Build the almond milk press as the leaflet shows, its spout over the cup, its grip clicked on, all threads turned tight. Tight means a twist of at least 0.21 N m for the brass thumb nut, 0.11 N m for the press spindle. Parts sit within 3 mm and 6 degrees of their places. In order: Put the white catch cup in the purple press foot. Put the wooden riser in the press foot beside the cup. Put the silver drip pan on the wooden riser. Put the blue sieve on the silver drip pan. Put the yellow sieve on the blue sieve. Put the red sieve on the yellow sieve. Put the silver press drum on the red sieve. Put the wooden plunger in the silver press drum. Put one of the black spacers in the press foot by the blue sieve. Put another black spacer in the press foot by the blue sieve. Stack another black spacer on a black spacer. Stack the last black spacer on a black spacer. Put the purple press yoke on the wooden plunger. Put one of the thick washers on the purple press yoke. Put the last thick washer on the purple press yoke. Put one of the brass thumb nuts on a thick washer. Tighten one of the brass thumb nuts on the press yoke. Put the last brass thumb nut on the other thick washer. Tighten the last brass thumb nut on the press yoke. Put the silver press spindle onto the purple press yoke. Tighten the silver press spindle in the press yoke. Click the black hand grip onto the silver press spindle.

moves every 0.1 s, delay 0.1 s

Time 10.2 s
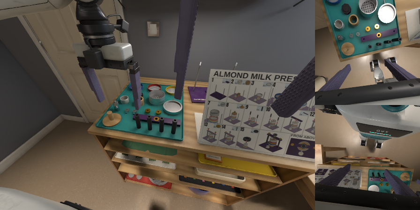C539 R529524285500600500404500528128e587472240 L471554321500600500596500472128e401500296 E516540

hold
R500498500 L500498500
R500492500e500492500 L500492500e500492500
R500485500e500484500 L500485500e500484500
R500479500e500480500 L500479500e500480500
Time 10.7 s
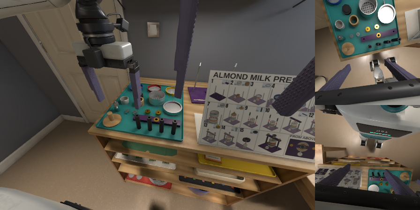C539 R529524285500600500404500528128e587472240 L471554321500600500596500472128e401500296 E516540

R500475500e499480500 L500475500e501479500
R500476500e499480500 L500476500e501479500
R500480500e500480500 L500480500e500480500
R500480500e500480500 L500480500e500480500
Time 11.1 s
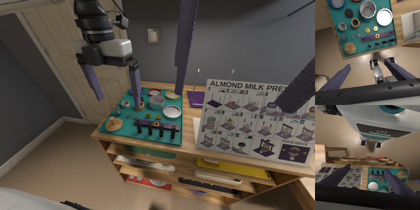C539 R529522285500600500404500528128e587472240 L471552321500600500596500472128e401500296 E516540

R500480500e500480500 L500480500e500480500
R500481500e500480500 L500481500e500480500
R500481500e500480500 L500481500e500480500
R500481500e500480500 L500480500e500480500
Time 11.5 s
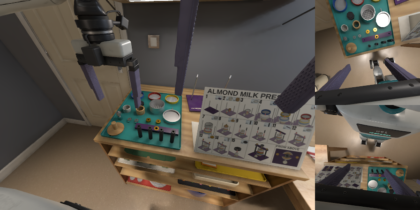C539 R529522285500600500404500528128e587472240 L471553321500600500596500472128e401500296 E516540

R500481500e500480500 L500480500e500480500
R500483500e501480500 L500483500e500481500
R500489500e502483500 L500489500e499484501
R500496500 L500496500
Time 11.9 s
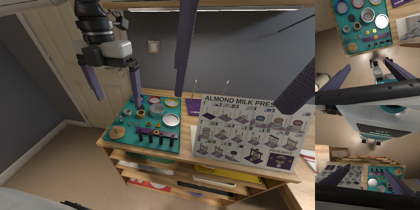C539 R529524285500600500404500528128e587472240 L471554321500600500596500472128e401500296 E516540

hold
hold
hold
R500499500
L498499498
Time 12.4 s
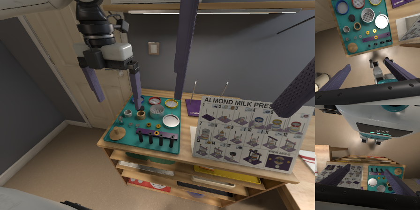C539 R529524285500600500404500528128e587472240 L471554321500600500596500472128e401500296 E516540

L490499491
L481498483
L474497477
L471497475
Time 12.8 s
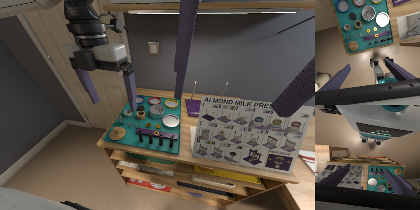C539 R529524285500600500404500528128e587472240 L465554316500600500596500472128e394503292 E516540

L475498478
L481498483
L490499491
hold
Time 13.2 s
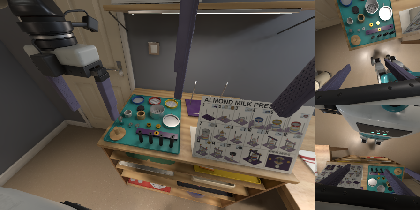C539 R529524285500600500404500528128e587472241 L455553308501600501596500472128e386508286 E516540

hold
hold
B500500502
B501500513
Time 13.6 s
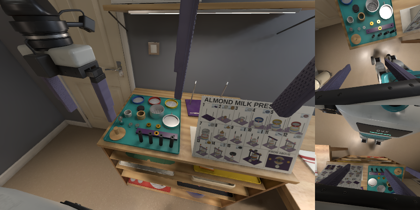C539 R529524285500600500404500528128e587472241 L455553307500600500596500472128e386508286 E516540

B504500530
L499500500 B506500545
R499500501 B506500551
L499500500 B505500545
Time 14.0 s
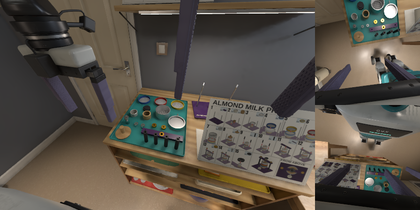C539 R529524285500600500404500528128e587472242 L455553307500600500596500472128e385508284 E516540

B503500530
B502500514
L502500500 B504500511
B510501522
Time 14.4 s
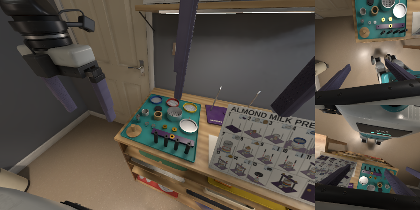C539 R529524285500600500404500528128e587472241 L455553307500600500596500472128e386508286 E516540

L499500501 B516501539
B521501552
B524501562
B527502567
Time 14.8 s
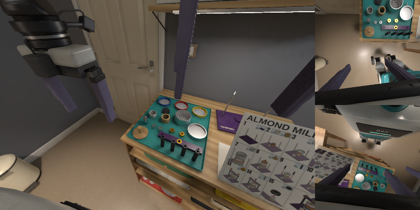C539 R529524285500600500404500528128e587472244 L455553307500600500596500472128e385508285 E516540

R499500500 B528502570
B527502568
B525501563
B521501554
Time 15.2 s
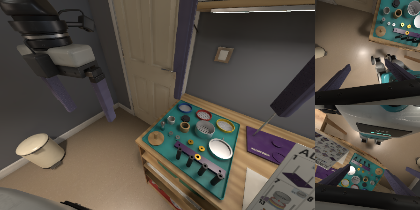C539 R528524285500600500404500528128e587472244 L455553307500600500596500472128e385508285 E516540

B517501543
B511501529
B505500514
R501500499 L501500499
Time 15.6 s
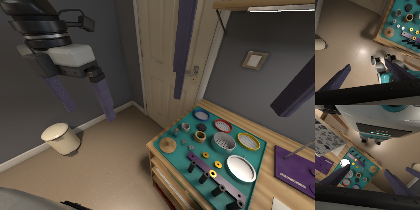C539 R528524285500600500404500528128e587472240 L455553307500600500596500472128e386508286 E516540

hold
hold
R500500500
hold
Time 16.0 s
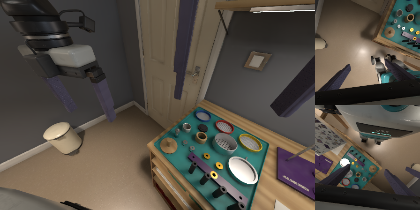C539 R529524285500600500404500528128e587472241 L455553307500600500596500472128e386508287 E516540

hold
hold
hold
E496500
E478502
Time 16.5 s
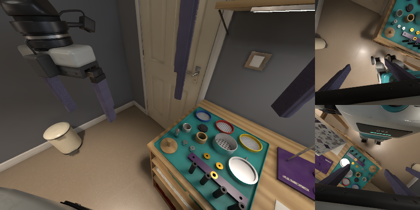C539 R529524285500600500404500528128e587472240 L455553307500600500596500472128e386508286 E516540

E453503
E435505
E438504
hold
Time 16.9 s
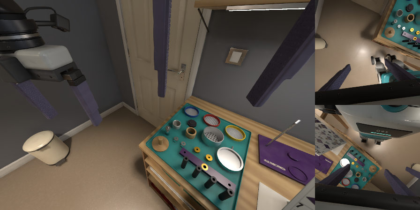C540 R518524289500600500400500509128e584472257 L441553297500600500600500491128e378508263 E505540

hold
hold
hold
hold
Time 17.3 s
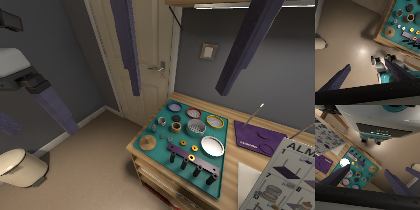C540 R512524290500600500400500499128e581472265 L435553290500600500600500501128e375508250 E499541

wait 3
R498502505499502501500
R494507516498505502500
R489515529497510503500
R486524542496515504500
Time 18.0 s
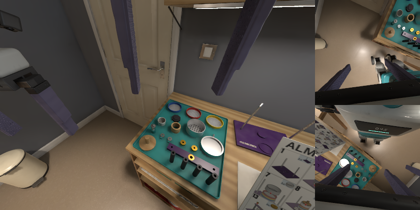C540 R510526295498600498400498504128e579474269 L435553290500600500600500501128e375508250 E499541

R485534554495519504500
R486544563496521504500
R490556568497524502500
R496566569498525500500
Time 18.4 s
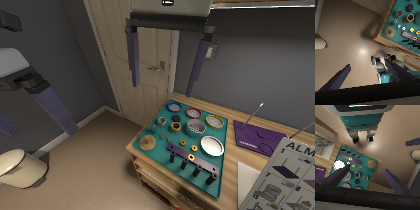C540 R504543319491599492406494534128e571486285 L435553290500600500600500501128e375508250 E499541

R501573567500525498500
R506577561501524497500e478540527
R510575552503521496500
R512569543504517495500
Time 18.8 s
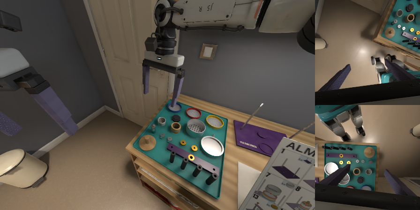C540 R505575346493599493424499566128e560504297 L435553290500600500600500501128e375508250 E499541

R512560534504514495500
R511548525504511496500
R508533517504507497500
R505518509503504498500
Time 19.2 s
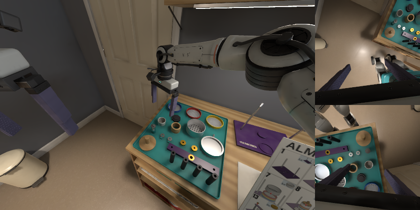C540 R510599359498600498439501579128e555518302 L435553290500600500600500501128e375508250 E499541

R502507504
hold
hold
hold
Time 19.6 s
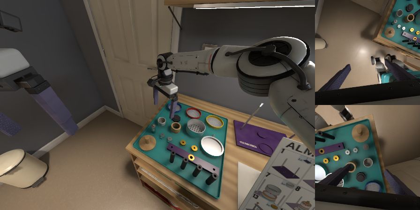C540 R511602361500600500440500580128e555519302 L435553290500600500600500501128e375508250 E499541

R501497494
R502498490500500499460e511494499
R499513494500500499460
R496531501500500500460
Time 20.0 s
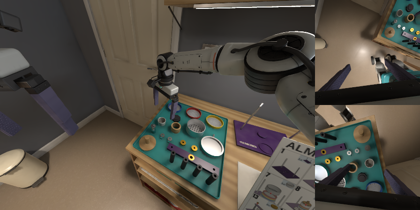C540 R511604359500600500440500580127e557518303 L435553290500600500600500501128e375508250 E499541

R496536505500500500460e495528505
R497532505500500500461
R498525503
R498518502501500500500
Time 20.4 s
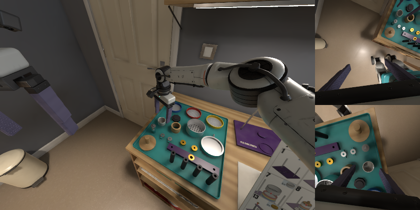C540 R510618360500600499440501580088e554529304 L435552290500600500600500501128e375508250 E499541

R499510501
hold
hold
hold
hold
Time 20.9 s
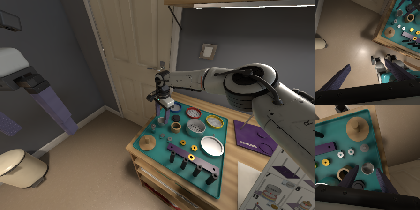C540 R509620360501600500440500580066e554531304 L435552290500600500600500501128e375508250 E499541

hold
R500509500
R500518500
R500519500
R500513500
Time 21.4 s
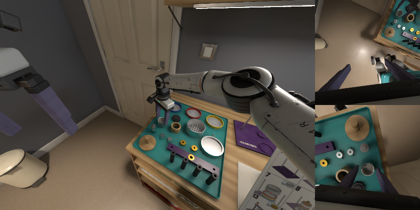C540 R510625360500600500440500580066e553534304 L435552290500600500600500501128e375508250 E499541

R500507500
hold
hold
R500500500500500500460
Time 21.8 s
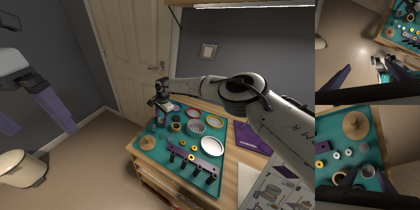C540 R510628360501600500440500580066e553536304 L435552290500600500600500501128e375508250 E499541

R500499500500500500460
R500500500500500500460
R500500500
hold
R500500500500500500460
R500500500500500500490
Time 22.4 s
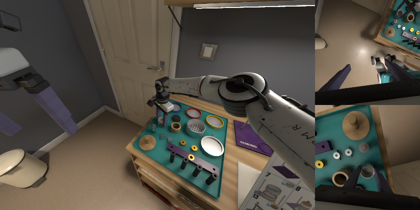C540 R510628360501600500440500580048e553536304 L435552290500600500600500501128e375508250 E499541

R500500500500500500490
R500500500500500500490
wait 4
R503487499
R508474498
R519467494
R532468489
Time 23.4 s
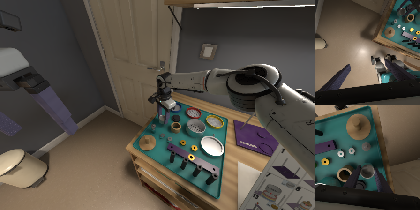C540 R514619359501600501440500580048e560527304 L435552290500600500600500501128e376508250 E499541

R542472486
R547478484
R549484482
R550487481e549488484
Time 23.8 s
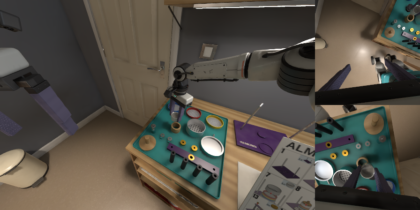C540 R533609353500600501440499580048e581516300 L435552290500600500600500501128e375508250 E499541

R551490481
R551492480
R550493479e547501475
R550494479e545505473
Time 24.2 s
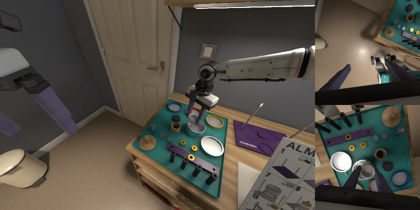C540 R555605344500600501440499580048e603513290 L435553290500600500600500501128e375508250 E499541

R550496478e541505471
R549497477e540510468
R549498477e537512466
R549500476e534512463
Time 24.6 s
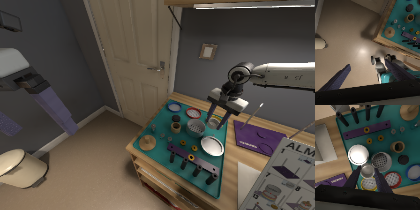C540 R577603334500600501440499580048e621517275 L435553290500600500600500501128e375508250 E499541

R549501477e531518463
R549502477e527520463
R550503478
R550504481
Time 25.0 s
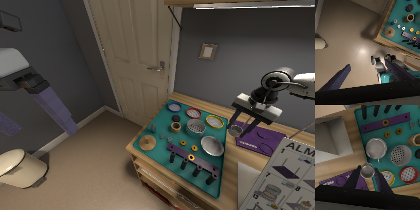C540 R599604324500600501440499580048e634525258 L435553290500600500600500501128e375508250 E499541

R550507483
R551511486
R551515490
R550518495
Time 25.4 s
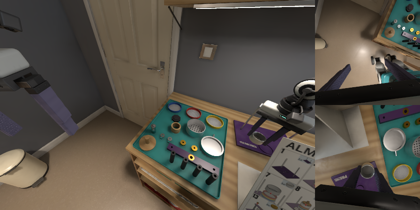C540 R622609318500600500440500580048e639532245 L435553290500600500600500501128e375508250 E499541

R545520498
R539521500
R528520501
R516517501
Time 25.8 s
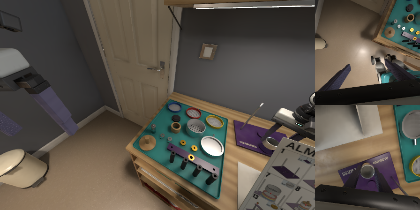C540 R639618317500600500440500580048e639534244 L435553290500600500600500501128e375508250 E499541

R507510500
R502503500
hold
hold
hold
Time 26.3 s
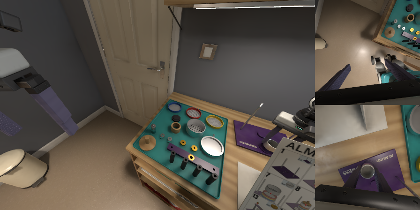C540 R640620318500600500440500580048e639535244 L435553290500600500600500501128e375508250 E499541

R499507502
R498513503
R499513502
R500509500
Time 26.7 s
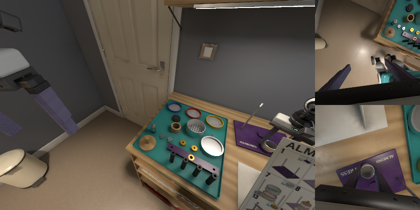C540 R640625318500600500440500580048e639535246 L435553290500600500600500501128e375508250 E499541

R500505499
hold
hold
R500502500500500500517
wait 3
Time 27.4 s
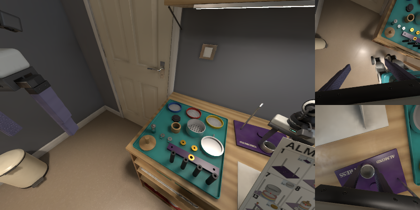C540 R640626318501600501440500580048e639535247 L435553290500600500600500501128e375508250 E499541

R500501500
hold
R500497500
R499487500
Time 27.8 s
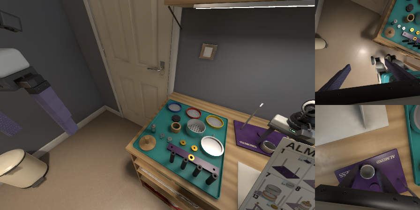C540 R640626318501600500440500580065e639535246 L435553290500600500600500501128e375508250 E499541

R496475501
R486465502
R474463504499500500506
R462475507
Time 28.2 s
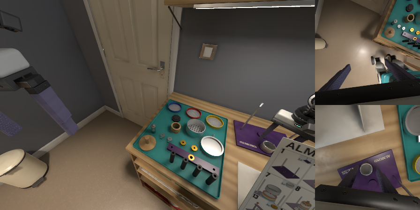C540 R636614319501600501441500580065e639534245 L435553290500600500600500501128e375508250 E499541

R452488510
R448496512
R447499513
R447501514e488490529
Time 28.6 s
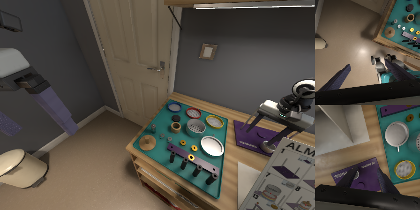C540 R615609324501600500441501580071e636531254 L435553290500600500600500501128e375508250 E499541

R448501515500501501500e485490532
R449501516501502501500e483491532
R448502516501503501500e480492533
R448502516500503501500e476493535
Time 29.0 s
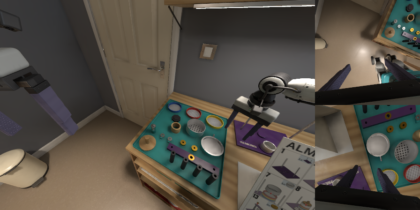C540 R592609330501600500442500582071e628526269 L435552290500600500600500501128e375508250 E499541

R448501516500503501500
R449502516500503500500
R449502516501502500500
R449503516501502501500
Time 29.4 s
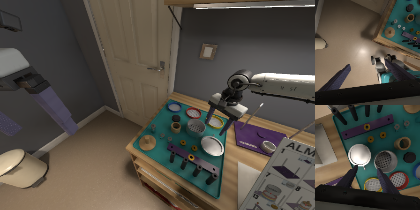C540 R569610337501600500446501584071e615525284 L435553290500600500600500501128e375508250 E499541

R448503516500503501500
R449504516500503500500e460501527
R449506516501503500500e458501524
R453509514501502501500e460503520
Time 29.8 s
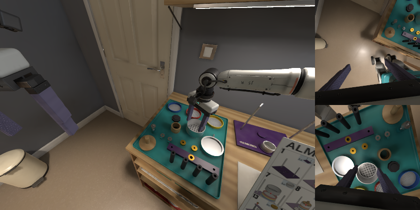C540 R546612344501600500450501587071e597526297 L435553290500600500600500501128e375508250 E499541

R460512512501501501500e465509516
R473515508
R485516504
R494510502
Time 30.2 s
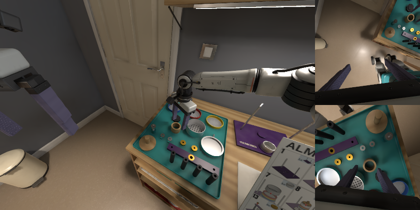C540 R531617348501600500451500587071e585530302 L435553290500600500600500501128e376508250 E499541

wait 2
R500500500500500500500
hold
R500501500
R500509500
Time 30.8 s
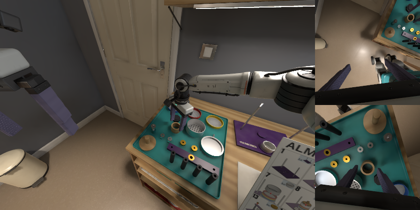C540 R530619349500600500451500587071e584530302 L435553290500600500600500501128e375508250 E499541

R500517500
R500517500
R500512500
R500506501
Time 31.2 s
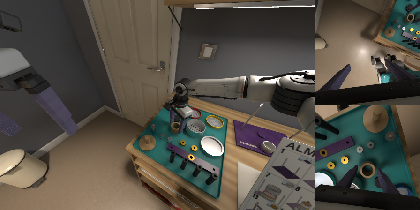C540 R530625349501600500451500587071e583534302 L435553290500600500600500501128e375508250 E499541

hold
hold
R500500499500500500460
R500500500500500500460
R501500500500500500460
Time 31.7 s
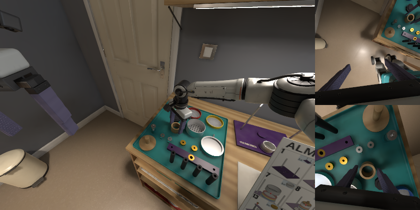C540 R530626349501600500451500587071e583534302 L435553290500600500600500501128e375508250 E499541

hold
R500500500500500500460
R500500500500500500490
R500500500500500500490
R500500500500500500490
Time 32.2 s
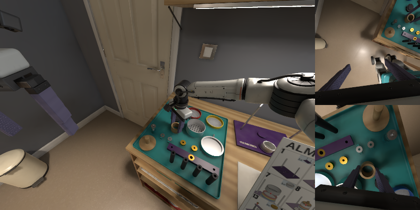C540 R530626349501600500451500587054e584534302 L435553290500600500600500501128e375508250 E499541

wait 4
R501488500
R503475499
R512466497
R523465493
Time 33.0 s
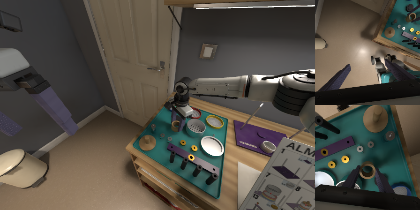C540 R531619348500600501451500587054e587529301 L435553290500600500600500501128e375508250 E499541

R534470491
R541478489499501500500e534485482
R546487488
R548493488499502500500
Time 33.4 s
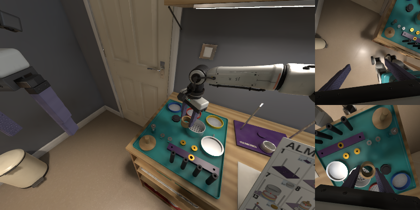C540 R547607344500600501452499588054e603523293 L435553290500600500600500501128e375508250 E499541

R549496488
R549496488500502499500
R549496489500502499500
R549497490e526500473
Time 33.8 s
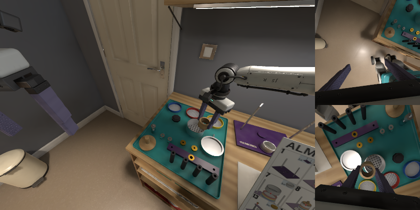C540 R568605339500600501455499589054e618524281 L435553290500600500600500501128e375508250 E499541

R549498490499501500500
R549497491500502500500
R550497491500502499500
R550497492500502499500
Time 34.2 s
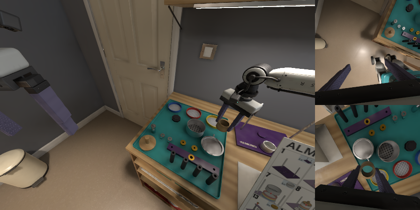C540 R590604335500600501456499590054e628525268 L435552290500600500600500501128e375508250 E499541

R549498493499502499500
R550499495500502499500
R550499497500502499500e508502484
R550500499e505501490
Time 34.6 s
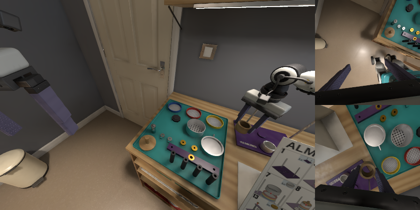C540 R613603332500600500459500591054e633528259 L435552290500600500600500501128e375508250 E499541

R550502503500501500500e503503494
R550505505500502500500e500503502
R548508509500502499500
R544513511500502498500
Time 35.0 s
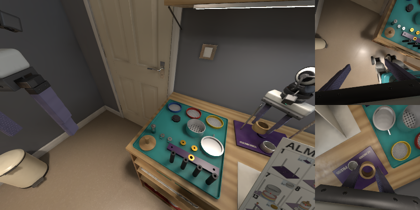C540 R634604334499600500461500592054e633529260 L435553290500600500600500501128e375508250 E499541

R535521510
R525527507501501499500
R514526505
R505520503
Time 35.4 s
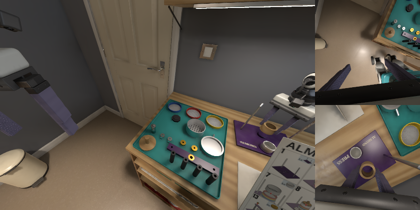C540 R649614337500600500463500593054e631533266 L435553290500600500600500501128e375508250 E499541

R500511501
hold
R500500500
hold
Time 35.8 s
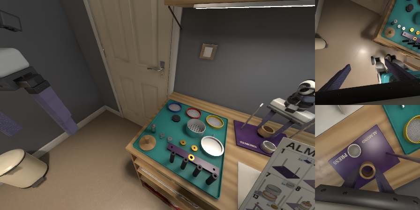C540 R649618337501600500463500593054e631534266 L435553290500600500600500501128e375508250 E499541

R500501500
R499507500
R499513500500501500500
R500513500
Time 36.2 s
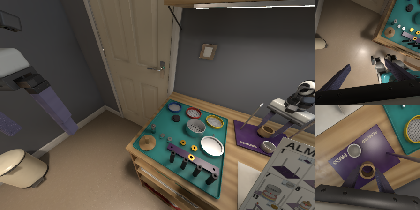C540 R649620338501600500463500593054e630535267 L435553290500600500600500501128e375508250 E499541

R500510500
R500505500
hold
hold
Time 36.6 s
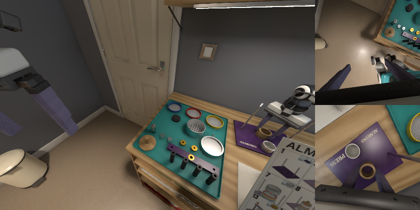C540 R649624338501600500464500593054e630536267 L435553290500600500600500501128e375508250 E499541

R500501500500500500518
hold
hold
hold
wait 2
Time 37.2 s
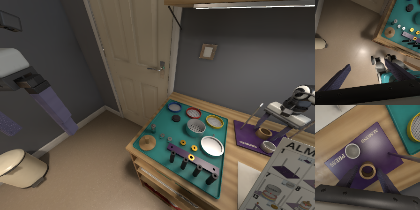C540 R649624337501600500464500593072e630536267 L435553290500600500600500501128e375508250 E499541

R500498500
R499488500500501500500
R497476498500503500500
R491467492500507500500
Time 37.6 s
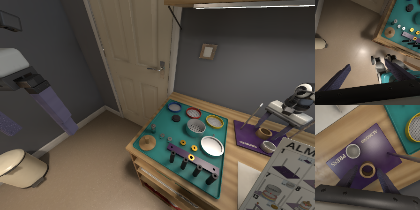C540 R648619337501600500466500594072e631534266 L435553290500600500600500501128e375508250 E499541

R484465485500511500540
R475472477500512500540
R467483473499512501540
R459494475499512501540e508499477
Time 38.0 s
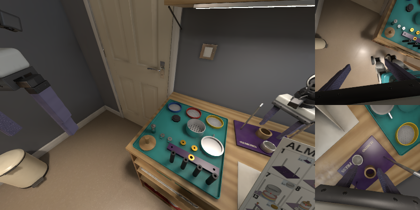C540 R638607328501600501482499598095e636531253 L435553290500600500600500501128e375508250 E499541

R455501480499512500527e505500484
R452506487499512501500e501500496
R451510492499512501500e498498506
R450511497499507501500
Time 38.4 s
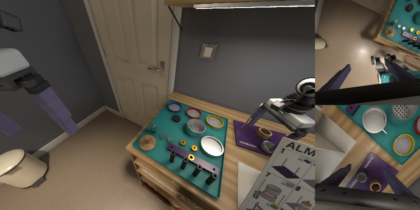C540 R617608322501600501501499600122e637531250 L435552290500600500600500501128e375508250 E499541

R451513499
R451513500500500501500
R451512500
R451511500e488494525
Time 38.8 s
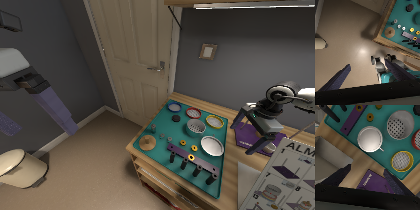C540 R596614322501600500503500600122e634530259 L435553290500600500600500501128e375508250 E499541

R451510499
R455510499
R462511498
R474513499
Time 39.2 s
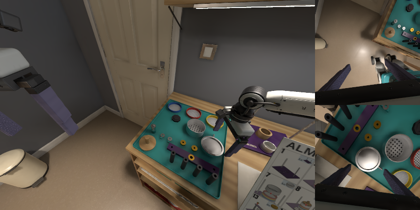C540 R576619321501600500503500600122e627528271 L435553290500600500600500501128e375508250 E499541

R485514499
R494509500
R499503500
hold
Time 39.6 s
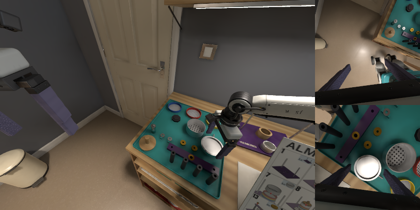C540 R572622321501600500503500600122e625530274 L435553290500600500600500501128e375508250 E499541

hold
R500507500
R500514500
R500515500
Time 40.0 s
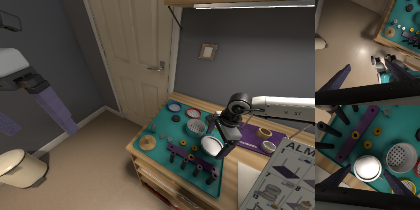C540 R572625321501600500503500600122e625531275 L435553290500600500600500501128e375508250 E499541

R500511500
R500505500
hold
hold
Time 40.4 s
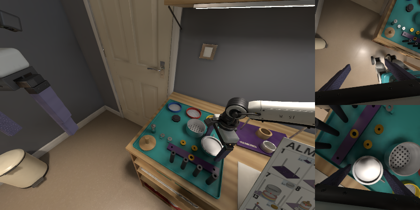C540 R572628321501600500503500600122e624532275 L435553290500600500600500501128e375508250 E499541

R500500500500500500460
R500500500500500500460
R500500500500500500460
R500500500500500500460
R500500500500500500490
R500500500500500500490
R500500500500500500490
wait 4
R504493500500507500500e502495497
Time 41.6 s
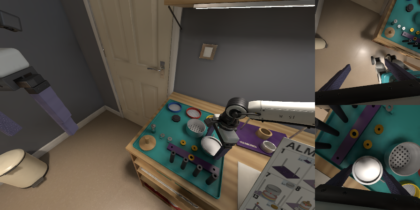C540 R572628321501600500503500600106e624532275 L435553290500600500600500501128e375508250 E499541

R508485500500514500500e505491492
R514480499500520500500
R520479498500526500500
R524478499500530500500
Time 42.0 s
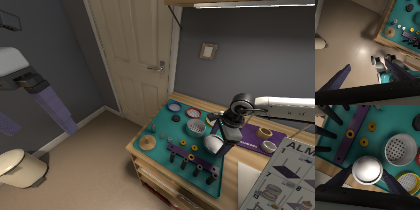C540 R577621320500600500527500596106e628529270 L435552290500600500600500501128e376507250 E499541

R526480498500531500500
R526481499500531500500
R527482500500530500500
R528484500499530500500e508497483
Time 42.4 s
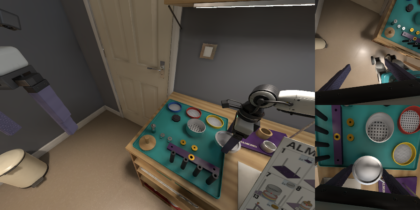C540 R588613320500600500568500573106e633529260 L435552290500600500600500501128e375507250 E499541

R529485501499531499500
R530487502500531499500
R530489503500530500500
R531490504500530500500
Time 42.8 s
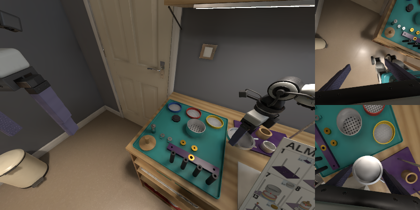C540 R601607320500600500594500534106e636529254 L435553290500600500600500501128e375508250 E499541

R531491505500530499500
R531492505500531499500
R531493505500531499500
R532495506500530500500
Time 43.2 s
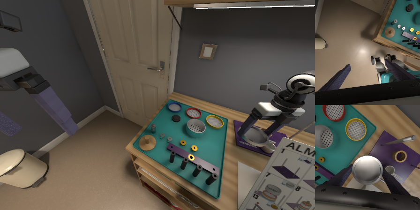C540 R615604323500600499599500487106e637530251 L435553290500600500600500501128e375508250 E499541

R531496507500530500500e500498499
R531496508500530499500e499496501
R531497509500530499500e498496505
R531499510500531499500
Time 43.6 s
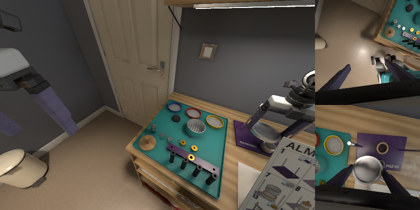C540 R629602326499600499582500443106e637529252 L435553290500600500600500501128e375508250 E499541

R530502511500531499500
R528506514500530499500
R525510517500530500500
R521514517500529499500
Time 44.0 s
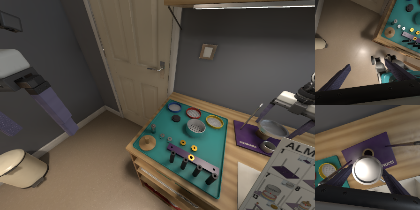C540 R642604331499600499547500412106e634529259 L435553290500600500600500501128e375508250 E499541

R517516516501527499500
R511516511501522499500
R506514506501515499500
R502508502500508500500
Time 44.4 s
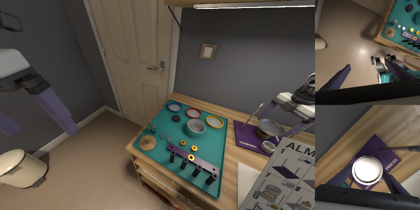C540 R648612337499600500511500401106e631532266 L435553290500600500600500501128e375508250 E499541

R501502500500502500500
hold
hold
hold
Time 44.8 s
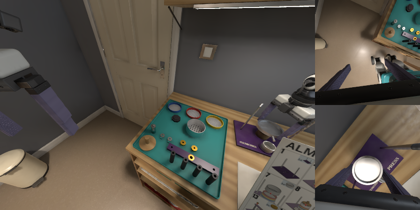C540 R649613338500600500507500400106e631532266 L435553290500600500600500501128e375508250 E499541

hold
R500506499
R500511499
R500510500
R499507500
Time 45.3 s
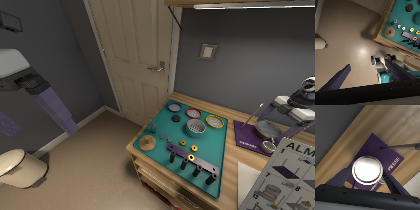C540 R649616337500600500507500400106e630533266 L435553290500600500600500501128e375508250 E499541

R499506500
R500505500
R500503500
hold
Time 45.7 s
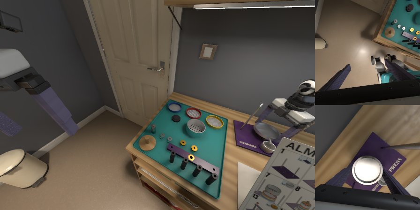C540 R649619337500600500507500400106e630534267 L435553290500600500600500501128e375508250 E499541

hold
R500501500500500500515
hold
hold
hold
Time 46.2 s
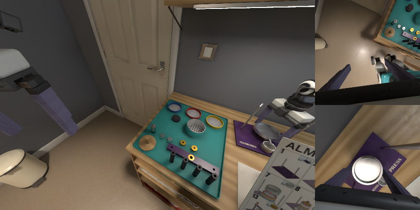C540 R649619337500600500507500400121e630534267 L435553290500600500600500501128e375508250 E499541

R500493500500498500500
R500480501500492498500
R497467505501485496500e501484496
R491457509501479495500
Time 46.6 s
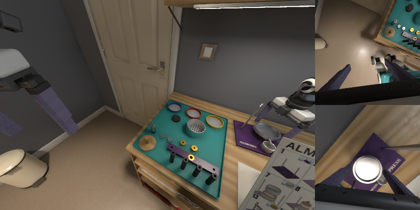C540 R649613338502600500516500401121e631530265 L435553290500600500600500501128e375508250 E499541

R484457516502474494492
R475466525502473494500
R468478533502473495500
R463489537503473495500
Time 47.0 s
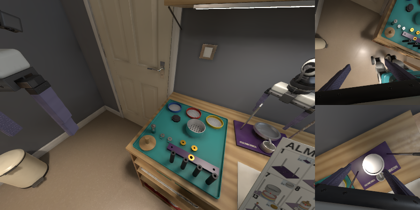C540 R640597347509599506552500415113e627524269 L435553290500600500600500501128e375508250 E499541

R462497538505474495500
R460502537505473496500
R458504535505473496500
R456504534506473497500e485499516
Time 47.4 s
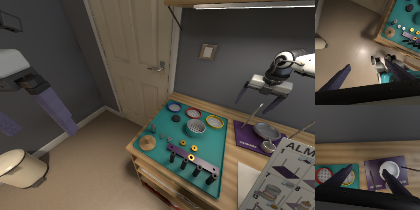C540 R623596363512598516582499443113e620524278 L435553290500600500600500501128e375508250 E499541

R453504531507473498500e487498513
R451502527507474498500e489501511
R449502524507474499500e490504511
R448503521507473500500e491506510
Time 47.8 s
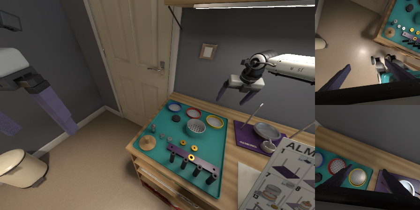C540 R601597376506595529598499481113e615524284 L435553290500600500600500501128e375508250 E499541

R448505517506477500500e488504512
R448507515504485500500
R448509515502492501500
R449512515
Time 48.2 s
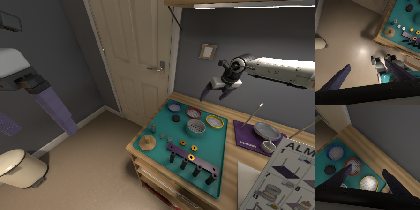C540 R578599383497593536599499510113e606526291 L435553290500600500600500501128e375508250 E499541

R451516514
R452518514
R453520514
R454522514
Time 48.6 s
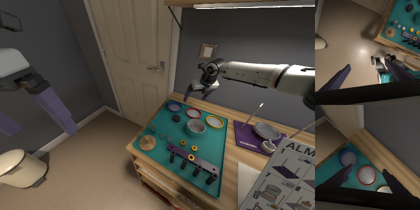C540 R556607390496593536599500511113e590531300 L435553290500600500600500501128e375508250 E499541

R456524513
R460523512
R469521509
R480519506
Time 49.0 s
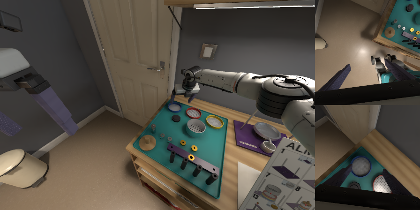C540 R538617395496593536599500511113e572539305 L435553290500600500600500501128e375508250 E499541

R491514504
R497506502
hold
hold
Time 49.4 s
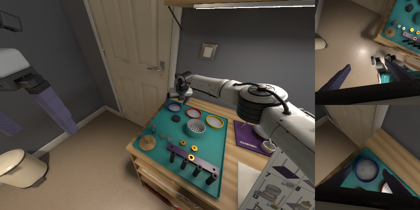C540 R534622396496593536599500511113e567542305 L435553290500600500600500501128e375508250 E499541

R500500500
R500504500
R500510500
R499513500
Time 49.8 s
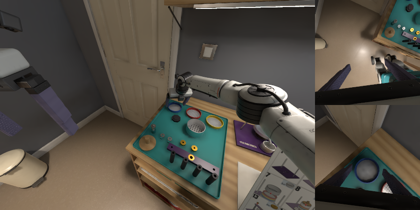C540 R534624396496593537599500511113e567544305 L435553290500600500600500501128e375508250 E499541

R500512500
R500508500
hold
hold
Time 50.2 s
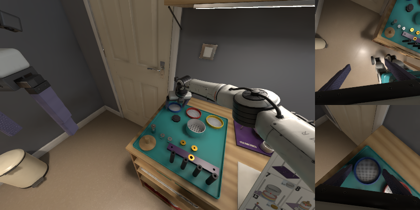C540 R534627396496593537599500511113e566546305 L435553290500600500600500501128e375508250 E499541

R500500500500500500460
R501500500500500500460
R500500500500500500460
R500500500
hold
R500500500500500500490
R500500500500500500490
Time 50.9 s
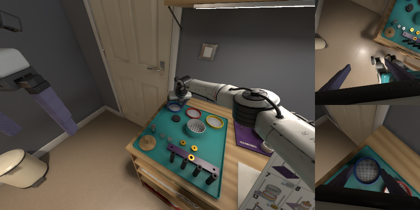C540 R534627396496593537599500512099e566546305 L435553290500600500600500501128e375508250 E499541

R500500500500500500490
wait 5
R501487500
R502472499
R505460496
R508454491
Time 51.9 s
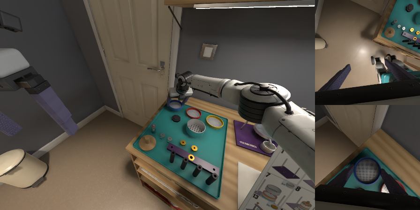C540 R535617395496593537599500511099e571539305 L435553290500600500600500501128e375508250 E499541

R515453486500501500500e531462494
R522457481499502500500e534464490
R529465474499503500500e541471485
R534474470499504500500
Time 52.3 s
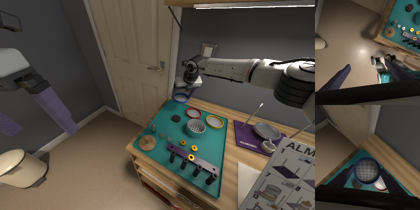C540 R544598387497593538600500509099e587524300 L435552290500600500600500501128e375508250 E499541

R539482468499505500500
R541488467499505500500
R541494465499504500500
R542497465499504500500
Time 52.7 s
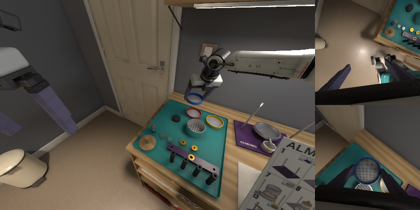C540 R561592373499593538600500502099e607518289 L435552290500600500600500501128e375508250 E499541

R542499466499505500500
R543501466499505500500
R543502466499504500500e533504464
R542503466499504500500e530505462
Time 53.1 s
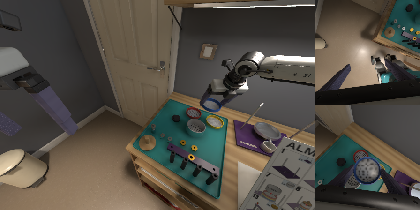C540 R580592358501593538600501495099e623519273 L435552290500600500600500501128e375508250 E499541

R542504467499504499500
R543505467499505499500
R544505469499505500500
R544506470499504500500
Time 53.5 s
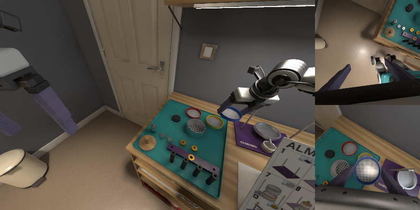C540 R599593344504593537599500488099e635525255 L435552290500600500600500501128e375508250 E499541

R545506472499504500500
R547506475500505499500
R549507480500505499500
R550509486499505500500
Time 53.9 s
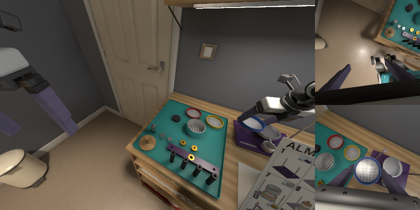C540 R619596333507593537598500482099e640535237 L435552290500600500600500501128e375508250 E499541

R550511497499504500500
R550512507500504499500
R545513513500505499500
R538514515501504499500
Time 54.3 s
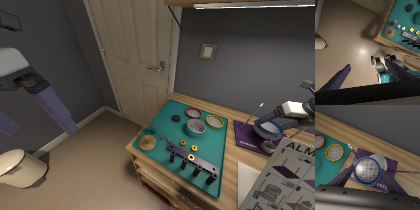C540 R641602334508593535597500475099e641536236 L435552290500600500600500501128e375508250 E499541

R527515512501503499500
R516514507
R507508504
hold
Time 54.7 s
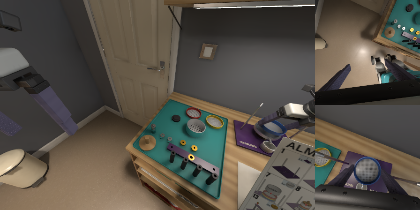C540 R649607338510593536596500473099e640536239 L435552290500600500600500501128e375508250 E499541

hold
hold
hold
R499507500
R499513500
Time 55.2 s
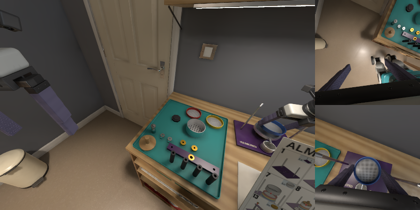C540 R649608338510593536596500473099e640536240 L435552290500600500600500501128e375508250 E499541

R500513500
R500510500
R499505500
hold
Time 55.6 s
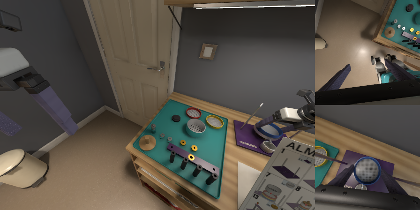C540 R649613338510593536596500473099e640536240 L435552290500600500600500501128e375508250 E499541

R500501500500501500500
hold
hold
R500501500500500500515
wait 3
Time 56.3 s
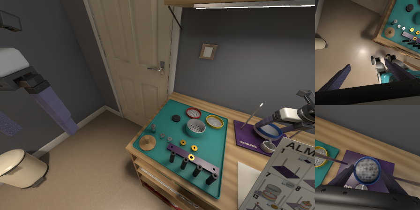C540 R649613338510593536596500472099e640536240 L435552290500600500600500501128e375508250 E499541

hold
hold
R500497500
R497487500
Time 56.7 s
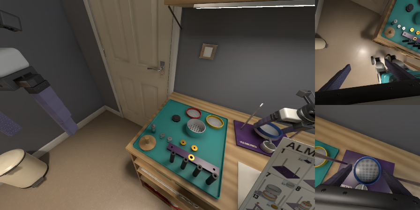C540 R649613338510593535596500472114e640536240 L435552290500600500600500501128e375508250 E499541

R492478499499499500500
R477478497496497501500
R460483496493495502500
R450491500492494502500e495487519
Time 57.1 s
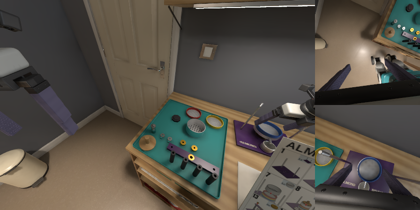C540 R641605337508594532597500475114e640535241 L435552290500600500600500501128e375508250 E499541

R447498504491494502500
R447501508490494502500
R447504511490493502500
R450507516491493502500
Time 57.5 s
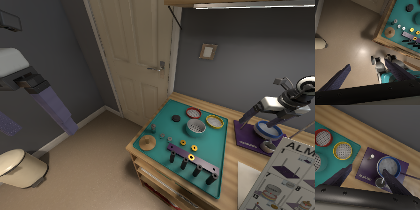C540 R618604339503598520599500484114e635528257 L435552290500600500600500501128e375508250 E499541

R455511521491494501500
R462517528491494501500
R469523532492493501500e462503551
R476526533494494501500e461510545
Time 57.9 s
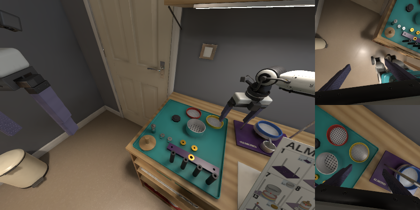C540 R600610350501600505600500494114e620527279 L435552290500600500600500501128e375508250 E499541

R482526530496496500500e463516537
R489524521498498500500e474517523
R495519512e486512512
R500511505
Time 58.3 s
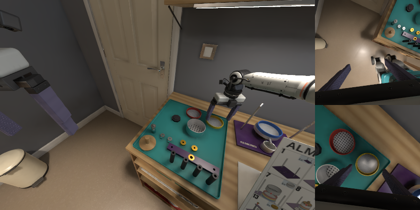C540 R592621360500600498600500499114e608533291 L435553290500600500600500501128e376508250 E499541

hold
hold
hold
hold
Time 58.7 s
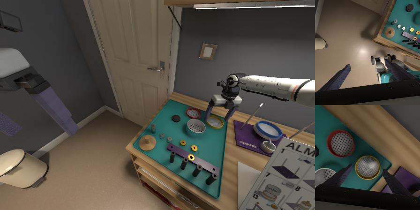C540 R592623361500600499600500499114e608534291 L435553290500600500600500501128e375508250 E499541

hold
R500507501
R500513501
R500513500
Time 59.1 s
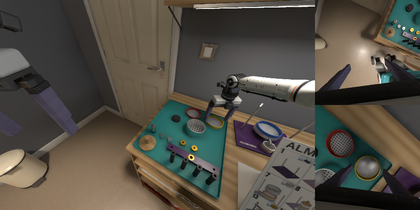C540 R592626361500600499600500499114e607535292 L435553290500600500600500501128e375508250 E499541

R500509500
R500506500
hold
hold
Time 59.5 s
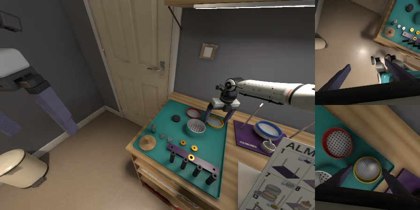C540 R592628361500600499600500499114e607537292 L435553290500600500600500501128e375508250 E499541

R500499500500500500460
R500499500500500500460
R500500500500500500460
R500500500500500500460
R500500500500500500490
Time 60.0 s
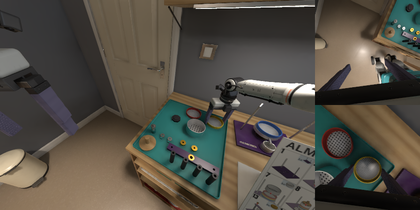C540 R592628361500600499600500499098e607537292 L435553290500600500600500501128e375508250 E499541

R500500500500500500490
R500500500500500500490
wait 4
R502490496
R505479491
R509469483500501500500
R512465475
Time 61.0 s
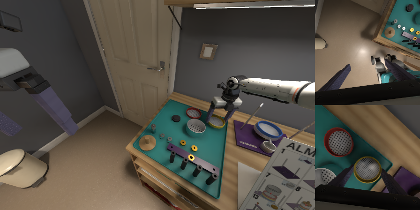C540 R594622358500600500600500499098e612531287 L435553290500600500600500501128e375508250 E499541

R517465471499502501500
R520468469499503501500
R525472467499503500500
R530477467499502500500
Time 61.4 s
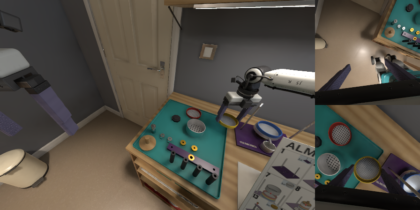C540 R602607346500600500600500496098e625525273 L435553290500600500600500501128e375508250 E499541

R535483468499502500500
R539488471499503500500
R544493479499503500500e513502474
R547496489499503500500
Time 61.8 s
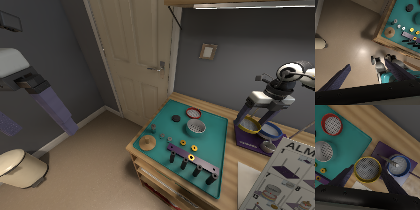C540 R618600333500600500600500492098e634526258 L435553290500600500600500501128e375508250 E499541

R548498500
R548501508500502499500
R543504513500503499500
R537507513
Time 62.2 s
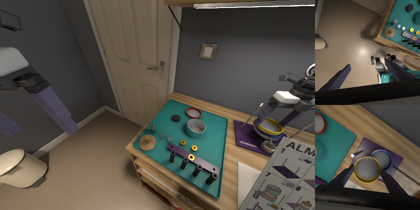C540 R639600333499600499599501488098e633527260 L435552290500600500600500501128e375508250 E499541

R526510511501501499500
R516511507501501499500
R507507503
hold
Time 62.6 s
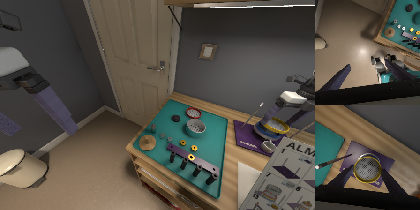C540 R649604337499600499599500486098e631528265 L435552290500600500600500501128e375508250 E499541

R500500501
hold
hold
R499507500
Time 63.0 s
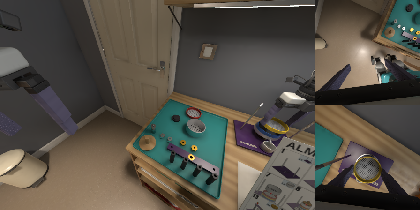C540 R649604337500600499599500486098e631529265 L435552290500600500600500501128e375508250 E499541

R499514500
R500514500
R501509501
R500504500
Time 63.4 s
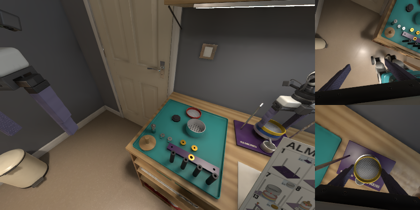C540 R649610337500600499599500486098e630530266 L435552290500600500600500501128e375508250 E499541

hold
hold
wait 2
R500501500500501500516
hold
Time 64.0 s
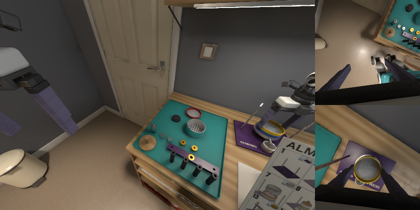C540 R649610337500600499599500486098e631530266 L435552290500600500600500501128e375508250 E499541

R500501500500500500500
hold
R500498500
R499488500
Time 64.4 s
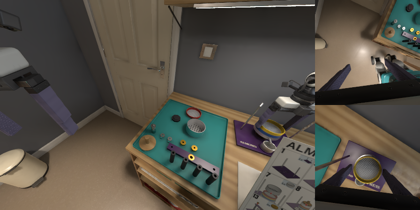C540 R649610337500600499599500486114e631530266 L435552290500600500600500501128e375508250 E499541

R494479500501500500500
R478481499502500500500e505489487
R463488499503500500500
R454495503503500500500
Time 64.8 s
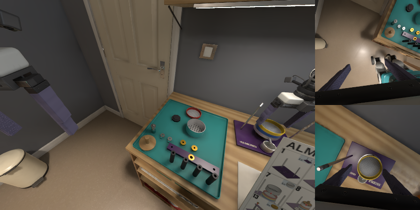C540 R642603337500600502599500486114e633527261 L435552290500600500600500501128e375508250 E499541

R450499507502500500500
R449502509502500500500
R450503510503500500500
R451503512503500500500
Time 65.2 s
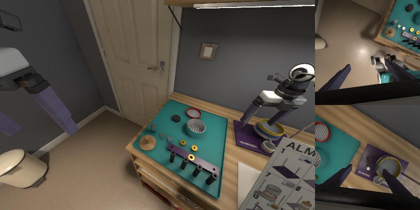C540 R620603340501600506599499486114e631526263 L435552290500600500600500501128e375508250 E499541

R451504515503500500500e488493519
R453507519503499500500e484493524
R455508522e479495529
R457510526502500500500
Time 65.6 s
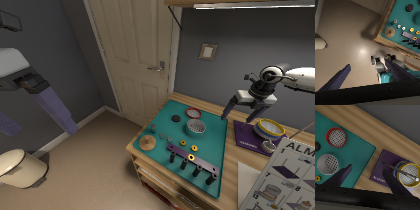C540 R599605347502599510599499486114e624523274 L435553290500600500600500501128e375508250 E499541

R459510530504500500500
R463512533504500500500
R466513535503500500500
R467515537503500500500
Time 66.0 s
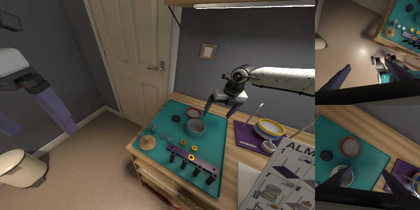C540 R582610361503599514599499486114e611525288 L435553290500600500600500501128e375508250 E499541

R468515537504500500500
R472516534504500500500
R476516530503500500500
R484516522503500500500
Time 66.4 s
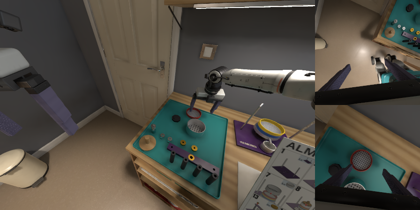C540 R568617376503598518599500485114e594532299 L435553290500600500600500501128e375508250 E499541

R491514513
R498508506
R500503502
hold
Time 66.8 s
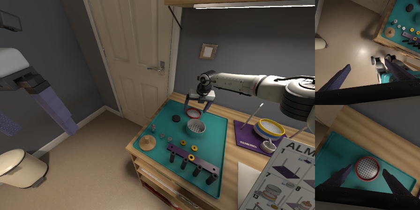C540 R564622381503598520599500485114e590536300 L435553290500600500600500501128e375508250 E499541

hold
hold
hold
R500506500
R500512500
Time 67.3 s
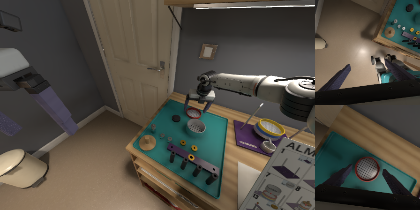C540 R565622381503598520599500486114e590536300 L435553290500600500600500501128e375508250 E499541

R500513500
R500510500
R500506500
hold
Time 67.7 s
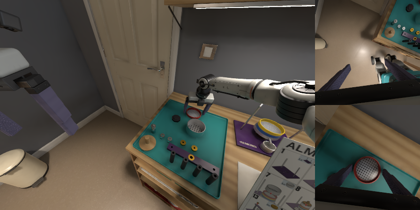C540 R565627381503598520599500485114e589539301 L435553290500600500600500501128e375508250 E499541

hold
R500500500500499500460
R500500500500499500460
R500500500500500500460
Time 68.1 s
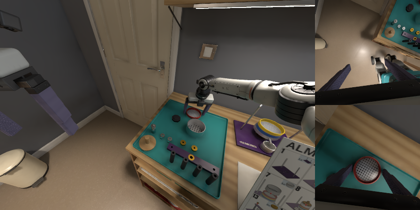C540 R565628381503598520599500486114e589539301 L435553290500600500600500501128e375508250 E499541

hold
R500500500500500500460
R500500500500500500490
R500500500500500500490
R500500500500500500490
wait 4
R505490496
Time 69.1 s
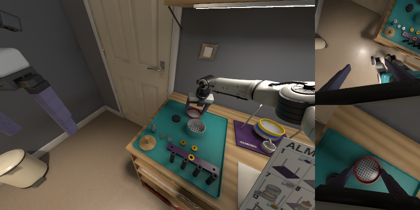C540 R565628381503598520599500486098e589539301 L435553290500600500600500501128e375508250 E499541

R512481490
R522476481
R530477473e538476479
R535477469
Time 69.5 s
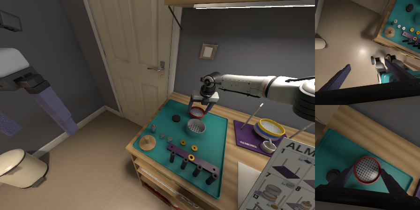C540 R572620375503598521599500486098e602530294 L435553290500600500600500501128e375508250 E499541

R536478467
R536480467
R536481466
R536482465
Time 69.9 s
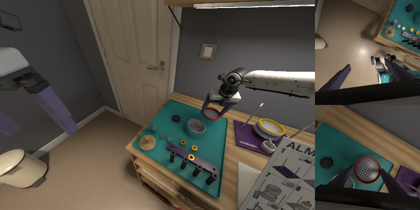C540 R587610361502598521599500486098e620524279 L435552290500600500600500501128e375508250 E499541

R536483464
R536484464
R536484464
R538485465
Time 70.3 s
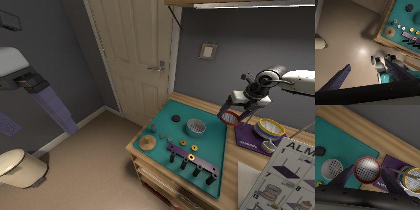C540 R603603345502598521599501486098e632525261 L435552290500600500600500501128e375508250 E499541

R540487467
R544489474
R548490483
R551494495
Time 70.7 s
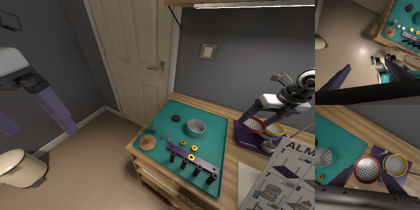C540 R621597333502598521599501486098e639531245 L435552290500600500600500501128e375508250 E499541

R551498506e500498499
R547501512e497492510
R540504514
R529508511
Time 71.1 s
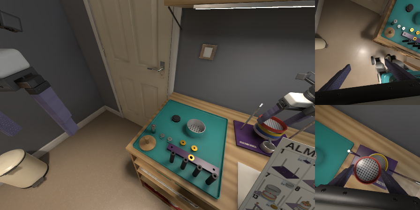C540 R642597335502598520599501486098e638529248 L435553290500600500600500501128e375508250 E499541

R518510507
R509507503
hold
hold
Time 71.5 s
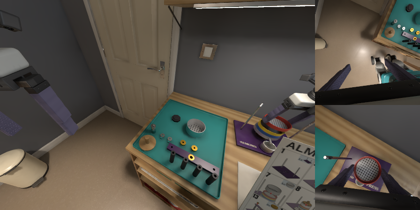C540 R649600337502598520599500486098e637529250 L435552290500600500600500501128e375508250 E499541

hold
R499507501
R499513501
R500513500
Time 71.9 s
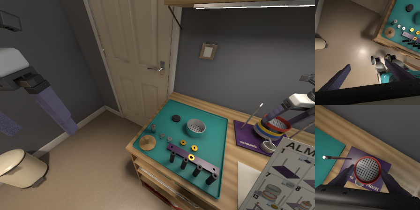C540 R649602338503598520599500486098e637530250 L435552290500600500600500501128e375508250 E499541

R500509500
R500505500
hold
hold
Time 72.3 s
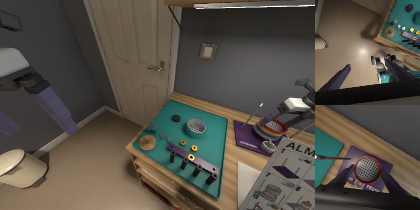C540 R649605338503598520599500486098e637530250 L435552290500600500600500501128e375508250 E499541

R500501500500500500515
hold
hold
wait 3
R499497500
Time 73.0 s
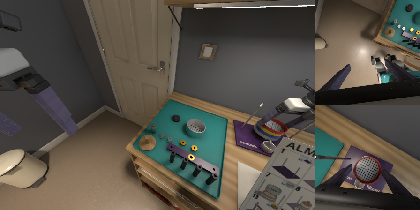C540 R649606338503598520599500486113e637530250 L435552290500600500600500501128e375508250 E499541

R498487500
R494478500
R479479501499500500500
R463485502498500500500
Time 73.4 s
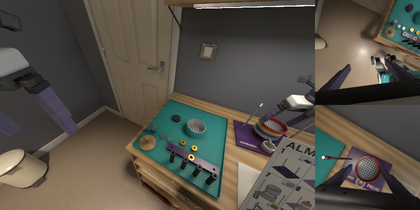C540 R646599338503598520599500486113e637529250 L435552290500600500600500501128e375508250 E499541

R452494504497500500500
R448502505496500501500e493491517
R448507506495500501500e490489522
R448507506496500501500e488489525
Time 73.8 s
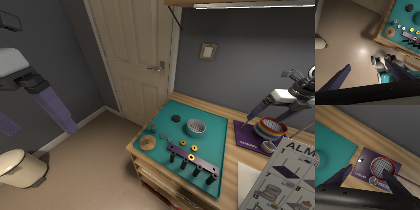C540 R625598339502599515599500486113e634525257 L435552290500600500600500501128e375508250 E499541

R447507506496500501500
R447507506496500501500
R448508506496500501500
R448508507496500501500
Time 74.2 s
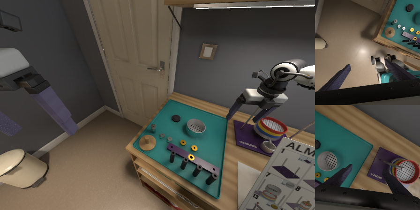C540 R602601342502600509599499486113e627522269 L435552290500600500600500501128e375508250 E499541

R448508506496500502500
R448509506496500502500e474496530
R448510506496500501500e470497531
R449512505496500501500e469500529
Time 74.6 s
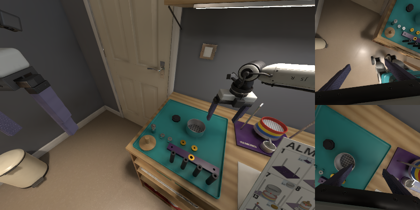C540 R579605345501600502599500485113e615520283 L435553290500600500600500501128e375508250 E499541

R454515504
R461517504
R474518503
R486517502
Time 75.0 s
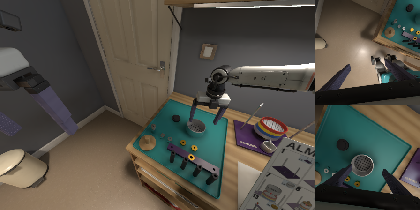C540 R560611346500600499599500485113e605523292 L435552290500600500600500501128e375508250 E499541

R494511501
hold
hold
hold
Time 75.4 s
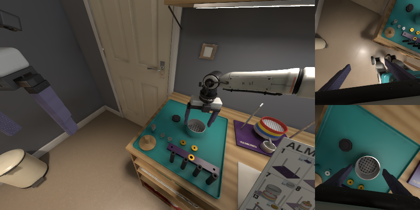C540 R558615347500600499599500485113e604524293 L435552290500600500600500501128e375508250 E499541

R500510500
R500521500
R501522500
R500515500
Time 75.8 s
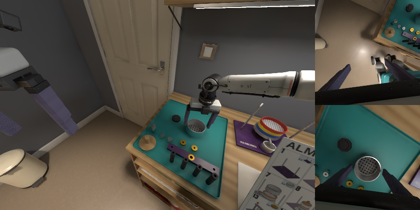C540 R558621347500600499599500485113e603527293 L435552290500600500600500501128e375508250 E499541

R500508500
hold
hold
R500499500500500500460
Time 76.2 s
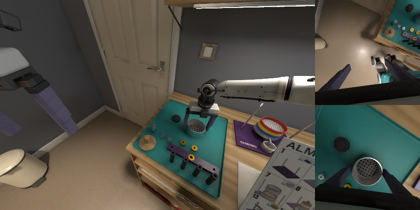C540 R558624347500600500599500485113e603529294 L435552290500600500600500501128e375508250 E499541

R500499500500500500460
R500500500500500500460
hold
hold
hold
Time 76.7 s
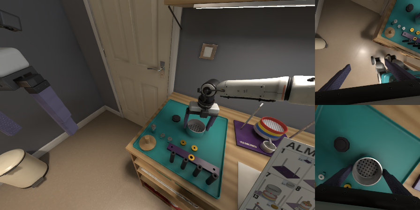C540 R558624347500600500599500485101e603528294 L435552290500600500600500501128e375508250 E499541

R499500500500500500460
R500500500500500500490
R500500500500500500490
R500500500500500500490
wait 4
R508491497
R517482495
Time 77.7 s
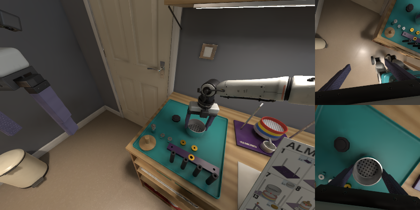C540 R559623346500600500599500485099e604528293 L435552290500600500600500501128e376508250 E499541

R530477492
R540476488e528487476
R545476486
R547477486
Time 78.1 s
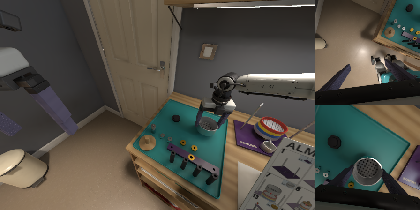C540 R575613342499600500599501485099e616523282 L435552290500600500600500501128e375508250 E499541

R548479486
R548479486
R548479487
R548479488
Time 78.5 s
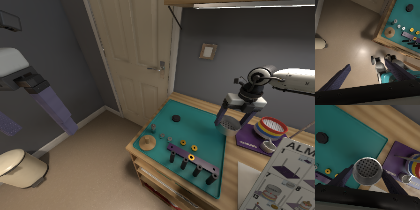C540 R596603336499600500599501485099e628523269 L435552290500600500600500501128e375508250 E499541

R549480490e514499475
R549480491
R549481492
R550482494
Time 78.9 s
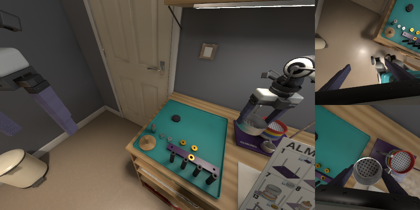C540 R618595332499600500599501485099e633523258 L435552290500600500600500501128e375508250 E499541

R551484499
R551487505
R547492511
R540498515e490495520
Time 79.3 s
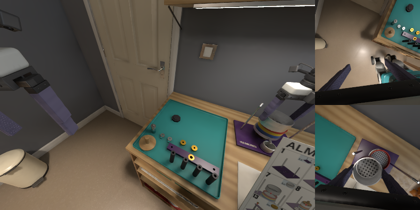C540 R640589333499600499599501485099e633524259 L435552290500600500600500501128e375508250 E499541

R528505514e490497518
R517510510
R507508505
R502502502
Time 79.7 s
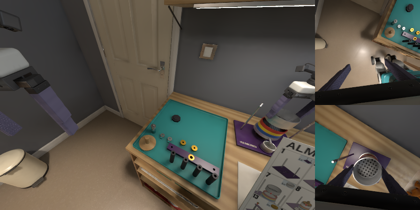C540 R649593337499600499599500485099e630524265 L435552290500600500600500501128e375508250 E499541

hold
hold
hold
hold
R500506500
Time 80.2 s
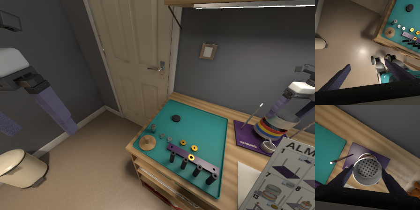C540 R649593337500600499599500485099e630524265 L435552290500600500600500501128e375508250 E499541

R499513500
R500514500
R500509500
R500504500
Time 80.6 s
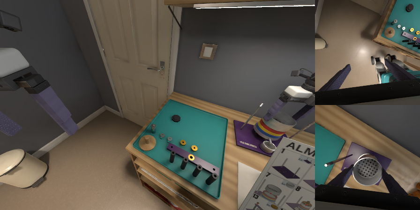C540 R649598337500600499599500485099e630525265 L435552290500600500600500501128e375508250 E499541

hold
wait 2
R500501500500500500515
hold
hold
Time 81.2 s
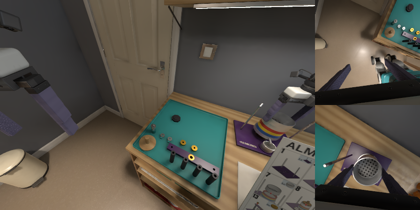C540 R649598338500600499599500485099e630526265 L435553290500600500600500501128e375508250 E499541

hold
hold
hold
R500493499
R499482499
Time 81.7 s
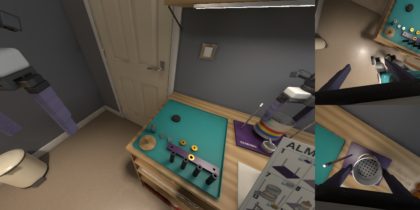C540 R649598337500600499599500485114e630525265 L435552290500600500600500501128e375508250 E499541

R496470499
R491460499
R480463498500500500460
R466476495500500500460
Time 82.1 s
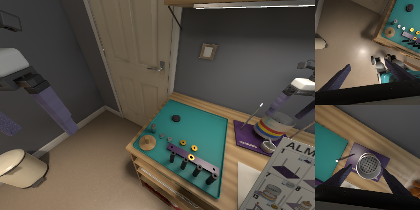C540 R646584337500600500599500485114e630521263 L435552290500600500600500501128e375508250 E499541

R455491494499500500460e503493490
R451503495
R449509495499500501460
R449511496500500501460
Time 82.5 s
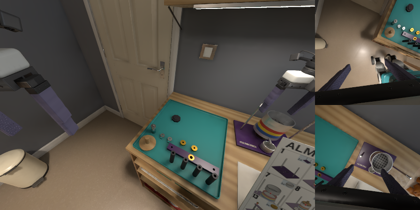C540 R626581335501600500599499485080e631519260 L435553290500600500600500501128e375508250 E499541

R449511496500500501466
R448510497e494495509
R448510497e492493511
R449510497
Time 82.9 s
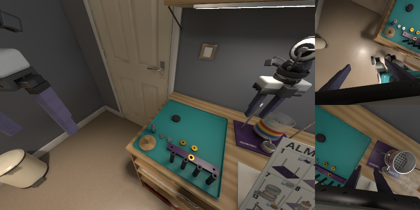C540 R604585333501600500599499485040e629517264 L435553290500600500600500501128e375508250 E499541

R449511497
R449511497
R449510497
R449509497e480492522
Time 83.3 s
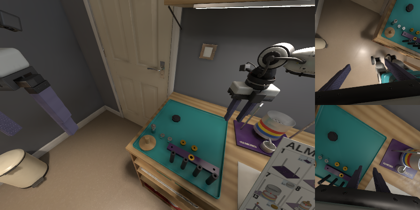C540 R581590332501600500599499485040e623515272 L435552290500600500600500501128e375508250 E499541

R449510497e477491523
R449510497
R449510497
R450510498
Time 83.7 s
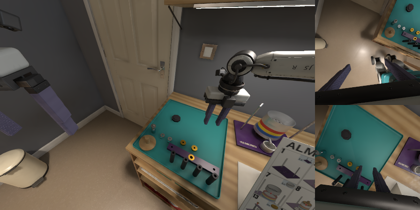C540 R558594330501600499599499485040e612512283 L435552290500600500600500501128e375508250 E499541

R449510498
R449510498
R449510497e463499521
R450510497e461499519
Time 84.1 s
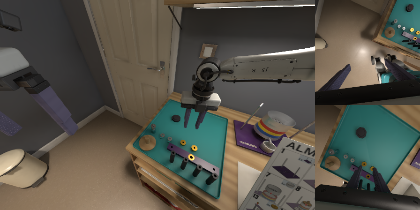C540 R536599329500600499599499485040e596512293 L435552290500600500600500501128e375507250 E499541

R450511498
R449511498
R449511498
R450511498
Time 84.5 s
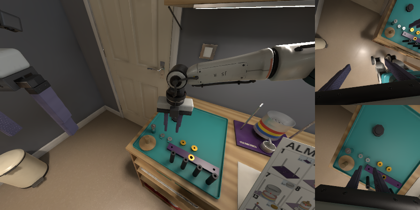C540 R513604328500600499599499485040e577515301 L435553290500600500600500501128e375508250 E499541

R453513498
R457514498
R466515499
R479515500
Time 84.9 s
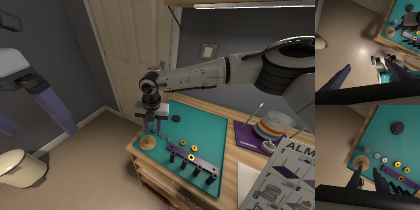C540 R494610327500600499599499485040e559520303 L435553290500600500600500501128e375508250 E499541

R490512500
R496506500
hold
hold
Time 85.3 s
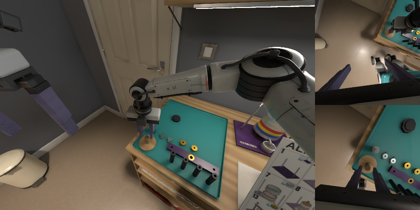C540 R489614327500600500599500485040e556523303 L435553290500600500600500501128e375508250 E499541

hold
R501511501
R501522500
R500523500
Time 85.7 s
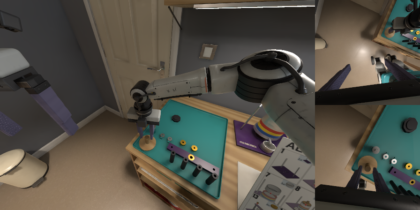C540 R490619327500600499599500485040e556525304 L435553290500600500600500501128e375508250 E499541

R500516500
R500508500
hold
hold
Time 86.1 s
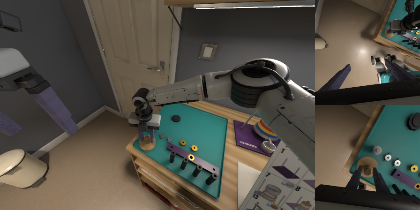C540 R489623327500600500599500485040e555528304 L435553290500600500600500501128e375508250 E499541

R500500500500500500460
hold
hold
hold
hold
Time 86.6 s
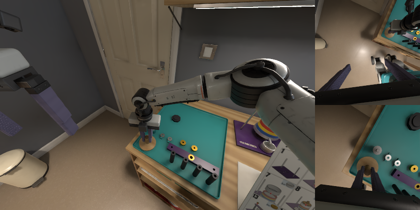C540 R489623327500600500599500485022e555528304 L435553290500600500600500501128e375508250 E499541

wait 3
R508492499
R519484498
R532480497e531481498
R541480496e539479495
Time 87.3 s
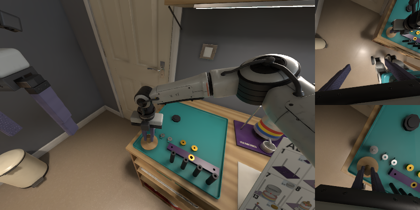C540 R495619326500600500599500485022e564523304 L435553290500600500600500501128e375508250 E499541

R547481495e544481492
R549482495e545484489
R549482495
R550482495
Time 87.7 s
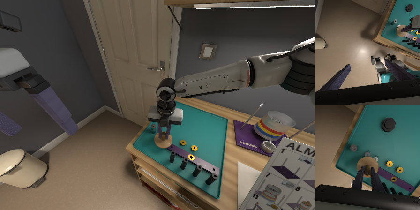C540 R516610324499600500599501485022e584515299 L435553290500600500600500501128e375508250 E499541

R550483495
R550483495
R550483495
R550482495
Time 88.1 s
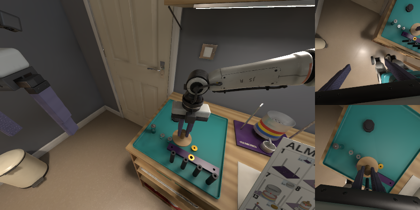C540 R537603322499600500599501485022e604512288 L435553290500600500600500501128e375508250 E499541

R549482496e536496470
R549482496e533497468
R549482496
R550483497
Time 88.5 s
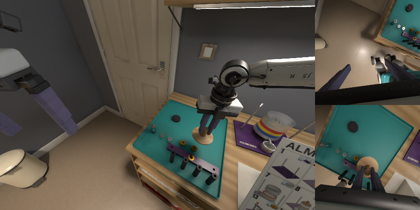C540 R559595320499600500599501485022e620512274 L435553290500600500600500501128e375508250 E499541

R551484501
R551486505
R550488508
R550490510e511505482
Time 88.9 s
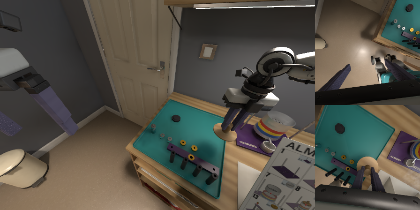C540 R581588321499600500599501485022e630517262 L435553290500600500600500501128e375508250 E499541

R551490511
R551490512
R551491512
R551492512
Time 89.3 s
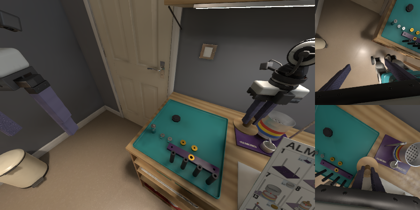C540 R604584326499600499599501485022e633519257 L435553290500600500600500501128e375508250 E499541

R550492513
R550492513e498497503
R551493513e496495506
R550494513
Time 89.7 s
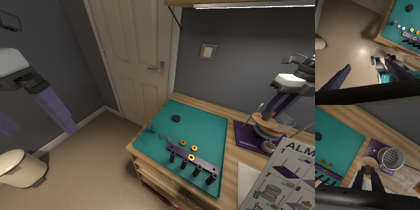C540 R626580331499600499599501485022e632519258 L435553290500600500600500501128e375508250 E499541

R546495513
R541497512
R530502509
R520505506
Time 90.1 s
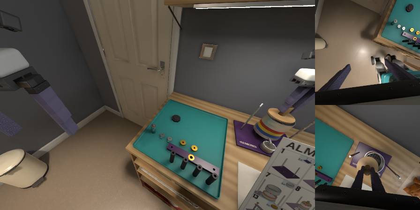C540 R645579336499600499599501485022e629519264 L435553290500600500600500501128e375508250 E499541

R510504504
hold
hold
hold
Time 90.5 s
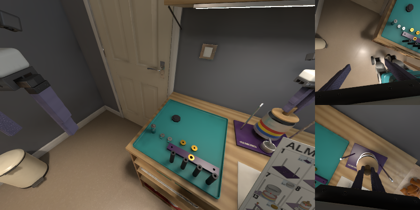C540 R649580337500600499599500485022e628519266 L435553290500600500600500501128e375508250 E499541

R500506500
R500512500
R500512500
R500508500
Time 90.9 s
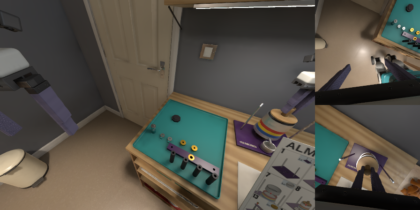C540 R649584337500600499599500485022e629520265 L435553290500600500600500501128e375508250 E499541

hold
hold
hold
R500506500
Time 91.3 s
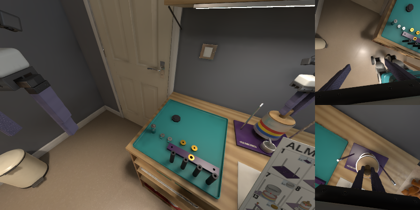C540 R649585337500600499599500485022e629521265 L435553290500600500600500501128e375508250 E499541

R500513500
R500518499
R500520500
R500517500
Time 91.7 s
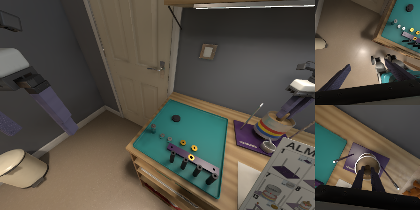C540 R649592337500600499599500485022e630523265 L435553290500600500600500501128e375508250 E499541

R500512500
R500506500
R500502500
hold
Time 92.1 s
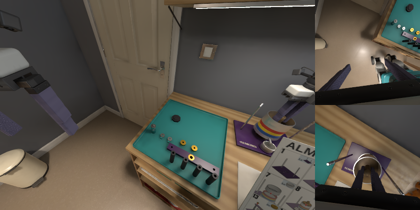C540 R649596337500600499599500485022e630525265 L435553290500600500600500501128e375508250 E499541

hold
R500500500500500500517
hold
hold
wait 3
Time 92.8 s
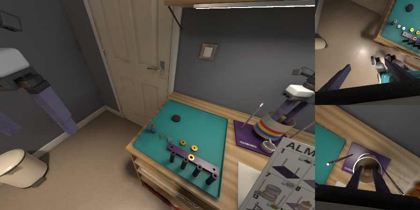C540 R649596337500600499599500485039e630525265 L435553290500600500600500501128e375508250 E499541

R500496500
R500488500
R496480499501496500500
R489475497502489500500
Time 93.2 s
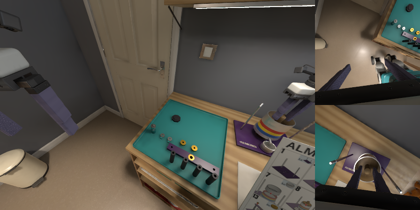C540 R648591337500600500599500488039e630523264 L435553290500600500600500501128e375508250 E499541

R479473495503481500495
R467473492504473500500
R458477488504469501500
R454482484504468502500
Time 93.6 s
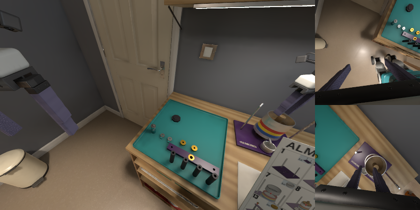C540 R635579334499600506597499525034e634522255 L435553290500600500600500501128e375508250 E499541

R453487480504468503500
R453491478504468504500
R452494477503468504500
R451496476503468505500
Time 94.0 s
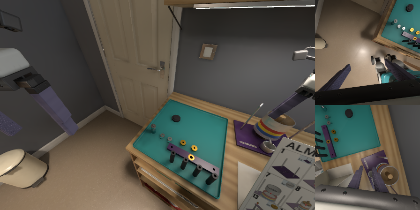C540 R614575325492599511574499567034e638526247 L435553290500600500600500501128e375508250 E499541

R452497475502468505500
R452498474502468506500
R452499473501468506500
R452500472500468506500
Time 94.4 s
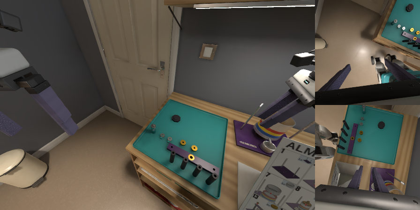C540 R593574313481598508534499594034e639528243 L435553290500600500600500501128e375508250 E499541

R452501471500468506500e499496502
R453501470500468507500e498493504
R454502469499468507500
R455504468498467506500
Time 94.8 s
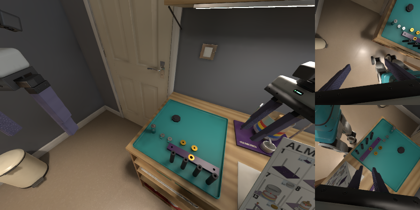C540 R573574300472596497486499599034e638526245 L435553290500600500600500501128e375508250 E499541

R458510468497467506500
R463518468497468506500
R471528472496469505500
R480539478496468505500
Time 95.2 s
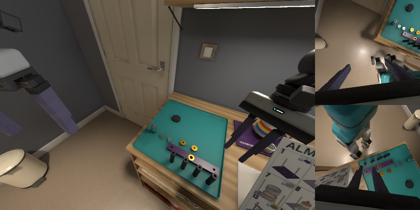C540 R557582287471593478440500580034e635524254 L435553290500600500600500501128e375508250 E499541

R488545485496469505500e488503528
R494545491496471504500e486503530
R498539495497476503500
R500531498498483502500
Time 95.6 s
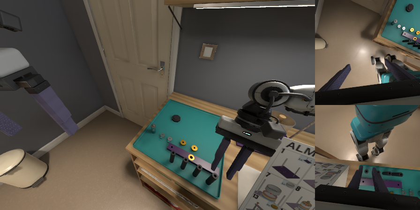C540 R554601282479590461412500547034e629526267 L435553290500600500600500501128e375508250 E499541

R501519499499490501500
R501508499
hold
hold
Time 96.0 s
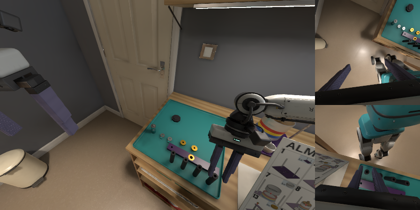C540 R554606281482589458408500539034e628527270 L435553290500600500600500501128e375508250 E499541

hold
R500510501
R500520500
R500523500
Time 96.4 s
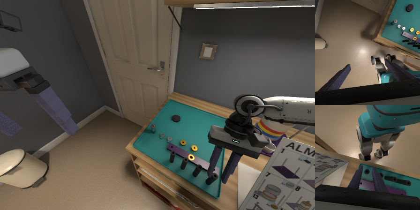C540 R554610281482589458408500539034e627529271 L435553290500600500600500501128e375508250 E499541

R500522500
R500518500
R500512500
R501506500
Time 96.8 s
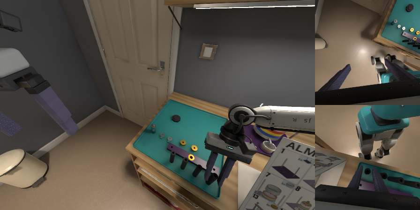C540 R554618281482589458408500539034e626532272 L435553290500600500600500501128e375508250 E499541

hold
hold
R499500500500500500466
hold
hold
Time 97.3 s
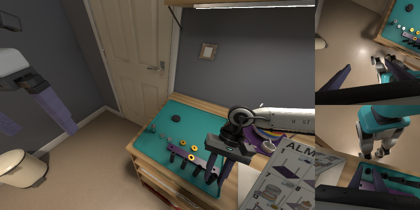C540 R554619281482589458408500539034e626532273 L435553290500600500600500501128e375508250 E499541

hold
hold
hold
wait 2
R500492500e500493499
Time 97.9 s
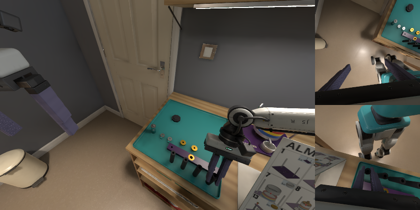C540 R554619281482589458408500539018e626532273 L435553290500600500600500501128e375508250 E499541

R500483501500501500500
R499475503500504500500
R497470505500509500500
R494463509500518500500
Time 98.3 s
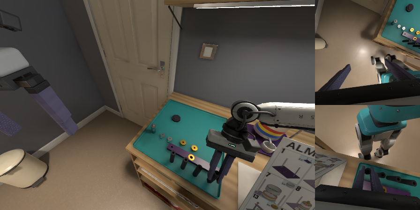C540 R554610282480589460410500543018e628528269 L435552290500600500600500501128e375508250 E499541

R493458513499526500500
R492456515499530500500
R492456516500531500500e509489479
R495457518500531500500e508490480
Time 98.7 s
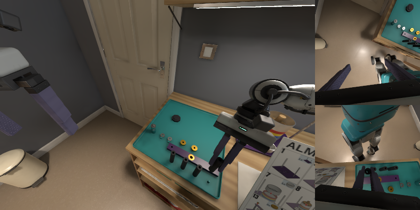C540 R551592288466589471434500575018e633524260 L435552290500600500600500501128e375507250 E499541

R500458520499531500500e507493481
R509461524499532501500e507498480
R518465527500531500500e508500479
R526471527500531500500
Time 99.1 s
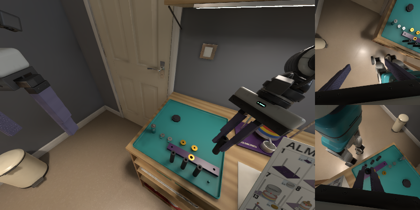C540 R553574298456589490477500597018e636523251 L435552290500600500600500501128e375508250 E499541

R531477527500531500500
R535482528500531500500
R538486528500531499500
R540490527500531499500
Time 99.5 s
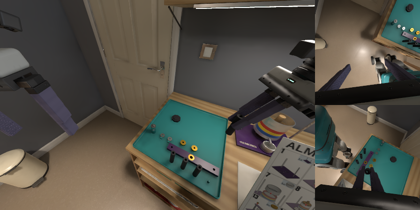C540 R567564310456589511524500597018e639526244 L435553290500600500600500501128e375508250 E499541

R541492527500531500500
R542493527500532500500
R543494526500532499500
R543495525500531499500
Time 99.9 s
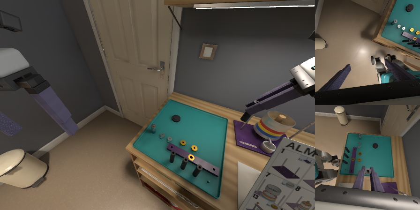C540 R585560322466589530567501574018e640529240 L435553290500600500600500501128e375508250 E499541

R543495526500531499500
R543495526500531499500
R543495527501531499500e498492505
R542496528501532499500e497488508
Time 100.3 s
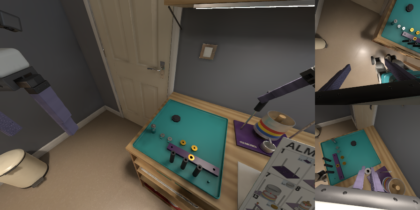C540 R604558333483590541593501536018e639527241 L435553290500600500600500501128e375508250 E499541

R541497528500531499500
R537502528500529499500
R531505526501526499500
R521509519501520499500
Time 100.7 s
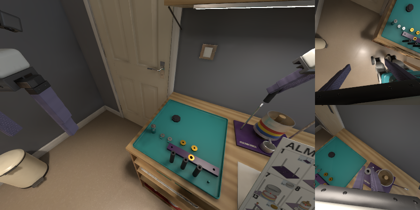C540 R622558345504590544600501490018e637522248 L435553290500600500600500501128e375508250 E499541

R513511511500514499500
R506508505500507499500
hold
hold
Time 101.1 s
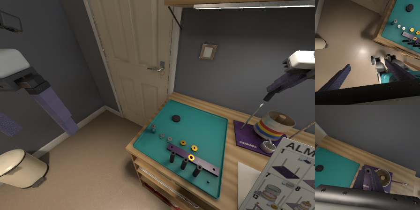C540 R627561350512589543596500473018e636522250 L435553290500600500600500501128e375508250 E499541

hold
R500507500
R500513500
R500512500
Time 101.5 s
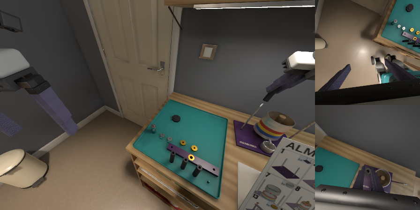C540 R627564350512589543596499473018e636523250 L435553290500600500600500501128e375508250 E499541

R499507501
R499504500
hold
hold
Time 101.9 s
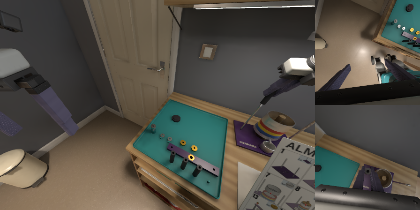C540 R627566350512589543596500473018e636523250 L435553290500600500600500501128e375508250 E499541

hold
R500508500
R500518500
R500528500
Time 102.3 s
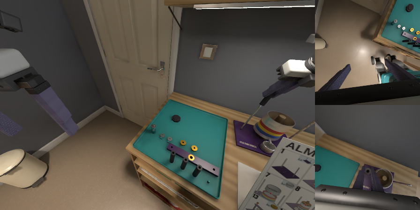C540 R627570350512589543596499473018e637525249 L435553290500600500600500501128e375508250 E499541

R500535500
R500538500
R500539500e502507496
R500540500e501505498
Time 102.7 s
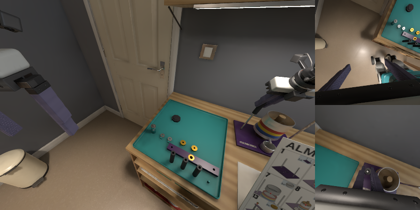C540 R627587350512589543596499473018e638528248 L435553290500600500600500501128e375508250 E499541

R500540500e501507499
R500540500e500506502
R500539500e500507503
R500536500e500509503
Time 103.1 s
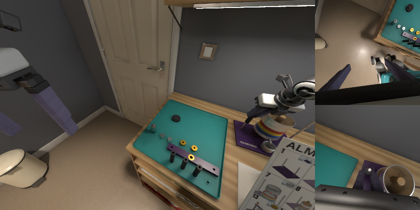C540 R627604350512589543596500473017e638531249 L435552290500600500600500501128e375508250 E499541

R500532500
R500524500
R500516500
R500508499
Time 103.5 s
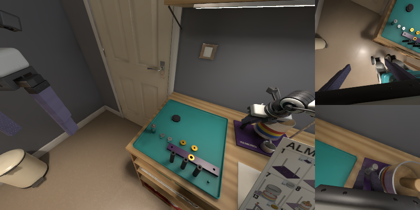C540 R627615350512589543596500473017e637533251 L435552290500600500600500501128e375508250 E499541

hold
hold
hold
R500501500500500500516
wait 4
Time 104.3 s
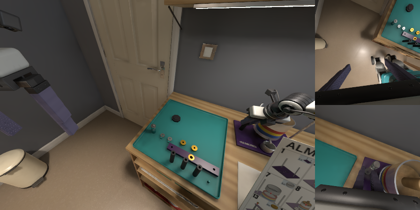C540 R627616350512589543596500473025e637534251 L435552290500600500600500501128e375508250 E499541

hold
R500497500
R499487496
R497476491
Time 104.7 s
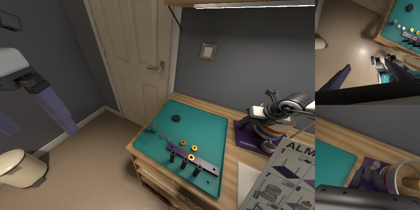C540 R627615349512589543596500473033e638533250 L435552290500600500600500501128e375508250 E499541

R495466483
R492460476
R488460471500499500500
R481463469499496500500
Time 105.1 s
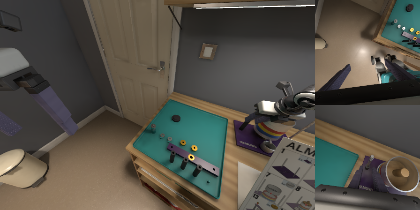C540 R624600341512589544596500474033e640535239 L435552290500600500600500501128e375508250 E499541

R470468470499486500500
R460474473499476501500
R454480475499471501500
R451484476499469500500
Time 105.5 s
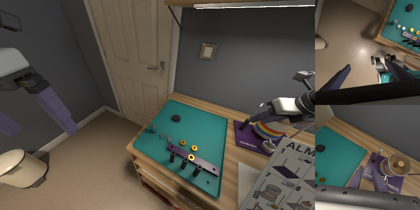C540 R610586328501589545600500499033e641538230 L435552290500600500600500501128e375508250 E499541

R448487477499468500500
R446489478500469501500
R446492478500469501500
R446496478499469501500
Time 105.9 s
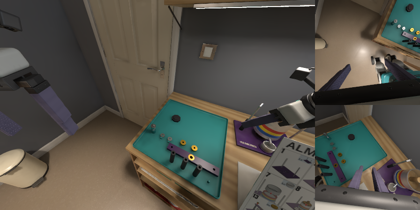C540 R587581318481589541590499544033e641538230 L435552290500600500600500501128e375508250 E499541

R446500477499469501500
R447504475499469501500
R450510473500469501500e497489518
R453518472500469501500e497488519 Le500498500
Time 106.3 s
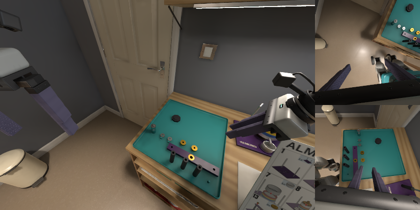C540 R564582308465590527560500580033e640534238 L435553290500600500600500501128e375507250 E499541

R459527472500469501500e495491521
R466534474500470500500e495494523
R471536476500472501500
R477534479500476501500
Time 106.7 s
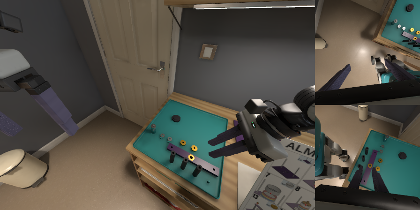C540 R547594295457590508518500598033e638530248 L435553290500600500600500501128e375508250 E499541

R485528486500486500500
R492521493
R497512497
R499504499
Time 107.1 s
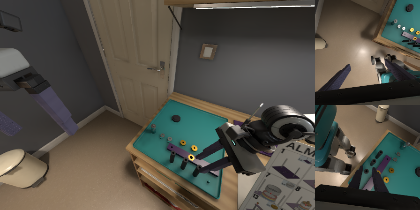C540 R541606290456590501500500600033e636531254 L435553290500600500600500501128e375508250 E499541

hold
hold
R500510500
R500520500
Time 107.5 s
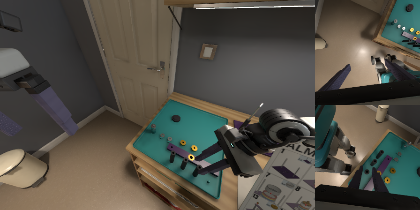C540 R541608290455590501501499600033e636532255 L435553290500600500600500501128e375508250 E499541

R500523500
R501522500
R501518500e498501505
R500512500
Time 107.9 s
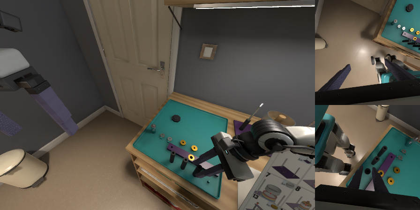C540 R541617290455589500501500600033e635533257 L435553290500600500600500501128e375508250 E499541

R500505500500500500500
R500502500
hold
R500500500500500500466
hold
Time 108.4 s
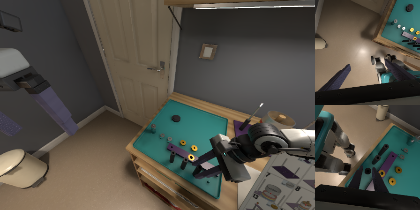C540 R541619290455589500501500600033e635533258 L435553290500600500600500501128e375508250 E499541

hold
hold
hold
hold
hold
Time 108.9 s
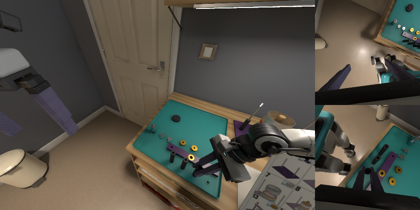C540 R541619290455589500501500600018e635534258 L435553290500600500600500501128e375508250 E499541

hold
R500492500
R501483501
R505476503
R510470507
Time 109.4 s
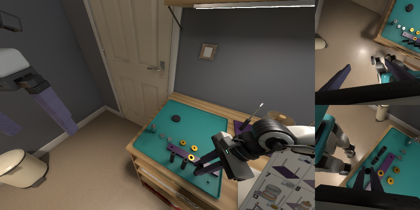C540 R542612291455589501501500600018e636532255 L435553290500600500600500501128e375508250 E499541

R519465512
R526463517500501500500
R530463520499507500500
R533464522499513500500
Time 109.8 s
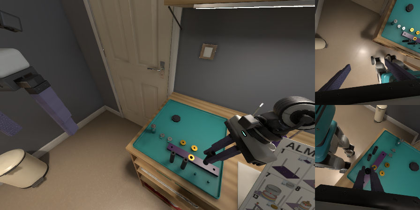C540 R553596297455589503506500600018e639532246 L435553290500600500600500501128e375508250 E499541

R536466522500519500500
R538468521500523500500
R542472519500525500500
R546476516500525499500
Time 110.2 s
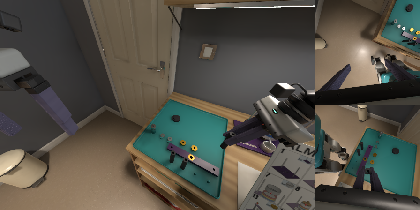C540 R570582307458589517538500593018e641536235 L435553290500600500600500501128e375508250 E499541

R549481513500524499500
R552485510500524499500
R553490507500525499500e499516480
R554493505500525499500e498518483
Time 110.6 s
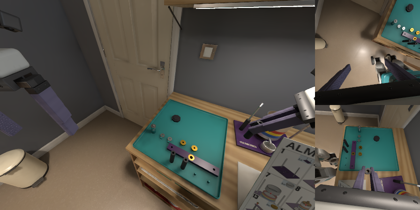C540 R592574311467589531569500572018e641541225 L435552290500600500600500501128e375508250 E499541

R555493505500524500500e498513486
R555493507500524500500e498506491
R555494508499525499500
R555492510500525499500
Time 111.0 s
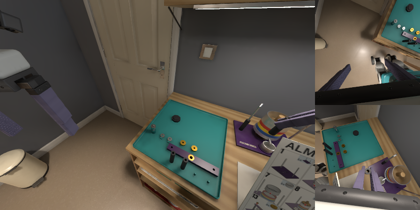C540 R616572314480589541591501542018e640546220 L435553290500600500600500501128e375508250 E499541

R554491512500525499500
R554491513500525499500
R553490514500525499500
R553489515500524499500
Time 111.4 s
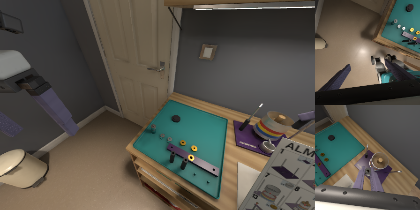C540 R640568319496589545600501506018e641543223 L435553290500600500600500501128e375508250 E499541

R553489516500524498500
R552489516500523498500
R547491516500515499500
R541494514501507499500
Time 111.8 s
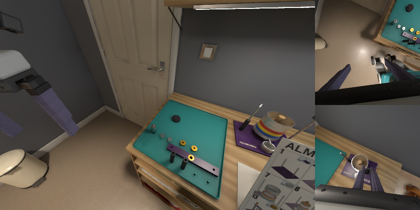C540 R662564326510590543597501475018e641536231 L435553290500600500600500501128e375508250 E499541

R531500511
R520504507
R509504504
hold
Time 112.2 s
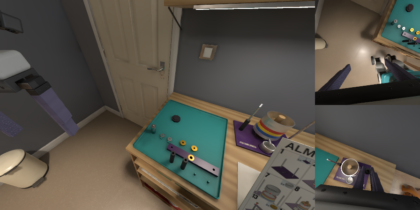C540 R672565329512589543596501473018e641534235 L435553290500600500600500501128e375508250 E499541

R500500501
hold
hold
R500502501
R500505501
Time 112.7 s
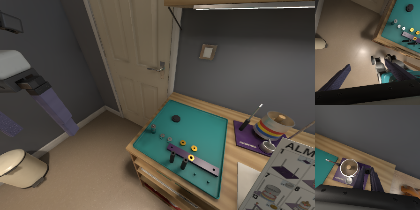C540 R672565329512589544596500473018e641534235 L435553290500600500600500501128e375508250 E499541

R500506500
R500505500
hold
hold
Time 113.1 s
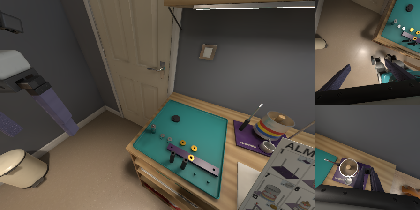C540 R672567329512589544596500473018e641535234 L435553290500600500600500501128e375508250 E499541

hold
R500508500
R500518500
R500528500
R500534500
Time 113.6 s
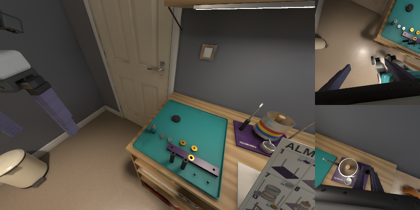C540 R672572329512589544596500473018e641536232 L435553290500600500600500501128e375508250 E499541

R500538500e500509491
R500540500e500508492
R500540500e499506495
R500539500e499504496
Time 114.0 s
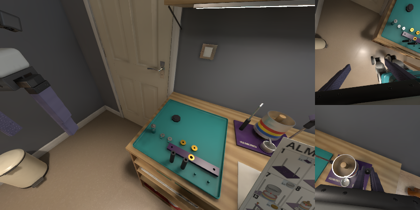C540 R672589329512589543596500473018e641539229 L435552290500600500600500501128e375508250 E499541

R500540499e499503498
R500539499e500502500
R500536500e500501502
R500533500
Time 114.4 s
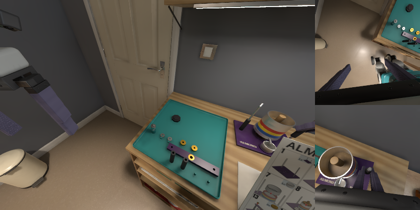C540 R672606329512589543596500473018e641540229 L435552290500600500600500501128e375508250 E499541

R500524500
R500516500
R500508500
hold
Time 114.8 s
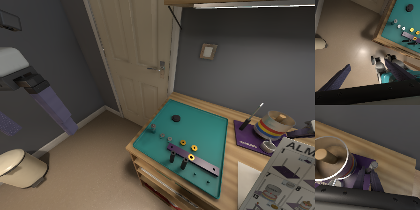C540 R672616329512589544596500473018e641539230 L435552290500600500600500501128e375508250 E499541

hold
R500500499499500500516
hold
hold
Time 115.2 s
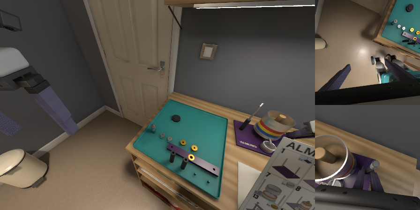C540 R672616329512590543596500473018e641539230 L435552290500600500600500501128e375507250 E499541

hold
hold
hold
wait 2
R500498500
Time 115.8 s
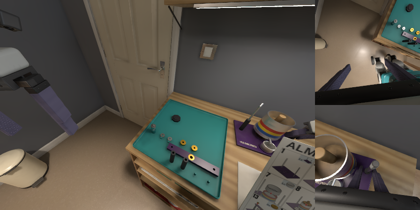C540 R672616329512590543596500473034e641539230 L435552290500600500600500501128e375508250 E499541

R499489497
R497477492
R494467483
R489463477e497514471
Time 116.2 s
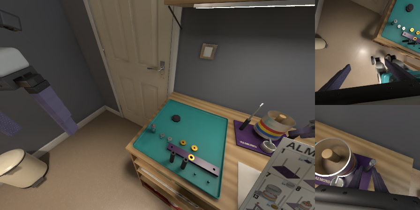C540 R671607325512589543596500473034e641541224 L435552290500600500600500501128e375507250 E499541

R476466479
R462472485
R454478491
R450482496
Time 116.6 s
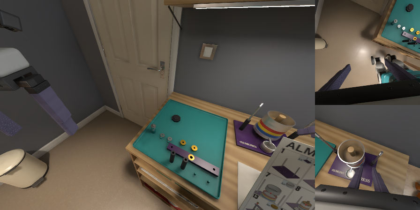C540 R656594318513589544596499473034e640545215 L435552290500600500600500501128e375507250 E499541

R448486499
R448488501e501500508
R447489503
R447489503500500501500
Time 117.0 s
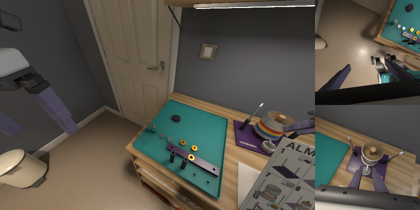C540 R634588318513589543596499473034e640545217 L435553290500600500600500501128e375508250 E499541

R447491503500501501500
R447492504500502501500
R447492504499502501500
R448493503499502501500
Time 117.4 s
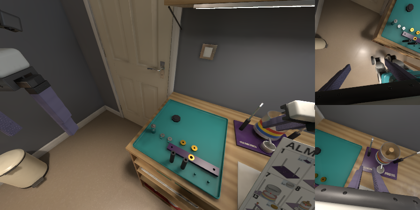C540 R611584319514589543595500470034e641539229 L435553290500600500600500501128e375508250 E499541

R448494502500503500500
R447495501500503500500
R447496500500502501500e487475547
R448498499500502501500e482472547
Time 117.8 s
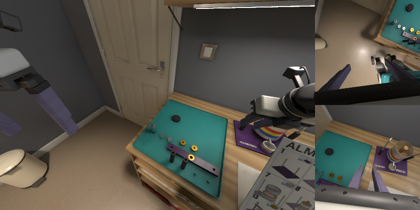C540 R587581320516589542594500466034e638529248 L435553290500600500600500501128e375508250 E499541

R448499497500503501500
R448502495499503501500
R448507492500503501500
R450511488500502500500
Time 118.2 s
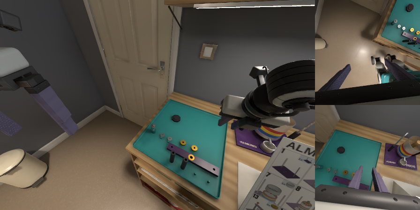C540 R564582317518589542592500462034e625518271 L435552290500600500600500501128e375507250 E499541

R453516483500501500500e460488543
R457521480500501501500e458493538
R461526477
R465529475
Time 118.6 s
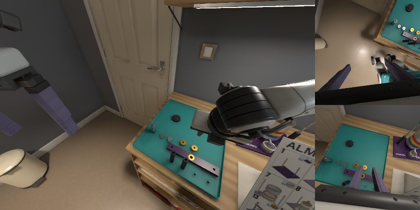C540 R545591309519589542592500460034e606515289 L435552290500600500600500501128e376507250 E499541

R469529476
R472527479
R480523485
R489519491
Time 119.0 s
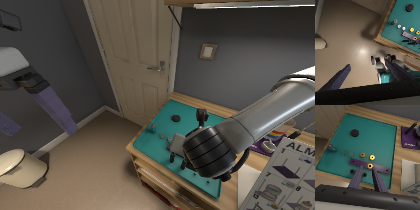C540 R533603300518589542592500460034e588521299 L435552290500600500600500501128e376507250 E499541

R496511496
hold
hold
hold
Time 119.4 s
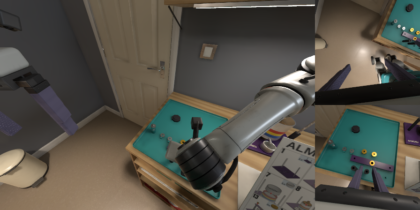C540 R532606299518589541592500460034e586524301 L435552290500600500600500501128e375507250 E499541

R500509500e497503501
R500520500e494509503
R500524500
R500522500
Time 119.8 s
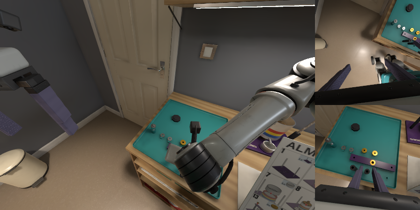C540 R532613299518589541592500460034e584527302 L435552290500600500600500501128e375508250 E499541

R500517500
R500512500
R500507500
hold
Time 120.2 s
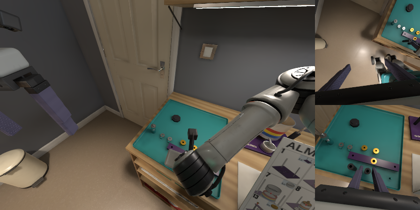C540 R532618299518589541592500460034e583531302 L435552290500600500600500501128e375508250 E499541

hold
R500499499500500500466
hold
R500500500
hold
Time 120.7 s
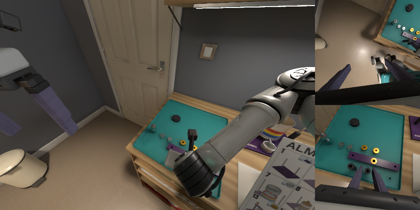C540 R532618299518589541592500460034e583531302 L435552290500600500600500501128e375508250 E499541

hold
hold
hold
hold
R500492500
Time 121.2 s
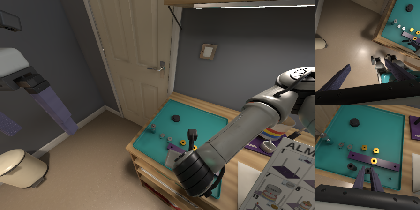C540 R532618299518589541592500460018e583531302 L435552290500600500600500501128e375508250 E499541

R501484501
R506478505
R513474509
R523472515e537477482
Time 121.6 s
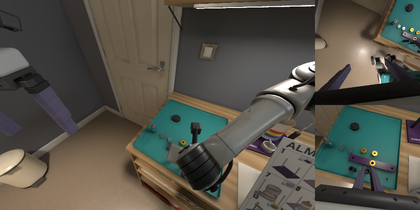C540 R535609301518589541592500460018e589525300 L435552290500600500600500501128e375508250 E499541

R532472522e547478473
R537473524e550485467
R539474523e548491463
R540475523e543495461
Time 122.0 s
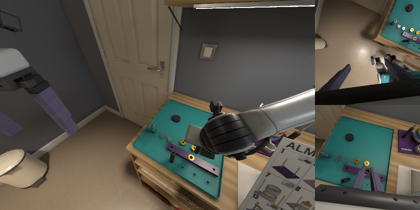C540 R550597311517589541592500460018e611518285 L435553290500600500600500501128e375508250 E499541

R540476522e539499460
R541476522e533502461
R541476522e527504464
R541477521
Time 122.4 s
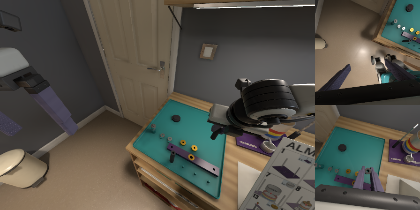C540 R568587321517590541592500460018e627519268 L435552290500600500600500501128e375508250 E499541

R542477521
R542477521
R542477521
R542477521
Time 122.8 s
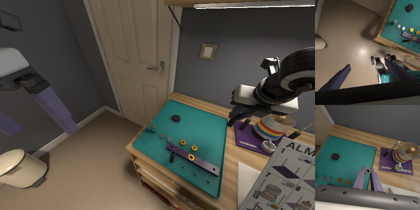C540 R587576330517590541592500460018e634523256 L435552290500600500600500501128e375508250 E499541

R542477521
R542477521
R542477521e502497493
R542478520
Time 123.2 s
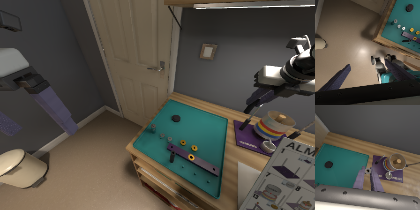C540 R605566339517590541592500460018e636523252 L435552290500600500600500501128e375508250 E499541

R542479520
R540483519
R535488518
R525499513
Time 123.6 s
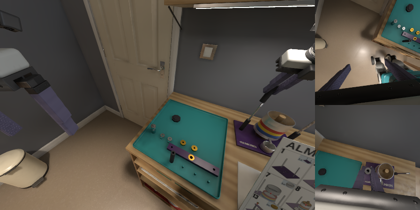C540 R623559347517590541592500460018e635522253 L435553290500600500600500501128e375508250 E499541

R514508507
R507508503
hold
hold
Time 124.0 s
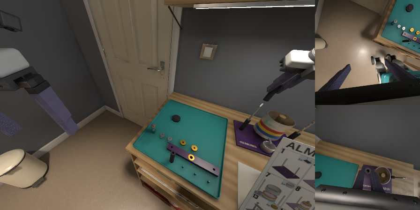C540 R627561349518589541592500460018e635523253 L435553290500600500600500501128e375508250 E499541

hold
R499506500
R499512500
R500512500
R500508500
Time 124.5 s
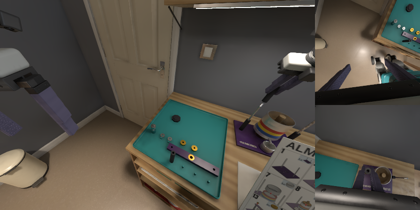C540 R627565349518589541592500460018e636524252 L435553290500600500600500501128e375508250 E499541

R500504500
hold
hold
hold
R500507500
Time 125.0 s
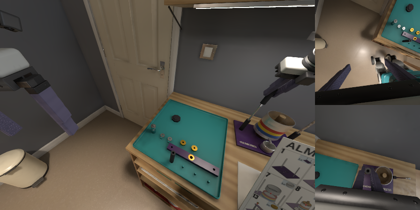C540 R627566350518589541592500460018e636525252 L435553290500600500600500501128e375508250 E499541

R500516500
R500525500
R500531500
R500536500e502506496
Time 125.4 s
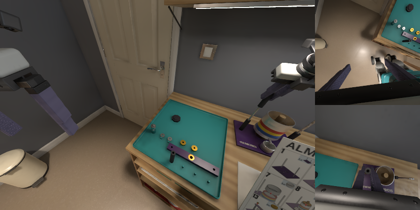C540 R627574350518589541592500460018e637528251 L435553290500600500600500501128e375508250 E499541

R500537500
R500533500
R500530499
R500522500
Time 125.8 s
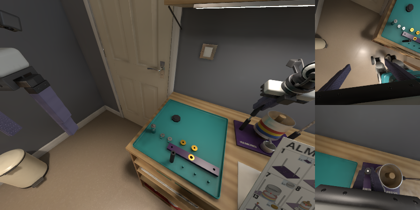C540 R627590350518589541592500460018e637530250 L435552290500600500600500501128e375508250 E499541

R500515500
R500507500
hold
hold
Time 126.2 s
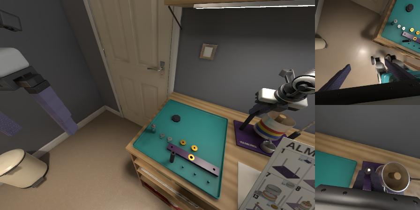C540 R627595350518589541592500460018e637531250 L435552290500600500600500501128e375508250 E499541

R500500500500500500515
hold
hold
hold
hold
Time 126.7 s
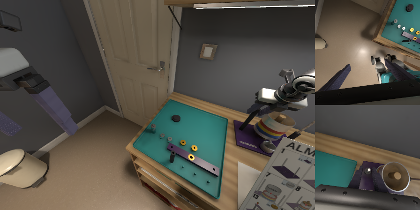C540 R627595349518589541592500460033e637531250 L435552290500600500600500501128e375508250 E499541

hold
R499496496
R496490490
R491486480
R486488467
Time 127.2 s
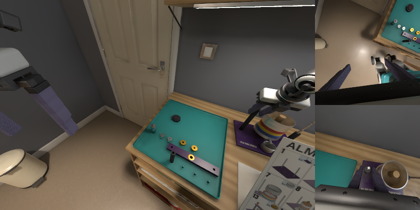C540 R625592346518589542592500460033e639532246 L435552290500600500600500501128e375508250 E499541

R479490459
R473490459
R466490464
R459490472
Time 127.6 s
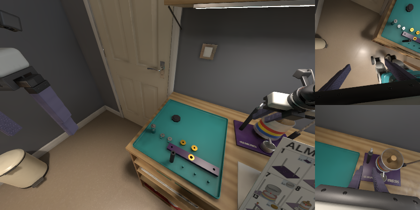C540 R615587330518589542592500460033e641535236 L435552290500600500600500501128e375508250 E499541

R454489479
R451489485
R449489489499498501500e492477530
R448491491499496501500e489474533
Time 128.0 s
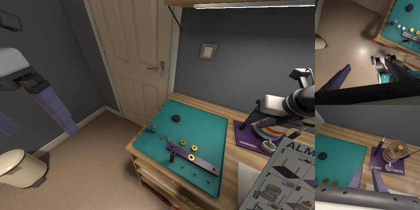C540 R595582321518589542592500461033e639530245 L435552290500600500600500501128e375507250 E499541

R448493492499495500500
R448497492499495500500
R448500492499495501500
R448505491499495501500
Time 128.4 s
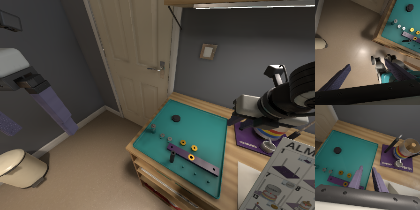C540 R572580317516589543594499467033e630519262 L435553290500600500600500501128e375507250 E499541

R449509491500495501500e466480541
R450513490500495501500
R451516490500495501500
R452519490500495500500
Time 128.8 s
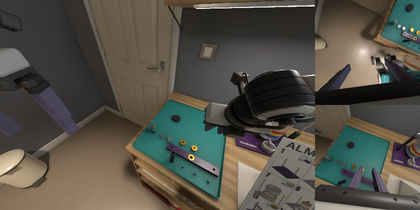C540 R550584313512589543596500474033e614512281 L435553290500600500600500501128e376508250 E499541

R454522490500495500500e452499536
R455524490500495501500e451503531
R458525490500495501500e454508527
R464527492500496501500e458513522
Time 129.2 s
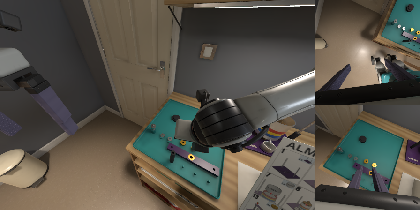C540 R530594308509589544598499481033e591513296 L435552290500600500600500501128e376507250 E499541

R474526494500496501500
R485523496
R494516498
hold
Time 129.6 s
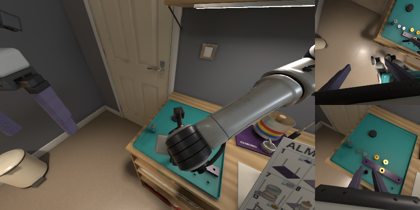C540 R520605306507589545599500485033e581519301 L435552290500600500600500501128e375508250 E499541

hold
R500500500
hold
R500505500
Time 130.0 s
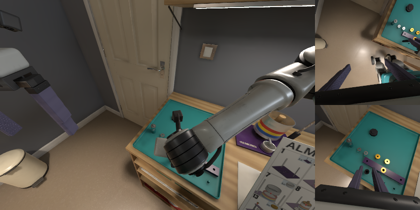C540 R520606306507589545599500485033e581520301 L435552290500600500600500501128e375508250 E499541

R500514500
R500521500
R500523500
R500520500
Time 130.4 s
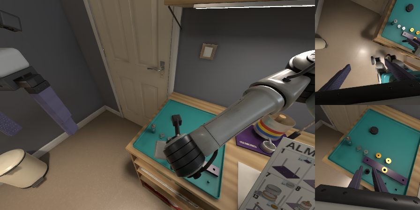C540 R520613306507589545599500485033e580525302 L435552290500600500600500501128e375508250 E499541

R500515500e496507502
R500509500
R500504500
hold
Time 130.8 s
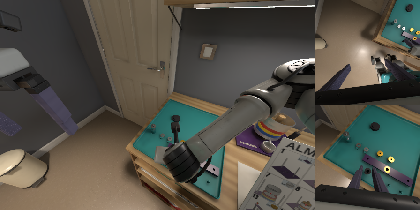C540 R520618306507589545599500485033e578528303 L435553290500600500600500501128e375508250 E499541

hold
R500500500500499500466
hold
hold
hold
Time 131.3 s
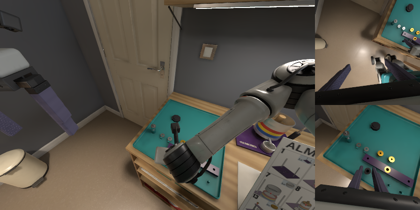C540 R520619306506589545599500486023e579528303 L435553290500600500600500501128e375508250 E499541

hold
hold
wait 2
R500492500
R501484500
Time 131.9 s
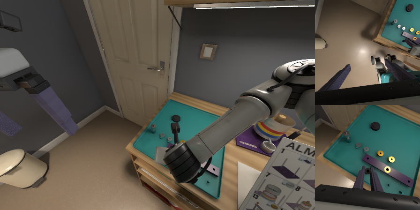C540 R520617306506589545599500486017e579527303 L435553290500600500600500501128e375508250 E499541

R506478502
R514473505
R524470508
R533468510e544476476
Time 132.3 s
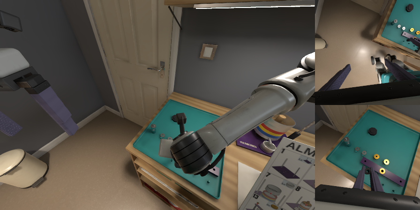C540 R526606308506589545599500486017e589520298 L435553290500600500600500501128e375508250 E499541

R537467511
R538468512
R541471511499501499500
R543473510
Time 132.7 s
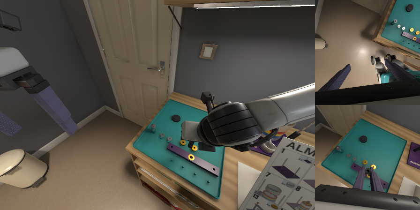C540 R543592313506589544599500486017e612513283 L435552290500600500600500501128e375508250 E499541

R544476508500501499500
R546479506501502499500e539508455
R548481505e535512452
R549484503500502500500e530519452
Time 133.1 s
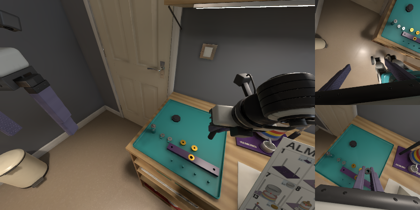C540 R563582316507589545599500484017e630517262 L435552290500600500600500501128e375508250 E499541

R550488502e524525454
R551490501500502499500e519525456
R551490502500502499500
R550490503500502499500
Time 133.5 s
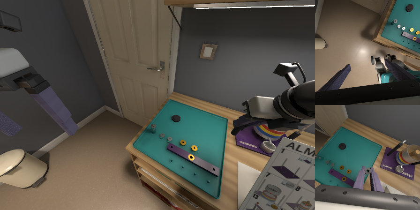C540 R585577317508589544598501481017e639529242 L435553290500600500600500501128e375508250 E499541

R550491504500502499500
R551491505500502499500
R551490505500502499500
R550490506500502499500
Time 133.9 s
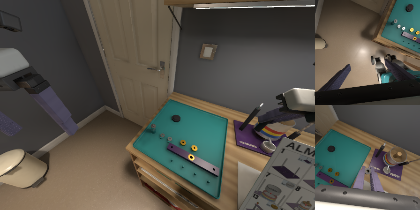C540 R608573319509590544598501479017e641538230 L435553290500600500600500501128e375508250 E499541

R550490507
R550490507500502499500
R550490508
R550490508501502499500
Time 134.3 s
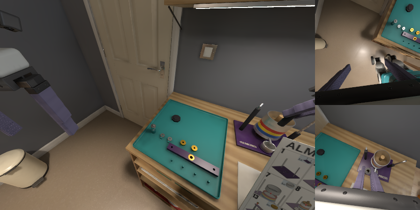C540 R630569322510590543597500477017e641540227 L435553290500600500600500501128e375508250 E499541

R550490509501502499500
R550491509500502499500
R550491509500502499500
R549491509
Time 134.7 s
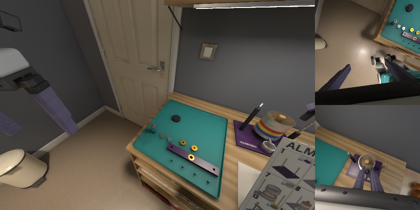C540 R652565326511590543597501475017e641538229 L435553290500600500600500501128e375508250 E499541

R546493508501502499500
R541496507
R530500506
R519504504
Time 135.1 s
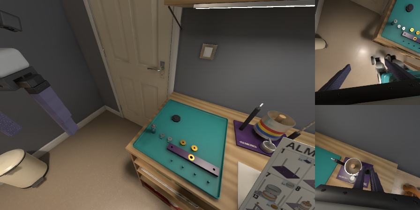C540 R670563328511590543596501473017e641534234 L435553290500600500600500501128e375508250 E499541

R509503503500501499500
hold
hold
R500500500
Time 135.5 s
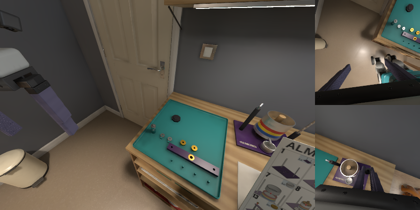C540 R672564329512589543596500472017e641534235 L435553290500600500600500501128e375508250 E499541

hold
R500503500
R499505500
R499505500
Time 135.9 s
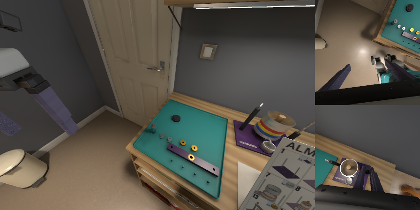C540 R672565329512589543596500472017e641534235 L435553290500600500600500501128e375508250 E499541

R500504500
R500503500
hold
hold
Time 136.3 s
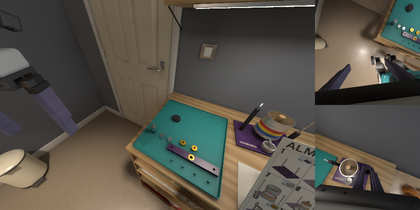C540 R672566329512589543596500472017e641535234 L435553290500600500600500501128e375508250 E499541

hold
R500507500
R500516500
R500525500
R500532500
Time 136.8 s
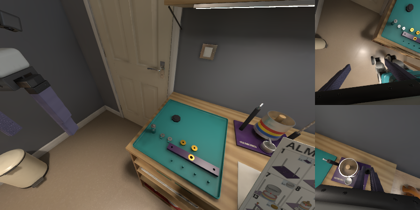C540 R672571329513589543596500472017e641536233 L435553290500600500600500501128e375508250 E499541

R500535500
R500536500
R500534500
R500530499
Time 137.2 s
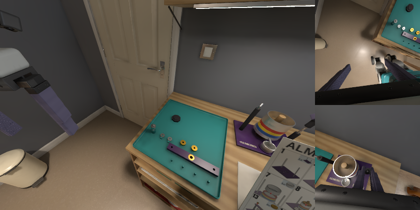C540 R672587329512590543596500472017e641538229 L435553290500600500600500501128e375508250 E499541

R500521499
R500514500
R500507500
hold
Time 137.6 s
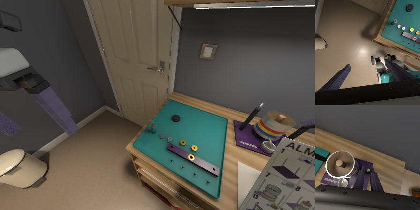C540 R672595329512589543596500472017e641539228 L435553290500600500600500501128e375508250 E499541

hold
R500500500500500500516
hold
hold
hold
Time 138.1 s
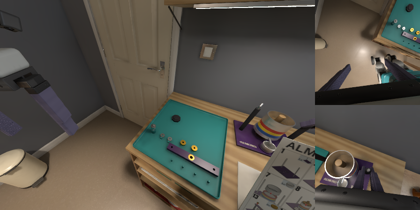C540 R672595329512589543596500472033e641539228 L435553290500600500600500501128e375508250 E499541

R499499499
R498495492
R495491483
R489494471e497514470
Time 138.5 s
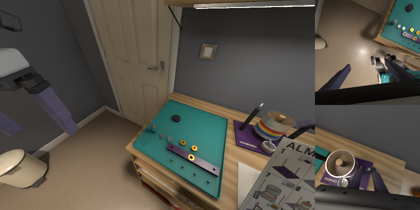C540 R671594326512589543596500472033e641540224 L435553290500600500600500501128e375508250 E499541

R480500464500500500514
R467498471
R455493481
R449489491
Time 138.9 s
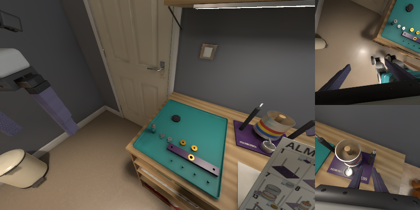C540 R660592314513589544596500472033e639546211 L435553290500600500600500501128e375508250 E499541

R448487496e499503498
R448486499e501502506
R449486502
R448487503
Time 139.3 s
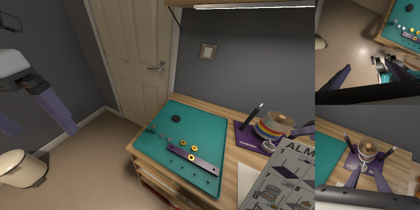C540 R638587312513589544596499472047e639546211 L435553290500600500600500501128e375508250 E499541

R447488503499499501500
R447491503499498501500
R446495502498495501500
R445499501495486502500
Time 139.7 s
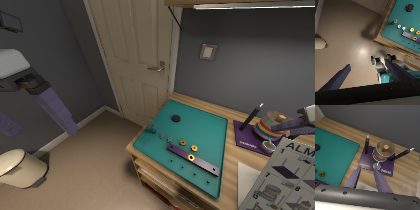C540 R615582313512589543597499474047e641541222 L435553290500600500600500501128e375508250 E499541

R444503499491477502500
R444508497490472501500
R445511497490471500500
R447514496490472499500
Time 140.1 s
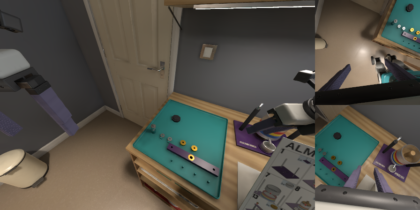C540 R590584312498594533600499508047e640535238 L435553290500600500600500501128e375508250 E499541

R449518495490472499500e489485545
R451522494490472498500e485485547
R453524494491473496500e481488550
R455527494492473495500e475492552
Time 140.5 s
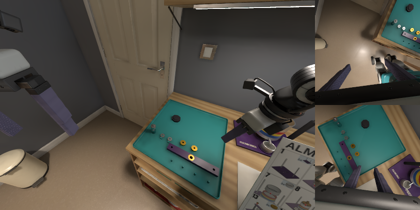C540 R568592310492598515587500549047e634528259 L435553290500600500600500501128e375508250 E499541

R458530494493472495500e469495551
R462534495493472494500
R466537495494474494500
R473539497497484496500
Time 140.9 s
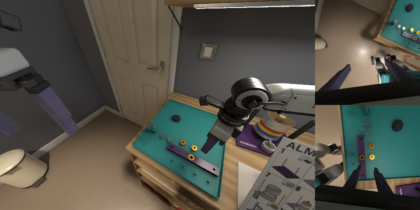C540 R550606307498600501559500581047e618528282 L435552290500600500600500501128e375507250 E499541

R481539499500494499500
R490533499
R496524500
R499512500
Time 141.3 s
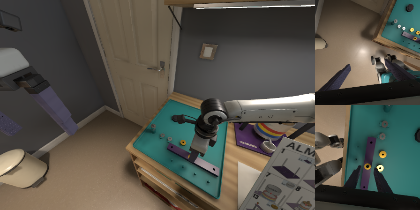C540 R543622306501600499550500586047e612535288 L435552290500600500600500501128e375508250 E499541

R500503500
hold
hold
R500507500
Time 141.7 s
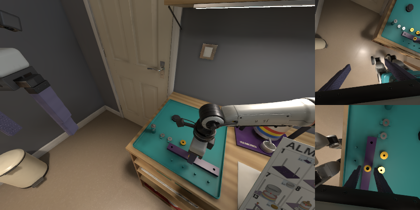C540 R543624306500600500551500586047e612536288 L435552290500600500600500501128e375508250 E499541

R500513500
R500514500
R500510500
R500506500
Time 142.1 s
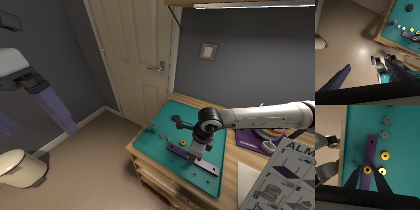C540 R543629306500600500551500586047e611538288 L435552290500600500600500501128e375508250 E499541

hold
hold
R500499500500500500460
R500499500500500500460
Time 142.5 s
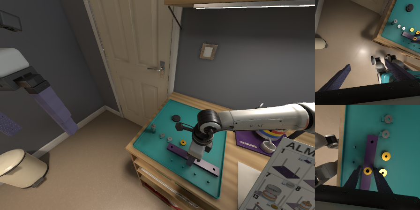C540 R543630306500600500551500586047e611539289 L435552290500600500600500501128e375508250 E499541

R500500500500500500460
hold
R500500500500500500460
R500500500500500500490
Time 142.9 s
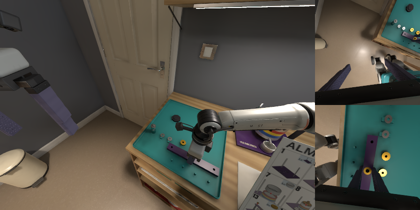C540 R543630306500600500551500586033e611539288 L435552290500600500600500501128e375508250 E499541

R500500500500500500490
R500500500500500500490
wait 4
R503490501
R509479503e508485493
R519472509
R530470512500499500500
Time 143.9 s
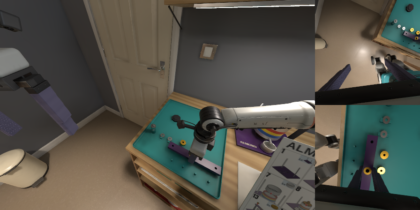C540 R545624307500600500551500586033e615534285 L435552290500600500600500501128e375508250 E499541

R536469514
R539470514500498499500
R539471513500498499500
R539471512500498500500
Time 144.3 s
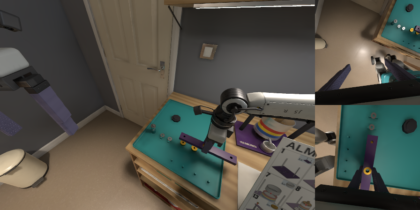C540 R561611313500600500548500588033e625530273 L435552290500600500600500501128e375508250 E499541

R539471512
R539471512500499499500
R540472513500498499500
R540473513500498499500e508494484
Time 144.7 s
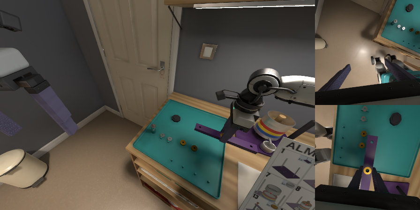C540 R579598319500600500546500589033e631528264 L435552290500600500600500501128e375508250 E499541

R541473513500498499500e506494487
R542474512500498499500e504495490
R542476512
R543477512500499500500
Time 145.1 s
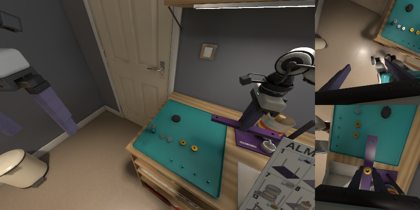C540 R597587324500600499543501590033e633526259 L435553290500600500600500501128e375508250 E499541

R544479512500498500500
R545481512
R546483512
R546485512
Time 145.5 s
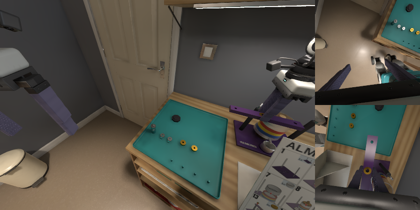C540 R617579330499600499542501591033e633526259 L435552290500600500600500501128e375508250 E499541

R547488512501500498500
R547490512
R544493511e492491512
R538496509
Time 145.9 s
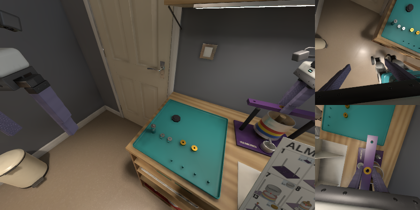C540 R638574335499600499541501591033e631523263 L435552290500600500600500501128e375508250 E499541

R528500507
R518505505
R509504503
hold
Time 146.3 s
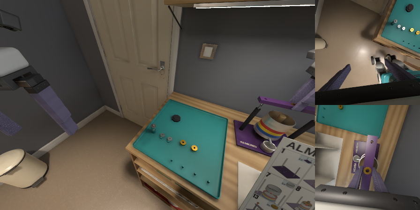C540 R649575337500600499542500591033e629523266 L435552290500600500600500501128e375507250 E499541

R500499501
hold
hold
R499502500
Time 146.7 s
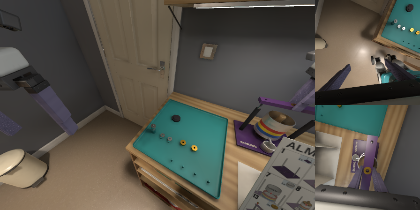C540 R649575337501600500542500591033e629523267 L435552290500600500600500501128e375507250 E499541

R499505500
R500504500
hold
R500499499
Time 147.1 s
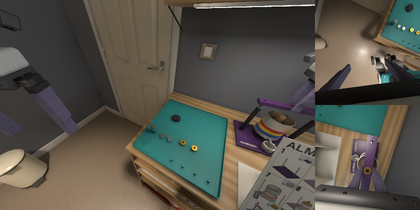C540 R649577338501600500542500591033e629523266 L435552290500600500600500501128e375507250 E499541

hold
hold
R500504500
R499509500
R500513500
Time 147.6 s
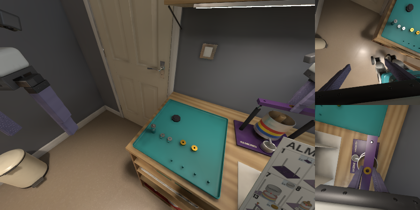C540 R649578337501600500542500591033e629524266 L435552290500600500600500501128e375507250 E499541

R500514500
R499512500
R499509500
R500504500
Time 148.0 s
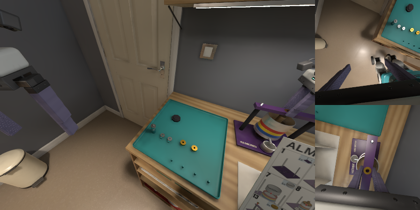C540 R649585338501600500542500591033e630526265 L435552290500600500600500501128e375507250 E499541

hold
hold
R500502500500500500514
hold
hold
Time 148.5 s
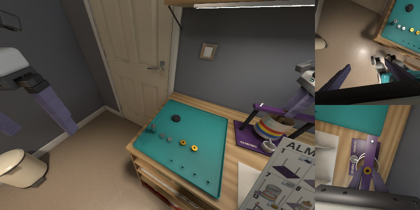C540 R649585338501600500542500591034e630526265 L435552290500600500600500501128e376508250 E499541

R501501500
R500498499
R497489499
R492480499500500500488
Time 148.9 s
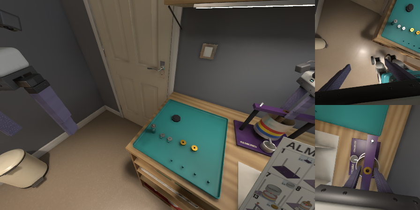C540 R649585337501600500542500591047e630526265 L435552290500600500600500501128e375507250 E499541

R477478498500502500500
R462483496500505500500
R453493496500512500500
R449503496499518501500
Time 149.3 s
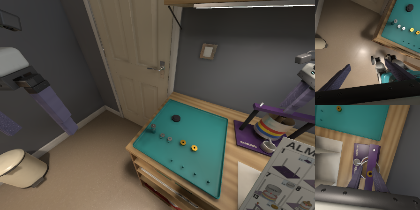C540 R637577336501600500547499588035e632524262 L435552290500600500600500501128e375507250 E499541

R449509496499521501500
R449511497500522501500e499499502
R448513498500522501500e497497505
R448515499500521501500
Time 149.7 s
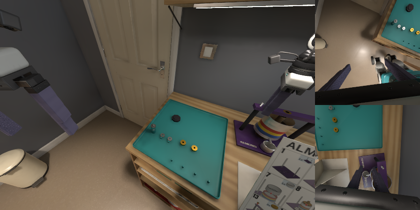C540 R614580335501600500572499569035e631524263 L435552290500600500600500501128e375507250 E499541

R449517500500521501500
R450517501500522501500
R450517501500522501500
R451517501500522501500
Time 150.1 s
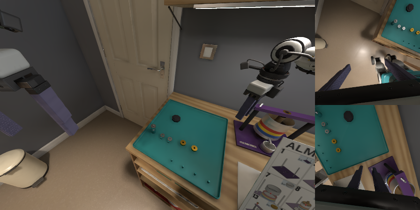C540 R592588335501600500591499542035e627525271 L435553290500600500600500501128e375508250 E499541

R451518501500521501500e484498521
R451518501500521501500e481498523
R451519500500522501500e479498523
R452520500500522500500e477502524
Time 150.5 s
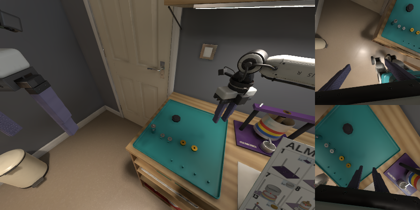C540 R570596335500600499599500511035e618524281 L435553290500600500600500501128e375508250 E499541

R452520500500521500500e475504524
R452520499500521501500e473504523
R453521498501522501500
R454523497501522500500
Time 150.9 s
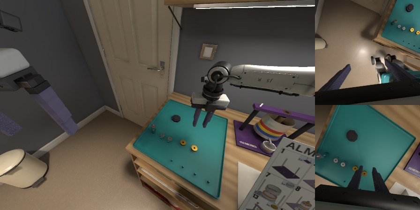C540 R549605334500600499598500478035e606526291 L435552290500600500600500501128e375507250 E499541

R454525496500521500500
R456526496500520501500
R460525496501513501500
R466524496
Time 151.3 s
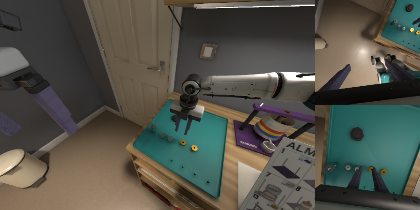C540 R529616333500600499587499450035e591531300 L435552290500600500600500501128e376507250 E499541

R476522497
R486519498
R495511499
hold
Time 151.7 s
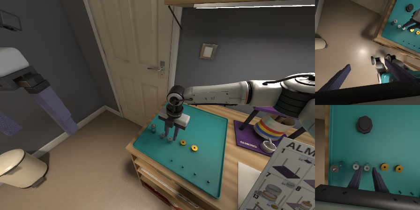C540 R520625331500600500586500449035e585535302 L435552290500600500600500501128e376507250 E499541

hold
hold
R500505501
R500510500500500500464
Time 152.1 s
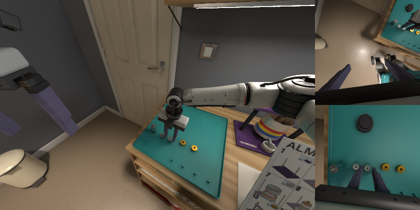C540 R520625331500600500586500449035e585535302 L435552290500600500600500501128e375507250 E499541

R500508500
R500503500
hold
hold
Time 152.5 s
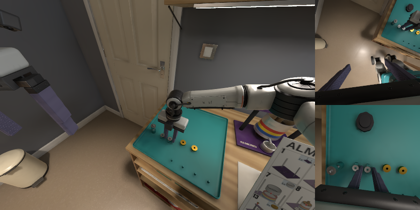C540 R520628331500600500586500449023e585537302 L435552290500600500600500501128e375508250 E499541

hold
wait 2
R505490500
R512479500
R526474500e523481491
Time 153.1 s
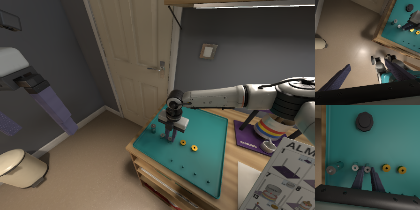C540 R521625331500600500586500449022e588534301 L435552290500600500600500501128e376507250 E499541

R538475500e532482486
R545476499
R547476498
R547476498
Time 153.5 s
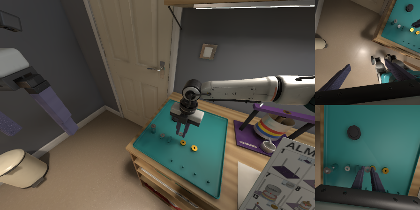C540 R538614331499600500586501449022e604528293 L435553290500600500600500501128e375508250 E499541

R547477498
R547477499
R547477501
R547477503
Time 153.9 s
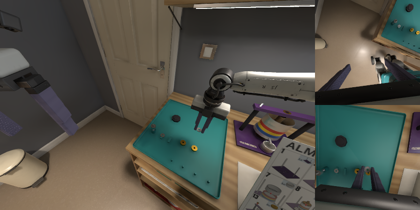C540 R559604331499600500586501449022e618525281 L435553290500600500600500501128e375508250 E499541

R546477505
R546477507e515494480
R547478508e511494484
R547478510
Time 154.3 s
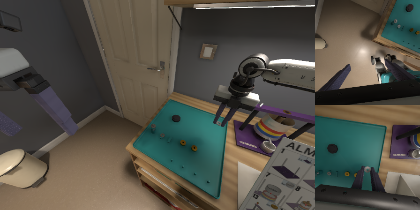C540 R580593333499600500586501449022e625523272 L435553290500600500600500501128e375508250 E499541

R546477512
R545477514
R545478515
R545479515
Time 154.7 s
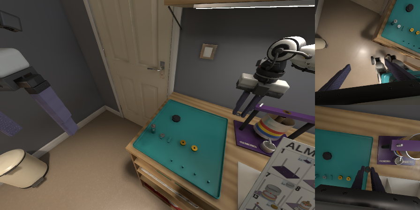C540 R600583339499600499586501449022e627522269 L435553290500600500600500501128e375508250 E499541

R545479515
R542482515
R537486514
R528493511
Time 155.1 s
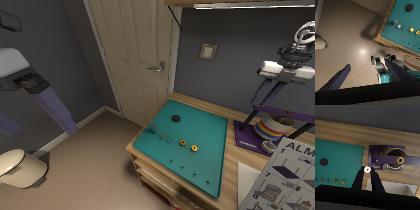C540 R619575345499600499586501449022e624520272 L435553290500600500600500501128e375508250 E499541

R519500507
R510502503
hold
hold
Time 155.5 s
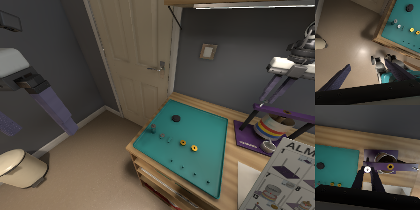C540 R626574348500600500586500449022e623520274 L435553290500600500600500501128e375508250 E499541

hold
R500505501
R500509501
R499509500
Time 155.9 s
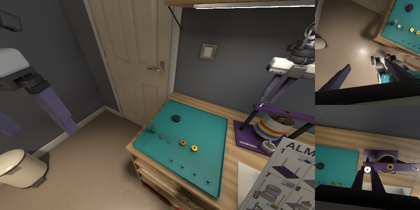C540 R626576348500600500586500449022e623521274 L435553290500600500600500501128e375508250 E499541

R499506500e501499499
R500503500
hold
hold
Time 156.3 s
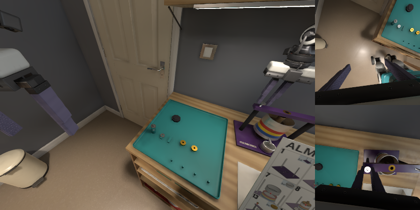C540 R626578348500600500586500449022e624521274 L435553290500600500600500501128e375508250 E499541

R500504500
R500508500
R500510500
R500509499
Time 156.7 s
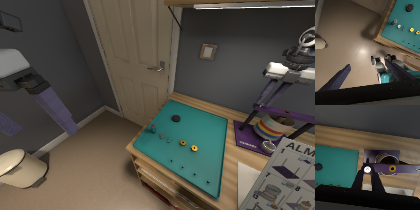C540 R626580348500600500586500449022e624522273 L435553290500600500600500501128e375508250 E499541

R500506499
hold
hold
hold
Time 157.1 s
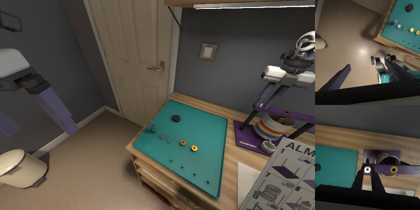C540 R626582348500600500586500449022e625523273 L435553290500600500600500501128e375508250 E499541

R499500500500500500513
hold
hold
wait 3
R498496499
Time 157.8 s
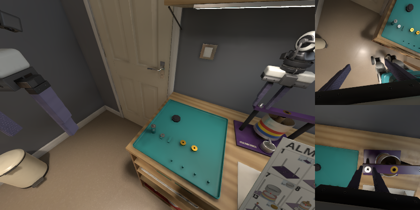C540 R626582348500600500586500449035e625523273 L435553290500600500600500501128e375508250 E499541

R493490495
R482491491
R468499487
R459508487
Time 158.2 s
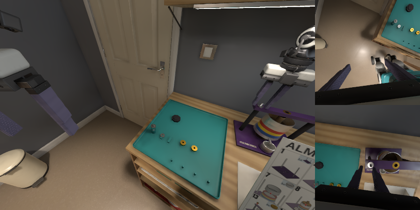C540 R617580344500600500586500449035e627522270 L435553290500600500600500501128e375508250 E499541

R454513491
R452516494499500501500e496500506
R452517496e493498509
R453516497
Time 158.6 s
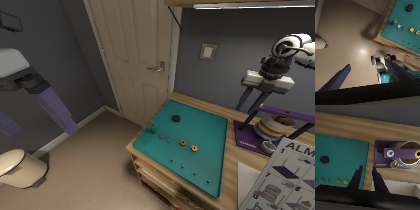C540 R597586341500600500586499449035e625522272 L435553290500600500600500501128e375508250 E499541

R452517497
R452517498
R453518498
R453518498
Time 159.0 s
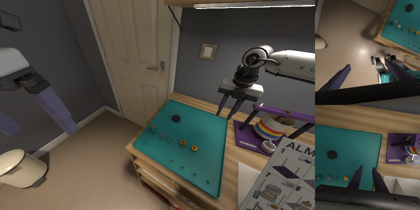C540 R576594340500600499586499449035e620523279 L435552290500600500600500501128e375508250 E499541

R453518498
R453518498
R454519498e475501521
R454519498
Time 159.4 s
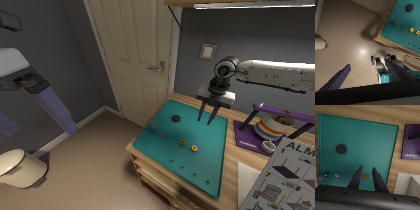C540 R555602338500600499586499449035e610524288 L435552290500600500600500501128e375507250 E499541

R454518499
R454519499
R453520499
R454520499
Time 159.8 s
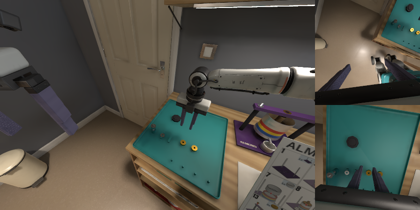C540 R535611338500600499586499449035e595527297 L435552290500600500600500501128e375507250 E499541

R454520499
R457521499
R461521499
R469519499
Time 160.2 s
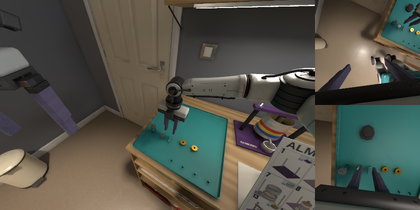C540 R516620337500600499586499449035e580533303 L435552290500600500600500501128e376507250 E499541

R480517499
R490512500
R497505500
hold
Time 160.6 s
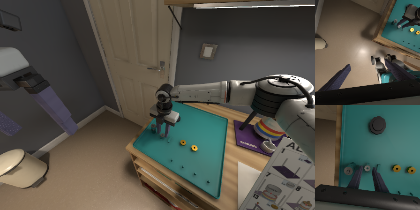C540 R510625337500600499586500449035e574536304 L435552290500600500600500501128e375507250 E499541

R500500500
hold
R500503500
R500509500
R500510500500500500464
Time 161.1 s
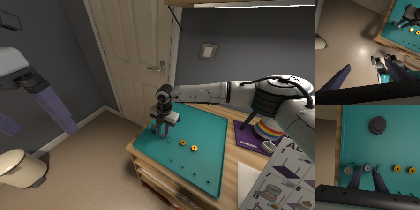C540 R510626337500600499586500449035e574537304 L435552290500600500600500501128e375507250 E499541

hold
hold
hold
hold
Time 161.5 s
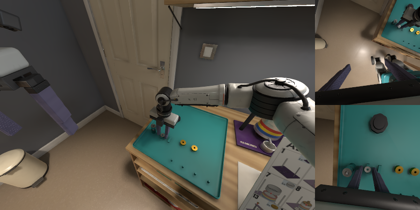C540 R510628337500600499586500449025e574538304 L435552290500600500600500501128e375507250 E499541

hold
hold
hold
R509492499
R520484499
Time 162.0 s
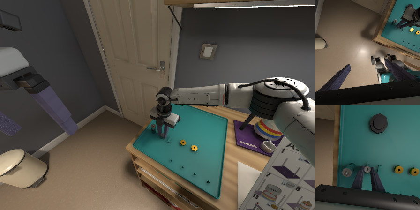C540 R512627337500600500586500449023e576537304 L435552290500600500600500501128e376507250 E499541

R532480498
R541480496e538484489
R547479496e541482485
R549480495
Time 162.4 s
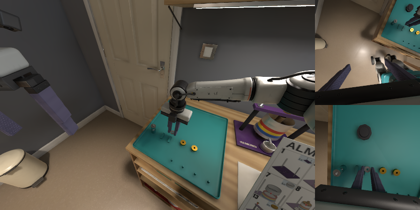C540 R528618336499600500586501449023e592530299 L435552290500600500600500501128e375508250 E499541

R550481495
R549481496
R549481496
R549482496
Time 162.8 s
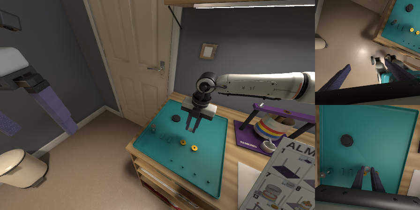C540 R550609334499600500586501449023e609526289 L435552290500600500600500501128e375508250 E499541

R550482496
R550482496
R550482496e525495472
R550482496
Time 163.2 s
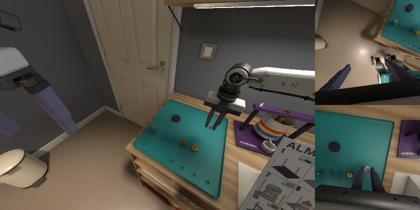C540 R572601332499600500586501449023e622525276 L435552290500600500600500501128e375508250 E499541

R549481496
R549481496
R549481496
R549481496
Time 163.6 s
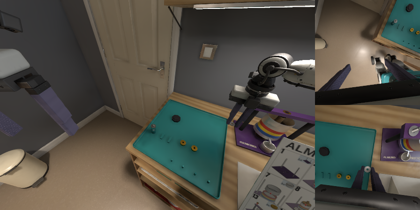C540 R594593330499600500586501449023e631526265 L435553290500600500600500501128e375508250 E499541

R549481496
R550481497
R550483497
R550484497e504497488
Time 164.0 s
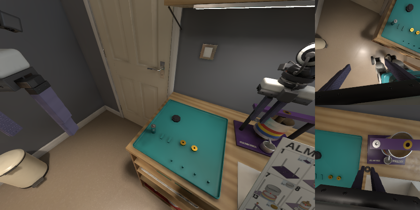C540 R616585329499600499586501449023e635527257 L435553290500600500600500501128e375508250 E499541

R550484497
R551485497
R552488498
R552489499
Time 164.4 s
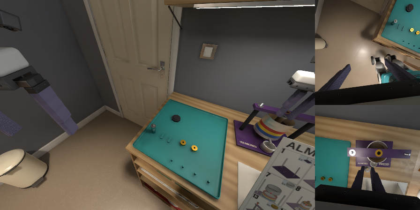C540 R639578328499600499586501449023e635525255 L435552290500600500600500501128e375508250 E499541

R552490499
R551491499
R549493500
R544496500
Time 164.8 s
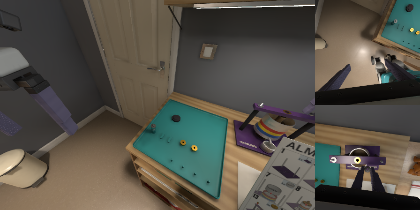C540 R661574327498600499586501449023e632523261 L435552290500600500600500501128e375508250 E499541

R533502500
R521506501
R510505502
R503502501
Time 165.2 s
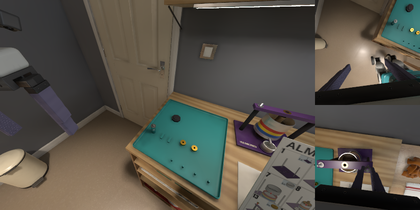C540 R671575327499600499586500449023e628522268 L435552290500600500600500501128e375507250 E499541

hold
hold
R500503501
R500505501
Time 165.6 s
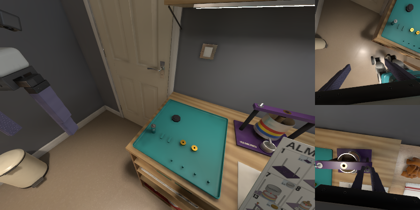C540 R671576327500600499586500449023e628523268 L435552290500600500600500501128e375508250 E499541

R500506500
R500505500
hold
hold
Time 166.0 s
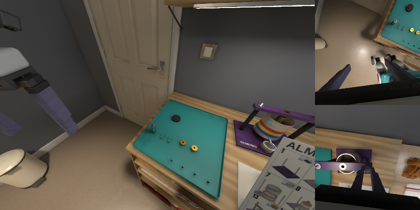C540 R671578327500600499586500449023e629524267 L435552290500600500600500501128e375508250 E499541

R500500500
hold
R500501500
R500504500
R500508500
R500510500
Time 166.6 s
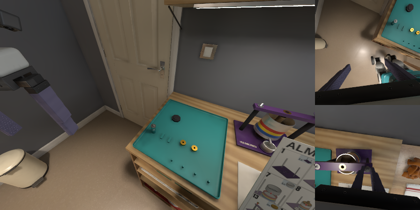C540 R671580327500600499586500449023e629524267 L435552290500600500600500501128e375508250 E499541

R500509500
R500505500
R500502500
hold
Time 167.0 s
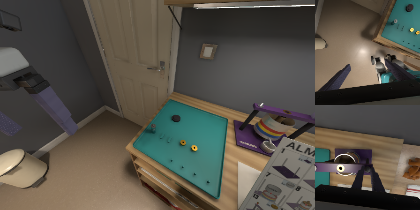C540 R672582327500600499586500448023e630526266 L435552290500600500600500501128e375508250 E499541

hold
hold
R500500500500500500513
hold
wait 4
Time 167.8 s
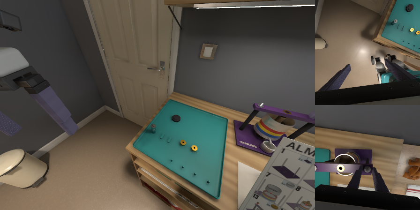C540 R672582327500600499586500449036e630526266 L435552290500600500600500501128e375508250 E499541

R496496499
R490489496
R480489492
R467495489e515501465
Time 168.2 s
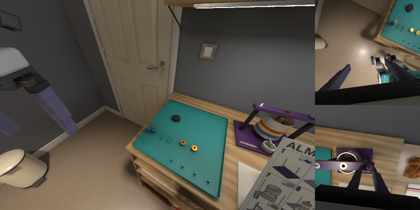C540 R667579325500600499586499449036e633525260 L435552290500600500600500501128e375508250 E499541

R457502489500498501506
R451509492500496501500
R449513496500495501500
R448515497499495501500
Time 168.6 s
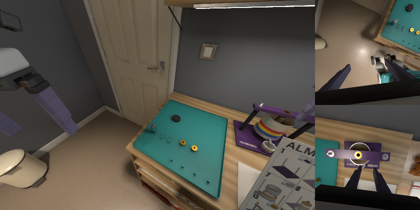C540 R646582322501600500588499453042e638528248 L435552290500600500600500501128e375508250 E499541

R448516498499495501500
R449516499500495501500
R449517499500495502500
R449517499500495502500
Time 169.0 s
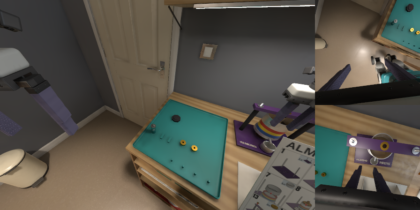C540 R624589321501600500592499460042e638530248 L435552290500600500600500501128e375508250 E499541

R449517500500495501500e496496512
R449517500499495501500
R450517500500495501500
R450519499500495501500
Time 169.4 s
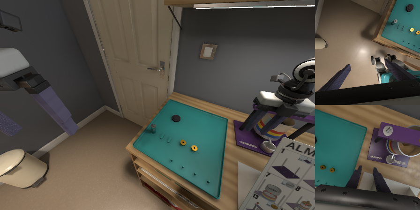C540 R602596321501600499594499467042e636529254 L435553290500600500600500501128e376508250 E499541

R450518499500495501500
R451518500500494501500e488495525
R451519500500494501500
R451520499500495500500
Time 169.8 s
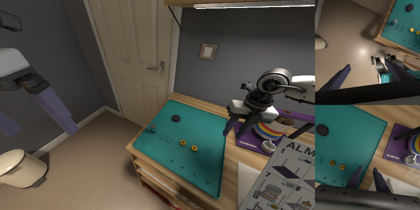C540 R580605320500600499597500475042e630527266 L435552290500600500600500501128e375507250 E499541

R452521497500495500500
R453523497500495501500
R456525497501495501500
R461525497501496501500e478505525
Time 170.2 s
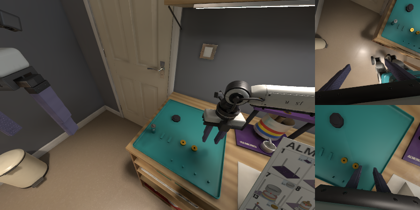C540 R559615319501600499598499483042e620529280 L435552290500600500600500501128e375507250 E499541

R469523498500497501500e478505522
R481521499
R490516499
hold
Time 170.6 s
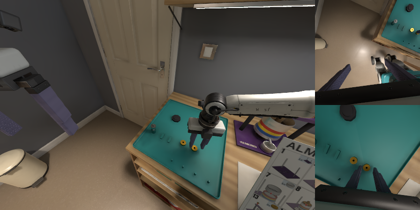C540 R550624318500600499599500485042e613532287 L435552290500600500600500501128e375508250 E499541

R500501500
hold
hold
R500506500
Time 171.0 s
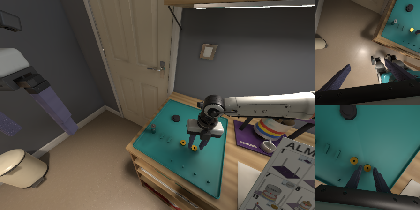C540 R550624318500600499599500485042e613532287 L435552290500600500600500501128e375508250 E499541

R500512500
R500513500
R500510500
R500505500
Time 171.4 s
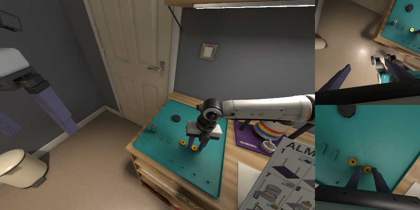C540 R550629318500600499599500485042e612535288 L435552290500600500600500501128e375508250 E499541

hold
hold
R500500500500500500460
R500500500500500500460
R500500500500500500460
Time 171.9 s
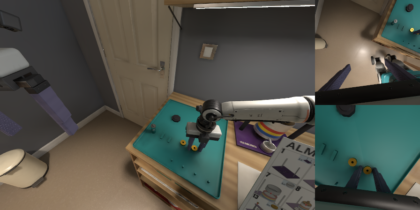C540 R550630318500600499599500485029e612535288 L435552290500600500600500501128e375508250 E499541

R500500500500500500470
hold
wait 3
R505489502
R511478504500499500500
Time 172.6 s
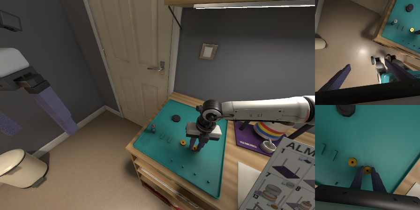C540 R550628318500600499599500485027e613534287 L435552290500600500600500501128e375508250 E499541

R522471508500493500500
R531468512500487500500
R536466514500479500500
R538466514500472500500
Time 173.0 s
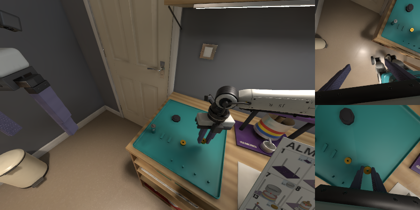C540 R563614323500600500600500505027e621529279 L435552290500600500600500501128e375508250 E499541

R539466514500469499500e513489482
R538466514500468499500e510488484
R538466514500468500500
R539467515500469500500
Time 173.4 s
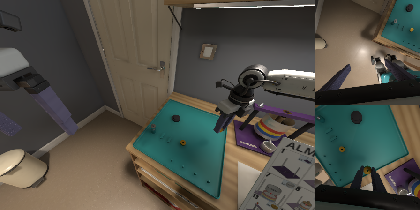C540 R580599330500600500586500550027e627525271 L435552290500600500600500501128e375508250 E499541

R540469515500469499500
R541471516500468499500
R542473516500468499500
R543474517500469499500
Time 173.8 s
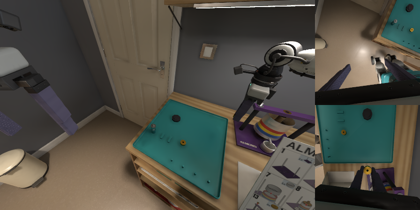C540 R598586336500600499554501584027e628523268 L435552290500600500600500501128e375507250 E499541

R544476518501469499500
R544478518501469499500
R542481517500473499500e492492509
R538485515500479499500e490491511
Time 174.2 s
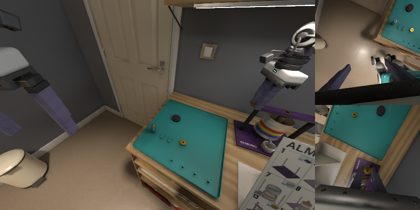C540 R617576344499600499512501599027e626521271 L435552290500600500600500501128e375508250 E499541

R529494512501488499500
R519502508
R509503505
R503501502500500499500
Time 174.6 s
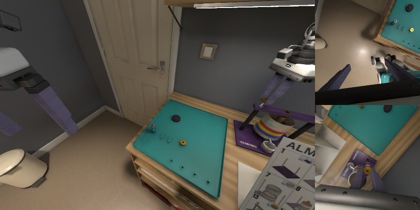C540 R626575348500600500502500600027e623520274 L435552290500600500600500501128e375508250 E499541

hold
hold
R500503500
R500505500
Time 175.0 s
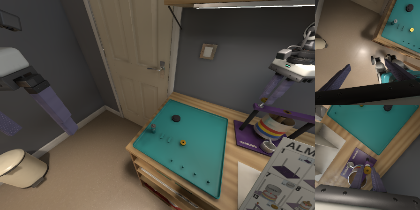C540 R626575348501600500501500600027e623520274 L435552290500600500600500501128e375507250 E499541

R500505500
R500504500
R500503500
hold
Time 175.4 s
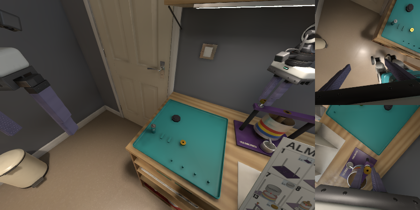C540 R626577348500600500502500600027e624521274 L435552290500600500600500501128e375508250 E499541

hold
hold
R499502500
R499505500
R500506500
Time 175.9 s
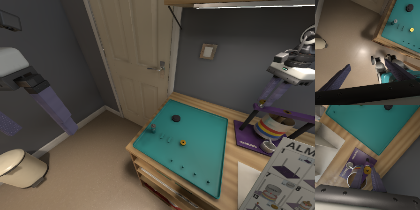C540 R626578348501600500502500600027e624522274 L435552290500600500600500501128e375508250 E499541

R500505500500504500500
R500502500500522500500
R500500500500541500500
R500500500500550500500
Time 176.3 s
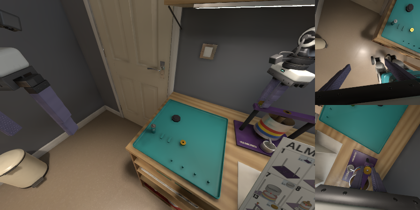C540 R626580348501600500534500594027e624522274 L435552290500600500600500501128e375508250 E499541

R500500500500552500500
R500500500500552500500
R500500500500552500500e500497498
R500500500500552500500
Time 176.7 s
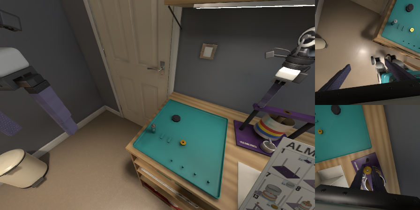C540 R626580348500600500591500542027e624522274 L435552290500600500600500501128e375508250 E499541

R500500500500552500500
R500500500500552500500
R500500500500552500500
R500500500500552500500
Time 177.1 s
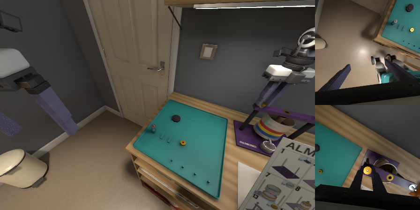C540 R626580348500600499594500465027e624522274 L435553290500600500600500501128e375508250 E499541

R500500500500552500500e499495500
R500500500500552500500
R500500500500552500500
R500500500500552500500
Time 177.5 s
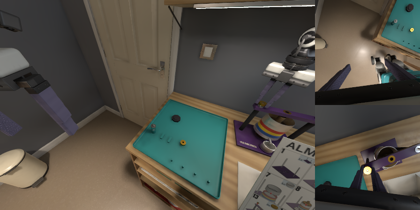C540 R626580348500600500541500409027e624520273 L435552290500600500600500501128e375508250 E499541

R500500500500552500500
R500499500500552500500
R500499500500552500500
R500499500500552500500
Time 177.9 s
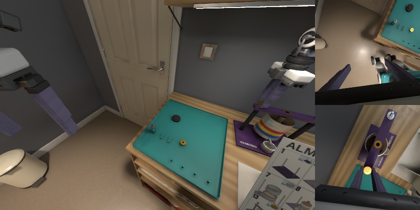C540 R626580348500600500463500407027e624520273 L435552290500600500600500501128e375508250 E499541

R500499500500552500500e499495499
R500499500500552500500
R500499500500548500500
R500499500500530500500
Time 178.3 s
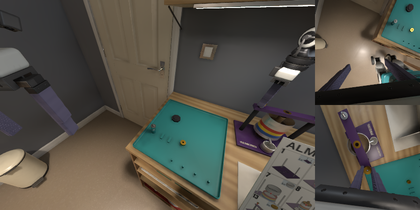C540 R626580348500600500409500459027e624519273 L435552290500600500600500501128e375508250 E499541

R500499499500511500500
hold
hold
R500499500500500500514
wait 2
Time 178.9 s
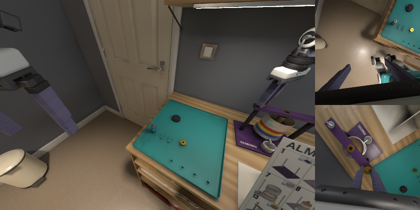C540 R626580348500600500405500468027e624519273 L435552290500600500600500501128e375508250 E499541

hold
hold
hold
R500501500500496500500
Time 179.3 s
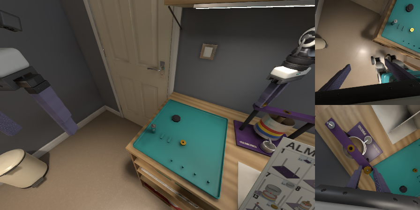C540 R626580348500600500405500468041e624519273 L435553290500600500600500501128e375508250 E499541

R500501500500477500500
R500500499500456500500
R500500499500447500500
R500500500500445500500
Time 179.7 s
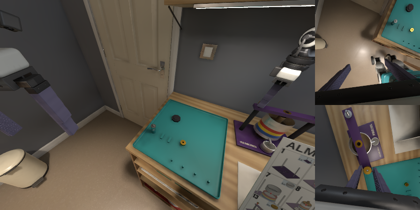C540 R626580348500600500437500423041e624520273 L435552290500600500600500501128e375508250 E499541

R500500500500445500500
R500500500500445500500e499498501
R500500500500445500500
R500500500501445500500
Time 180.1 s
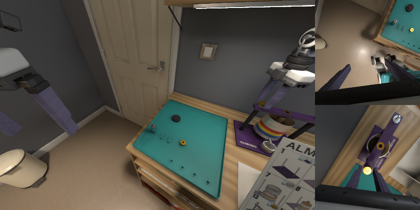C540 R626580348499600500515500401041e624520273 L435553290500600500600500501128e375508250 E499541

R500501500500446500500
R500500500500446500500
R500500500500445500500
R500500500500445500500
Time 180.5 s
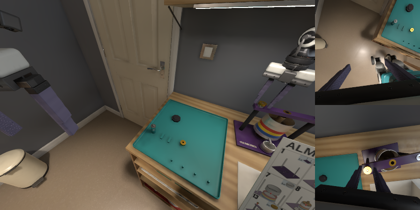C540 R626580348500600499583500445041e624521274 L435553290500600500600500501128e375508250 E499541

R500500500500445500500
R500500500501445500500e501499499
R501500500501445500500
R500499500500445500500
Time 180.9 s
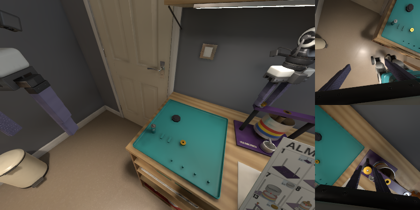C540 R626580348500600500597500525041e624521273 L435552290500600500600500501128e375508250 E499541

R500500500500445500500
R500500500500446500500
R500500500500446500500
R500500500500445500500e500499500
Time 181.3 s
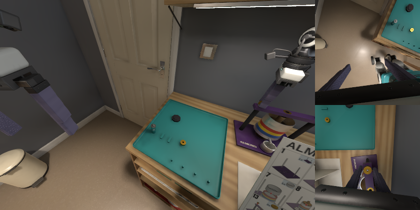C540 R626579348500600500546500589041e624522273 L435552290500600500600500501128e375507250 E499541

R500501500500445500500
R500500500500445500500
R500500500500445500500
R500500500500445500500
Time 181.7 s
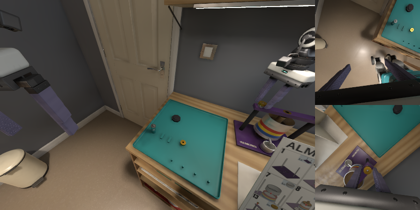C540 R626580348500600500465500594041e624523273 L435552290500600500600500501128e375508250 E499541

R500500500500445500500
R500500500500449500500e500498499
R500500500500469500500
hold
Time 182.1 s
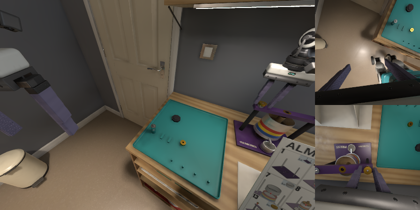C540 R626580348500600500413500550041e625523273 L435553290500600500600500501128e375508250 E499541

R500500500500499500500
R500500500500500500460
hold
hold
hold
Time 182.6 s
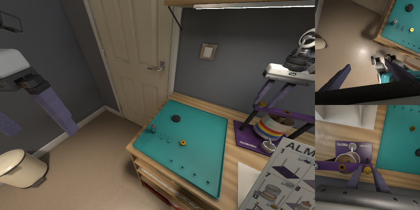C540 R626580348500600500413500549027e625523273 L435553290500600500600500501128e375508250 E499541

hold
hold
R500500500500504500500
R500500500500523500500
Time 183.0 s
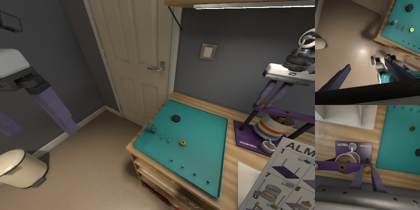C540 R626580348500600500414500551027e625523273 L435553290500600500600500501128e375508250 E499541

R500500500500544500500
R501500500500553500500
R501500500500554500500
R501500500500555500500
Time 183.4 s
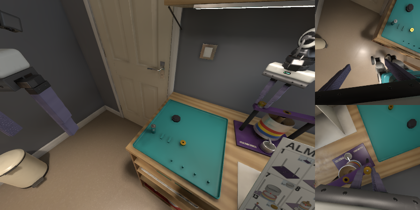C540 R626580348500600500470500596027e625523273 L435553290500600500600500501128e375508250 E499541

R501500500500555500500
R501500500499555500500e498497500
R501500500499555500500
R501500499499555500500
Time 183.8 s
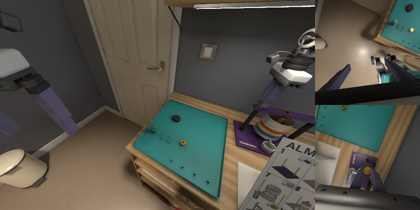C540 R626580348500600500551500586027e624522273 L435553290500600500600500501128e375508250 E499541

R501500499499555500500
R500500499499555500500
R500500499499555500500e498496501
R500500499500555500500
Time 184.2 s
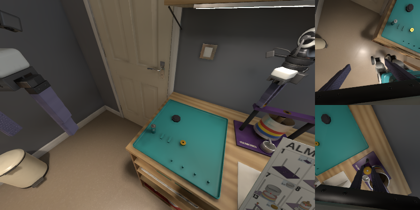C540 R626580348500600500598500519027e624522274 L435553290500600500600500501128e375508250 E499541

R500500499500555500500
R500500499499555501500
R500500499500555501500
R500500499500554500500
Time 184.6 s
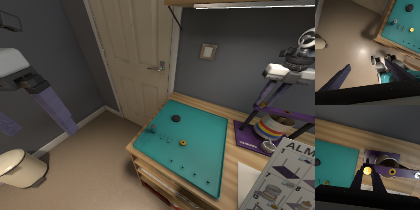C540 R626580348500600500580500440027e624522273 L435553290500600500600500501128e375508250 E499541

R500500499500554500500e500496499
R499500499500555501500
R499500499500555501500
R499500500500555500500
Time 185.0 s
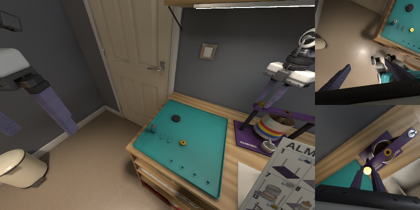C540 R626580348500600500509500400027e624521273 L435553290500600500600500501128e375508250 E499541

R499500500500555500500
R499500500500555501500
R500500500500555501500e499495500
R500500500500555500500
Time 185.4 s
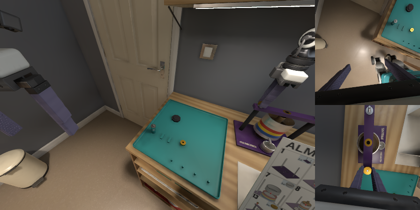C540 R626580348500600500432500427027e624519273 L435553290500600500600500501128e375508250 E499541

R500500500500551500500
R500500500500531501500
R500500500500511500500
hold
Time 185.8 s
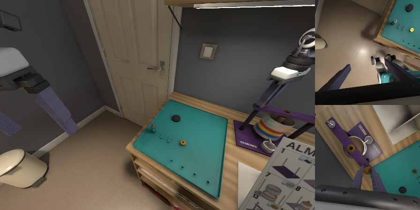C540 R626580348500600500405500467027e624519273 L435552290500600500600500501128e375508250 E499541

hold
R500500500500500500514
hold
hold
hold
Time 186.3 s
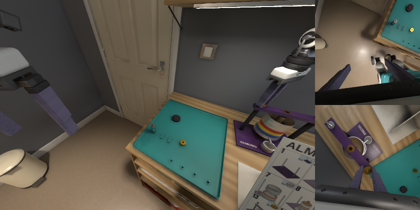C540 R626580348500600501405500468041e624519273 L435552290500600500600500501128e375508250 E499541

R500500500500496500500
R500500500500476500500
R500500500500456500500
R500500500500447500500
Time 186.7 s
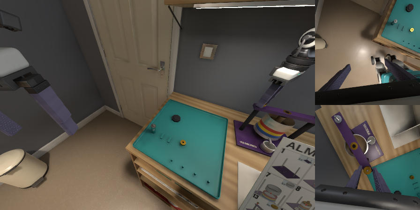C540 R626580348500600500422500437041e624520273 L435552290500600500600500501128e375508250 E499541

R500500500500445500500
R500500500500445500500
R500500500500446500500
R500500500500445500500e499498501
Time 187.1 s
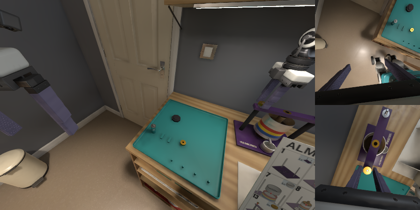C540 R626580348499600500494500400041e624521273 L435552290500600500600500501128e375508250 E499541

R500500500500445500500
R500499500501445500500
R500500500501445500500
R500501500500445500500
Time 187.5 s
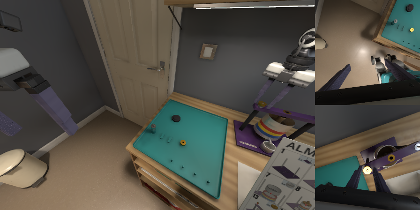C540 R626580348500600500571500429041e624521273 L435553290500600500600500501128e375508250 E499541

R500500500500446500500
R500500500500446500500
R500500500500445500500
R500500500500445500500e499497500
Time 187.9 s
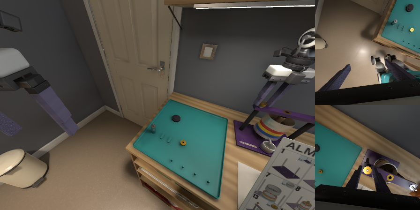C540 R626580348500600499600500505041e624522274 L435553290500600500600500501128e375508250 E499541

R500500500500445500500
R500499500501445500500
R500501500500445500500
R500500500500445500500
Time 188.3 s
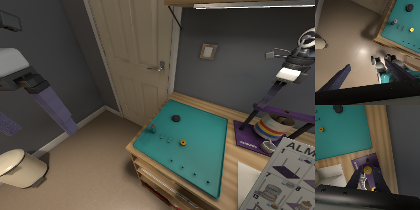C540 R626580348500600500563500578041e624522273 L435552290500600500600500501128e375508250 E499541

R500500500500446500500
R500500500500446500500
R500500500500445500500
R500500500500445500500
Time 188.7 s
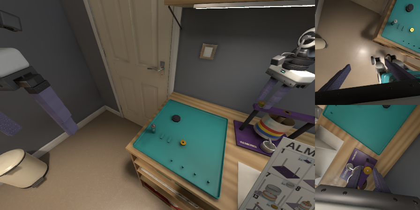C540 R626580348500600500485500599041e624523273 L435552290500600500600500501128e375508250 E499541

R500500500500445500500e500498500
R500500500500445500500
R500500501500449500500
R500500500500469500500
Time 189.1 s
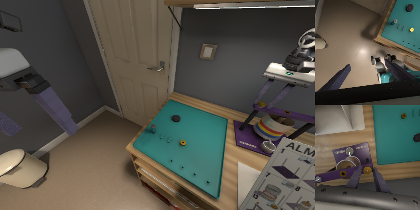C540 R626580348500600500418500557041e625523273 L435553290500600500600500501128e375508250 E499541

R500500500500489500500
hold
R500500500500501500460
hold
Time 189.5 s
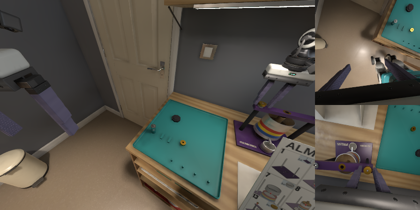C540 R626580348500600500413500549041e625523273 L435553290500600500600500501128e375508250 E499541

hold
hold
hold
hold
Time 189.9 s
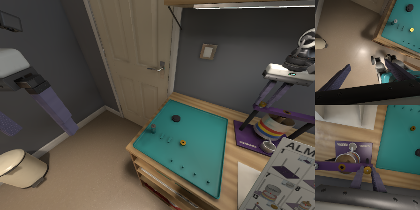C540 R626580348500600500413500549027e625523273 L435553290500600500600500501128e375508250 E499541

R500500500500503500500
R500500500500523500500
R500500500500544500500
R500500500500553500500
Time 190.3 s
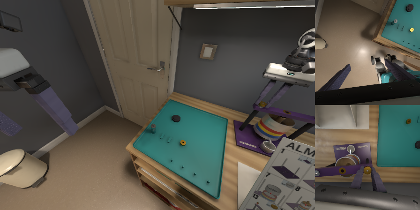C540 R626580348500600500434500576027e625523273 L435553290500600500600500501128e375508250 E499541

R500500500500554500500
R501500500500555500500e499496500
R501500500500555500500
R501500500500555500500
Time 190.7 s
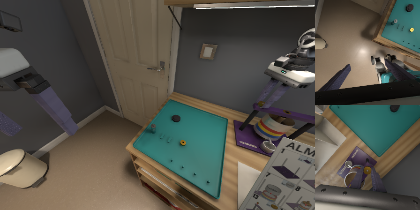C540 R626580348501600500512500599027e624522273 L435553290500600500600500501128e376508250 E499541

R500500500500555500500
R500500499500555500500
R500500499500555500500
R500500499499555500500e498496501
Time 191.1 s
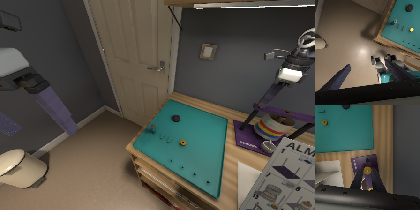C540 R626580348501600500582500558027e624522273 L435552290500600500600500501128e375508250 E499541

R500500499500555501500
R500500499500555500500
R500500499499554500500
R500500499499554501500
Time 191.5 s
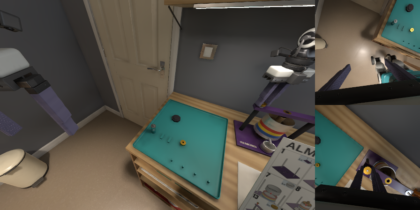C540 R626580348500600500598500478027e624522273 L435553290500600500600500501128e375508250 E499541

R500500499500555501500
R500500499500555500500
R500500499500555500500e500497500
R500500499500555501500
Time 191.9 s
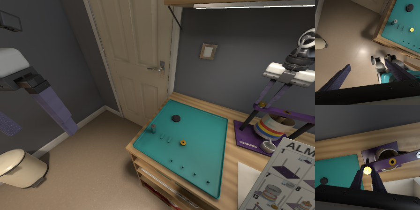C540 R626580348500600500549500413027e624521273 L435553290500600500600500501128e375508250 E499541

R499500500500555501500
R499500500500555500500
R500500500500555500500e499495500
R500500500500555501500
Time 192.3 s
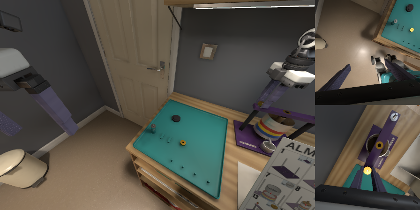C540 R626580348500600500468500405027e624520273 L435553290500600500600500501128e375508250 E499541

R500500500500555501500
R500500500500555500500
R500500500500551500500
R500500500500531501500
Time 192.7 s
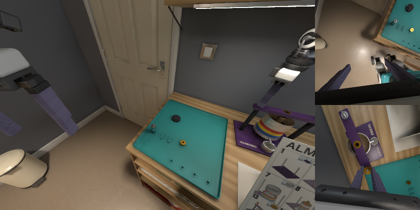C540 R626580348500600501409500458027e624520273 L435553290500600500600500501128e375508250 E499541

R500500500500511501500
hold
hold
R500500500500500500514
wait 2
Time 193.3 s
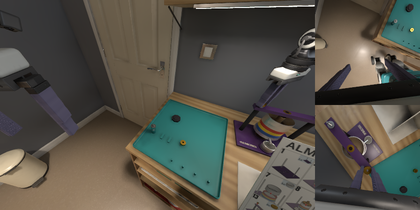C540 R626580348500600501405500467027e624520272 L435553290500600500600500501128e375508250 E499541

hold
hold
hold
R500500500500496500500
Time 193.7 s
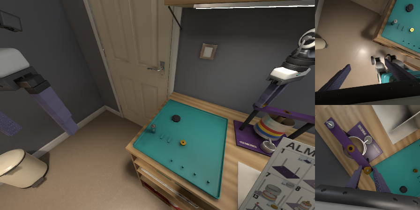C540 R626580348500600501405500467041e624520272 L435553290500600500600500501128e375508250 E499541

R500500500500476500500
R500500500500456500500
R500500500500447500500
R500501500500445500500
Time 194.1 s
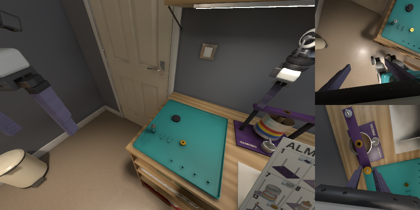C540 R626580348500600500437500422041e624521273 L435553290500600500600500501128e375508250 E499541

R500500500500445500500e499499501
R500500500500445500500
R499499500500445500500
R500500500500445500500
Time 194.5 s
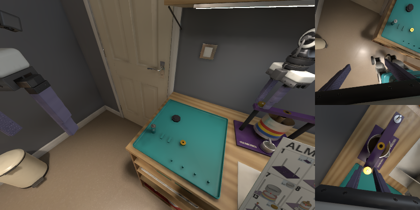C540 R626580348499600500516500401041e624521273 L435553290500600500600500501128e375508250 E499541

R500500500501446500500
R500501500501446500500
R500500500500445500500
R500500500500445500500e499498501
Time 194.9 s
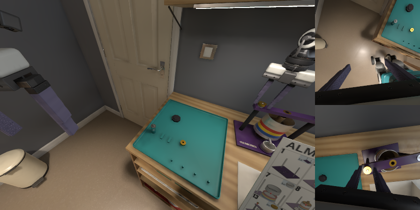C540 R626580348499600499584500445041e624522274 L435553290500600500600500501128e375508250 E499541

R500500500500445500500
R500500500501445500500
R500500500501445500500
R501500500500445500500
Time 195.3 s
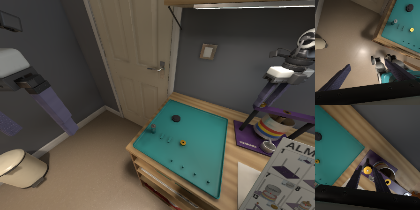C540 R626580348500600500597500526041e624522273 L435553290500600500600500501128e375508250 E499541

R500500500500446500500
R499500500500446500500
R500500500500445500500e500499498
R501500500500445500500
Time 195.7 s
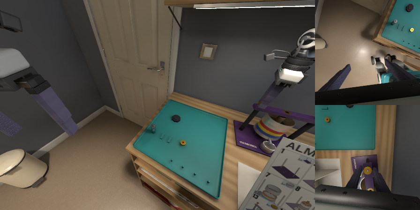C540 R626581348500600500546500589041e624523273 L435553290500600500600500501128e375508250 E499541

R500500500500445500500
R500500500500445500500
R500500500500445500500
R500500500500446500500
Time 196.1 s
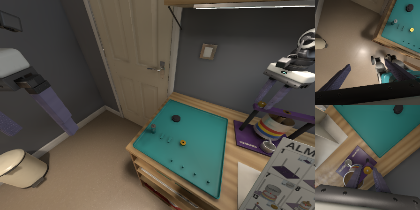C540 R626580348500600500464500593041e624524273 L435553290500600500600500501128e375508250 E499541

R500500500500446500500e500499499
R500500500500449500500
R500500500500468500500
R500500500500489500500
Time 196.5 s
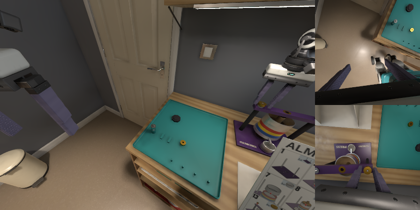C540 R626580348500600500413500550041e625524273 L435553290500600500600500501128e375508250 E499541

hold
R500500500500500500460
hold
hold
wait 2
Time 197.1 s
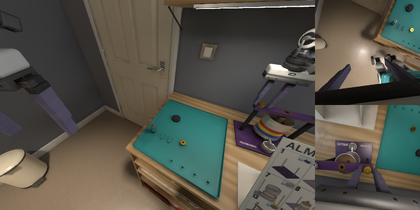C540 R626580348500600500412500548027e625524273 L435553290500600500600500501128e375508250 E499541

hold
R500500500500504500500
R500500500500524500500
R500500500500544500500
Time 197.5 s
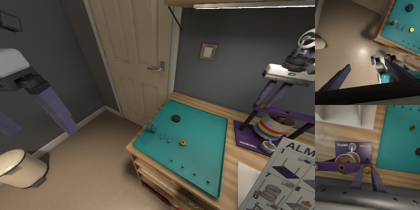C540 R626580348500600500421500561027e625524273 L435553290500600500600500501128e375508250 E499541

R500500500500553500500
R500500500500554500500
R500500500500555500500e499496500
R500500500500555500500
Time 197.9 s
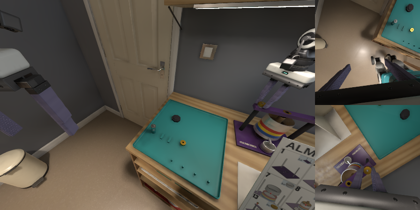C540 R626580348500600500491500600027e624523273 L435553290500600500600500501128e375508250 E499541

R500500500500555500500
R500500500500555500500
R500500499499555500500
R500500499499555500500
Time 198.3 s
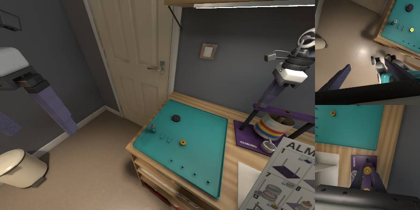C540 R626580348501600500568500573027e624522273 L435552290500600500600500501128e375507250 E499541

R500500499500555500500e500497500
R500500499500554500500
R500500499500554500500
R500500499500555501500
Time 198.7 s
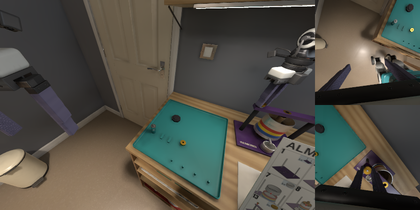C540 R626580348500600500600500500027e624522273 L435553290500600500600500501128e375508250 E499541

R500500499500555501500
R500500499500555501500e500496499
R500500499500555501500
R500500499500555501500
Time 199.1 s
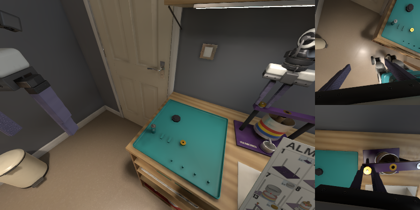C540 R626581348500600500566500425027e624521273 L435553290500600500600500501128e375508250 E499541

R500500500500555501500
R500500500500555500500
R500500500500555500500
R500500500500555500500
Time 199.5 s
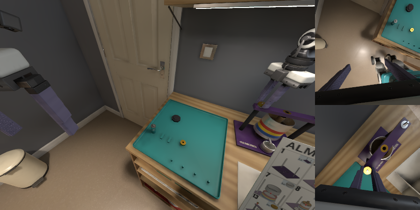C540 R626581348500600500489500401027e624521273 L435553290500600500600500501128e375508250 E499541

R500500500500555500500e500497498
R500500500500555500500
R500500500500555500500
R500500500500551500500
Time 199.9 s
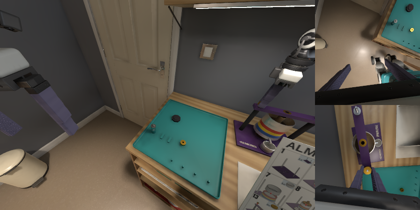C540 R626581348500600500419500442027e624520273 L435553290500600500600500501128e375508250 E499541

R500500500500531500500
R500500500500511500500
hold
hold
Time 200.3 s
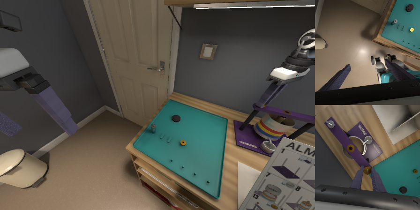C540 R626581348500600500406500467027e624520273 L435553290500600500600500501128e375508250 E499541

R500500500500500500514
hold
hold
hold
R500500500500496500500
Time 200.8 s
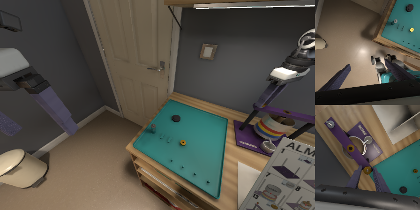C540 R626581348500600500406500467041e624520273 L435553290500600500600500501128e375508250 E499541

R500500500500476500500
R500500500500456500500e500500500
R500500500500447500500
R500500500500445500500
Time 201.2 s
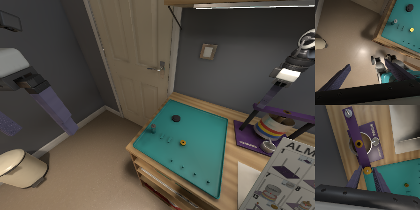C540 R626581348500600500437500422041e624520273 L435553290500600500600500501128e375508250 E499541

R500501500500445500500
R500500500500446500500
R500500500500446500500e499499500
R500500500500445500500
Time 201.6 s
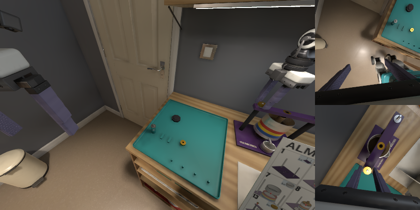C540 R626581348499600500516500401041e624521273 L435553290500600500600500501128e375508250 E499541

R500499500500445500500
R500500500500445500500
R500500500501445500500
R500500500501445500500
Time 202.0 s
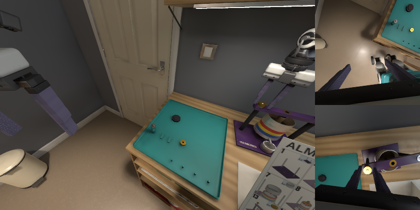C540 R626581348500600499584500446041e624522273 L435553290500600500600500501128e375508250 E499541

R500500500500445500500
R500500500500445500500e499497501
R500500500500445500500
R500500500500445500500
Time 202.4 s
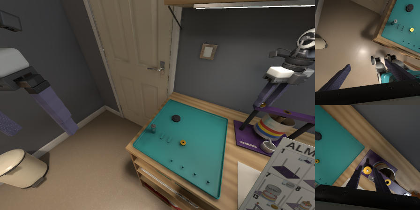C540 R626580348500600500596500526041e624522273 L435553290500600500600500501128e375508250 E499541

R500501500500446500500
R501500500500446500500
R500500500500445500500
R500500500500445500500
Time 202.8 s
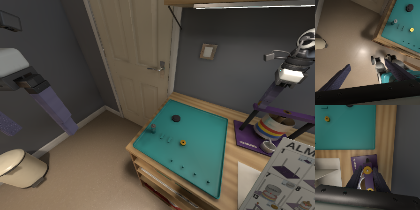C540 R626581348501600500545500589041e624523273 L435552290500600500600500501128e375508250 E499541

R500500500500445500500
R500500500500445500500
R500500500500445500500e500498499
R500500500500446500500
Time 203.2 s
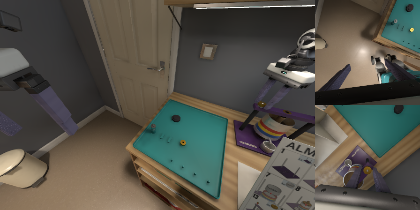C540 R626581348501600500464500593041e625523273 L435552290500600500600500501128e375508250 E499541

R500499500500446500500
R500500500500449500500
R500500500500468500500
R500501500500489500500
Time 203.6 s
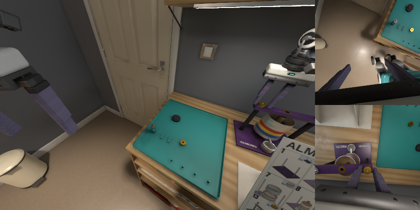C540 R626580348500600501413500549041e625524273 L435552290500600500600500501128e375507250 E499541

hold
R500500500500500500460
hold
hold
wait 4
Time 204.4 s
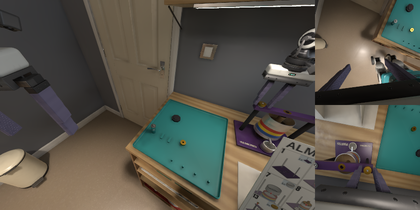C540 R626580348500600501412500548041e625524273 L435552290500600500600500501128e375507250 E499541

hold
hold
hold
R500500500500504500500
R500500500500522500500
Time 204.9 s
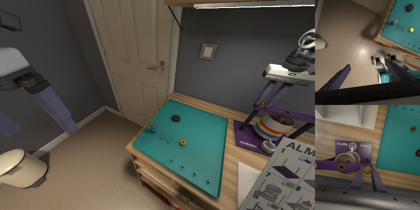C540 R626580348500600501412500548027e625524273 L435552290500600500600500501128e375507250 E499541

R500500500500540500500
R500500500500548500500
R500500500500550500500e499495501
R500500500500551500500
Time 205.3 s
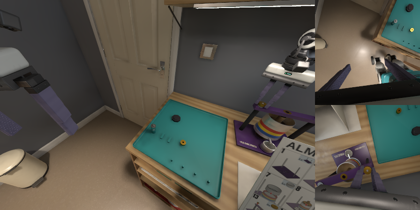C540 R626581348500600501455500589027e625523273 L435552290500600500600500501128e375507250 E499541

R500500500500551500500
R500500500499550500500
R500500500500550500500
R500500500500550500500
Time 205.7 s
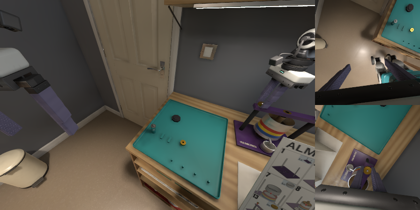C540 R626581348501600500530500595027e624523273 L435552290500600500600500501128e375508250 E499541

R500500499500551500500
R500500499500551500500
R500500499500550501500e500497500
R500500500500550501500
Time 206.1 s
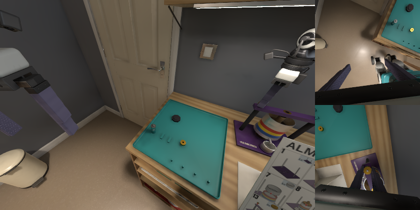C540 R626581348501600500588500548027e624522273 L435552290500600500600500501128e375507250 E499541

R500500500500550500500
R500500499500550500500
R500500499500551501500
R500500499500551501500
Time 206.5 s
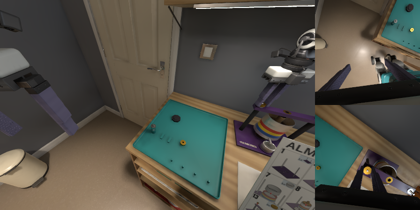C540 R626581348500600500596500473027e624522273 L435553290500600500600500501128e375508250 E499541

R500500500500550500500e499496500
R500500500500550501500
R500500500500551501500
R500500500500551500500
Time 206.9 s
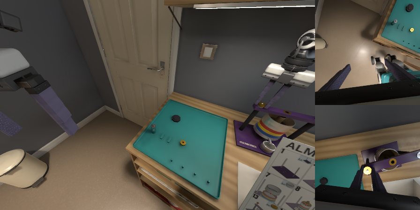C540 R626581348500600500551500414027e624521273 L435553290500600500600500501128e375508250 E499541

R500500500500550500500
R500500500500550500500
R500500500500548500500
R500500500500531500500
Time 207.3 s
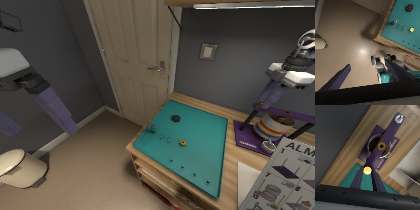C540 R626581348500600500479500402028e624521273 L435553290500600500600500501128e375508250 E499541

R500500500500512501500
hold
hold
R500500500499501500513
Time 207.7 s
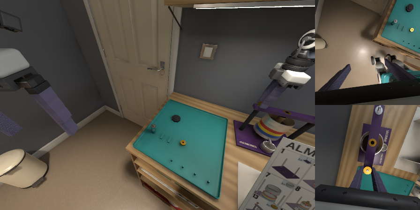C540 R626581348499600501462500408029e624521273 L435553290500600500600500501128e375508250 E499541

hold
R500500500500501500500
hold
hold
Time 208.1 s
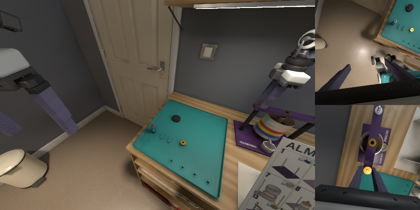C540 R626581348499600500461500408042e624521273 L435553290500600500600500501128e375508250 E499541

hold
R497496501
R492488503
R481489509500497500500e490490509
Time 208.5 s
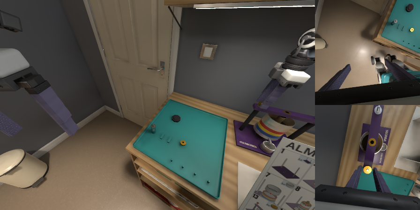C540 R624579348499600500461500408042e623520274 L435553290500600500600500501128e375508250 E499541

R467500515500493500500
R456510514500487499500
R451516506500481500500
R450516497500477500500
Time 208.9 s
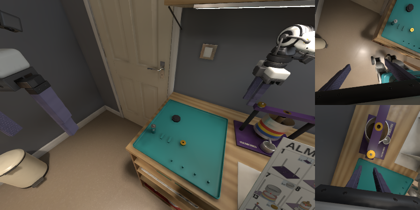C540 R607582353500600500479500402042e619519279 L435553290500600500600500501128e375508250 E499541

R451517489500477500500
R451516485500477501500
R452516483500476501500
R452516481500476501500
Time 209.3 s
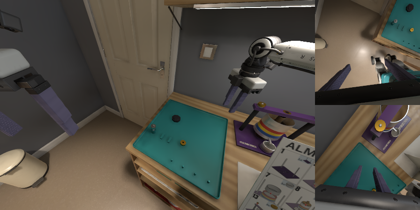C540 R585589347500600500516500401042e618521280 L435553290500600500600500501128e375508250 E499541

R452516480500477501500e495500505
R453516479499477501500
R454517479499477501500
R455520480500481501500
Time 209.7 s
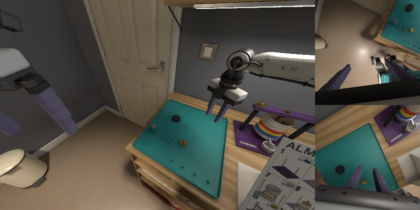C540 R564596338500600500549500413042e615521283 L435553290500600500600500501128e375508250 E499541

R456523480500488500500
R458526481500494500500
R461532483
R467536486
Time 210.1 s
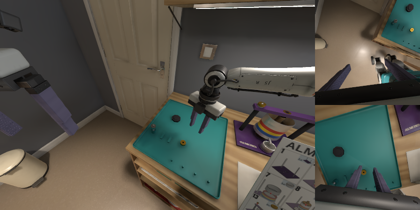C540 R546608330500600500559500420042e607525290 L435553290500600500600500501128e375508250 E499541

R473537489500500501500e484514513
R481533492e486511510
R489527495
R495518498
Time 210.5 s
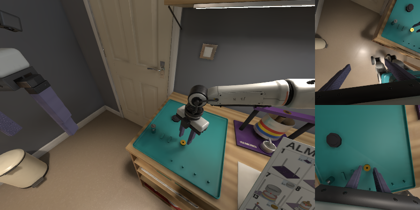C540 R537622326500600500559500420042e601530295 L435552290500600500600500501128e376507250 E499541

hold
R500501500
hold
hold
R501506500
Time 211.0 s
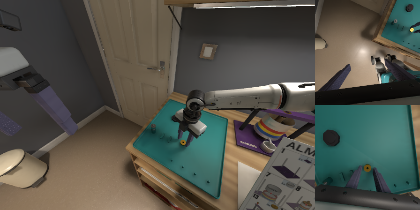C540 R536624326500600500559500420042e601531295 L435552290500600500600500501128e375507250 E499541

R501512500
R500513500
R499510500
hold
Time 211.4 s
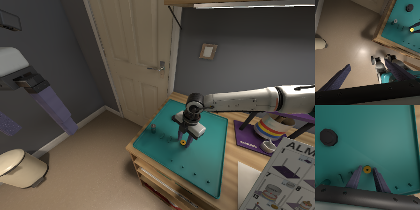C540 R537629326500600500559500420042e600534296 L435552290500600500600500501128e375507250 E499541

R500501500
R500500500500500500460
R500500500500500500460
R500500500500500500460
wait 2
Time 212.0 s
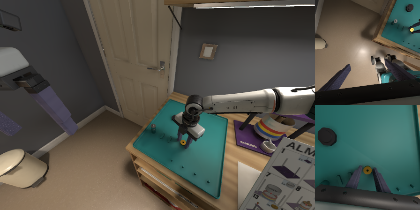C540 R536629326500600500559500420034e600534296 L435552290500600500600500501128e375507250 E499541

R500500500500500500473
hold
hold
R506490500
R514479500
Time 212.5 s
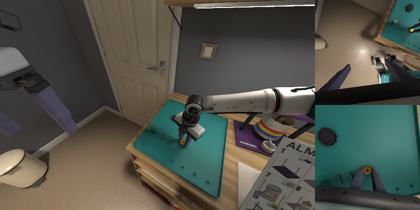C540 R538628326500600500559500420027e601533295 L435552290500600500600500501128e376507250 E499541

R526474500
R538474500
R544474500
R546474499499498500500
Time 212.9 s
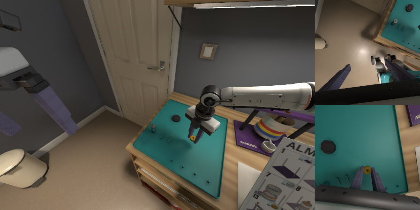C540 R553616326499600500559501420027e613528286 L435552290500600500600500501128e375508250 E499541

R547475499499492500500e529491470
R547476499500484499500e526493470
R547476499500477499500e523494470
R548476499500472499500
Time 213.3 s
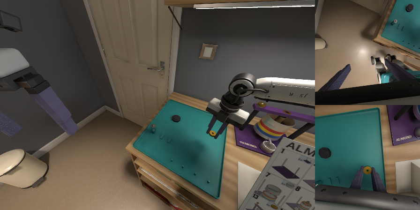C540 R573606325499600500576501435027e626526272 L435553290500600500600500501128e375508250 E499541

R548477499500470499500
R548477500500469499500
R548478500500469499500
R548479500500469500500
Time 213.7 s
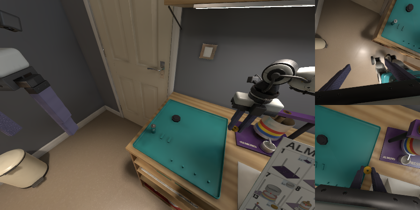C540 R595595325500600500597500476027e633527260 L435553290500600500600500501128e375508250 E499541

R549480500500469500500
R550481501500469499500
R550482501500469499500
R550483501500469499500
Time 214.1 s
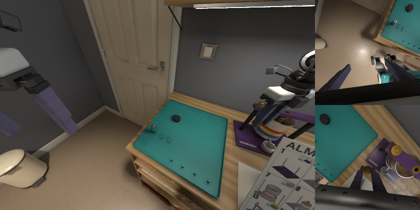C540 R617587325499600500597501522027e636528254 L435552290500600500600500501128e375508250 E499541

R551484501500470499500e501496496
R551485502500470499500e500496497
R551486502500469499500e498495502
R551487502500470499500
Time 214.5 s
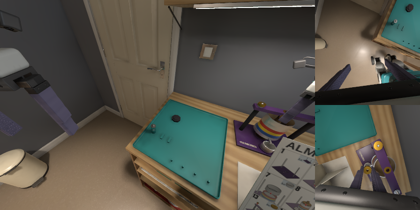C540 R639580326499600499577501563027e636526253 L435552290500600500600500501128e375508250 E499541

R551486502501479499500
R551487502501489498500
R548490502500495498500
R542493502
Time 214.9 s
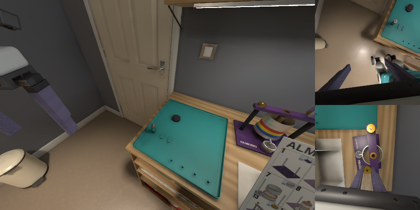C540 R661574326499600500562501578027e633523259 L435552290500600500600500501128e375507250 E499541

R532498503
R522503502
R512503501
hold
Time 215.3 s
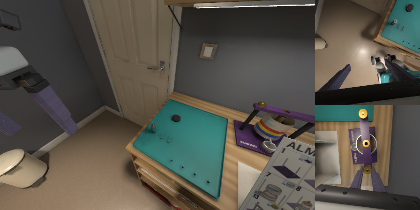C540 R671575326500600500562500578027e628522267 L435552290500600500600500501128e375507250 E499541

hold
R500500501
hold
hold
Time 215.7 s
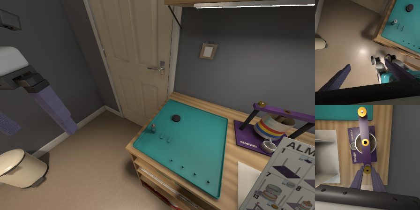C540 R672575327500600500562500578027e628522267 L435552290500600500600500501128e375507250 E499541

R500503500
R500505500
R500505500
R500504501
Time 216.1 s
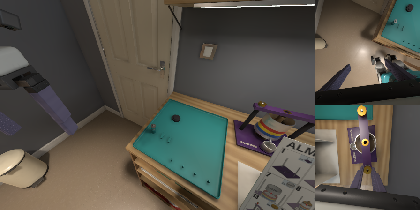C540 R672576327501600500562500578027e629523267 L435552290500600500600500501128e375507250 E499541

hold
R500501500
hold
hold
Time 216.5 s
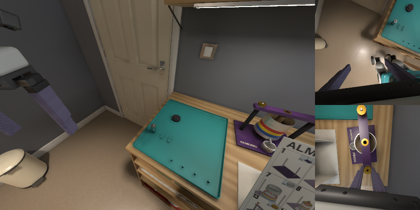C540 R672577327501600500562500578027e629523267 L435552290500600500600500501128e375507250 E499541

R499502500
R499505500
R500506500
R500505501500504500500
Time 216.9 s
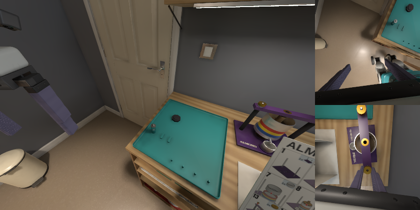C540 R672579327501600500562500578027e629524266 L435552290500600500600500501128e375507250 E499541

R499502500500522500500
R499501500500541500500
R499501500500550500500
R499501500500551500500
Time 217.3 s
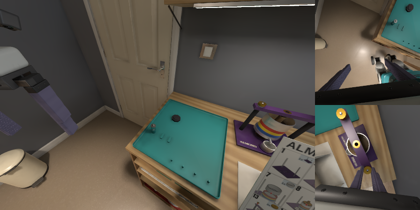C540 R672579327500600499593500537027e629524266 L435552290500600500600500501128e376507250 E499541

R500501501500551500500
R500500501500552500500
R500500501500552500500
R500500501500551500500e500497499
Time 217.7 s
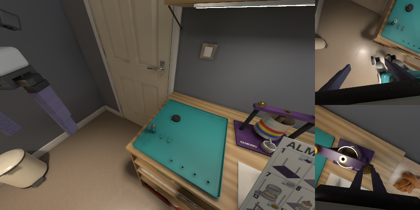C540 R672579327500600499592500461027e629524267 L435552290500600500600500501128e376507250 E499541

R500500501500551500500
R500500501500552500500
R501500500500552500500
R501500500500551500500
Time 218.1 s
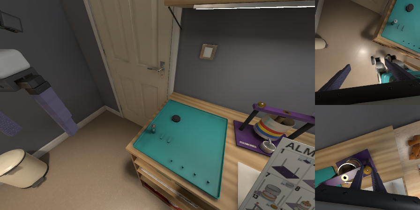C540 R671580327500600500538500407027e629525267 L435553290500600500600500501128e375508250 E499541

R501500500500551500500
R501500500500551500500
R501500500500551500500
R501500500500552500500
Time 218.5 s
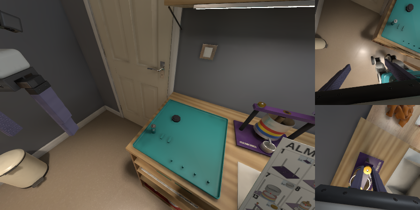C540 R671580327500600500462500407027e630525266 L435553290500600500600500501128e375508250 E499541

R501500500500552500500
R501500499500551500500
R501500499500551500500e500497498
R501500499500551500500
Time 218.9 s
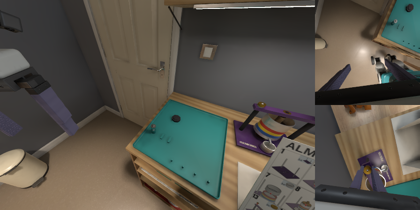C540 R672580327500600501408500461027e630524266 L435553290500600500600500501128e375508250 E499541

R500500499500551500500
R500500499500548501500
R500500499500530501500
hold
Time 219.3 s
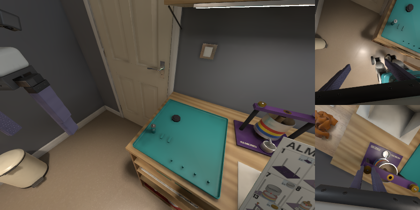C540 R672580327500600501403500524027e630524266 L435552290500600500600500501128e375507250 E499541

R500500499500502500500
hold
hold
R500500499500500500514
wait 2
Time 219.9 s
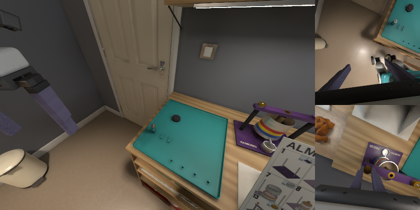C540 R672580327500600501403500526027e630524265 L435552290500600500600500501128e375507250 E499541

hold
hold
hold
R499500500500496500500
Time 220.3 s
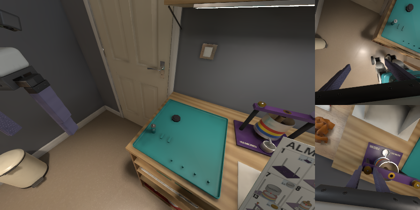C540 R672580327500600501403500526041e630524265 L435552290500600500600500501128e375507250 E499541

R499500500500476500500
R500500500500456500500
R500500500500447500500
R500500500500445500500
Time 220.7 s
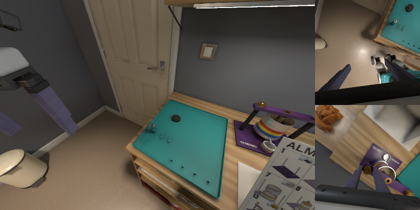C540 R672580327500600501402500481041e630524265 L435552290500600500600500501128e375507250 E499541

R500500500500445500500
R500500500500445500500
R500500500500445499500
R500500500500445499500
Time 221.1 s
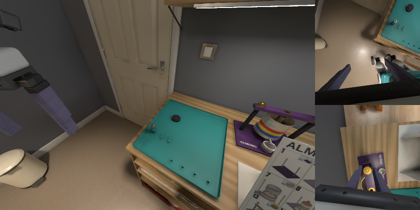C540 R671580327499600500448500414041e629524266 L435552290500600500600500501128e375507250 E499541

R501500500500445500500
R500500500500446500500
R500500500500446500500
R500500500500445500500e499496500
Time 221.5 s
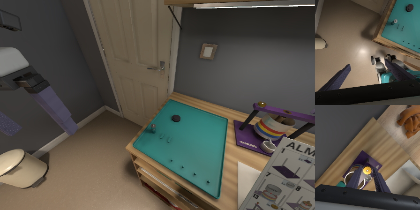C540 R671580327500600500529500404041e629525267 L435552290500600500600500501128e375507250 E499541

R500500500500445500500
R500499500501445500500
R500500500500445500500
R501500500500445500500
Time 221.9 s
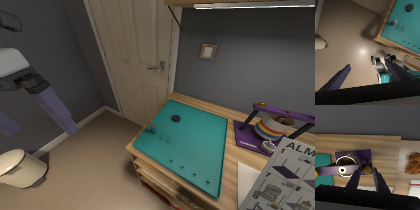C540 R672580327500600500591500458041e629524267 L435553290500600500600500501128e375508250 E499541

R500500500500445500500
R500500500500446500500
R500500500500446500500
R500500500500445500500
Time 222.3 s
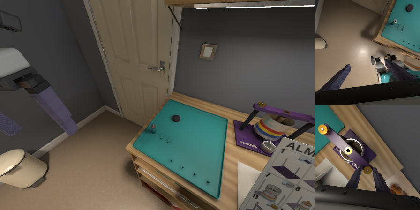C540 R672580327500600499592500539041e629524266 L435553290500600500600500501128e375508250 E499541

R500500500500445500500
R500500500500445500500
R500500500500445500500
R500500500500445500500
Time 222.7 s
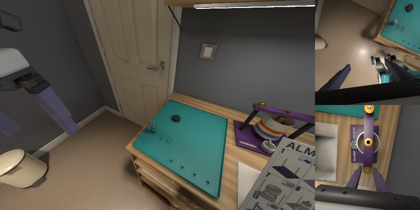C540 R672580327501600500533500594041e630525266 L435553290500600500600500501128e375508250 E499541

R500500500500445500500
R500500500500449500500
R500501500500469500500
R500501500500490500500
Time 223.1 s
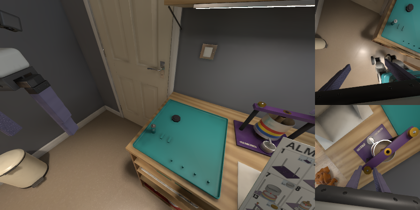C540 R672580327500600500458500591041e630525265 L435553290500600500600500501128e375508250 E499541

hold
R500500500500500500460
hold
hold
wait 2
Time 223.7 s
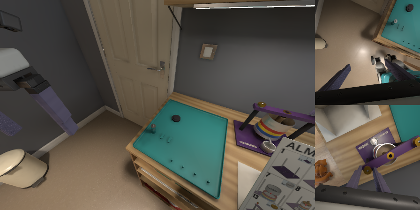C540 R672580327500600500455500589035e630525265 L435553290500600500600500501128e375508250 E499541

hold
R500500500500504500500
R500500500500523500500
R500500500500544500500
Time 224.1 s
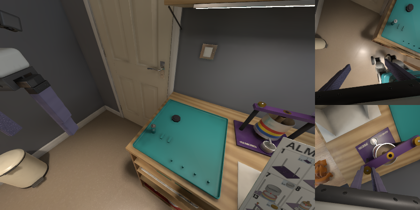C540 R672580327500600500461500592027e630525265 L435553290500600500600500501128e375508250 E499541

R500500500500553500500e499495502
R500500500500554500500
R500500500500554500500
R500500500500554501500
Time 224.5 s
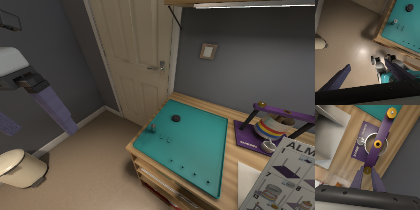C540 R672580327501600500538500592027e630524266 L435552290500600500600500501128e376507250 E499541

R500500499500555501500
R500500499500555500500
R500500499500555500500
R500500499500555501500
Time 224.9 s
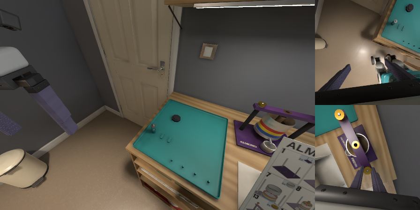C540 R672580327501600500594499534027e630524266 L435552290500600500600500501128e375507250 E499541

R500500499500554501500
R500500500500554501500
R500500499500555501500
R500500499500555500500
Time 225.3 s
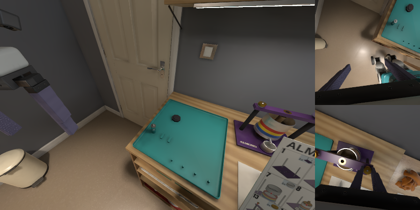C540 R672580327500600500588500453027e629524267 L435552290500600500600500501128e376507250 E499541

R500500499500555501500
R500500500500554501500
R500500500500554500500
R500500500500555500500
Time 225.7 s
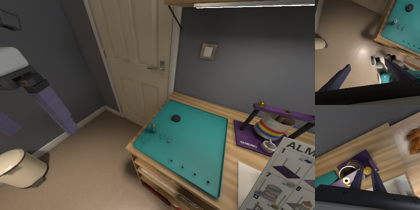C540 R672580327500600500525500403027e629524266 L435552290500600500600500501128e376507250 E499541

R500500500500555500500
R500500500500554500500e501496498
R500500500500554501500
R500500500500555500500
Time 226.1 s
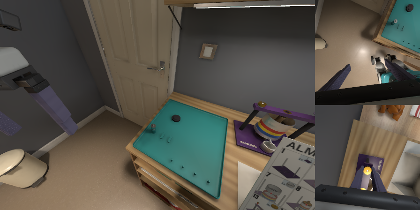C540 R672580327500600500445500416027e630524266 L435553290500600500600500501128e375508250 E499541

R500500500500555500500
R500500500500555501500
R500500500500554500500
R500500500500550500500
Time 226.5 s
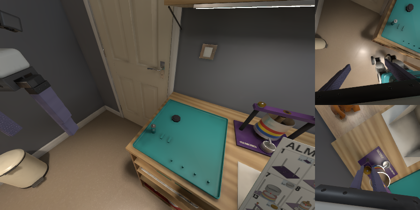C540 R672580327500600501401500484027e630524265 L435553290500600500600500501128e375508250 E499541

R500500500500532501500
hold
hold
hold
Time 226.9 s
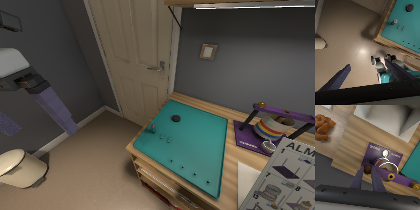C540 R672580327500600500403500522027e630524265 L435553290500600500600500501128e375508250 E499541

R500499500500500500514
hold
hold
hold
hold
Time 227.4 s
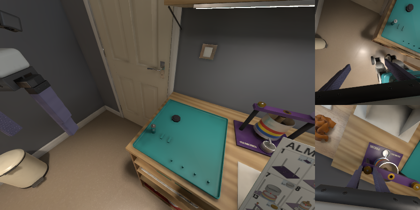C540 R672580327500600501403500523041e630524265 L435553290500600500600500501128e375508250 E499541

hold
R500501500500488500500
R500501500500465500500
R500500500500450500500
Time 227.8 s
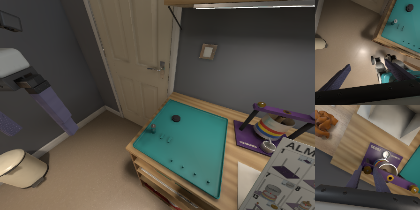C540 R672580327500600501400500498041e630524265 L435553290500600500600500501128e375508250 E499541

R500500500500446500500
R500500500500445500500
R500500500500445500500
R500500500500445500500
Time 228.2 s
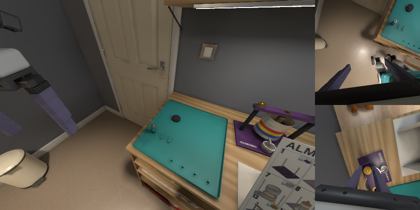C540 R672580327499600500434500425041e629525266 L435553290500600500600500501128e375508250 E499541

R500500500500445499500
R500500500500445499500
R500500500500446500500
R500500500500446500500
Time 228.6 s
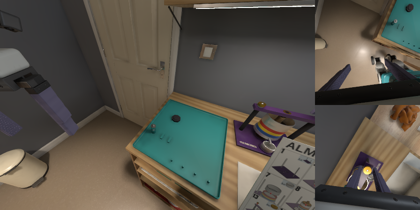C540 R671580327500600500512500401041e629525267 L435553290500600500600500501128e375508250 E499541

R500500500500445500500e499497499
R501500499500445500500
R500499500501445500500
R500500500500445500500
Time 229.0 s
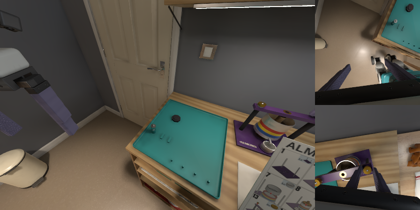C540 R671580327500600500582500442041e629524266 L435553290500600500600500501128e375508250 E499541

R501500500500445500500
R500500500500445500500
R500500500500446500500
R500500500500446500500
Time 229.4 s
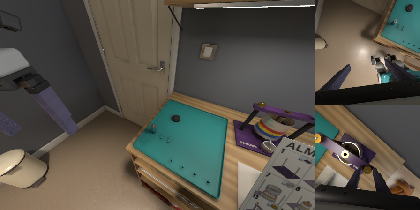C540 R672580327500600500598500522041e629525266 L435552290500600500600500501128e375508250 E499541

R500500500500445500500
R500500500500445500500
R500500500500445500500
R500500500500445500500
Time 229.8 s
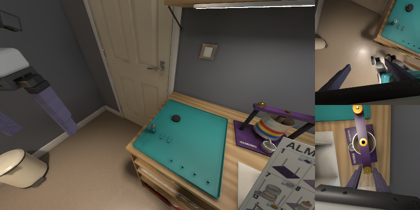C540 R672580327501600500549500587041e630525266 L435552290500600500600500501128e375508250 E499541

R500500500500445500500
R500501500500445500500
R500501500500445500500
R500500500500458500500e499496499
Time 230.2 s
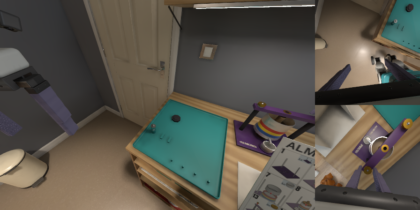C540 R672580327500600500468500595041e630525266 L435553290500600500600500501128e375508250 E499541

R500499500500480500500
hold
hold
R500501500500501500460
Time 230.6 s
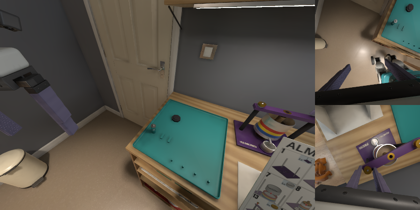C540 R672580327500600500451500587041e630524266 L435552290500600500600500501128e375507250 E499541

hold
R500500500
hold
hold
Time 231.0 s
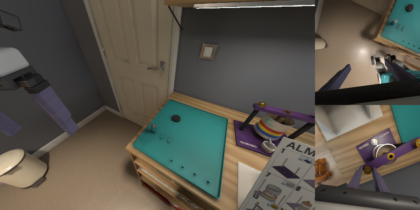C540 R672580327500600500452500588027e630524266 L435552290500600500600500501128e375507250 E499541

hold
R500500500500512500500
R500500500500534500500
R500500500500550500500
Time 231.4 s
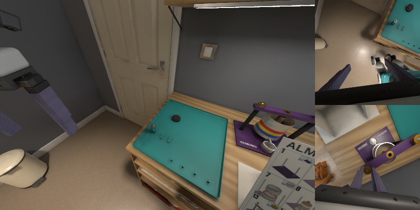C540 R672580327500600500474500597027e630524266 L435552290500600500600500501128e375507250 E499541

R500500500500555500500
R500500500500555500500
R500500500500555500500
R500500500500555500500
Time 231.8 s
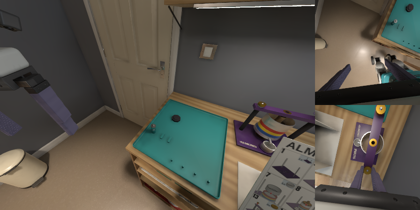C540 R672580327501600500555500584027e630524266 L435552290500600500600500501128e375508250 E499541

R500500500500555500500
R500500500500555501500
R500500500500554501500
R500500500500554500500
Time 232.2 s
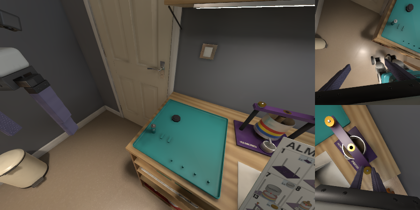C540 R672580327500600500599500516027e630525266 L435552290500600500600500501128e376507250 E499541

R500500500500555500500
R500500500500555501500
R500500500500555501500
R500500500500555501500
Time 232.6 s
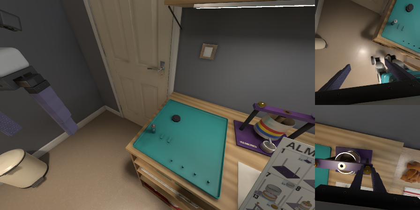C540 R672580327500600500578500437027e629525267 L435552290500600500600500501128e376507250 E499541

R500500500500555500500e500496499
R500500500500555500500
R500500500500555500500
R500500500500555500500
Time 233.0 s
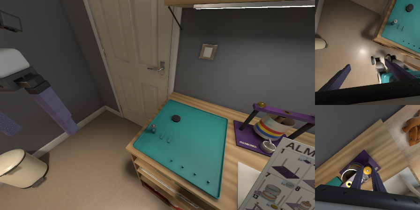C540 R672581327500600500506500400027e629524266 L435553290500600500600500501128e375508250 E499541

R500500500500555500500
R500500500500555500500
R500500500500555500500
R500500500500555500500
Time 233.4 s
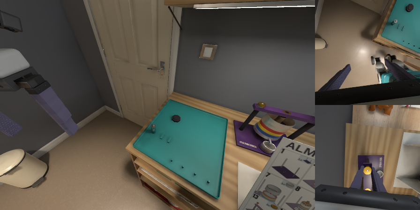C540 R672581327500600500429500429027e630524266 L435553290500600500600500501128e375508250 E499541

R500500500500555500500
R500500500500555500500
R500500500500555500500
R500500500500542500500
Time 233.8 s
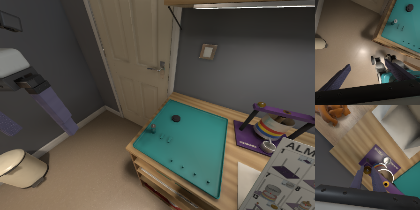C540 R672581327500600500400500505027e630525265 L435553290500600500600500501128e375508250 E499541

R500500500500520500500
hold
hold
R500500500500500500514
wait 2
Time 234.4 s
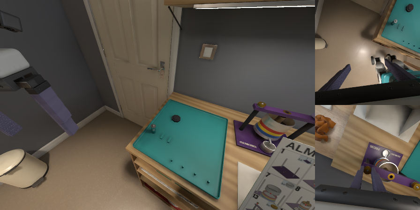C540 R672581327500600500403500523027e630525265 L435553290500600500600500501128e375508250 E499541

hold
hold
hold
R500500500500496500500
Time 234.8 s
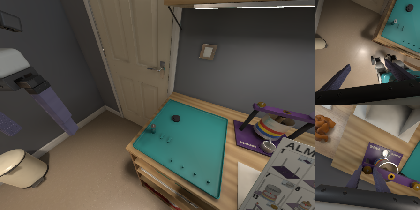C540 R672581327500600500403500523041e630525265 L435553290500600500600500501128e375508250 E499541

R500500500500477500500
R500500500500456500500
R500500500500447500500
R500500500500445500500
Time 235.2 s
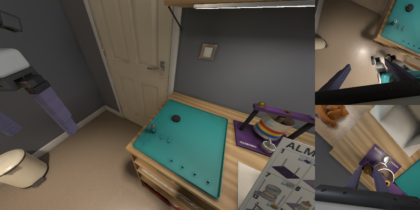C540 R672581327500600500405500468041e630525266 L435553290500600500600500501128e375508250 E499541

R500500500500445500500e498496500
R500500500500445500500
R500499500500445500500
R500500500500445500500
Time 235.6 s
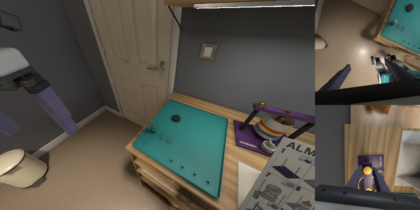C540 R672580327499600500461500408041e629524267 L435552290500600500600500501128e375508250 E499541

R500500500501445500500
R500500500501445500500
R501500499500446500500
R500501500500446499500
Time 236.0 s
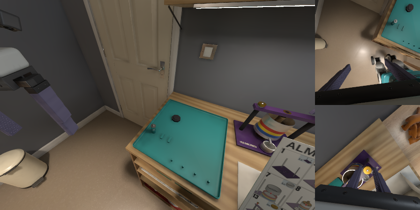C540 R672580327499600500542500409041e629524267 L435552290500600500600500501128e375508250 E499541

R500500500500445499500
R501500500500445500500
R500500500500445500500
R500500500500445500500
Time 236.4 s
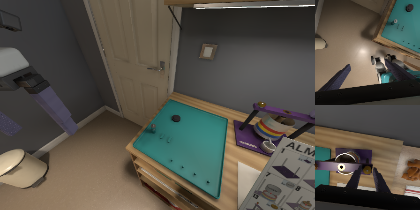C540 R672580327500600499595500470041e629525266 L435552290500600500600500501128e375508250 E499541

R500500500500445500500
R500500500500445500500
R500500500500446500500
R500500500500446500500
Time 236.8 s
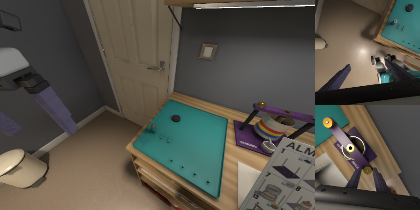C540 R672580327500600500586500551041e630525266 L435552290500600500600500501128e375508250 E499541

R500500500500445500500
R500500500500445500500
R500500500500445500500e500497499
R500500500500445500500
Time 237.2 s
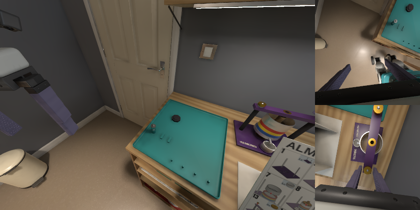C540 R672581327501600500520500598041e630525265 L435552290500600500600500501128e375508250 E499541

R500500500500445500500
R500500500500449500500
R500500500500469500500
R500500500500490500500
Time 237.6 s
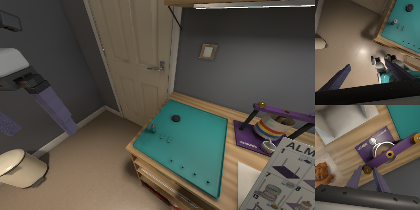C540 R672580327500600500453500588041e630525265 L435553290500600500600500501128e375508250 E499541

hold
R500500500500500500460
hold
hold
hold
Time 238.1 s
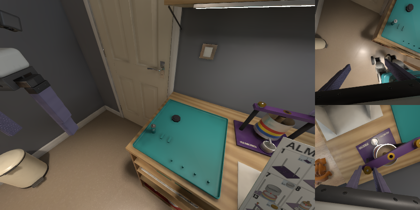C540 R672581327500600501452500588027e630525265 L435553290500600500600500501128e375508250 E499541

hold
hold
R500500500500504500500
R500500500500523500500
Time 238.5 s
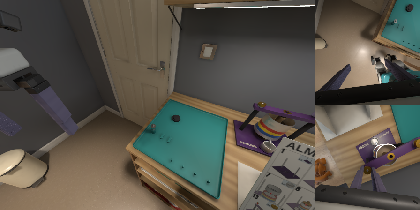C540 R672581327500600501454500589027e630525265 L435553290500600500600500501128e375508250 E499541

R500500500500544500500
R500500500499553500500
R500500500499555500500
R500500500500555500500
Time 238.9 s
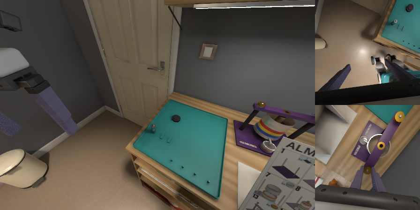C540 R672581327500600500526500597027e630525266 L435552290500600500600500501128e375508250 E499541

R500500500500555500500
R500500500500555500500
R500500500500555500500
R500500500500555500500e499495502
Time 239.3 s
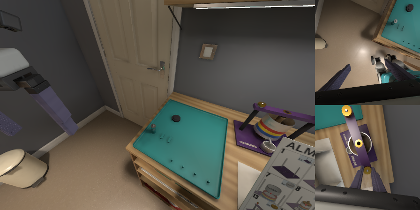C540 R672581327501600500589500545027e630525266 L435552290500600500600500501128e375508250 E499541

R500500500500554501500
R500500500500554501500
R500500500500555501500
R500500500500555500500
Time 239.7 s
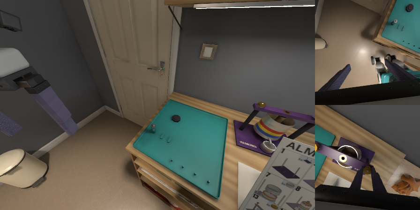C540 R672581327500600500594500465027e629524266 L435552290500600500600500501128e375508250 E499541

R500500500500555500500
R500500500500555501500
R500500500500555501500
R500500500500555500500
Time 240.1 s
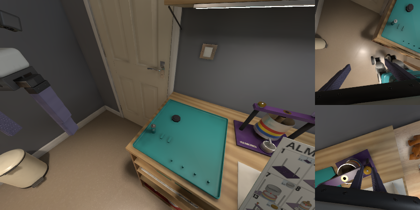C540 R672581327500600500536500407027e629524267 L435553290500600500600500501128e376508250 E499541

R500500500500555500500
R500500500500555500500
R500500500500555500500
R500500500500555500500
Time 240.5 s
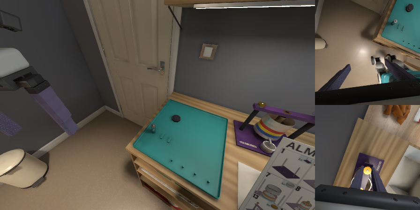C540 R672581327500600500455500411027e630525266 L435552290500600500600500501128e375508250 E499541

R500500500500555500500
R500500500500555500500
R500500500500555500500
R500500500500555500500
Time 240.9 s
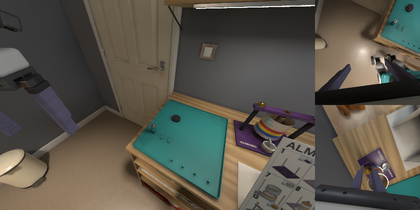C540 R672581327500600500403500474027e630525265 L435552290500600500600500501128e375508250 E499541

R500500500500551500500e500496499
R500500500500531500500
R500500500500511500500
hold
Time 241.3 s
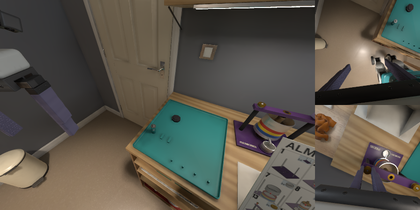C540 R672581327500600500403500523027e630524265 L435553290500600500600500501128e375508250 E499541

hold
R500500500500500500514
hold
hold
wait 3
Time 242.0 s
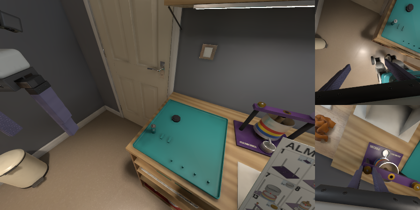C540 R672581327500600500403500523041e630524265 L435553290500600500600500501128e375508250 E499541

R500500500500496500500
R500500500500477500500
R500500500500456500500
R500500500500447500500
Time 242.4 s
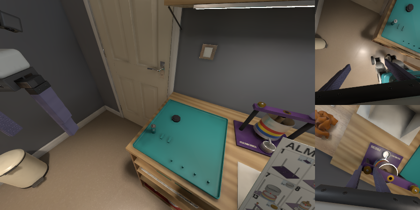C540 R672581327500600500400500499041e630524265 L435553290500600500600500501128e375508250 E499541

R500500500500445500500
R500500500500445500500
R500500500500445500500
R500500500500445500500
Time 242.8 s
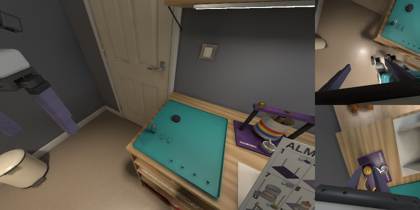C540 R672581327500600500434500425041e630525266 L435553290500600500600500501128e375508250 E499541

R500500500500445500500
R500500500500445500500
R500500500500445500500
R500500500501445500500
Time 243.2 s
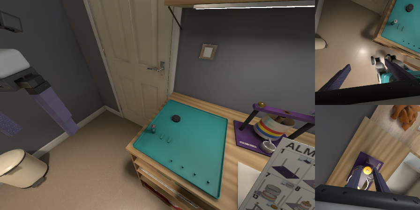C540 R672581327499600499512500401041e629525267 L435553290500600500600500501128e375508250 E499541

R500500500501446500500
R501500500500446500500
R500500500500445499500
R500500500500445500500
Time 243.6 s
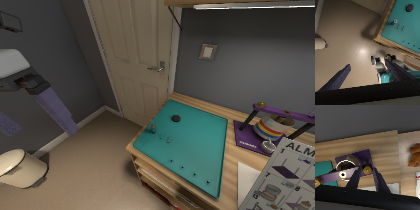C540 R672581327500600499581500442041e629525267 L435553290500600500600500501128e375508250 E499541

R501500499500445500500
R500500500501445500500e501496498
R500500500501445500500
R500499500500445500500
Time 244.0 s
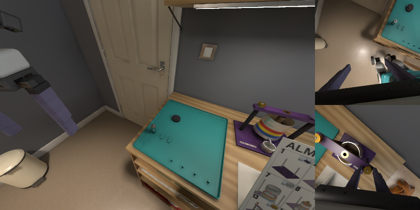C540 R672580327500600500598500522041e630524266 L435552290500600500600500501128e375507250 E499541

R500500500500446500500
R500500500500446500500
R500500500500445500500
R500500500500445500500
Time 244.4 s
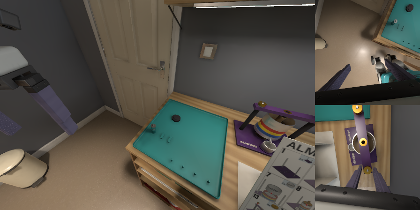C540 R672580327500600500549500587041e630524266 L435552290500600500600500501128e375507250 E499541

R500500500500445500500
R500500500500445499500
R500500500500449499500
R500500500500469500500
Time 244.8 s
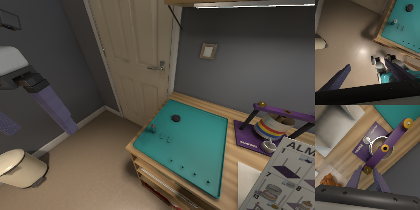C540 R672580327501600500469500595041e630525265 L435552290500600500600500501128e375507250 E499541

R500501500500489500500
hold
R500500500500501500460
hold
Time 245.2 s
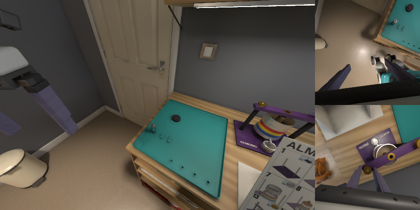C540 R672580327501600501451500587041e630525265 L435552290500600500600500501128e375507250 E499541

hold
hold
hold
hold
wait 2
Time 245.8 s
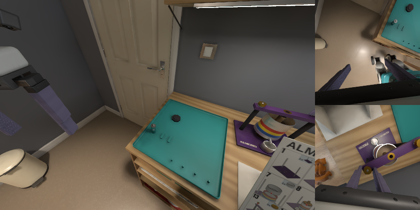C540 R672580327501600501452500588031e630525265 L435552290500600500600500501128e376507250 E499541

hold
hold
R500500500500503500500
R500500500500521500500
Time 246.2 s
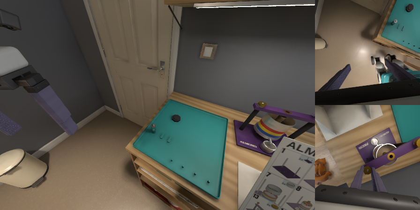C540 R672580327501600501454500589027e630525265 L435552290500600500600500501128e376507250 E499541

R500500500500541500500
R500500500500550500500
R500500500500551501500
R500500500500551501500
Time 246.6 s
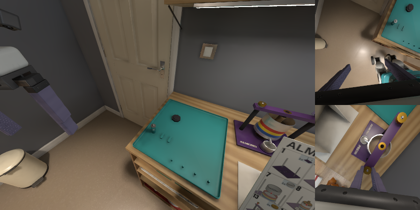C540 R672580327501600500521500598027e630525265 L435552290500600500600500501128e376507250 E499541

R500500500500551500500
R500500500500551500500e500496501
R500500500500552500500
R500500500500552501500
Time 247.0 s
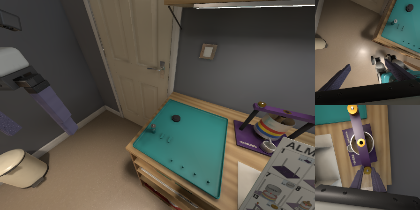C540 R672581327501600500584500554027e630525266 L435553290500600500600500501128e375508250 E499541

R500500500500551501500
R500500500500551500500
R500500500500551500500
R500500500500551501500
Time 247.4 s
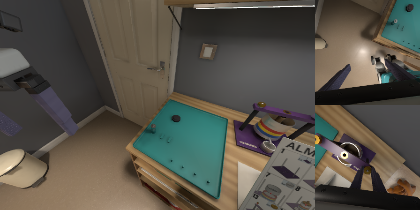C540 R672581327500600500598500480027e630525266 L435553290500600500600500501128e375508250 E499541

R500500500500552501500
R500500500500552500500
R500500500500551500500
R500500500500551501500
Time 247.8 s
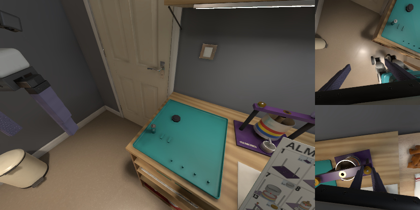C540 R672581327500600500555500416027e630525266 L435553290500600500600500501128e375508250 E499541

R500500500500551501500
R500500500500551500500
R500500500500551500500
R500500500500552500500e500495498
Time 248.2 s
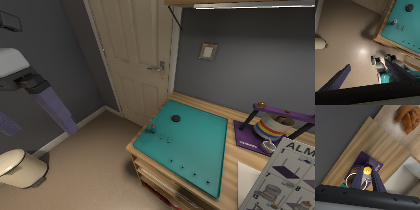C540 R672581327500600500480500402027e630525266 L435553290500600500600500501128e375508250 E499541

R500500500500552500500
R500500500500551500500
R500500500500548500500
R500500500500530500500
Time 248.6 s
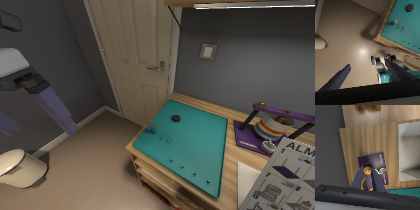C540 R672581327500600500418500443027e630524265 L435553290500600500600500501128e375508250 E499541

R500499500500511500500
hold
hold
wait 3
R500499499
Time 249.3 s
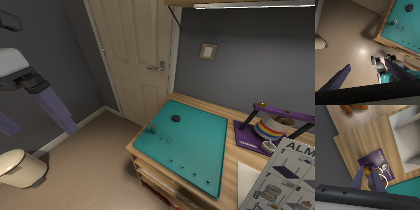C540 R672581327500600500413500450027e630524265 L435553290500600500600500501128e375508250 E499541

hold
hold
R500498499500513500500
R500498499500522500500
R500498499500517500500
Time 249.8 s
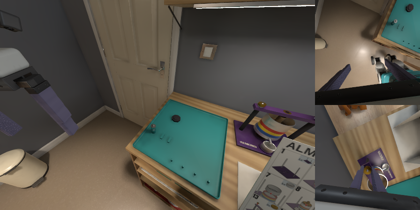C540 R671581327500600500408500460027e630524265 L435553290500600500600500501128e375508250 E499541

hold
hold
R500498500500502501515
hold
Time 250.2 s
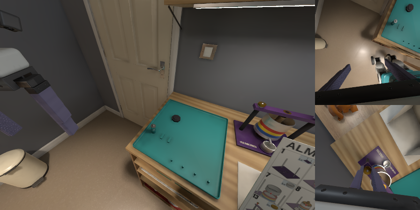C540 R672581327500600500405500469027e630524265 L435553290500600500600500501128e375508250 E499541

hold
hold
R499499500
R496490502
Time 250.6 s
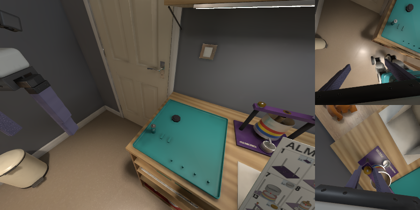C540 R672581327499600501405500470042e630524266 L435553290500600500600500501128e375508250 E499541

R490482504
R474484508
R460493510500500500497
R452501508
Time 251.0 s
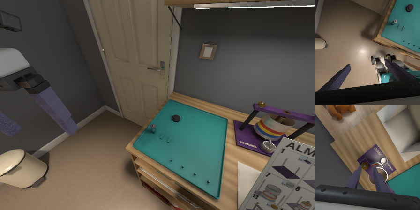C540 R664575330500600501405500470042e631522263 L435553290500600500600500501128e375508250 E499541

R447505506
R445507504500499501500
R445508504499497501500
R446509503499489501500
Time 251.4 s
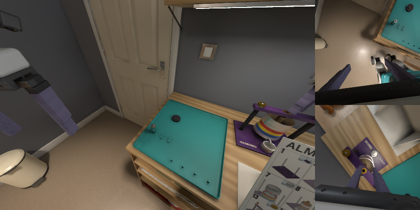C540 R641577332501600501405501469039e633524258 L435553290500600500600500501128e375508250 E499541

R446510503500481501500
R446510503500477502500e497497505
R445509503499476502500
R446508503500477501500
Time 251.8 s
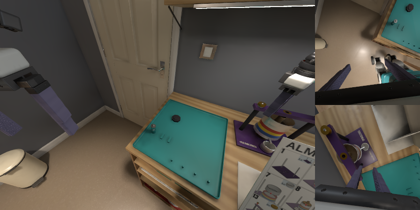C540 R617581334500600501417501444039e632523261 L435553290500600500600500501128e375508250 E499541

R446509503500477501500
R447509503500477501500
R447510502500477501500
R446509502500477501500
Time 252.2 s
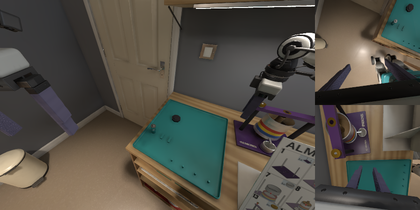C540 R594584335500600501442500418039e627522269 L435553290500600500600500501128e375508250 E499541

R447509503500477500500e481494524
R447509503500477500500e478493525
R447509503500477501500
R447510502500477501500
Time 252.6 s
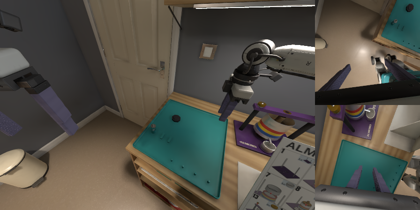C540 R570589336500600500474500403039e617520280 L435552290500600500600500501128e376508250 E499541

R447510503500477501500
R447509504500477501500
R447510503500478500500
R447510503501478500500
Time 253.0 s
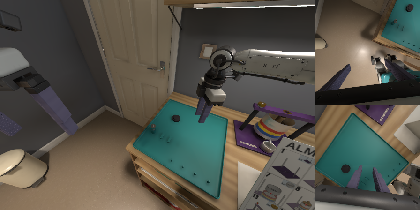C540 R546593337500600499510499400039e603521292 L435552290500600500600500501128e375507250 E499541

R448510504501477501500
R448511505500477501500
R448511505500478501500
R448513506501481501500e455506514
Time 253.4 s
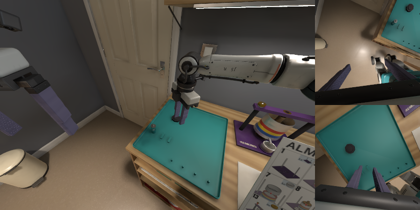C540 R523598339500600499543499410039e584524301 L435552290500600500600500501128e375507250 E499541

R450515508501485501500
R456518510501491500500
R463520512
R476521510
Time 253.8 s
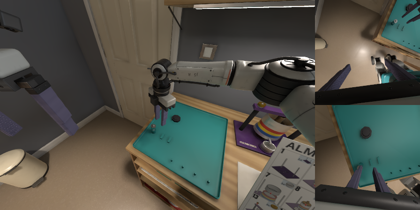C540 R502605342500600499560499420039e564529305 L435553290500600500600500501128e375508250 E499541

R488519506
R496511503
hold
hold
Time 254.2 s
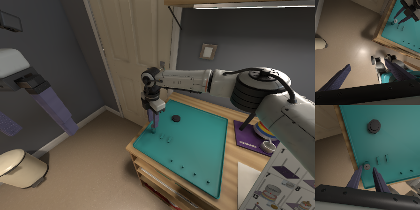C540 R497611344500600500560500420039e560532305 L435553290500600500600500501128e375508250 E499541

hold
hold
R500500501
R500501501
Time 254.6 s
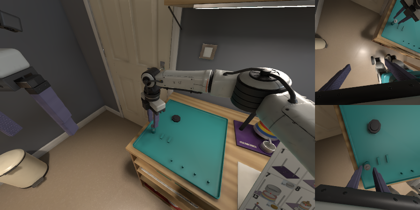C540 R497611345500600500560500420039e560532305 L435553290500600500600500501128e375508250 E499541

hold
hold
hold
R500508500
R500517500
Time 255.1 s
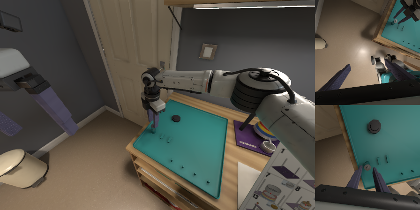C540 R497612345500600500560500420039e560533305 L435553290500600500600500501128e375508250 E499541

R500520500
R500518500
R500514500
R500510500
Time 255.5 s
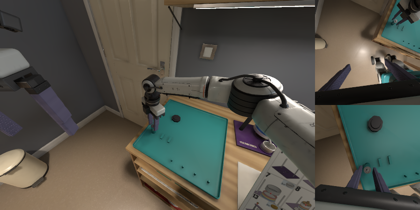C540 R497620345500600500560500420039e559538305 L435553290500600500600500501128e375508250 E499541

R501505501
hold
R500500500
R500500500500500500461
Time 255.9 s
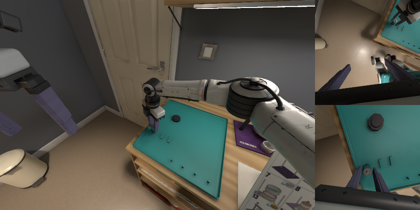C540 R497622345500600500560500420039e559538305 L435553290500600500600500501128e375508250 E499541

hold
hold
hold
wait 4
R500492500
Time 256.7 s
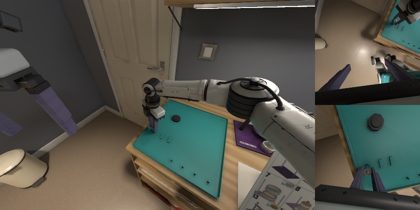C540 R497622345500600500560500420027e559538305 L435553290500600500600500501128e375508250 E499541

R500484499
R504476499
R511471498500499500500
R525470494499492500500
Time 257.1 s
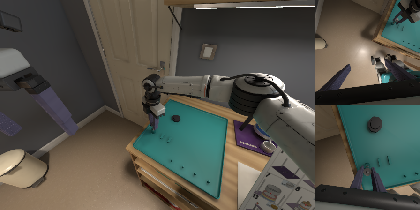C540 R499614345500600500560500420027e563533305 L435553290500600500600500501128e375508250 E499541

R538473490499484500500
R545476489499480500500
R546477489499477500500
R547478489499476500500
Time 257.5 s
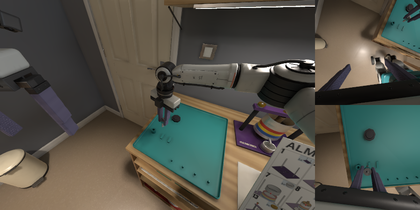C540 R515603341499600500577501437027e582526302 L435553290500600500600500501128e375508250 E499541

R547479489499476500500
R548481490499476499500
R549484490500476499500
R549485489500476500500
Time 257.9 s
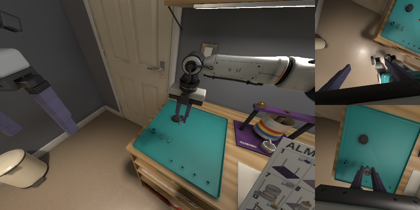C540 R536594336500600500595500469027e601523294 L435553290500600500600500501128e375508250 E499541

R550486489499476500500e537497474
R550488490499477499500e533497473
R550489490499477499500
R550489490499476500500
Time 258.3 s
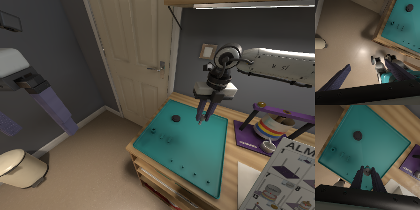C540 R558588332500600500600500504027e617523281 L435552290500600500600500501128e375508250 E499541

R551490490500476500500
R551491490500476499500
R550492490500476499500
R550492491500477500500
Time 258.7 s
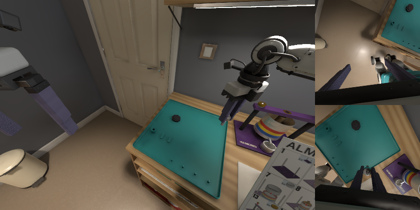C540 R581584327500600500592500540027e629526268 L435552290500600500600500501128e375508250 E499541

R551492492500477500500
R552492492500476499500e513503474
R551492493500476499500e510502478
R551492495500476499500e508503481
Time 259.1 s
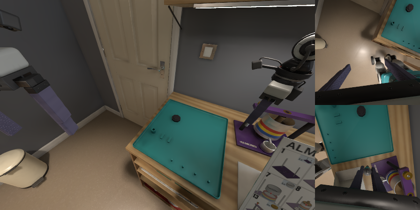C540 R603580323500600500572500570027e635528256 L435552290500600500600500501128e375508250 E499541

R551491497500476499500
R551490500500479499500
R551489505500483499500
R548488513500490499500
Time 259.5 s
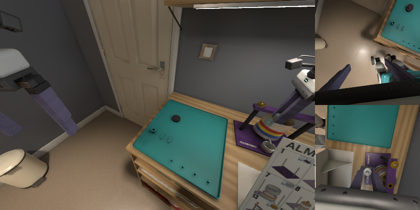C540 R626576323500600500545500589027e637529252 L435553290500600500600500501128e375508250 E499541

R543487521
R536488527
R529491530
R520498524
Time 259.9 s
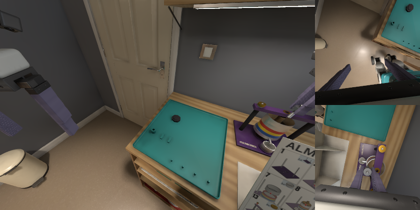C540 R644571332499600499540501592027e631525263 L435553290500600500600500501128e375508250 E499541

R512505516
R506505509
hold
hold
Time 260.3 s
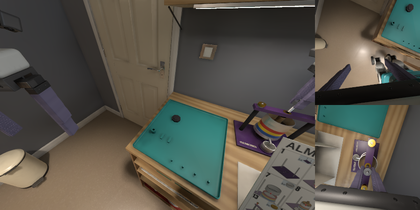C540 R649573338501600500540500592027e628524268 L435553290500600500600500501128e375508250 E499541

hold
hold
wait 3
R499500500
hold
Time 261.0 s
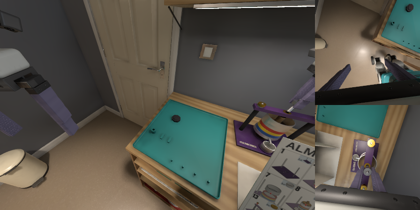C540 R649572338501600500540500592027e628524268 L435553290500600500600500501128e375508250 E499541

hold
R500502500
R500504499
R500505499
R500504500
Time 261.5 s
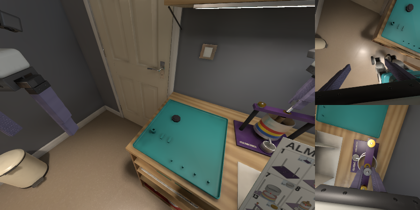C540 R648574338501600500540500592027e629525267 L435553290500600500600500501128e375508250 E499541

R500502500
hold
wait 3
R501500499
hold
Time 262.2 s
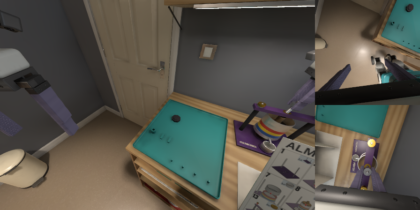C540 R649575338501600500540500592027e629525267 L435553290500600500600500501128e375508250 E499541

hold
hold
R500503500
R500506499
R501506499
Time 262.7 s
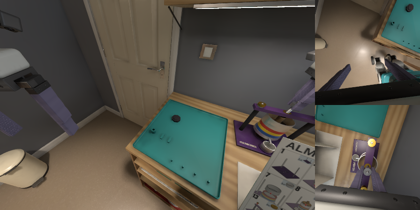C540 R649576337501600500540500592027e629526267 L435553290500600500600500501128e375508250 E499541

R501504500500503500500
R501503499500521500500
R500501499499540500500e499498500
R501500499499549500500
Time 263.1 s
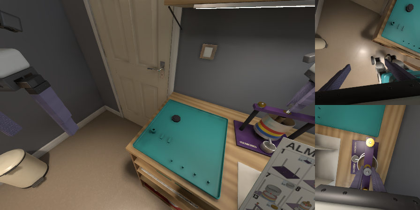C540 R649577337500600500559500581027e629526267 L435553290500600500600500501128e375508250 E499541

R501500498500550500500
R501500498500550500500
R501500498499551500500
R500500498499551500500
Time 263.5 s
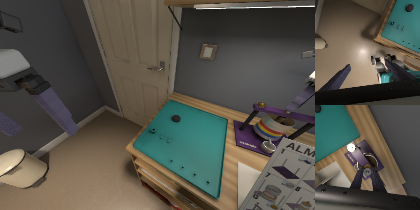C540 R649578338500600500598500519027e629526267 L435553290500600500600500501128e375508250 E499541

R500500498500551500500
R500500498500551501500e501498499
R500500498499550501500
R500500498499550501500
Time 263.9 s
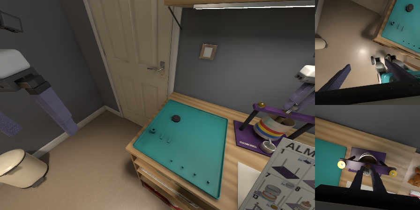C540 R649578338500600500584500445027e629526267 L435553290500600500600500501128e375508250 E499541

R500500498500551501500
R500500498500551500500
R500500499500551500500
R500500499500550501500
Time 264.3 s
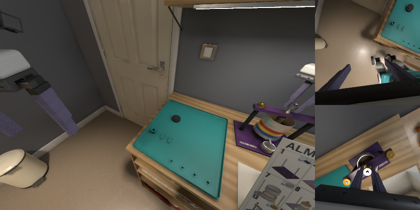C540 R649578337500600500522500403027e630527266 L435553290500600500600500501128e375508250 E499541

R500500499500550501500e500497499
R500500499500550500500
R500500499499550500500
R500500499500551501500
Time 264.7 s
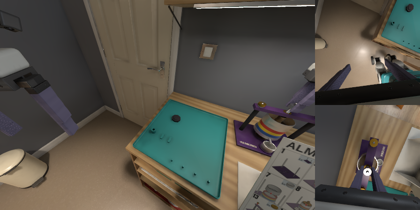C540 R649577337500600501449500414027e630525266 L435552290500600500600500501128e375507250 E499541

R500500499500551500500
R500500499499550500500
R500500499499546500500
R500500499499529500500
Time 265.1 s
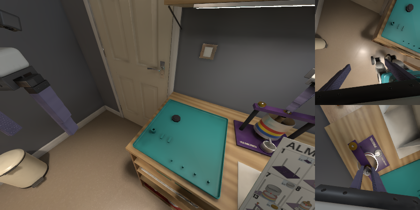C540 R649577337500600501404500473027e630526266 L435552290500600500600500501128e375508250 E499541

hold
hold
hold
R500500499500500500512
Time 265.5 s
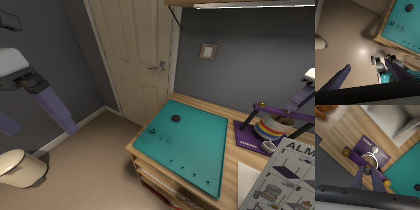C540 R649578337500600501401500490027e630526266 L435552290500600500600500501128e375508250 E499541

hold
hold
hold
hold
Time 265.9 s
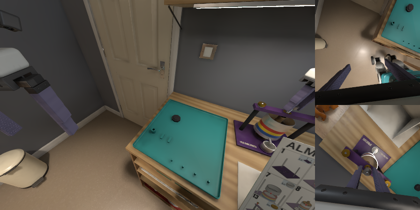C540 R649578337500600501401500490039e630526266 L435552290500600500600500501128e375508250 E499541

hold
R500500501500488500500
R500499501500465500500
R500500500500450500500
R500500500500446500500
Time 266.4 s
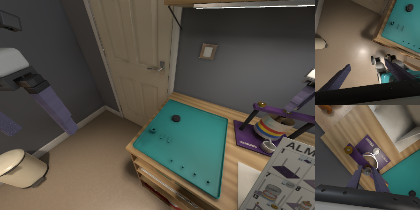C540 R649577337500600501410500456039e630526266 L435552290500600500600500501128e375508250 E499541

R500500500500445500500e499496500
R500500500500445500500
R500499500500445500500
R500500500500445500500
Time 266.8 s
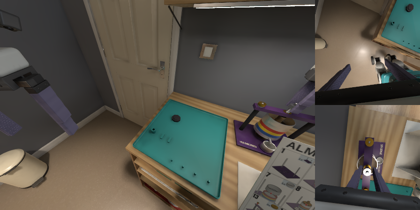C540 R649577337499600500472500404039e629525267 L435552290500600500600500501128e375507250 E499541

R500500500501445500500
R500500500501446500500
R500500499500446500500
R500501500500445499500
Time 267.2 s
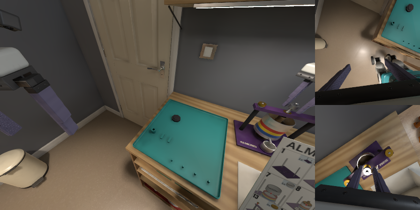C540 R649577337499600500552500415039e629526267 L435552290500600500600500501128e375507250 E499541

R500500500500445500500
R501500500500445500500
R500500500501445500500
R500500500500445500500
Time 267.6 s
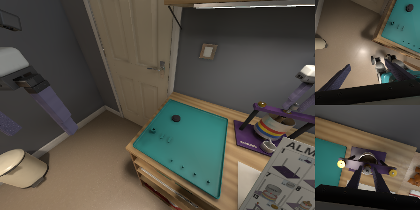C540 R649577337500600499598500482039e629526267 L435552290500600500600500501128e375507250 E499541

R500500500500445500500e500497500
R500500501500445500500
R500500500500446500500
R500500500500446500500
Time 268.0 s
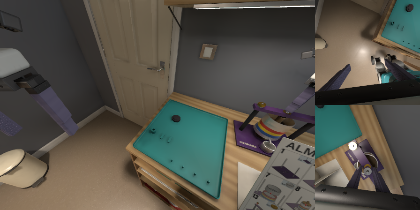C540 R649578337501600499579500561039e629526267 L435553290500600500600500501128e375508250 E499541

R500500500500445500500
R500500500500445500500
R500500500500445500500
R500500500500445500500
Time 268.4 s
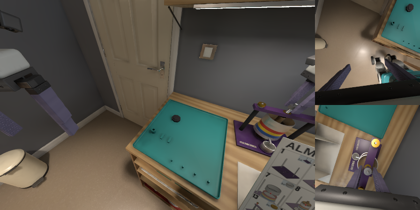C540 R649578337501600500508500600039e630527266 L435553290500600500600500501128e375508250 E499541

R500500500500445500500
R500500500500446500500e500498499
R500500500500458500500
R500500500500480500500
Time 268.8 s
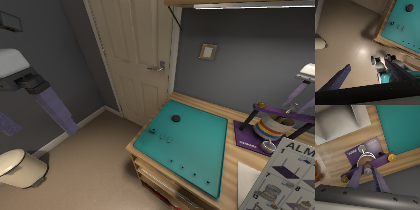C540 R649578337500600500433500574039e630526266 L435553290500600500600500501128e375508250 E499541

R500500500500495500500
hold
R500500500500500500461
hold
hold
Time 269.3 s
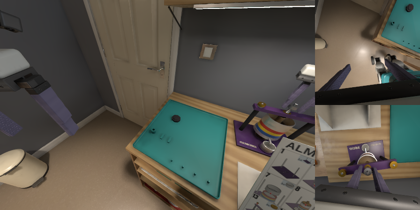C540 R649578337500600500426500567039e630526266 L435553290500600500600500501128e375508250 E499541

hold
hold
hold
R501500499500513500500
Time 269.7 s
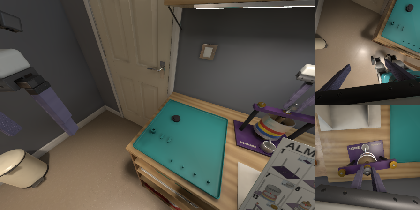C540 R649578337500600501426500567027e630526266 L435553290500600500600500501128e375508250 E499541

R501500499500535500500
R501500499499550500500
R501500499499555500500
R501500499500556500500
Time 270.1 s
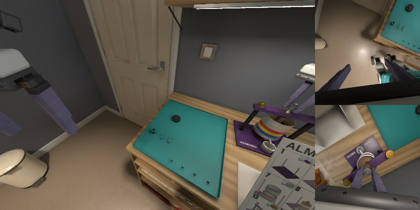C540 R649578338500600500482500598027e630527266 L435553290500600500600500501128e375508250 E499541

R501500499500556500500
R501500499499555500500e498496501
R501500499499555500500
R501500498500556500500
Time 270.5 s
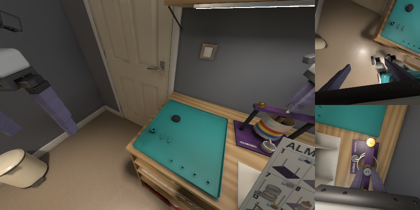C540 R649578338501600500561500579027e629525267 L435553290500600500600500501128e375508250 E499541

R501500498500556500500
R501500498499555501500
R501500498499555501500
R501500498499556500500
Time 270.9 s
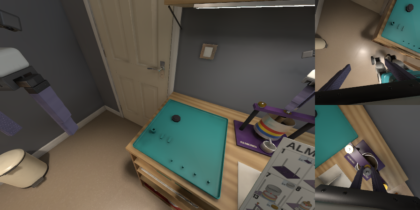C540 R649578338500600500600500508027e629526267 L435552290500600500600500501128e376508250 E499541

R500500498499556500500
R500500498500556500500
R500500498500555501500
R500500498499555501500e499496500
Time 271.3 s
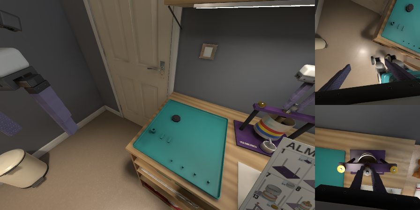C540 R649578337500600500573500431027e630526266 L435552290500600500600500501128e375508250 E499541

R500500498499556501500
R500500499500556500500
R500500499500555500500
R500500499500555501500
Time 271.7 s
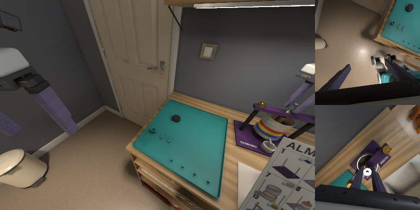C540 R649578338500600500497500400027e630526266 L435552290500600500600500501128e375508250 E499541

R500500499500556501500
R500500499500555500500
R500500499500555500500
R500500499500555501500
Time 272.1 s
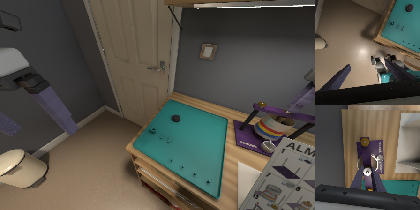C540 R649578337500600501424500435027e630526266 L435552290500600500600500501128e375508250 E499541

R500500499500555501500
R500500499500542500500
R500500499500520500500
hold
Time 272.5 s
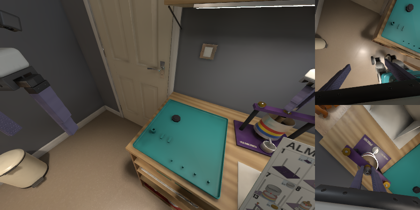C540 R649578337500600501401500489027e630527266 L435552290500600500600500501128e375508250 E499541

hold
R500500499500500501512
hold
hold
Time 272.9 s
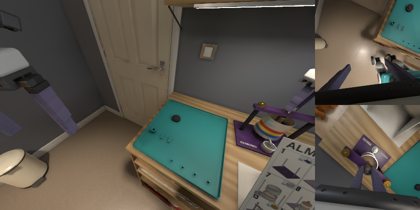C540 R649578337500600501400500490030e630527266 L435552290500600500600500501128e375508250 E499541

hold
R500500501500496500500
R500500501500476500500
R500500500500455500500e499495500
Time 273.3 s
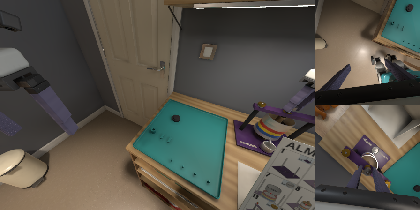C540 R649578337500600501403500475039e630527266 L435552290500600500600500501128e375508250 E499541

R500500500500447500500
R500499500500446500500
R500500500500445499500
R500500500501445499500
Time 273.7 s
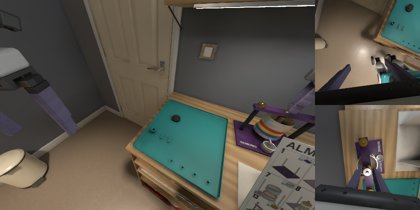C540 R649578337500600500453500412039e630525266 L435552290500600500600500501128e375508250 E499541

R500500500501445500500
R500500500500445500500
R500500500500445500500
R500500500500445500500
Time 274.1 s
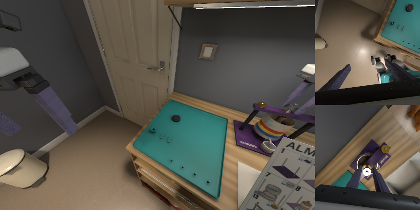C540 R649578337499600500534500406039e630526266 L435552290500600500600500501128e375507250 E499541

R500500500500445500500
R500500500500445500500
R500500500500446500500
R500500500501446500500
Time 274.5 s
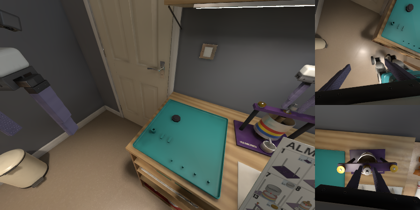C540 R649578337500600499593500462039e629526267 L435552290500600500600500501128e375508250 E499541

R500500500501445500500e501496497
R500500500500445500500
R500499500500445500500
R500500500500445500500
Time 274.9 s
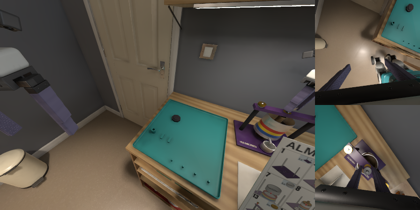C540 R649578337500600499590500544039e629525267 L435552290500600500600500501128e375507250 E499541

R500501500500445500500
R500501500500446500500
R500500500500446500500
R500500500500445500500
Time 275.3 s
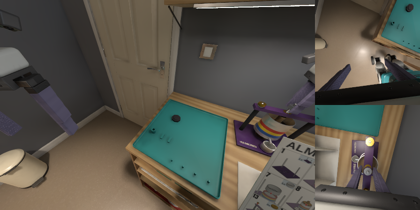C540 R649578337500600500528500596039e630526266 L435552290500600500600500501128e375507250 E499541

R500500500500445500500
R500500500500445500500
R500500500500445500500
R500500500500449500500
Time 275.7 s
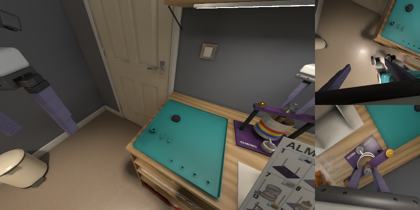C540 R649578337500600500447500585039e630527266 L435552290500600500600500501128e375507250 E499541

R500500500500469500500
R500500500500489500500
hold
R500500500500500500461
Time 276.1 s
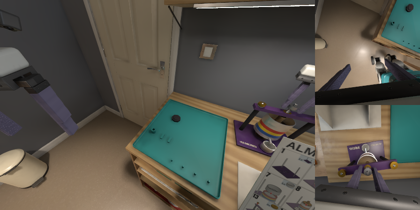C540 R649578337500600500425500567039e630527266 L435552290500600500600500501128e375507250 E499541

hold
hold
hold
hold
hold
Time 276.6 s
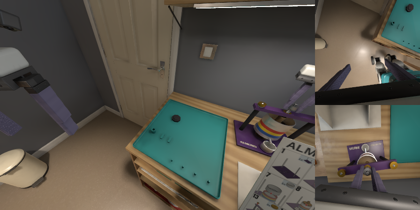C540 R649578337500600500426500567027e630527266 L435552290500600500600500501128e375507250 E499541

R501500499500504500500
R501500499500524500500e500495498
R501500499500545500500
R501500499500553500500
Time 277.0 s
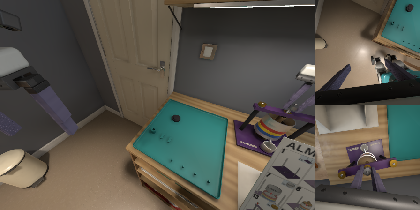C540 R649578337500600501444500583027e630525266 L435552290500600500600500501128e376507250 E499541

R501500499499555500500
R501500499499556500500
R501500499500556500500
R501500499500556500500
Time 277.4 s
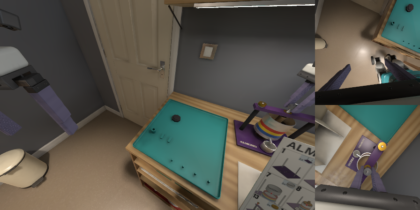C540 R649578338500600500523500597027e630526266 L435552290500600500600500501128e376507250 E499541

R501500498499555500500
R501500498499555500500
R501500498500556500500
R501500498500556500500
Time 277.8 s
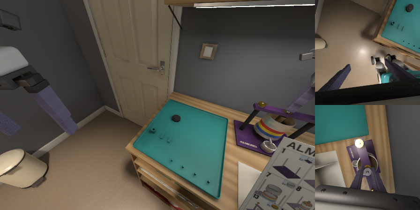C540 R649578338501600500588500548027e630526266 L435552290500600500600500501128e376507250 E499541

R501500498499556501500
R500500498499556501500e499496500
R500500498500555500500
R500500498500555500500
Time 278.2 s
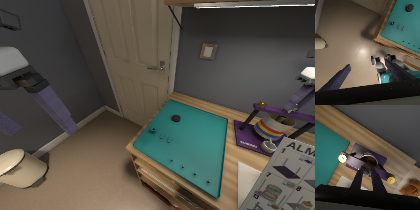C540 R649578338500600500594500467027e630525266 L435552290500600500600500501128e375507250 E499541

R500500498499556501500
R500500498500556501500
R500500498500555500500
R500500498500555500500
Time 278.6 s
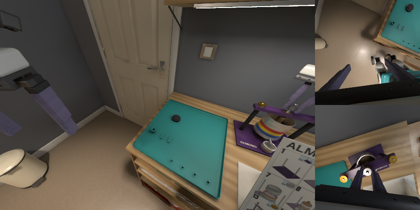C540 R649579337500600500539500408027e630526266 L435552290500600500600500501128e375508250 E499541

R500500499500556501500
R500500499500556501500
R500500499500555500500
R500500499499555500500
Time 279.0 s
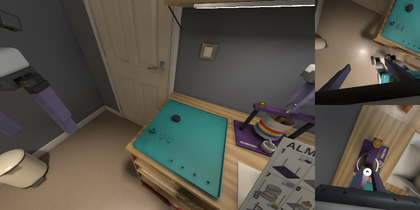C540 R649579337500600501457500410027e630527266 L435552290500600500600500501128e375508250 E499541

R500500499500555501500e501498499
R500500499500555500500
R500500499499551500500
R500500499500532500500
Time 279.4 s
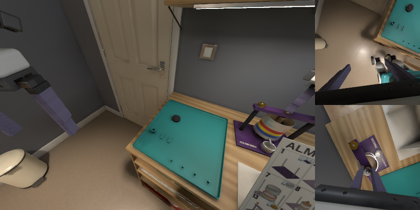C540 R649579337500600501404500470027e630527266 L435553290500600500600500501128e375508250 E499541

R500500499500511500500
hold
hold
R500500499499500500512
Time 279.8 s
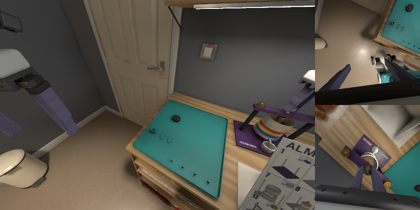C540 R649579337500600501401500489027e630527265 L435553290500600500600500501128e375508250 E499541

hold
hold
hold
hold
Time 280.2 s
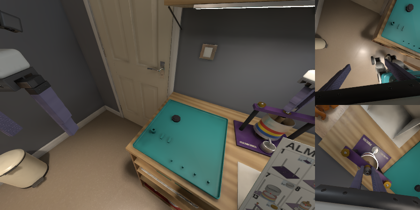C540 R649579337500600500401500489039e630527266 L435553290500600500600500501128e375508250 E499541

hold
R500500501500487500500
R500500501500465500500
R500500500500450500500
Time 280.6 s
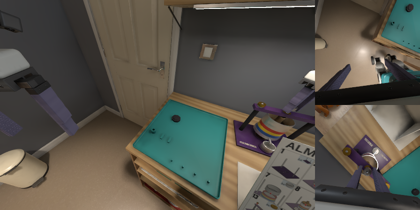C540 R649579337500600500406500465039e630527266 L435553290500600500600500501128e375508250 E499541

R500500500500446500500
R500500500500445500500
R500500500500445500500
R500500500500445500500e499496500
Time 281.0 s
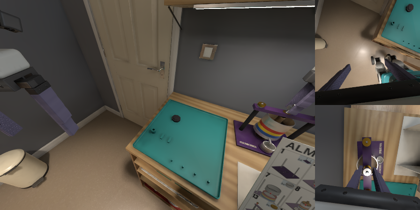C540 R649579337500600500463500407039e630527266 L435553290500600500600500501128e375508250 E499541

R500500500500445500500
R500499501501446500500
R500500500500446500500
R500500500500445500500
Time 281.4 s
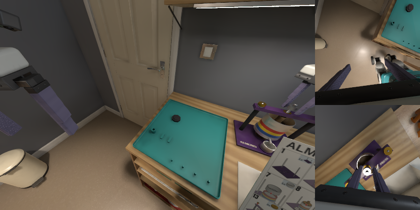C540 R649579337500600500544500410039e630526266 L435552290500600500600500501128e375507250 E499541

R500500500500445500500
R500500500500445500500
R500500500500445500500
R500500500500445500500
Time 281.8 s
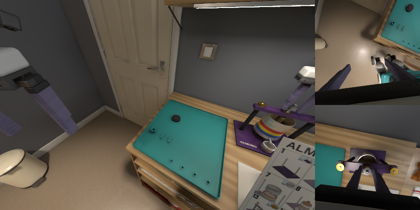C540 R649579337500600499596500473039e629526267 L435552290500600500600500501128e375507250 E499541

R500500500500445500500
R500500500500445500500
R500500500500445500500e500496498
R500500500500446500500
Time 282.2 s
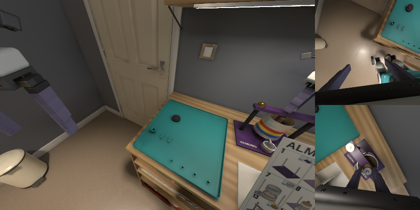C540 R649579337501600499584500553039e630526266 L435552290500600500600500501128e375507250 E499541

R500499500500446500500
R500500500500445500500
R500501500500445500500
R500500500500445500500
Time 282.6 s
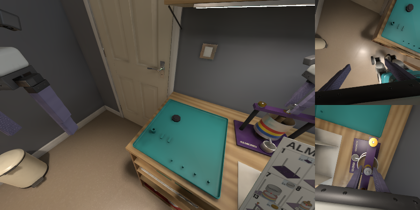C540 R649579337501600500517500599039e630526266 L435552290500600500600500501128e375507250 E499541

R500500500500445500500
R500500500500445500500
R500500500500446500500
R500500500500458500500
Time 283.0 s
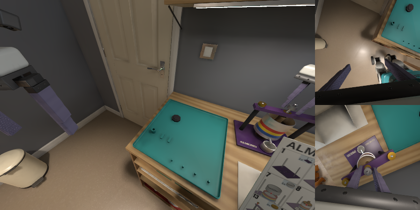C540 R649578337500600501438500579039e630527266 L435552290500600500600500501128e375507250 E499541

R500500500500480500500
hold
hold
R500500500500500500461
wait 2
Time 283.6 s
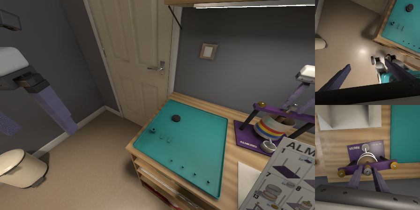C540 R649578337500600501425500566039e630527266 L435552290500600500600500501128e375507250 E499541

hold
hold
hold
R501500499499513500500
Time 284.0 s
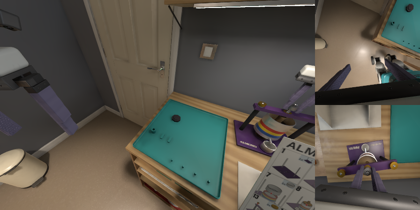C540 R649578337500600501425499566027e630527266 L435552290500600500600500501128e376507250 E499541

R501500499499535500500
R501500499500550500500e501498500
R501500499500555500500
R501500499499556500500
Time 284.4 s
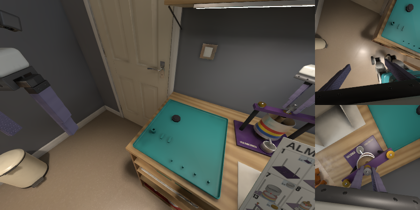C540 R649579337500600501481499598027e630527266 L435553290500600500600500501128e375508250 E499541

R501500499499556500500
R501500499500555500500
R501500498499555500500
R501500498499556500500e499498501
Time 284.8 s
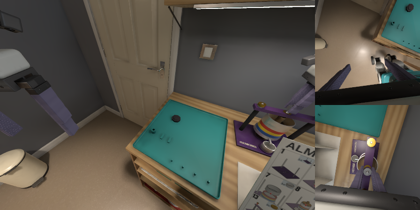C540 R649579338500600500560500580027e630527266 L435553290500600500600500501128e375508250 E499541

R501500498500556500500
R501500498499556500500
R501500498499556500500
R501500498500556500500
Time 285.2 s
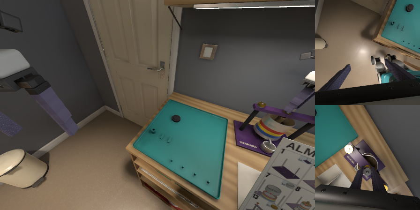C540 R649579338500600500600500509027e630527267 L435553290500600500600500501128e375508250 E499541

R500500498500556501500
R500500498500555501500e500496498
R500500498499555501500
R500500498499556501500
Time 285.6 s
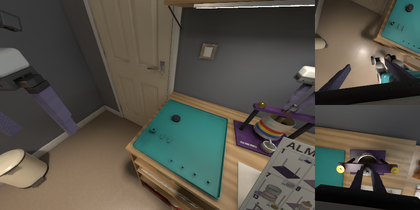C540 R649579338500600500573500432027e629525267 L435552290500600500600500501128e376507250 E499541

R500500498500556500500
R500500498500556500500
R500500498500555501500
R500500499500555501500
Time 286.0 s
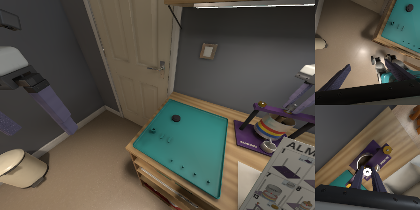C540 R649579337500600500499500400027e630526266 L435552290500600500600500501128e376507250 E499541

R500500499500556501500
R500500499500556500500
R500500499499555500500
R500500499500555501500
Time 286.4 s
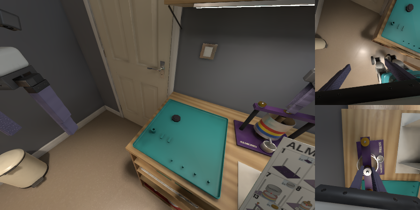C540 R649579337500600501424500435027e630526266 L435552290500600500600500501128e375507250 E499541

R500500499500555500500
R500500499499542500500e499495500
R500500499499520500500
hold
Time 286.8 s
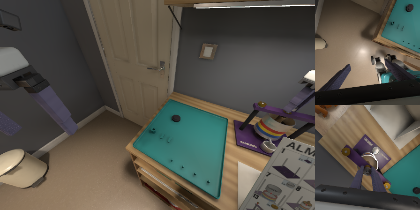C540 R649579337500600501401500488027e630526265 L435552290500600500600500501128e376507250 E499541

hold
R500500500500500500512
hold
hold
R500500500
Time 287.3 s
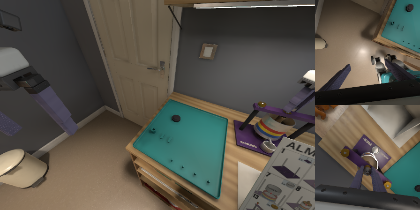C540 R649579337500600501401500489039e630526265 L435552290500600500600500501128e375508250 E499541

R500500500500496500500
R500500500500477500500
R500500500500456500500
R500500500500447500500
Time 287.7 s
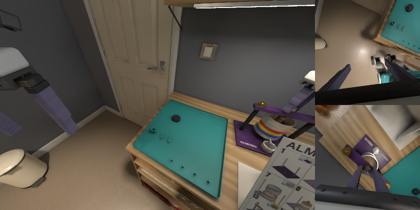C540 R649579337500600501406500465039e630526266 L435552290500600500600500501128e375507250 E499541

R500500500500445500500
R500500500500445500500
R500500500500445500500
R500500500500445500500
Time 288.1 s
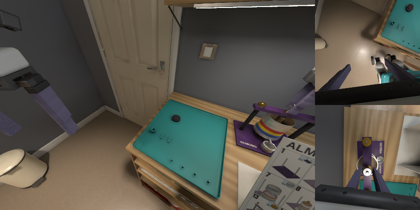C540 R649579337499600500463500407039e630526266 L435552290500600500600500501128e375507250 E499541

R500500500500445500500
R500500500501445500500
R500500500501445500500
R500500500500445499500
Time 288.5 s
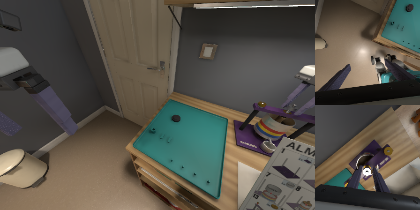C540 R649579337499600500544500410039e630527266 L435552290500600500600500501128e375507250 E499541

R500500500500445499500e500497500
R500500500500446500500
R500500500500446500500
R500500500500445500500
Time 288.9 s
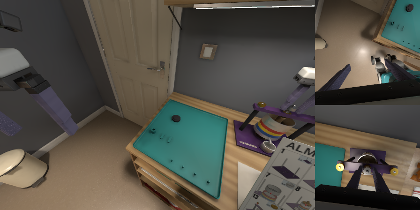C540 R649580337500600499596500473039e630527267 L435553290500600500600500501128e375508250 E499541

R500500500500445500500
R500500500500445501500
R500500500500445501500
R500500500500445500500
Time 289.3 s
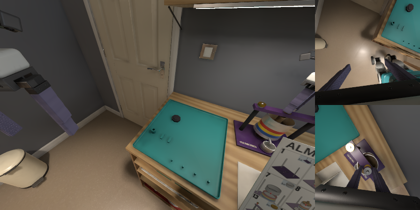C540 R649580337500600499585500553039e630527267 L435553290500600500600500501128e375508250 E499541

R500500500500446500500
R500500500500446500500e500497498
R500500500501445500500
R500500500501445500500
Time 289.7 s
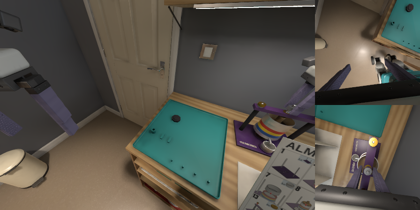C540 R649579337501600500517500599039e630526266 L435553290500600500600500501128e375508250 E499541

R500500500500445500500
R500500500500445500500
R500500500500449500500
R501500500500469499500
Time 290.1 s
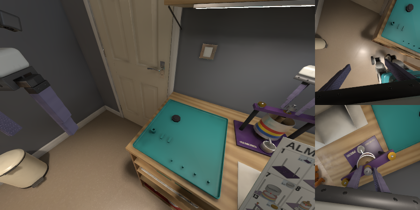C540 R649579337500600501439499579039e630527266 L435552290500600500600500501128e375508250 E499541

R500500500500489499500
hold
R500500500500500500461
hold
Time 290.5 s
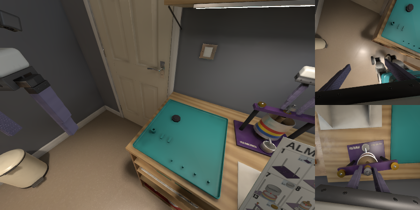C540 R649579337501600501425500566039e630527265 L435552290500600500600500501128e375508250 E499541

hold
hold
hold
hold
R501500499499504500500
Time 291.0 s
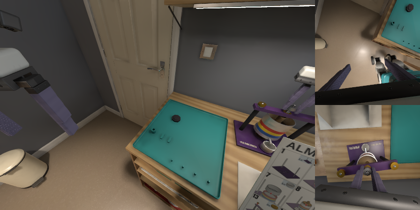C540 R649579337501600501425500566027e630527265 L435553290500600500600500501128e375508250 E499541

R501500499499522500500
R501500499500542500500
R501500499500550500500
R501500499500552500500e500497501
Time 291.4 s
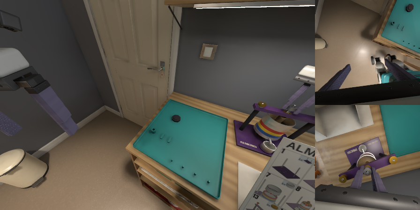C540 R649579337501600501459500591027e630527266 L435553290500600500600500501128e375508250 E499541

R501500499500552500500
R501500499500552500500
R501500499500552500500
R501500499500552500500
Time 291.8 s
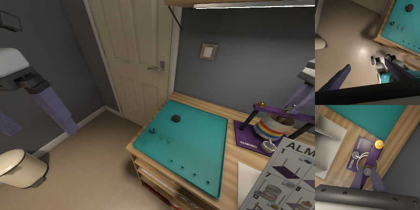C540 R649580338501600500535500594027e630527266 L435553290500600500600500501128e375508250 E499541

R501500498500552501500
R501500498500552501500
R501500498499552500500
R501500498499552500500e499497500
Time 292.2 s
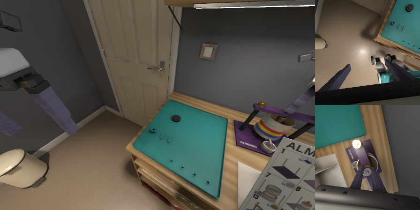C540 R649580338500600500591500542027e630527266 L435553290500600500600500501128e375508250 E499541

R501500498500553500500
R500500498499553500500
R500500498499552501500
R500500498500552501500
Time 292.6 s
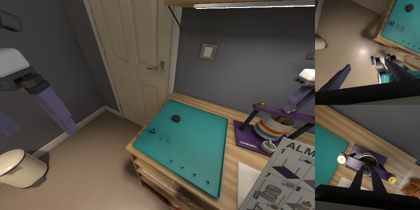C540 R649580338500600500594500465027e630527266 L435553290500600500600500501128e375508250 E499541

R500500498500552500500
R500500498500552500500
R500500498500552501500
R500500498500552501500
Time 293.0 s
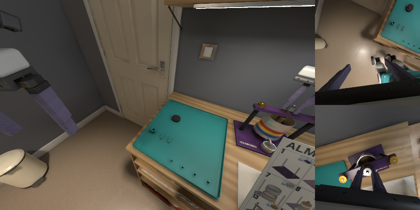C540 R649580337500600500542500409027e630527266 L435553290500600500600500501128e375508250 E499541

R500500499500552501500e500496499
R500500499500552501500
R500500499500552500500
R500500499500548500500
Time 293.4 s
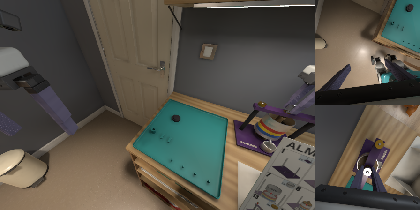C540 R649580337500600500465500406027e630526266 L435552290500600500600500501128e376507250 E499541

R500500499500530500500
R500500499500511500500
hold
hold
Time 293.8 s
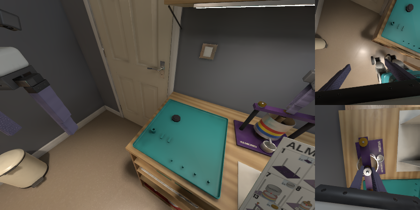C540 R649580337500600501434501424027e630526265 L435552290500600500600500501128e375507250 E499541

R500500499500512500500
R500500499500522501500
R499500500500517501500
hold
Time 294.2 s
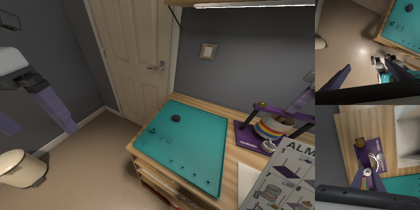C540 R649580337499600501422500438027e630526265 L435552290500600500600500501128e375507250 E499541

R500500500
hold
R500500500499503500500
R500500500499513500500
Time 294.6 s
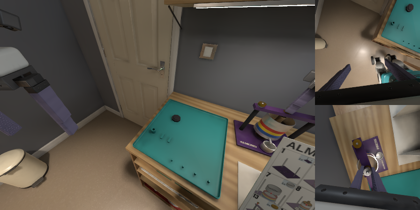C540 R649580337500600500420500440027e630526266 L435552290500600500600500501128e375507250 E499541

R500500500500521500500
R500500500500516500500
hold
hold
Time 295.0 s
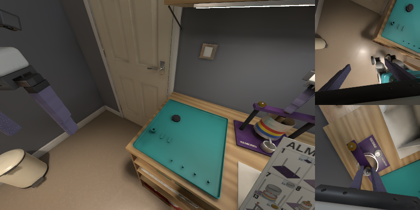C540 R649580337500600500409500458027e630526266 L435552290500600500600500501128e375507250 E499541

R500500500500501500513
hold
hold
hold
R499499501
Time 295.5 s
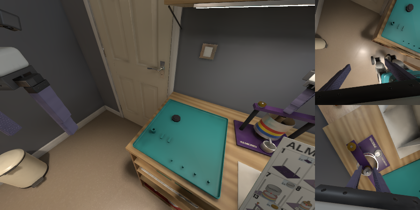C540 R649580337500600500409500458040e630526266 L435552290500600500600500501128e375507250 E499541

R497492506
R493485513
R484484524
R475489532500500500530
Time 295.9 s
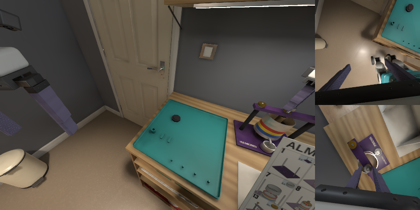C540 R647575341499600500409500458040e625523273 L435552290500600500600500501128e375507250 E499541

R464496529
R456502522500499499500
R452506515499492499500
R450508510497484498500
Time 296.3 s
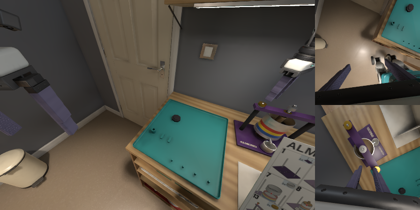C540 R630574353500600500410500456054e618523281 L435552290500600500600500501128e375507250 E499541

R450509508496478498500
R450509507496476497500
R450509506496475497500
R450510505496475497500
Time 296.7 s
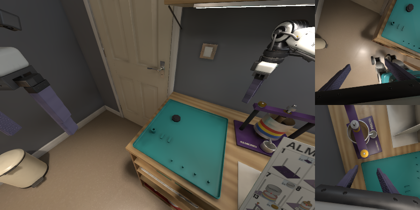C540 R608578356506600495429501429070e611523287 L435552290500600500600500501128e375507250 E499541

R451511505497476496500e481498514
R451511505498476496500
R451511506498475496500
R452513506498475496500
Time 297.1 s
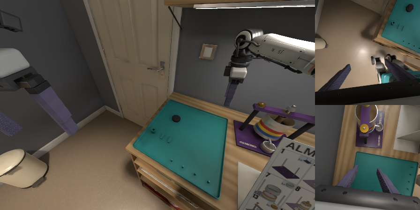C540 R586583358514599494461500408070e602524294 L435553290500600500600500501128e375508250 E499541

R452515507499476495500
R452516507499476495500
R453518508500475495500
R454520509501475495500
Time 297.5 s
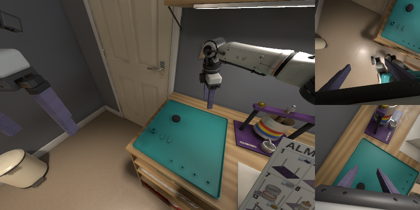C540 R564590361524597499498500400070e588526300 L435553290500600500600500501128e375508250 E499541

R456524509501476495500
R459528510501476495500
R464534511502476496500
R470539511503476496500
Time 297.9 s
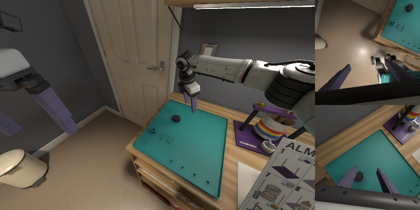C540 R545602366530595510535499406070e575532304 L435553290500600500600500501128e375508250 E499541

R475540510503479497500
R479537509502484498500
R487530506501491499500
R494523503
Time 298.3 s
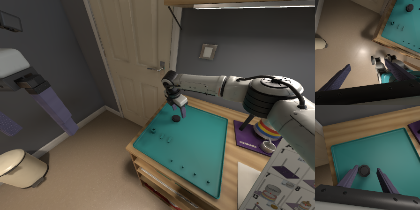C540 R535618370530593521560499420070e568540305 L435553290500600500600500501128e375508250 E499541

R498512501
R499504500
hold
hold
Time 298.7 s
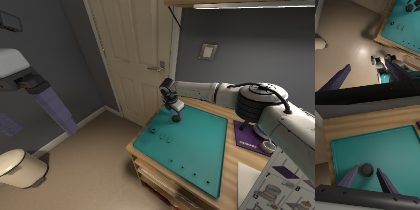C540 R534623370529593522560500420070e567542305 L435553290500600500600500501128e375508250 E499541

R500506500
R500513500
R500514500
R500510500
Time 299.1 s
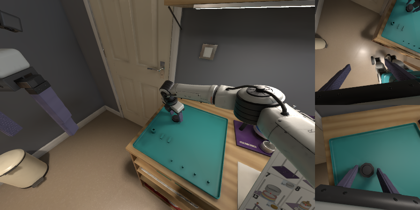C540 R534627370529593522560500420070e566544305 L435553290500600500600500501128e375508250 E499541

R500506500
hold
hold
R500499500500500500460
R500499500500500500460
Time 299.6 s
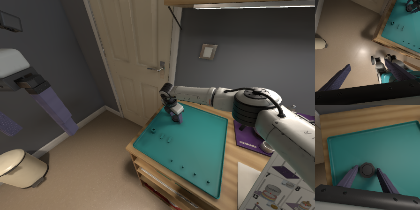C540 R534629370529593522560500420070e566545305 L435553290500600500600500501128e375508250 E499541

R500500500500500500460
R500500500500500500460
R500500500500500500490
R500500500500500500490
R500500500500500500490
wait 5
R502489499
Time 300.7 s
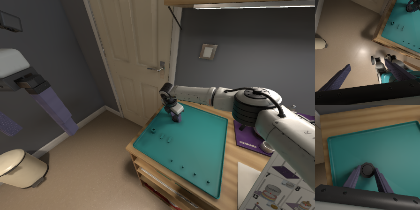C540 R534629370529593522560500420051e566545305 L435553290500600500600500501128e375508250 E499541

R506476498
R515467495
R523464490
R530464487e537473493
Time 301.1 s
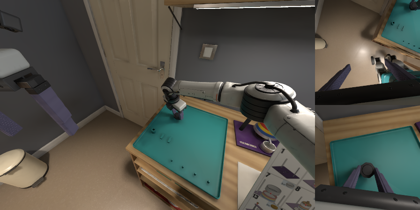C540 R539618368529593523561500420051e576537304 L435553290500600500600500501128e375508250 E499541

R535467485
R538470483
R539471482
R539473480
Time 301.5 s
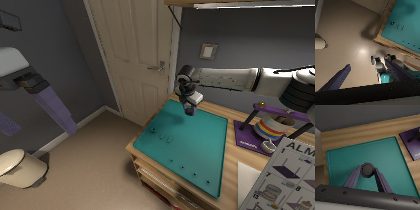C540 R554603362529593523561501420051e594527298 L435552290500600500600500501128e375508250 E499541

R538475478
R539477476
R539478475
R541480476
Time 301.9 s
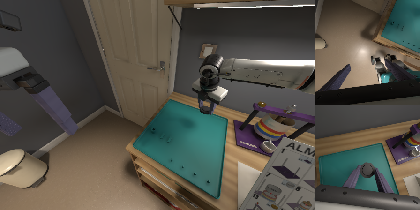C540 R571592352529593523561501420051e611522287 L435552290500600500600500501128e375508250 E499541

R542481478
R544482481
R545482485e526498468
R546482489e522497469
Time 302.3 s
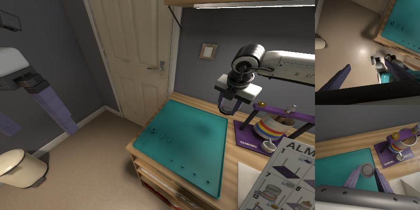C540 R590584343529593522561500420051e625522273 L435552290500600500600500501128e375508250 E499541

R547483492
R548484494
R548484495
R548484496
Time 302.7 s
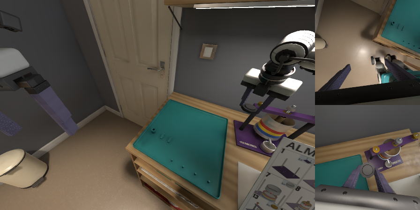C540 R611576339529593522560500420051e632523261 L435553290500600500600500501128e375508250 E499541

R548484498
R549484499
R548486498
R545488498
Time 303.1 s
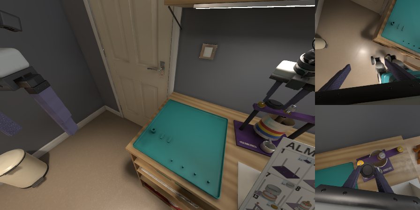C540 R632569338529593522560500420051e635525254 L435553290500600500600500501128e375508250 E499541

R540491498
R530497499
R519502500
R509503500
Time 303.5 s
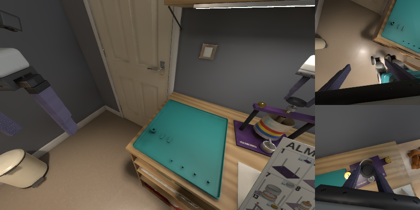C540 R648567338529593522560500420051e636526252 L435553290500600500600500501128e375508250 E499541

hold
hold
hold
R500504500
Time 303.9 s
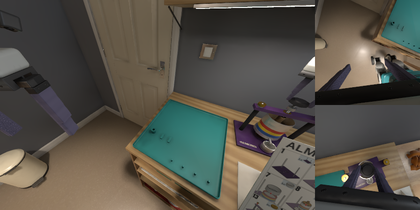C540 R649567338530593522560500420051e636527251 L435553290500600500600500501128e375508250 E499541

R500508500
R500509500
R500507500
hold
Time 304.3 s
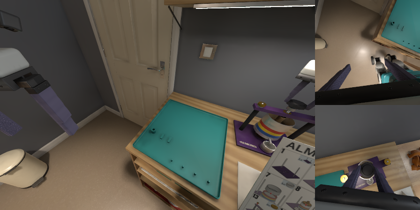C540 R649571338530593522560500420051e637528251 L435553290500600500600500501128e375508250 E499541

hold
hold
R500503500
R500506499
R500508499
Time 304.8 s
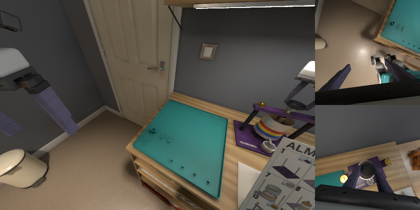C540 R649572338529593522560500420051e637528250 L435553290500600500600500501128e375508250 E499541

R500509499e501500496
R500511499e501500496
R500514499e501502497
hold
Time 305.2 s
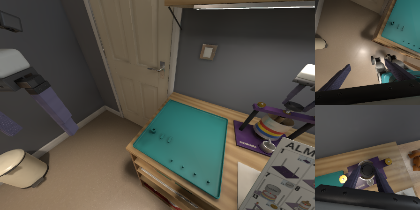C540 R649573338531592524560500420051e638528250 L435553290500600500600500501128e376508251 E499541

hold
R500509499
R500505499
R500501499
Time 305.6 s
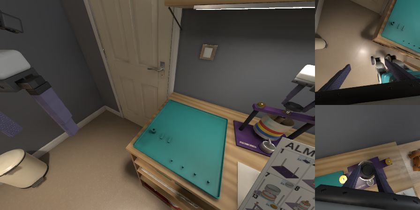C540 R649573338530592523560500420051e637528250 L435553290500600500600500501128e376508250 E499541

R500497499
R500496499
hold
hold
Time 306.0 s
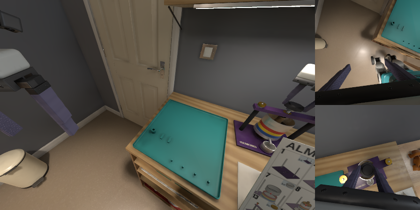C540 R649573338530593522560500420051e637528250 L435553290500600500600500501128e375508250 E499541

R500498499
R500499499500500500519
hold
hold
hold
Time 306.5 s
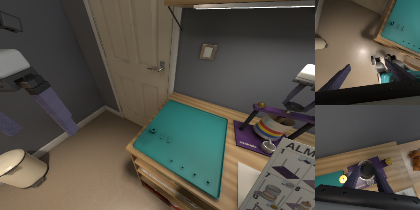C540 R649573338530593522560500420067e637528250 L435553290500600500600500501128e375508250 E499541

hold
hold
R499499500
R497490497
R494482492
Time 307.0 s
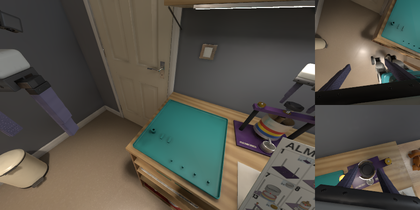C540 R649571337530593522560500420070e637528250 L435553290500600500600500501128e375508250 E499541

R486483481
R478489471
R473494465
R471496464
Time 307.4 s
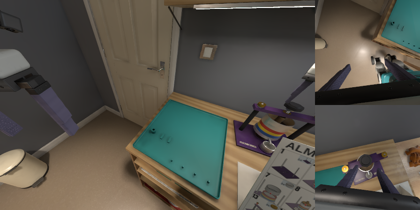C540 R640566326530593523560500420070e639530243 L435553290500600500600500501128e375508250 E499541

R474500466
R478505471
R484510479
R490512487
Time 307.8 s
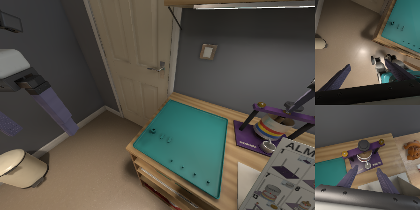C540 R630567314530592523560500420070e641534236 L435553290500600500600500501128e375508250 E499541

R495509494
hold
hold
hold
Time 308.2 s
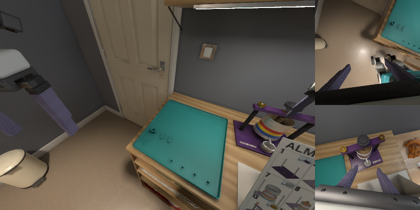C540 R629569312530593522560500420070e641535235 L435553290500600500600500501128e375508250 E499541

hold
hold
hold
hold
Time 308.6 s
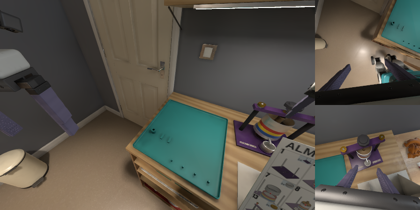C540 R629569312530593522560500420070e641535235 L435553290500600500600500501128e375508250 E499541

hold
hold
hold
hold
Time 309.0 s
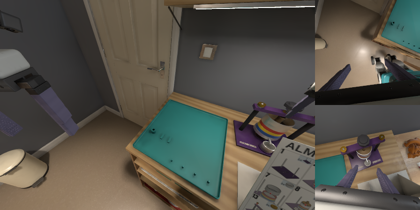C540 R629569312530593522560500420070e641535235 L435553290500600500600500501128e375508250 E499541

done
